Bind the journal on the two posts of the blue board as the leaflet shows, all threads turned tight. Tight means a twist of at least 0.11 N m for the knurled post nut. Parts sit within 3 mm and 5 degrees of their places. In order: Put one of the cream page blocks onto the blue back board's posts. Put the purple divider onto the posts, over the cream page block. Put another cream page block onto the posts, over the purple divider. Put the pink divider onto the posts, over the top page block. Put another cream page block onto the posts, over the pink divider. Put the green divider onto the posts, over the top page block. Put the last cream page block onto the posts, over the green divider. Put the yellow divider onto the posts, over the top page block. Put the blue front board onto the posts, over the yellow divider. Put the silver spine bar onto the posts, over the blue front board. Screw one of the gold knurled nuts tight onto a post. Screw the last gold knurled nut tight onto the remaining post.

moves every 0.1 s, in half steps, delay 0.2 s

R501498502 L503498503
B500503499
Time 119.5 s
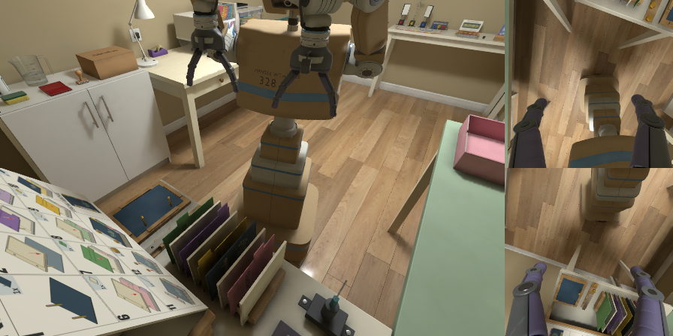C540 R470566425500600500595500470126t500426646i500574647e455499481 L532567393500600500405500530126t500575646i500426647e570507436

B500511498
B501522496
B502533493
B502543491
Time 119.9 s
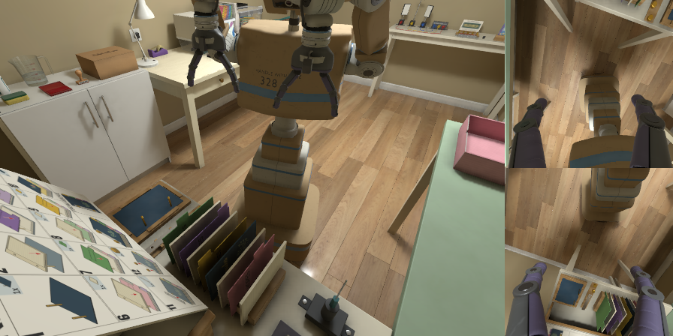C540 R472566424500600500595500469126t500426646i500574647e457499481 L534567392501600500405501531126t500575646i500426647e572507436

B502551489
B503558488
B503564486
B503568486
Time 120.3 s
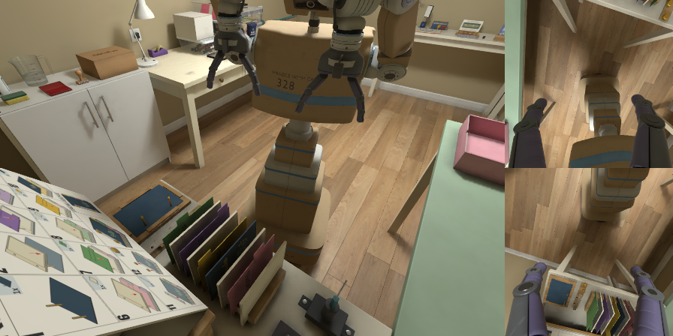C540 R488566419500600500594500467126t500426646i500574647e473499476 L549567385500600500406500533126t500575646i500426647e586507429

L504500503 B503569486
B503568486
B503568485
R504498503 B503563487
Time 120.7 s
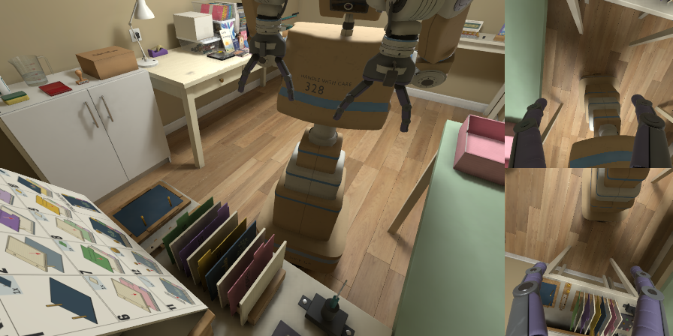C540 R512566411500600500593500463126t500426646i500574647e498499469 L571567375500600500407500537126t500575646i500426647e609507417

B503556488
B502549490
B502540492
B501531494
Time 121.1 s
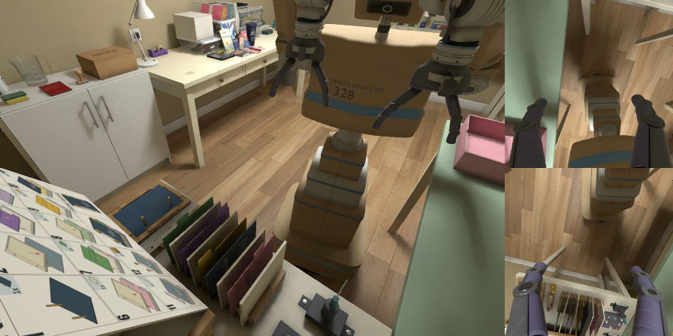C540 R533566403500600500591500459126t500426646i500574647e521499462 L591568364500600500409500541126t500575646i500426647e630507405

B501519496
B500508498
hold
hold
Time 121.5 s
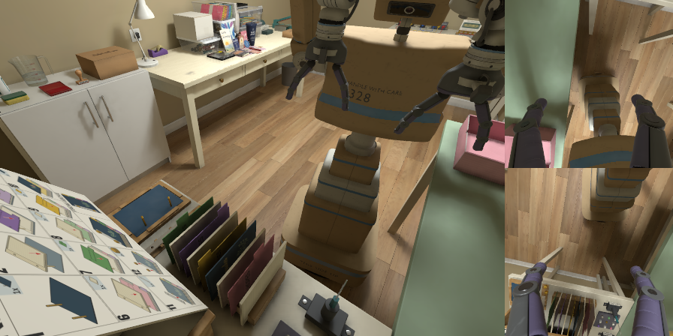C540 R542565399500600500591500458126t500426646i500574647e533499457 L599568359500600500409500542126t500575646i500426647e641507398

hold
hold
R495502496493474507500t500505500i500494500
R486508492487450513500t500512500i500488500
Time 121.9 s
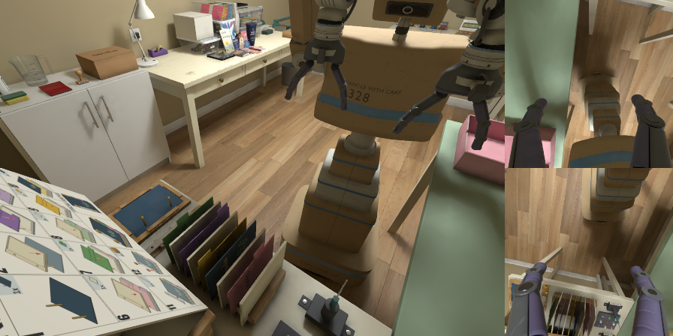C540 R541566400500600500591500458126t500426646i500574647e534499457 L598567360500600500409500542126t500575646i500426647e641507398

R480510491484438517500t500512500i500489500
R476510489484436519500t500510499i500490499e475502513
R477512486486438523500t500507500i500489500e470508505
R475514483489440524500t500505500i500489500e472510501
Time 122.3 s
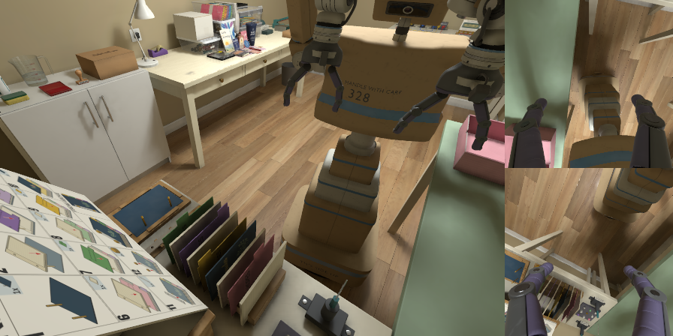C540 R537568397491599488600509497105t500439646i500561647e529498461 L598567360500600500409500542126t500575646i500426647e641507398

R472516482490440525500t500505500i500488500e478508502
R472518482492440529500t500506500i500489500e473512498
R470518481493442530500t500507500i500489500
R467518478494442532500t500508500i500488500e474516493
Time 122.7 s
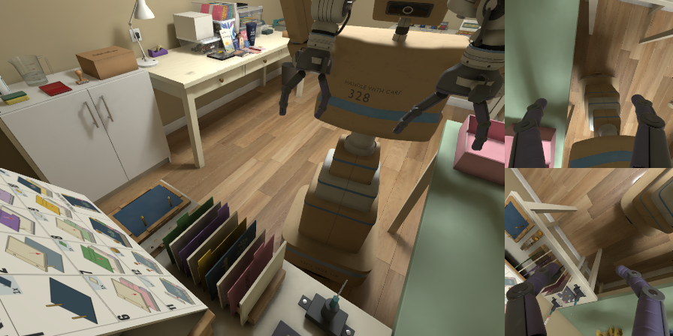C540 R531571393483596477591525533087t500445646i500549647e525499462 L598568360500600500409500542126t500575646i500426647e641507398

R467520478495444534500t500508500i500488500e476518489
R466522476497444537500t500508500i500488500
R464524473498444539500t500508500i500488500e479520485
R464524473501448539500t500508500i500488500e474526481
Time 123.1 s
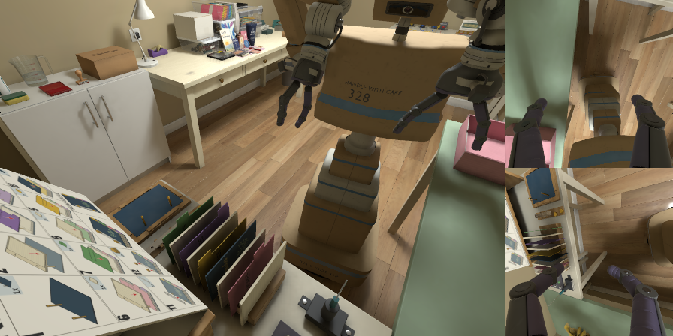C540 R524576388473589464561545565064t500455646i500535647e520502461 L598567360500600500409500542126t500575646i500426647e641507398

R461524472502450541500t500512500i500487500e478524480
R460526470503448543500t500512500i500487500
R458528467504450545500t500512500i500492500e475532475
R458530467504452547500t500512500i500494500e476536473
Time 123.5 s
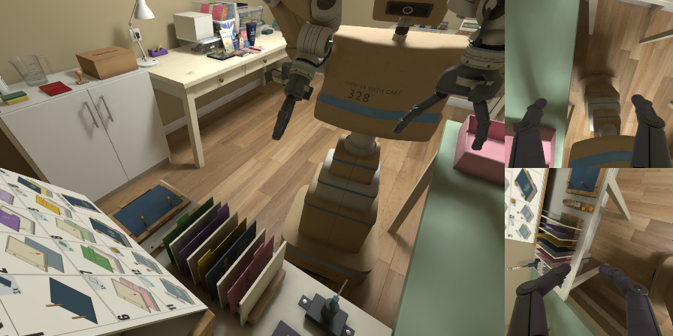C540 R515582381464581453517555582038t500466646i500521647e515506458 L598567360500600500409500542126t500575646i500426647e641507398

R454532465505454549500t500513500i500496500e472542470
R453532463507456550500t500507500i500498499e469550470
R451534460508458551500t500507497i500487495e464562468
R449538456509460553500t500504500i500499500e462570469
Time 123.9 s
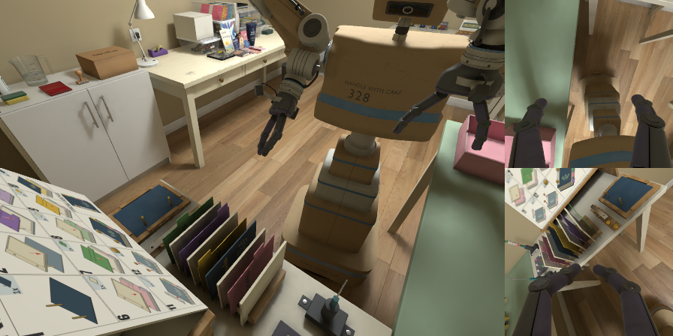C540 R505588373457570442470549582015t500482646i500513647e510513454 L598567360500600500409500542126t500575646i500426647e641507398

R447538453509462553500t500506498i500492497e464572473
R445540449511464555500t500511496i500487494e463578478
R448538450509470549500t500500501i500504502e466578483
R453536454508476540500i500508503e475566487
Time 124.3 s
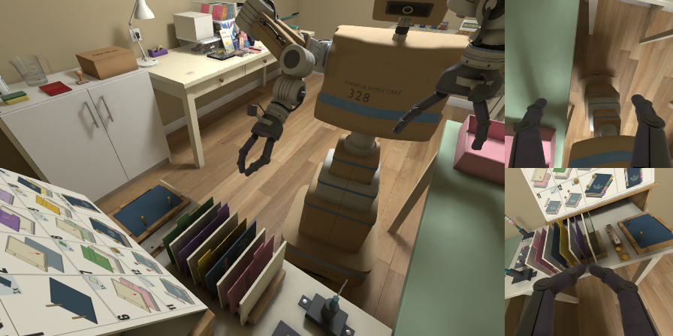C540 R494596363451557434434524571002t500488645i500507644e503526448 L598567360500600500409500542126t500575646i500426647e641507398

R466526465505486527500e485552491
R479516473502492518500e490540495
R492506486e494522499
hold
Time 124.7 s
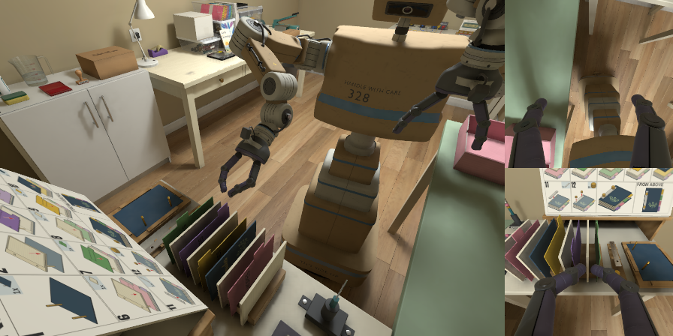C540 R484604354447548430421501561007t500487646i500511646e498539445 L598567360500600500409500542126t500575646i500426647e642507398

hold
hold
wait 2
R504494502
R507492503
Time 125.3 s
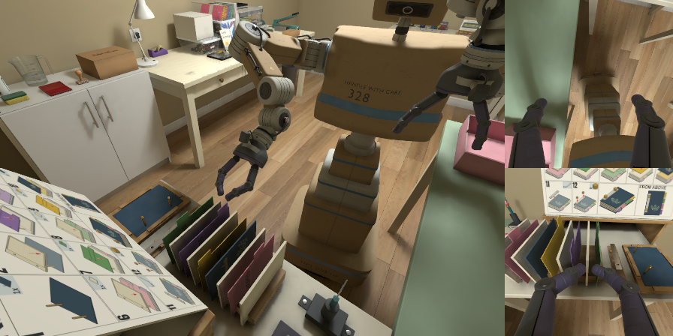C540 R483604353447547429420501560008t500487646i500512646e497542445 L598567360500600500409500542126t500575646i500426647e641507398

hold
hold
hold
R498502489
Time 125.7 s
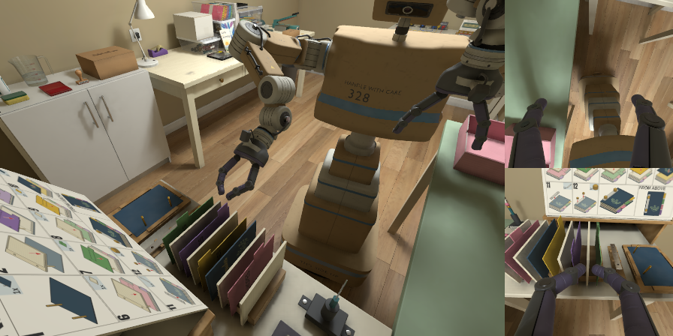C540 R484604353447547429420501560008t500487646i500512646e497542445 L598567360500600500409500542126t500575646i500426647e641507398

R492508479
R491510478
R492506484
R496504490
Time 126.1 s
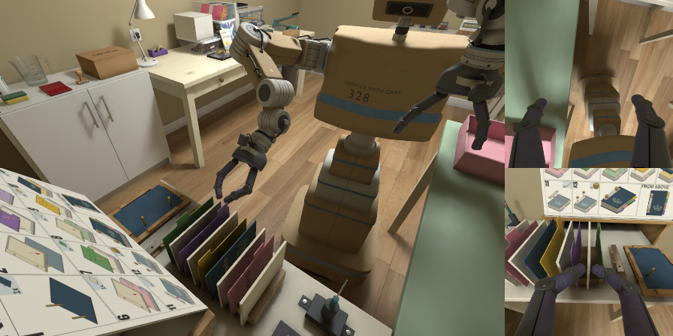C540 R482606349447547430420501560008t500487646i500512646e498543443 L598567360500600500409500542126t500575646i500426647e641507398

R497502495
hold
hold
hold
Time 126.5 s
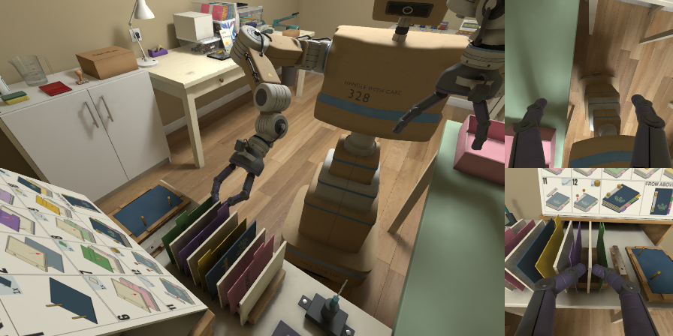C540 R481607348447547429420501560008t500487646i500512646e498544442 L598567360500600500409500542126t500575646i500426647e641507398

R503496501t500505500i500495500
hold
Rt500506500
Rt500505498i500494497
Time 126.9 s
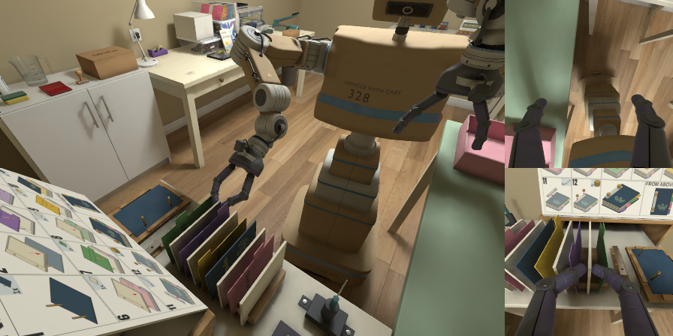C540 R481607347447547429420501560004t500489646i500510647e498544442 L598567360500600500409500542126t500575646i500426647e641507398

Rt500514492i500479488
Rt500523486i500466478
R504486502t500525484i500463475
R502464503
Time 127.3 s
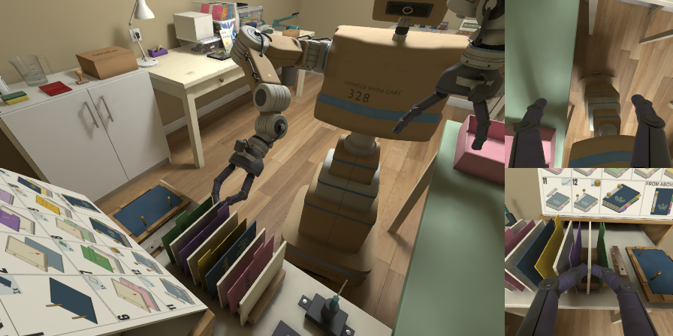C540 R481607347447547429420501560000t500492646i500508646e498544442 L598567360500600500409500542126t500575646i500426647e641507398

R498438504495498496500
R491416508490500487500
R483396515484500477500
R477384519475500468500
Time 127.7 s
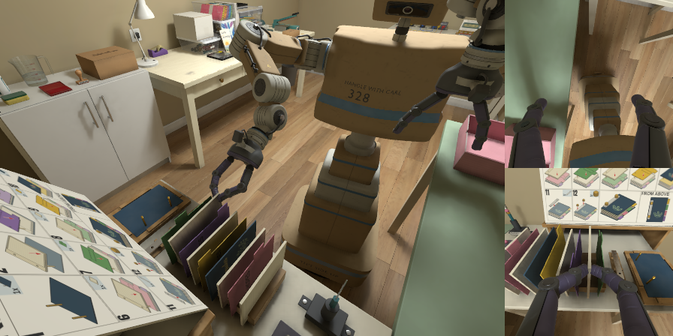C540 R480599348449547428420504560000t500493645i500508646e497541444 L598567360500600500409500542126t500575646i500426647e641507398

R468390525470500462500
R461414529468500461500
R455446533468500461500
R449480539468500461500
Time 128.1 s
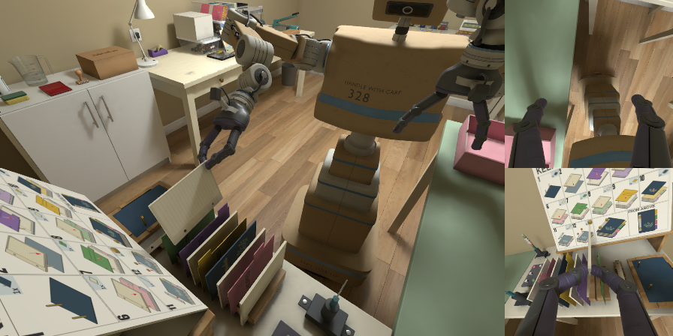C540 R473575353461544419426537556000t500493645i500508646e488536464 L598567360500600500409500542126t500575646i500426647e641507398

R441504546468500461500
R433520551468500461500
R428534554467500462500
R424546556467500462500
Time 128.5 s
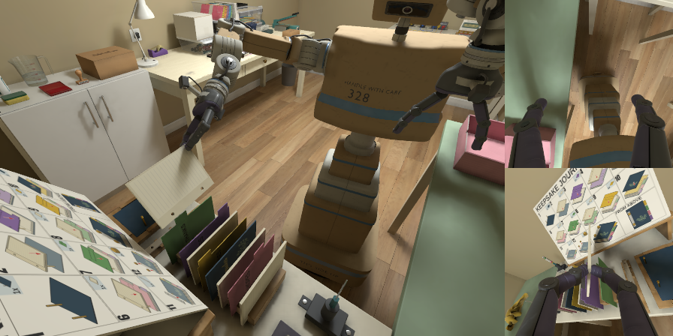C540 R463574360471536411439565546000t500493645i500508646e482544477 L598567360500600500409500542126t500575646i500426647e642507398

R420560561468500461500
R417570563468500461500
R422578560469500465500
R427582557471500469500
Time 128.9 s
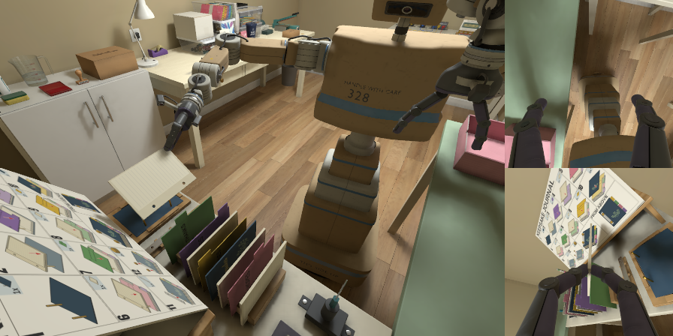C540 R446585372479522405462588529000t500493645i500508646e479557491 L598567360500600500409500542126t500575646i500426647e642507398

R440582547478500476500
R458574535483500484500
R478562521490500492500
R491546512495500496500
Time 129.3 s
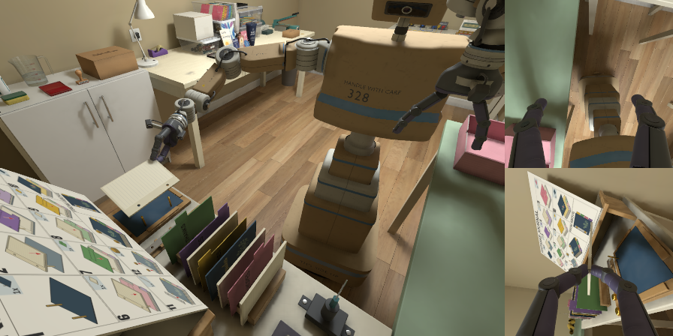C540 R430605383483509402483598512000t500493645i500508646e479573489 L598567360500600500409500542126t500575646i500426647e642507398

R499524506
R504508502
hold
hold
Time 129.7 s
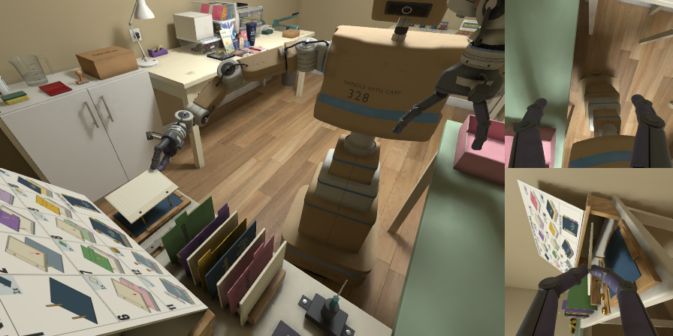C540 R428612385483507402485598510000t500493645i500508646e481579485 L598567360500600500409500542126t500575646i500426647e642507398

hold
hold
hold
R503492501
hold
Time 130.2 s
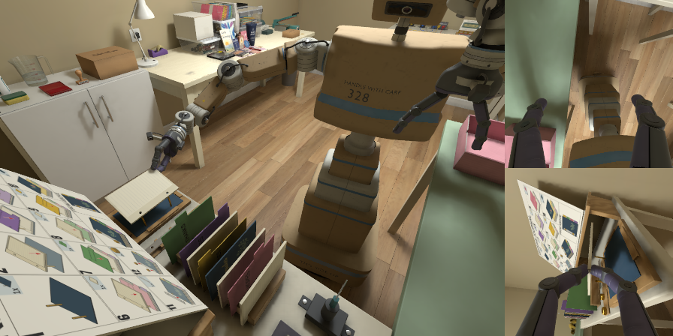C540 R428612385483507402485598510000t500493645i500508646e481580485 L598567360500600500409500542126t500575646i500426647e642507398

hold
hold
R503502501496500500500
R504512502493502500500
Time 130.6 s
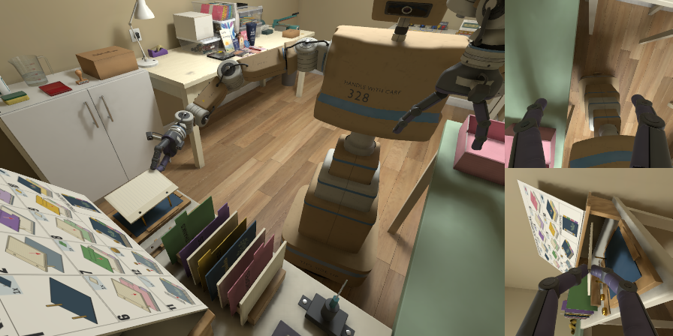C540 R428612385483507402485598510000t500493645i500508646e481580485 L598567360500600500409500542126t500575646i500426647e642507398

R504514502
R504506502
R506502501498500501500
R506504501
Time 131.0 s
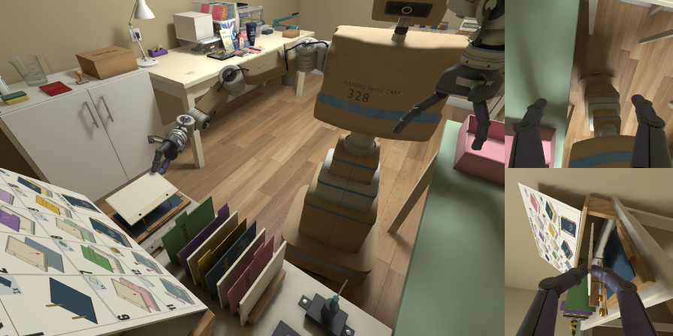C540 R428615385482504402485599507000t500493645i500508646e482584483 L598567360500600500409500542126t500575646i500426647e642507398

R504508500
R503510501
R506512501e514526473
R506512501e515526474
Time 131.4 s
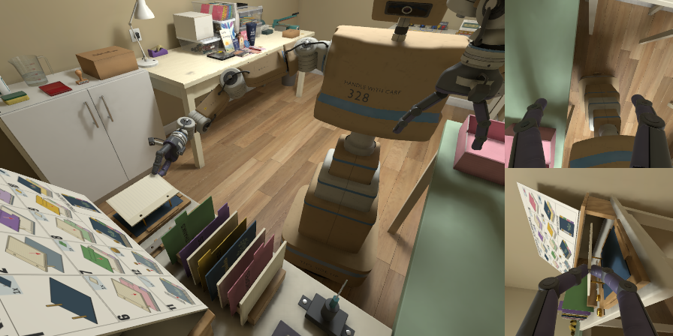C540 R428618385482504402485599507000t500493645i500508646e483587481 L598567360500600500409500542126t500575646i500426647e642507398

R507510500
R506512501
R504504502
hold
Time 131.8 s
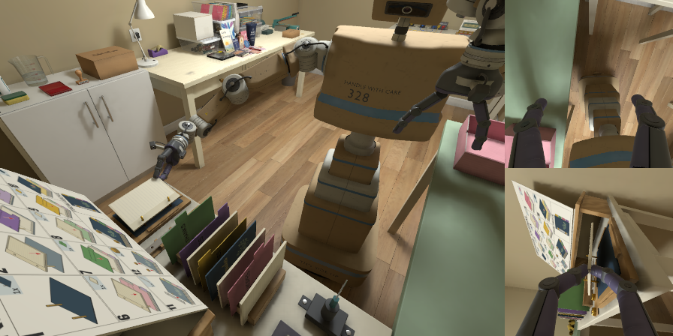C540 R428621385482504402485599507000t500493645i500508646e485591478 L598567360500600500409500542126t500575646i500426647e642507398

hold
hold
hold
R506496501502500503500t500518490i500472483
R506496501503500505500t500506497i500489495
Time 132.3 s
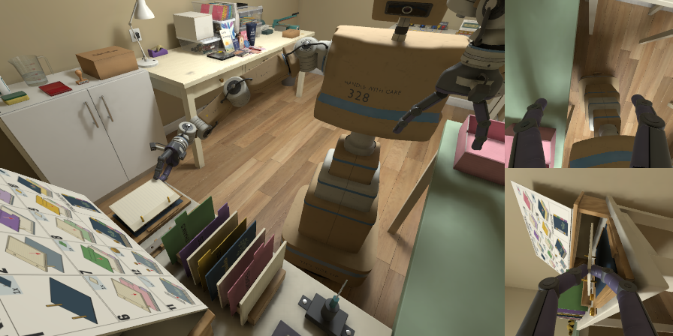C540 R428622385482504402485599507000t500493645i500508646e486593477 L598567360500600500409500542126t500575646i500426647e642507398

R507496503503500505500t500499500i500501500
R506494506503500505500t500499500i500502500
R507494512
R509494518t500501499
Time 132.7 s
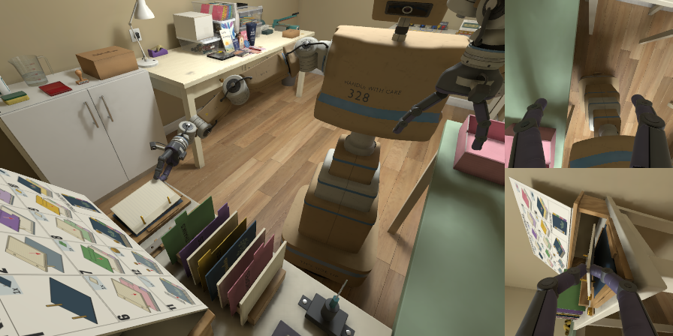C540 R428622385482506402482598509001t500490646i500508646e485591477 L598567360500600500409500542126t500575646i500426647e642507398

R510490524
R512480528500498504500t500501499
R519466523507498512500
R529456520515500521500t500499500
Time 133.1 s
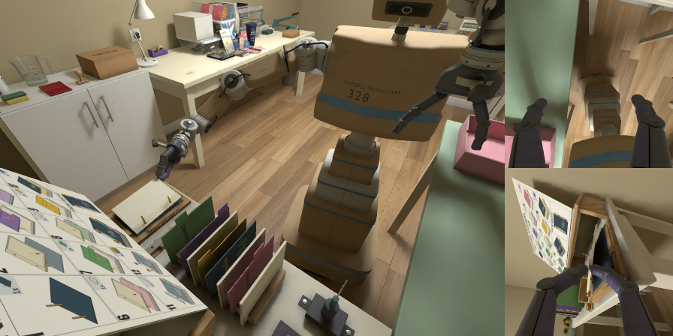C540 R429622389482506402481598510003t500491645i500510646e483588482 L598567360500600500409500542126t500575646i500426647e642507398

R547450511525502529500t500498501i500500501
R568448495531500535500t500498501i500501501
R587446477533498538500t500498501
R594448465533498538500
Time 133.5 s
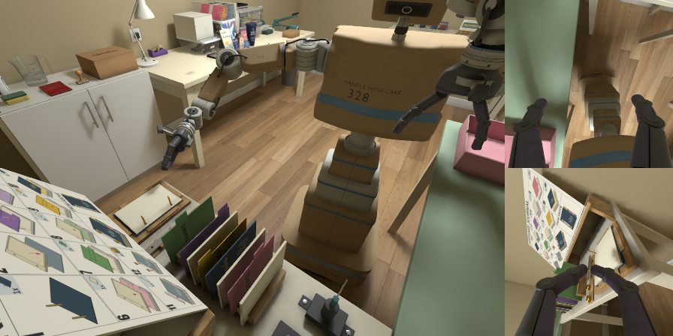C540 R435614392478516404465591522004t500490645i500510646e479572494 L598567360500600500409500542126t500575646i500426647e642507398

R597454456534498540500
R596460450533498538500
R596466443533498538500
R597470437533498538500
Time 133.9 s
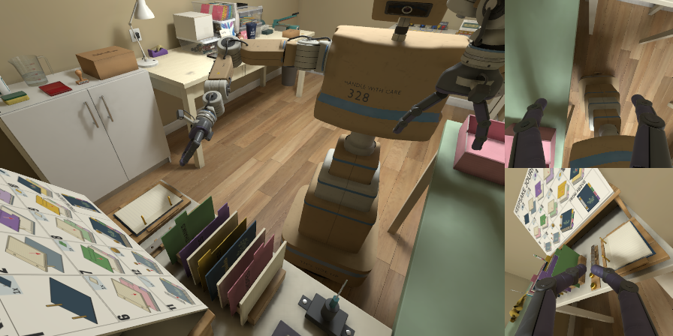C540 R454604384472531409442570542005t500488646i500511647e479563502 L598567360500600500409500542126t500575646i500426647e642507398

R599476431532500539500
R595484429532502539500
R590492425532502539500
R584498419532500539500e567450324
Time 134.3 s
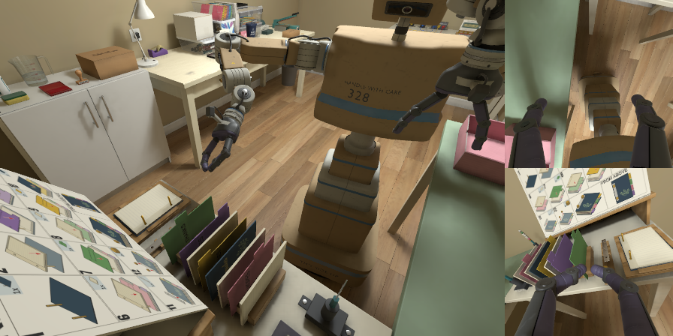C540 R473600371462541417426541554006t500488646i500511647e479556485 L598567360500600500409500542126t500575646i500426647e642507398

R566508421527502532500
R545514429523502526500
R524516447515502517500
R505514466508502509500
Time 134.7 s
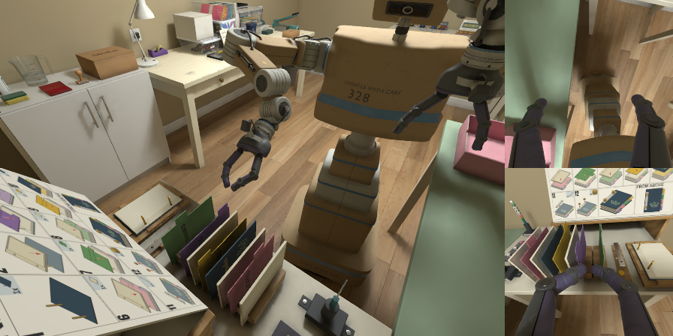C540 R488601354451546426420509559006t500488646i500511647e490547452 L598567360500600500409500542126t500575646i500426647e641507398

R499506484
R502502496501500502500
hold
R501498502
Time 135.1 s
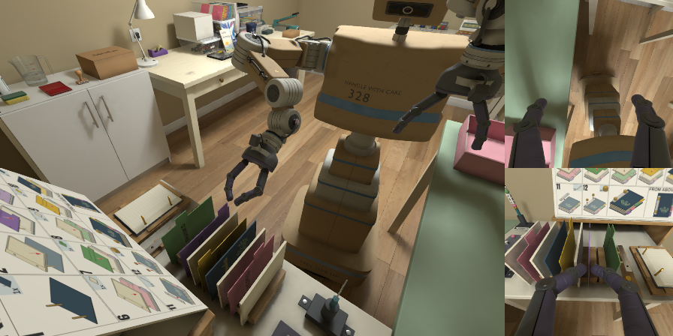C540 R489603348447547429420500560006t500488646i500511647e498548441 L598567360500600500409500542126t500575646i500426647e641507398

hold
hold
hold
R504496502
R499500498
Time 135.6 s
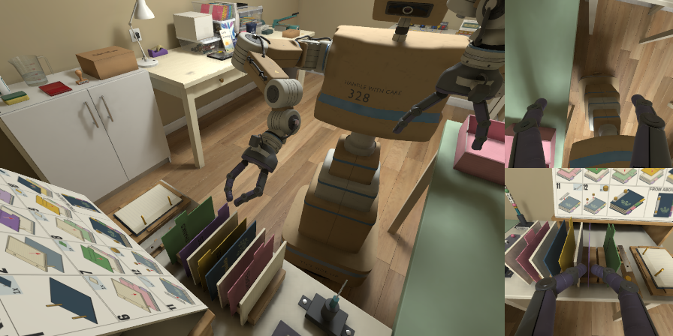C540 R489604348447547429420500560006t500488646i500511647e498548441 L598567360500600500409500542126t500575646i500426647e641507398

R492506491
R490510487
R490508487
R491504489
R493502493
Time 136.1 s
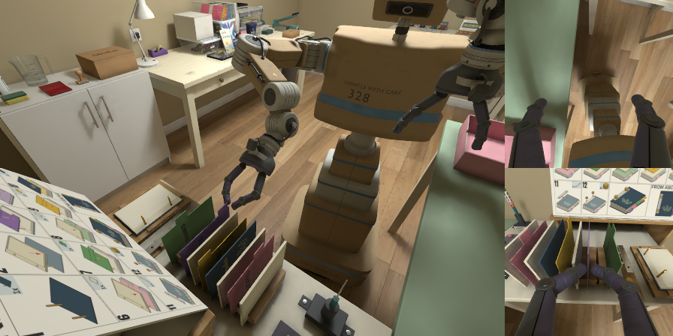C540 R487605346447547429420500560006t500488646i500511647e498549440 L598567360500600500409500542126t500575646i500426647e641507398

R496500498
R500498500
hold
hold
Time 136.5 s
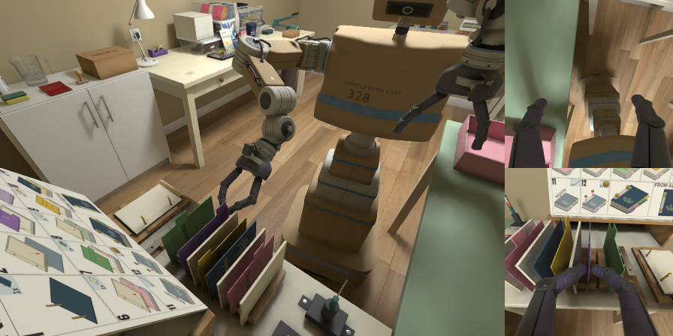C540 R485607344447547429420500560006t500488646i500511647e499550440 L598567360500600500409500542126t500575646i500426647e641507398

hold
hold
hold
R502498503
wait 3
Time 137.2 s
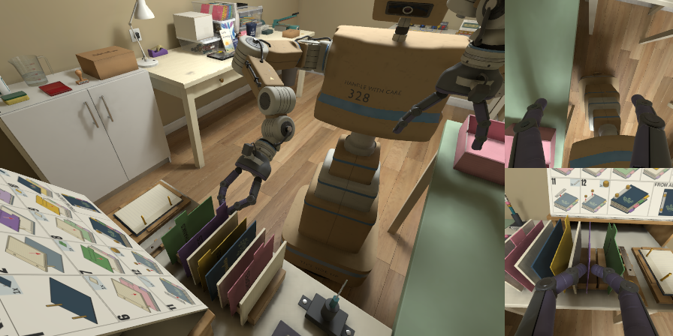C540 R485607344447547429420500560006t500488646i500511647e498550440 L598567360500600500409500542126t500575646i500426647e641507398

Rt500505500i500495500
hold
Rt500505500i500495500
Rt500504498i500493497
Rt500514493i500478488
Rt500523486i500466477
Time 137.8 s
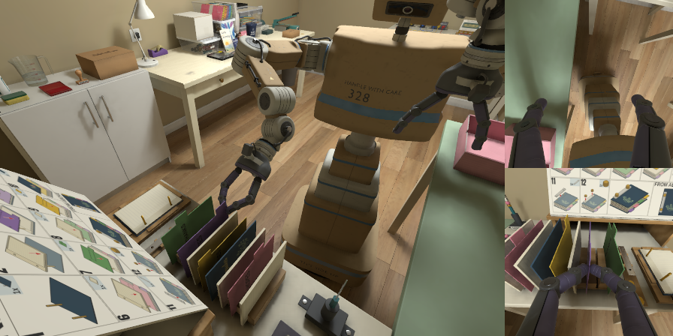C540 R485607344447547429420500560000t500492646i500508647e498550440 L598567360500600500409500542126t500575646i500426647e641507398

R504486502t500525484i500464474
R506466501499500498500t500525484i500464474
R501442502496500493500
R494420506491500489500
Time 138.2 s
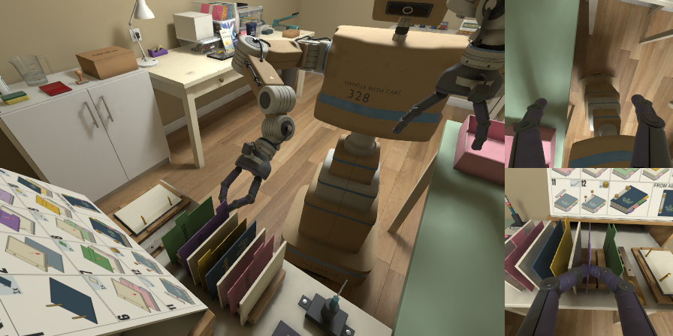C540 R485606344448547429420501560000t500494645i500506646e498550440 L598567360500600500409500542126t500575646i500426647e641507398

R487404513485500479500
R477394519478500469500
R468402525472500463500
R463424528471502461500
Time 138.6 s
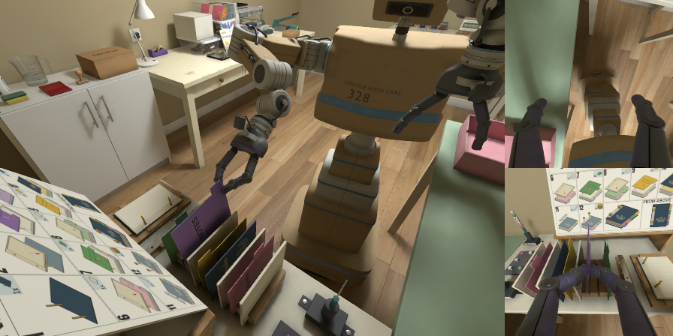C540 R483589346453547425421515559000t500494645i500506646e495543446 L598567360500600500409500542126t500575646i500426647e641507398

R453450534470502460500
R440480544470500460500
R424504556468500461500
R414520566470500462500
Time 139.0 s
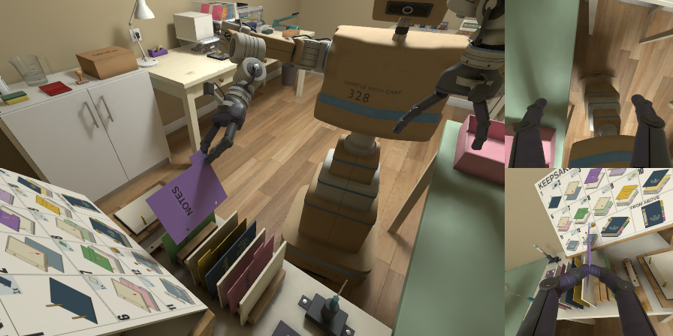C540 R474575352465542416431548553000t500494645i500506646e486543462 L598567360500600500409500542126t500575646i500426647e641507398

R406534573470500462500
R407544570471500464500
R410554568472500466500
R412564567473500465500
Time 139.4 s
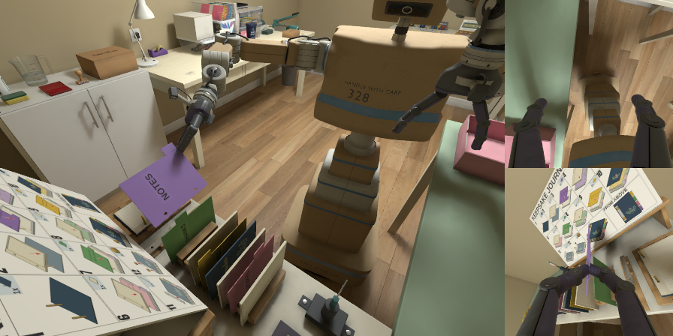C540 R456581365475532408449576540000t500494645i500506646e479555483 L598567360500600500409500542126t500575646i500426647e642507398

R419570562474502466500
R424578559475502468500
R438578548478500476500
R457570534486500485500
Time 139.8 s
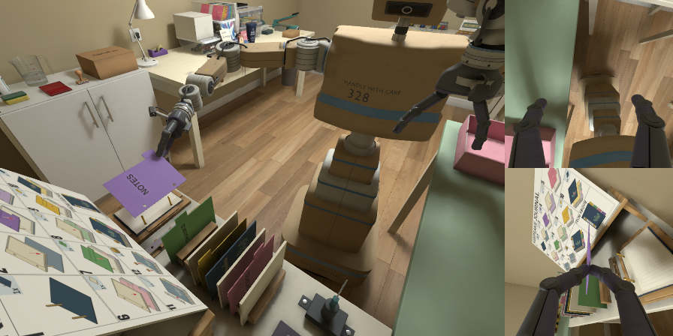C540 R437595378481520404470592525000t500494645i500506646e479565494 L598567360500600500409500542126t500575646i500426647e642507398

R476558522493502493500
R492542510496502498500
R500524504
R503508501
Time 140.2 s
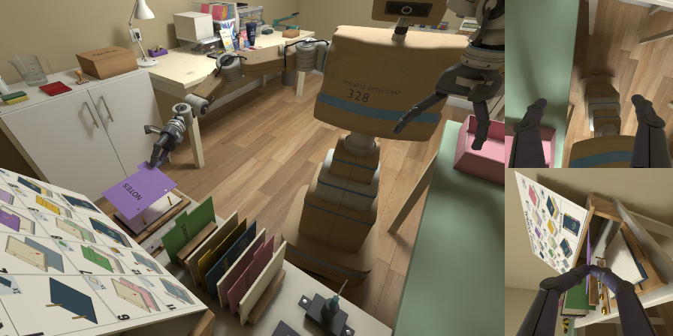C540 R428610385482514403480596517000t500494645i500506646e479575490 L598567360500600500409500542126t500575646i500426647e642507398

hold
hold
hold
hold
hold
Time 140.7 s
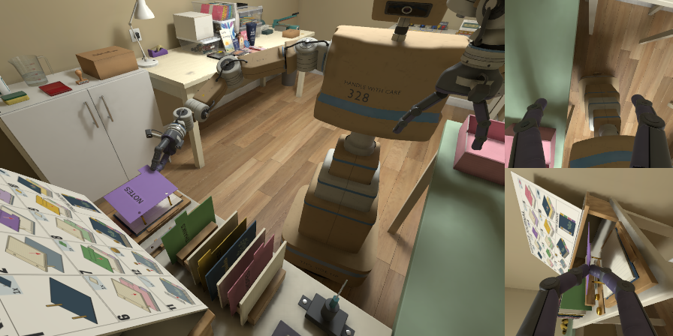C540 R428612385482513403480597517000t500494645i500506646e480578488 L598567360500600500409500542126t500575646i500426647e642507398

R503492501
hold
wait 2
R506500501501500502500e500498488
R506504501505500504500
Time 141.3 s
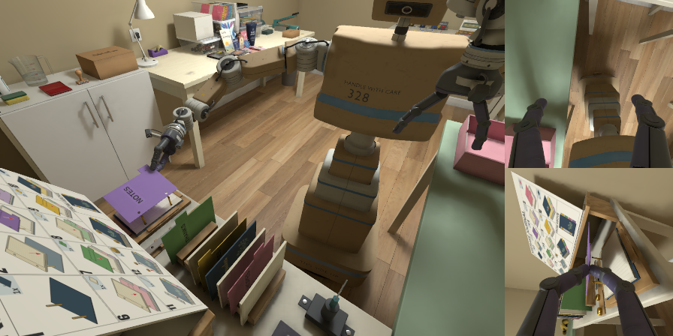C540 R428612385482513403480597517000t500494645i500506646e480577488 L598567360500600500409500542126t500575646i500426647e642507398

R506504501
R504504502
R503504501
R503504501
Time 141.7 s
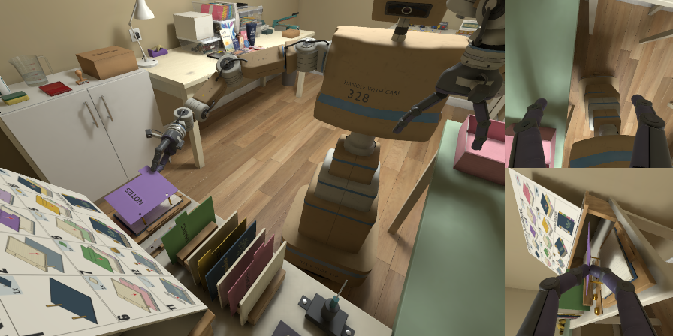C540 R428613385482515403479596519000t500494645i500506646e480576488 L598567360500600500409500542126t500575646i500426647e642507398

R504506500
R506510501
R504512502
R504512502
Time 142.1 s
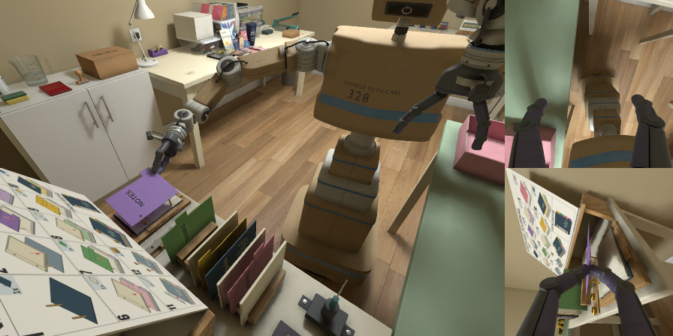C540 R428615385482515403479596519000t500494645i500506646e480578487 L598567360500600500409500542126t500575646i500426647e642507398

R503514501
R504514500
R504512500
R506512501
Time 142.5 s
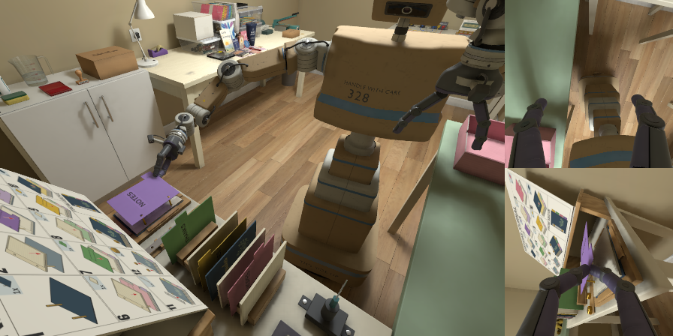C540 R428619385482515403479596519000t500495645i500506646e481581485 L598567360500600500409500542126t500575646i500426647e642507398

hold
hold
R503496501t500523486
hold
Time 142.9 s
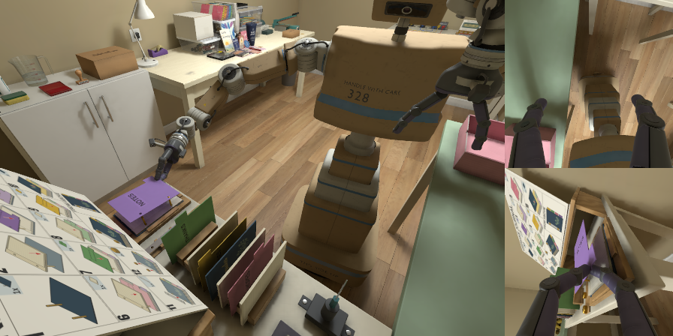C540 R429622385482515403479596519000t500495644i500506646e482583484 L598567360500600500409500542126t500575646i500426647e642508398

hold
R503494501502500503500t500518490i500471481
R503496501503500505500t500506497i500489495
R504496502504500507500t500499500i500501500
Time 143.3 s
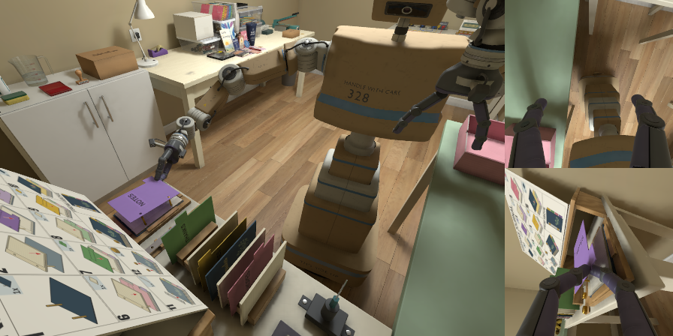C540 R428622385482515403479596519000t500495645i500506646e482583483 L598567360500600500409500542126t500575646i500426647e642508398

R505496504504500507500t500497500i500503500
R507496512t500496500i500503500
R507494519
R509490525t500499500i500502500
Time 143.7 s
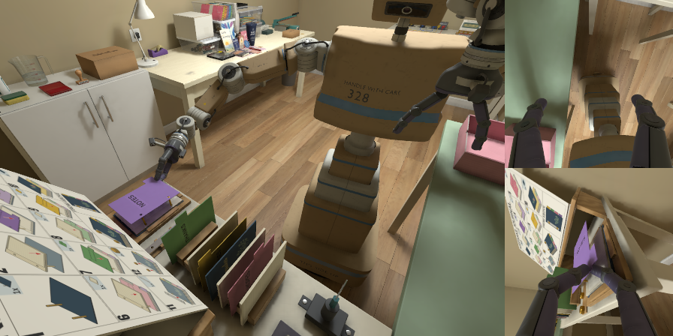C540 R428622385481517403475594521000t500493645i500509647e481582484 L598567360500600500409500542126t500575646i500426647e642508398

R510482527501500502500
R516470525508500509500
R529460520514500519500
R553450505522498528500t500498501
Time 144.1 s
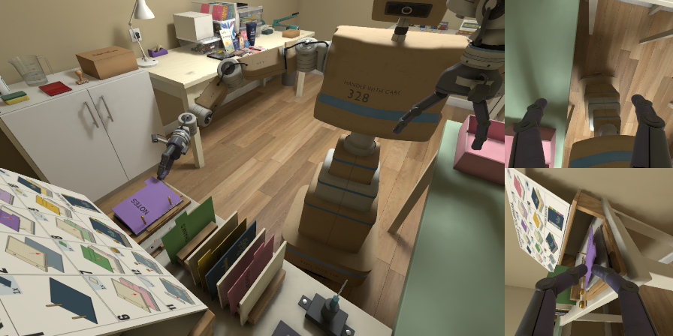C540 R429621389481517403474594522004t500490645i500511647e480579490 L598567360500600500409500542126t500575646i500426647e642507398

R575444488526498534500
R596444469528498537500t500497501
R610448453530496538500
R616454440530496538500
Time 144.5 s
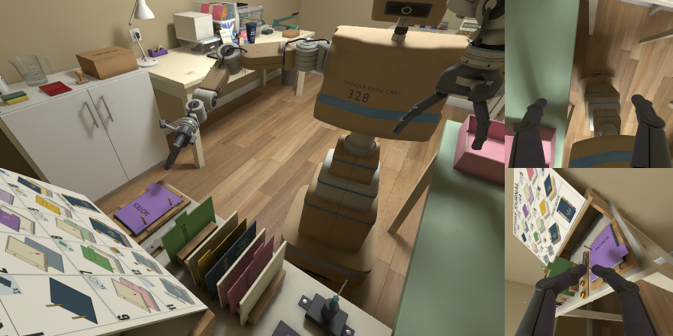C540 R439612390476526406458584534006t500489645i500512647e480568501 L598567360500600500409500542126t500575646i500426647e642508398

R612462435527498535500
R609470432523500530500e492476408
R610474427522500528500e500468382
R609478425521500527500e513462365 Le496504500
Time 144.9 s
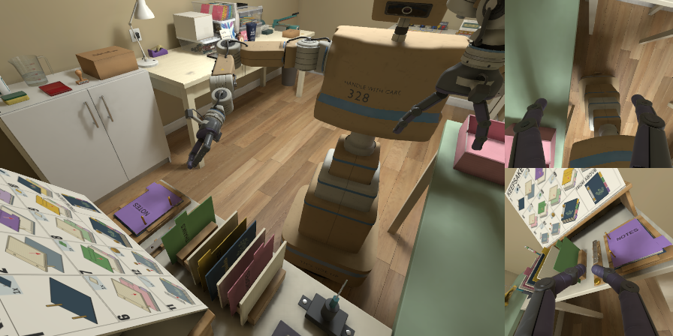C540 R461604379469538413437561548008t500487646i500512647e479564496 L598567360500600500409500542126t500575646i500426647e641508398

R610484422519498526500e529460350
R605490423519500526500e555466343
R606488420518500524500e574470339
R605494418518500522500
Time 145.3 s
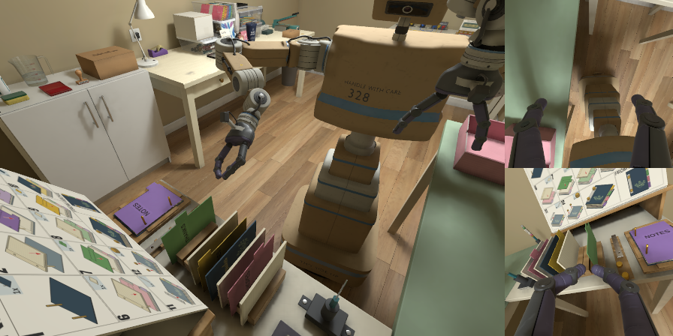C540 R483600363462543418427540555008t500487646i500512647e481556470 L598568360500600500409500542126t500575646i500426647e642508398

R603498415518500522500
R599504413518502522500
R587508417515502521500
R575512423513500518500
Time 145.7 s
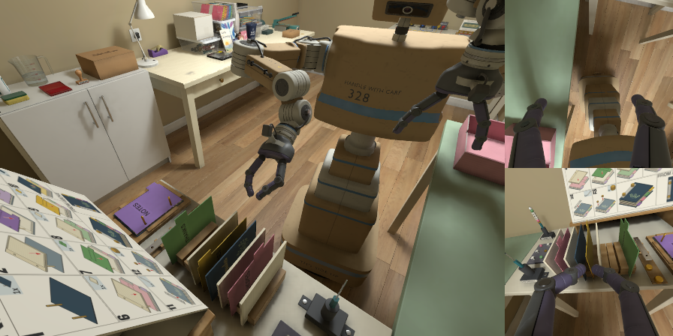C540 R504599346455546423421520558008t500487646i500512647e500551439 L598567360500600500409500542126t500575646i500426647e641507398

R555514433511498514500
R529514451508498509500
R509512466504500507500
R499506484
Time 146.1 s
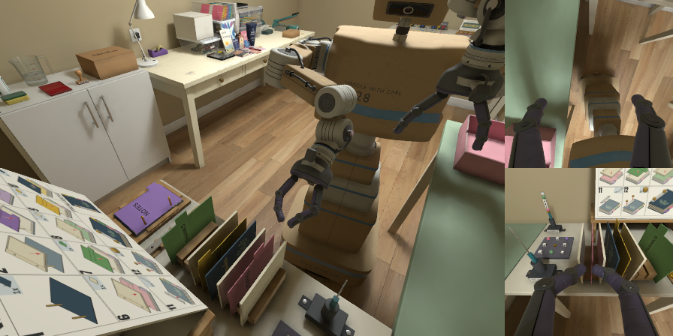C540 R519602329448547428420504560008t500487646i500512647e523553422 L599567360500600500409500542126t500575646i500426647e641507398

hold
hold
hold
hold
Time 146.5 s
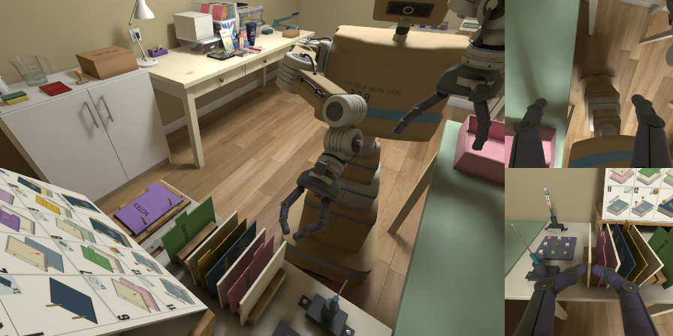C540 R520603324447547429420500560008t500487646i500512647e530554420 L599567360500600500409500542126t500575646i500426647e641507398

hold
R500502504
R499502506
hold
hold
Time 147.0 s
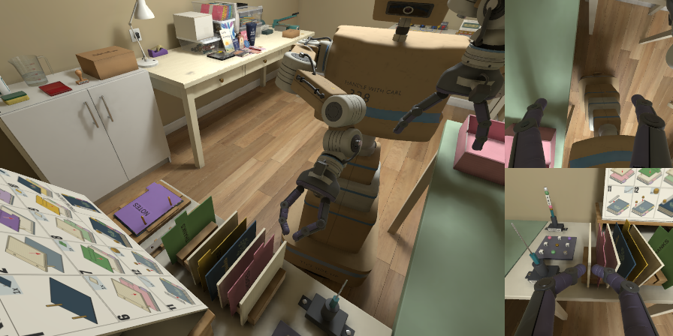C540 R520604324447547429420500560008t500487646i500512647e529555420 L599567360500600500409500542126t500575646i500426647e641507398

R501498502
R495504496
R488510489
R487510487
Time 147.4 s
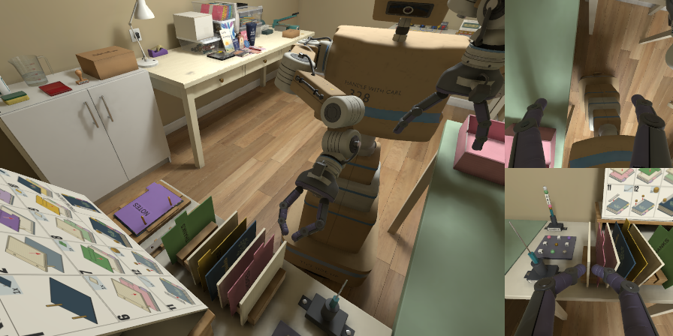C540 R520604324447547429420500560008t500487646i500512647e529555420 L599567360500600500409500542126t500575646i500426647e641507398

R490506487
R493504493
R497502495
R499500498
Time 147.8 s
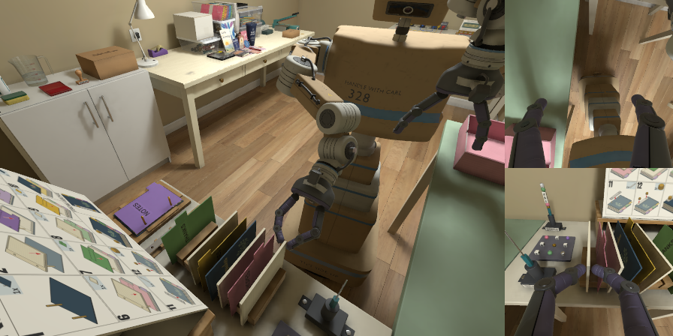C540 R517607321447547429420500560008t500487646i500512647e530557419 L598567360500600500409500542126t500575646i500426647e641507398

Ri500501500
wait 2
Rt500505500i500495500
hold
Rt500505500i500495500
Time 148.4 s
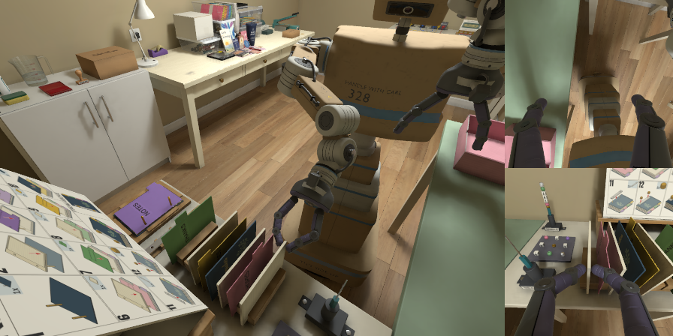C540 R517607320447547429420500560008t500487646i500512646e531558419 L599567360500600500409500542126t500575646i500426647e641507398

Rt500504498i500493497
Rt500514492i500479488
Rt500523486i500466477
Rt500525484i500464474
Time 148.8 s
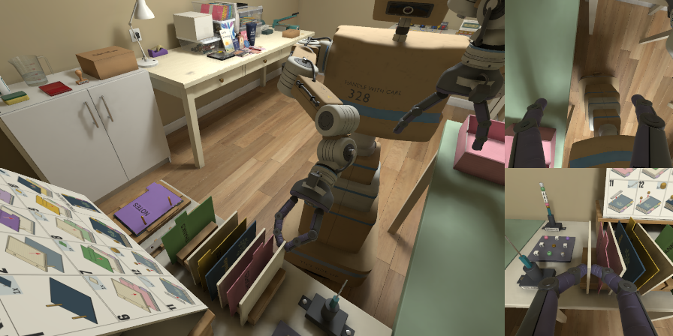C540 R517607320447547429420500560001t500491646i500509647e531558419 L599567360500600500409500542126t500575646i500426647e641507398

Ri500464475
Rt500524486
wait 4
R502496503
hold
hold
R500474504
R499450506498500497500
R494422509493500488500
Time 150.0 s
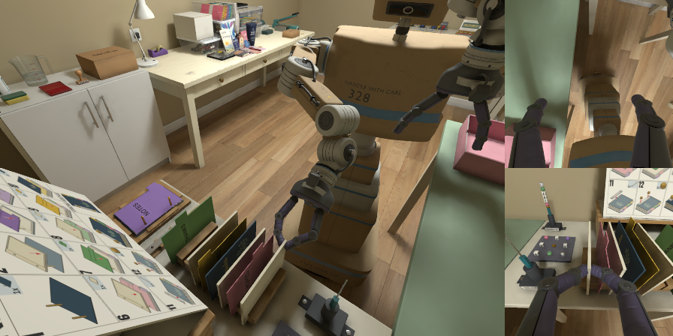C540 R517607320447547429420500560000t500493645i500507646e531558419 L598567360500600500409500542126t500575646i500426647e641507398

R487404513487500482500
R477390519479500473500
R468386525472500466500
R456402532467500459500
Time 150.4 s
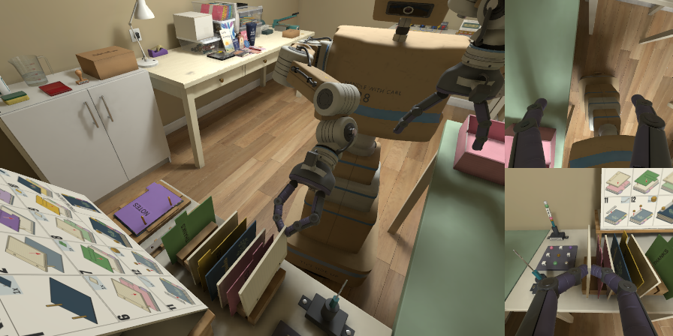C540 R515590322451547426420512560000t500493645i500507646e522547424 L599567360500600500409500542126t500575646i500426647e642507398

R447434540470500460500
R423464558472500463500
R403490572474500466500
R394504580478500472500
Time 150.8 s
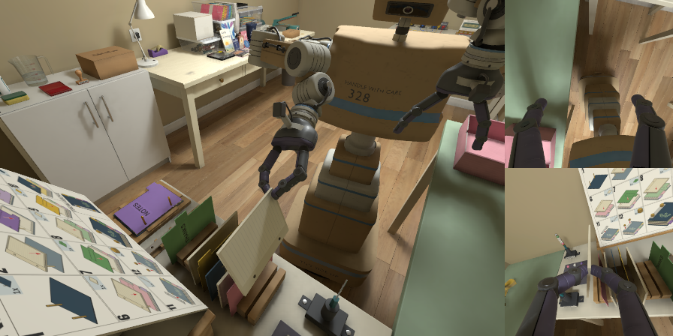C540 R507574327463542418427542555000t500493645i500507646e507543434 L598567360500600500409500542126t500575646i500426647e642507398

R392510584481500477500
R394514583483500480500
R394518580483498480500
R394522580482498478500
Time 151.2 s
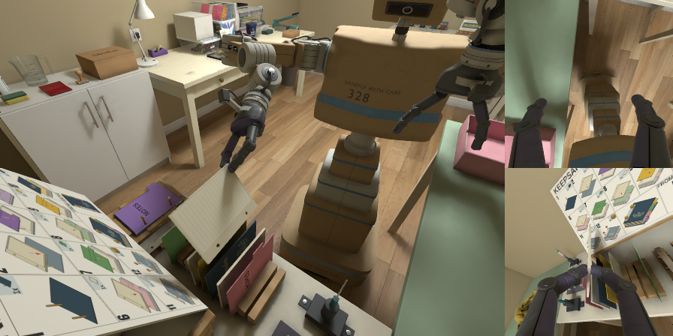C540 R483574345471535411440566545000t500493645i500507646e483553464 L598567360500600500409500542126t500575646i500426647e642507398

R396526579482500478500
R398532578481500477500
R399540577480500475500
R403552575476500473500
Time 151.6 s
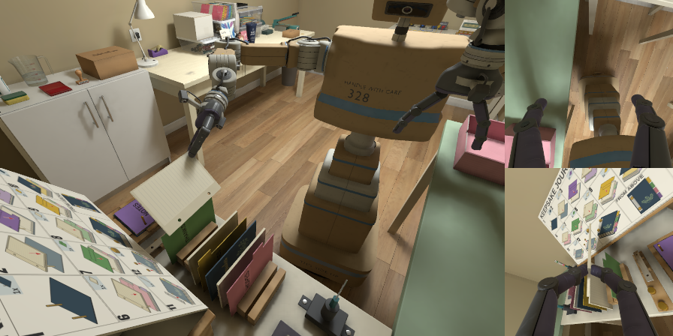C540 R463579359476529407450578537000t500493645i500507646e479559481 L598567360500600500409500542126t500575646i500426647e642507398

R410562570475500471500
R415574565474500469500
R428580554475500471500
R446582543481500477500
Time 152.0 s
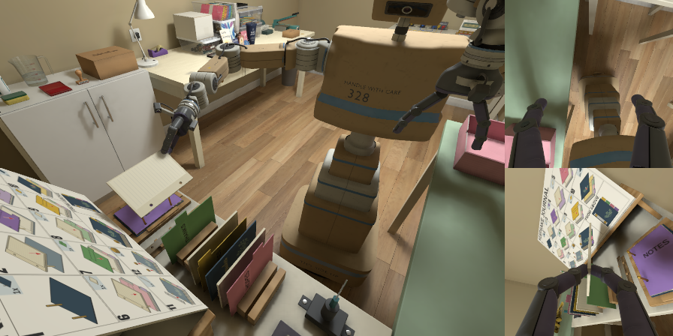C540 R442590375481518404468592524000t500493645i500507646e479567494 L598567360500600500409500542126t500575646i500426647e642507398

R466570528487500487500
R483556518
R495536508
R502516503
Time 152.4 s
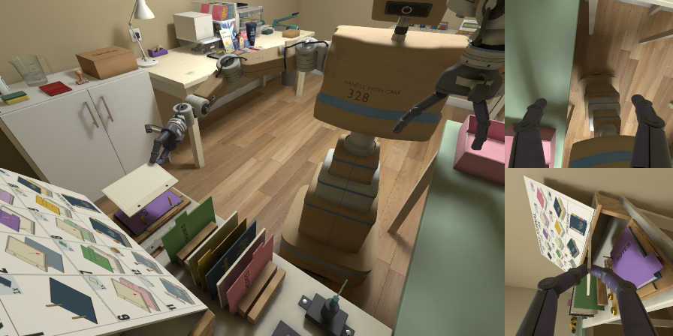C540 R429607384483508402484598511000t500493645i500507646e480578490 L598567360500600500409500542126t500575646i500426647e642507398

hold
R503496501
R503494501499500498500
hold
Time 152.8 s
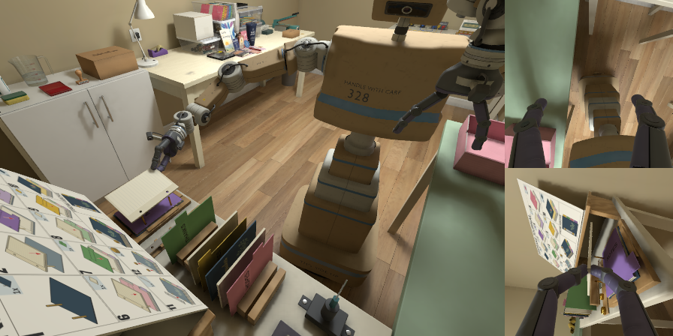C540 R428612385483507402484598510000t500493645i500507646e481582488 L598567360500600500409500542126t500575646i500426647e642507398

hold
hold
hold
R504494500
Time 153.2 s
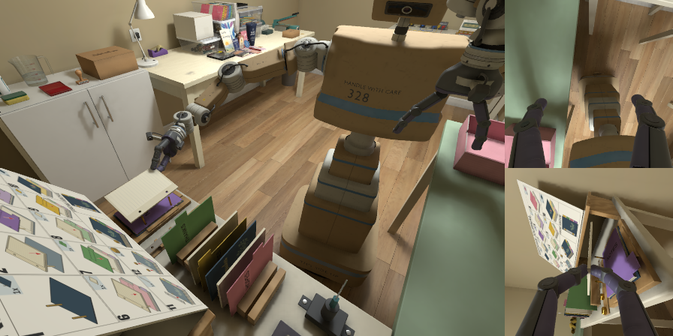C540 R428612385483507402485598510000t500493645i500507646e481582488 L598567360500600500409500542126t500575646i500426647e642507398

R506492499
hold
hold
R503496501
hold
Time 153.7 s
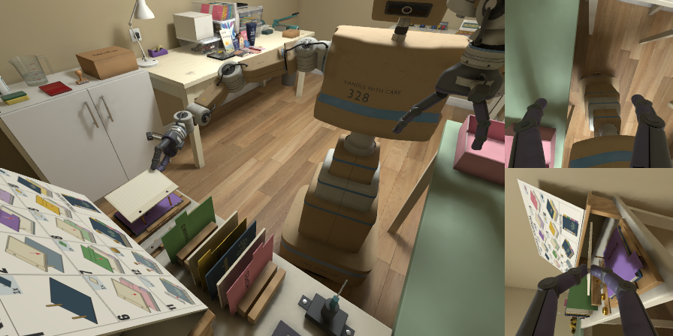C540 R429612385483507402485598510000t500493645i500507646e481582488 L598567360500600500409500542126t500575646i500426647e642507398

R503500501498500501500
R506508501497502502500
R506514501496502500500
R504510502
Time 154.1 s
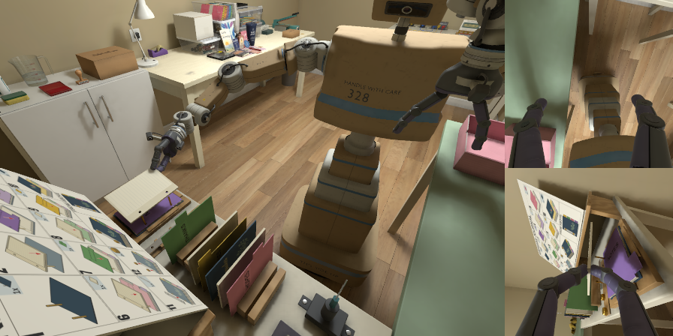C540 R428612385483507402485598509000t500493645i500507646e481583487 L598567360500600500409500542126t500575646i500426647e642507398

R504506502
R504504502
R504506502
R504508500
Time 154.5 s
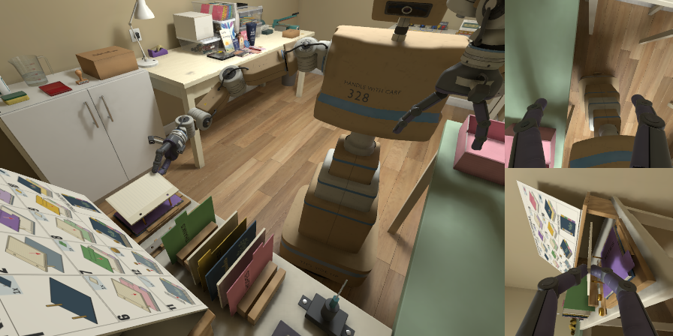C540 R429615385482505402485599508000t500493645i500507646e482586486 L598567360500600500409500542126t500575646i500426647e642507398

R504510500
R506512501
R504512502
R504512502
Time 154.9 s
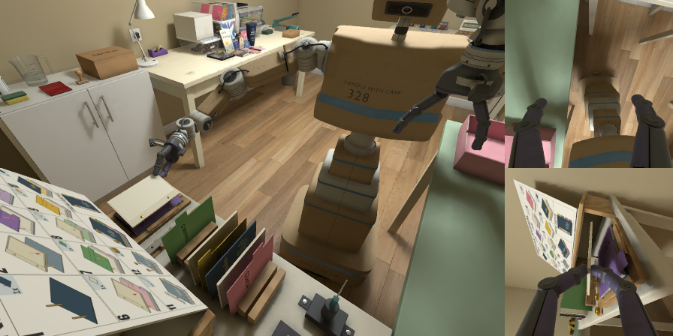C540 R429618384482505402485599508000t500493645i500507646e483588484 L598567360500600500409500542126t500575646i500426647e642507398

R504510500
hold
hold
R504496502
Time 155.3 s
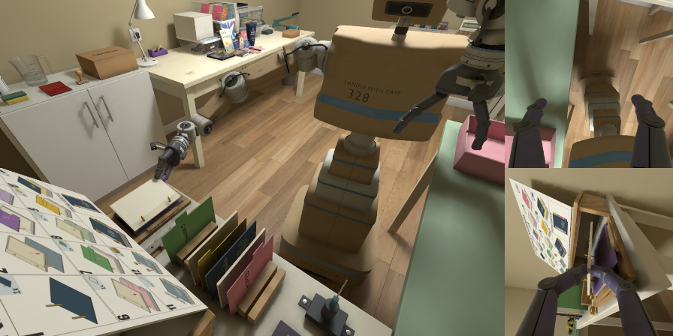C540 R429622385482505402485599508000t500492645i500507646e485591482 L598567360500600500409500542126t500575646i500426647e642507398

hold
R504494502501500502500t500514493i500479489
R506494501502500503500t500501499i500498499
R504494502503500505500t500498500i500502500
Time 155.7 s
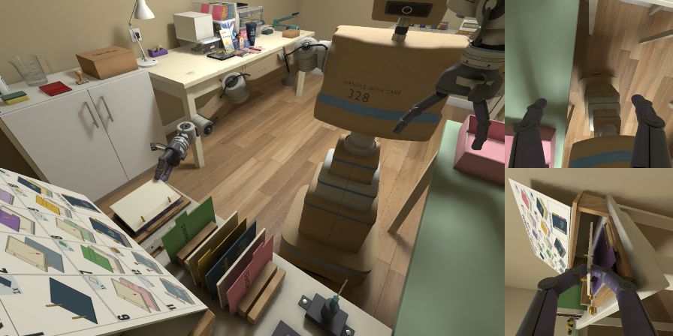C540 R429622385482505402485599508000t500492645i500507646e485591482 L598567360500600500409500542126t500575646i500426647e642507398

R504496502504500507500i500501500
R504496507503500505500
R506496513
R508492521
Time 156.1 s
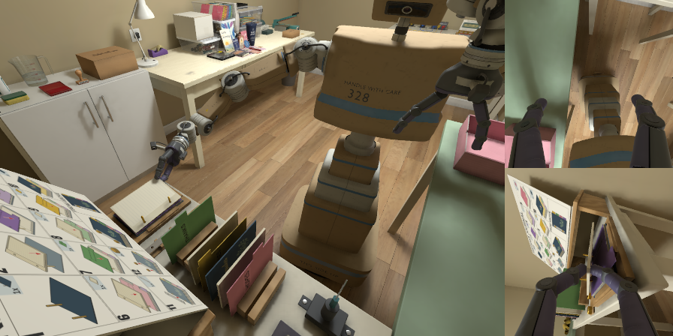C540 R429622385482507402482598510003t500489646i500509646e484590483 L598567360500600500409500542126t500575646i500426647e642507398

R508488528
R512478528503500505500
R519466523511500514500t500501500e483446541
R536454516518500524500t500500501i500501500
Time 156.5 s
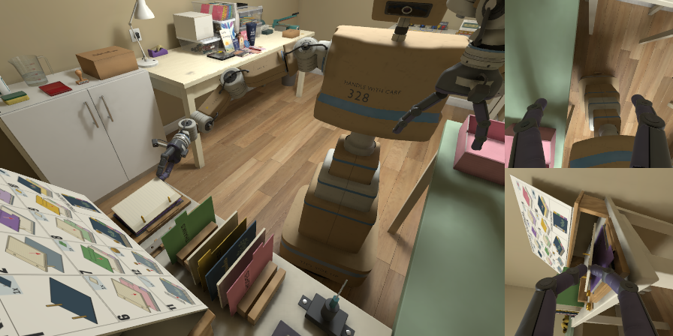C540 R429621389482508402481597511003t500490645i500510646e482586490 L598567360500600500409500542126t500575646i500426647e642507398

R554448504525500532500t500499500
R574448487529500536500t500498500
R590450470532498537500t500498500i500501500
R600454457532498537500
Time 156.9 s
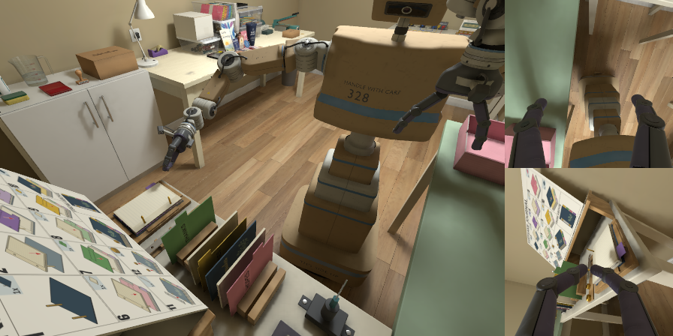C540 R436614391479516403466591522003t500490646i500510646e480574499 L598567360500600500409500542126t500575646i500426647e642507398

R604458444529498536500
R609460437529498536500
R609466432528500534500
R604474433526500531500e495486397
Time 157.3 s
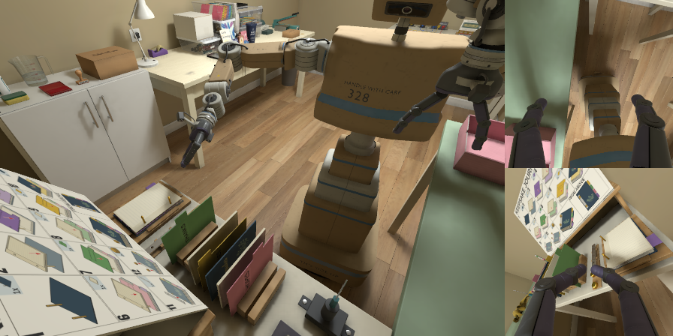C540 R455606383473530409444572540006t500488646i500511646e480567502 L598567360500600500409500542126t500575646i500426647e641508398

R604480428525500529500e503478373
R604482426522500528500e521472355
R603488424522500528500
R601492423521502527500
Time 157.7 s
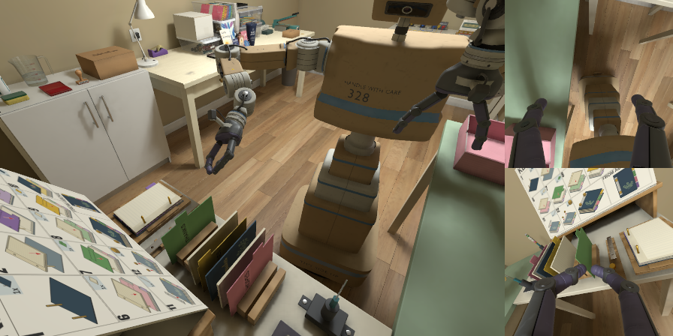C540 R477601369465540415429548552006t500488646i500511646e479565481 L598567360500600500409500542126t500575646i500426647e641507398

R597496421520502525500
R596498419520502525500
R594504416520502525500
R581510421518500522500
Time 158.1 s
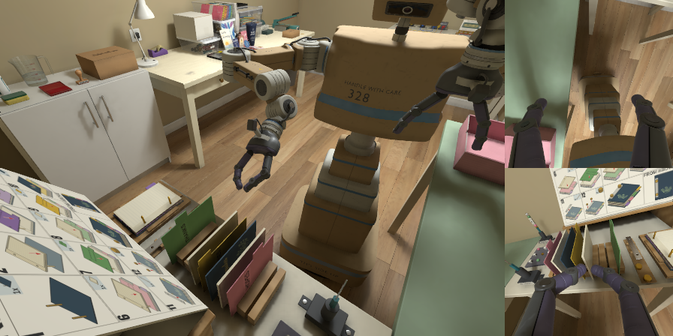C540 R497599352457544421422526557006t500488646i500511646e490560449 L598567360500600500409500542126t500575646i500426647e641507398

R562514429515500517500
R538514443512500511500
R519514458508500509500
R503510475503500505500
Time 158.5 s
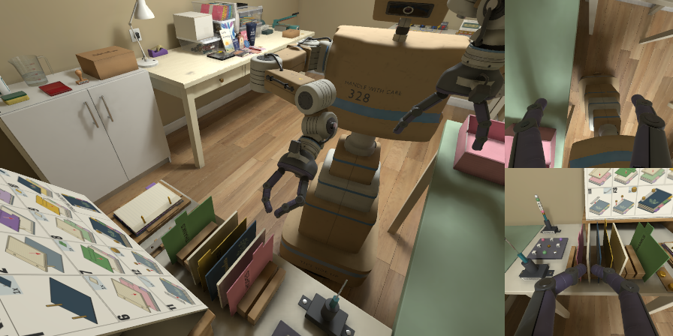C540 R513601335450546427420506559006t500488646i500511646e512558427 L598567360500600500409500542126t500575646i500426647e641507398

hold
hold
R499498503500500500500
hold
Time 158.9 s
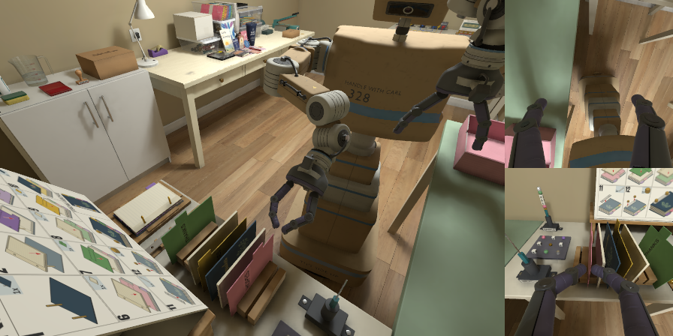C540 R515603328447547429420500560006t500488646i500511646e520558423 L598567360500600500409500542126t500575646i500426647e641507398

hold
R495502496
R490508487
R490510485
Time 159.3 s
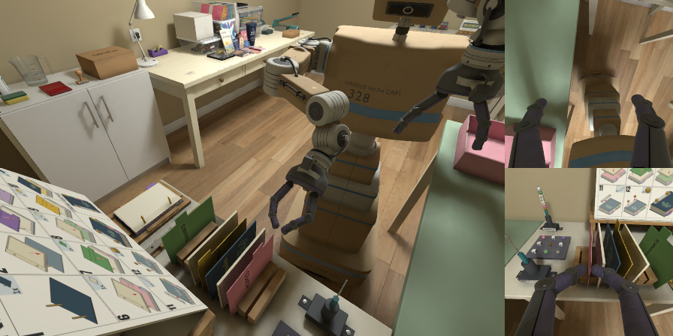C540 R515604328447547429420500560006t500488646i500511646e520558423 L598567360500600500409500542126t500575646i500426647e641507398

R494506487
R496504490
R497502495
R499500498
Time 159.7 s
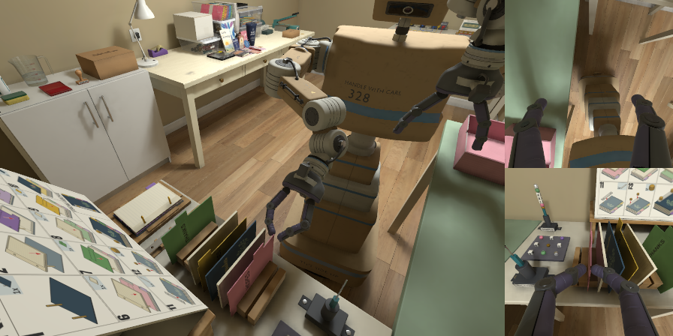C540 R513606325447547429420500560006t500488646i500511646e522559422 L598567360500600500409500542126t500575646i500426647e641507398

hold
R501496502
hold
Rt500504500i500496500
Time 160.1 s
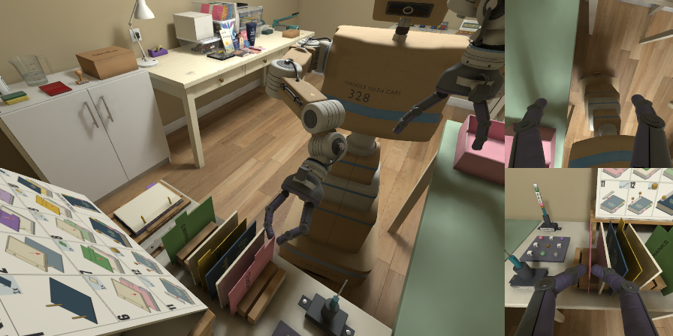C540 R512607324447547429420500560006t500488646i500511646e522560422 L598567360500600500409500542126t500575646i500426647e641507398

hold
Rt500504500
Rt500504500i500496500
Rt500504498i500493497
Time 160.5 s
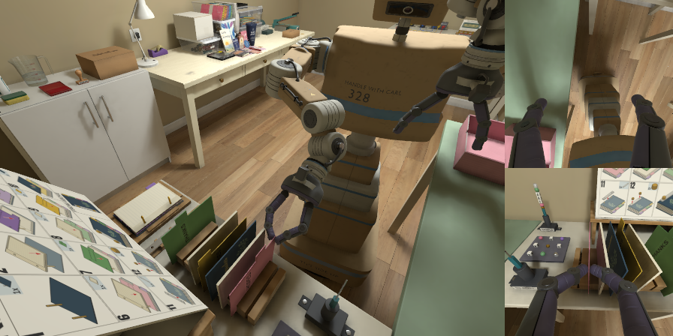C540 R512606324447547429420500560000t500492646i500508647e522560422 L598567360500600500409500542126t500575646i500426647e641507398

Rt500513493i500479489
Rt500522486i500467477
Rt500524485i500465475
R502494503t500524485
R500478504
R499454506498500497500
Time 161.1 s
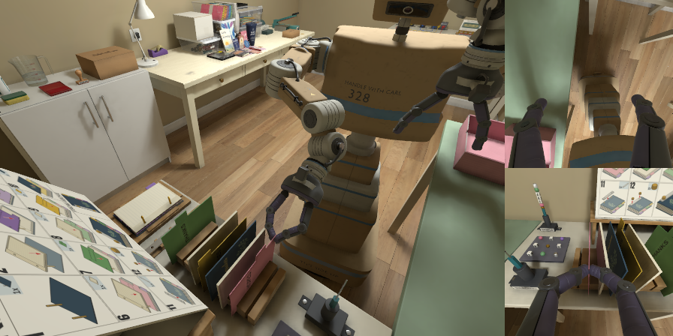C540 R512606324447547429420500560000t500494645i500506645e522560422 L598567360500600500409500542126t500575646i500426647e641507398

R494430509494500490500
R489414512488500484500
R480398517480500475500
R472394522474500466500
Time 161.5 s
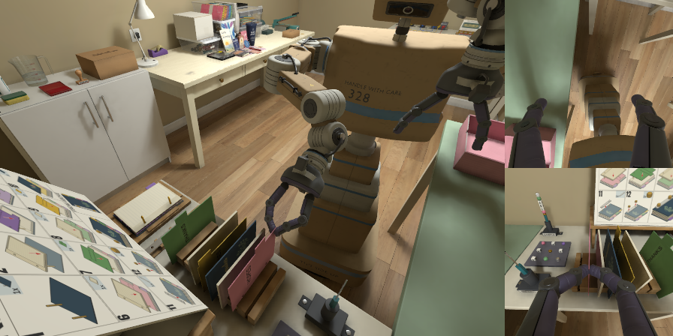C540 R511599324449547428420504560000t500494645i500506645e520556423 L598567360500600500409500542126t500575646i500426647e641507398

R463412528471500461500
R454436536470500460500
R433464551472502463500
R412486567476502465500
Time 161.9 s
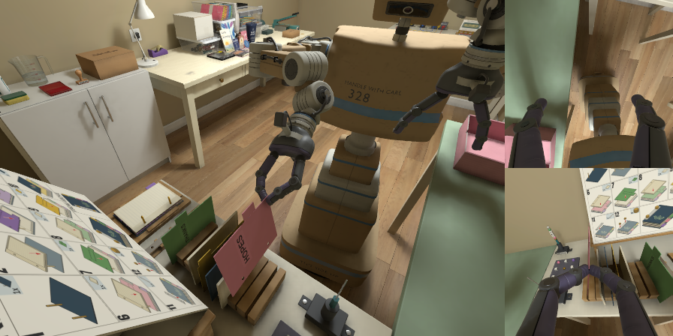C540 R506579328459545421424531557000t500494644i500506645e507549432 L598567360500600500409500542126t500575646i500426647e641507398

R401502576479500470500
R400508578481498477500
R399512580483500480500
R398516578486500481500
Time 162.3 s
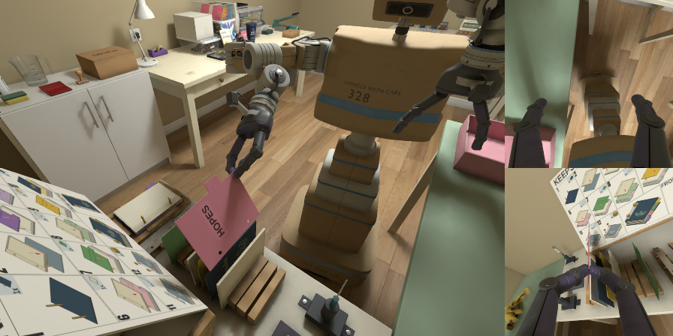C540 R489575340468539413436559550000t500494644i500506645e489554452 L598567360500600500409500542126t500575646i500426647e641507398

R399520577486500481500
R399524577483500480500
R403532575482500478500
R404540574480500475500
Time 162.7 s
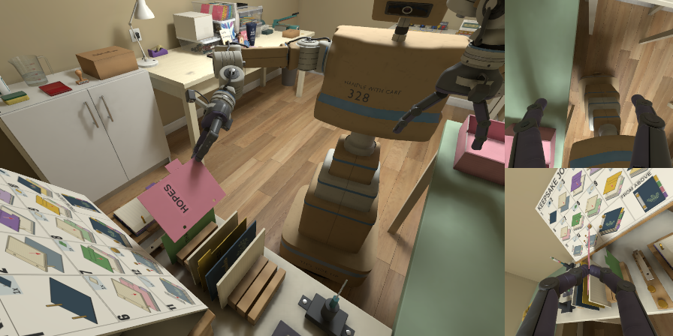C540 R467579356474533409446573542000t500494644i500506645e480562476 L598567360500600500409500542126t500575646i500426647e642507398

R410548570479500473500
R411560569478502472500
R420570561478502472500
R431574552479500473500
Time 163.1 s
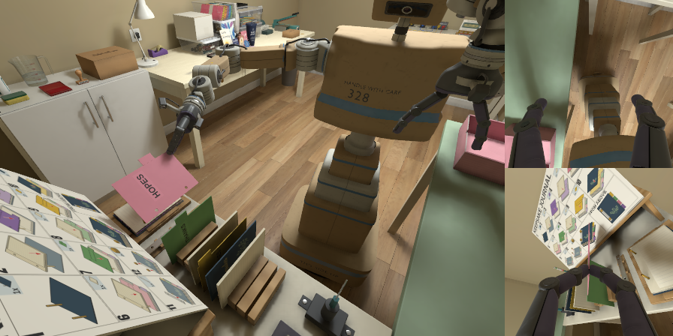C540 R447587372479525405460586531000t500494644i500506645e479567492 L598567360500600500409500542126t500575646i500426647e642507398

R448572542483500480500
R468566527490500487500
R484552517
R495536508
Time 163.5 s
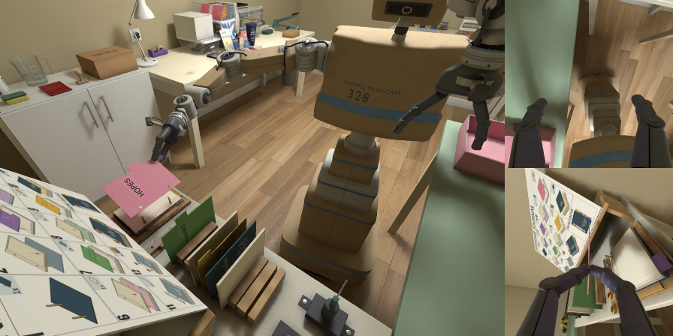C540 R432603383482515403478596519000t500494644i500506645e480575494 L598567360500600500409500542126t500575646i500426647e642507398

R501516502498502501500
hold
hold
hold
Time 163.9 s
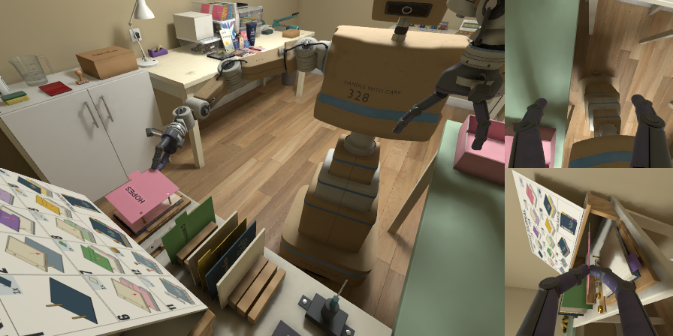C540 R429612385482513402480597517000t500494644i500506645e481580491 L598567360500600500409500542126t500575646i500426647e642507398

R500500500499500498500
R498506501
R498508501
R501506502500502500500
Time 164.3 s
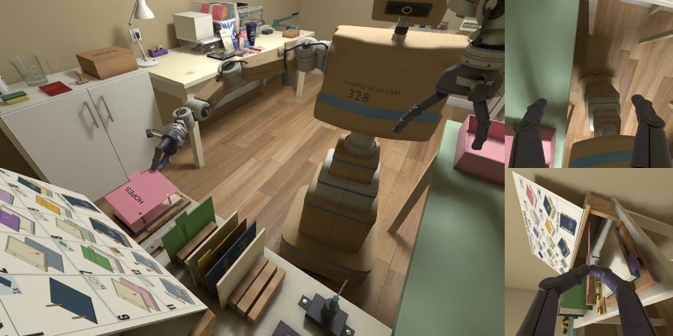C540 R428613385482513402481597516000t500494644i500506645e481581490 L598567360500600500409500542126t500575646i500426647e642507398

R503504501
R506504501
R504508502
R503512501
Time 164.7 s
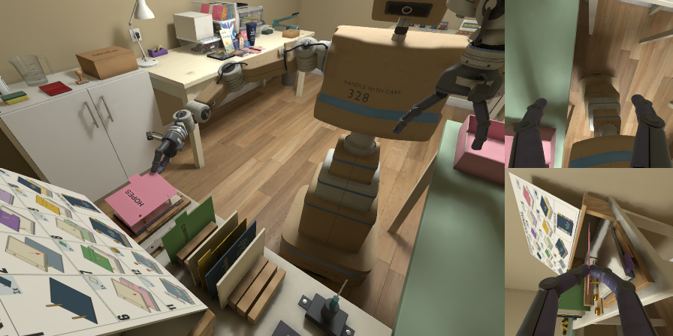C540 R428614385482513403481597516000t500494644i500506645e481582490 L598567360500600500409500542126t500575646i500426647e642507398

R504514500
R506514501
R506514501
R503512501
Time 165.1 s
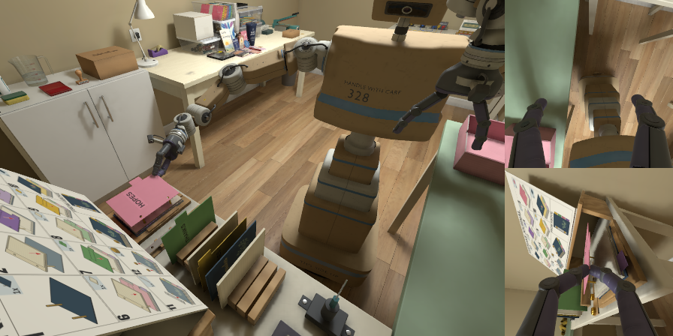C540 R428618385482513403481597516000t500494644i500506645e482584488 L598567360500600500409500542126t500575646i500426647e642507398

R503506501
hold
hold
hold
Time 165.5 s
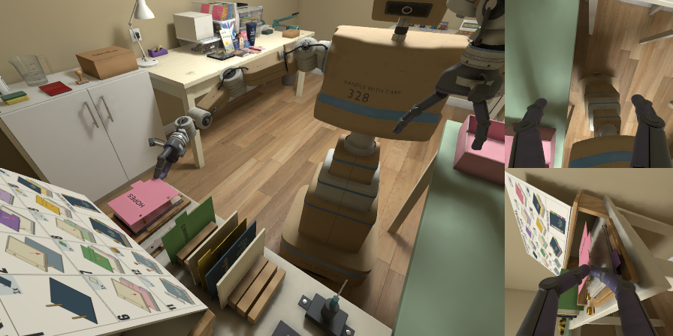C540 R428620385481512403481597516000t500494644i500506645e483586487 L598567360500600500409500542126t500575646i500426647e642507398

hold
hold
R504498502
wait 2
R503496501t500522487i500465475
hold
R503494501
R503484501501500502500
R504472502504498502500
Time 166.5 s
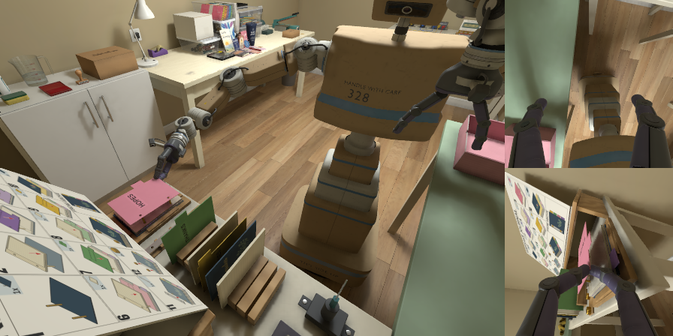C540 R428621385481513403481597516000t500494644i500506645e483587487 L598567360500600500409500542126t500575646i500426647e642507398

R504462502505498504500
R504456502505498504500
R506462501506498506500
R506474501507498507500
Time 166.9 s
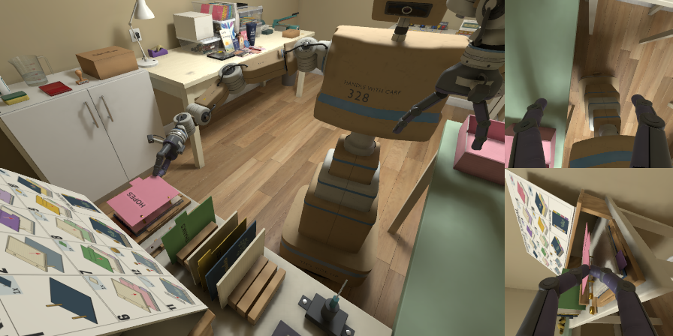C540 R428617385482514403480596518000t500494644i500506645e481583489 L598567360500600500409500542126t500575646i500426647e642507398

R504484502
hold
R503494501
hold
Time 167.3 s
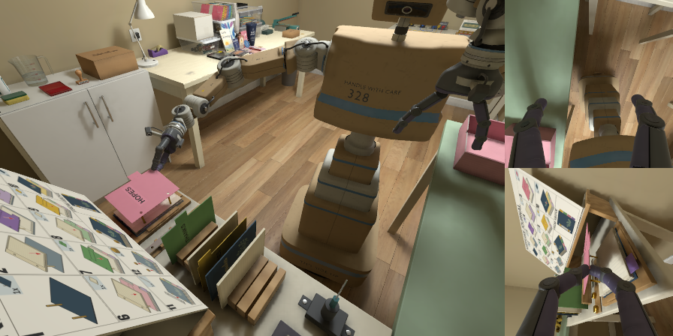C540 R429612385483517403476595521000t500494644i500506645e480579491 L598567360500600500409500542126t500575646i500426647e642507398

R503496501
R502502503504502500500
R502506503507504500500
R502506503506504501500
R504506502
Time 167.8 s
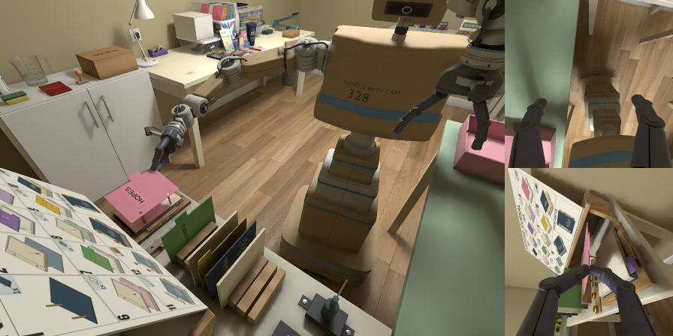C540 R429612385482519403476594523000t500494644i500506645e480578491 L598567360500600500409500542126t500575646i500426647e642507398

R503504501
R503504501
R503508501
R504512502
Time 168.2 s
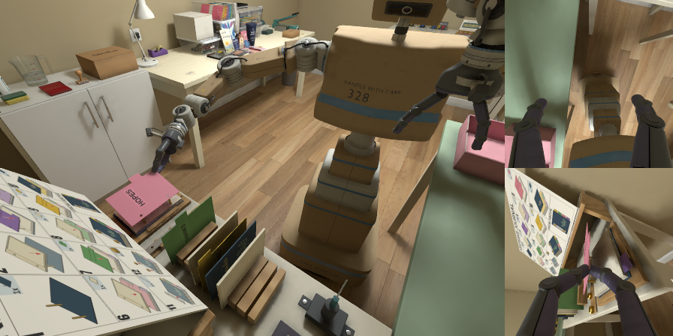C540 R428614385480521404476594525000t500494644i500506645e480578491 L598567360500600500409500542126t500575646i500426647e642507398

R506514501
R506514501
R504514500
R503512501
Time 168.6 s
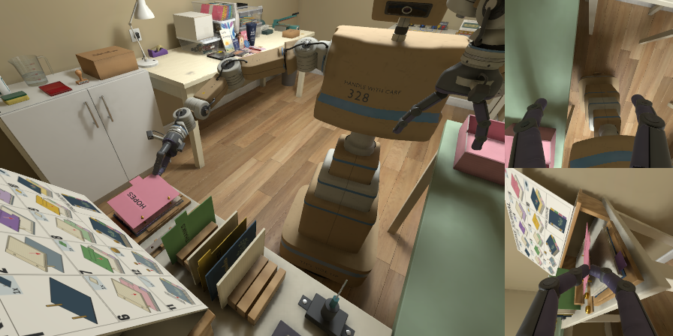C540 R429618385481521404476594525000t500494644i500506645e481580490 L598567360500600500409500542126t500575646i500426647e642507398

hold
hold
hold
R503498501501500502500t500512494i500480489
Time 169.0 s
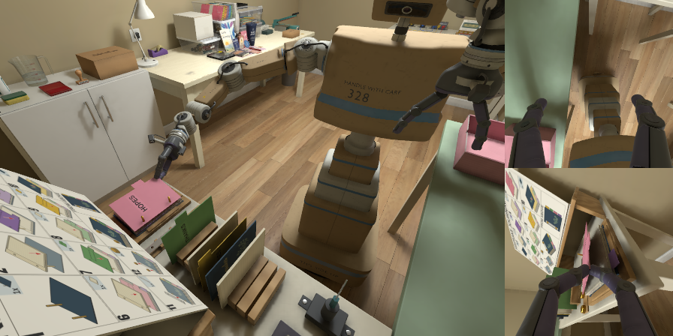C540 R428620385481521404476594525000t500494644i500506645e481582489 L598567360500600500409500542126t500575646i500426647e642507398

R503502501503500505500t500501500i500499500
R504502502504500507500t500498500i500502500
R505502504503500505500t500497500i500503500
R505498511502500503500i500501499
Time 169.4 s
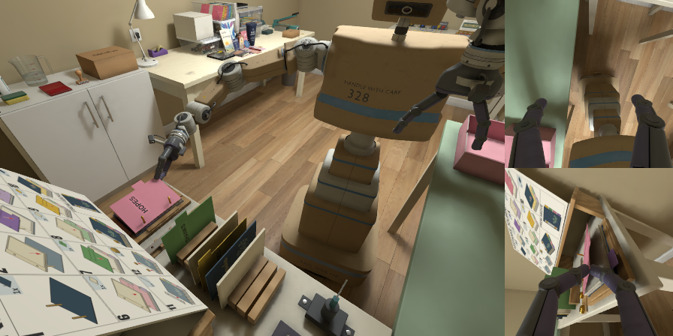C540 R428621385480522404475593526000t500494645i500507646e481582489 L598567360500600500409500542126t500575646i500426647e642507398

R507496519
R509490525
R510484527501500502500
R518470524506500510500i500501500
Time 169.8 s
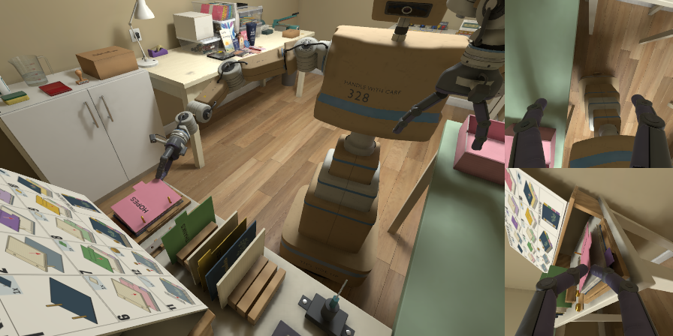C540 R429622387480523405472592528002t500491645i500509646e481581491 L598567360500600500409500542126t500575646i500426647e642507398

R529460520514500519500t500499500
R553448505520498528500t500498501i500502501
R577446487526496534500t500497501i500502501
R596444469528496537500i500502501
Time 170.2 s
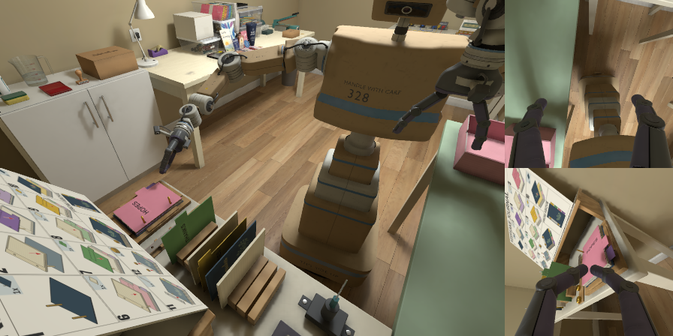C540 R432617392477526406466588533002t500490645i500509645e480575500 L598567360500600500409500542126t500575646i500426647e642507398

R607446452529496539500
R611456440527496535500e491492451
R612462435526498534500e488492425
R610468431523498533500e493498401
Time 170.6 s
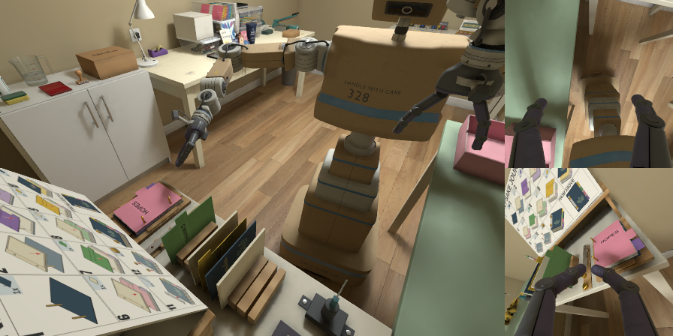C540 R450607386471537412445569547007t500488646i500511646e480568503 L598567360500600500409500542126t500575646i500426647e642507398

R610476427523498533500e502498374
R608482423521498530500
R606484420521498530500
R603490419520500528500
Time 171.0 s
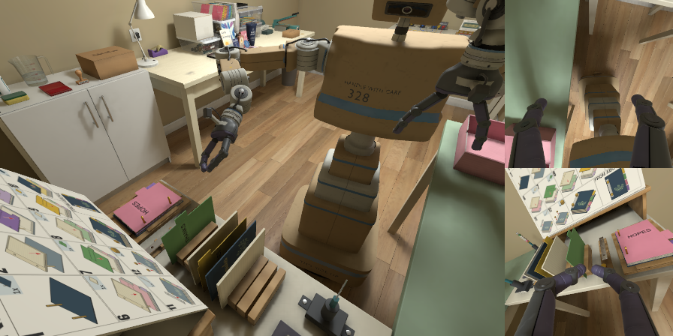C540 R476601369462544418428542556007t500488646i500512646e480567475 L598567360500600500409500542126t500575646i500426647e641508398

R604494417519500526500
R598502415519500523500
R588506414518500522500
R570512423514500519500
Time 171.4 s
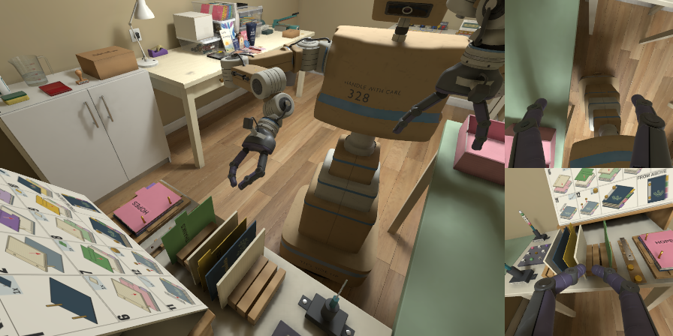C540 R494599354455546423422522559007t500488646i500512646e489565451 L598567360500600500409500542126t500575646i500426647e641508398

R550514433512500516500
R528516450509500511500
R509512466504498507500
R499506484502498503500
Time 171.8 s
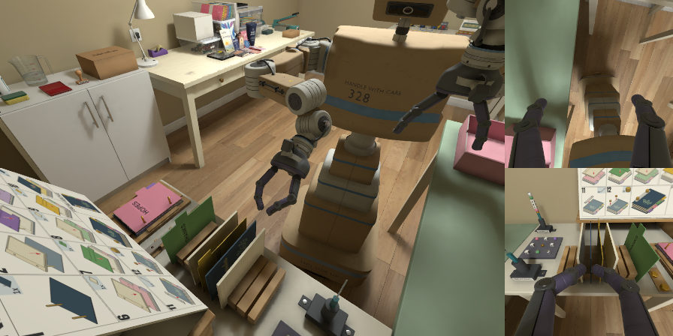C540 R508602337449547428420504560007t500488646i500512646e508563430 L598567360500600500409500542126t500575646i500426647e641507398

hold
hold
hold
hold
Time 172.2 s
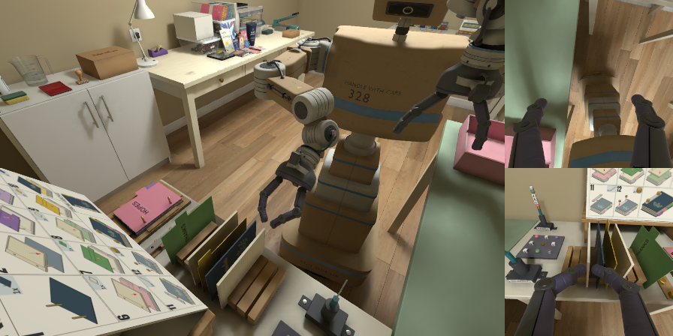C540 R509604332447547429420500560007t500488646i500512646e513562427 L598567360500600500409500542126t500575646i500426647e641507398

hold
R500500504
hold
R502500503
hold
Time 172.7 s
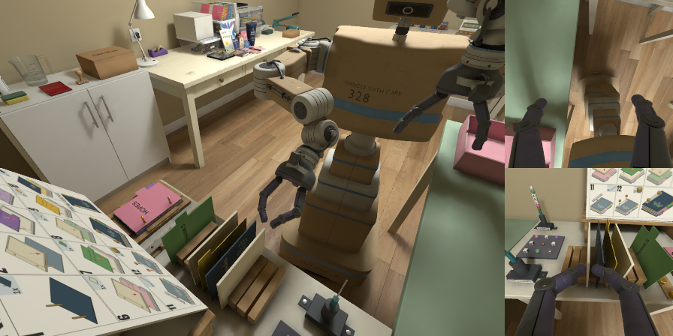C540 R509604332447547429420500560007t500488646i500512646e512562427 L598567360500600500409500542126t500575646i500426647e641507398

hold
R499502494
R495508484
R494508483
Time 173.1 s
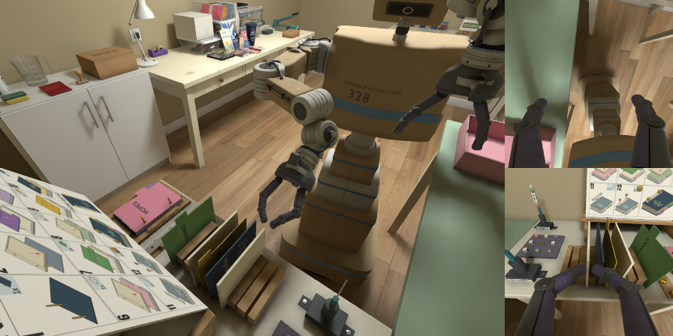C540 R509604333447547429420500560007t500488646i500512646e512563427 L598567360500600500409500542126t500575646i500426647e641507398

R492506486
R494502490
R496500493
Ri500501500
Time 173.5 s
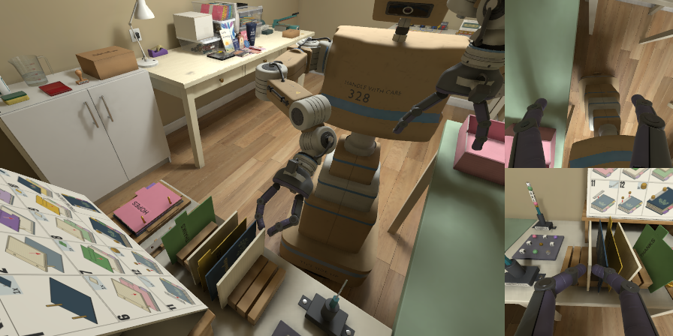C540 R507607329447547429420500560007t500488646i500512646e514563426 L598567360500600500409500542126t500575646i500426647e641507398

hold
hold
R502498503t500505500i500496500
hold
Ri500496500
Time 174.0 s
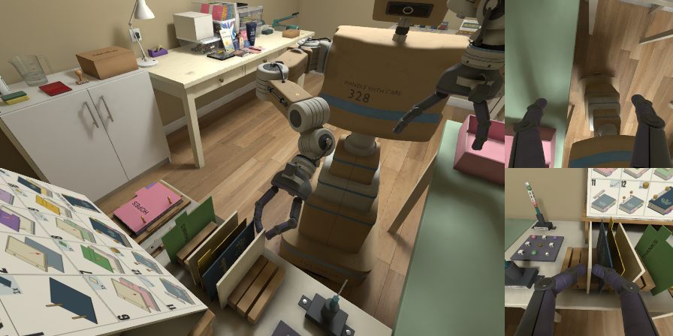C540 R507607328447547429420500560007t500488646i500512646e514563426 L598567360500600500409500542126t500575646i500426647e641507398

Rt500504498i500494497
Rt500513493i500479489
Rt500522487i500467479
Rt500525484i500464475
hold
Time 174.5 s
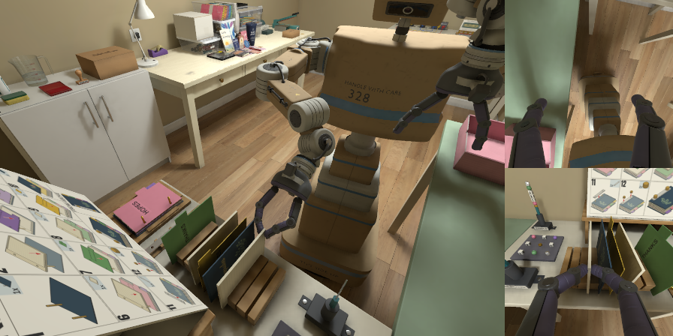C540 R507607328447547429420500560000t500492645i500509646e514563426 L598567360500600500409500542126t500575646i500426647e641507398

Rt500524485i500465476
Rt500524486
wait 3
R503496501
hold
hold
R502496503
hold
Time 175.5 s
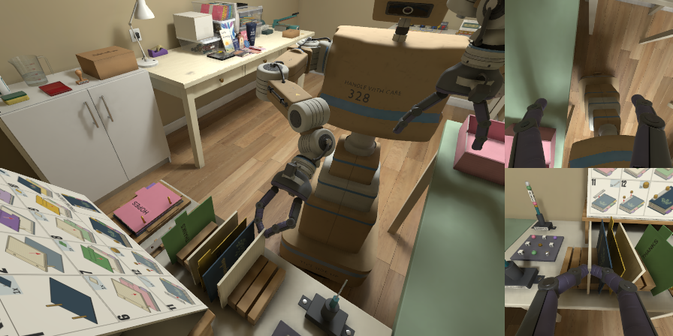C540 R507607328447547429420500560000t500493645i500508645e515563426 L598567360500600500409500542126t500575646i500426647e641507398

R502492503
R500474504499500498500
R499450506498500497500
R492424510491500489500
R485404514484500482500
R477390519478500472500
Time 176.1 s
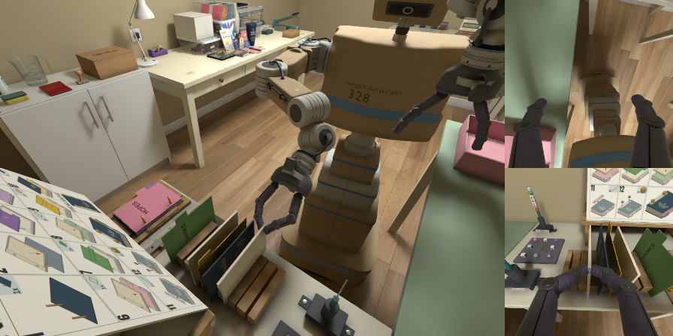C540 R506601328449547429420502559000t500493645i500508645e512559427 L598567360500600500409500542126t500575646i500426647e641507398

R470384523473502465500
R460402530470502460500
R449436539468500461500
R424466559468500461500
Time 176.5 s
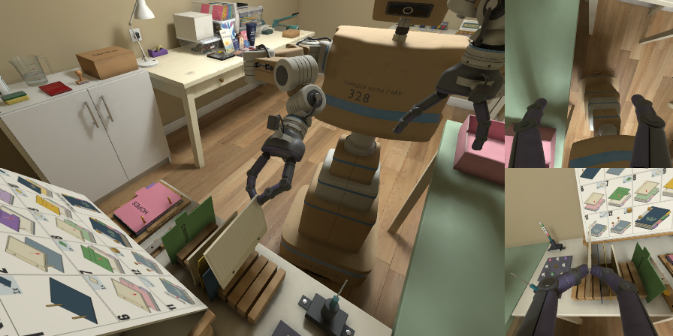C540 R502581331457545422423526558000t500493645i500508645e504553434 L598567360500600500409500542126t500575646i500426647e641507398

R406492573472500466500
R393506581474500469500
R392514584478498472500
R395520582480498475500
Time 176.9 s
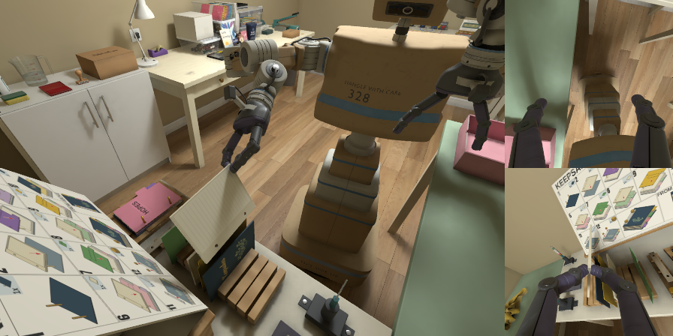C540 R487573342468538413435557550000t500493645i500508645e488558453 L598567360500600500409500542126t500575646i500426647e641507398

R394526583479500473500
R398534578476500473500
R398544578475500471500
R401556576475500471500
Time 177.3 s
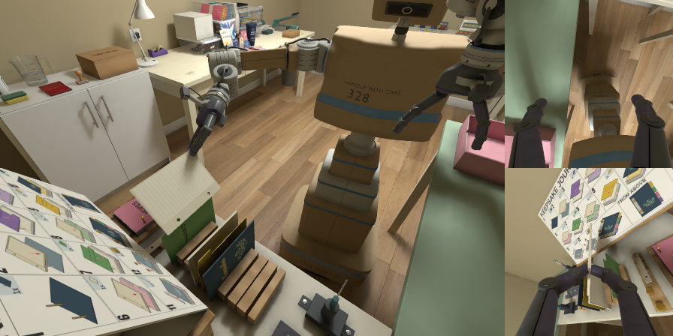C540 R464577359475530408448576539000t500493645i500508645e479566479 L598567360500600500409500542126t500575646i500426647e642507398

R408564571474500469500
R415576565473500468500
R426582555474500469500
R446580543479500478500
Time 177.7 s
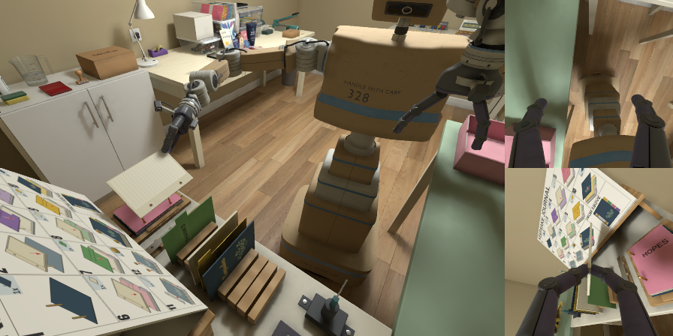C540 R443589374480518404467591524000t500493645i500508645e479571494 L598567360500600500409500542126t500575646i500426647e642508398

R462576533486500485500
R482554516
R495538508
R501520502
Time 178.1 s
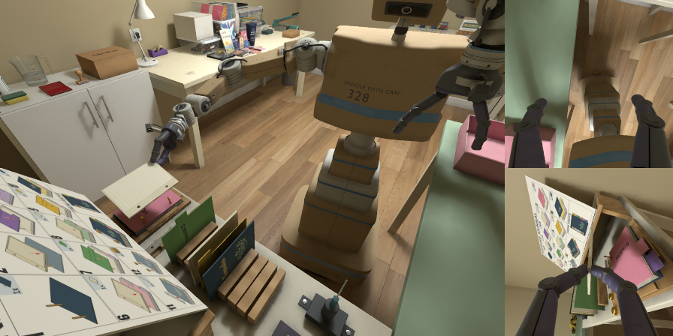C540 R430606384483508402484598511000t500493645i500508645e481582493 L598567360500600500409500542126t500575646i500426647e642508398

R503506501
hold
hold
R503496501499500498500
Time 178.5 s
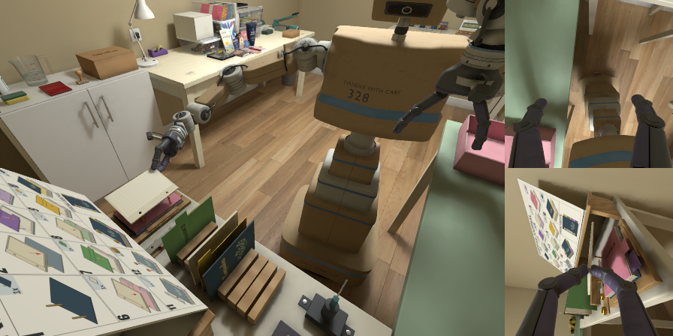C540 R429612385483507402484598510000t500493645i500508645e482585490 L598567360500600500409500542126t500575646i500426647e642507398

hold
hold
hold
hold
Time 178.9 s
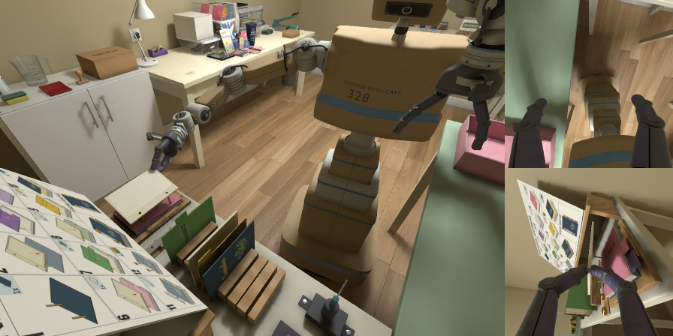C540 R428612385483507402485598510000t500493645i500508645e482586490 L598567360500600500409500542126t500575646i500426647e642507398

R506494501
hold
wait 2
R503504501494500501500
R504514502489498502500
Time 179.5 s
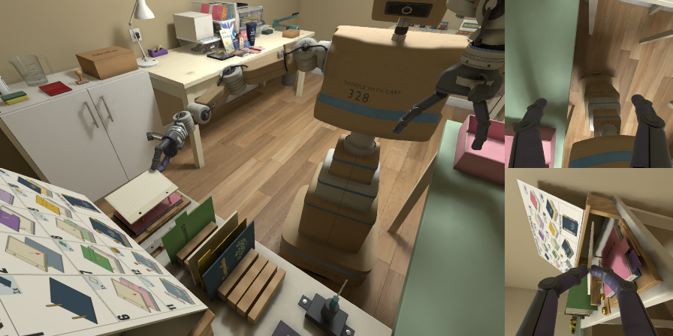C540 R429612385483507402485598510000t500493645i500508645e482585490 L598567360500600500409500542126t500575646i500426647e642508398

R504514502
R504506502
R504504502
R504504502
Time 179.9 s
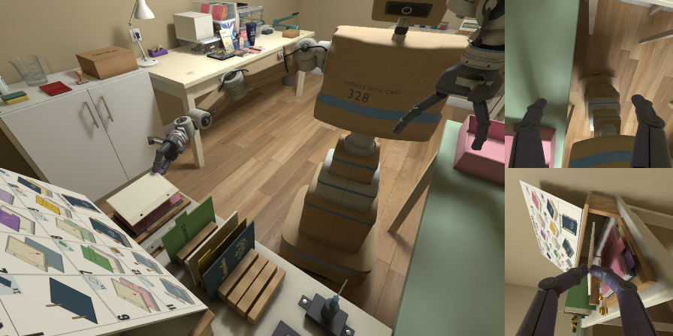C540 R428615385484503401484599505000t500493645i500508645e484589488 L598567360500600500409500542126t500575646i500426647e642508398

R504506500
R504508500
R504510502
R504508502
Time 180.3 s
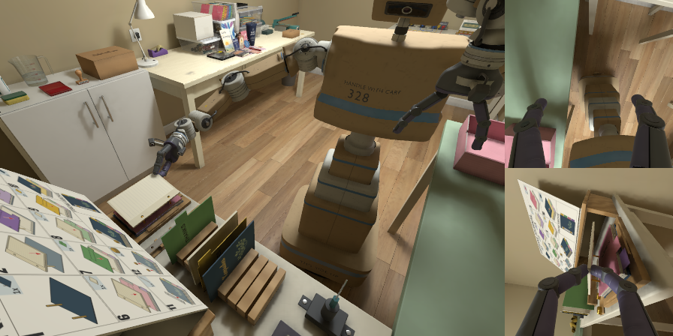C540 R429618385484503401484599505000t500493645i500508645e484591486 L598567360500600500409500542126t500575646i500426647e642507398

R504508502
R506508501
hold
R503498501
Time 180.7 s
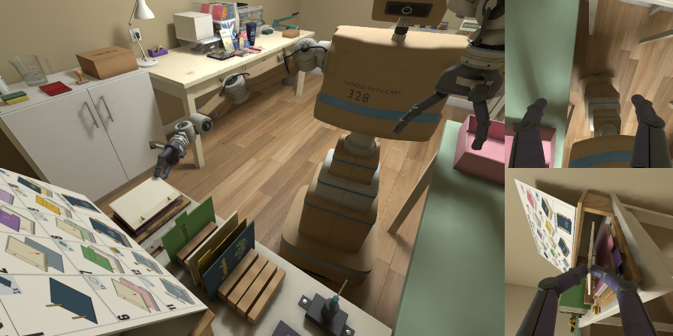C540 R429620385484503401484599505000t500493645i500508645e485593485 L598567360500600500409500542126t500575646i500426647e642507398

hold
hold
R504496502502500503500t500519490i500472484
R504496502503500505500t500507497i500490496
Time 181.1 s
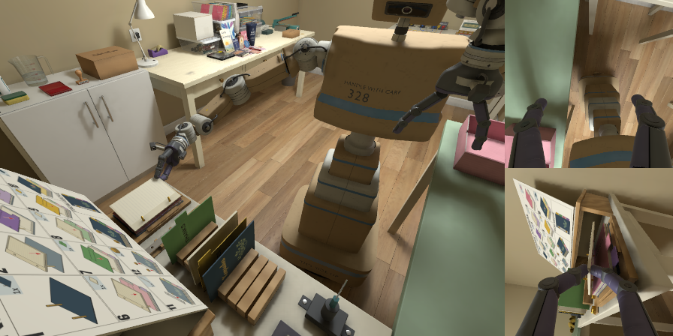C540 R429621385484503401484599505000t500493645i500508645e486593484 L598567360500600500409500542126t500575646i500426647e641508398

R504496502503500505500t500499500i500501500
R505496504503500505500t500499500i500501500
R506496510
R507494519
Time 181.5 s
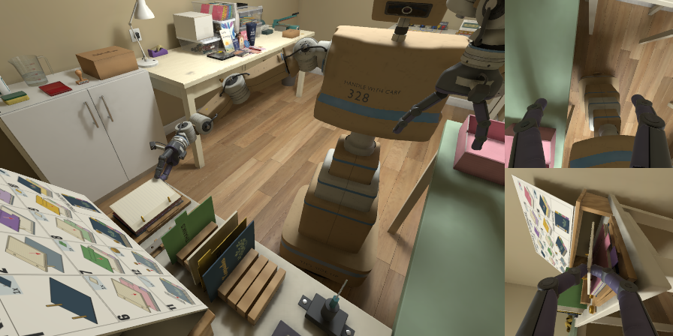C540 R429621385484504401481598507002t500491646i500509646e485593485 L598567360500600500409500542126t500575646i500426647e641508398

R507490526t500501499
R508482528502500503500
R516470525509500511500
R528458523515502521500t500499500
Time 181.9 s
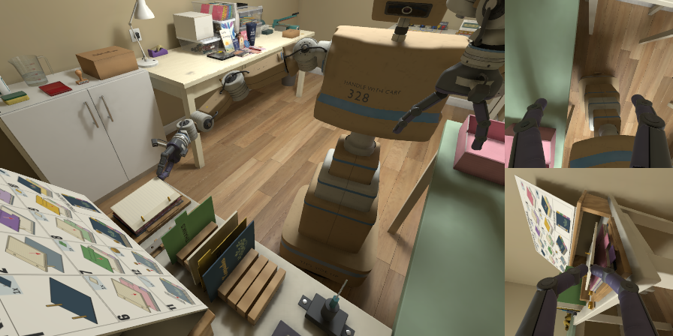C540 R429621389484505401480598508002t500491645i500510646e484591489 L598567360500600500409500542126t500575646i500426647e642508398

R547452508523500530500t500498501i500501501
R563448496528500534500t500498501
R576448481530500538500t500498501
R582454473530500538500i500501500
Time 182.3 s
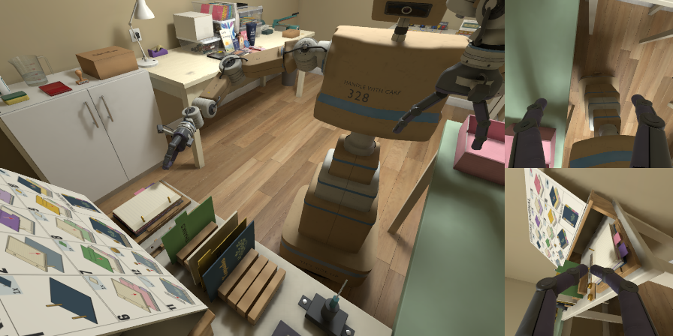C540 R436613392481515403464591521003t500490645i500510646e481580500 L598567360500600500409500542126t500575646i500426647e642508398

R584458464532500539500
R582460458532500537500t500499500
R582466454532500537500
R581472452530500538500
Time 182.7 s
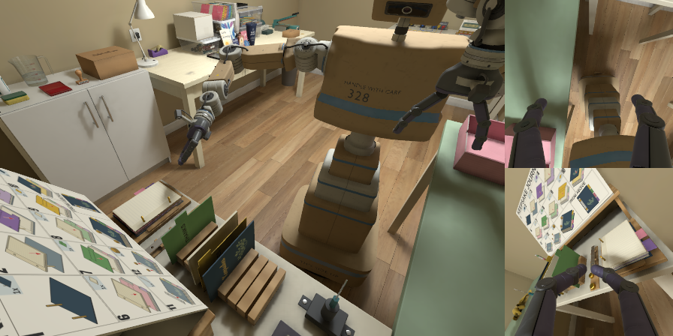C540 R452605386473530408442571540005t500489646i500511646e481571505 L598567360500600500409500542126t500575646i500426647e641508398

R577478450530500538500
R572482446533502538500
R566490443533502538500e507498371
R557498441530502538500
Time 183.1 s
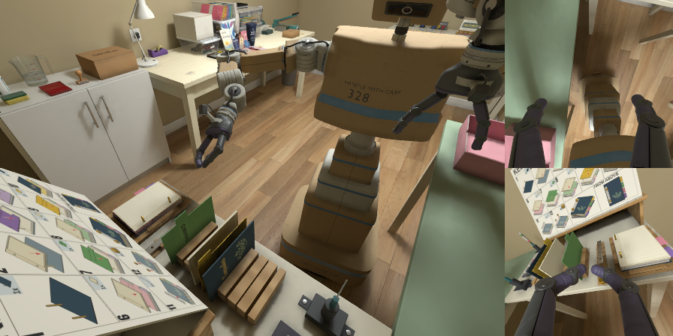C540 R470600374462542418425538554006t500488646i500511646e479573486 L598567360500600500409500542126t500575646i500426647e641508398

R544506438528502534500
R532514438525502529500
R516516450518502522500
R502514466510500513500
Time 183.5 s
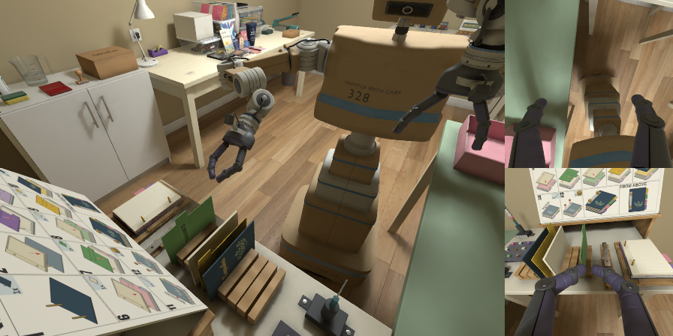C540 R478601362451546426420510559006t500488646i500511646e483572466 L598567360500600500409500542126t500575646i500426647e641507398

R498506485
hold
hold
hold
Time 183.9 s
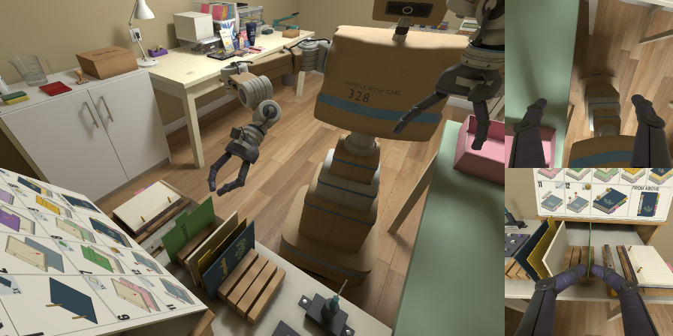C540 R478604356448547429420500559006t500488646i500511646e487572456 L598567360500600500409500542126t500575646i500426647e641507398

R496504493
R489508486
R489508483
R493506485
R496504490
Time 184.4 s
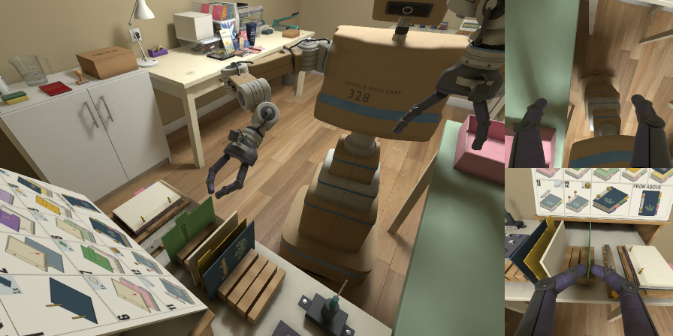C540 R477605354448547429420500559006t500488646i500511646e487572456 L598567360500600500409500542126t500575646i500426647e641507398

R499502494
R501498497
hold
hold
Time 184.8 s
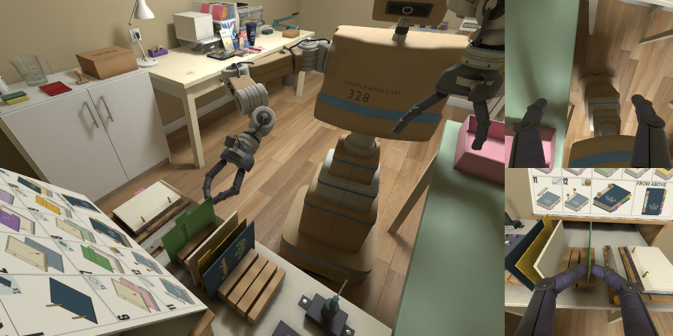C540 R475607352448547429420500559006t500488646i500511646e488572455 L598567360500600500409500542126t500575646i500426647e641507398

Rt500505500i500495500
hold
Rt500505500i500495500
Rt500501500i500499500
Rt500510495i500485492
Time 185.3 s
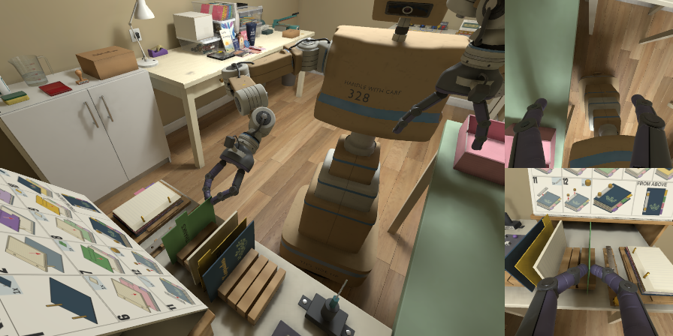C540 R475607351448547429420500559000t500491646i500508647e488572455 L598567360500600500409500542126t500575646i500426647e641507398

Rt500519489i500471482
R503494501t500525484i500464474
R501476502i500465475
R500456504496500498500
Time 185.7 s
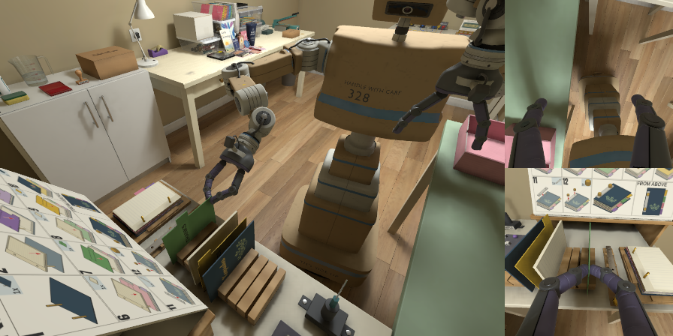C540 R475607351448547429420500559000t500494645i500506646e488572455 L598567360500600500409500542126t500575646i500426647e641507398

R490436511490502487500
R478430518484502477500
R464438529477500467500
R452454537472500463500
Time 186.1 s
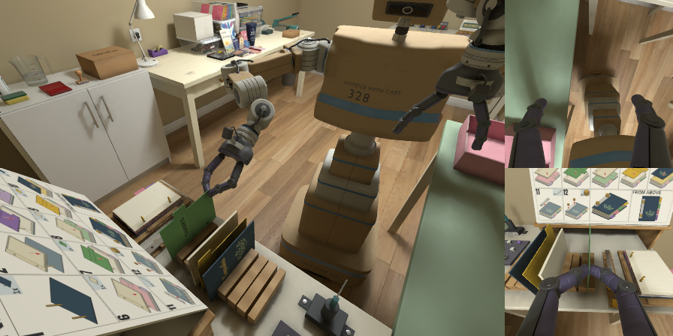C540 R474600352449547428420505560000t500494645i500506645e487570456 L598567360500600500409500542126t500575646i500426647e641507398

R447472540471500461500
R447482540472500463500
R446492543471500461500
R445502544470500462500
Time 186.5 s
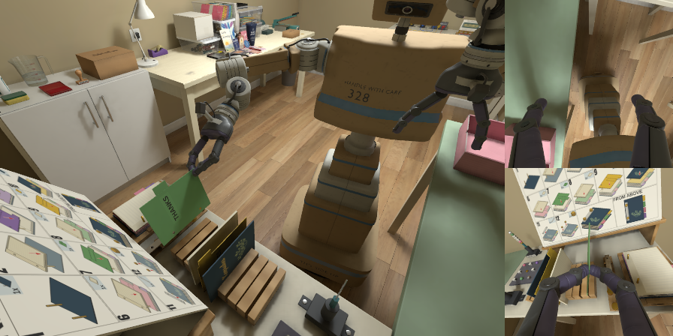C540 R465590358461545420426536556000t500494645i500506645e481569469 L598567360500600500409500542126t500575646i500426647e641507398

R440510544470502462500
R439518545471502464500
R438526548472500463500
R437532551471500464500
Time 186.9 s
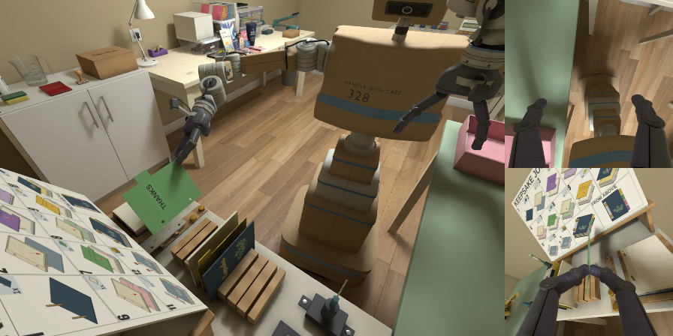C540 R453590367471536411440566546000t500494645i500506645e479572485 L598567360500600500409500542126t500575646i500426647e642507398

R435542550470500462500
R438550548471500464500
R445554541475502468500
R459554533481502477500
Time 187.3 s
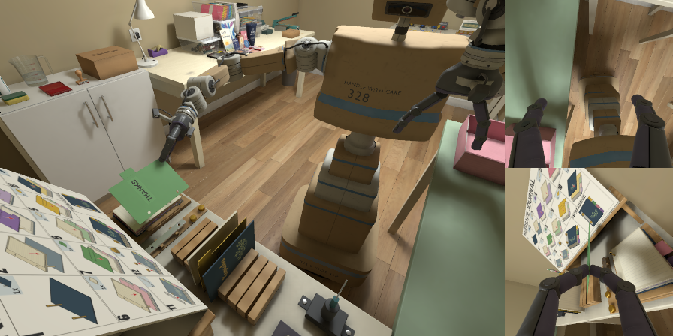C540 R439597377479524405462587530000t500494645i500506645e480576494 L598567360500600500409500542126t500575646i500426647e642507398

R478544521488500484500
R493532511493500493500
R500516504
R503506501
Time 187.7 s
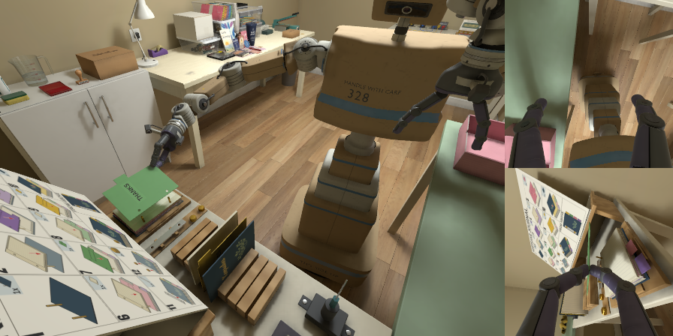C540 R429609384483514403479596517000t500494645i500506645e482583493 L598567360500600500409500542126t500575646i500426647e642507398

hold
hold
hold
R503500501501502502500
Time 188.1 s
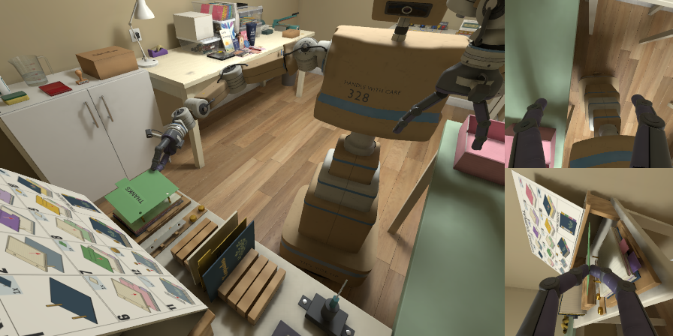C540 R429612384482513402480597516000t500494645i500506645e482585492 L598567360500600500409500542126t500575646i500426647e642507398

R501506502
R504508502503502501500
R504506502
R504504502
R504506502
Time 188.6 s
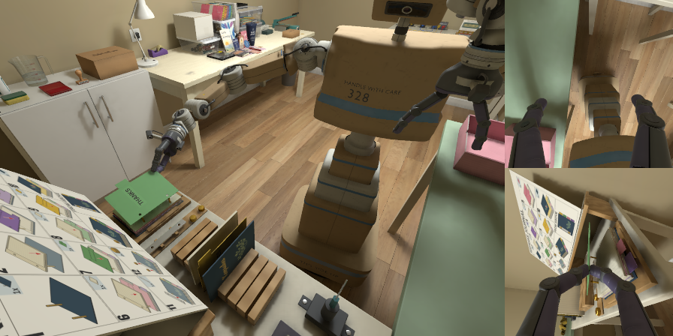C540 R428613384481514403480596518000t500494645i500506645e482586491 L598567360500600500409500542126t500575646i500426647e642507398

R503510501
R504514500
R506514501
R504514502
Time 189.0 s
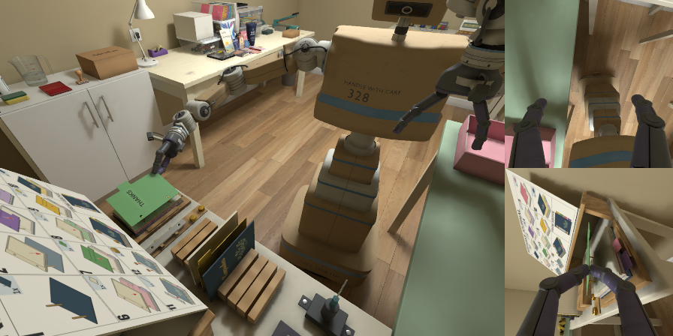C540 R428616384481514403480596518000t500494645i500506645e483587491 L598567360500600500409500542126t500575646i500426647e642507398

hold
hold
hold
R504498502501500502500t500512494i500480490
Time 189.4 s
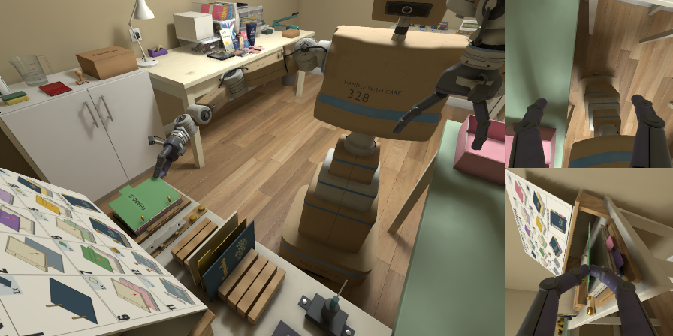C540 R429619384481514403480596518000t500494645i500506645e483588490 L598567360500600500409500542126t500575646i500426647e642507398

R504500502503500505500t500501500i500499500
R504500502504500507500t500498500i500502500
R505498504504500507500t500497500i500503500
R506498510t500498499
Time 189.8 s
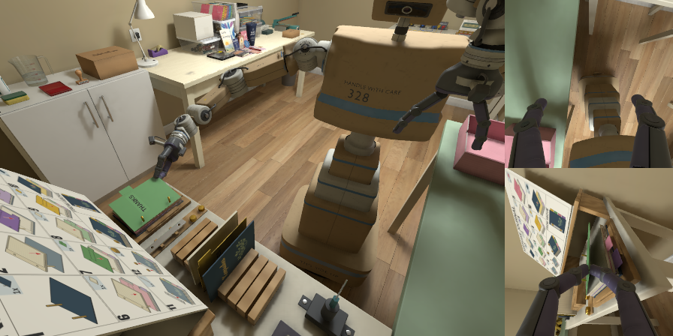C540 R429620384481515403478596519000t500493645i500507646e483588490 L598567360500600500409500542126t500575646i500426647e642507398

R506496517
R506490525
R510484527501500502500
R517472527506500510500
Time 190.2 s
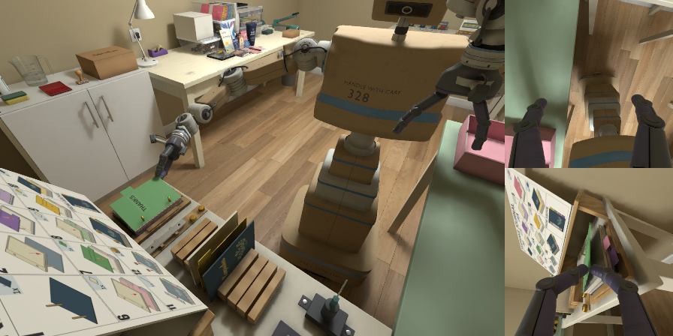C540 R429620387480516403476595521002t500491645i500509646e483587493 L598567360500600500409500542126t500575646i500426647e642507398

R530460521514498519500
R550452509522498528500t500498501i500502500
R570448492527498535500
R586450475528498537500t500497501
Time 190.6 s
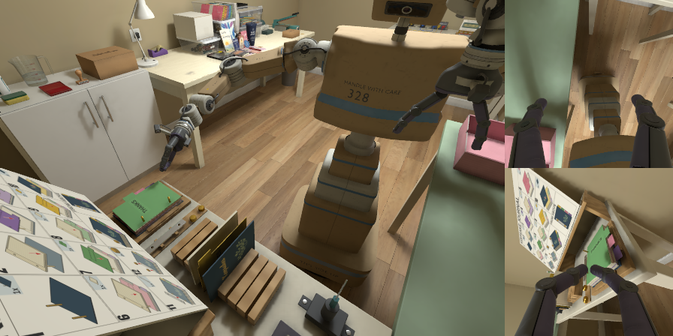C540 R433614391479521405467590528002t500490645i500509646e482581500 L598567360500600500409500542126t500575646i500426647e642507398

R594452462529498539500
R601458451529498539500i500501500
R604464444530498538500
R606470436530498538500
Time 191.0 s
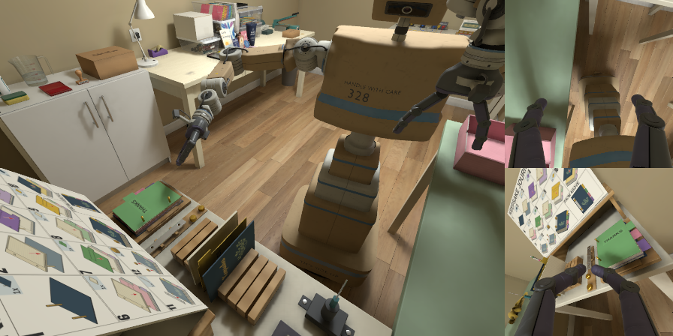C540 R451605386472533410444571544007t500488646i500511646e481573505 L598567360500600500409500542126t500575646i500426647e641508398

R606474432530498538500
R606482425529498539500
R603488419529500539500
R595496417527500535500
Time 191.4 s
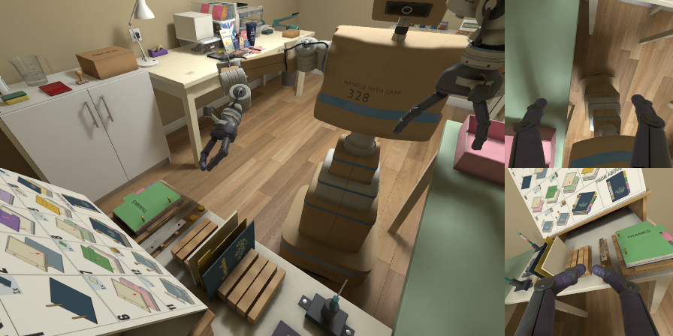C540 R472600372463543418428542555008t500487646i500512646e480577487 L598567360500600500409500542126t500575646i500426647e641508398

R586500416526500534500
R569510422522500528500
R548514433518500522500
R523516450511500514500
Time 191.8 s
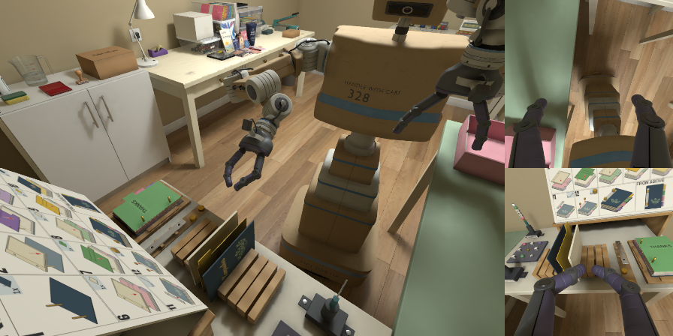C540 R491600354452546425420512559008t500487646i500512646e489578454 L598567360500600500409500542126t500575646i500426647e641507398

R504514469505500508500
R498508485
hold
hold
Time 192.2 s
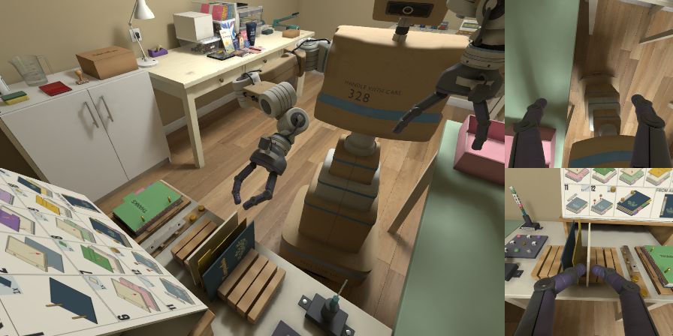C540 R494604344447547429420500560008t500487646i500512646e498575441 L598567360500600500409500542126t500575646i500426647e641507398

R502496503
R501498502
R499502494
R493506485
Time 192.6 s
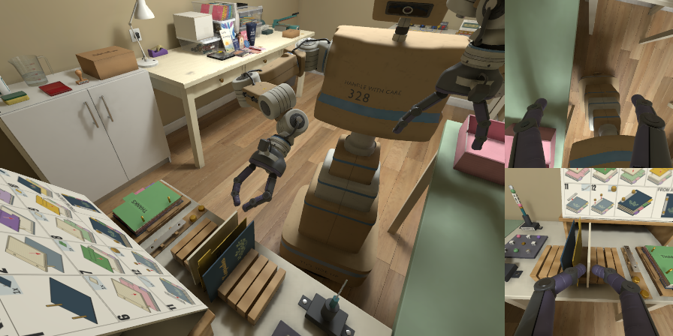C540 R494604344447547429420500560008t500487646i500512646e498575441 L598567360500600500409500542126t500575646i500426647e641507398

R490508485
R491506489
R493504493
R497502495
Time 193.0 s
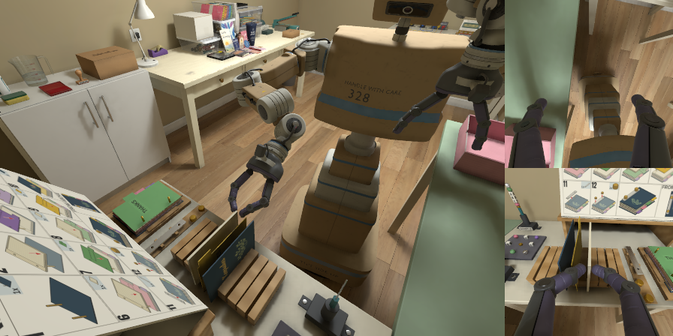C540 R492606341447547429420500560008t500487646i500512646e498574441 L598567360500600500409500542126t500575646i500426647e641507398

R501498497
hold
hold
hold
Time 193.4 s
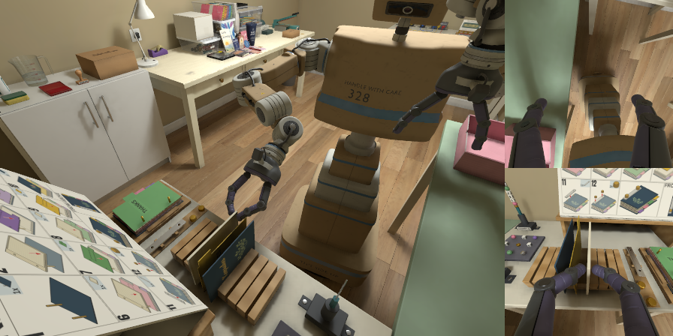C540 R491607340447547429420500560008t500487646i500512646e498574441 L598567360500600500409500542126t500575646i500426647e641507398

Rt500504500i500496500
hold
Rt500504500
Rt500501500i500500501
Rt500509495i500486493
Rt500519489i500472483
Rt500525484i500463474
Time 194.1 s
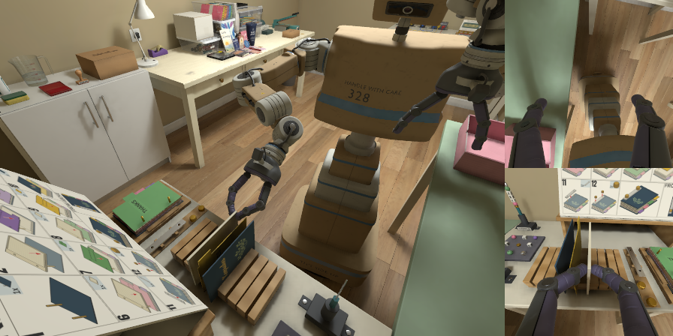C540 R491607340447547429420500560003t500490646i500510647e498574441 L598567360500600500409500542126t500575646i500426647e641507398

Rt500524486i500465476
R501484502
R502464503499500498500
R494442509494500490500
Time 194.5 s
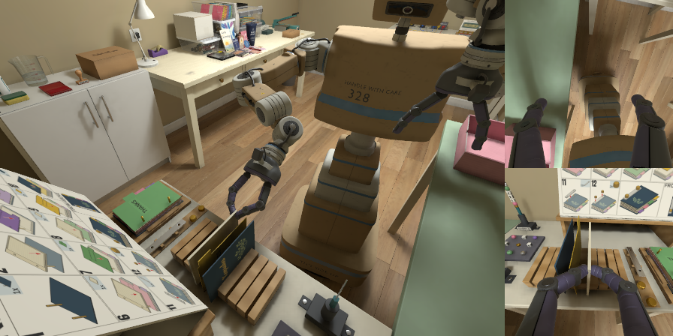C540 R491607340447547429420500560000t500493644i500508645e498574441 L598567360500600500409500542126t500575646i500426647e641507398

R481428519485500479500
R464428529477500470500
R452444537472500463500
R442466543470500460500
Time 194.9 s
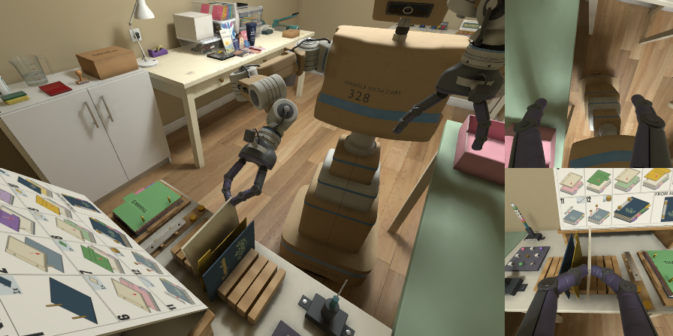C540 R488595342452546425420513559000t500493644i500508645e495571443 L598567360500600500409500542126t500575646i500426647e641507398

R435480550467500459500
R429490556468500461500
R424498559468500461500
R419508562466500460500
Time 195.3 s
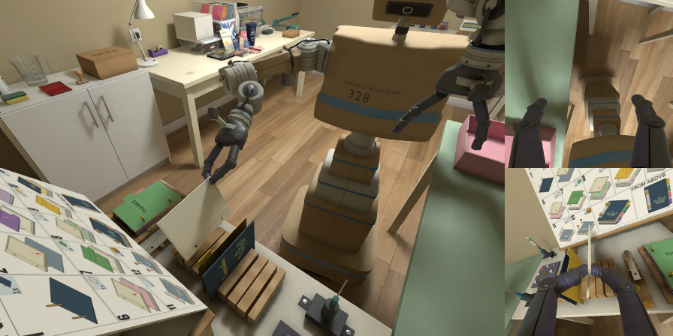C540 R475589351465541416430547553000t500493644i500508645e485573460 L598567360500600500409500542126t500575646i500426647e641507398

R417518563467500462500
R410526568468500461500
R410532568468500461500
R408540571467500462500
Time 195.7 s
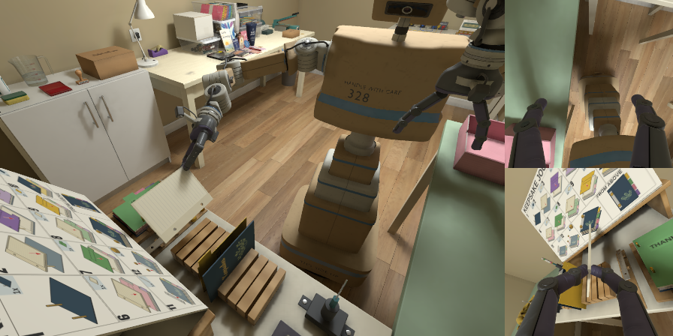C540 R457592364475530408448576539000t500493644i500508645e480577482 L598567360500600500409500542126t500575646i500426647e642507398

R410546570467500462500
R417550563472500466500
R435552550476500473500
R457546534484500482500
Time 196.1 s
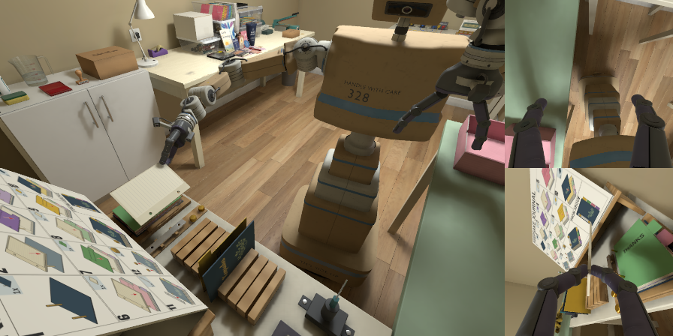C540 R435603380482513403476595518000t500493644i500508645e481582494 L598567360500600500409500542126t500575646i500426647e642507398

R478540521491500489500
R494524509
R502512503
R503502501498502501500
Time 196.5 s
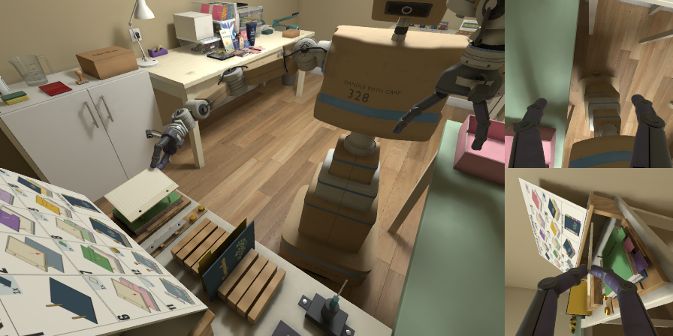C540 R429611384483508402485598510000t500493644i500508645e483588492 L598567360500600500409500542126t500575646i500426647e642507398

hold
hold
hold
R502504503496502500500
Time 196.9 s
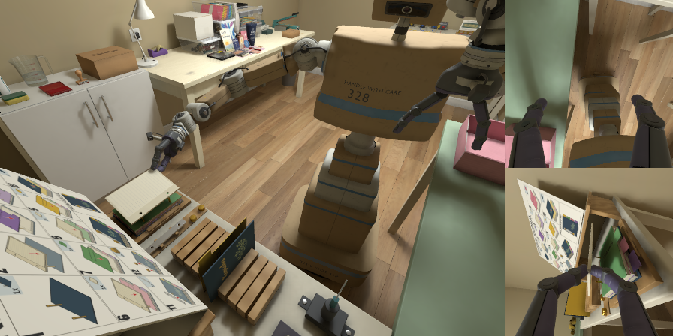C540 R428612385483507402484598510000t500493645i500508645e484589491 L598567360500600500409500542126t500575646i500426647e642507398

R502514503493502500500
R502514503
R503508501
R503502501498502501500
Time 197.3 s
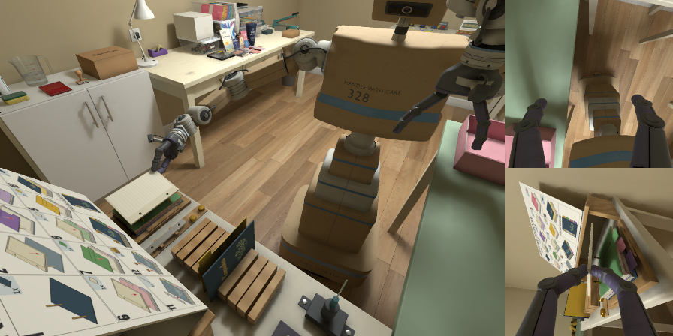C540 R428615385482504402485599507000t500493645i500508645e484591490 L598567360500600500409500542126t500575646i500426647e642507398

R506504501
R506506501
R504508502
R503508501
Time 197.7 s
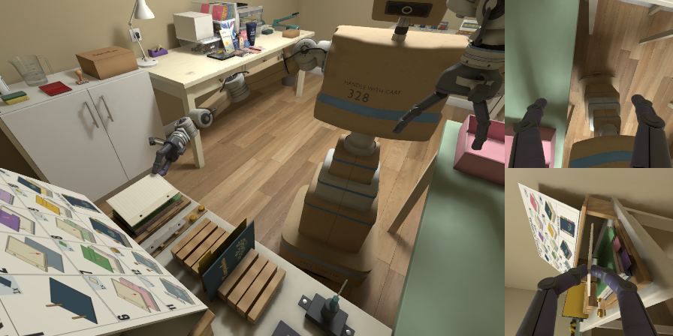C540 R428616385481503402485599506000t500493645i500508645e485593489 L598567360500600500409500542126t500575646i500426647e642507398

R504508502
R504504502
hold
hold
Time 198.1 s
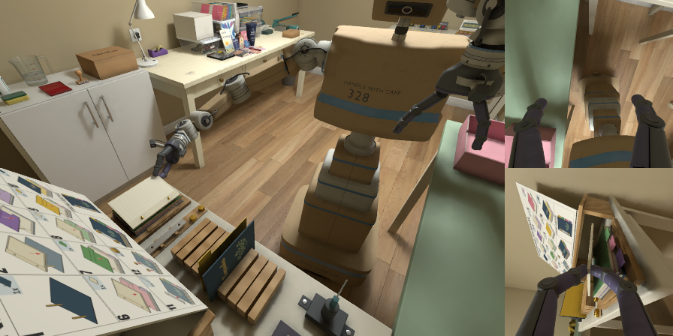C540 R428619385481503402485599506000t500493645i500507645e486594488 L598567360500600500409500542126t500575646i500426647e642507398

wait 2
R504496500501500502500t500518490i500473483
R503496501503500505500t500506497i500490495
R504496502504500507500t500499500i500501500
R505496504503500505500
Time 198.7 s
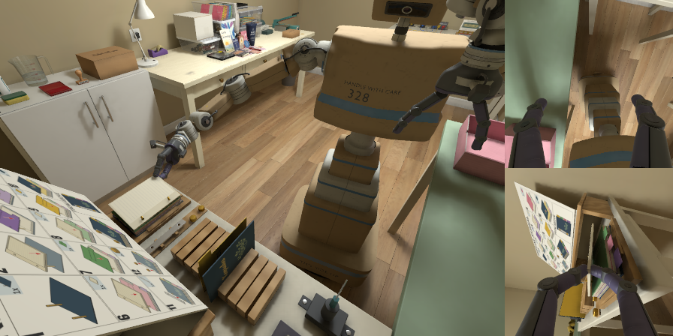C540 R428619385481504402484599507000t500492645i500507645e486594488 L598567360500600500409500542126t500575646i500426647e641507398

R505496511502500503500
R505494520
R507490526
R511484529501500502500i500498499
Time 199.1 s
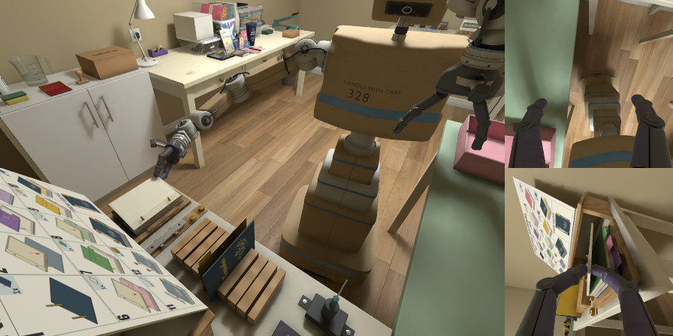C540 R428620385481506402481598509003t500491645i500510646e485593489 L598567360500600500409500542126t500575646i500426647e642507398

R520470528509500511500
R534458521519498523500i500499500
R555450506526498534500t500498501i500501501
R575446488530500538500i500502501
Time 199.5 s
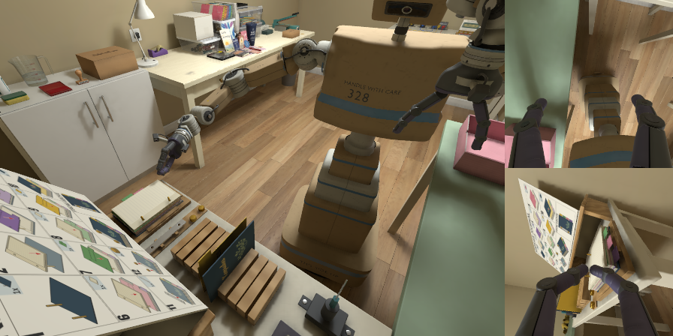C540 R431616391480509402476596514001t500491645i500509645e483586500 L598567360500600500409500542126t500575646i500426647e642507398

R590450470532500539500t500498501i500502501
R598454458534500540500
R605460446534498540500t500499500
R608464440534498540500
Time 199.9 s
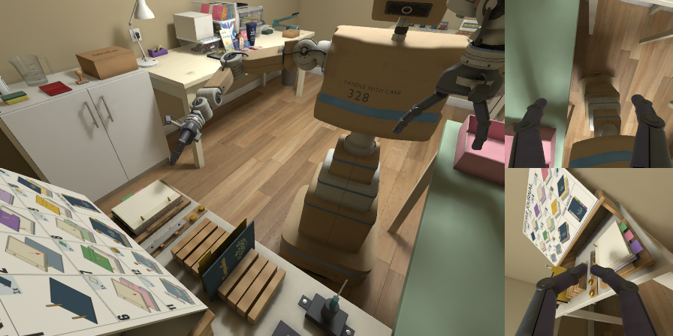C540 R444608389476522405454583531004t500490646i500510646e482576506 L598567360500600500409500542126t500575646i500426647e642507398

R611470433534500540500t500499500
R613476425532500539500
R612484419532500539500
R610490415532500537500
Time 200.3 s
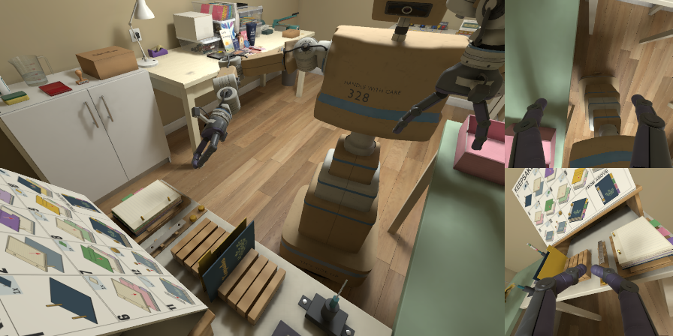C540 R466601376468537413433557549005t500489646i500511646e481579494 L598567360500600500409500542126t500575646i500426647e641508398

R605494411529502536500
R598500408528502534500
R578508416525502529500
R558514426520500525500
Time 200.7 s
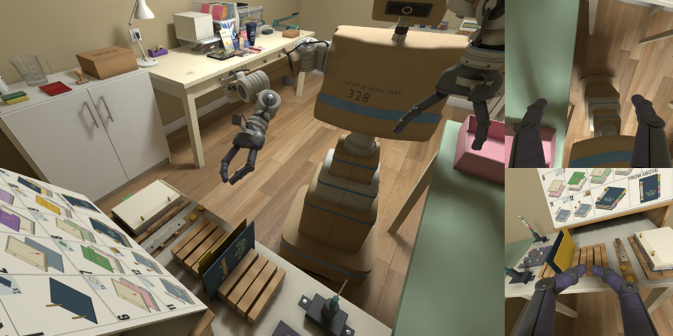C540 R488600358457544421422525557006t500488646i500511646e488582459 L598567360500600500409500542126t500575646i500426647e641507398

R532518445514500515500
R510516463508500509500
R499510484
hold
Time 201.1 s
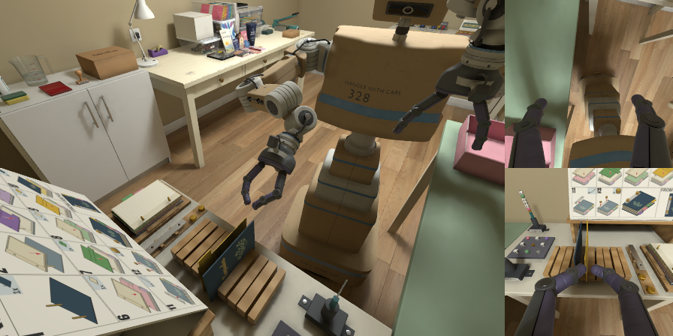C540 R500602342448547428420502559006t500488646i500511646e501578438 L598567360500600500409500542126t500575646i500426647e641507398

R499500503
hold
hold
hold
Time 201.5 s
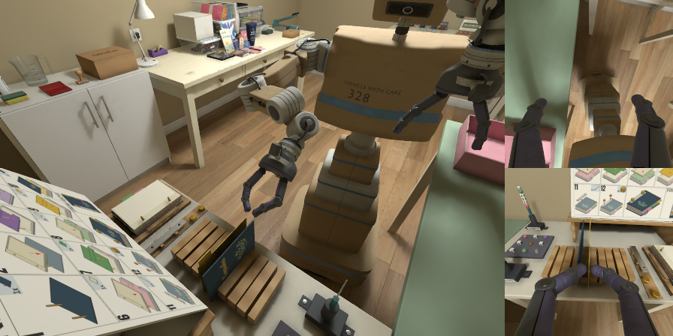C540 R500604340447547429420500559006t500488646i500511646e502577437 L598567360500600500409500542126t500575646i500426647e641507398

hold
hold
R502498503
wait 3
R497502495
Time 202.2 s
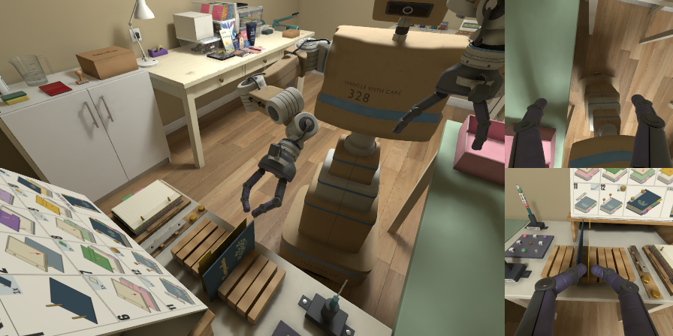C540 R500604340448547429420500559006t500488646i500511646e502577437 L598567360500600500409500542126t500575646i500426647e641507398

R491508489
R489508486
R488506489
R493502493500500500500
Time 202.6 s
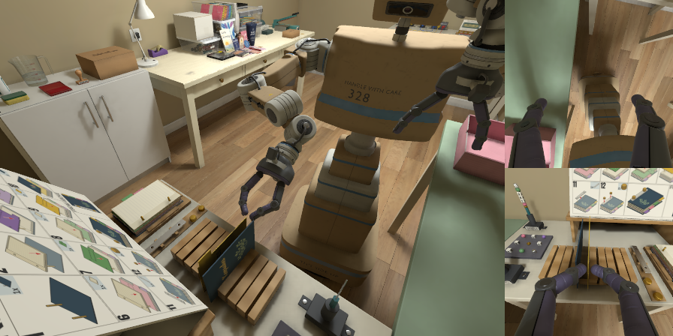C540 R498606338447547429420500560006t500488646i500511646e502576437 L598567360500600500409500542126t500575646i500426647e641507398

R495500496
R499498498
R501498502
hold
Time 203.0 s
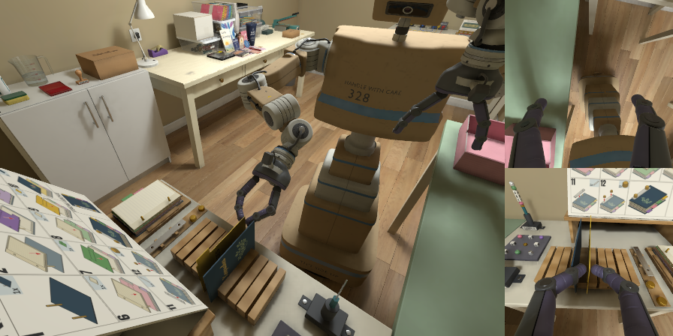C540 R496607336447547429420500560006t500488646i500511646e502575437 L598567360500600500409500542126t500575646i500426647e641507398

hold
hold
Rt500504500i500495500
hold
Rt500505500
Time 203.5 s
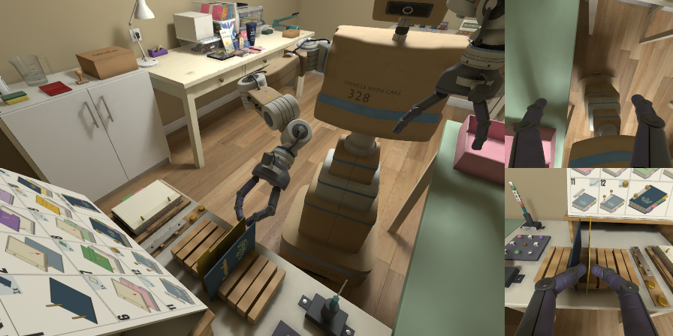C540 R496607336448547429420500560006t500488646i500511646e502575437 L598567360500600500409500542126t500575646i500426647e641507398

Rt500505500i500496500
Rt500509496i500486493
Rt500518489i500472482
R501494502t500524483i500462472
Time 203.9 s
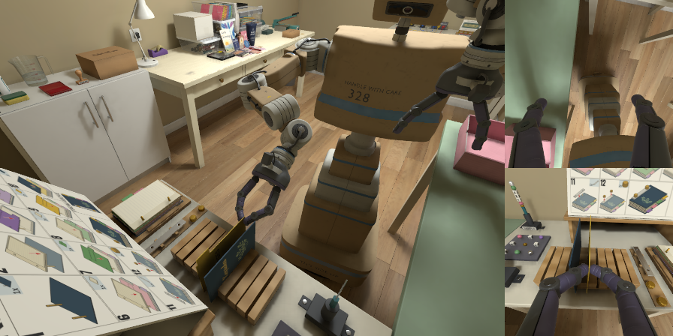C540 R496607336448547429420500560000t500493647i500508647e502575437 L598567360500600500409500542126t500575646i500426647e641507398

R501476502499500498500i500464474
R500454504497500495500t500524485
R490434511489500486500
R473426521480500475500
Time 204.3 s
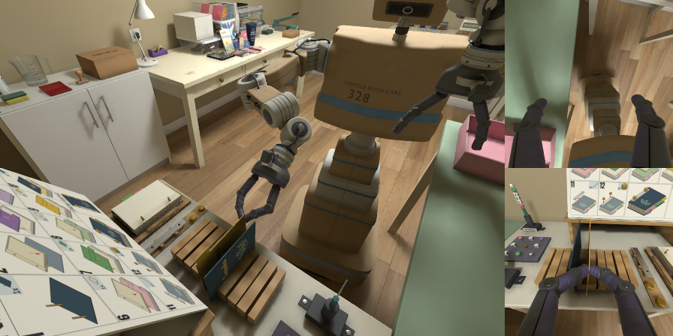C540 R496604336448547429420501560000t500494645i500506646e502574437 L598567360500600500409500542126t500575646i500426647e641507398

R456436535474502466500
R445458544472502463500
R433474551470500460500
R423484558469500458500
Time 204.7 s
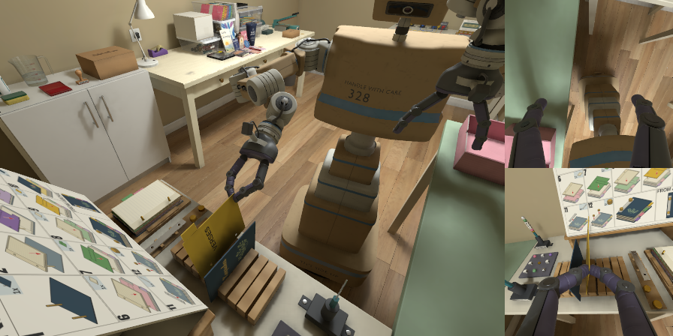C540 R489592341456546423423525558000t500494645i500506646e495573443 L598567360500600500409500542126t500575646i500426647e641507398

R415498565470500460500
R407506570467500459500
R404514574468500461500
R398522578470502462500
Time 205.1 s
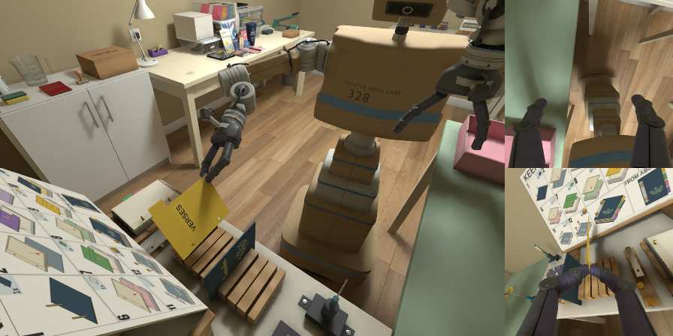C540 R472590353469539413436558550000t500494645i500506646e484576464 L598567360500600500409500542126t500575646i500426647e641507398

R399530577471502464500
R401536576471500464500
R404540574472500466500
R410544568475500468500
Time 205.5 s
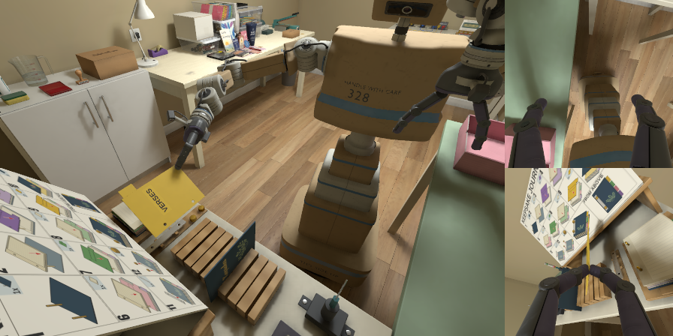C540 R450596369477527406457583535000t500494645i500506646e481580487 L598567360500600500409500542126t500575646i500426647e642507398

R424548559480500475500
R443548545483500480500
R468540527490502487500
R487530513494502494500
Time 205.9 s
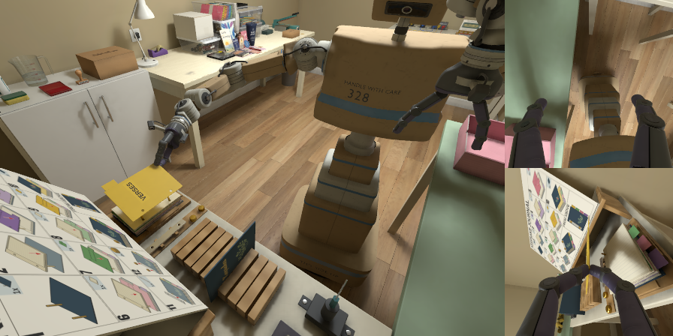C540 R432606382482516403476595520000t500494645i500506646e482583494 L598567360500600500409500542126t500575646i500426647e642507398

R497518507
hold
R503498501
hold
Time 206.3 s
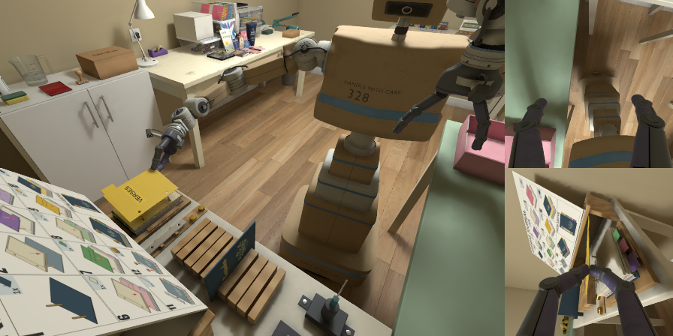C540 R428612385482513402480597516000t500494645i500506646e483588492 L598567360500600500409500542126t500575646i500426647e642507398

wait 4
R506494501
hold
hold
hold
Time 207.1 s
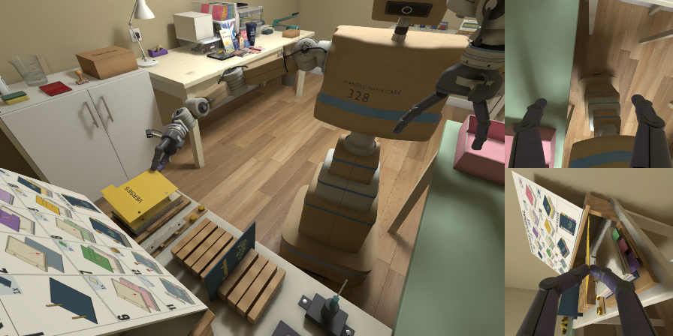C540 R429612384482513403480597516000t500494645i500506646e483588492 L598567360500600500409500542126t500575646i500426647e642507398

R504500502504500500500
R504504502507500500500
R504504502506500501500
R506504501
R504504502
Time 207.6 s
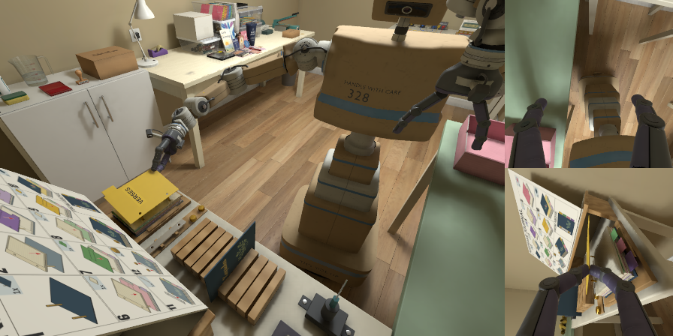C540 R429613385482515403480596519000t500494645i500506646e483587492 L598567360500600500409500542126t500575646i500426647e642507398

R504506502
R504506502
R506508501
R506508501
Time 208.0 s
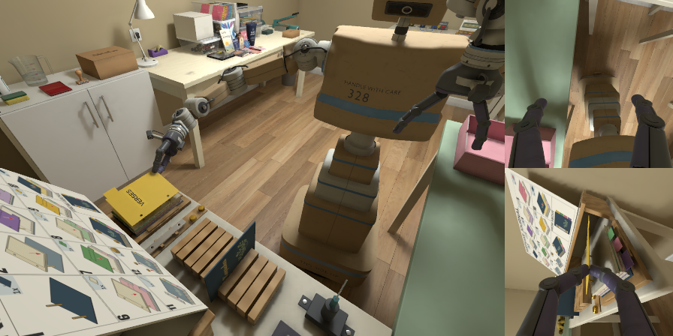C540 R429615385482516403480596520000t500494645i500506646e483588492 L598567360500600500409500542126t500575646i500426647e642507398

R503506501
R503502501
hold
hold
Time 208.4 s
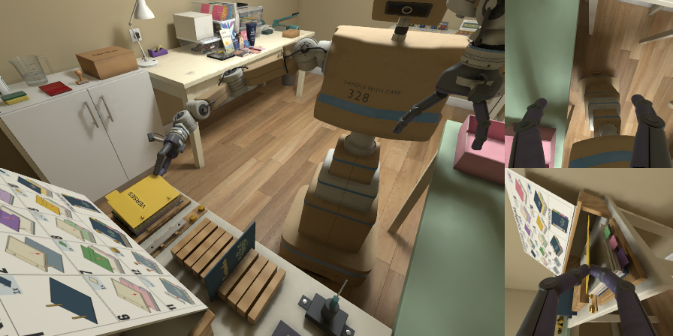C540 R429617385482516403480596520000t500494645i500506646e483589491 L598567360500600500409500542126t500575646i500426647e642507398

Rt500523486i500463473
Rt500518490i500471482
R504498502502500503500t500506497i500489495
R504500502503500505500t500499500i500501500
R504500502503500505500t500497500i500503500
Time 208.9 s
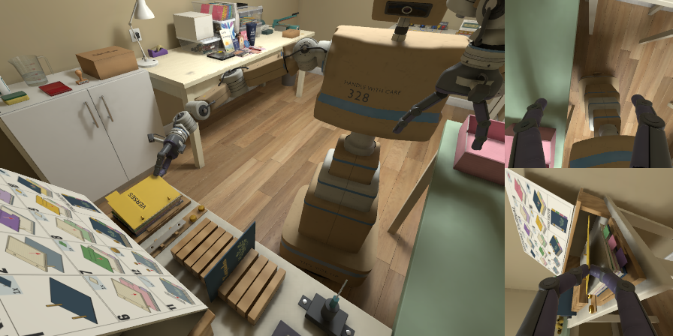C540 R429618385482517403479596521000t500494645i500506646e483589491 L598567360500600500409500542126t500575646i500426647e642507398

R505500504503500505500
R506500510503500505500
R507496519
R507490526t500501500
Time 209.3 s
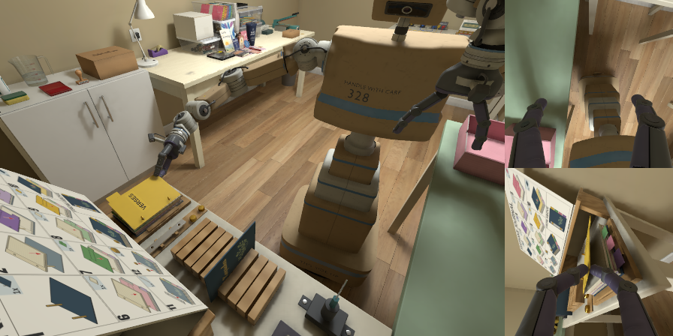C540 R429618385481518404476594523001t500491645i500509646e483588491 L598567360500600500409500542126t500575646i500426647e642507398

R508484528501500502500
R517474527505500508500i500501500
R530462521513498518500t500499500
R551452506520498528500t500498501i500502501
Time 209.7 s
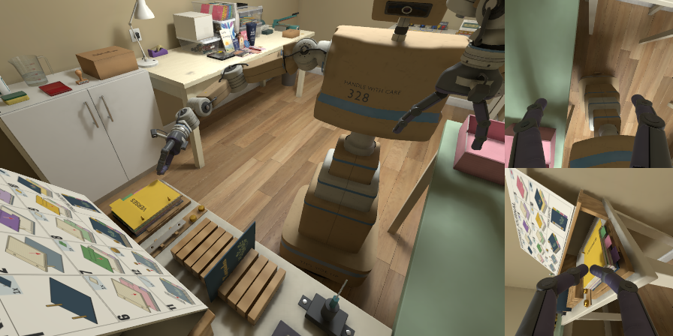C540 R430617390481519404474594524001t500491645i500509646e483587497 L598567360500600500409500542126t500575646i500426647e642507398

R570450492525498536500t500497501
R587452474528498537500
R597456459528498537500i500501500
R602462448528498537500
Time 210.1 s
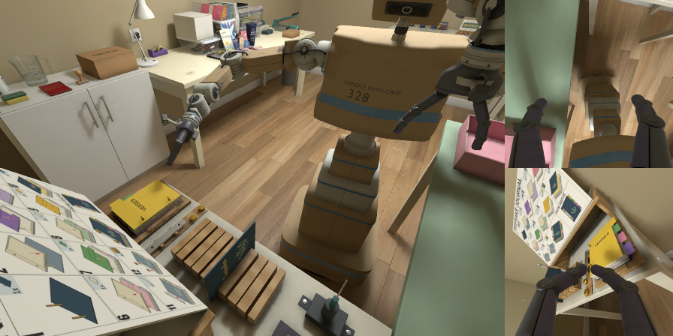C540 R441608390476529407455581537004t500489646i500510647e482576505 L598567360500600500409500542126t500575646i500426647e642507398

R607466441528498537500
R610470434527498535500
R605476430526498534500
R603482427525498532500
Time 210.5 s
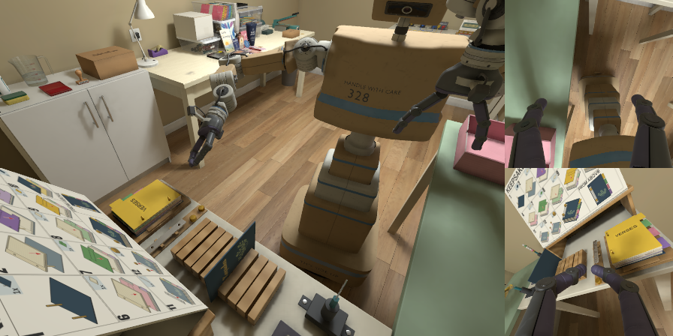C540 R463602379468539414436558551006t500489646i500511647e480577498 L598567360500600500409500542126t500575646i500426647e641508398

R603486424523498530500
R601490423521500530500
R598494420521500530500
R593500419520500528500
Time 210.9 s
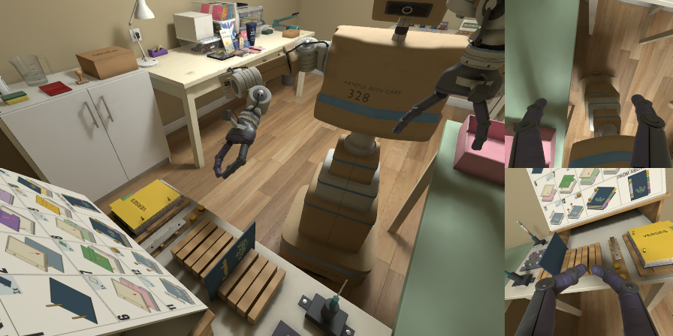C540 R483599363460545420425533557006t500489646i500511647e484582470 L598567360500600500409500542126t500575646i500426647e641507398

R584504419519500523500
R568510424517500520500
R546512438512500516500
R524514455507500512500
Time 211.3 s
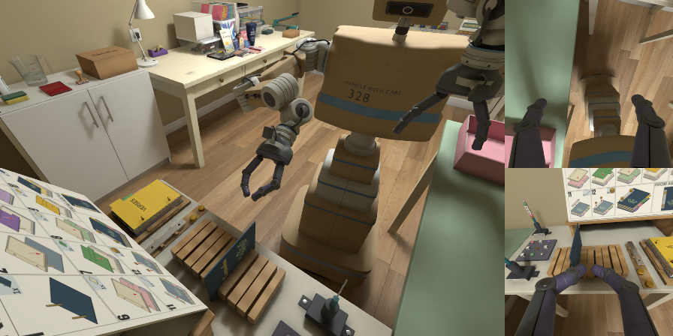C540 R501599346451547427420510560006t500489646i500511647e499579441 L598567360500600500409500542126t500575646i500426647e641507398

R507512470504500507500
R498508485
R501502497500498500500
hold
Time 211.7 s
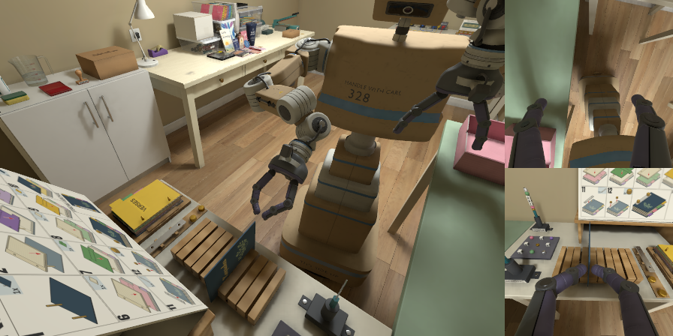C540 R505603336447547429420500560006t500489646i500511647e507574432 L598567360500600500409500542126t500575646i500426647e641507398

R502496503
hold
hold
R502498503
R500498504
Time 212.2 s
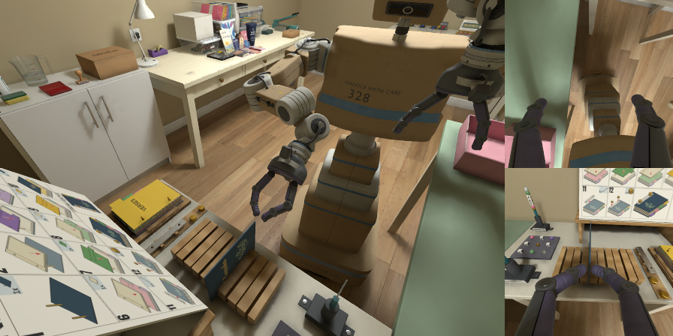C540 R505603336447547429420500560006t500489646i500511647e507574432 L598567360500600500409500542126t500575646i500426647e641507398

hold
hold
hold
R497502495
R490508487
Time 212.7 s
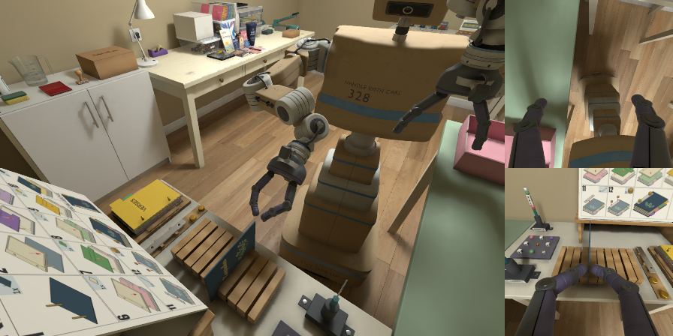C540 R505603336448547429420500560006t500489646i500511647e506574433 L598567360500600500409500542126t500575646i500426647e641507398

R486508485
R490506487
R493504493
R497502495
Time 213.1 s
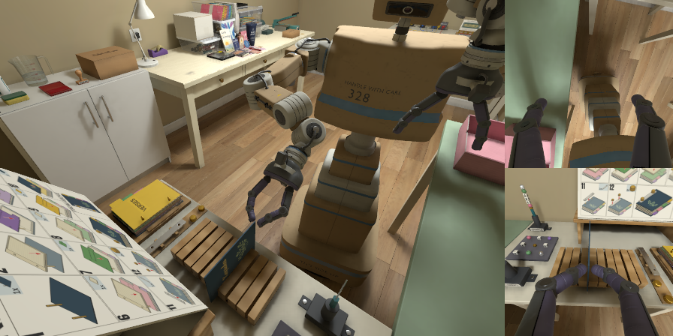C540 R502605333447547429420500560006t500489646i500511647e507573432 L598567360500600500409500542126t500575646i500426647e641507398

hold
R503496501
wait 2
Rt500505500i500495500
hold
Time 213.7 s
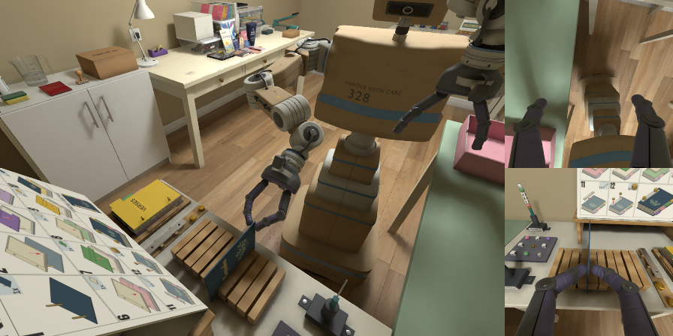C540 R501606332447547429420500560006t500489646i500511647e507572432 L598567360500600500409500542126t500575646i500426647e641507398

Rt500505500i500495500
Rt500504498i500493497
Rt500513492i500479488
Rt500522486i500467477
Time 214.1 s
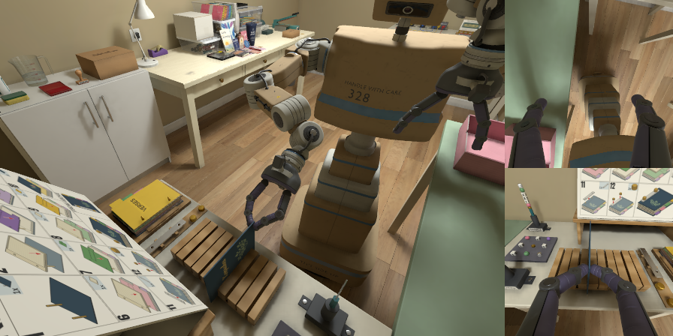C540 R501606332447547429420500560000t500492646i500509647e507572432 L598567360500600500409500542126t500575646i500426647e641507398

R501494502t500525484i500464474
R502474503499500498500t500524485i500465475
R499452506497500495500i500465476
R485434514488500484500
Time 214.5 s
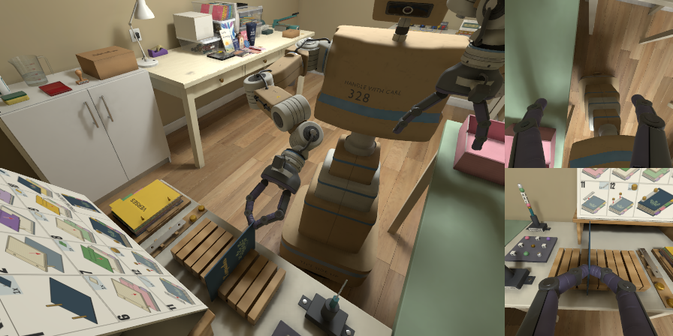C540 R501605332448547429420500560000t500494645i500506645e507572432 L598567360500600500409500542126t500575646i500426647e641507398

R469428526480500472500e461498536
R452440540473502465500
R436458549470502460500
R424476556469500458500
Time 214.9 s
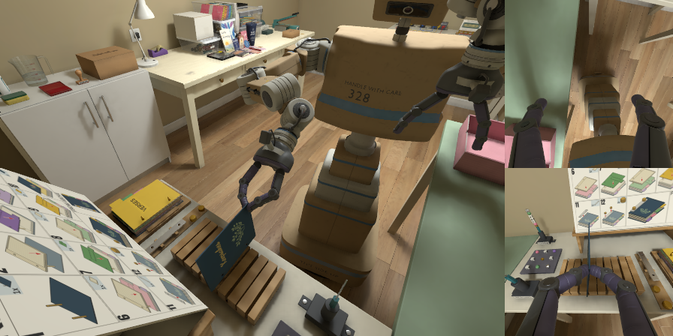C540 R497592335454547424421518559000t500494645i500506645e502570436 L598567360500600500409500542126t500575646i500426647e641507398

R414488566469500458500
R404500574467500459500
R400508578468500461500
R395516582470500462500
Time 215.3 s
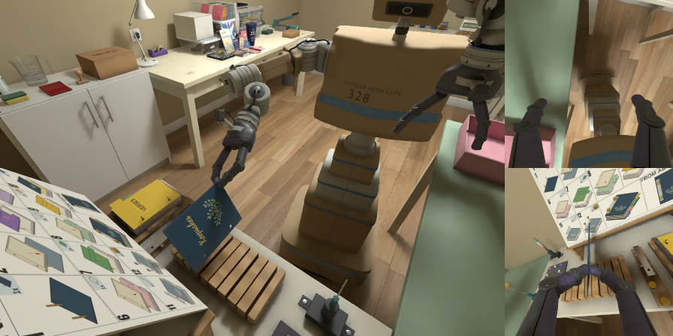C540 R480589348467541415433553552000t500494645i500506645e487575456 L598567360500600500409500542126t500575646i500426647e641507398

R394524580471502464500
R394530580472502466500
R396534579474500466500
R399540577475500468500
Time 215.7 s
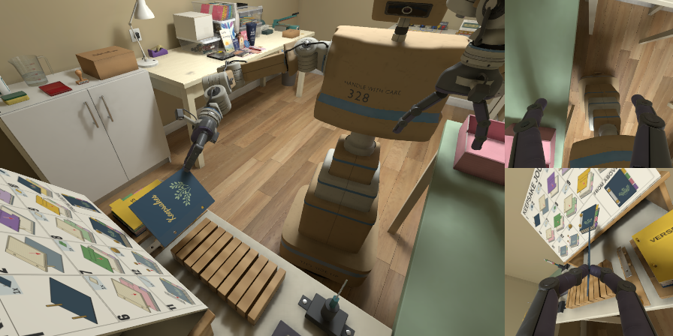C540 R457593364476530408452579538000t500494645i500506645e481579482 L598567360500600500409500542126t500575646i500426647e641507398

R406546575477500470500
R421548563480500475500
R439548550483500480500
R464540529488502489500
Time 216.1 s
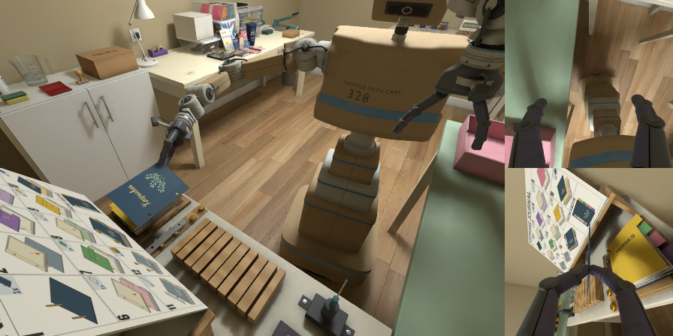C540 R436602380481519404472593523000t500494645i500506645e481581495 L598567360500600500409500542126t500575646i500426647e642508398

R483532515494502494500
R497518507
R502506503
hold
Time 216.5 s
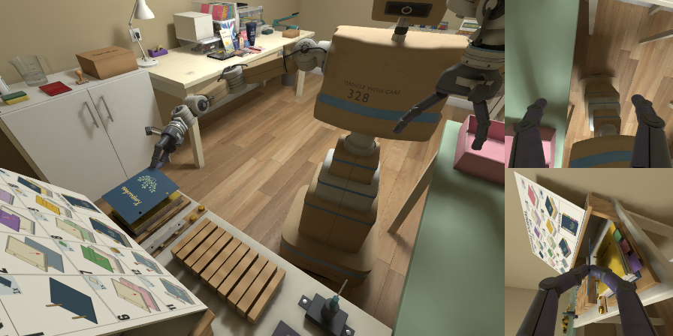C540 R428611386482513402480597517000t500494645i500506645e483586493 L598567360500600500409500542126t500575646i500426647e642508398

hold
hold
hold
hold
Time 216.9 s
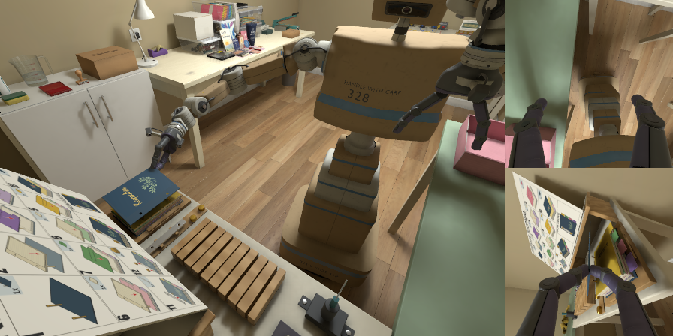C540 R428612386482513403480597517000t500494645i500506645e483587493 L598567360500600500409500542126t500575646i500426647e642508398

R506494499
hold
hold
hold
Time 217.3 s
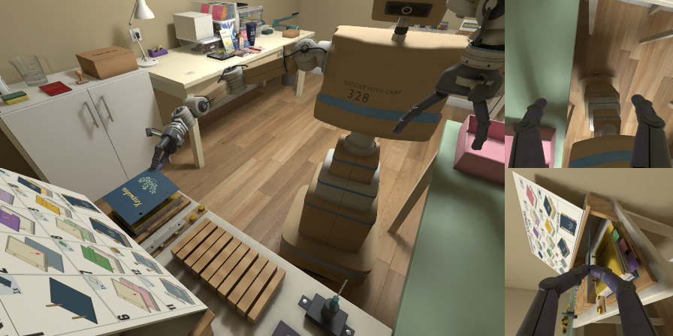C540 R428611385482513403480597517000t500494645i500506645e483587493 L598567360500600500409500542126t500575646i500426647e642508398

R502502503497500499500
R501506506497502502500
R502506503
R502504503
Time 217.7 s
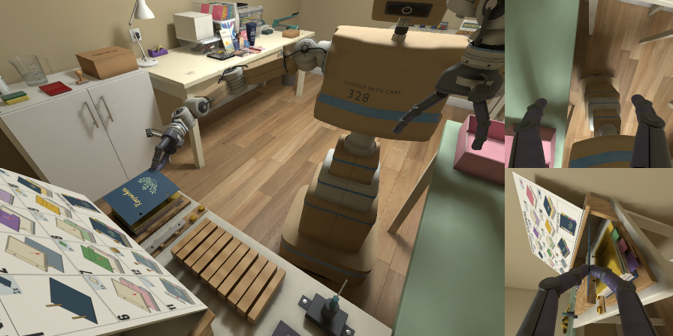C540 R428612385482512402480597516000t500494645i500506645e483587493 L598567360500600500409500542126t500575646i500426647e641508398

R504504502
R504506502
R503508501
R504512500
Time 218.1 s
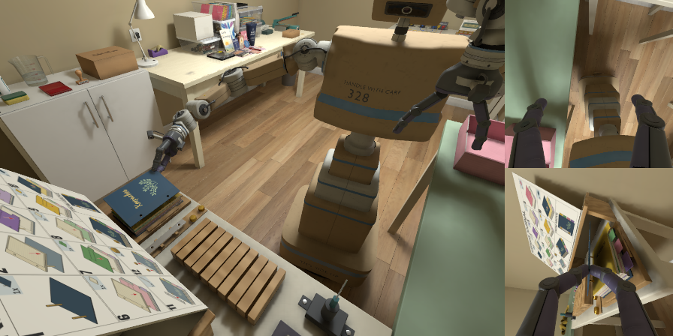C540 R428614386481512402479597516000t500494645i500506645e483589492 L598567360500600500409500542126t500575646i500426647e641508398

hold
R504500502
R504496502
hold
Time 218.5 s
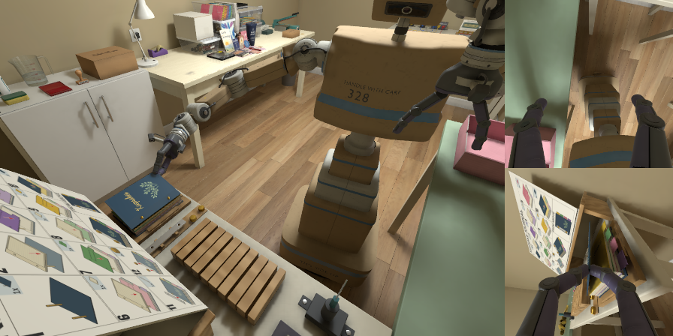C540 R428617386481512402479597516000t500494645i500506645e484590491 L598567360500600500409500542126t500575646i500426647e641508398

hold
hold
hold
R502496503
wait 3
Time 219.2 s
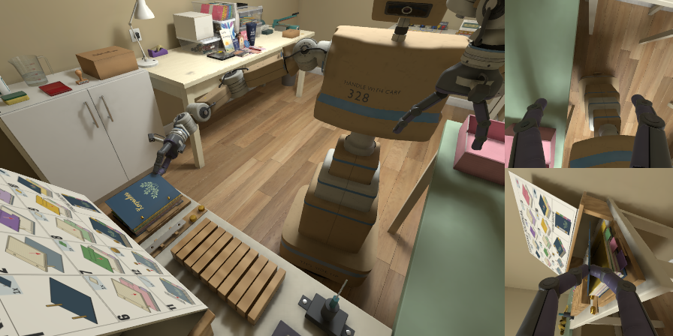C540 R428617386481512402479597516000t500494645i500506645e484590491 L598567360500600500409500542126t500575646i500426647e642508398

R504498502501500502500t500512494i500481490
R504500502502500503500t500499500i500499500
R504502502504500507500t500498500i500502500
R505502504504500507500t500496500i500504500
R505500511t500490500i500511500
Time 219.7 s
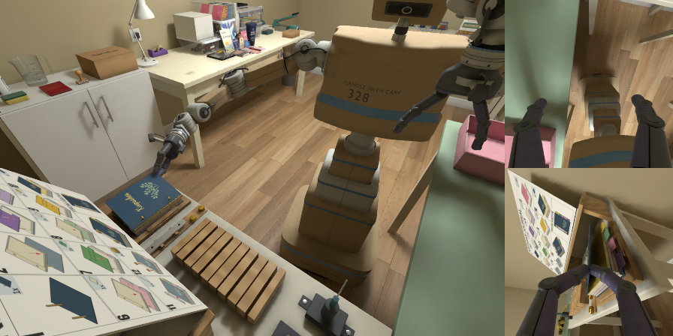C540 R428617386481513403478596517000t500492645i500507646e484590491 L598567360500600500409500542126t500575646i500426647e641508398

R507496519t500484501i500517500
R509490525t500488501i500512501
R511484529503498501500
R521478527510494505500
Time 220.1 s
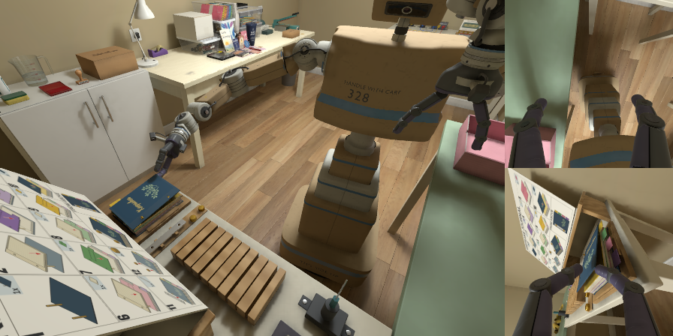C540 R429618388481514403476595518024t500480646i500520646e484589494 L598567360500600500409500542126t500575646i500426647e641508398

R536470524521490511500
R559468520533484515500
R577470511539480518500
R586474503540478520500
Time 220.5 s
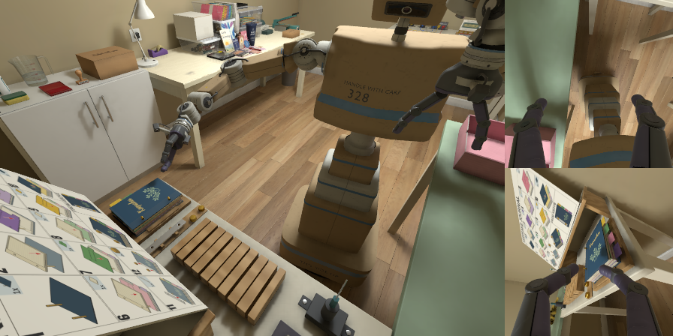C540 R436613394486526405468590530030t500476646i500523647e482579504 L598567360500600500409500542126t500575646i500426647e641508398

R592478497542478521500
R596484492543478520500
R598486486543478520500
R602490482543478520500
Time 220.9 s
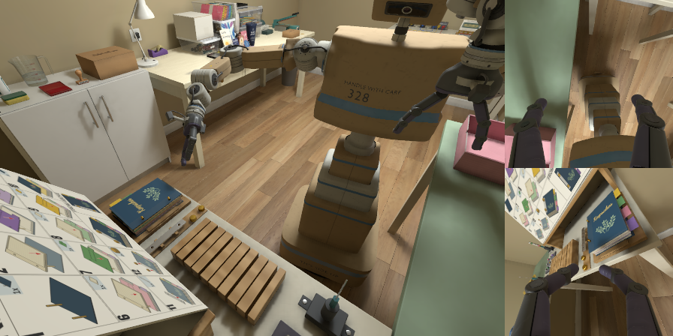C540 R452610394492549413452575546030t500476646i500523647e481571506 L598567360500600500409500542126t500575646i500426647e641508398

R605492479543478520500
R606496477542478519500
R608500473542478519500e502474371
R609504470542480519500e512442368
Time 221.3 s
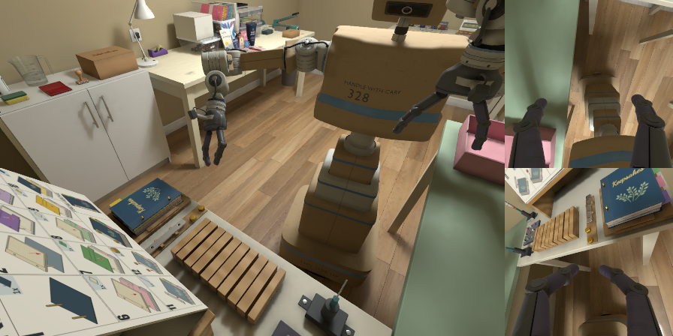C540 R473610391495572431435551557030t500476646i500523647e479571494 L598567360500600500409500542126t500575646i500426647e641508398

R609504470543480520500e526412368 Le497502499
R607508471543480520500e546400370
R604510471540480520500e568400371
R588514476534484517500e576426387
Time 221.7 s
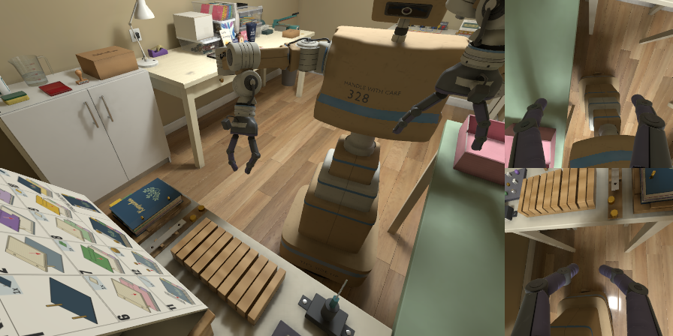C540 R494612385493588454421523557030t500476646i500523647e481561468 L598567360500600500409500542126t500575646i500426647e641508398

R570512480527488514500e572450411
R540508492516492507500
hold
R504498502500500500500
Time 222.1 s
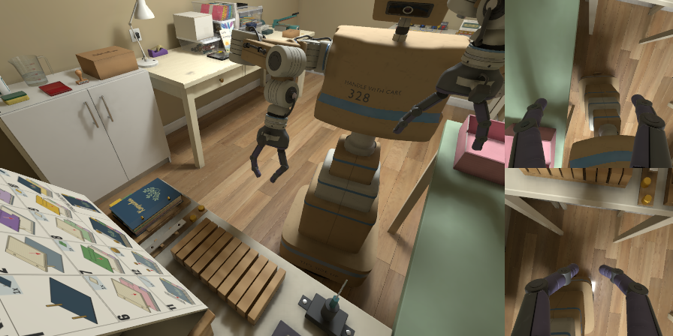C540 R511616380486595474414501551030t500476646i500523647e495545446 L598567360500600500409500542126t500575646i500426647e641507398

hold
hold
hold
hold
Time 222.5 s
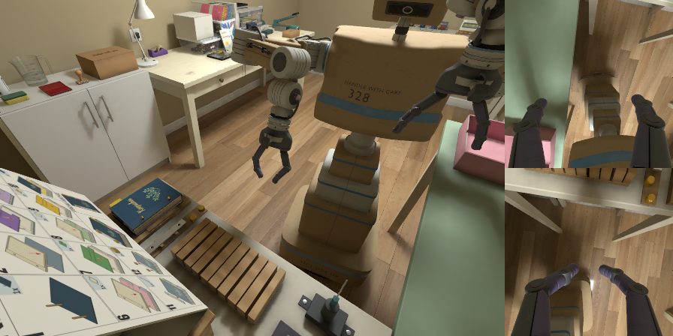C540 R511616380486596475414500550030t500476646i500523647e497544443 L598567360500600500409500542126t500575646i500426647e641507398

R503498501
R503500501
hold
hold
hold
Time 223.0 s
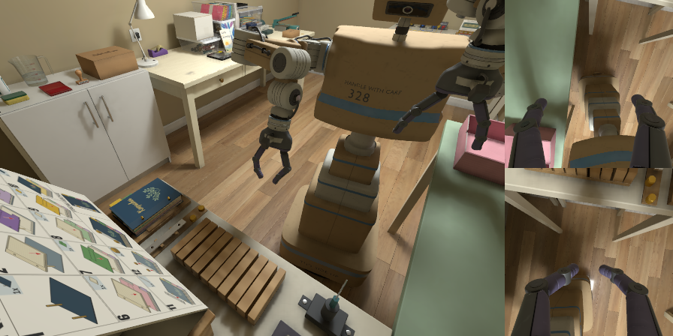C540 R511616380486596475414500550030t500476646i500523647e497544443 L598567360500600500409500542126t500575646i500426647e641507398

B501500500
B505498499
B511496497
B518494496
B524492494
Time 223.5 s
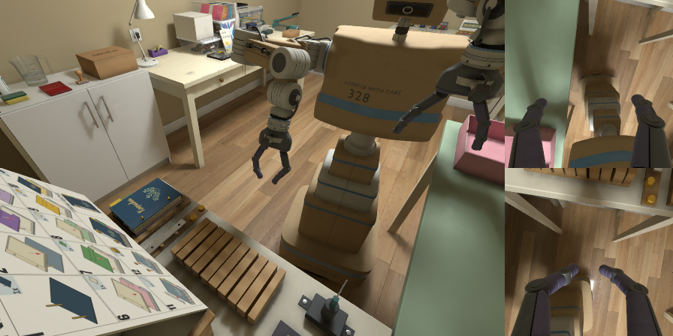C540 R511616380485596474414500551030t500476646i500523647e497544443 L598567359500600500409500542126t500575646i500426647e641507397

B528489493
B533488492
B537486491
B541485490
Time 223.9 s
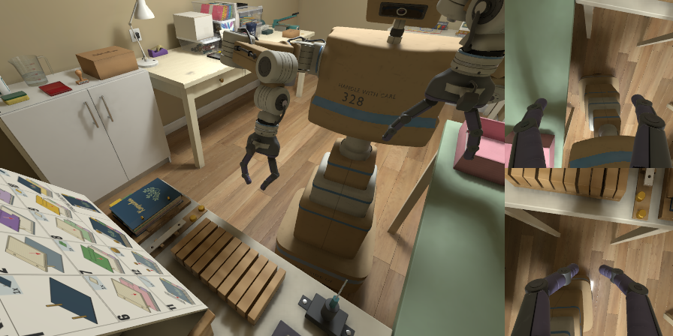C540 R501616373485596475415500552030t500476646i500523647e489544438 L587568351500600500410500544126t500575646i500426647e632508390

B544484490
B544484490
B546483489
R502496503 B546483489
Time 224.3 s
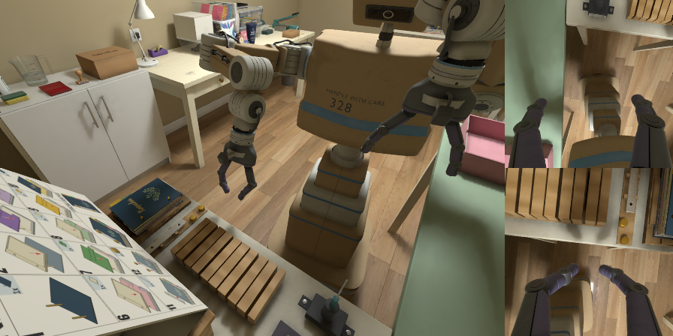C540 R485616364484596475416500554030t500476646i500523647e476544429 L571568339500600500412500547126t500575646i500426647e618507377

B544484489
B542485490
B540486490
B536487491
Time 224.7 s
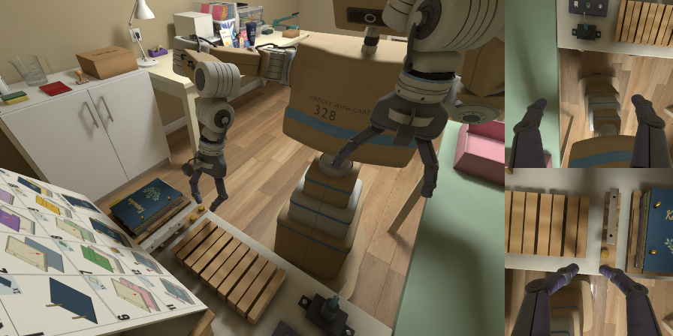C540 R468616354484596476418500557030t500476646i500523647e460544420 L552567327500600500413500549126t500575646i500426647e601507363

B532488492
B528490494
B522492495
B516494496
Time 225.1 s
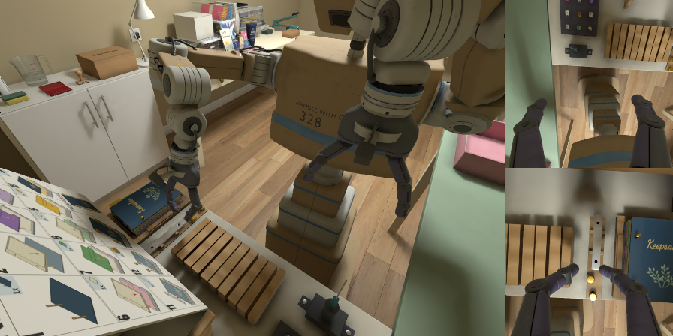C540 R454616347483596476419500559030t500476646i500523647e447544412 L538567318500600500414500552126t500575646i500426647e586507352

B509496498
hold
hold
hold
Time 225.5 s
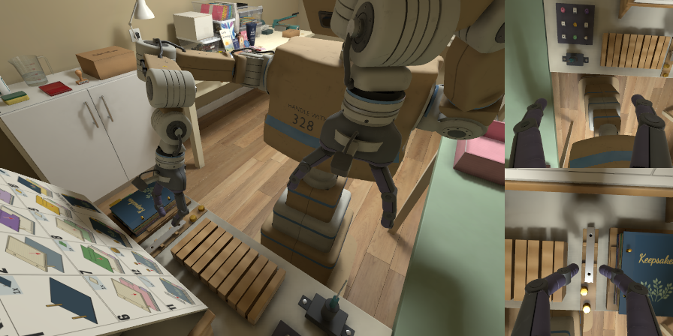C540 R448616344483596476420500560030t500476646i500523647e441544409 L532567314500600500415500552126t500575646i500426647e580507347

hold
hold
hold
hold
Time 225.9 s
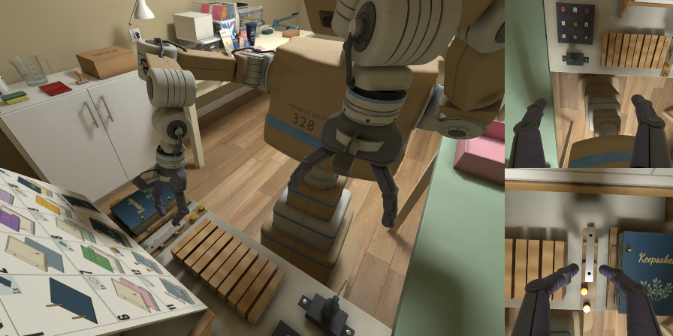C540 R448616344483596476420500560030t500476646i500523647e441544409 L532567314500600500415500552126t500575646i500426647e580507347

R495516494e504506492
R486534486e507506487
R484548482e509510483
R489546486e506510488
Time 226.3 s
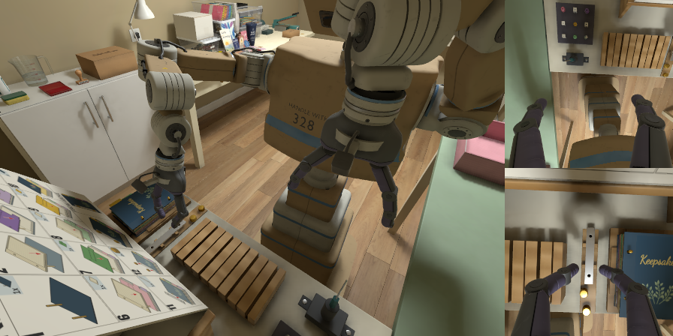C540 R447619343483596477420500560030t500476646i500523647e441545408 L532567314500600500415500552126t500575646i500426647e579507347

R495536494
R500522500498500501500
R504512502
hold
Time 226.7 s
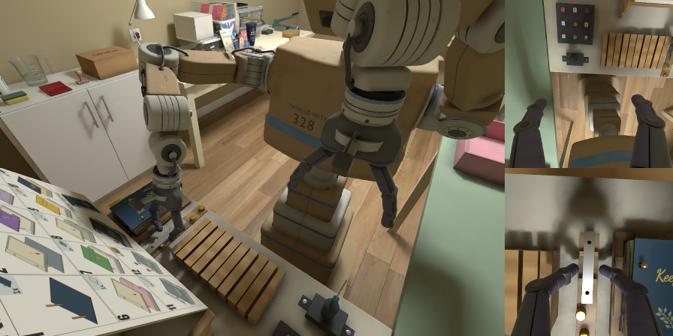C540 R445628341483596477420500560030t500476646i500523647e442546406 L532567314500600500415500552126t500575646i500426647e580507347

R503498500
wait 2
Rt500505500i500494500
hold
Rt500505500i500494500
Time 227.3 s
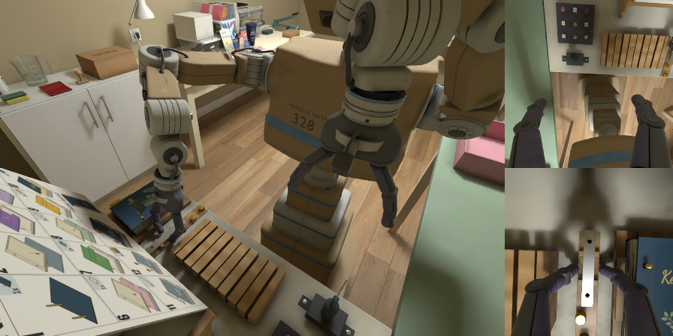C540 R445629341483596476420500560030t500476646i500523647e442548406 L532567314500600500415500552126t500575646i500426647e580507347

Rt500505500i500494500
Rt500505500i500494500
Rt500505500i500494500
Rt500503499i500494498
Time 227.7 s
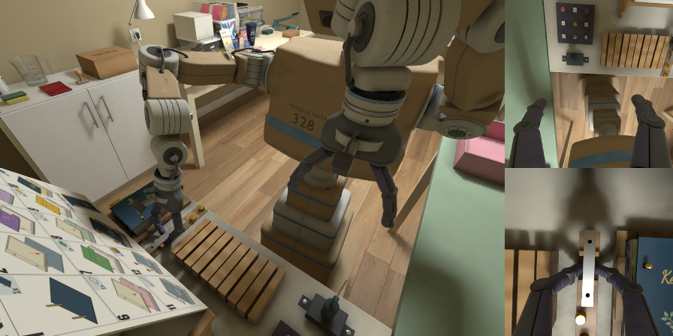C540 R445629341483596476420500560016t500483646i500516647e442548406 L532567314500600500415500552126t500575646i500426647e580507347

Rt500508496i500486493
Rt500514493i500478489
Rt500515493i500478489
R501488502t500516493
R501470504
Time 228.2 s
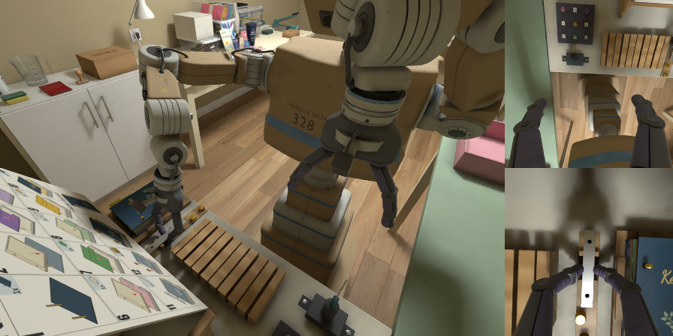C540 R445629341483596476420500560012t500484646i500514646e442548406 L532567314500600500415500552126t500575646i500426647e580507347

R497450512e505462509
R493438526e505440522
R487440541e495444539
R483456552e488464546
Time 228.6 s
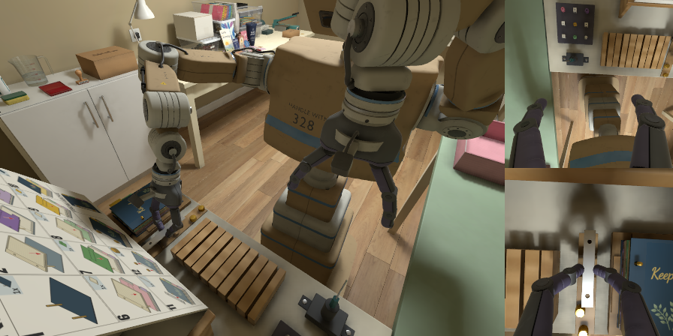C540 R444624342483596476420500560012t500485646i500514646e442544408 L532567314500600500415500552126t500575646i500426647e580507347

R481478551e486478544
R485492540501502502500e491486530
R493498526e494494518
R499500511
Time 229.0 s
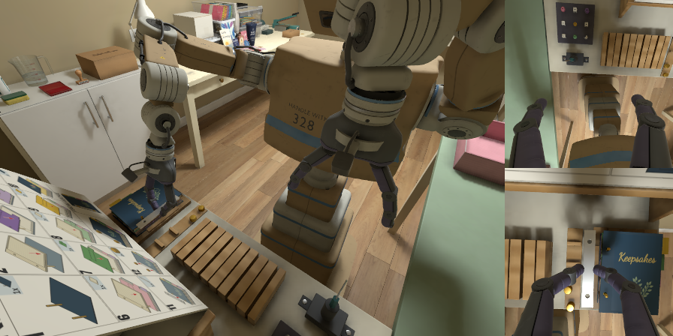C540 R440615351482595476420500560012t500485646i500514646e440535418 L532567314500600500415500552126t500575646i500426647e579507347

hold
hold
hold
R496500508
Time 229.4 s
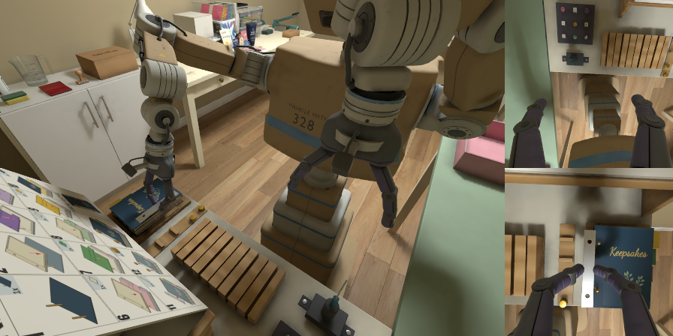C540 R439616354482595476420500561012t500485646i500514646e439534420 L532567314500600500415500552126t500575646i500426647e580507347

R490504513498500504500
R487508513
R490508510
R495506507
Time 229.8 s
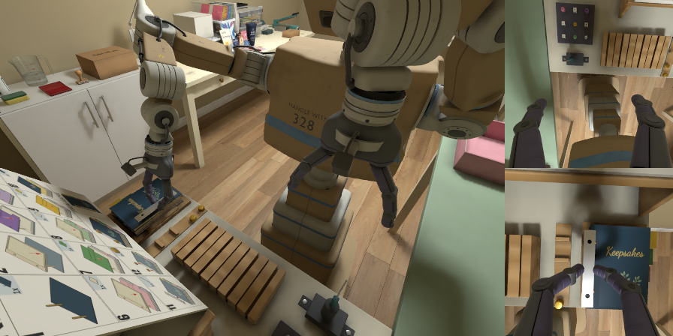C540 R437617356480595476420499561012t500485646i500514646e438535422 L532567314500600500415500552126t500575646i500426647e580507347

R498506504
R500506503
R501504502
R504502502
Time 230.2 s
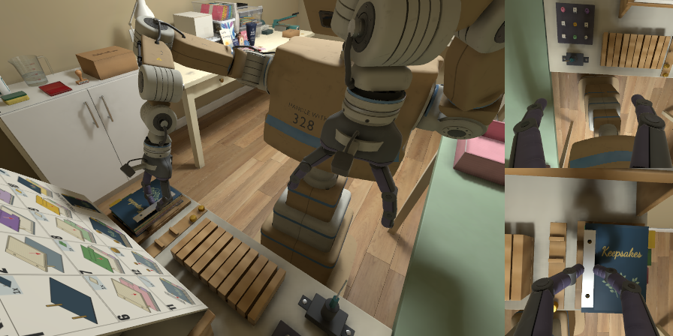C540 R436619357480595476420499561012t500485646i500514646e437536423 L532567314500600500415500552126t500575646i500426647e580507347

hold
R503498500
hold
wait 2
Rt500508497i500489496
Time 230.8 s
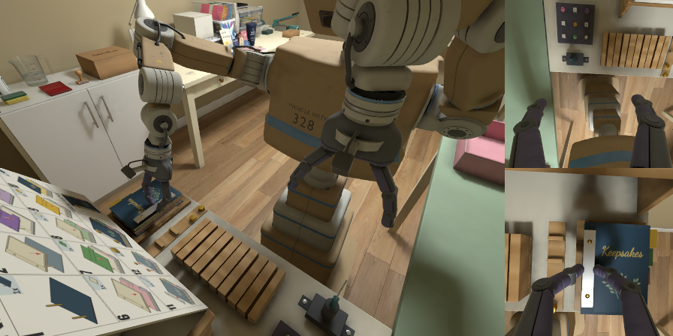C540 R436620357480595476420499561012t500485646i500513646e437536423 L532567314500600500415500552126t500575646i500426647e580507347

Rt500501500i500499500
Rt500498500i500502500
Rt500496500i500504500
Rt500496499i500505500
Ri500504500
Rt500499500
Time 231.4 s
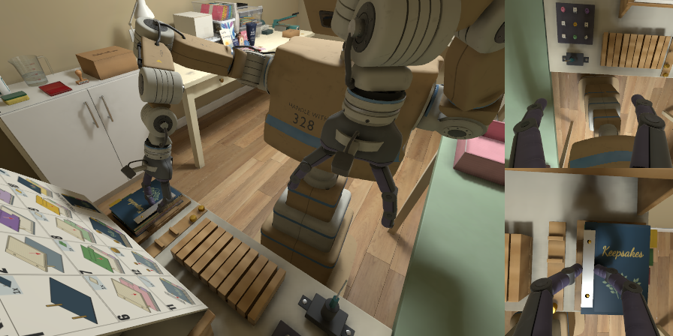C540 R436620357480595476420499561017t500482646i500515646e437536423 L532567314500600500415500552126t500575646i500426647e579507347

Rt500501500i500503500
R504494502i500503501
R504488502
R512478503
R531466504t500499500
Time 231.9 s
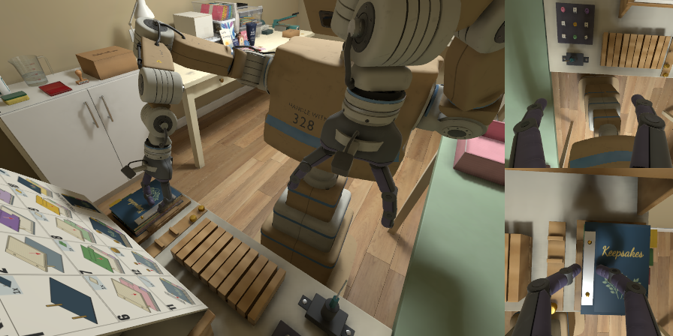C540 R436620357480595476420499561023t500480646i500520646e437536423 L532567314500600500415500552126t500575646i500426647e580507347

R535466505
R522480503
R507494502
hold
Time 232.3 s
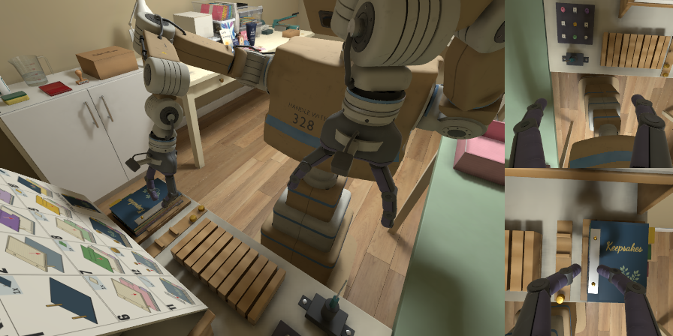C540 R440615357480595476420499560024t500480646i500520647e438533423 L532567314500600500415500552126t500575646i500426647e580507347

hold
Rt500497502i500503501
Rt500484505i500516504
Rt500465505i500535504
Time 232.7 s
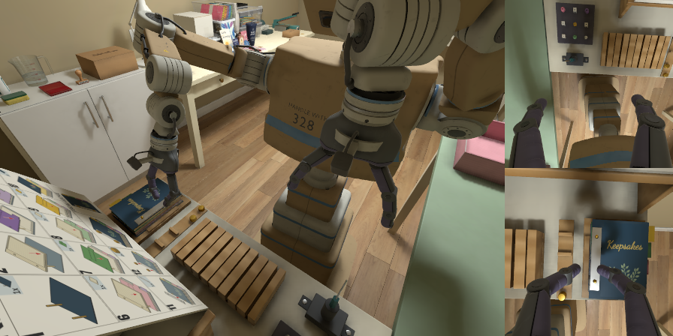C540 R440614358480595476420499561024t500479646i500520647e438533423 L532567314500600500415500552126t500575646i500426647e579507347

Rt500457500i500543500
Rt500465496i500539496
Rt500479495
Rt500489497
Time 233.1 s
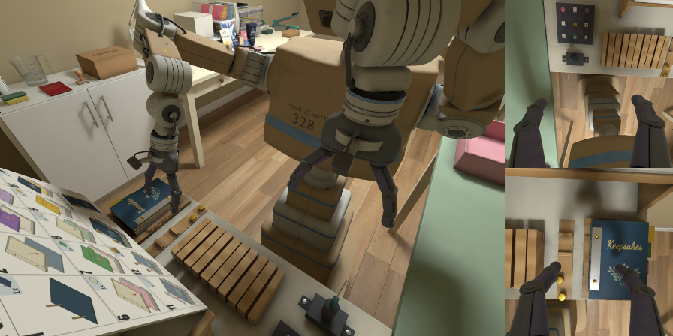C540 R440614358480595476420499561100t500440650i500557651e438533423 L532567314500600500415500552126t500575646i500426647e580507347

hold
hold
Rt500501500
R507496499502496499500t500513500i500488500
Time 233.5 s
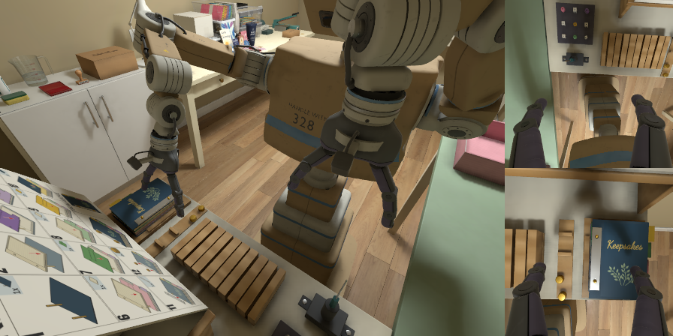C540 R440614358480595476420499561126t500424646i500574647e438533423 L532567314500600500415500552126t500575646i500426647e580507347

R514496499507488499500
R519496498510482500500t500511499i500490499
R520498497510480500500t500507500i500491499
R520498497509480498500t500506500i500490499
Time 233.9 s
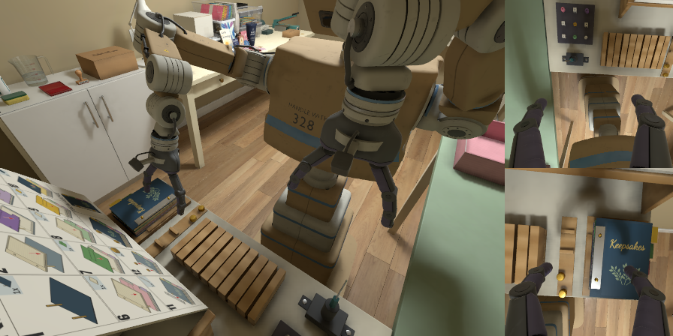C540 R442614357482596478417497556110t500436646i500563647e439533422 L532567314500600500415500552126t500575646i500426647e580507347

R522498498510480497500t500506500i500489500
R522498498510482497500t500506500i500488500
R520500497509480498500t500507500i500488496
R519500498509480498500t500507500i500488492
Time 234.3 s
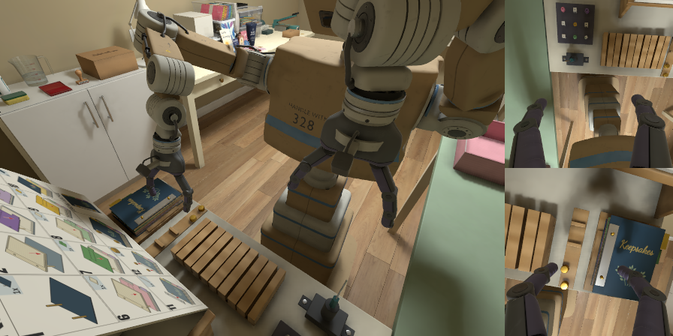C540 R446615357486598483410495543090t500444646i500551647e441532419 L532567314500600500415500552126t500575646i500426647e580507347

R519500498509480498500t500508500i500486485
R522502498510480497500t500508497i500489487
R519502498509482495500t500508494i500490492
R519504498508482497500t500508491i500490497
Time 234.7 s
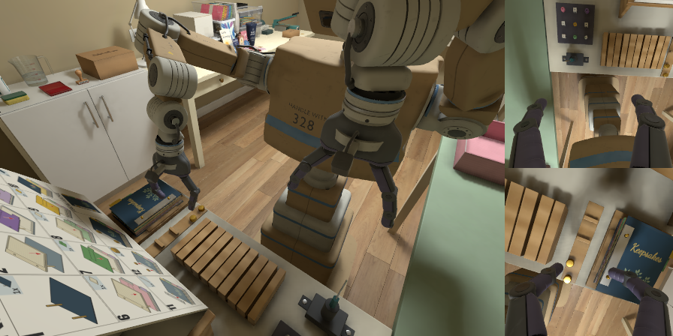C540 R450615356490599487405494529064t500453646i500534636e443531415 L532567314500600500415500552126t500575646i500426647e580507347

R519504498508482497500t500511488i500494500
R519504498508482497500t500511490i500495500
R519506498508482497500t500509493i500497500
R517508499506484498500t500506497
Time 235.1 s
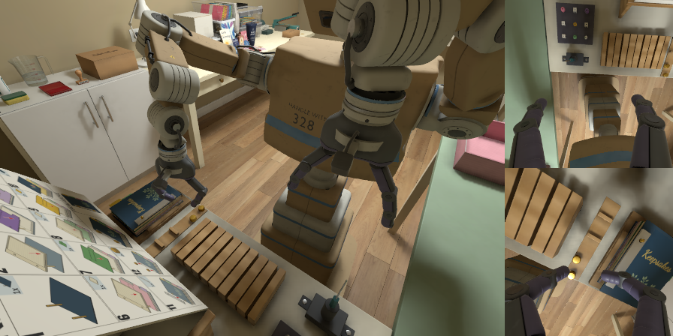C540 R453617356494600493401495516041t500466635i500524631e445532411 L532567314500600500415500552126t500575646i500426647e579507347

R517508499505484496500t500505499
R514508499505486496500t500505500
R514510499505488496500t500505499i500498499
R513512500505490496500t500506499i500495498
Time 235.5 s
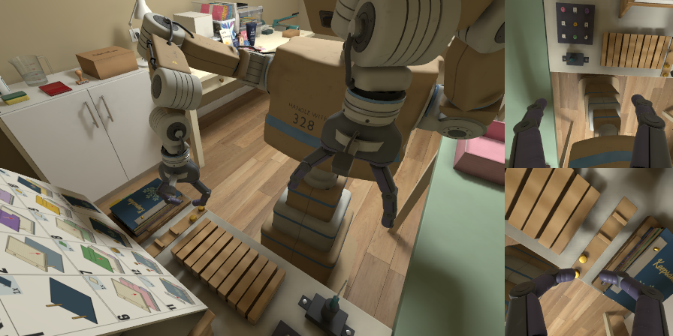C540 R456619355497600496400498503031t500475630i500522631e446532408 L532567314500600500415500552126t500575646i500426647e579507347

R510514500503490498500t500499500i500498500
R507514499t500499501i500501501
R506514501500496500500i500503501
R504510502
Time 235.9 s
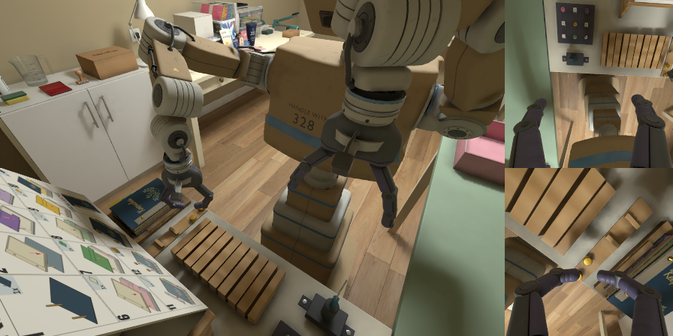C540 R458622355500600499400500496024t500478630i500519630e447534406 L532567314500600500415500552126t500575646i500426647e579507347

R504504502
hold
hold
R504514502
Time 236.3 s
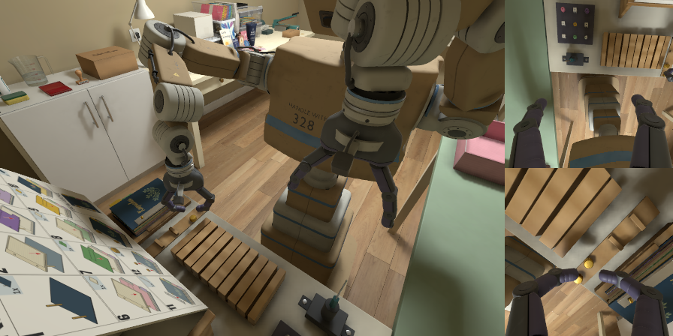C540 R459624355500600499400500495027t500478630i500521631e447535405 L532567314500600500415500552126t500575646i500426647e579507347

R504530502
R502536503
R501530502
R501522502500500500500
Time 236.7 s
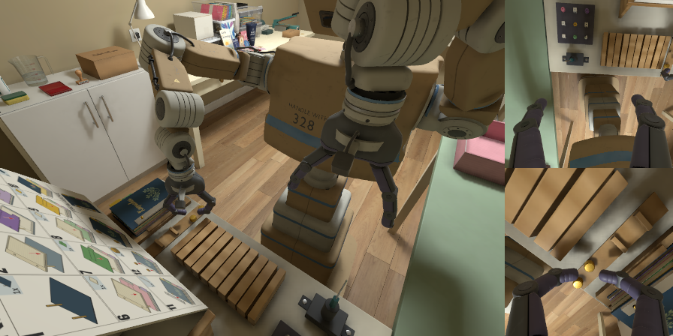C540 R459629355500600499400500495027t500478630i500522631e447537404 L532567314500600500415500552126t500575646i500426647e579507347

R504514502
R503506500
R503502500
hold
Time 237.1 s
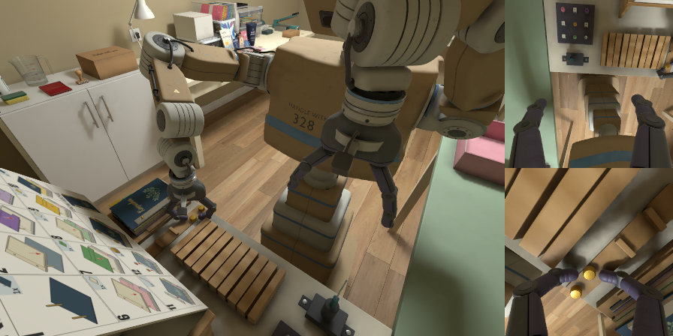C540 R459634355500600500400500495027t500478630i500522631e446541403 L532567314500600500415500552126t500575646i500426647e580507347

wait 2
Rt500506500i500495500
hold
Rt500506500i500495500
Rt500499499i500495500
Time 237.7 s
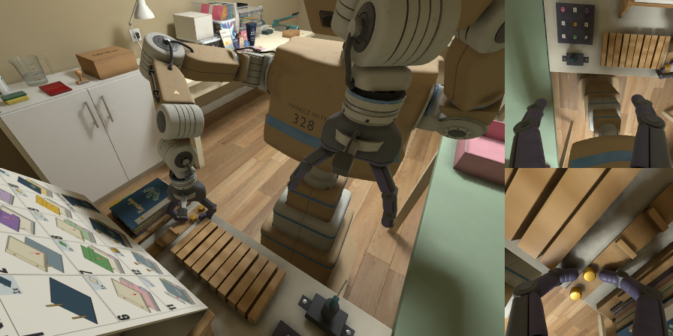C540 R459634355500600500400500495025t500479630i500521631e446541403 L532567314500600500415500552126t500575646i500426647e579507347

Ri500495500
Ri500495500
Ri500495500
Ri500495500
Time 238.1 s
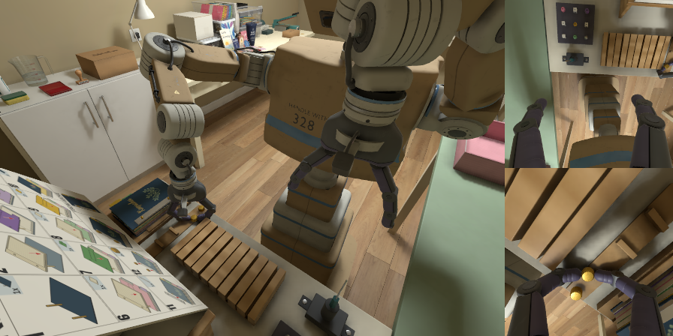C540 R459634355500600500400500495017t500481630i500514631e446541403 L532567314500600500415500552126t500575646i500426647e579507347

Rt500503500i500498499
Rt500505498i500497497
Rt500507497i500494496
hold
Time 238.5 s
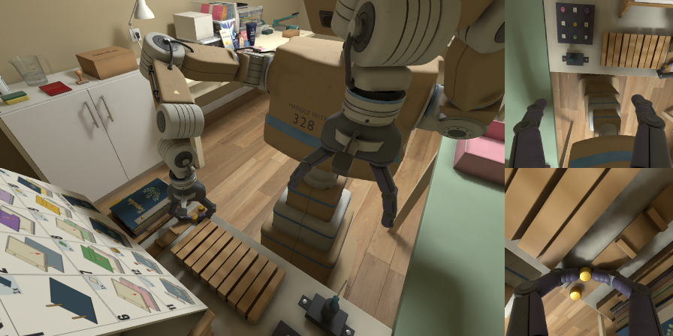C540 R459634355500600500400500495014t500480630i500511631e446541403 L532567314500600500415500552126t500575646i500426647e579507347

R500486500t500506498i500492496e508488497
R497468500500502500500
R483448498500508500500
R461434493501514502500
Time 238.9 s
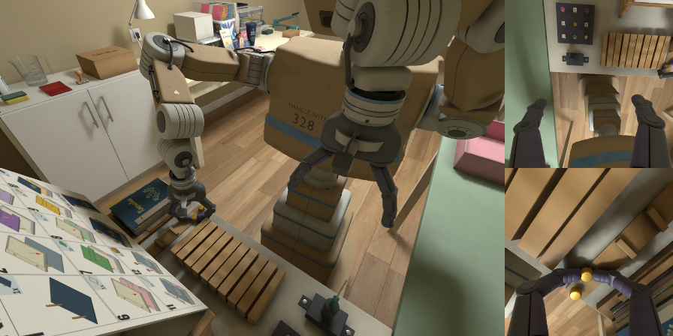C540 R459633355500600499400500495012t500483629i500511630e447540403 L532567314500600500415500552126t500575646i500426647e579507347

R438432486501522502500
R415442480500528500500
R407458479500528500500
R414476482501522502500
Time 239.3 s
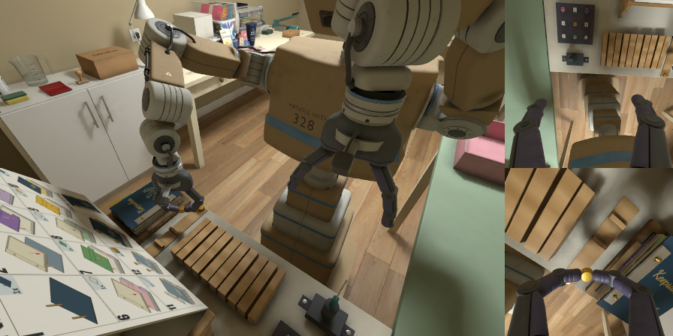C540 R451621353500600500400500505012t500483630i500512630e448534405 L532567314500600500415500552126t500575646i500426647e580507347

R435490485500516503500
R453496489500512503500
R472498494
hold
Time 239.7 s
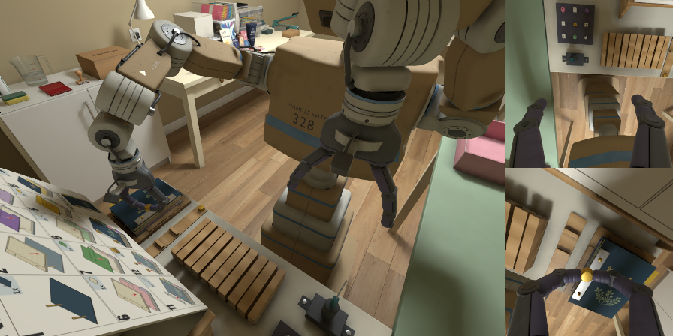C540 R431616348500600500403500522012t500483630i500512630e453536399 L532567314500600500415500552126t500575646i500426647e580507347

R500498503
hold
R504498502
hold
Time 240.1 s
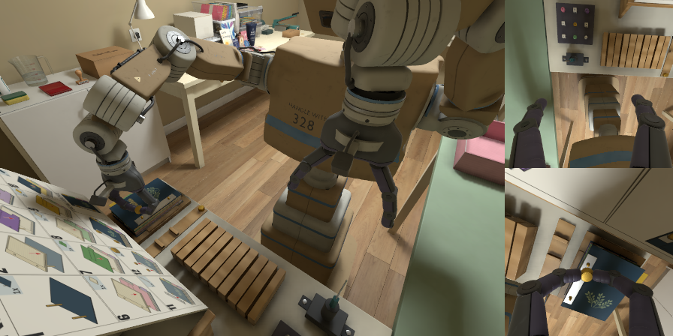C540 R428616348500600500403500524012t500483630i500512630e454537397 L532567314500600500415500552126t500575646i500426647e580507347

hold
R502508503500498500500
R501516502500494500500
R501520502500492500500
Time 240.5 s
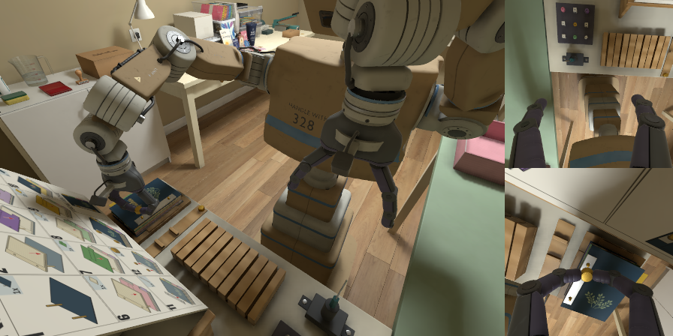C540 R428616348500600500403500524012t500483630i500512630e454537397 L532567314500600500415500552126t500575646i500426647e580507347

R503516500498492501500
R504512502498492501500
R504508505500494500500
R502506503
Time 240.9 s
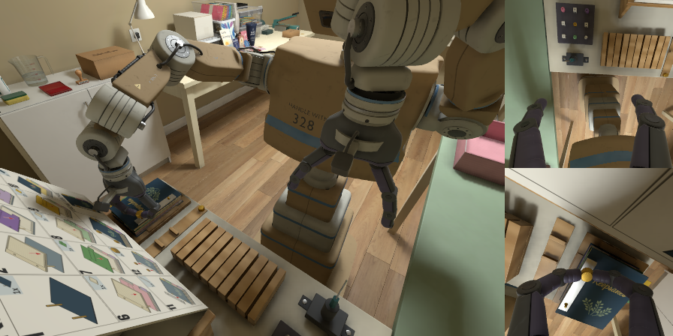C540 R428620347500600500402500519012t500483630i500512630e453539397 L532567314500600500415500552126t500575646i500426647e580507347

R504504502
R504504502
R504502502
hold
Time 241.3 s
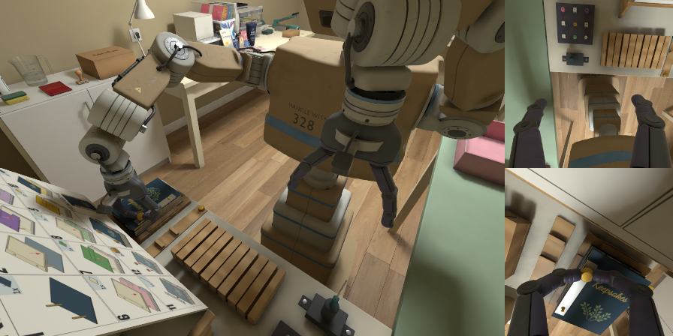C540 R428623347500600500401500516012t500483630i500512630e452540397 L532567314500600500415500552126t500575646i500426647e580507347

R504500502
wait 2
R504500502500546500500t500507497i500489495
R504500502500594500500t500507496i500488494
R504500505500616500500
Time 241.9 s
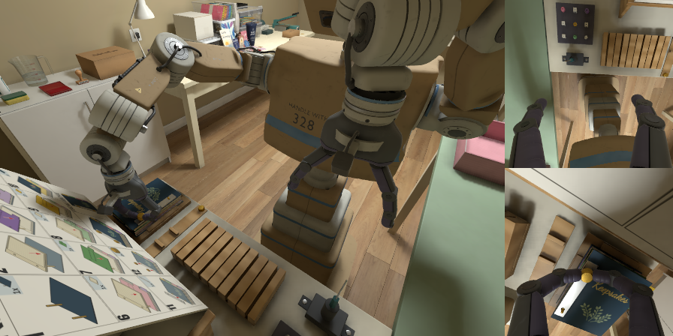C540 R428623347500600500401500516012t500483630i500511630e452540397 L532567314500600500415500552126t500575646i500426647e580507347

R505500503500616500500e499518493
R505500503498620501500e496508501
R505500503496620501500e490500510
R505500503494616502500e485496517
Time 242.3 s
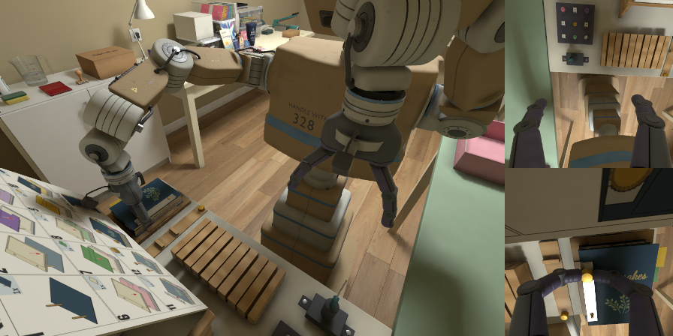C540 R428623348500600500437500578011t500484629i500512630e452544397 L532567314500600500415500552126t500575646i500426647e579507347

R506498501491620502500
R506498501492618499500e490500510
R506498501493616498500
R504498499495616497500e505500493
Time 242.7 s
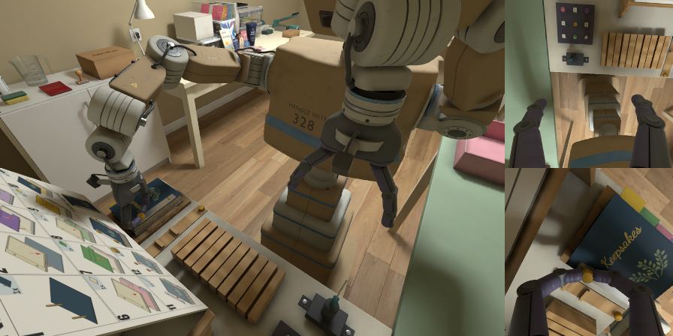C540 R428623348497600497518504598011t500484629i500512630e448543401 L532567314500600500415500552126t500575646i500426647e579507347

R504498499496618495500
R504498499495620494500e507500492
R503498498495620494500
R502498499496618495500e507502492
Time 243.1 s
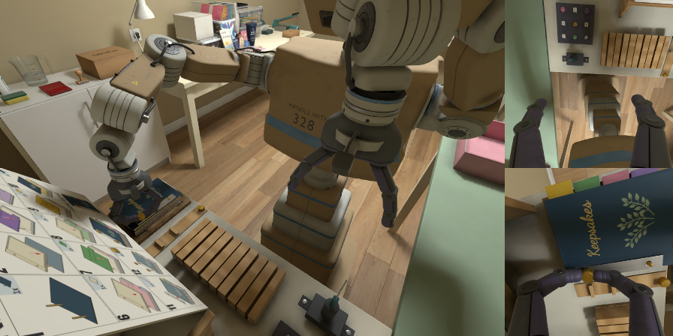C540 R429623348496600496584505553011t500484629i500512630e447542402 L532567314500600500415500552126t500575646i500426647e579507347

R502498499496616495500e507500492
R502498499496620495500
R500498500495620494500e504508492
R500498500495620494500e505502493
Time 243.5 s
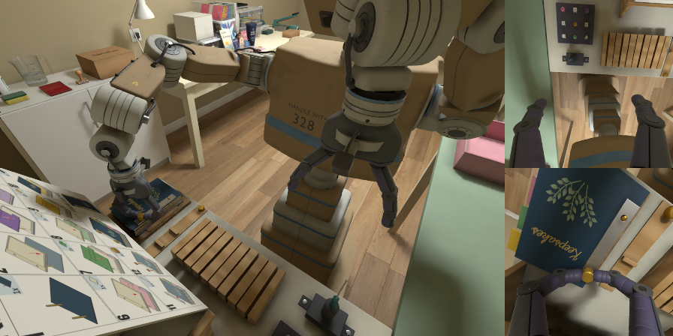C540 R429623347497600495596502472011t500484629i500512630e447542402 L532567314500600500415500552126t500575646i500426647e579508347

R501498502496618495500e507500492
R500498500496618495500
R500498500496618495500e505504493
R501498502495620494500e505498496
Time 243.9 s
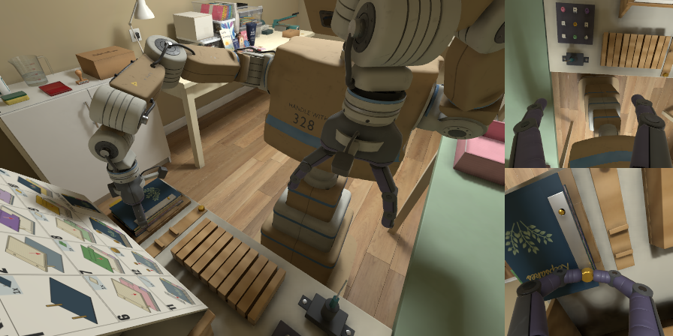C540 R429623347497600495542497409011t500484629i500511630e447542401 L532567314500600500415500552126t500575646i500426647e579507347

R500498503495618494500
R500498503495616494500e500506497
R500498503496616495500
R502498503496616495500e505508491
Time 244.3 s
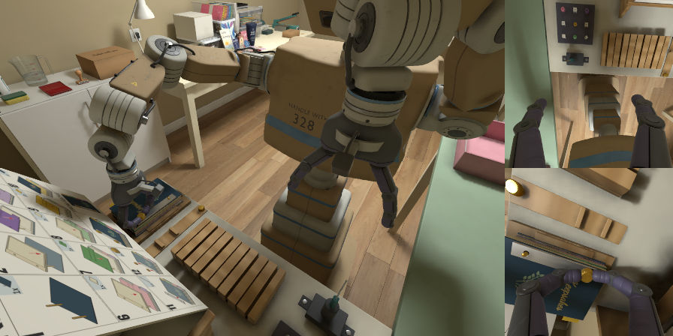C540 R429623347497600495460494409011t500483629i500511630e447543401 L532567314500600500415500552126t500575646i500426647e579507347

R502498503496610495500
R502498503498568497500
R502498503499526498500
hold
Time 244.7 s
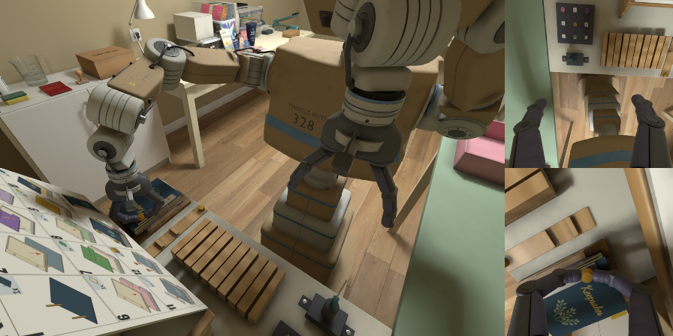C540 R428623347496600495405495468011t500483629i500511630e447544401 L532567314500600500415500552126t500575646i500426647e579507347

R504498502
Rt500505498i500491495
R505498503497496502500t500502500i500497499
R507496505495490507500t500499500i500501500
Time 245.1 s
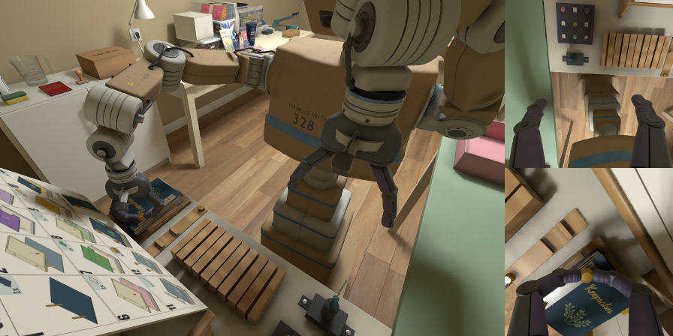C540 R428623347497600495402496479011t500483629i500511630e447545401 L532567314500600500415500552126t500575646i500426647e579507347

R505492503492470512500t500497500i500503500
R505488503493446513500t500494500i500504499
R504490502498418514500t500494500i500507499e492482519
R504494502506398513500t500499501i500507500e504480505
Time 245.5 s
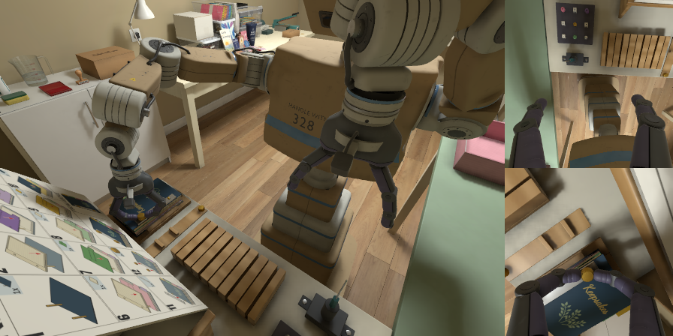C540 R428623347492599490407489465016t500481629i500514631e444544405 L532567314500600500415500552126t500575646i500426647e579507347

R503496500508390514500i500504501
R503496500511390514500
R501496502511386514500
R502496503511388514500
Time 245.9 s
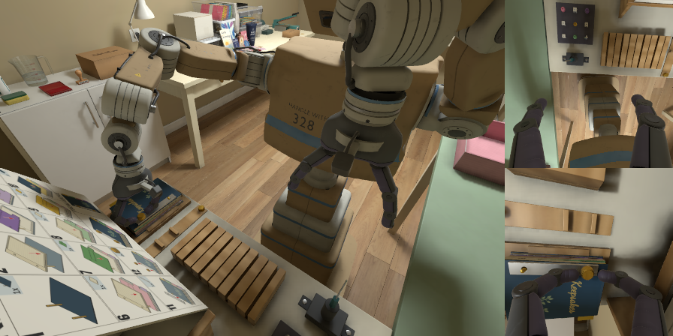C540 R428622347491599487465485408025t500479630i500520631e443539408 L532567314500600500415500552126t500575646i500426647e579507347

R504498502511388514500e506496495
R503496500510388515500
R504496502511386514500e502506493
R504496502511388514500
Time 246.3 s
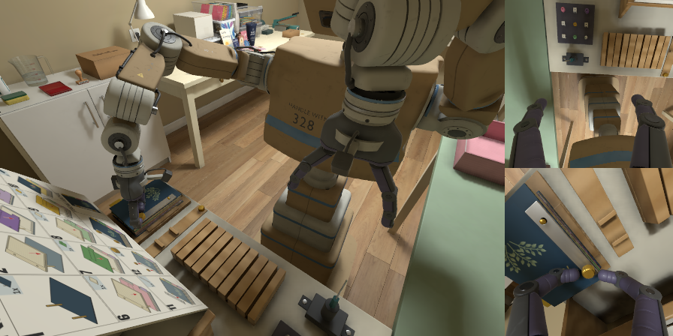C540 R428622347491599488536491407025t500479630i500520631e444537408 L532567314500600500415500552126t500575646i500426647e579507347

R504498502511386514500e502506493
R503496500510386515500e502506493
R501498502511386514500e501510494
R502496503511388514500
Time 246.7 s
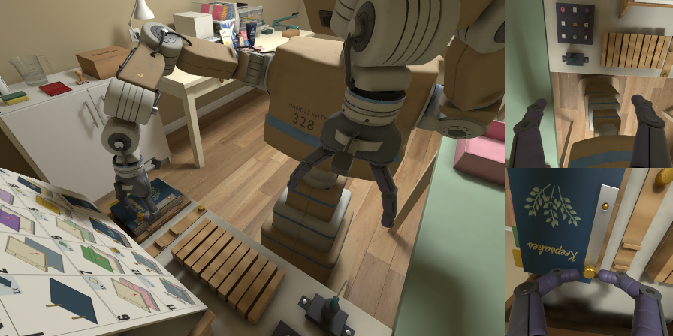C540 R428622347491599488593504463025t500479630i500520631e444537408 L532567314500600500415500552126t500575646i500426647e579507347

R504496502511386514500e503502495
R504496502510388515500
R503498500510386515500e502506493
R503496500511388514500e502508493
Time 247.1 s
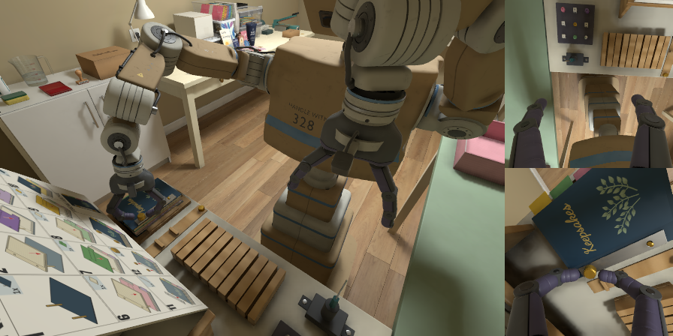C540 R428622347491599488589513543025t500479630i500520631e444537408 L532567314500600500415500552126t500575646i500426647e579507347

R502498503511388514500
R501498502513386513500e507502489
R504498502513386510500e508508484
R504500502516386508500
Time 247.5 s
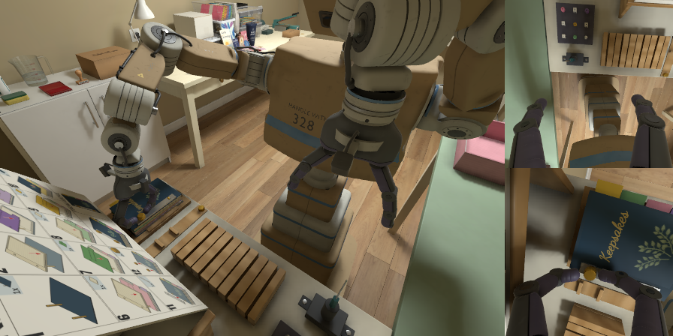C540 R428622347491599488528514595024t500479630i500520631e444537408 L532567314500600500415500552126t500575646i500426647e579507347

R503498500517384505500e520508471
R503498500515386503500e519514469
R504498502512384503500
R502498503508384504500e510504487
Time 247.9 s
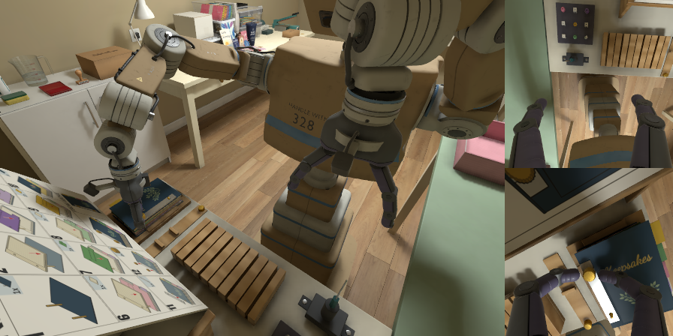C540 R428622347495600493449503586024t500479630i500520631e447538404 L532567314500600500415500552126t500575646i500426647e579507347

R502496503504388505500
R504498502504392505500
R504496502502430503500
R504496502500474503500
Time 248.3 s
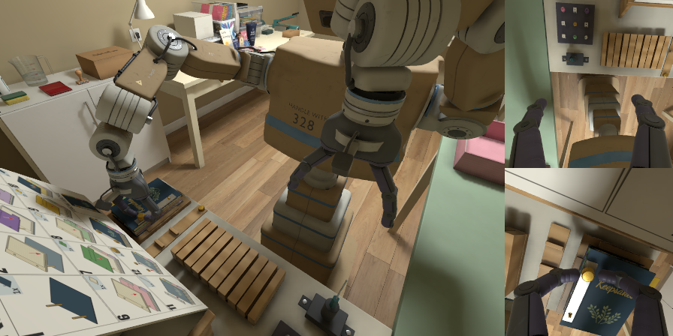C540 R428623347497600495402498521024t500479630i500520631e449538402 L532567314500600500415500552126t500575646i500426647e579507347

hold
R501496502500500500500
hold
R504498502
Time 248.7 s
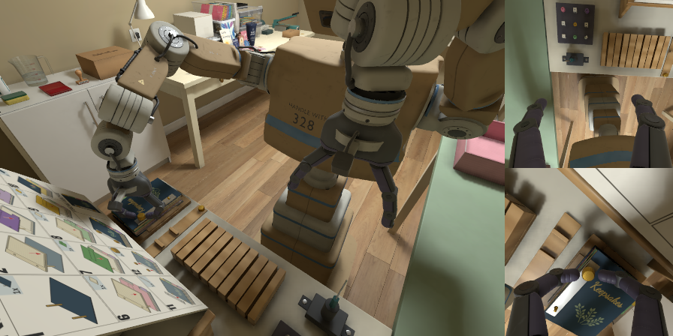C540 R428623347496600495400496500024t500479630i500520631e449536403 L532567314500600500415500552126t500575646i500426647e579507347

Rt500506500i500495500
R504498502500502500500
R504496502500506500500i500495500
R504496502500510500500t500498500i500495500
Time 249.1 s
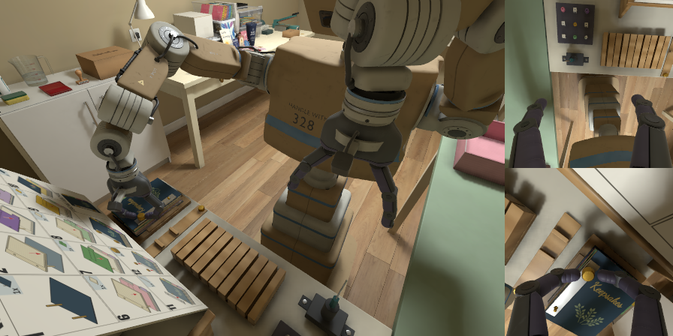C540 R428623347496600495400496500019t500482630i500518631e449536402 L532567314500600500415500552126t500575646i500426647e579507347

R502496503500518500500i500495500
R502498503498554497500t500500499i500497498
R504498502496592495500t500504498i500494496
R504498502496612495500t500506497i500492494
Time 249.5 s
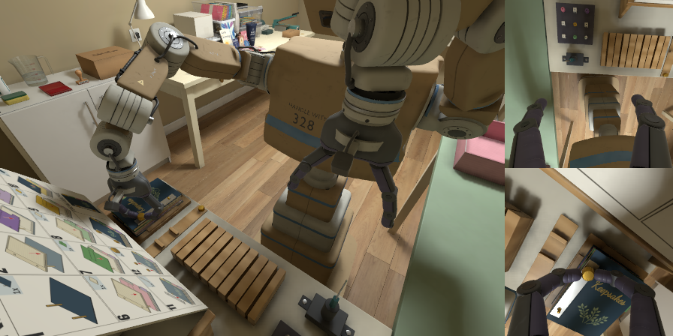C540 R428622348496600495401497513016t500482630i500514632e449536402 L532567314500600500415500552126t500575646i500426647e579507347

R504496502496616495500t500506497i500491494
R504496502496616495500i500490495
R504496502496614495500t500505498i500490495
R504496502496616495500t500506498i500488495e505504493
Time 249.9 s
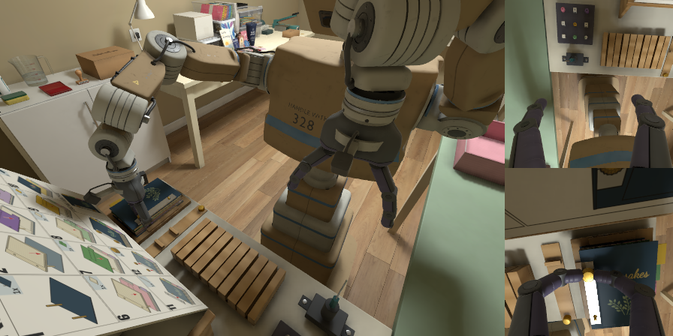C540 R428623348496600495440502580012t500485629i500513630e448540402 L532567314500600500415500552126t500575646i500426647e579507347

R504496502496618495500t500507497
R506496501496616495500e507502492
R504498499496618495500
R504498499496616495500e507502492
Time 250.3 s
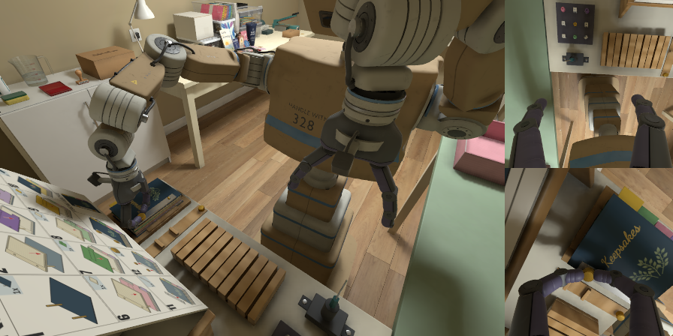C540 R428623348496600496520505598011t500485629i500513630e447542402 L532567314500600500415500552126t500575646i500426647e579507347

R503498500493616495500
R503498500495616497500e503502495
R503498500496618495500e507502492
R502498499495618494500e507500492
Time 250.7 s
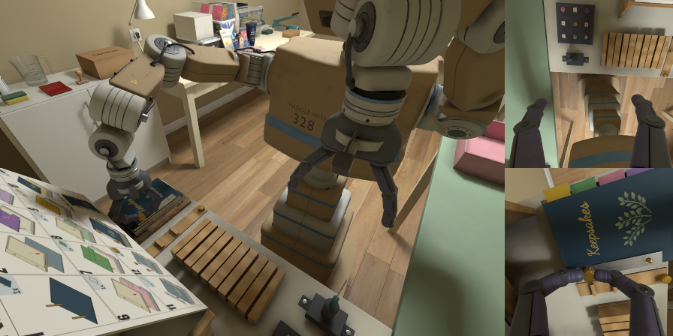C540 R429623348497600495587505550011t500486629i500514631e447542402 L532567314500600500415500552126t500575646i500426647e579508347

R502498499495618494500
R500498500496614495500e505504493
R501498502496618495500e505502493
R501496502496616495500e503498498
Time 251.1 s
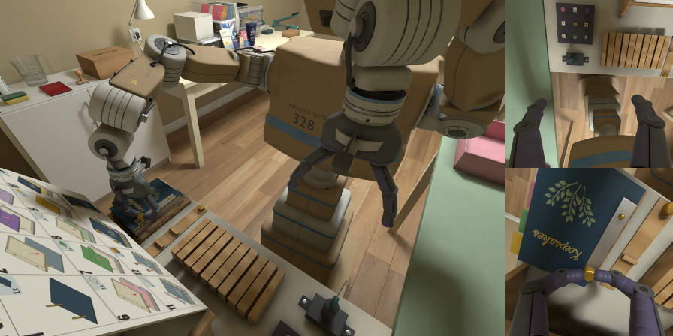C540 R429623348497600495594501467011t500486629i500514631e447542402 L532567314500600500415500552126t500575646i500426647e579507347

R501498502495618494500i500487492
R501498502496616495500e502506496
R500498503496618495500e505498496
R500498503496618495500
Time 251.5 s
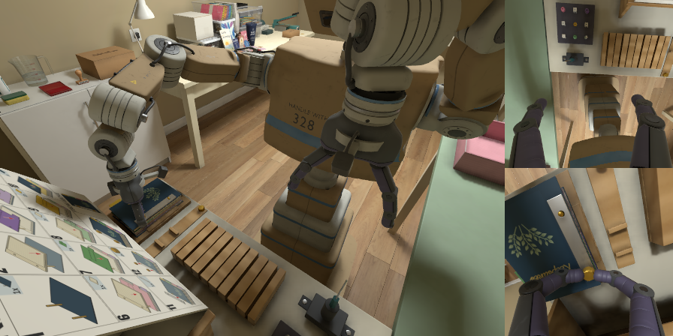C540 R429623347497600495539497408011t500486629i500513631e447542402 L532567314500600500415500552126t500575646i500426647e579507347

R500498503495616494500e500506497
R500498503493616495500e502502496
R501498504495618497500
R501498504496616495500e502506496
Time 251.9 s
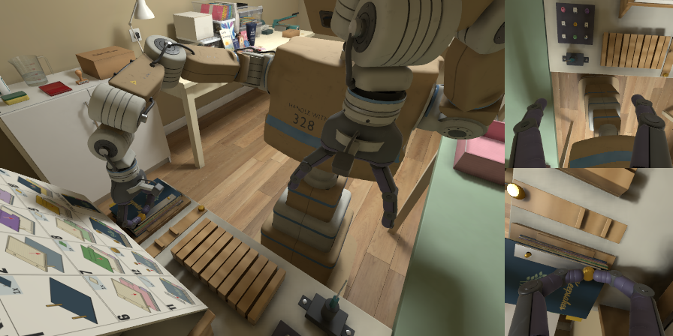C540 R429623347497600495456494410011t500485629i500513630e447542402 L532567314500600500415500552126t500575646i500426647e579508347

R501498504495610494500
R502498503498568497500
R502498503499528498500
hold
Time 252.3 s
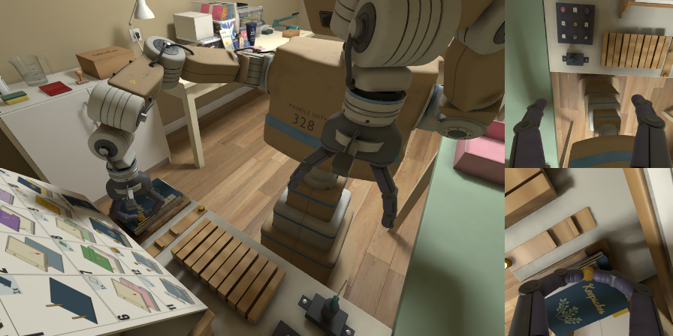C540 R429623347497600495405495468011t500485629i500513630e447543402 L532567314500600500415500552126t500575646i500426647e579508347

Rt500504498i500492496
Ri500493497
R502498503498496504500t500501499i500497499
R502496503495490507500t500499500i500501500
R502494503490470510500t500497500i500503499
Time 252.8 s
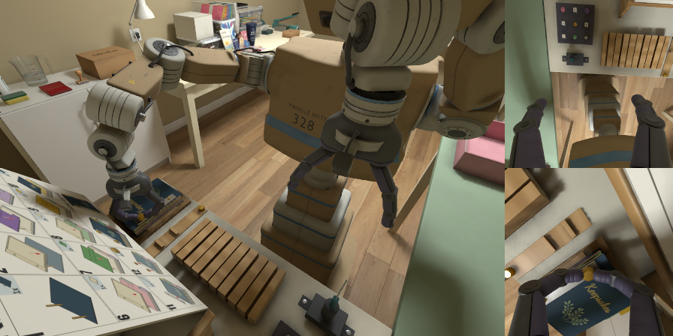C540 R429623347497600495404496473011t500485629i500513630e447544402 L532567314500600500415500552126t500575646i500426647e579508347

R502492503491446515500t500495500i500505499
R504492502498418514500t500495501i500506500
R506494501506398513500t500497500i500504500
R504496499508392514500t500500501e509482495
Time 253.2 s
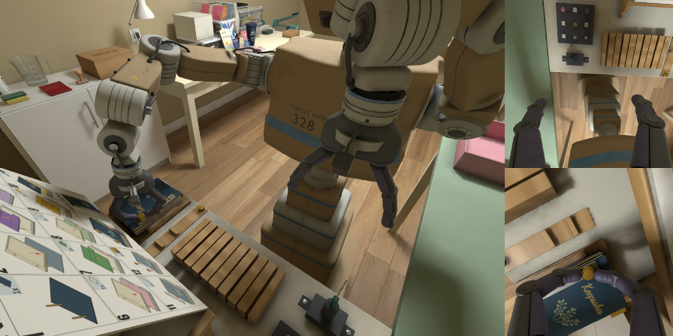C540 R428622348491599489412487454017t500482629i500516630e443542408 L532567314500600500415500552126t500575646i500426647e579508347

R503496500511388514500t500501500
R502496503511388514500
R504498502511386514500
R503496500511388514500e503504495
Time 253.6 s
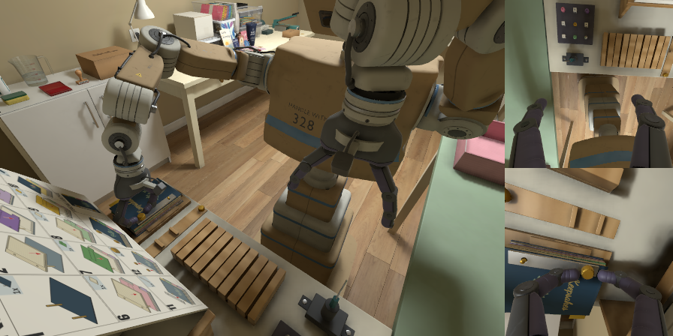C540 R428622347491599487470485406024t500479630i500520630e443538408 L532567314500600500415500552126t500575646i500426647e579507347

R503496500511388514500
R502498503511386514500e502504496
R504496502510386515500e501506494
R504496502511388514500
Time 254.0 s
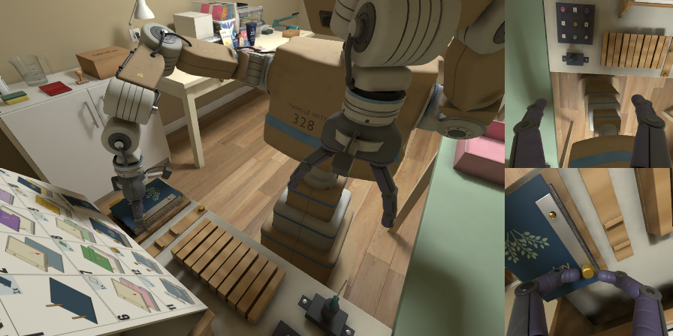C540 R428622347491599488549494413023t500480630i500520630e444537408 L532567314500600500415500552126t500575646i500426647e579508347

R501498502511388514500e505502491
R503496500511388514500e502508493
R504498502511386514500
R502496503510386515500e502502496
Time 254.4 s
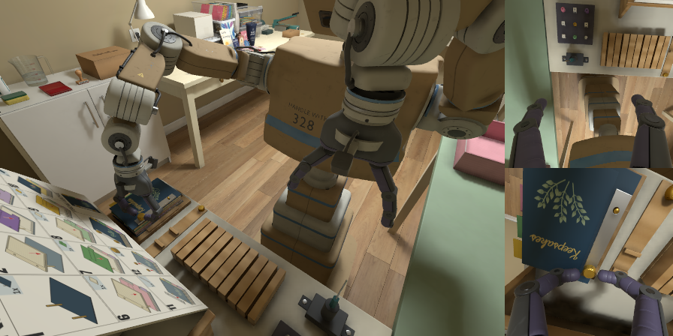C540 R428622347491599488597506476023t500480630i500520630e444537408 L532567314500600500415500552126t500575646i500426647e579507347

R503496500510386515500
R504498502511388514500e502506493
R504496502511390514500
R502498503511390514500e501506494
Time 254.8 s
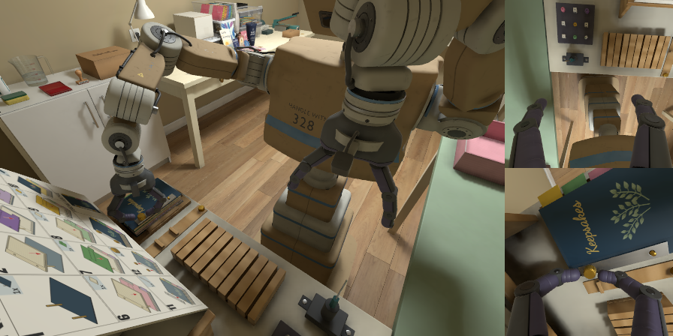C540 R428622347491599488582515556023t500480630i500520630e444537408 L532567314500600500415500552126t500575646i500426647e579508347

R503496500512386511500
R503498500515386509500e510506484
R503498500516386508500e514512476
R504500502515388503500
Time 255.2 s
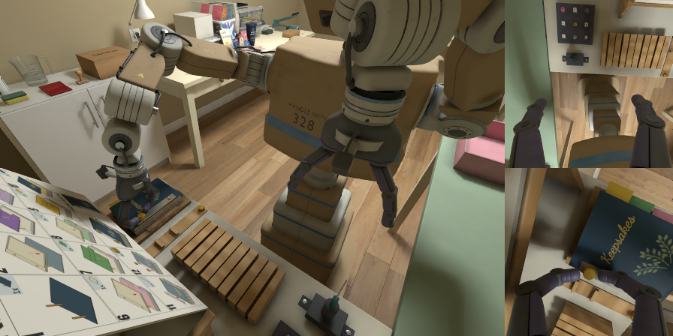C540 R428622347491599489515513598023t500480630i500520630e445537408 L532567314500600500415500552126t500575646i500426647e579507347

R502498503514386502500e519508472
R502498503511384504500e515508478
R504498502507384505500
R503498500505384506500
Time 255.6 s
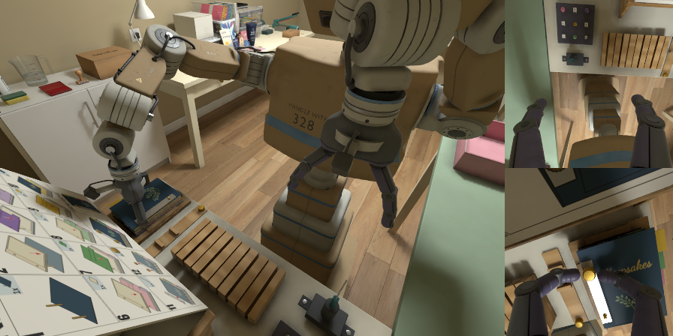C540 R428622348496600494438502579023t500480630i500520630e448538403 L532567314500600500415500552126t500575646i500426647e579507347

R503496500505396506500
R504496502502434503500
R504496502500474500500
hold
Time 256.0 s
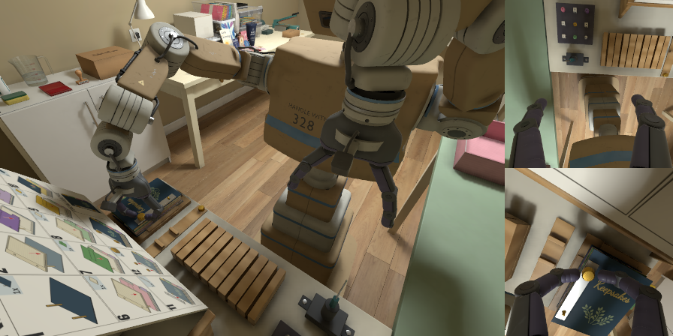C540 R429623347496600495400496509023t500480630i500520630e450536402 L532567314500600500415500552126t500575646i500426647e579508347

hold
R502496503500504500500t500505500i500495500
R504496505500506500500
R505498503498510501500
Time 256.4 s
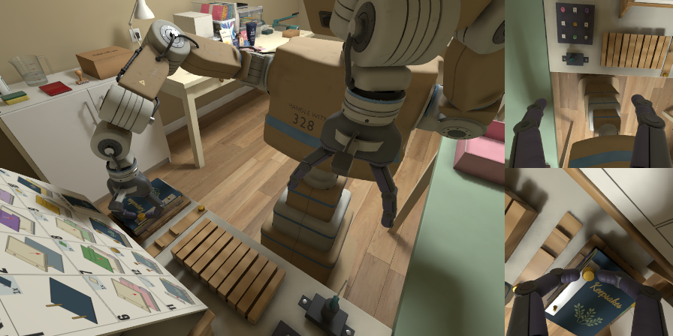C540 R429623347497600495400497498023t500480630i500520630e450535402 L532567314500600500415500552126t500575646i500426647e579508347

R504498502498518501500t500503500i500495500
R503496500499554498500t500499499i500498499
R503496500496592495500t500502498i500494497
R504498502495612494500t500505496i500490494
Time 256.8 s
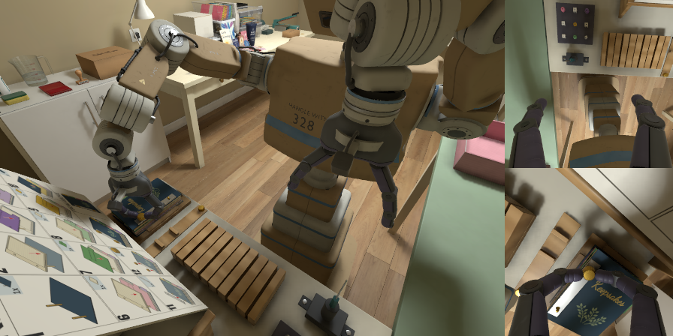C540 R429623348496600495400496505015t500484630i500516631e449535403 L532567314500600500415500552126t500575646i500426647e579508347

R505498503495616494500t500506497i500489494
R505498503496618495500t500506497i500489495
R504498502496618495500
R504498502496616495500e503516490
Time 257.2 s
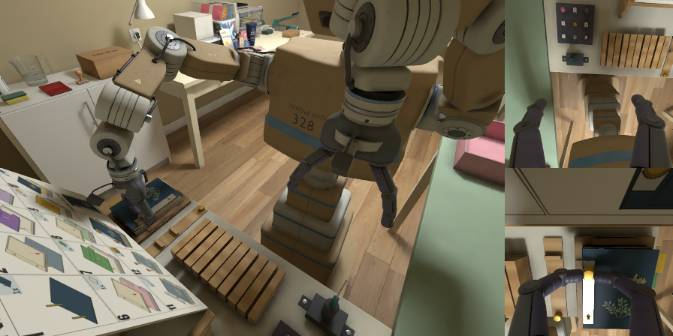C540 R429623348496600495429501571011t500485628i500513629e447539403 L532567314500600500415500552126t500575646i500426647e579508347

R504498502495616494500
R504498502495618494500e507504489
R503498500495616494500e508498491
R503498500496616495500e508500491
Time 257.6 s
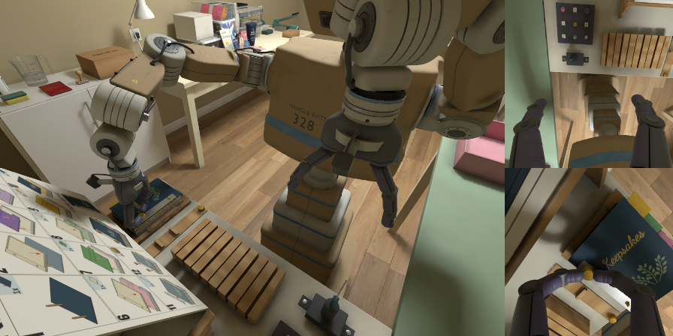C540 R429622348496600495508505600011t500485629i500513629e447542402 L532567314500600500415500552126t500575646i500426647e579508347

R503498500496618495500
R503498500496618495500e507506489
R503498500495616494500e505496496
R501498502495618494500
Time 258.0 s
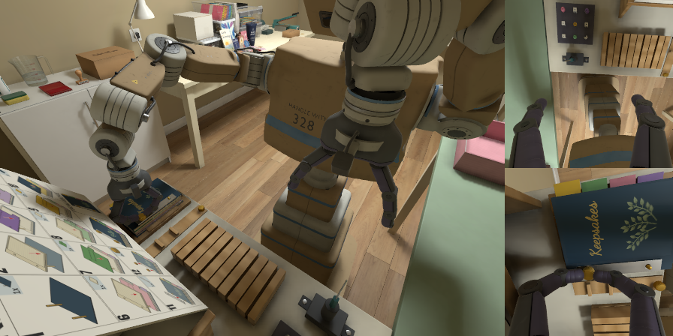C540 R429622348496600496580506560011t500485629i500513629e447542402 L532567314500600500415500552126t500575646i500426647e579508347

R501498502496618495500e503506495
R501498502496616495500e503504495
R501498502496618495500e503500498
R501498502495618494500
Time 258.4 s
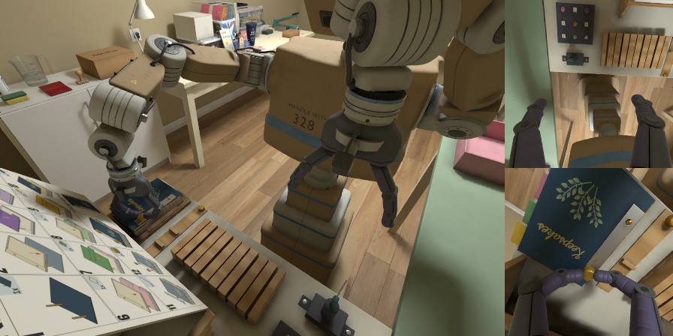C540 R429622348497600496598502481011t500486629i500513630e447542402 L532567314500600500415500552126t500575646i500426647e579508347

R502498503496616495500e502506496
R502498503496616495500e503502495
R502498503496616495500e503498498
R502498503495616494500e502504496
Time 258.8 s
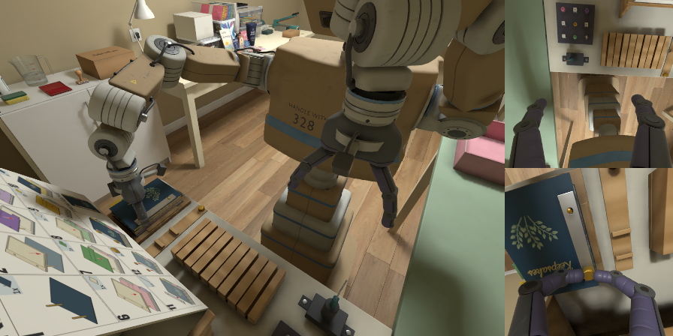C540 R429622348497600495550497413011t500486628i500514630e447542402 L532567314500600500415500552126t500575646i500426647e579508347

R502498503495618494500e500506497
R502500503496618495500e503504495
R502500503496616495500
R502498503496616495500e499514496
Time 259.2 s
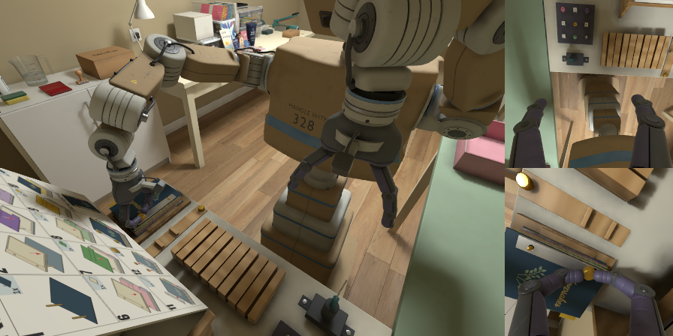C540 R429622347497600495468494405011t500486628i500514630e447542402 L532567314500600500415500552126t500575646i500426647e579508347

R502498503495608494500e499508498
R502498503496570498500
R502498503499526498500
R502498503500506500500
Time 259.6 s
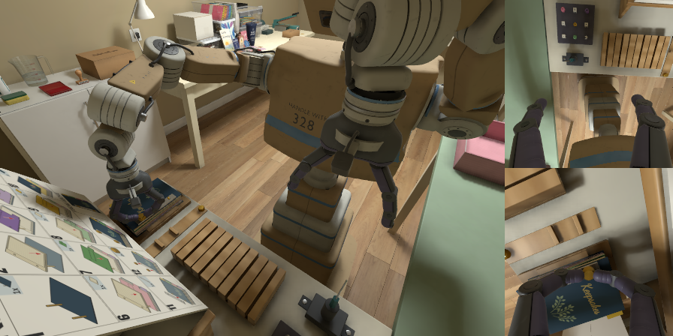C540 R429622347497600495409495459011t500486628i500514630e447543402 L532567314500600500415500552126t500575646i500426647e579508347

hold
hold
R504498505497496502500t500504498i500491495
R504498505494490505500t500501500i500497499
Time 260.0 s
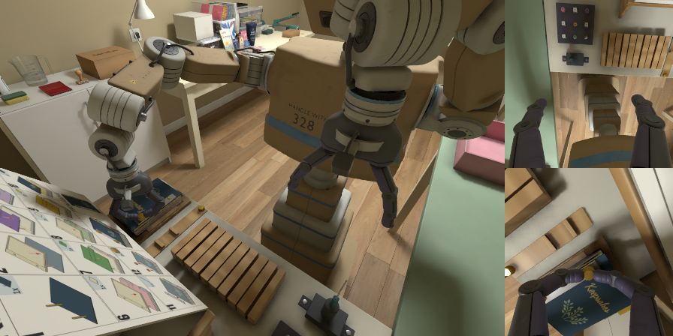C540 R429622347496600495405495471011t500486628i500513630e447543402 L532567314500600500415500552126t500575646i500426647e579508347

R502496503490470510500t500499500i500501500
R502494503491444515500t500496500i500503500
R502494503500414516500t500495500i500505500
R503494500507390515500e506482501
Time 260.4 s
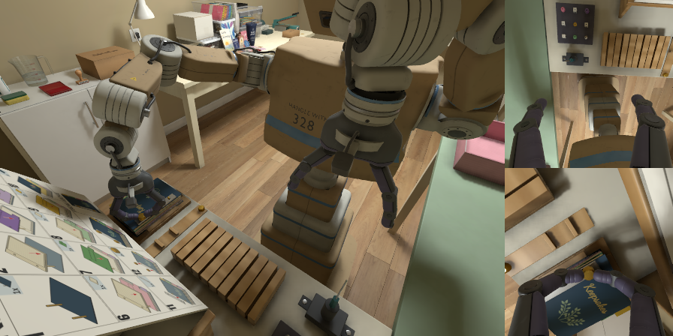C540 R429622348493599491408490462012t500485629i500514630e444542406 L532567314500600500415500552126t500575646i500426647e579508347

R504494499510380515500t500498501i500503500
R503496500511382514500i500502500
R504498502511380514500
R504496502512380516500e505502493
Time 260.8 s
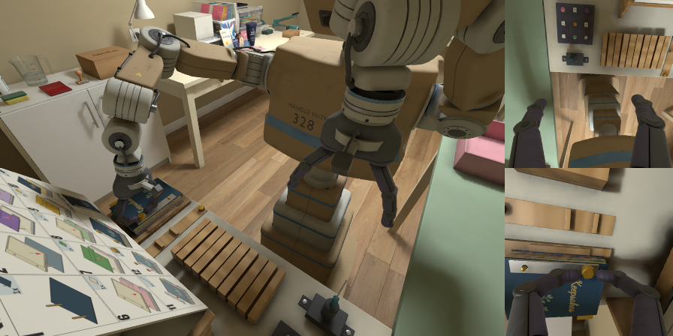C540 R429622348491599487458484411021t500480629i500518630e443539409 L532567314500600500415500552126t500575646i500426647e579507347

R504496502511380517500
R501498502512378516500e503504495
R503496500511380514500e504504492
R504496502512380516500e502506493
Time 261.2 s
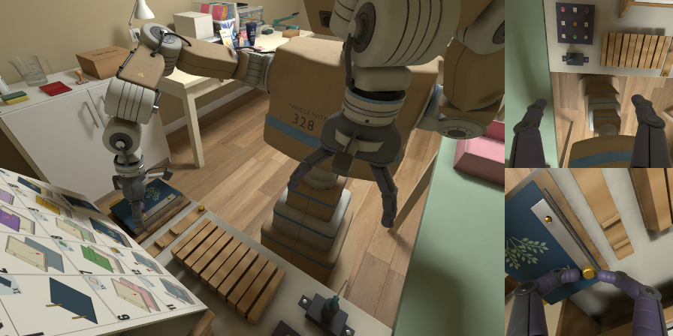C540 R429622348491599488543493410023t500480629i500519630e444537409 L532568314500600500415500552126t500575646i500426647e579508347

R502496503511380517500
R503496500511380517500e503502495
R503496500512380516500
R504498502512380516500e504504492
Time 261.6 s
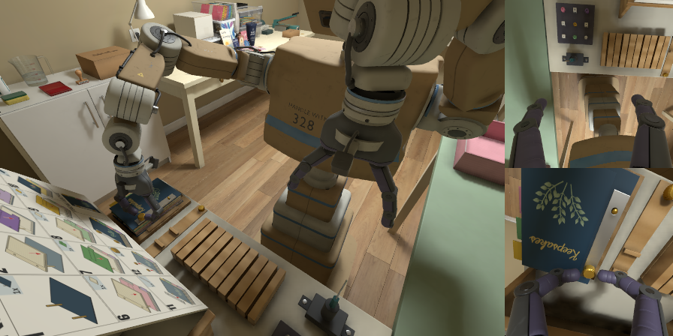C540 R429622348491599488597506476023t500480629i500520630e444537408 L532567314500600500415500552126t500575646i500426647e579507347

R504496502511380514500e501506494
R502498503511378514500e499508496
R501498502512378516500
R501496502512378516500e503502495
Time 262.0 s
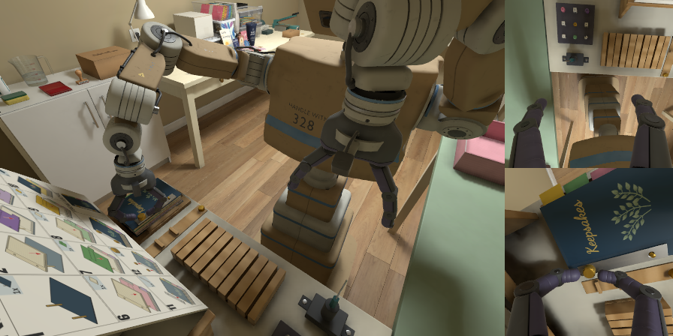C540 R429622348491599488580515558023t500480629i500520630e444537408 L532567314500600500415500552126t500575646i500426647e579508347

R504496502513380513500e504508489
R504500502516378508500
R503500500517376505500e519508469
R503498500515380503500e519512469
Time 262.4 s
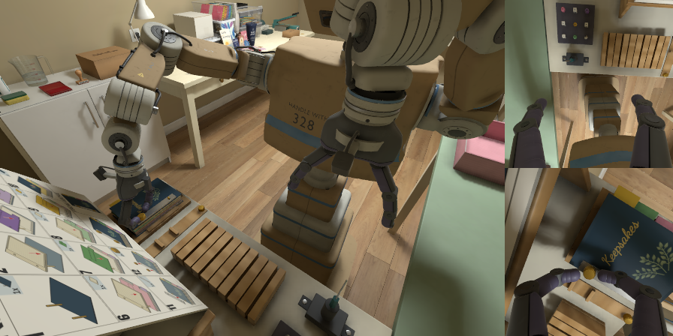C540 R429622348492599489493510599023t500480629i500520630e445537406 L532567314500600500415500552126t500575646i500426647e579508347

R504500502514376504500e514514476
R504498502509378505500
R502496503507376505500
R502496503505384506500
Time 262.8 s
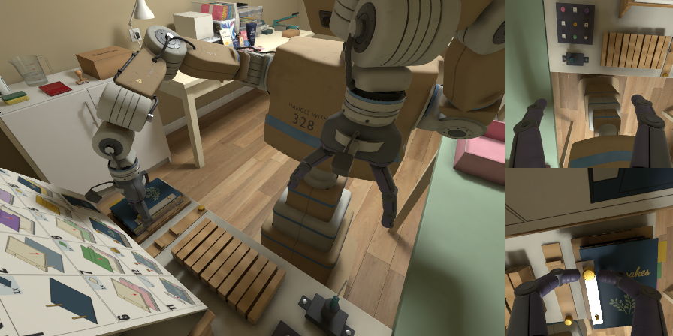C540 R429623348496600494426501567023t500480629i500520630e448538403 L532567314500600500415500552126t500575646i500426647e579508347

R504496502501428504500
R504496502501470502500
R501496502500496500500
hold
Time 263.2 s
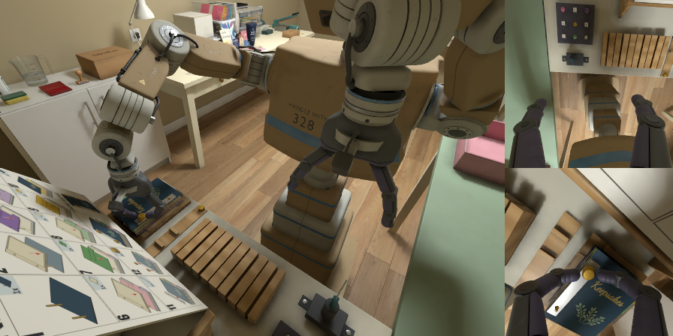C540 R429623348496600495400496498023t500480629i500520630e449535403 L532567314500600500415500552126t500575646i500426647e579507347

Rt500505500i500495500
R504498502500502500500
R506496501500504500500
R506496501500508500500t500498500i500495500
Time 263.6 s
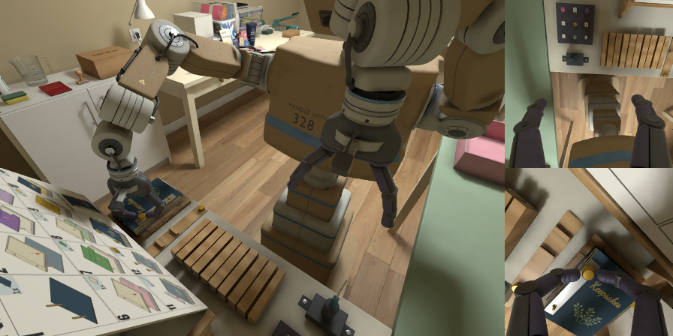C540 R429623348496600495400496496021t500481629i500519630e449535403 L532567314500600500415500552126t500575646i500426647e579507347

R504496502499520498500t500499500i500497499
R504498502498556497500t500503498i500493496
R504498502496592495500t500507497i500490494
R504498502496612495500i500489494
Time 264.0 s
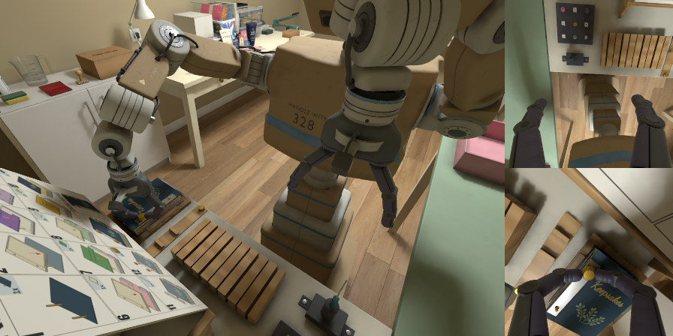C540 R429622348497600495400497504015t500483630i500515631e449536403 L532567314500600500415500552126t500575646i500426647e579507347

R505498503496616495500t500506498i500489495
R505498503496618495500
R504498502496616495500t500506497
R504498502496618495500e506514488
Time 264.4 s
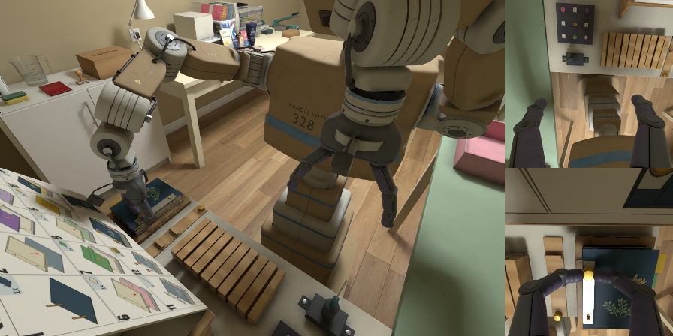C540 R429623348496600495429501571012t500485629i500514630e448539403 L532567314500600500415500552126t500575646i500426647e579507347

R504498502496616495500
R504498502495616494500e503504495
R504498502495618494500e505500493
R504498502496616495500
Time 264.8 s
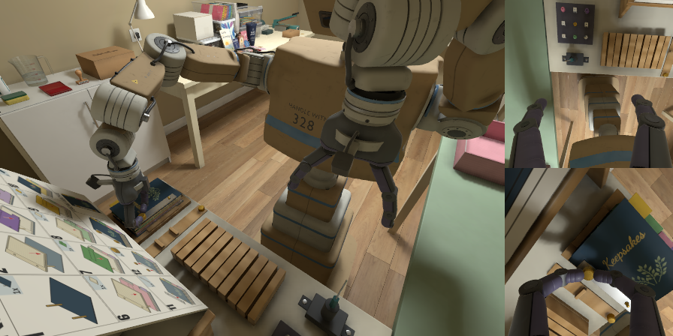C540 R429622348496600496505505600011t500485629i500513630e447542402 L532567314500600500415500552126t500575646i500426647e579508347

R503498500496618495500e507506489
R503498500495616494500e505502493
R503498500495618494500e507500492
R503498500496618495500
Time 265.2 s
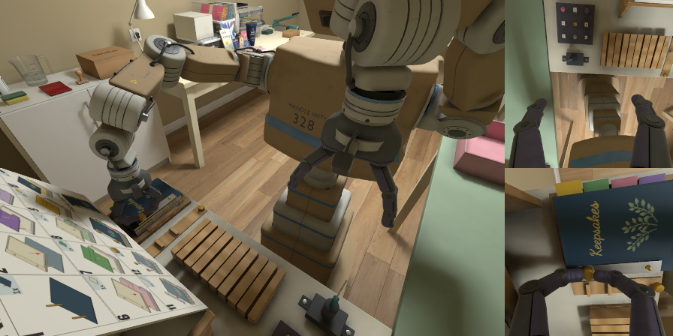C540 R429622348497600496578505562011t500485629i500514630e447542402 L532567314500600500415500552126t500575646i500426647e579508347

R503498500496618495500e503504495
R504498502496620495500t500507496i500488494e503498498
R502498503496616495500e502500499
R502498503496616495500e502506496
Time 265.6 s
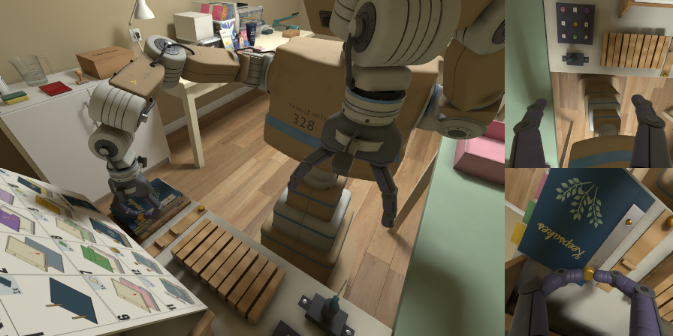C540 R429623348497600496598502481011t500485629i500513630e447542402 L532567314500600500415500552126t500575646i500426647e579508347

R502498503495618494500e502504496
R502498503495616494500e502504496
R502498503495618494500e502504496
R502498503496618495500e502506496
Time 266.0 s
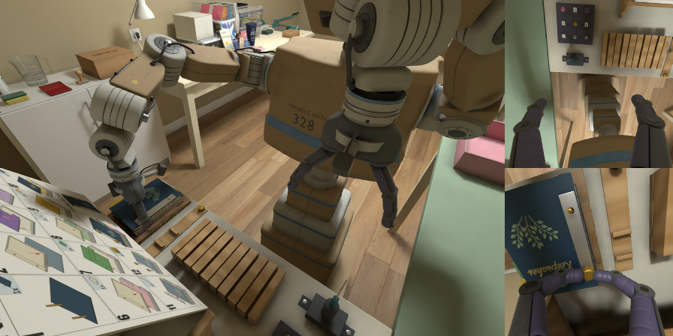C540 R429623348497600495551497414011t500486629i500514630e447542402 L532567314500600500415500552126t500575646i500426647e579508347

R502498503496616495500e503504495
R502498503495618494500e502504496
R502498503495616494500
R504498505495618494500e499512496
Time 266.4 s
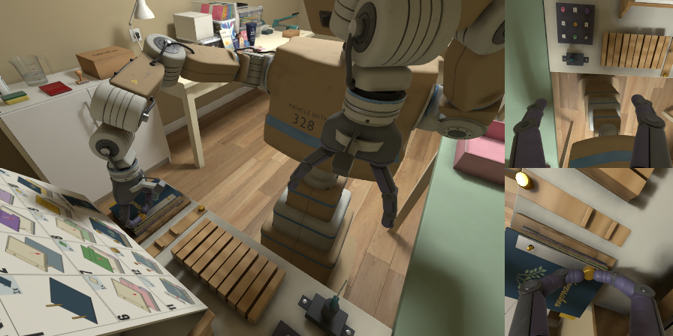C540 R429623348496600495468494405011t500486629i500514630e447542402 L532567314500600500415500552126t500575646i500426647e579508347

R504498505496608495500
R504498502498570497500
R504498502
hold
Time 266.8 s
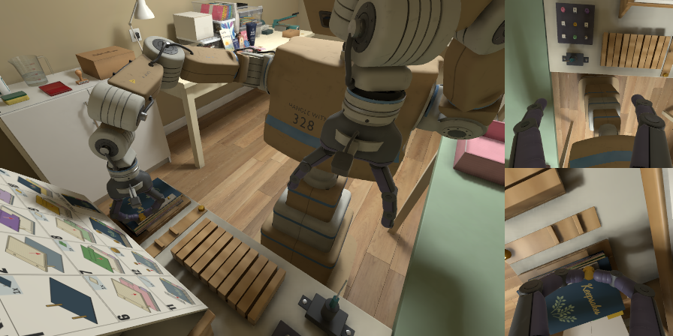C540 R429622348496600495409495460011t500486629i500514630e446543402 L532567314500600500415500552126t500575646i500426647e579508347

Rt500505498i500489495
Rt500504498i500491496
R504498502497498502500t500501500i500497499
R504498502495490507500t500499500i500501500
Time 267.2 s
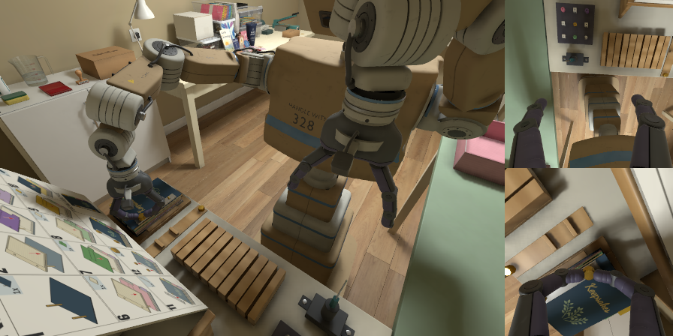C540 R429622348497600495405495471011t500486629i500514630e446544402 L532567314500600500415500552126t500575646i500426647e579508347

R504496502492470512500t500497500i500503500
R504494502491444515500t500494501i500505500
R504494502498416514500t500495500
R502494503507392515500t500497500i500503500
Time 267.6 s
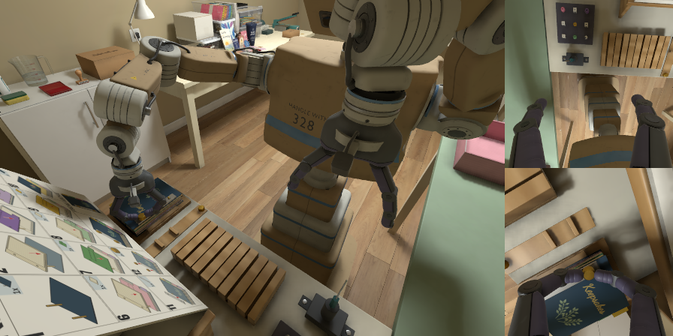C540 R429622348492599490410488457015t500484629i500516631e444543406 L532567314500600500415500552126t500575646i500426647e579508347

R503496500511382514500t500499500i500502500e511482494
R503496500511380514500
R503496500511380514500t500500501
R504496502510382515500
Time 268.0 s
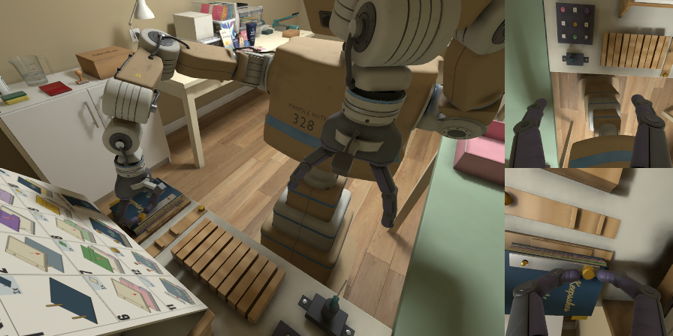C540 R429622348491599488468485406023t500480629i500519631e443540409 L532567314500600500415500552126t500575646i500426647e579508347

R504496502510382515500e505496493
R503496500512380516500
R501498502512378516500e504506492
R503496500510380515500
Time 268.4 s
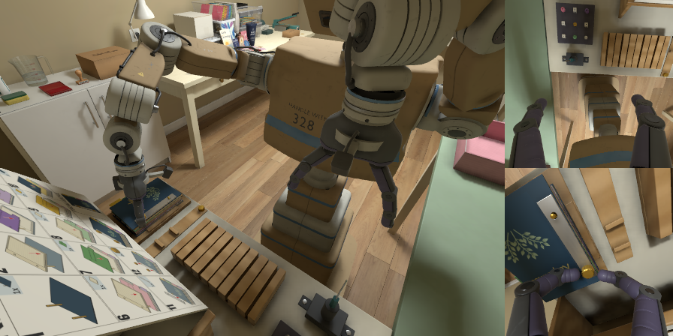C540 R429622348491599487552494415023t500480630i500520631e444537409 L532567314500600500415500552126t500575646i500426647e579508347

R502496503512380516500e502506493
R504494502512380516500
R504498502512378516500e502508493
R504498502510380515500
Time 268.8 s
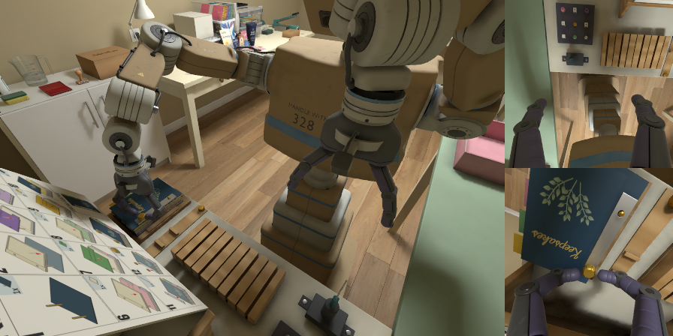C540 R429622348491599488599507485023t500480630i500520631e444537408 L532567314500600500415500552126t500575646i500426647e579508347

R502498503511378517500e500504497
R503494500511382517500e502504493
R503496500512378516500
R503498500512380516500e504504492
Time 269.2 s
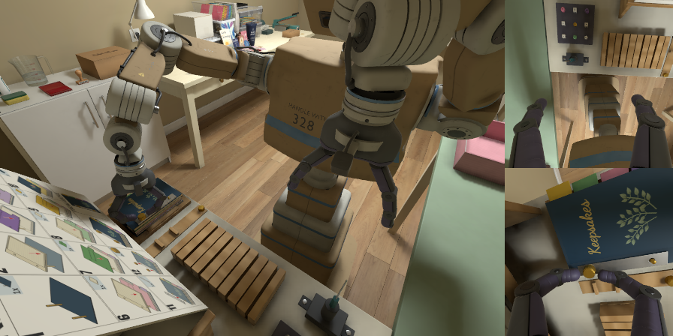C540 R429622348490599488565516574023t500480630i500520631e444537408 L532567314500600500415500552126t500575646i500426647e579508347

R504498502514380512500e506508488
R502500503516380508500
R501500502517378505500e519506472
R503498500517376505500e518514471
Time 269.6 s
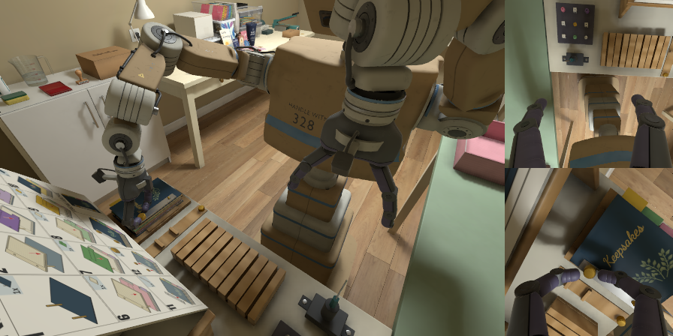C540 R429622348492599489495510599023t500480630i500520631e445537408 L532567314500600500415500552126t500575646i500426647e579508347

R504498502514378504500e514516473
R504496502509380505500
R504498502507384505500
R502498503504394505500
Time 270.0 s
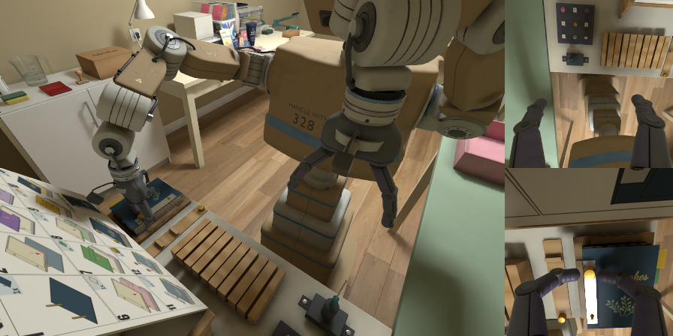C540 R429622348496600495420500560023t500480630i500520631e447538403 L532567314500600500415500552126t500575646i500426647e579508347

R501496502502430503500
R502496503501464502500
hold
hold
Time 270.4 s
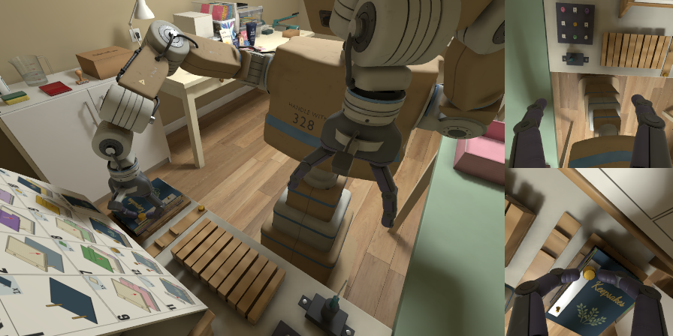C540 R429623348496600495400496501023t500480630i500520631e449536403 L532567314500600500415500552126t500575646i500426647e579508347

hold
Rt500505500i500495500
R504498502500504500500
R504498502500510500500i500495500
R502496503500520500500t500503500i500498500
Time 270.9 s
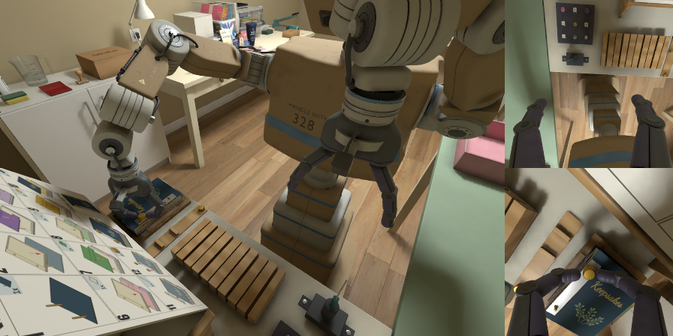C540 R429623348497600495400496499019t500482630i500518631e449535403 L532567314500600500415500552126t500575646i500426647e579508347

R502496503499552498500t500499500i500500499
R503498500496586495500t500503497i500491495
R503498500495604497500t500508494i500483490
R504498502496608495500t500513491i500478486
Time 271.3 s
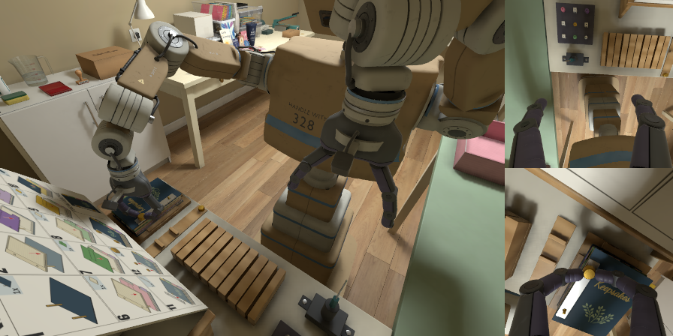C540 R429622348496600495403498525015t500484630i500516631e449536403 L532567314500600500415500552126t500575646i500426647e579508347

R505498503496606495500t500511493i500481488
R504496502496608495500t500513493i500479488
R504498502496608495500
R504498502496608495500t500513492e504510492
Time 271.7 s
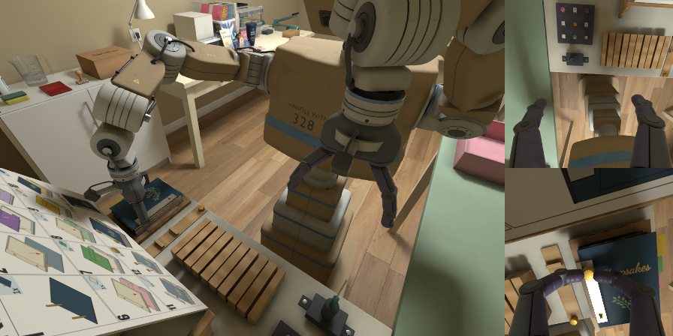C540 R429623348496600495449502586011t500486629i500513629e447540403 L532567314500600500415500552126t500575646i500426647e579508347

R504498502496608495500i500479487e507502492
R504498502496608495500e507502492
R503498500496608495500e507502492
R503498500495608494500
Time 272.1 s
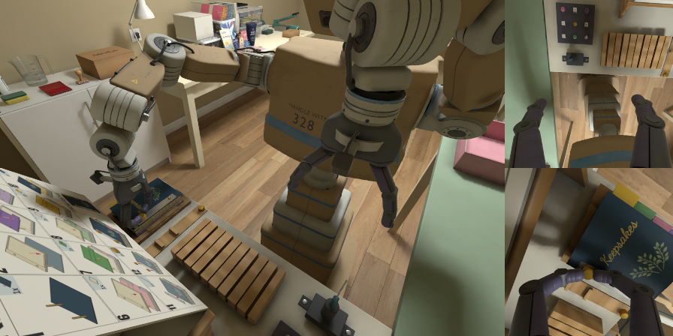C540 R429622348496600496525505597011t500485630i500513630e447542402 L532567314500600500415500552126t500575646i500426647e579508347

R503498500496608495500e503504495
R502498503496606495500e505500493
R501498502496592495500
R501498502498578497500e503506495
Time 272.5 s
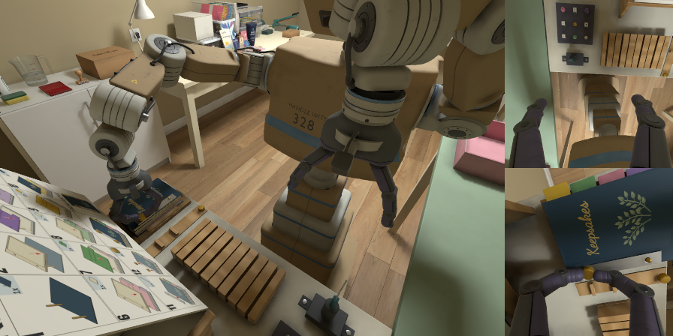C540 R429622348497600496586505551011t500485630i500513630e447542402 L532567314500600500415500552126t500575646i500426647e579508347

R502498503498570497500
R502498503498568497500e503500498
R502498503498568497500
R502498503498566497500
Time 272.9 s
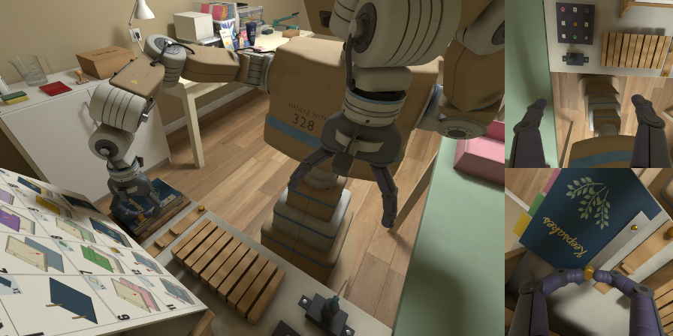C540 R429622348497600496600503497011t500486630i500513630e447542402 L532567314500600500415500552126t500575646i500426647e579508347

R502500503498566497500e502504496
R502498503496566498500
R502498503498568497500e503498498
R504498502498568497500
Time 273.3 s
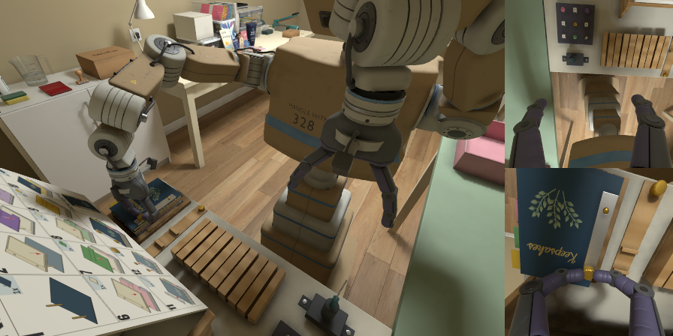C540 R429622348497600495584500445011t500486630i500513630e447542402 L532567314500600500415500552126t500575646i500426647e579508347

R504498502498568497500e505502493
R504498502498568497500
R504498505498566497500e500506497
R504500505498566497500e500500500
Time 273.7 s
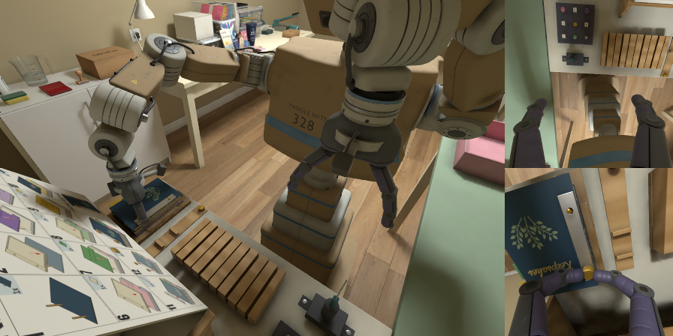C540 R429622348497600495548497412011t500486629i500513630e447542402 L532567314500600500415500552126t500575646i500426647e579508347

R504500502496566498500
R504498502498568497500
R504498502498568497500e503504495
R504498502498568497500
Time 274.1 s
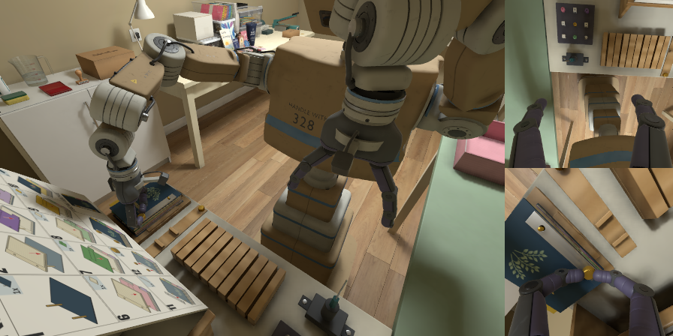C540 R429622348496600495508495400011t500486629i500513630e447542402 L532567314500600500415500552126t500575646i500426647e579508347

R504498502498568497500e503500498
R504498502498566497500
R505498503498566497500e503498498
R505498503496566498500
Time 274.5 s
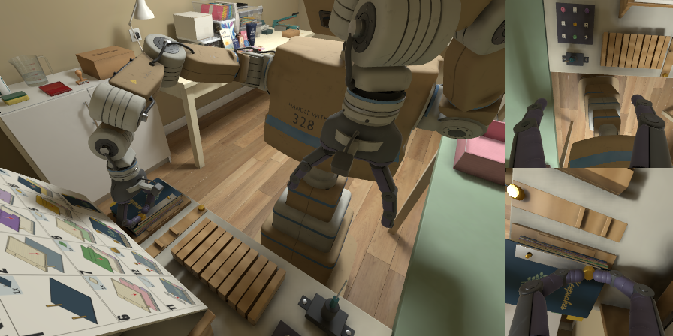C540 R429622348497600495459494409011t500486629i500513631e447542402 L532567314500600500415500552126t500575646i500426647e579508347

R504498502496568498500
R502500503498568497500
R502500503498568497500
R502498503498564497500i500478485
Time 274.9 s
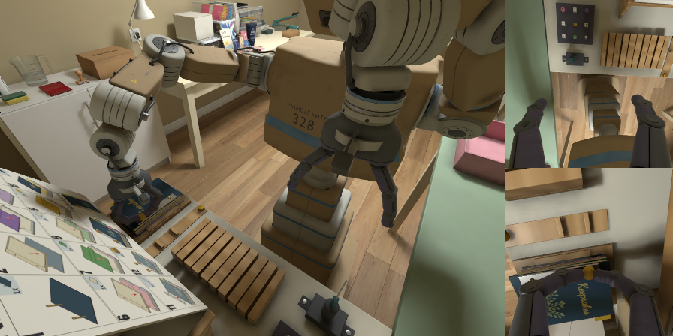C540 R429622348496600495422494438011t500486629i500513631e447542403 L532567314500600500415500552126t500575646i500426647e579508347

R502498503498540497500
hold
hold
R504498502498496504500t500509494i500483489
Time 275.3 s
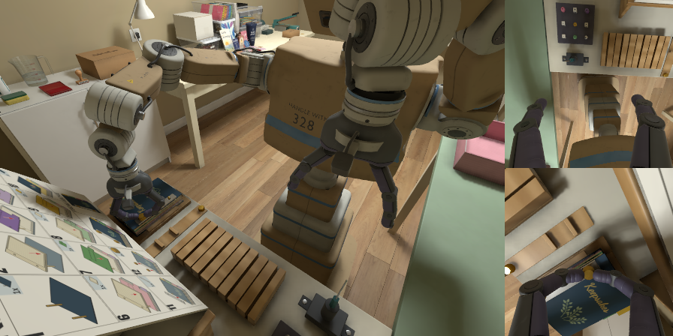C540 R429622348497600495405495470011t500486629i500513630e446544402 L532567314500600500415500552126t500575646i500426647e579508347

R504498502495490507500t500503498i500494497
R504496502490470510500t500499500i500501500
R502494503490446513500t500497500i500503500e481484533
R502494503498416514500t500494501i500505500
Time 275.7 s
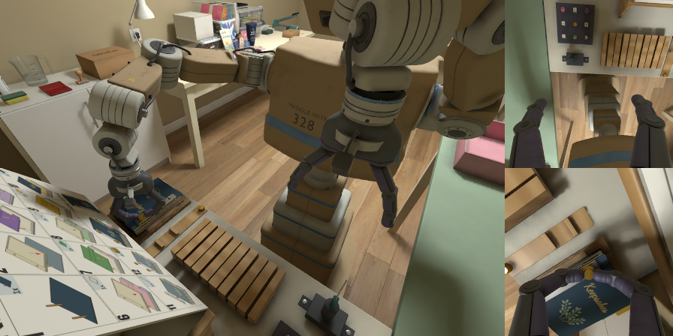C540 R429622348494600492407492465011t500486629i500513631e445544404 L532567314500600500415500552126t500575646i500426647e579508347

R504494502507396515500t500493501i500506500
R504494499510388515500t500496501
R503496500511386514500t500499500
R502498503511384514500i500501500
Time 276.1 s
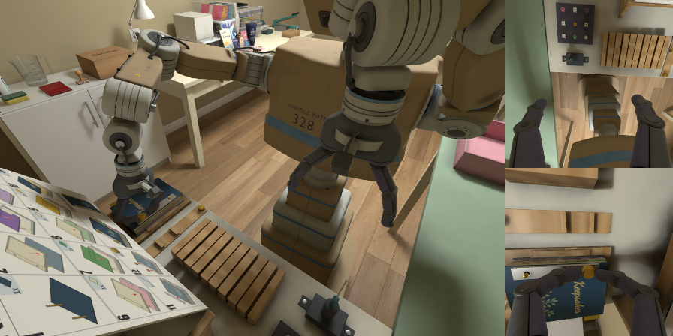C540 R429622348491599487447484417022t500479630i500518631e442541409 L532567314500600500415500552126t500575646i500426647e579508347

R504496502511384514500
R503496500511382514500
R503496500511386514500e505500493
R504496502510384515500
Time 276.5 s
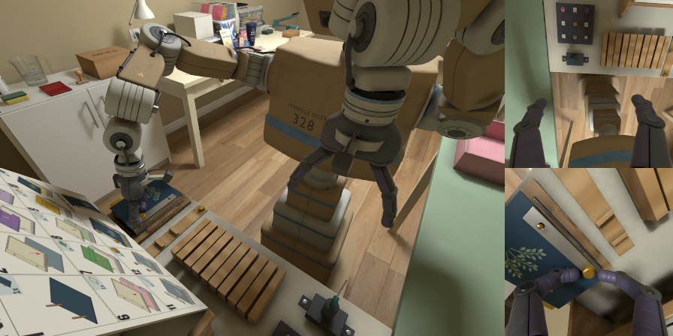C540 R429622348491599488528490404024t500479630i500520631e444538409 L532567314500600500415500552126t500575646i500426647e579508347

R502498503510384515500e501506494
R503496500511384514500
R503498500512382516500e503510490
R503496500511382517500
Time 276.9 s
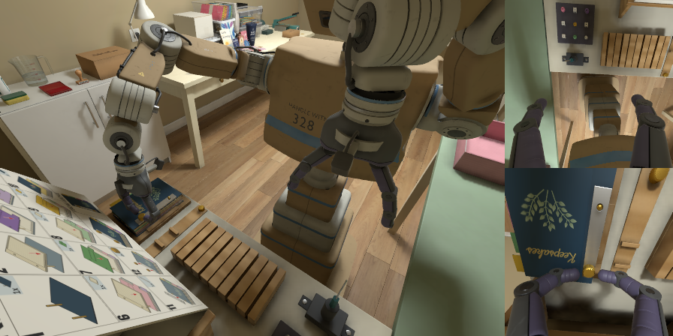C540 R429622348491599487590502456024t500479630i500520631e444537409 L532567314500600500415500552126t500575646i500426647e579508347

R502498503511386514500e501508494
R502496503511384514500
R504498502510386515500e502504493
R504496502511384517500e502504493
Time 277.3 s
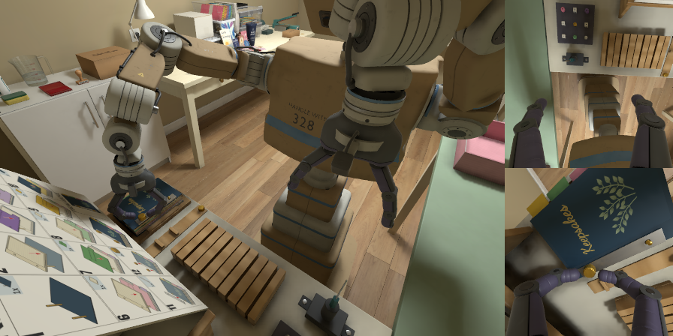C540 R429622348491599488591513539024t500479630i500520631e444537408 L532567314500600500415500552126t500575646i500426647e579508347

R504496502511384514500e503508490
R501498502514382512500
R501500502516382508500e516506475
R503498500517384505500e518512471
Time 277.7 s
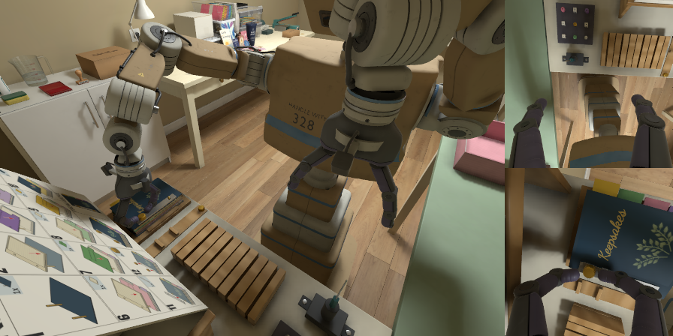C540 R429622348491599488530514594024t500479630i500520631e444537408 L532567314500600500415500552126t500575646i500426647e579508347

R504500502515384503500
R504498502512384503500e517508476
R504496502508384504500e509508485
R504498502505386506500
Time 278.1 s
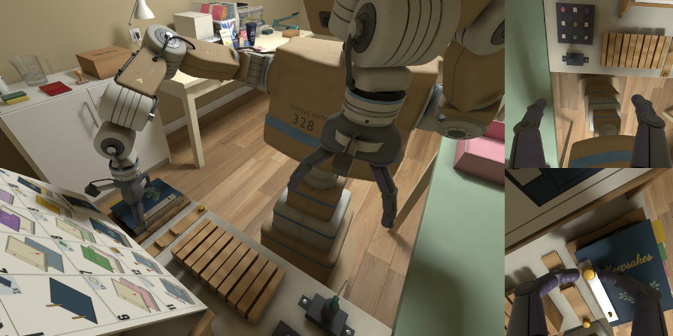C540 R429623348495600494449503586024t500479630i500520631e447538404 L532567314500600500415500552126t500575646i500426647e579508347

R502498503505396506500
R504496502502430503500
R503496500501466502500
hold
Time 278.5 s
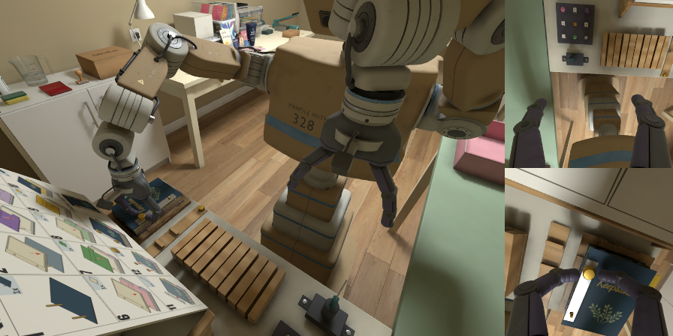C540 R429623348496600495404497527024t500479630i500520631e449537403 L532567314500600500415500552126t500575646i500426647e579508347

hold
R502496503500500500500
hold
hold
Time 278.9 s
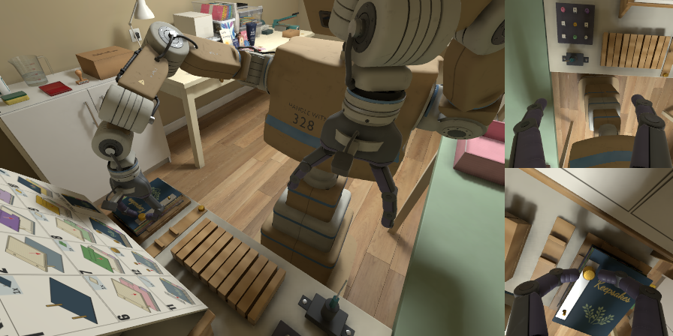C540 R429623348496600495402497518024t500479630i500520631e449536403 L532567314500600500415500552126t500575646i500426647e579508347

Rt500505500i500495500
hold
R504496502500502500500i500495500
Rt500503500i500495500
R502498503498502501500i500495500
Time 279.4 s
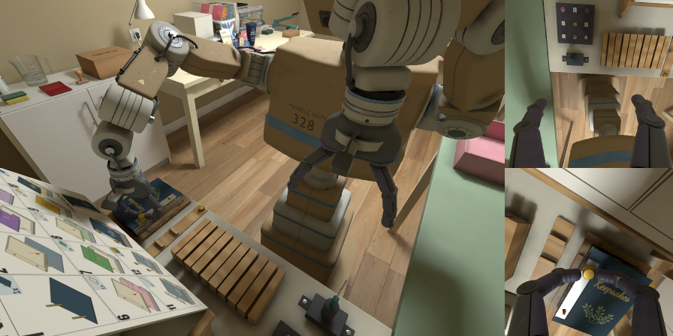C540 R429623348496600495402497518018t500483630i500517631e449536403 L532567314500600500415500552126t500575646i500426647e579508347

R502498503498504501500t500500501i500500499
R504498502500506500500t500503497i500492495
R504498502500508500500t500509494i500484490
R504498502500510500500t500510493i500481489
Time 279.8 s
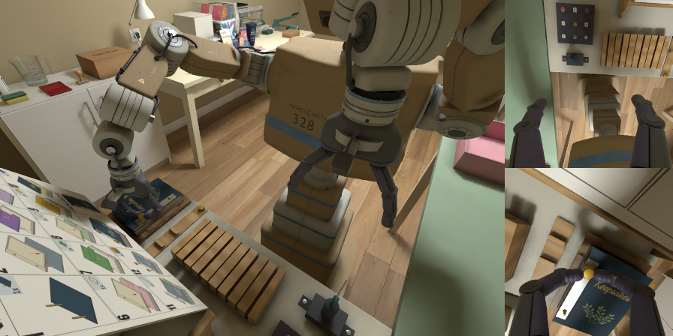C540 R429622348496600495402497520013t500484630i500514631e449536403 L532567314500600500415500552126t500575646i500426647e579508347

R504496502499514498500
R504496502499524498500t500512493i500480488
R504498502499548498500i500479487
R504498502498568497500t500513492
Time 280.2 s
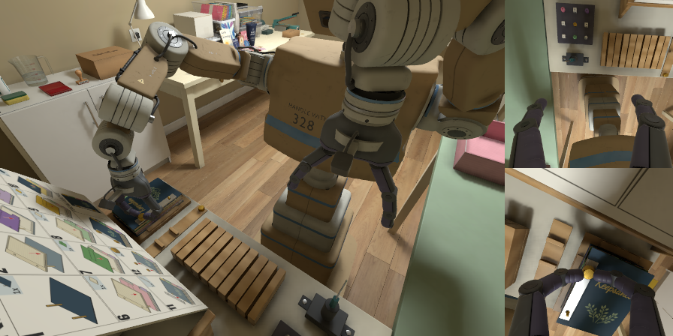C540 R429623348496600495404498527012t500485629i500514630e448536403 L532567314500600500415500552126t500575646i500426647e579508347

R504498502498580497500t500513492i500478486
R504498502498582497500
R504498502498580497500
R504498502496582495500
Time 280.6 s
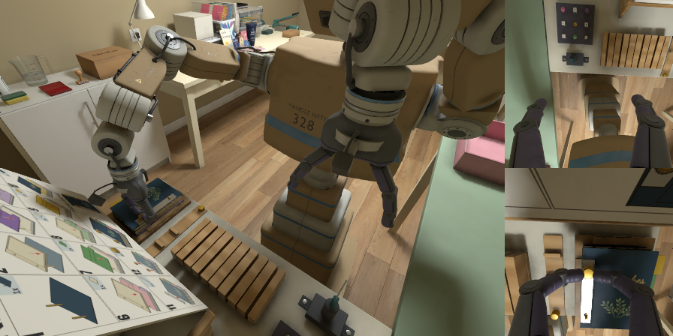C540 R429622348496600495425500566011t500485630i500513630e448539403 L532567314500600500415500552126t500575646i500426647e579508347

R503498500496582495500
R503498500498582497500e504510492
R504498502498584497500e505502493
R503498500498582497500
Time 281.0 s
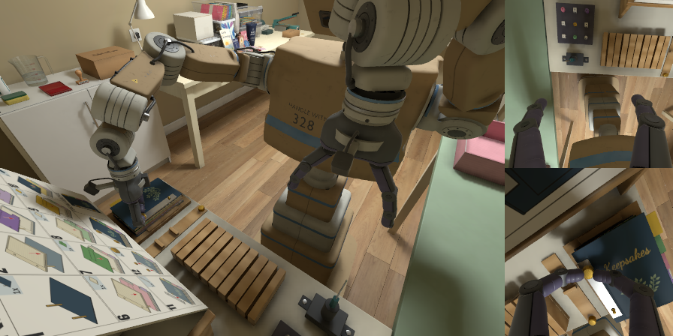C540 R429622348497600495474504596011t500485630i500513630e447542403 L532567314500600500415500552126t500575646i500426647e579508347

R501498502496582495500e503504495
R501498502498582497500
R501498502498584497500e503504495
R504498502498582497500t500514490
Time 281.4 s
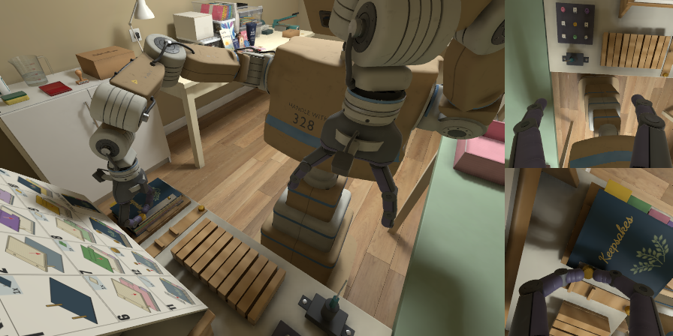C540 R429622348497600496532505594011t500485630i500513630e447542402 L532567314500600500415500552126t500575646i500426647e579508347

R504498502495582497500e502502496
R504498502496582495500
R502498503496584495500e503498498
R502498503498582497500
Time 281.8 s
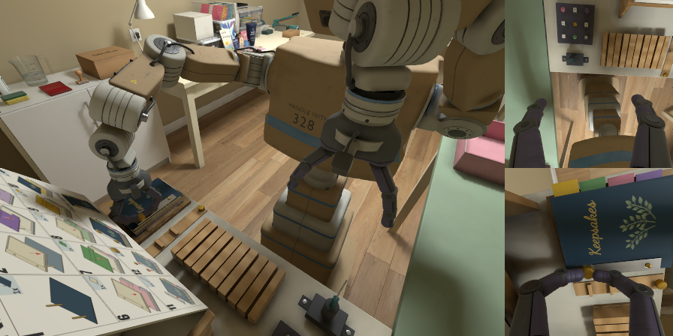C540 R429622348496600496580506560011t500485630i500513630e447542402 L532567314500600500415500552126t500575646i500426647e579508347

R504498505498584497500e503504495
R504498505498582497500
R504498505496582495500e502504496
R504498505496580495500
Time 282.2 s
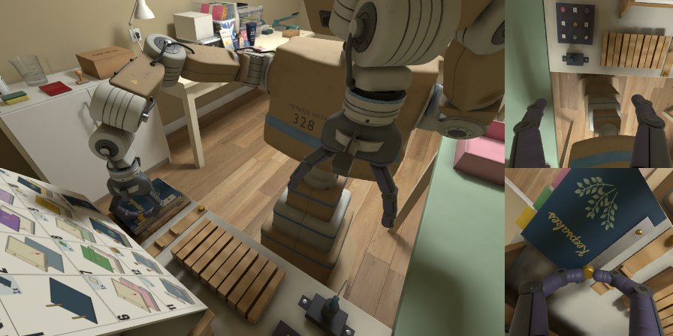C540 R429622348496600496600504505011t500485630i500513630e447542402 L532567314500600500415500552126t500575646i500426647e579508347

R504498505498562497500e505500493
R504498505499542498500
R504496502500498500500
hold
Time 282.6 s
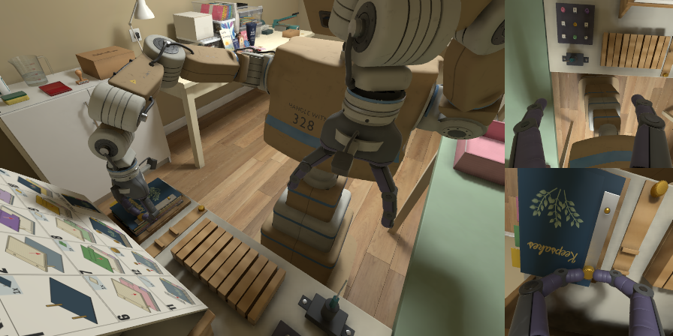C540 R429622348497600495588501453011t500485630i500513631e447542402 L532567314500600500415500552126t500575646i500426647e579508347

hold
hold
hold
R502498503497500505500t500513491i500480487
R502494503492500509500t500506496i500490495
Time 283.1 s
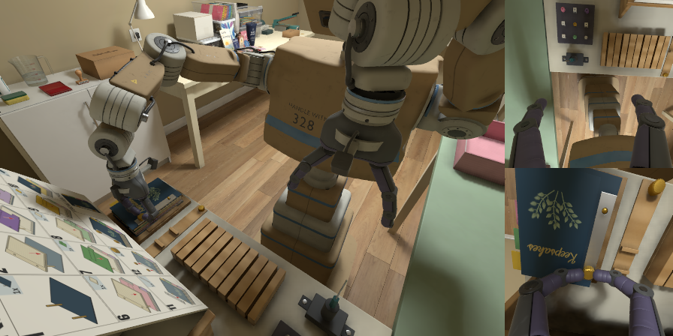C540 R429622348497600496589501454011t500485630i500513631e447541402 L532567314500600500415500552126t500575646i500426647e579508347

R504490505486500511500t500499500i500500501
R504484505484494512500t500497500i500503500
R508474504492462512500t500495500i500505500
R514470504506426511500t500493500i500509499
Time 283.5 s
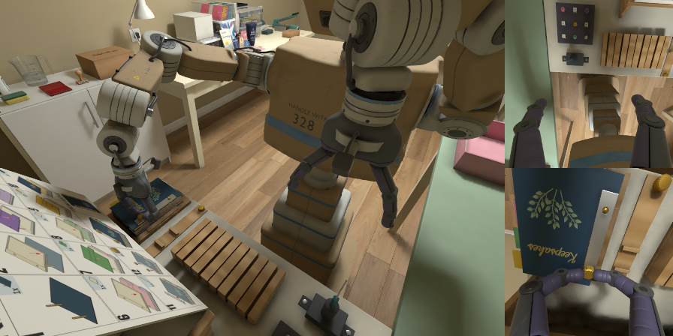C540 R429622348491599489589503454011t500485630i500513632e442540410 L532567314500600500415500552126t500575646i500426647e579508347

R521472507513406510500i500507499
R526478510516398510500
R531486514515396509500
R535488515515394509500
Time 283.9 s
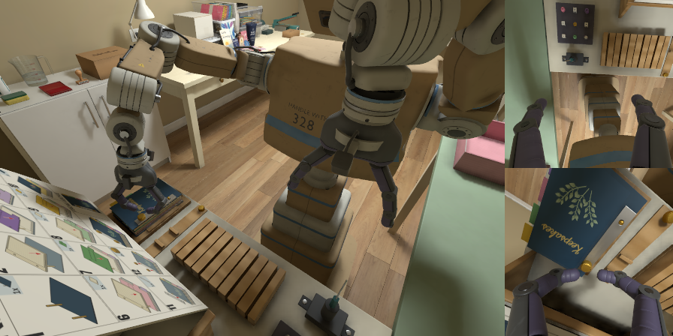C540 R431617349490599486599510497025t500479630i500520631e443536411 L532567314500600500415500552126t500575646i500426647e579508347

R536492517512396508500
R539494517512396508500
R542496520512394506500
R543498519512394506500
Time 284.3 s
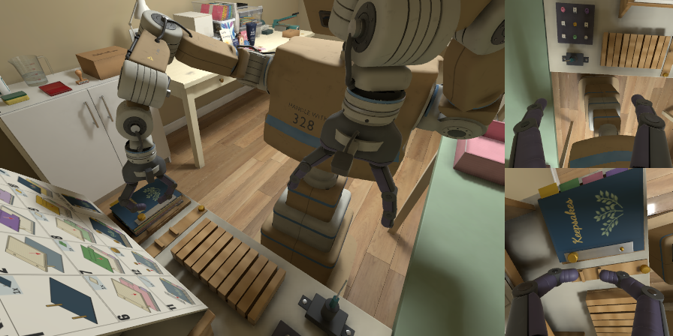C540 R437615352492599489573513567028t500477630i500522630e445531412 L532567314500600500415500552126t500575646i500426647e579508347

R543500519511394504500
R545500518510396503500
R546502520510392503500e502500496
R546504522510396503500e499506496
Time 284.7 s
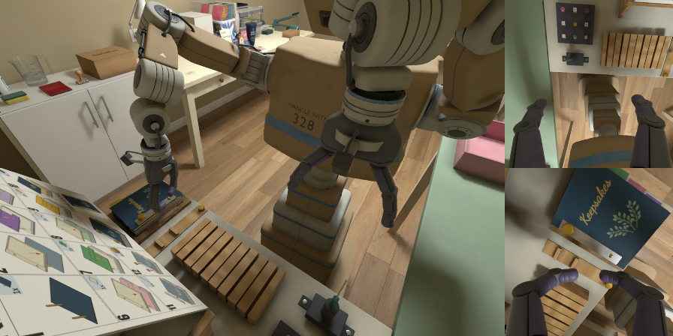C540 R446615356495600493506508600028t500477630i500522630e446527413 L532567314500600500415500552126t500575646i500426647e579508347

R546508522508394501500
R546510520507394499500
R545518518506394498500
R542524518506400498500e502512486
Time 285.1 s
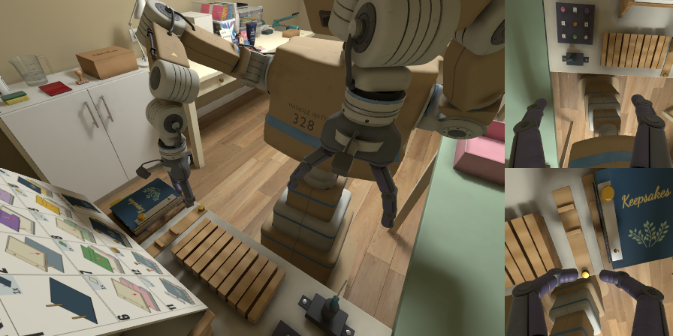C540 R455617360497600497434501576028t500477630i500522630e447527413 L532568314500600500415500552126t500575646i500426647e579508347

R530528512504420499500e496522485
R516526508502446499500e497520487
R508516504502474499500
hold
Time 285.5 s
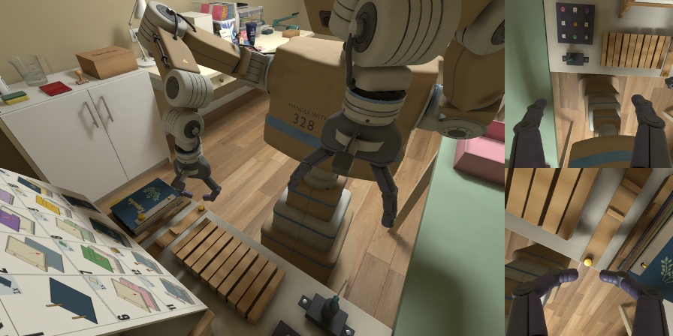C540 R463622363500600500401500515028t500477630i500522630e447528410 L532567314500600500415500552126t500575646i500426647e579508347

R503496500500500500500
hold
hold
R501498502
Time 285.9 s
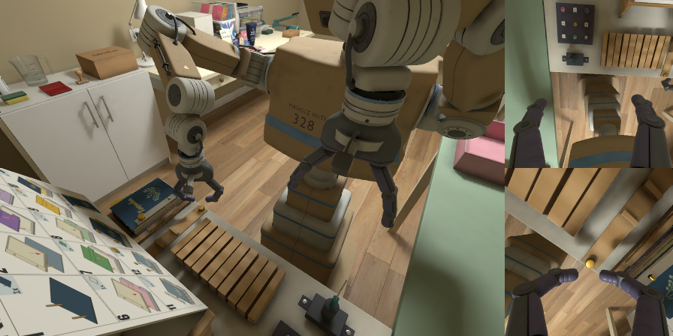C540 R464625364500600501400500503028t500477630i500522630e447529410 L532567314500600500415500552126t500575646i500426647e579508347

hold
R501498502
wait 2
R501514502
R500528503
R500534503
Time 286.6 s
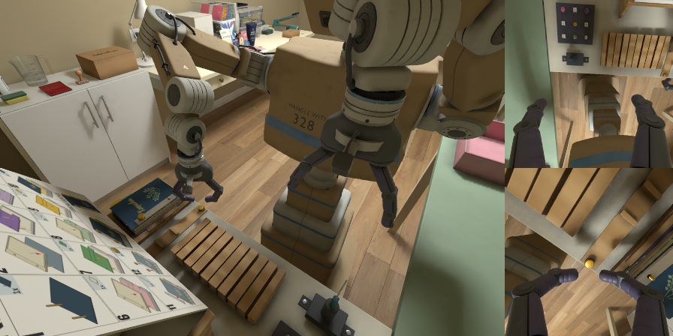C540 R463625364500600500400500504028t500477630i500522630e447529410 L532567314500600500415500552126t500575646i500426647e579508347

R501532502
R501524502
R503514500
R504506502e490518500
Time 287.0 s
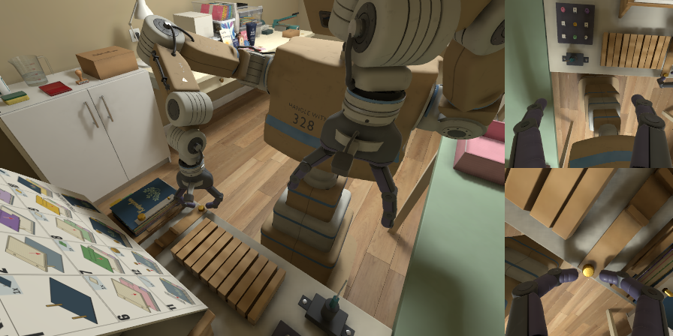C540 R463632364500600501400500504028t500477630i500522630e446534408 L532567314500600500415500552126t500575646i500426647e579508347

R504502502e490520500
R501500502
hold
hold
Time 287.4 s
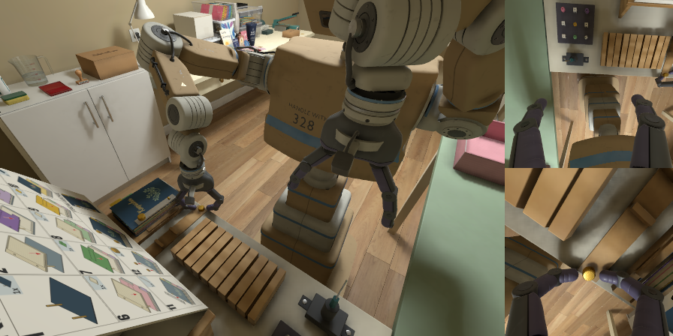C540 R463634364500600500400500504028t500477630i500522630e445537408 L532567314500600500415500552126t500575646i500426647e579508347

Ri500500501
hold
hold
Rt500505500i500495500
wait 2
Rt500503500i500495500
hold
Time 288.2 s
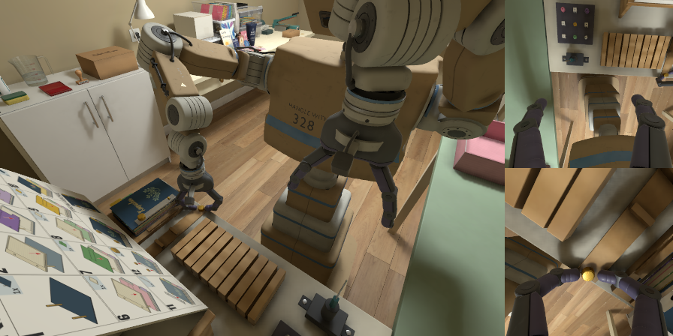C540 R463634364500600500400500504021t500481630i500518630e445537408 L532567314500600500415500552126t500575646i500426647e579508347

Rt500503500i500496500
Rt500499500i500499500
Rt500501499i500497498
Rt500502498i500494497
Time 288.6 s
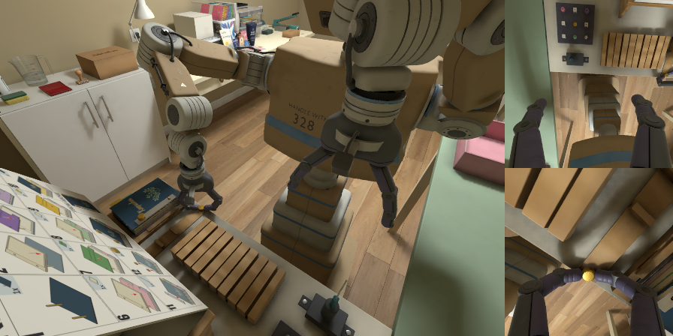C540 R463634364500600500400500504015t500483630i500515630e445537408 L532567314500600500415500552126t500575646i500426647e579508347

Rt500504498i500493497
R501488502t500505498i500493497
R500472500i500493497
R491454502t500505498
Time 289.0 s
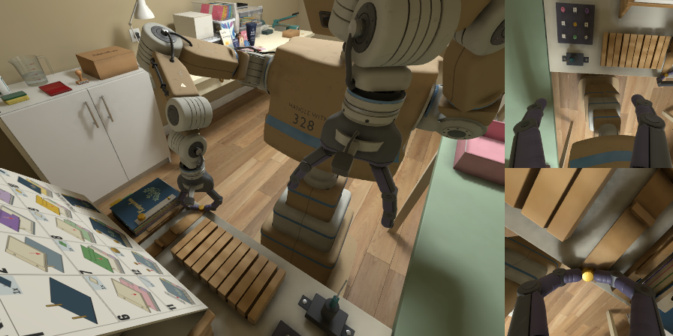C540 R463634364500600500400500504013t500483629i500513629e445537408 L532567314500600500415500552126t500575646i500426647e579508347

R481440502
R461434503
R441436503
R433450505500500500500
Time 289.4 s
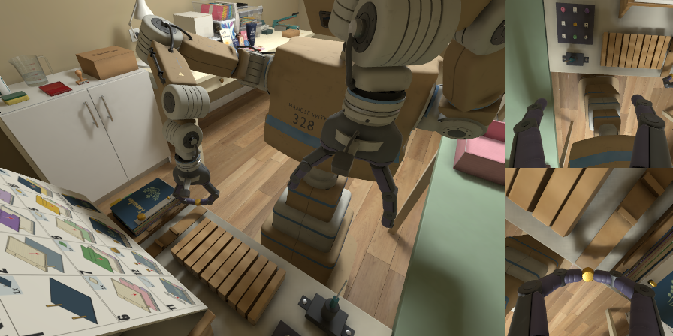C540 R460626364500600500400500504012t500484629i500513630e445533411 L532567314500600500415500552126t500575646i500426647e579508347

R435472505
R446488502
R463496501
R478498502
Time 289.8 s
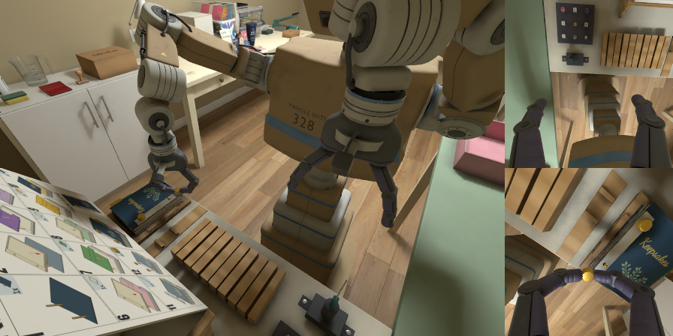C540 R447617365501600500400501504012t500484629i500513630e443529417 L532567314500600500415500552126t500575646i500426647e579508347

R492500503
hold
hold
hold
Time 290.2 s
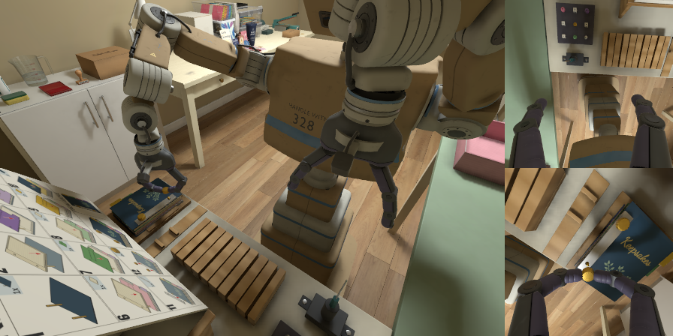C540 R441617365501600500400501504012t500484629i500513630e443529417 L532567314500600500415500552126t500575646i500426647e579508347

hold
hold
R504496499
hold
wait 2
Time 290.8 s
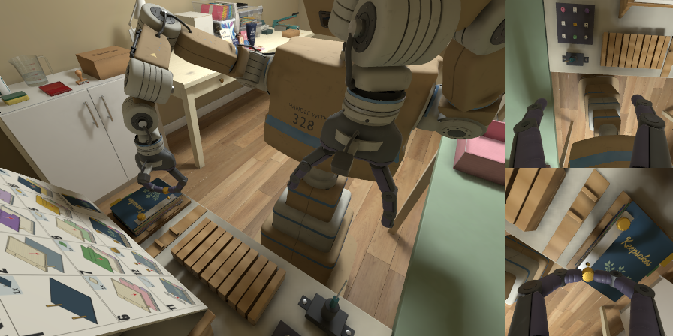C540 R441617365500600500400500504012t500484629i500513630e443529417 L532567314500600500415500552126t500575646i500426647e579508347

R504506499500488500500
R503514498500478500500
R503516498498474501500
R503514500498476501500
R504512502500478500500
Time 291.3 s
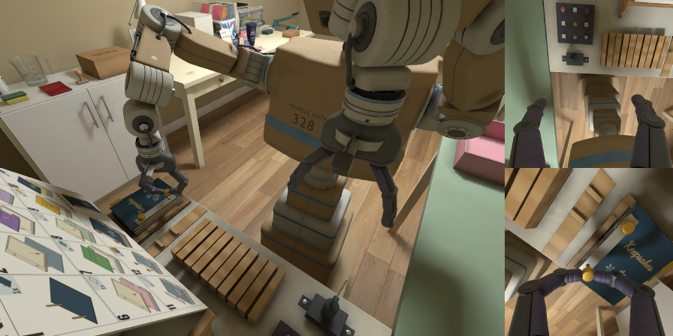C540 R441619364501600500400501496012t500484629i500513630e443530416 L532567314500600500415500552126t500575646i500426647e579508347

R504508502500482500500
R503506500
R501504502
R501504502
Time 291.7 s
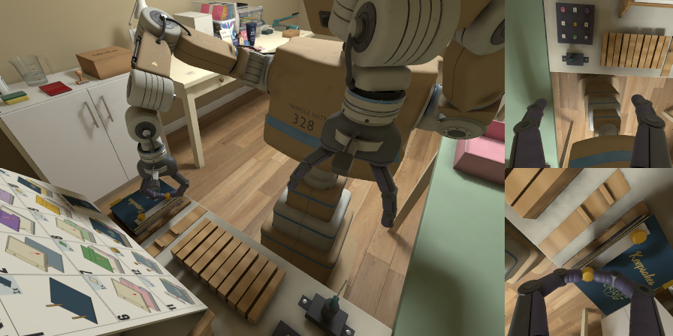C540 R441622364500600500402500479012t500484629i500513630e442531416 L532567314500600500415500552126t500575646i500426647e579508347

R504502502
R504500502
hold
hold
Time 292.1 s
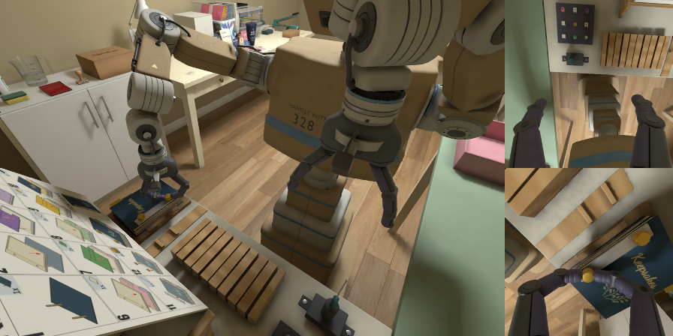C540 R441623364500600500402500479012t500485629i500513630e442532416 L532567314500600500415500552126t500575646i500426647e579508347

R504498502500546500500t500506497i500490495
R504498502500594500500t500507497i500489495
R504498502500616500500
R504498502500618500500e496512495
R504498502500618500500
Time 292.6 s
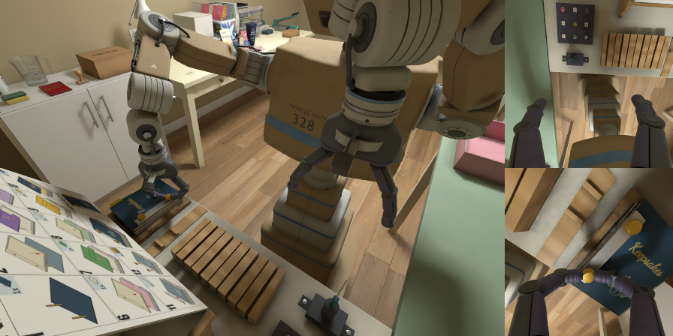C540 R441623364500600500401500511011t500485629i500513629e441533416 L532567314500600500415500552126t500575646i500426647e579508347

R504498502500620500500
R504500502500618500500e498514494
R506500501500618500500
R506498501500618500500e501506494
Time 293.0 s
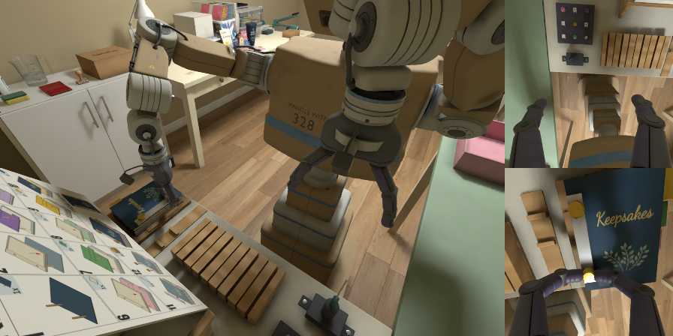C540 R441623364500600500444500583011t500485629i500513630e440536416 L532567314500600500415500552126t500575646i500426647e579508347

R506498501500620500500e504500492
R506498501500616500500
R504498499500618500500e504500492
R504498499500618500500
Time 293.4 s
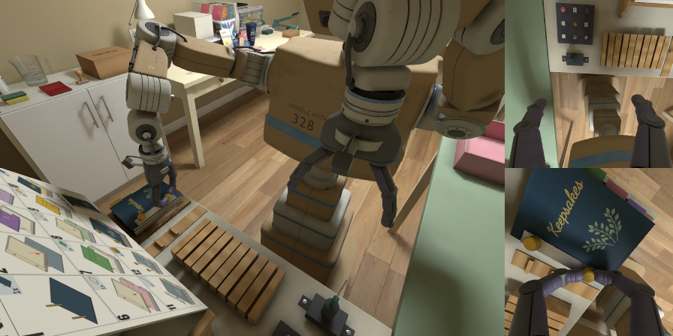C540 R441623365500600500525500597011t500485629i500513630e440537416 L532567314500600500415500552126t500575646i500426647e579508347

R504498499500618500500e505500491
R504498499500618500500e503500495
R504498499500620500500e504502492
R504498499500618500500e504502492
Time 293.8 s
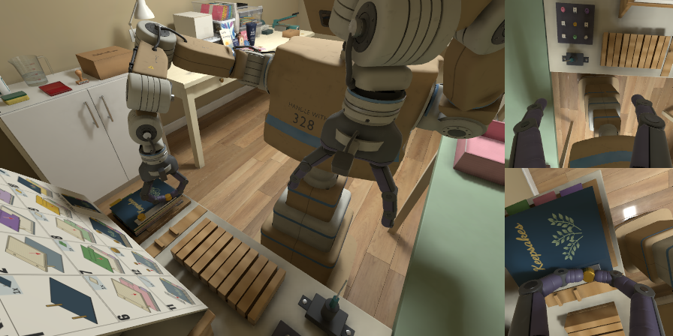C540 R442623365500600500594500534011t500485629i500513630e440537416 L532567314500600500415500552126t500575646i500426647e579508347

R503498498500620500500
R503498498500620500500e504500492
R503498498500620500500
R503498498500618500500e505496493
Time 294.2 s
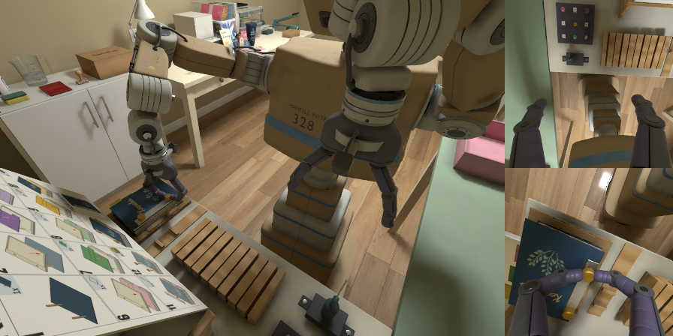C540 R442623364500600500592500461011t500485629i500513630e440537416 L532567314500600500415500552126t500575646i500426647e579508347

R502498499500616500500
R502498499500620500500e503500495
R502498499500618500500
R503498500500618500500e499508496
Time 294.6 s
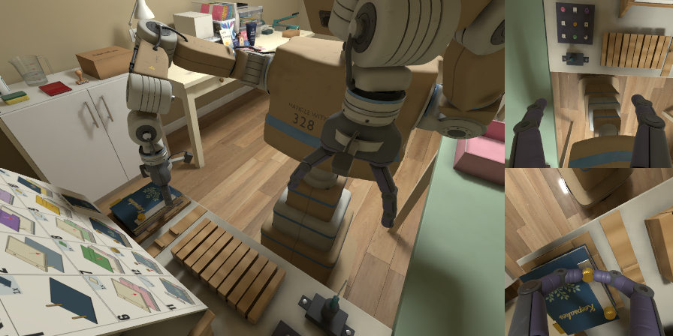C540 R442623364500600500531500405011t500485629i500512630e440537415 L532567314500600500415500552126t500575646i500426647e579508347

R501498502500620500500e502500496
R501498502500614500500
R503498500500610500500
R503498500500574500500e492526496
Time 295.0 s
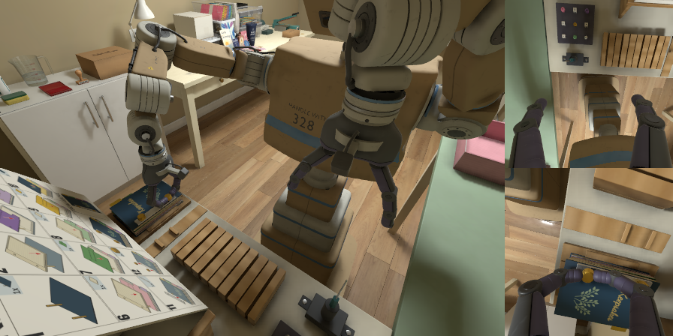C540 R442623364501600500449500414011t500485629i500512630e440537416 L532567314500600500415500552126t500575646i500426647e579508347

R503498500500532503500
hold
R504498502500500500500
hold
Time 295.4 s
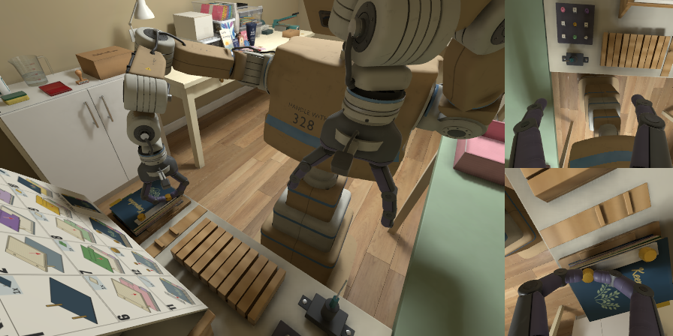C540 R441623364500600500412500453011t500485629i500512630e438540416 L532567314500600500415500552126t500575646i500426647e579508347

Rt500506497i500490495
R504498502500496500500t500502499i500496498
R504498502500490500500t500499500i500501500
R504494502500456500500t500497500i500502500e508488494
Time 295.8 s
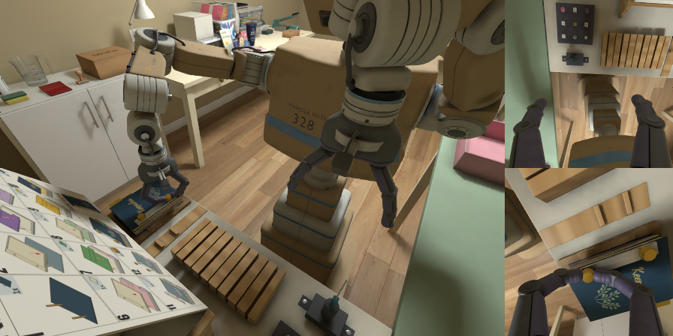C540 R441623364500600500412500453011t500485629i500513630e438540416 L532567314500600500415500552126t500575646i500426647e579508347

R504492502501414502500t500495500i500504500
R504492502498386501500e512476496
R503494500500378500500t500498500
R501496502500378500500i500503500
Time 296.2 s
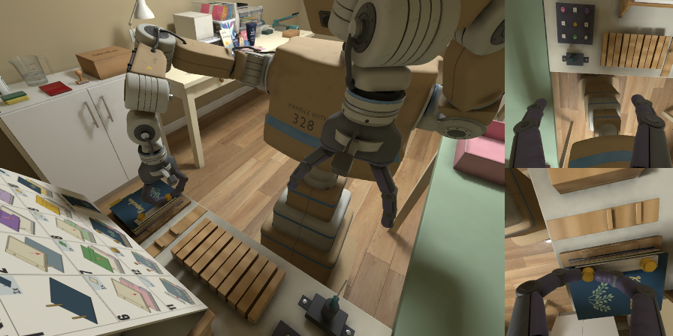C540 R442623364500600500431500428017t500482629i500516630e439538416 L532567314500600500415500552126t500575646i500426647e579508347

R501496502500378500500
R503496500500378500500
R504496502500378500500t500500501
R504498502500380500500
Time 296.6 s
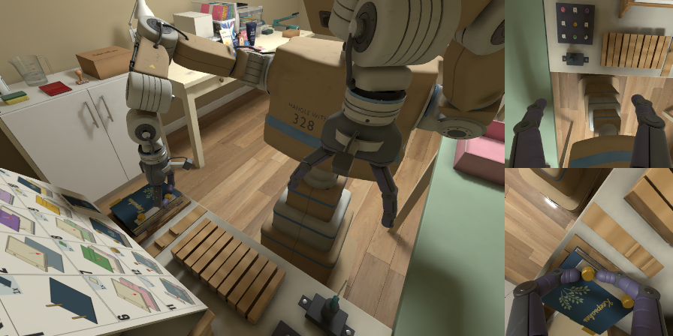C540 R442622364500600500511500401022t500480629i500519630e441535416 L532567314500600500415500552126t500575646i500426647e579508347

R503498500498380501500e502500496
R501496502500378500500
R501496502500380500500e501504494
R503496500500380500500
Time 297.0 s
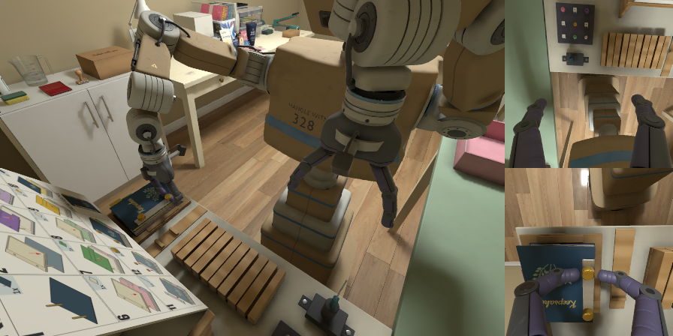C540 R442623364500600500583500445023t500480630i500520630e442533415 L532567314500600500415500552126t500575646i500426647e579508347

R504498502500378500500e499506496
R504496502498378501500
R501498502498378501500e502502496
R501496502501378502500e503502495
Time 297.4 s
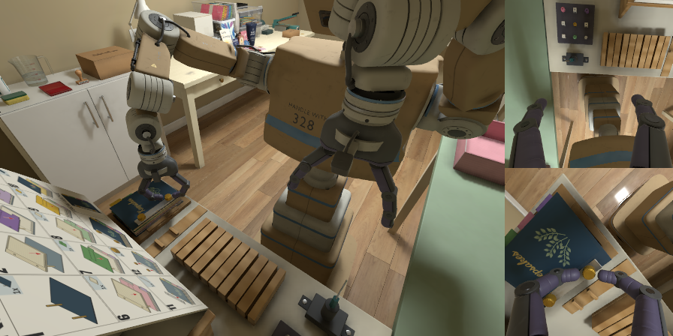C540 R442622364500600500596500528023t500480630i500520630e442533415 L532567314500600500415500552126t500575646i500426647e579508347

R503496500500378500500
R503496500500380500500e502500496
R504498502500380500500e499504496
R504498502500378500500
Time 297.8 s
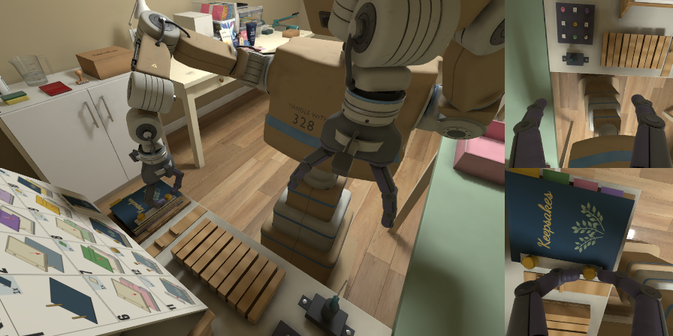C540 R441622364500600500539500592023t500480630i500520630e442532416 L532567314500600500415500552126t500575646i500426647e579508347

R503498500500378500500e500504497
R503496500498382501500
R501498502500378500500e500504497
R503496500500378500500e499506496
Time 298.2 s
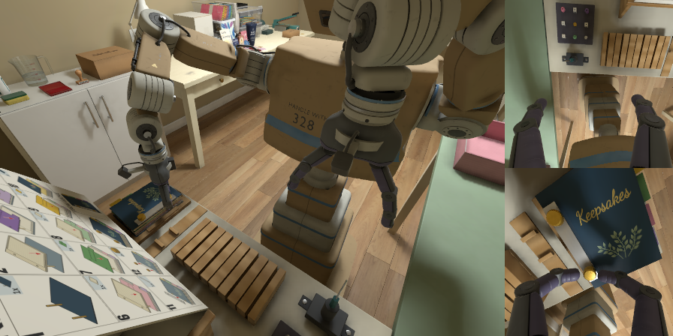C540 R442623364500600500455500589023t500480630i500520630e442532415 L532567314500600500415500552126t500575646i500426647e579508347

R504498502500378500500
R503498500500378500500
R503496500500384500500
R503496500500418500500
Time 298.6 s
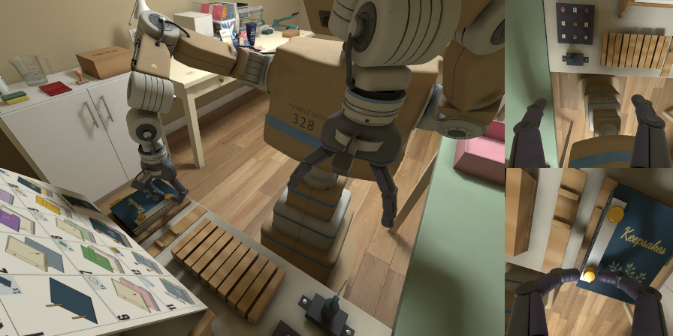C540 R442623364500600500403500523023t500480630i500520630e442532416 L532567314500600500415500552126t500575646i500426647e579508347

hold
R502498503500492500500
hold
hold
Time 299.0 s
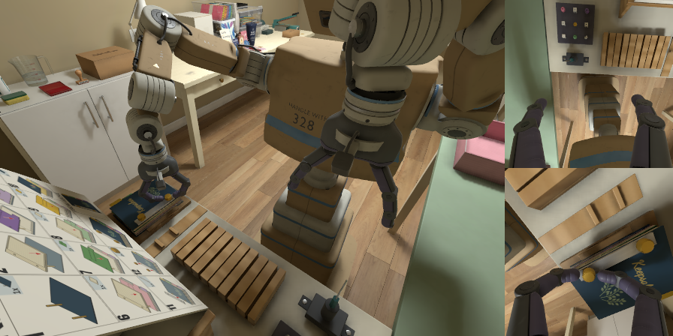C540 R442623364500600500406500466023t500480630i500520630e443530415 L532567314500600500415500552126t500575646i500426647e579508347

R504496502500504500500t500504500i500497501
R502496503500506500500t500505500i500496501
R502496503500508500500t500505500i500495501
R502496503498518501500t500503500i500495500
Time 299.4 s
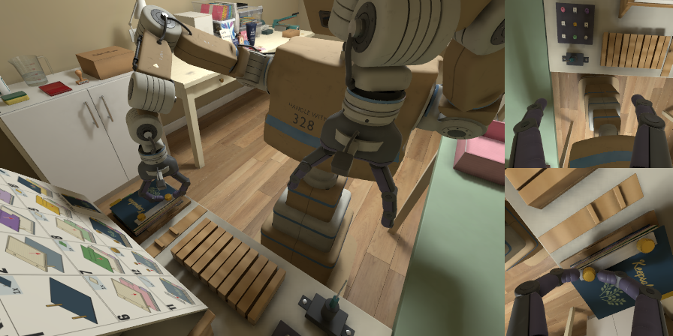C540 R442623364500600500406500466022t500480630i500519630e443530415 L532567314500600500415500552126t500575646i500426647e579508347

R504498502498556501500t500503500i500497500
R503498500500596500500t500500499i500496498
R503498500502614499500t500502497i500492495
R503498500500620500500t500505495i500487492
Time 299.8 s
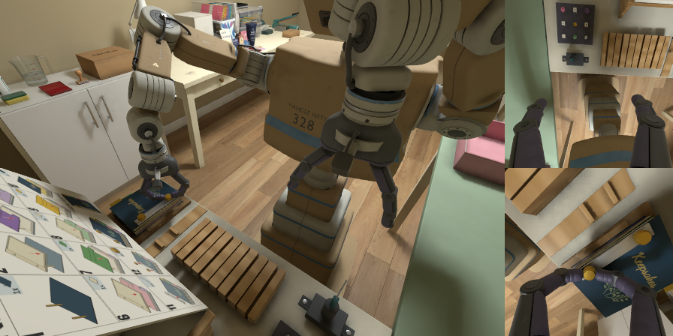C540 R442623365500600499401500485014t500485631i500516632e442531416 L532567314500600500415500552126t500575646i500426647e579508347

R504496502500620500500t500506496i500488493
R504494502500620500500t500507497i500488494e496514495
R504496502501620502500
R503496500501618502500e501508492
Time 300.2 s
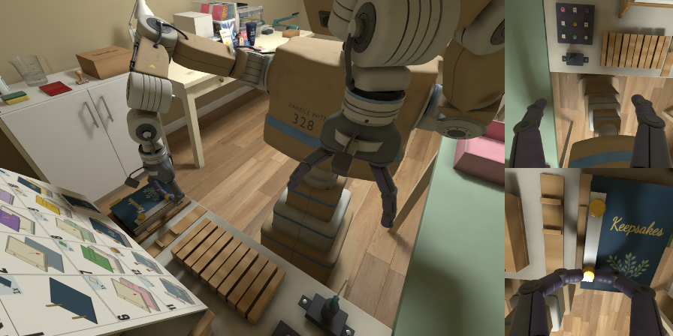C540 R442623365500600500423501564012t500485629i500514630e440535416 L532567314500600500415500552126t500575646i500426647e579508347

R503496500500620500500e502502493
R503496500500622500500e505496493
R504496502500620500500
R504496502501620502500e502504493
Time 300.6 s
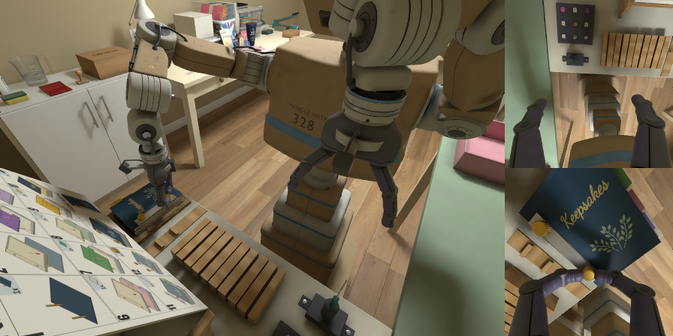C540 R442623365500600500499500600012t500485629i500514630e440536416 L532567314500600500415500552126t500575646i500426647e579508347

R504496502500620500500e505496493
R503496500500622500500
R504496502500620500500e502500496
R502496503500622500500
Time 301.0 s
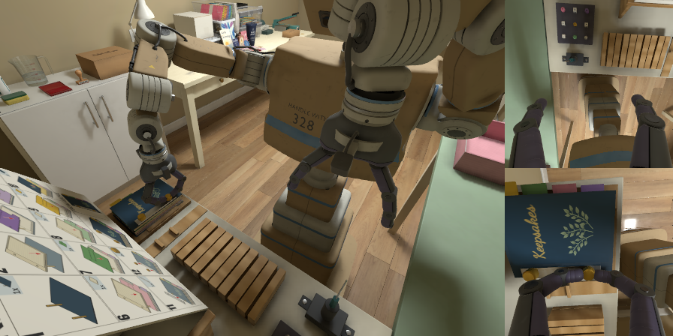C540 R442623364500600500576500565012t500485629i500514630e440536416 L532567314500600500415500552126t500575646i500426647e579508347

R504496502500622500500e503500495
R502496503500620500500
R504496502500620500500e504500492
R504496502500620500500e504500492
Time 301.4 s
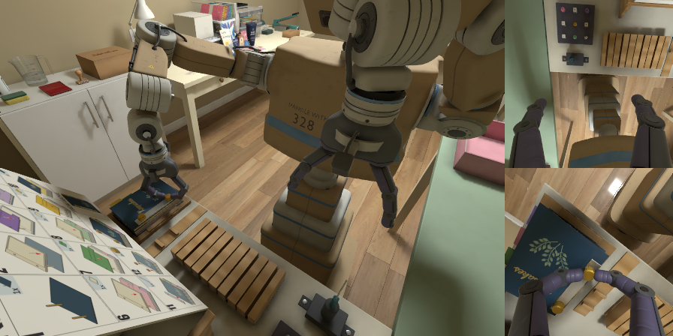C540 R442623364500600500599500485012t500485630i500514630e440536416 L532567314500600500415500552126t500575646i500426647e579508347

R503496500500618500500
R503496500500620500500e502502496
R504496502500620500500
R504496502500620500500e503498495
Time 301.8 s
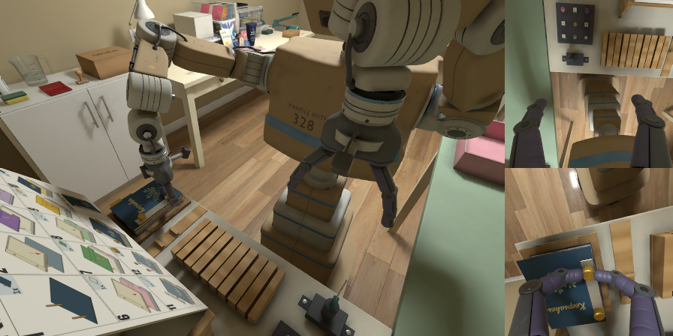C540 R442623364500600500552500415012t500485630i500514630e440537416 L532567314500600500415500552126t500575646i500426647e579508347

R504496502500622500500
R504496502500618500500e499506496
R503496500500606500500
R503496500500592500500e499506498
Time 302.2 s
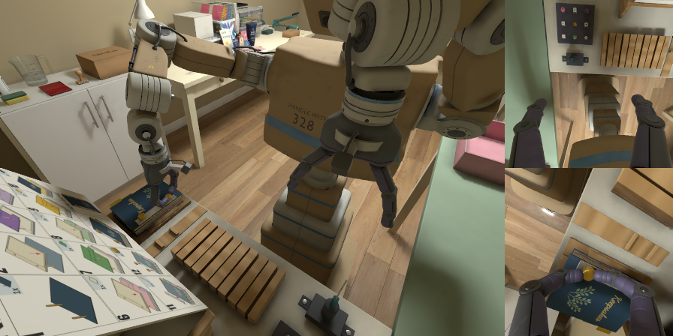C540 R442623365500600500469500405012t500485630i500514631e440537416 L532567314500600500415500552126t500575646i500426647e579508347

R503496500498578501500e495520497
R504496502498544501500
hold
hold
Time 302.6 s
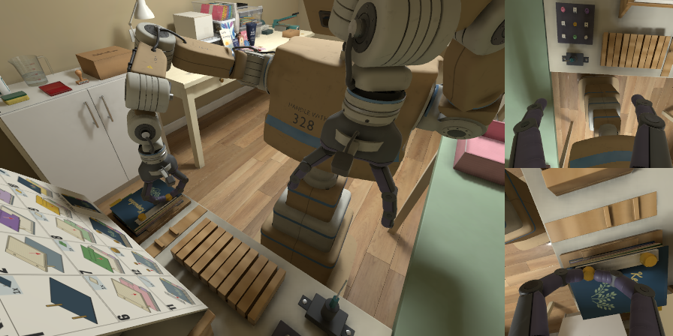C540 R442623365500600500416500446012t500485630i500514631e439539416 L532567314500600500415500552126t500575646i500426647e579508347

R503496500500496500500t500506497i500489494
R503496500500486500500t500503499i500495498e507492492
R503494500500448500500t500499500i500501500
R503494500501406502500t500497500i500503500e511480494
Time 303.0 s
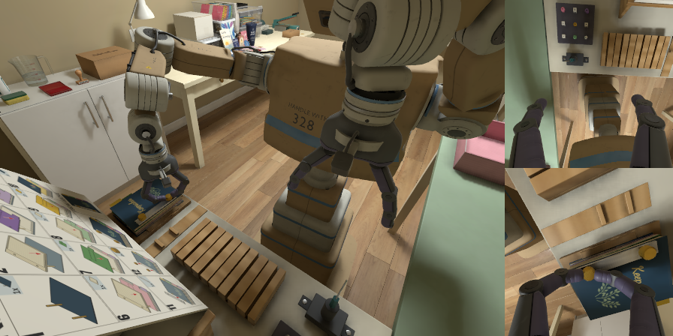C540 R442623365500600500413500451012t500485630i500514631e438540417 L532567314500600500415500552126t500575646i500426647e579508347

R503496500500382500500t500495500i500504500
R503496500500378500500i500504500
R502496503500378500500i500504500
R502496503500380500500
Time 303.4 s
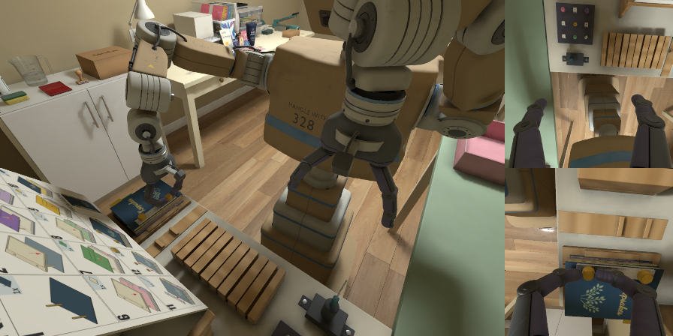C540 R442623364500600500452500412017t500482630i500516631e440536416 L532567314500600500415500552126t500575646i500426647e579508347

R503498500500380500500
R503496500500380500500e512484493
R504496502500380500500
R504496502498382501500e502500496
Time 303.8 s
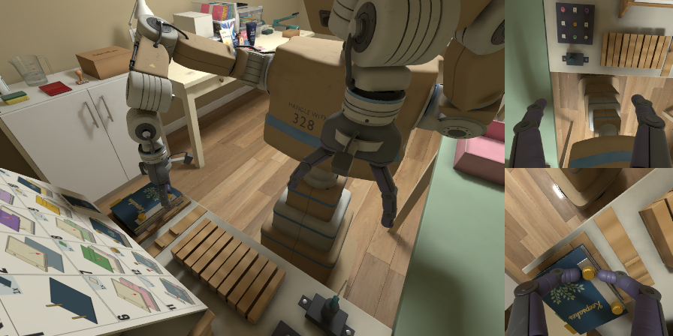C540 R442622365500600500537500407023t500480630i500520631e441534416 L532567314500600500415500552126t500575646i500426647e579508347

R503498500498380501500
R501498502500380500500e499508496
R503496500500380500500
R503496500500380500500e501504494
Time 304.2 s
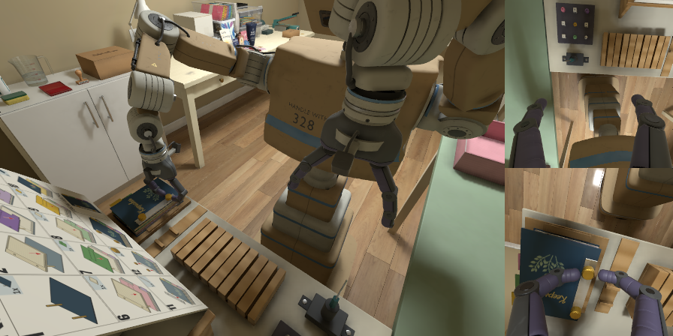C540 R442623365500600500595500469024t500480630i500520631e442532416 L532567314500600500415500552126t500575646i500426647e579508347

R504496502501380502500
R502498503501378502500e501504494
R501498502500378500500
R503498500500380500500e500504497
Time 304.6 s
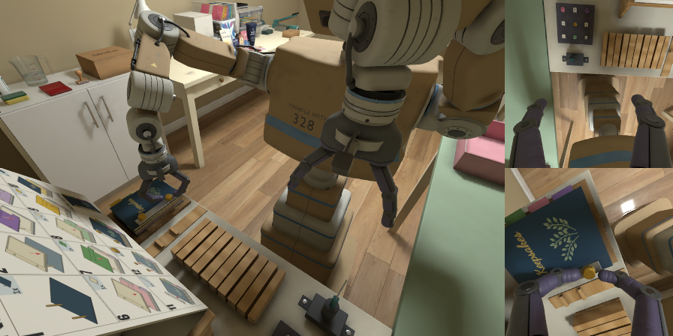C540 R442622364500600500585500553024t500480630i500520631e442532416 L532567314500600500415500552126t500575646i500426647e579508347

R503496500498380501500
R504496502500378500500e499504498
R504496502500380500500
R503498500500378500500e499506496
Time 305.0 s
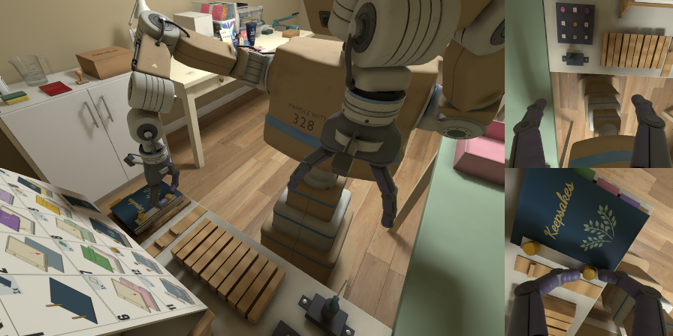C540 R442623365500600500514500599024t500480630i500520631e442532416 L532567314500600500415500552126t500575646i500426647e579508347

R503498500500378500500
R501498502500380500500e499506496
R501496502500378500500
R503496500500380500500
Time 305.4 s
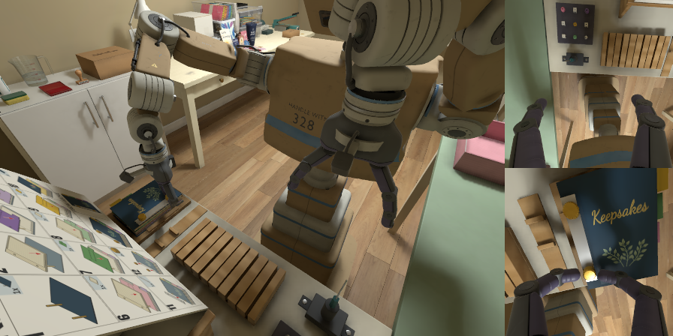C540 R442623365500600500425500566024t500480630i500520631e442532416 L532567314500600500415500552126t500575646i500426647e579508347

R503496500500380500500
R504498502500386500500
R504498502500428500500
R504496502500470500500
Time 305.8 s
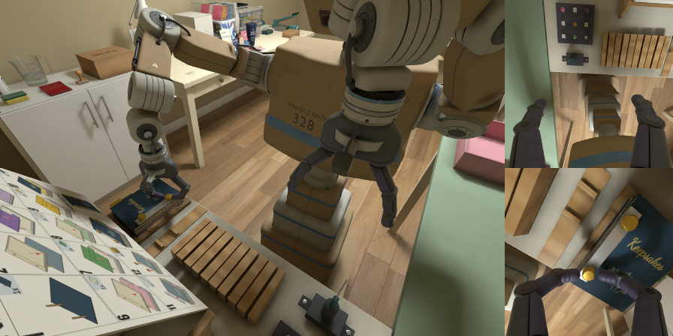C540 R442623364500600500400500497024t500480630i500520631e443531416 L532567314500600500415500552126t500575646i500426647e579508347

hold
R501496502
hold
Rt500506500i500495500
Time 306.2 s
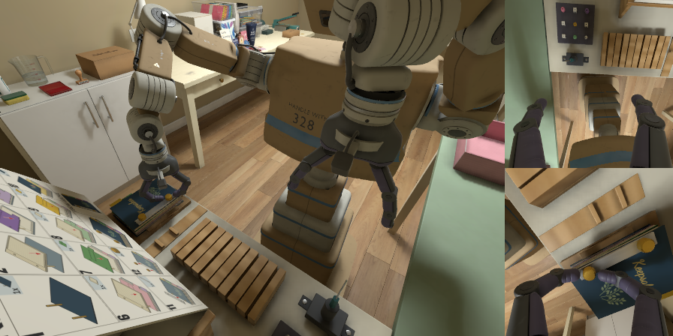C540 R442623365500600500407500464024t500480630i500520631e443529415 L532567314500600500415500552126t500575646i500426647e579508347

R504496502500504500500
R504496502500506500500i500495500
R504498502498508501500t500498500i500494500
R503498500498518501500t500500499i500496498
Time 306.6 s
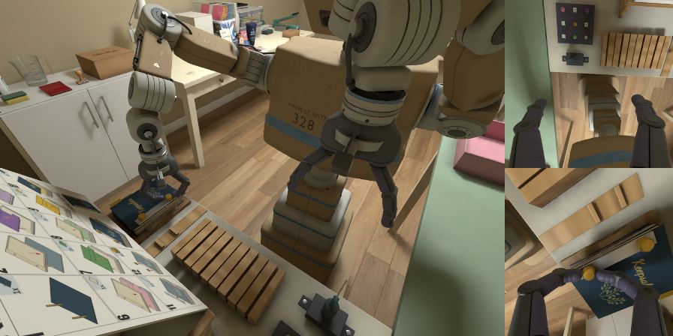C540 R442623365500600500406500465017t500484630i500517631e443529415 L532567314500600500415500552126t500575646i500426647e579508347

R503498500500556500500t500503497i500492495
R504498502500596500500t500507496i500489493
R504496502500616500500i500489494
R504496502500620500500t500506498i500489495
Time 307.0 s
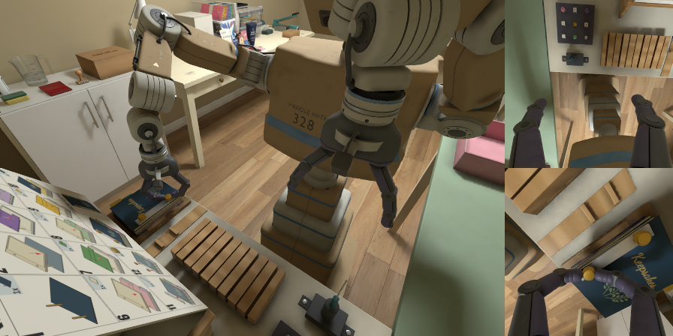C540 R442623365500600500400500494013t500485629i500514630e442531416 L532567314500600500415500552126t500575646i500426647e579508347

R504496502500620500500
R504496502500620500500t500506497i500488494
R504498502500622500500t500507497
R504498502500622500500e502504493
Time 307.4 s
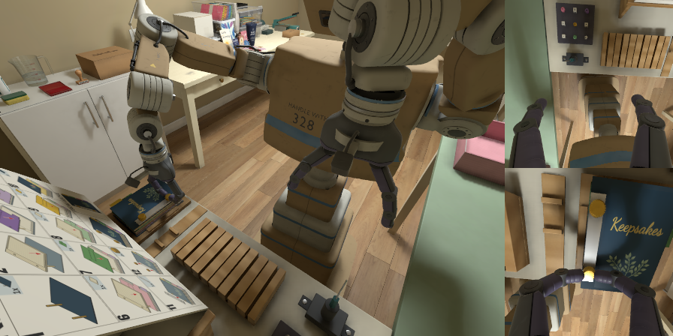C540 R442623365500600500422500563011t500486629i500514630e440534416 L532567314500600500415500552126t500575646i500426647e579508347

R504498502500620500500
R504498502501618502500e504502492
R504498502500618500500e505500491
R504498502500620500500
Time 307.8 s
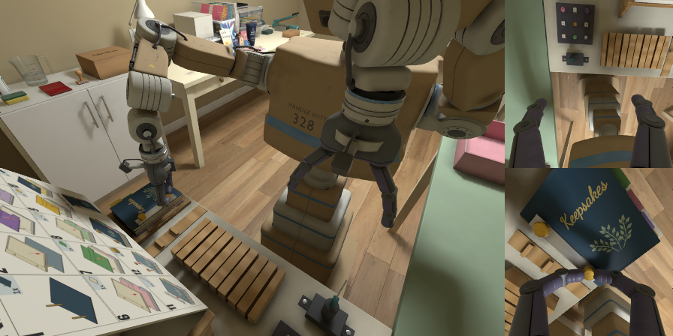C540 R442623365500600499499501600011t500486629i500514630e439536417 L532567314500600500415500552126t500575646i500426647e579508347

R504498502500622500500e502502493
R504498502502620499500
R504498502500618500500e504500492
R504498502500618500500
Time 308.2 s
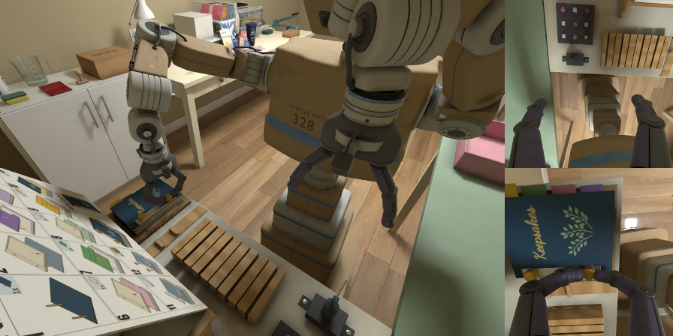C540 R442623365500600500582500557011t500486630i500513630e440536416 L532567314500600500415500552126t500575646i500426647e579508347

R504498502500618500500e504502492
R504498502500620500500e504502492
R504498502500622500500e502504493
R504498502500622500500e503498495
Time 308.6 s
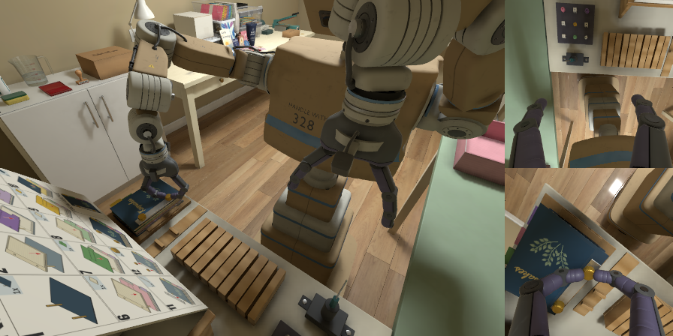C540 R442623365500600500599500486011t500486630i500513630e439537416 L532567314500600500415500552126t500575646i500426647e579508347

R504498502500620500500
R504498502500618500500e502502496
R504498502499620498500
R504498502500622500500e502500496
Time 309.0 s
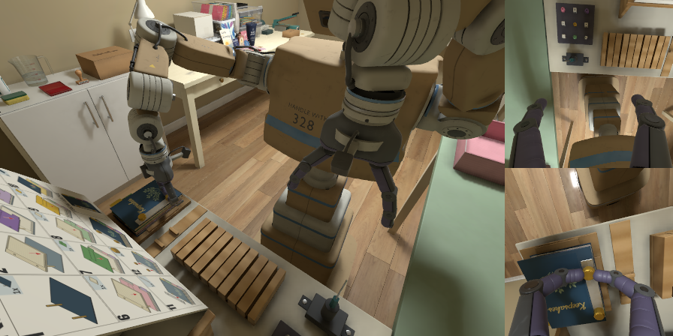C540 R442623365500600500553500415011t500486630i500513630e440536416 L532567314500600500415500552126t500575646i500426647e579508347

R504498502500618500500e503498495
R504498502500620500500
R504498502500622500500
R504498502500612500500
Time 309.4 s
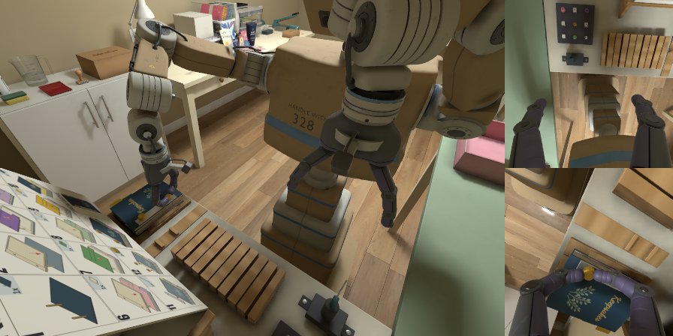C540 R442623365500600500470500404011t500486630i500514630e440536416 L532567314500600500415500552126t500575646i500426647e579508347

R504498502500572500500
hold
hold
hold
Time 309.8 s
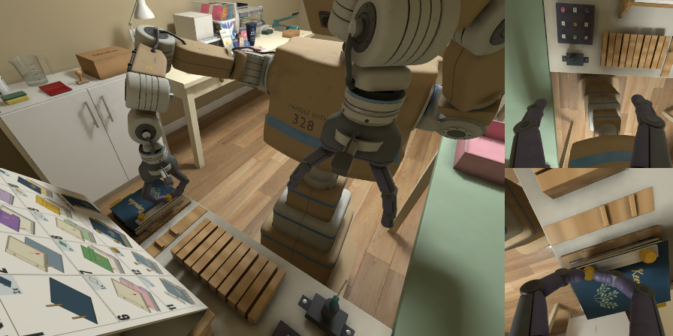C540 R442623365500600500414501450011t500486630i500514630e439539416 L532567314500600500415500552126t500575646i500426647e579508347

R504498502498496501500t500503498i500494498
R504498502498486501500t500499500i500499500
R504496502500446500500t500498500i500502500e509484493
R501496502500406500500t500495500i500504499
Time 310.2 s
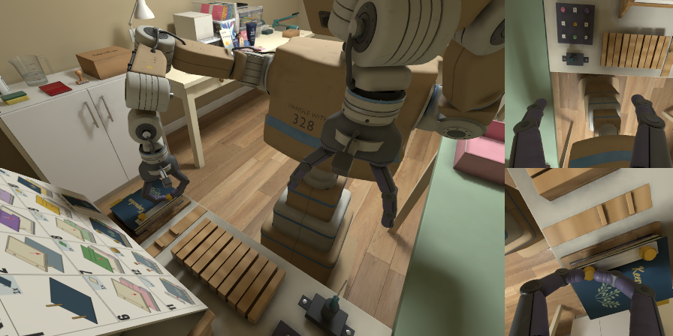C540 R442623365500600500413500450011t500486629i500514631e438539416 L532567314500600500415500552126t500575646i500426647e579508347

R503494500500384500500t500494501i500504499
R503496500500382500500t500495500i500504499e511484494
R503496500500378500500t500498500i500502500
R501496502500380500500
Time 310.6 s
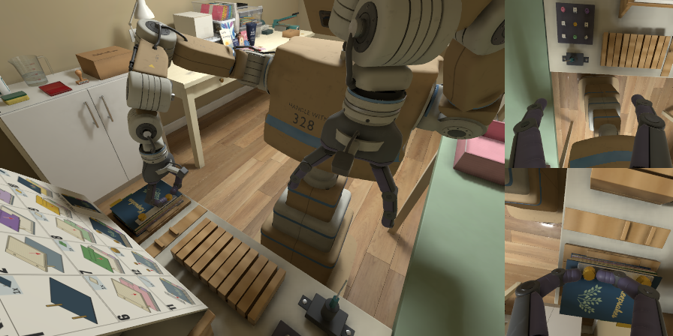C540 R442622365501600500474500404022t500480630i500519630e440535416 L532567314500600500415500552126t500575646i500426647e579508347

R503498500500382500500
R503498500498380501500
R503496500498380501500
R502496503500380500500e499504496
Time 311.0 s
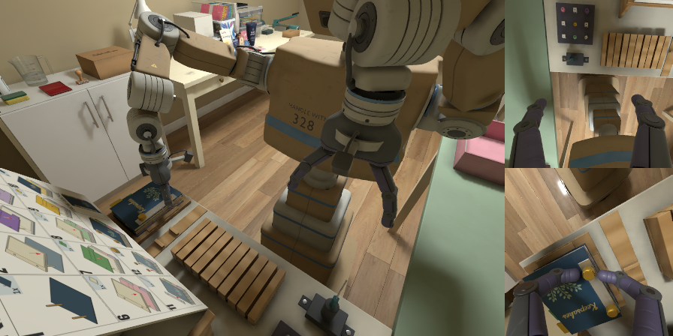C540 R442623365500600500547500412024t500480630i500520630e441533416 L532567314500600500415500552126t500575646i500426647e579508347

R502496503500378500500
R503498500500380500500e499508496
R503498500501378502500
R503496500501378502500e501506494
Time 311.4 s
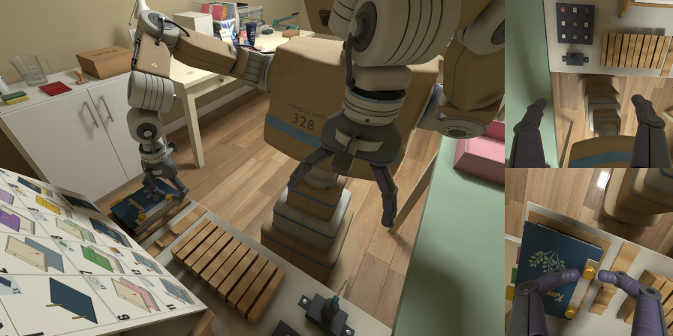C540 R442622365500600500598500479024t500480630i500520630e442532416 L532567314500600500415500552126t500575646i500426647e579508347

R504496502500382500500
R502498503500378500500e500502497
R501496502500380500500
R503496500500380500500e500504497
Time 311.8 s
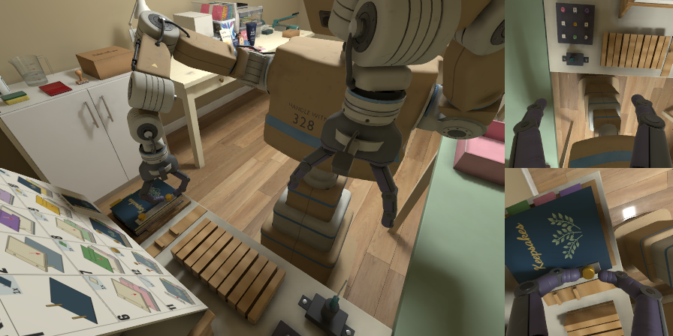C540 R442623365500600500578500562024t500480630i500520630e442533416 L532567314500600500415500552126t500575646i500426647e579508347

R503496500500378500500
R504498502500378500500e499506496
R503496500500378500500
R503498500500382500500e499506496
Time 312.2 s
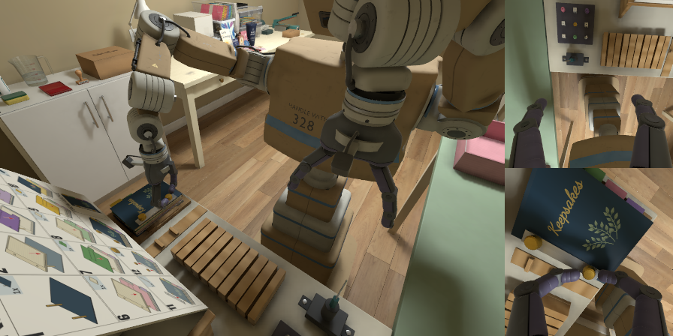C540 R442623365500600501502499600024t500480630i500520630e442532416 L532567314500600500415500552126t500575646i500426647e579508347

R503498500498382501500
R502498503500380500500e497506500
R502496503500380500500
R503498500500380500500
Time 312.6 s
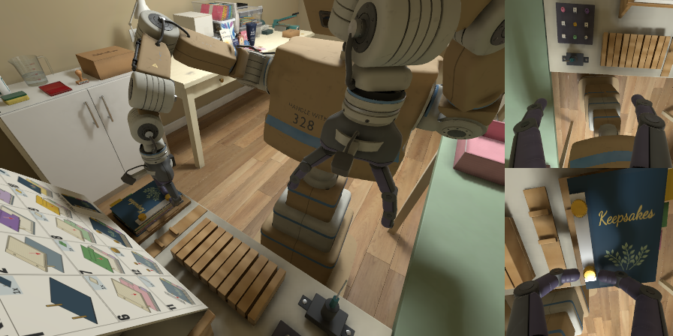C540 R442623365500600500425500567024t500480630i500520630e442532416 L532567314500600500415500552126t500575646i500426647e579508347

R503496500500378500500
R503496500500388500500
R503496500500426500500
R503496500500472500500
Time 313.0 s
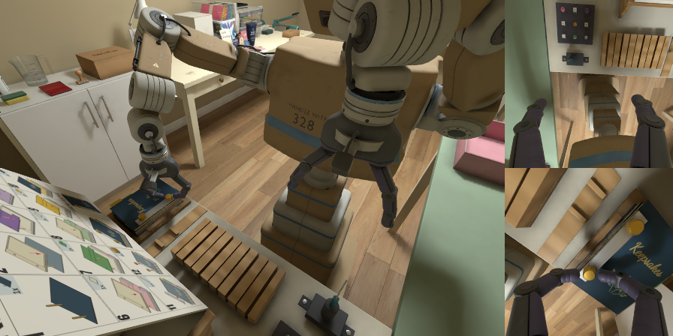C540 R442623365500600500401500486024t500480630i500520630e442531416 L532567314500600500415500552126t500575646i500426647e579508347

R501496502
hold
Rt500506500i500495500
R504498502500502500500
R504498502500504500500
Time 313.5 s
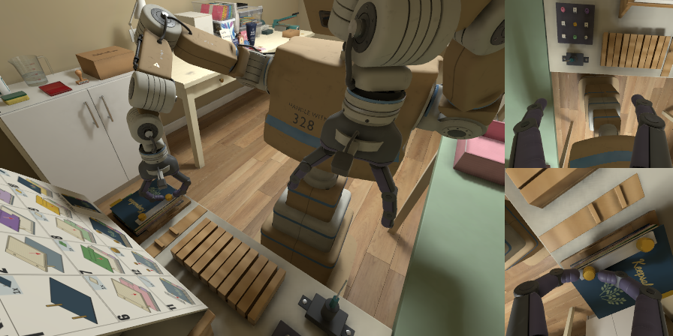C540 R442623365500600500406500465024t500480630i500520630e443530416 L532567314500600500415500552126t500575646i500426647e579508347

R503496500500508500500t500503500i500495500
R501496502500520500500t500499500i500498499
R503498500500556500500t500501498i500494497
R503498500500596500500t500505496i500490494
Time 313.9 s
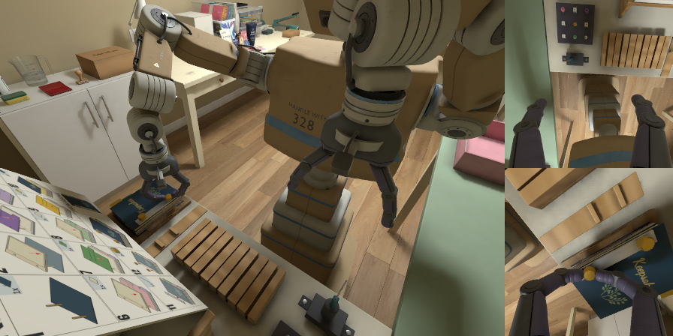C540 R442623365500600500405500468014t500485630i500516631e443530416 L532567314500600500415500552126t500575646i500426647e579508347

R504498502500616500500t500506496i500489494
R504496502500618500500t500507497i500489495
R504496502501620502500
R504496502501618502500
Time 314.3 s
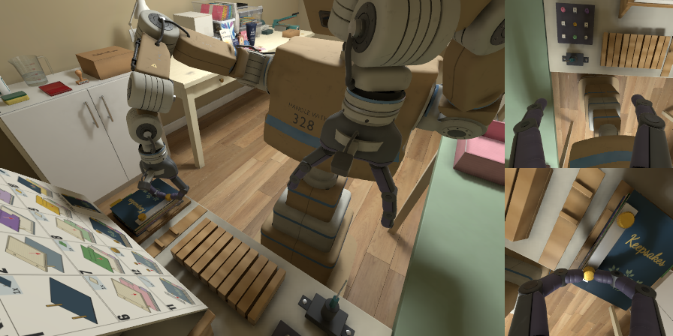C540 R442623365501600500407501536012t500485629i500514630e441534416 L532567314500600500415500552126t500575646i500426647e579508347

R504498502500620500500i500488494e496514495
R504498502498618501500e500504497
R504498502500618500500
R504498502500618500500e502504493
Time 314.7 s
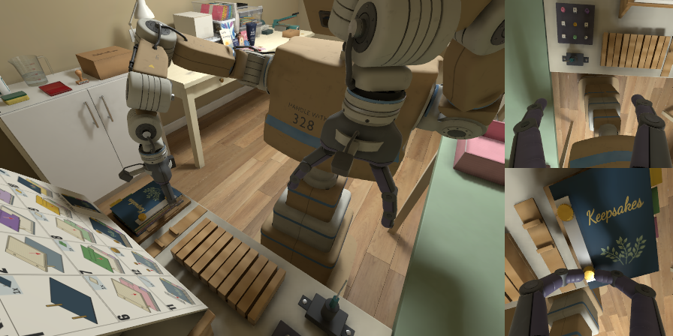C540 R442623365500600500467500595012t500486629i500514630e440536417 L532567314500600500415500552126t500575646i500426647e579508347

R504498502500620500500e504500492
R504498502501620502500
R504498502500620500500e504500492
R506498501500620500500
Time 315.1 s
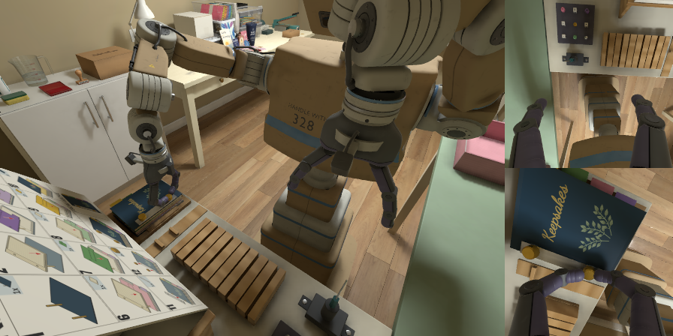C540 R442623365500600500540500591012t500486629i500514630e440536417 L532567314500600500415500552126t500575646i500426647e579508347

R506498501500620500500e505496493
R503498500500618500500
R503498500500618500500e502502493
R503498500500618500500e502504493
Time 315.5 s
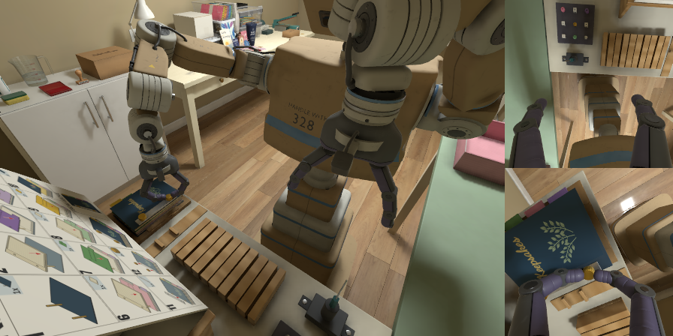C540 R442623365500600500596500528012t500485629i500514630e440536416 L532567314500600500415500552126t500575646i500426647e579508347

R503498500500620500500e502504493
R503498500500620500500e502502496
R503498500500620500500
R503498500500618500500e502500496
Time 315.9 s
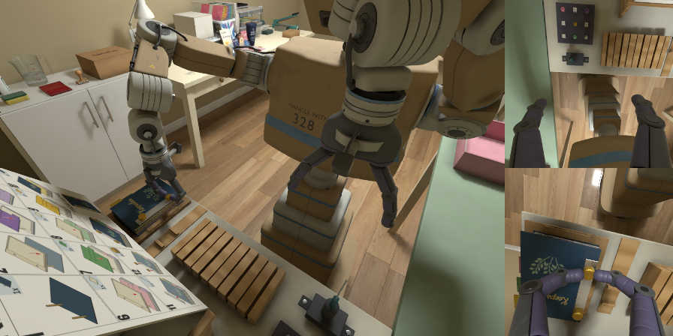C540 R442623365500600500584500446012t500485629i500514630e440536416 L532567314500600500415500552126t500575646i500426647e579508347

R503498500500622500500
R504498502500620500500e502498499
R504498502500620500500
R504498502500618500500e499506498
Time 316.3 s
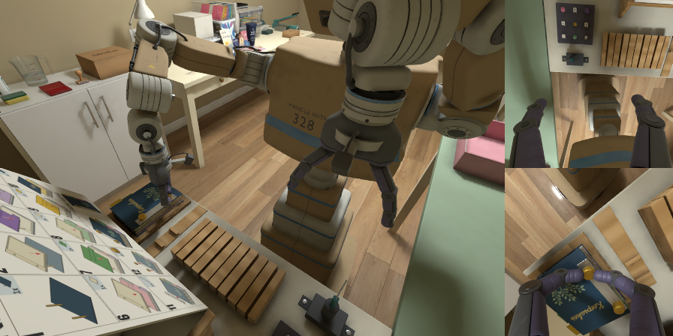C540 R442623365500600501513501401012t500485629i500514630e440537416 L532567314500600500415500552126t500575646i500426647e579508347

R504498502498618501500
R504498502498612501500
R504498502500572500500
hold
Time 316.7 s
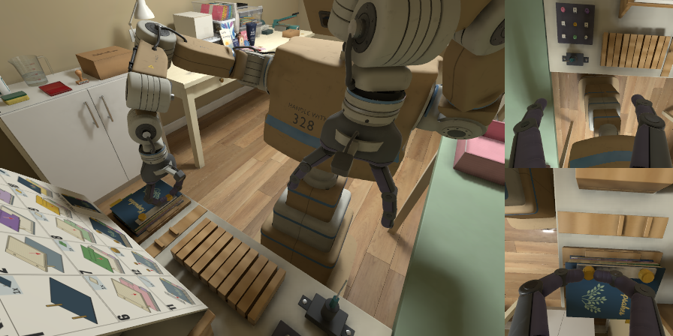C540 R442623365500600500433500426012t500485629i500514630e439538416 L532567314500600500415500552126t500575646i500426647e579508347

R504498502500504500500
hold
Rt500505498i500490495
R504498502500496500500t500502499i500496498
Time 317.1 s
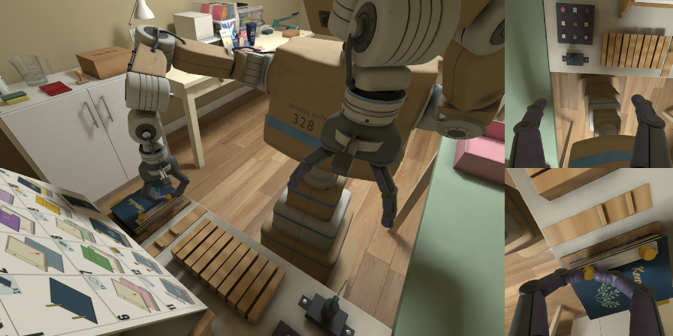C540 R442623365500600500413500451012t500486629i500514631e438539416 L532567314500600500415500552126t500575646i500426647e579508347

R504496502500490500500t500499500i500501500
R503496500500452500500t500497500i500503500e509482495
R501496502500408500500t500494501i500505500
R501494502500386500500t500495500
R504496502500380500500t500497500
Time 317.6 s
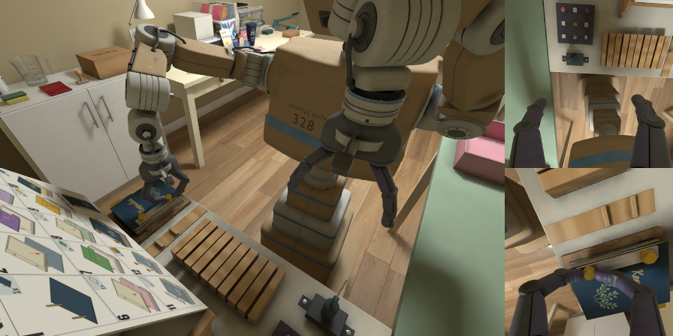C540 R442623365501600500421501439015t500484629i500516631e439538416 L532567314500600500415500552126t500575646i500426647e579508347

R503498500498380501500
R503498500498378501500
R501496502500380500500
R503496500500380500500
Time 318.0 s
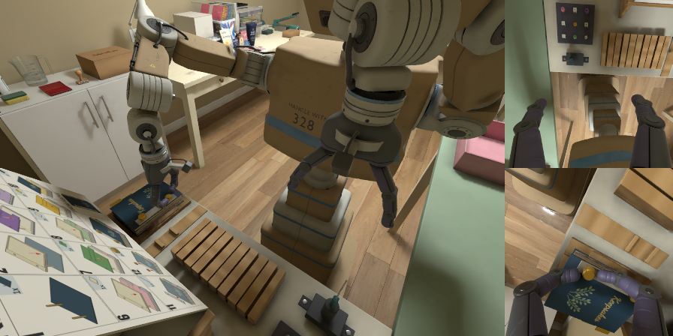C540 R442623365500600500493500400023t500480630i500520631e440535416 L532567314500600500415500552126t500575646i500426647e579508347

R503496500500380500500e505498493
R504496502500382500500
R502498503500380500500e502502493
R503496500498380501500
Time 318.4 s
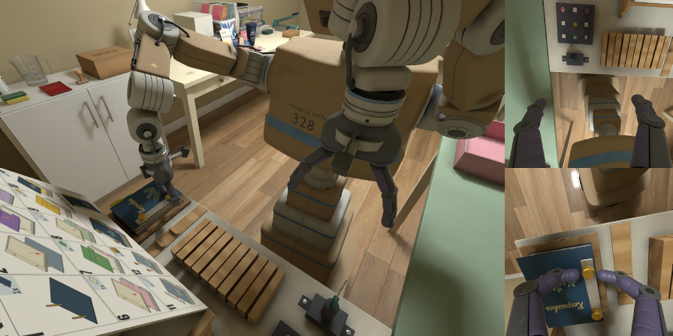C540 R442622365501600500573500431023t500480630i500520631e441533416 L532567314500600500415500552126t500575646i500426647e579508347

R503496500498380501500e501504494
R504496502501382502500
R502498503501380502500e501506494
R503498500500378500500
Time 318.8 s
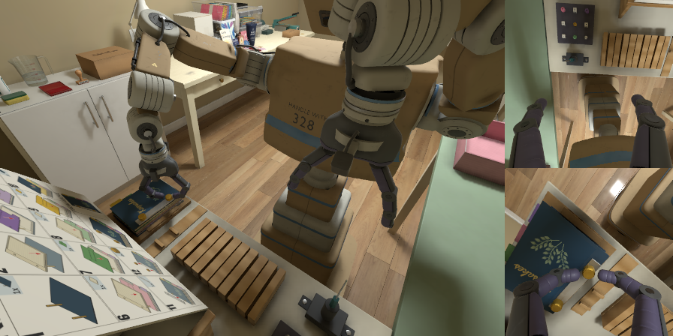C540 R442622365500600500599500511023t500480630i500520631e442532416 L532567314500600500415500552126t500575646i500426647e579508347

R503498500500378500500e500504497
R503496500500378500500
R504496502500378500500e499504498
R503496500500378500500
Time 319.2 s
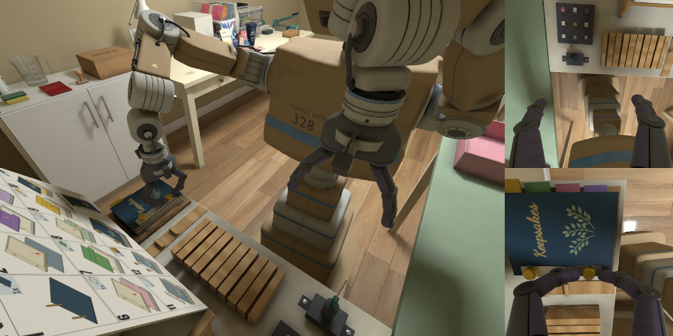C540 R442623365500600500556500583023t500480630i500520631e442532416 L532567314500600500415500552126t500575646i500426647e579508347

R501498502500380500500e498508497
R501498502500380500500
R504498502500380500500e500502497
R504496502498380501500
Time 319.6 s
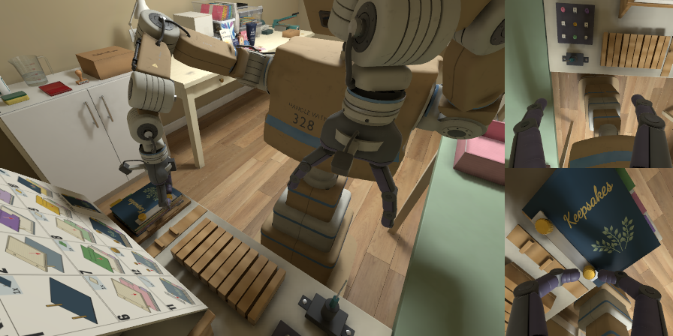C540 R442623365500600500472500596023t500480630i500520631e442532416 L532567314500600500415500552126t500575646i500426647e579508347

R503496500500378500500e502500496
R503496500500380500500e499506496
R503498500500382500500
R501498502500392500500
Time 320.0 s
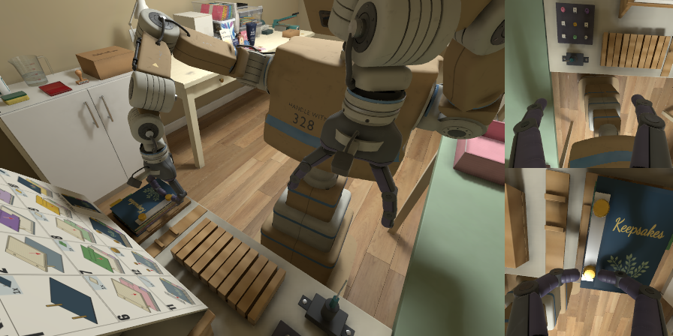C540 R442623365500600500409500541023t500480630i500520631e442532416 L532567314500600500415500552126t500575646i500426647e579508347

R503496500500424500500
R504496502500464500500e511488494
R504496502500488500500
hold
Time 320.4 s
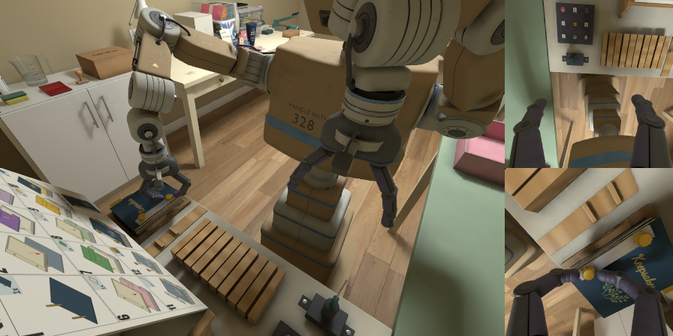C540 R442623365500600500405500469023t500480630i500520631e442531416 L532567314500600500415500552126t500575646i500426647e579508347

hold
hold
R503498500500502500500t500506501i500495500
R503498500500504500500
R503496500500508500500i500495500
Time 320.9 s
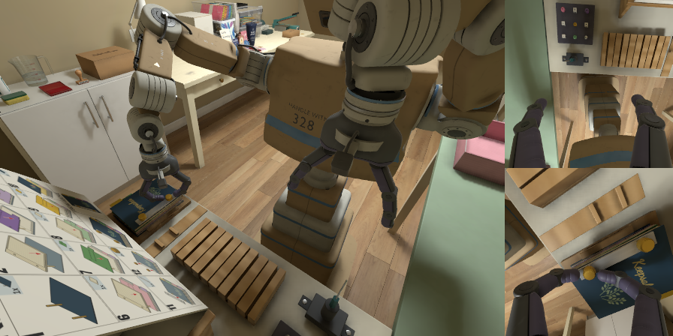C540 R442623365500600500406500465022t500481630i500519631e443530416 L532567314500600500415500552126t500575646i500426647e579508347

R503496500500518500500t500503500i500499500
R502498503500552500500t500503497i500492496
R502498503500586500500t500508493i500484490
R503498500500600500500t500512491i500478485
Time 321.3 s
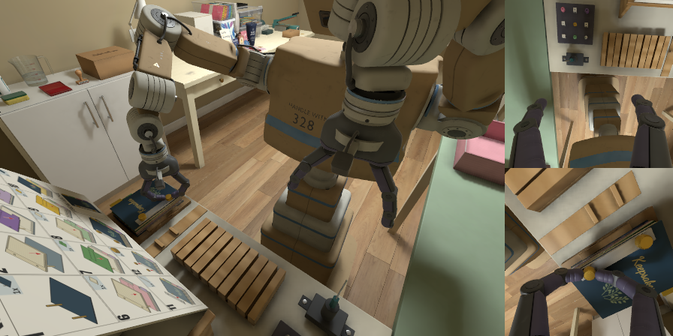C540 R442623365501600500403501475014t500485631i500516631e443530416 L532567314500600500415500552126t500575646i500426647e579508347

R504496502500604500500i500480487
R504496502501606502500t500513493i500479487
R504496502501606502500i500478487e498510494
R504496502500606500500i500478486
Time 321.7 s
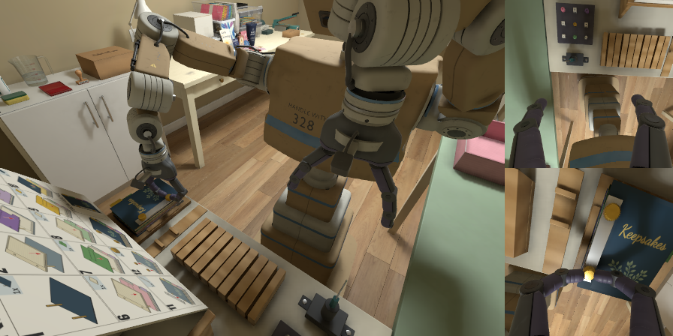C540 R442623365501600500411501546011t500486629i500514630e441533416 L532567314500600500415500552126t500575646i500426647e579508347

R504498502500606500500
R504498502500604500500
R504498502501606502500e502504493
R504498502501608502500
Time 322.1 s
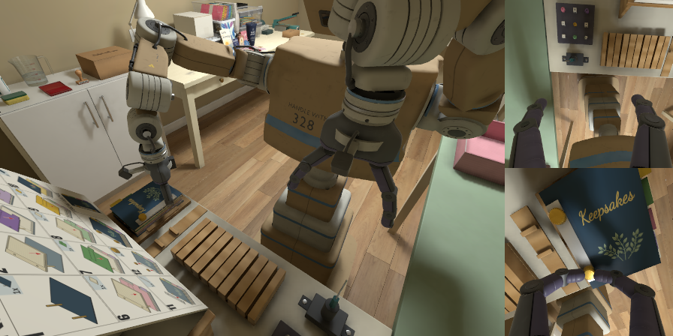C540 R442623365500600500476500597011t500486630i500514631e439537416 L532567314500600500415500552126t500575646i500426647e579508347

R504498502500602500500e505498493
R504498502500588500500
R504498502500574500500e503498495
R506498501500568500500
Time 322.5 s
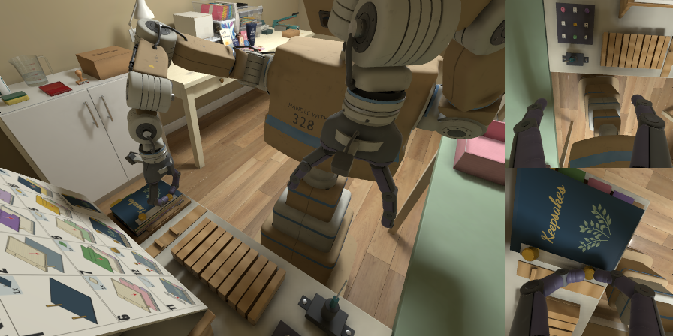C540 R442623365500600500540500592011t500486630i500514631e440536416 L532567314500600500415500552126t500575646i500426647e579508347

R506498501500564500500
R506498501500564500500e504502492
R504498499500564500500
R504498499500564500500
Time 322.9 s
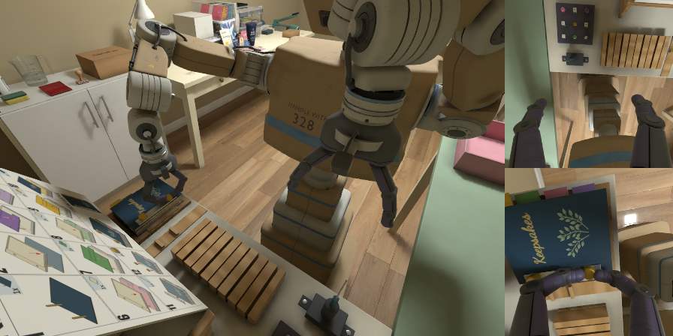C540 R442623365500600500579500562011t500486630i500514631e439536416 L532567314500600500415500552126t500575646i500426647e579508347

R504498499500566500500e501506494
R504498499500564500500e507494492
R504498499500564500500
R504498499500564500500
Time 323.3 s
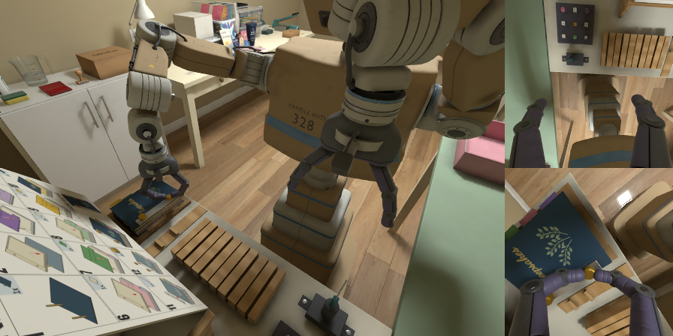C540 R442623365500600500598500519011t500486630i500514631e440537416 L532567314500600500415500552126t500575646i500426647e579508347

R503498500500564500500
R504498499500564500500e505496493
R504498499500564500500
R504498499500564500500
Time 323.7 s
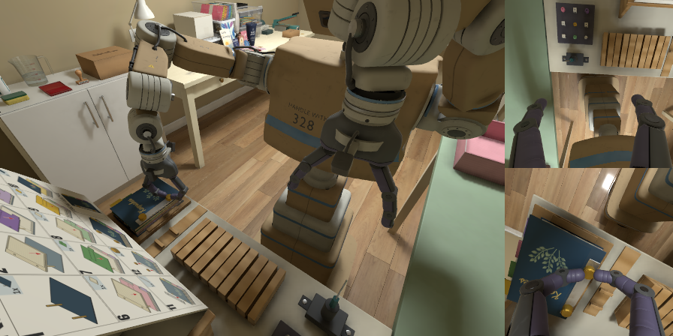C540 R442623365500600500596500473011t500486630i500514631e439537416 L532567314500600500415500552126t500575646i500426647e579508347

R503498500500564500500
R503498500500564500500e502500496
R503498500500564500500e505494496
R504498499500564500500
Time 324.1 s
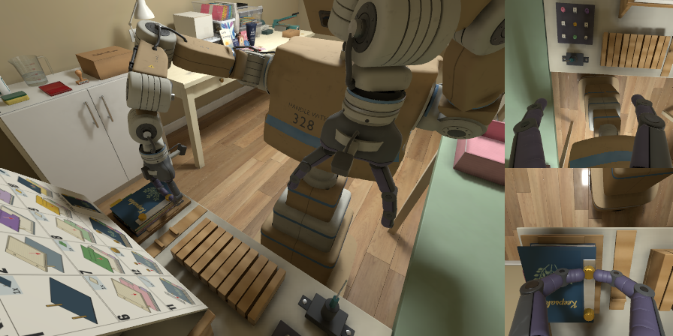C540 R442623365500600500574500432011t500486630i500514631e439537416 L532567314500600500415500552126t500575646i500426647e579508347

R503498500500566500500t500512493i500480487
R503498500500566500500t500513492i500478485e502498499
R503498500500564500500
R503498500500564500500e502498499
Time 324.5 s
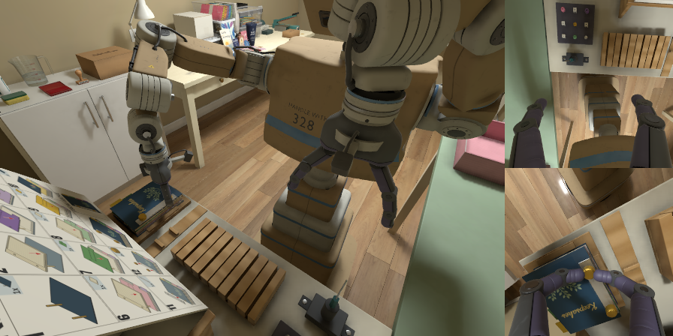C540 R442623365500600501534500406011t500486630i500514631e440537416 L532567314500600500415500552126t500575646i500426647e579508347

R503498500498564501500t500512493i500480487
R503498500498564501500t500513492i500478485e500502497
R503498500500564500500
R503498500500566500500e502502496
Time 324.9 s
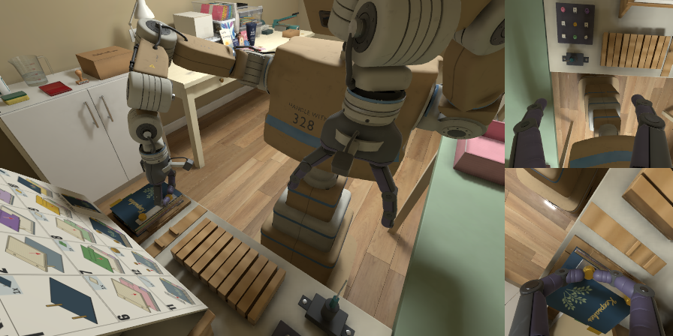C540 R442623365500600500489500401011t500486630i500514631e440536416 L532567314500600500415500552126t500575646i500426647e579508347

R503498500500566500500
R503498500500564500500
R503498500500560500500
R503498500498538501500
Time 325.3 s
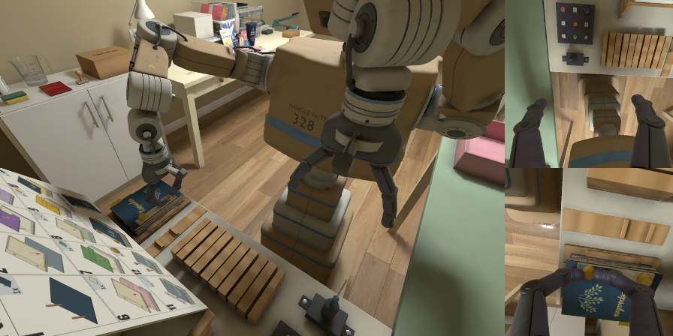C540 R442623365500600500440501420011t500486630i500514631e440537416 L532567314500600500415500552126t500575646i500426647e579508347

R503498500498516501500
hold
hold
R503498500500496500500t500510494i500483489
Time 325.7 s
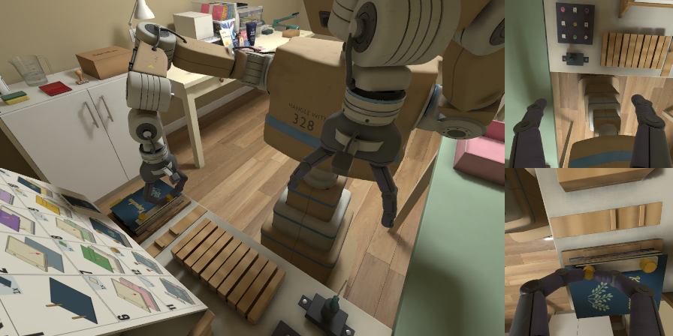C540 R442623365500600500427500432011t500486630i500514631e439538416 L532567314500600500415500552126t500575646i500426647e579508347

R503498500500488500500t500503498i500494497
R503496500500452500500t500499500i500501500
R503496500500412500500t500497500i500503500e509484493
R504496502500392500500t500495500i500505500
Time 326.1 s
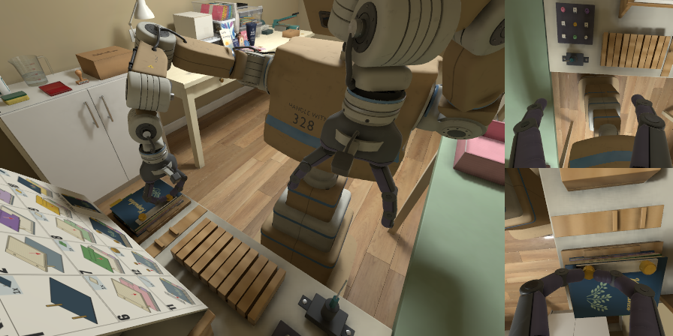C540 R442623365500600500432500426011t500486630i500514631e439538416 L532567314500600500415500552126t500575646i500426647e579508347

R504496502500390500500t500494501i500506500
R501498502500386500500t500496500i500504500
R501496502500386500500e512484493
R504496502500388500500
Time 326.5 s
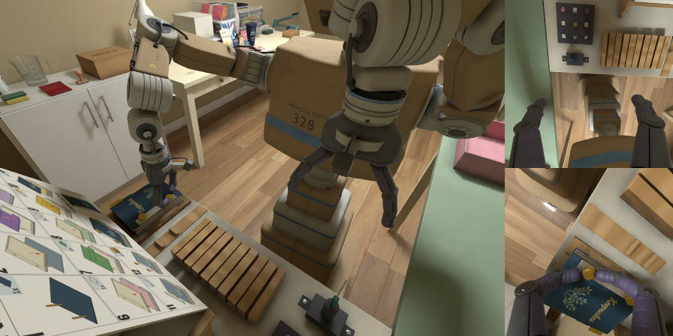C540 R442623365501600500502500400022t500480630i500519631e440535416 L532567314500600500415500552126t500575646i500426647e579508347

R504496502498390501500e505496496
R503498500500386500500t500501500e499508496
R503498500500388500500
R503496500500388500500
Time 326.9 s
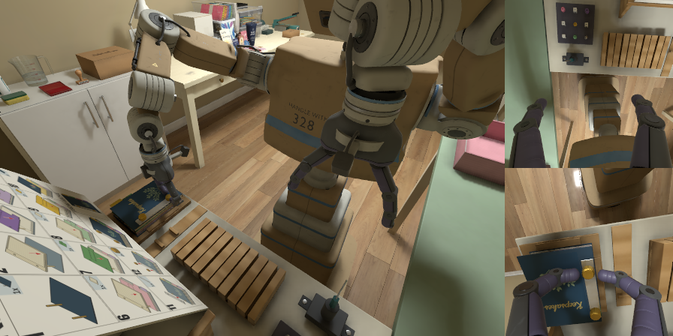C540 R442622365500600500575500433024t500479630i500520631e442532416 L532567314500600500415500552126t500575646i500426647e579508347

R504496502500386500500e501504494
R504496502500388500500
R501498502498386501500e498508497
R501498502498390501500
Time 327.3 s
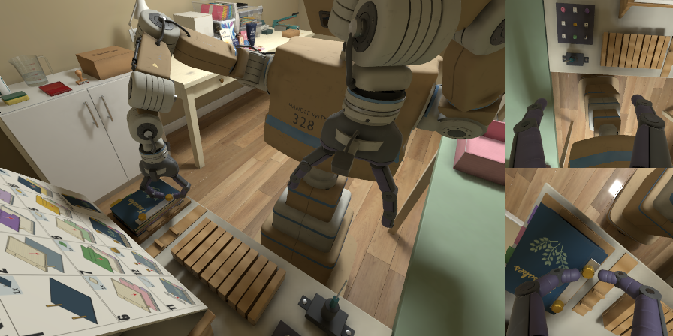C540 R442622365501600500600499509023t500480630i500520631e442532416 L532567314500600500415500552126t500575646i500426647e579508347

R504498502500390500500e501506494
R504498502501388502500
R503498500500388500500e502502493
R503496500500394500500
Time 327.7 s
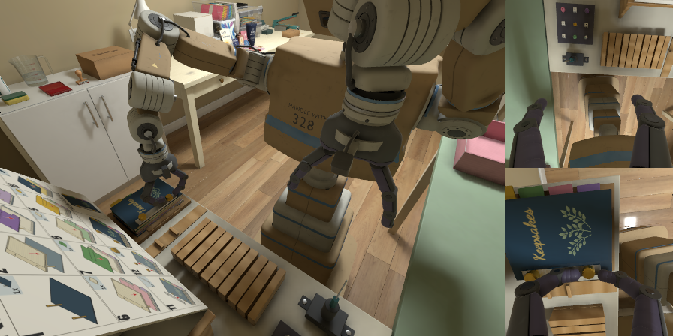C540 R442623365500600500562500578023t500480630i500520631e442533416 L532567314500600500415500552126t500575646i500426647e579508347

R503496500500402500500
R503496500498436501500e500504497
R501496502498466501500
hold
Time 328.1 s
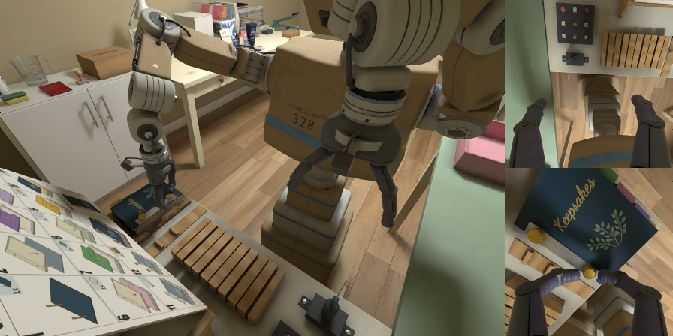C540 R442623365500600500495500600023t500480630i500520631e442532416 L532567314500600500415500552126t500575646i500426647e579508347

hold
hold
Rt500505500i500495500
R502498503500502500500
Ri500495500
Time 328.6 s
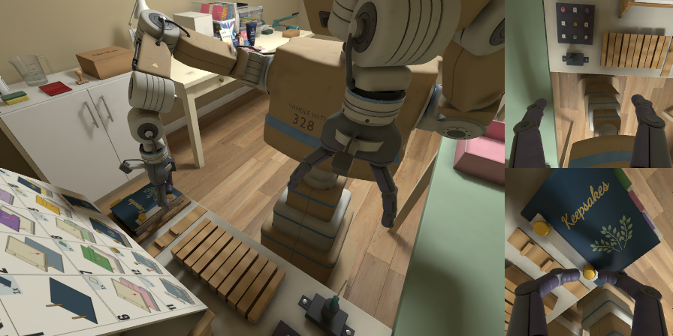C540 R442623365500600500487500599023t500480630i500520631e442532416 L532567314500600500415500552126t500575646i500426647e579508348

R501496502500502500500t500503500i500495500
R501496502500504500500t500497500i500495500
R501496502500504500500t500500499i500496498
R503498500500506500500t500506496i500489493
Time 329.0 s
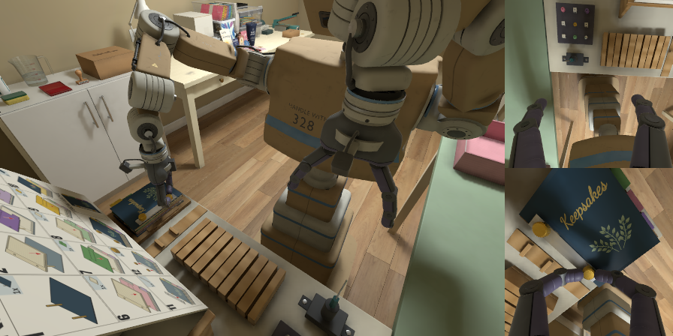C540 R442623365500600500488500599013t500485630i500515631e442532416 L532567314500600500415500552126t500575646i500426647e579508348

R503498500500508500500t500512493i500482487
R503496500500512500500t500512493i500481487
R503496500500518500500t500513493i500479487
R503496500500534500500t500514492i500478486
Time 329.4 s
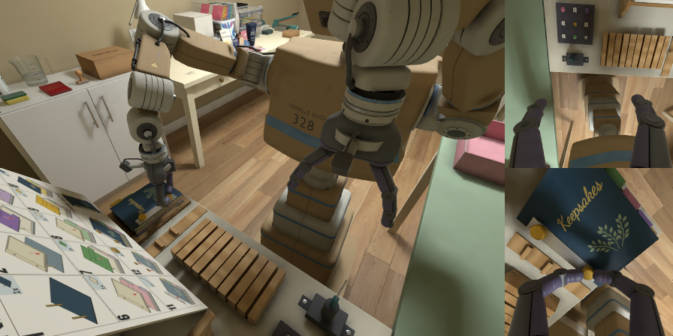C540 R441623365500600500493500600011t500485629i500513630e441533416 L532567314500600500415500552126t500575646i500426647e578508348

R503496500501558502500
R503498500501574502500i500478485
R503498500500580500500
R503498500500582500500
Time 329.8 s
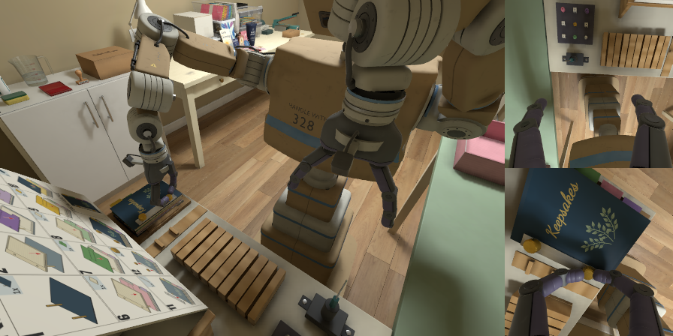C540 R442623365500600500525500597011t500486629i500513631e441534416 L532567314500600500415500552126t500575646i500426647e578508347

R503498500500582500500
R503498500500582500500e501504494
R503498500500582500500
R503498500500582500500e502502493
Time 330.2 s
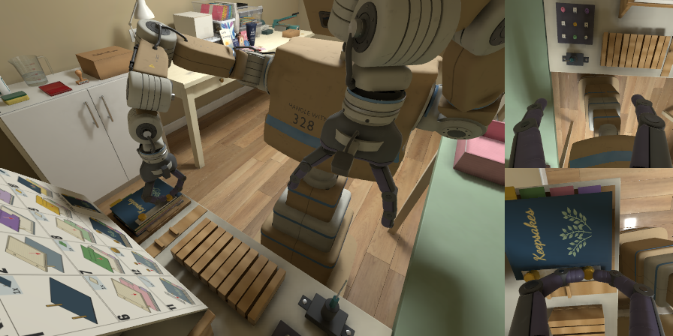C540 R442623365500600500575500567011t500486629i500513631e440537416 L532567314500600500415500552126t500575646i500426647e578508347

R501498502500582500500e502500496
R501498502500582500500e505496493
R502498503500584500500
R502498503500584500500
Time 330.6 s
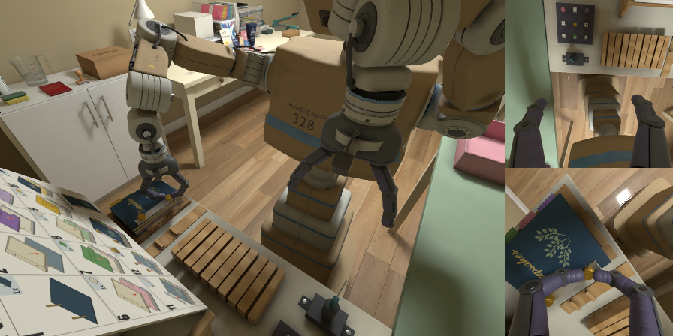C540 R442623365500600500599500514011t500486630i500513631e440536416 L532567314500600500415500552126t500575646i500426647e579508347

R502498503500584500500e503500495
R502498503500572500500
R502498503500550500500
R502498503500534500500
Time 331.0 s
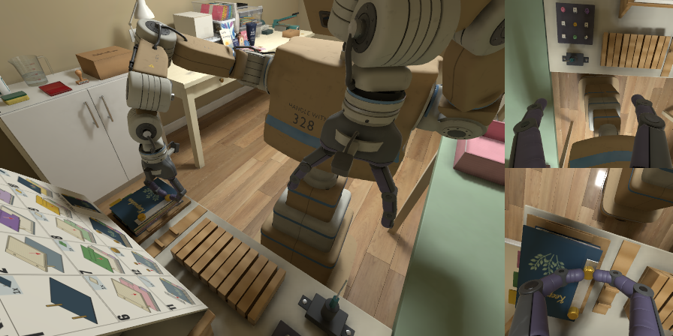C540 R442623365500600500590500456011t500486630i500513631e439536417 L532568314500600500415500552126t500575646i500426647e578508347

R501498502500528500500
R502498503500528500500
R502498503500528500500
R502498503501528502500e504498492
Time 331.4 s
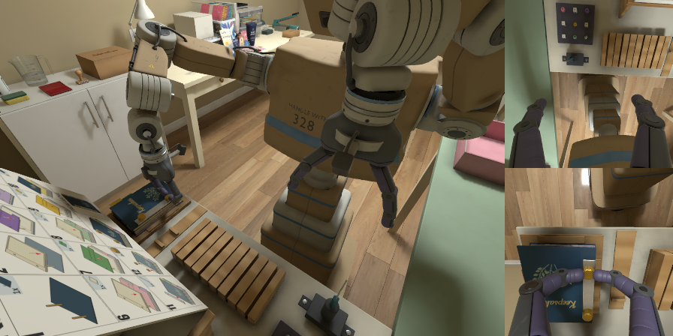C540 R442623365500600500576500435011t500486629i500513631e439537417 L532567314500600500415500552126t500575646i500426647e578508348

R502498503501526502500
R502498503500526500500e507494492
R501498502500528500500
R501498502500528500500
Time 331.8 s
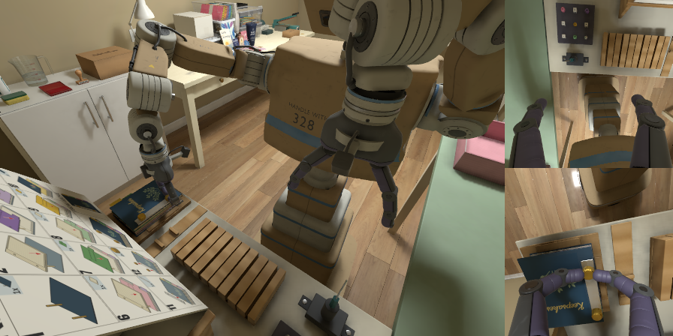C540 R442623365500600500562500422011t500486630i500513631e439537416 L532567314500600500415500552126t500575646i500426647e579508347

R502498503500528500500
R502498503500528500500
R503496500500498500500
hold
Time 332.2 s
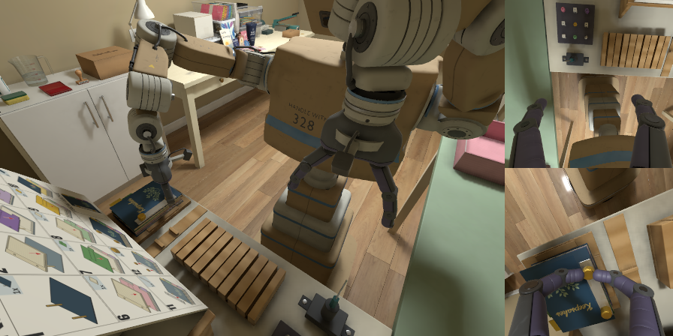C540 R442623365500600500546500411011t500486630i500513631e440537416 L532567314500600500415500552126t500575646i500426647e578508347

hold
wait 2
R501496502t500512493i500480488
R501494504t500505497i500491495
R501490504t500499500i500501500
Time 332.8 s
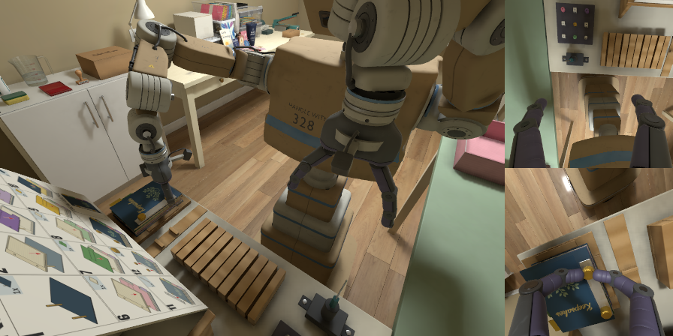C540 R442623365500600500548500412011t500486630i500513631e440537416 L532567314500600500415500552126t500575646i500426647e579508347

R502482503t500497500i500503500
R508470507t500495500i500505500e508478504
R516456513t500487501i500514500e512464511
R529436523t500482503i500519503e516448520
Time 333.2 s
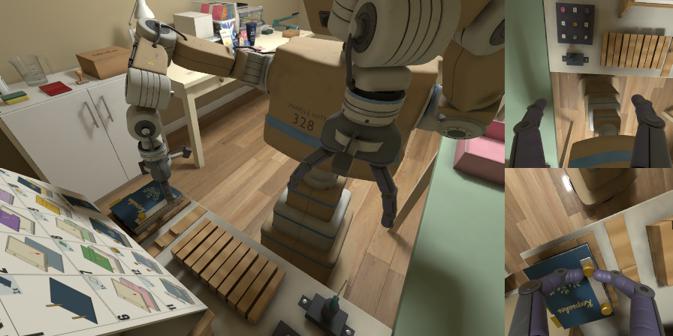C540 R442620365500600500549500413015t500483630i500515631e440534418 L532567314500600500415500552126t500575646i500426647e579508347

R542422530i500516503e521440529
R550418534t500492502e526438533
R551418536e527440534
R543432532e522456528
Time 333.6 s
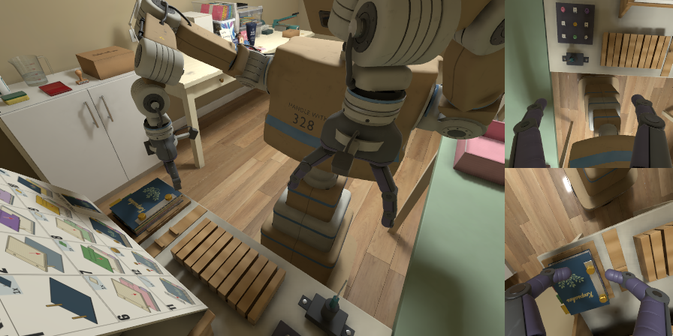C540 R448607370500600499549500413049t500466633i500532634e442526422 L532567314500600500415500552126t500575646i500426647e579508347

R534450524
R520474512
R508488504
hold
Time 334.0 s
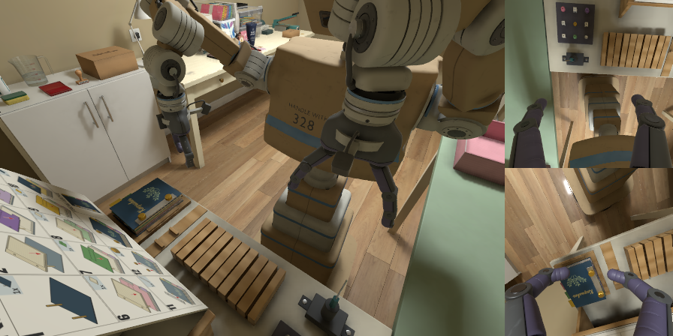C540 R456595376500600500549500413052t500465633i500534634e447516429 L532567314500600500415500552126t500575646i500426647e578508347

hold
R504498502
hold
hold
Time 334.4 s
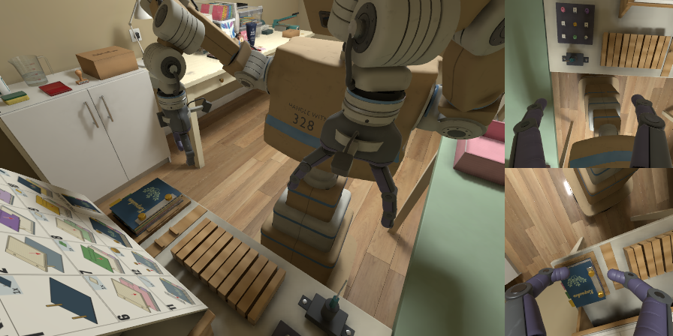C540 R456595376500600500549500413052t500465633i500534634e447515430 L532567314500600500415500552126t500575646i500426647e578508347

hold
hold
hold
hold
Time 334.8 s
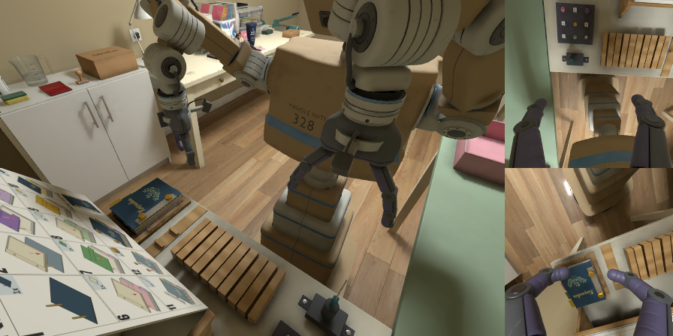C540 R456595376500600500549500413052t500465633i500534634e447515430 L532567314500600500415500552126t500575646i500426647e578508347

hold
hold
hold
hold
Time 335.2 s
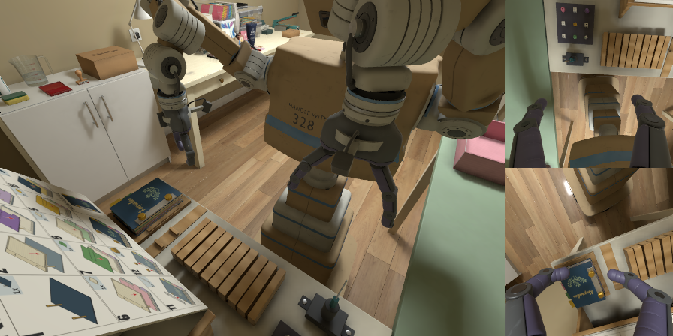C540 R456595376500600500549500413052t500465633i500534634e447515430 L532567314500600500415500552126t500575646i500426647e578508347

done
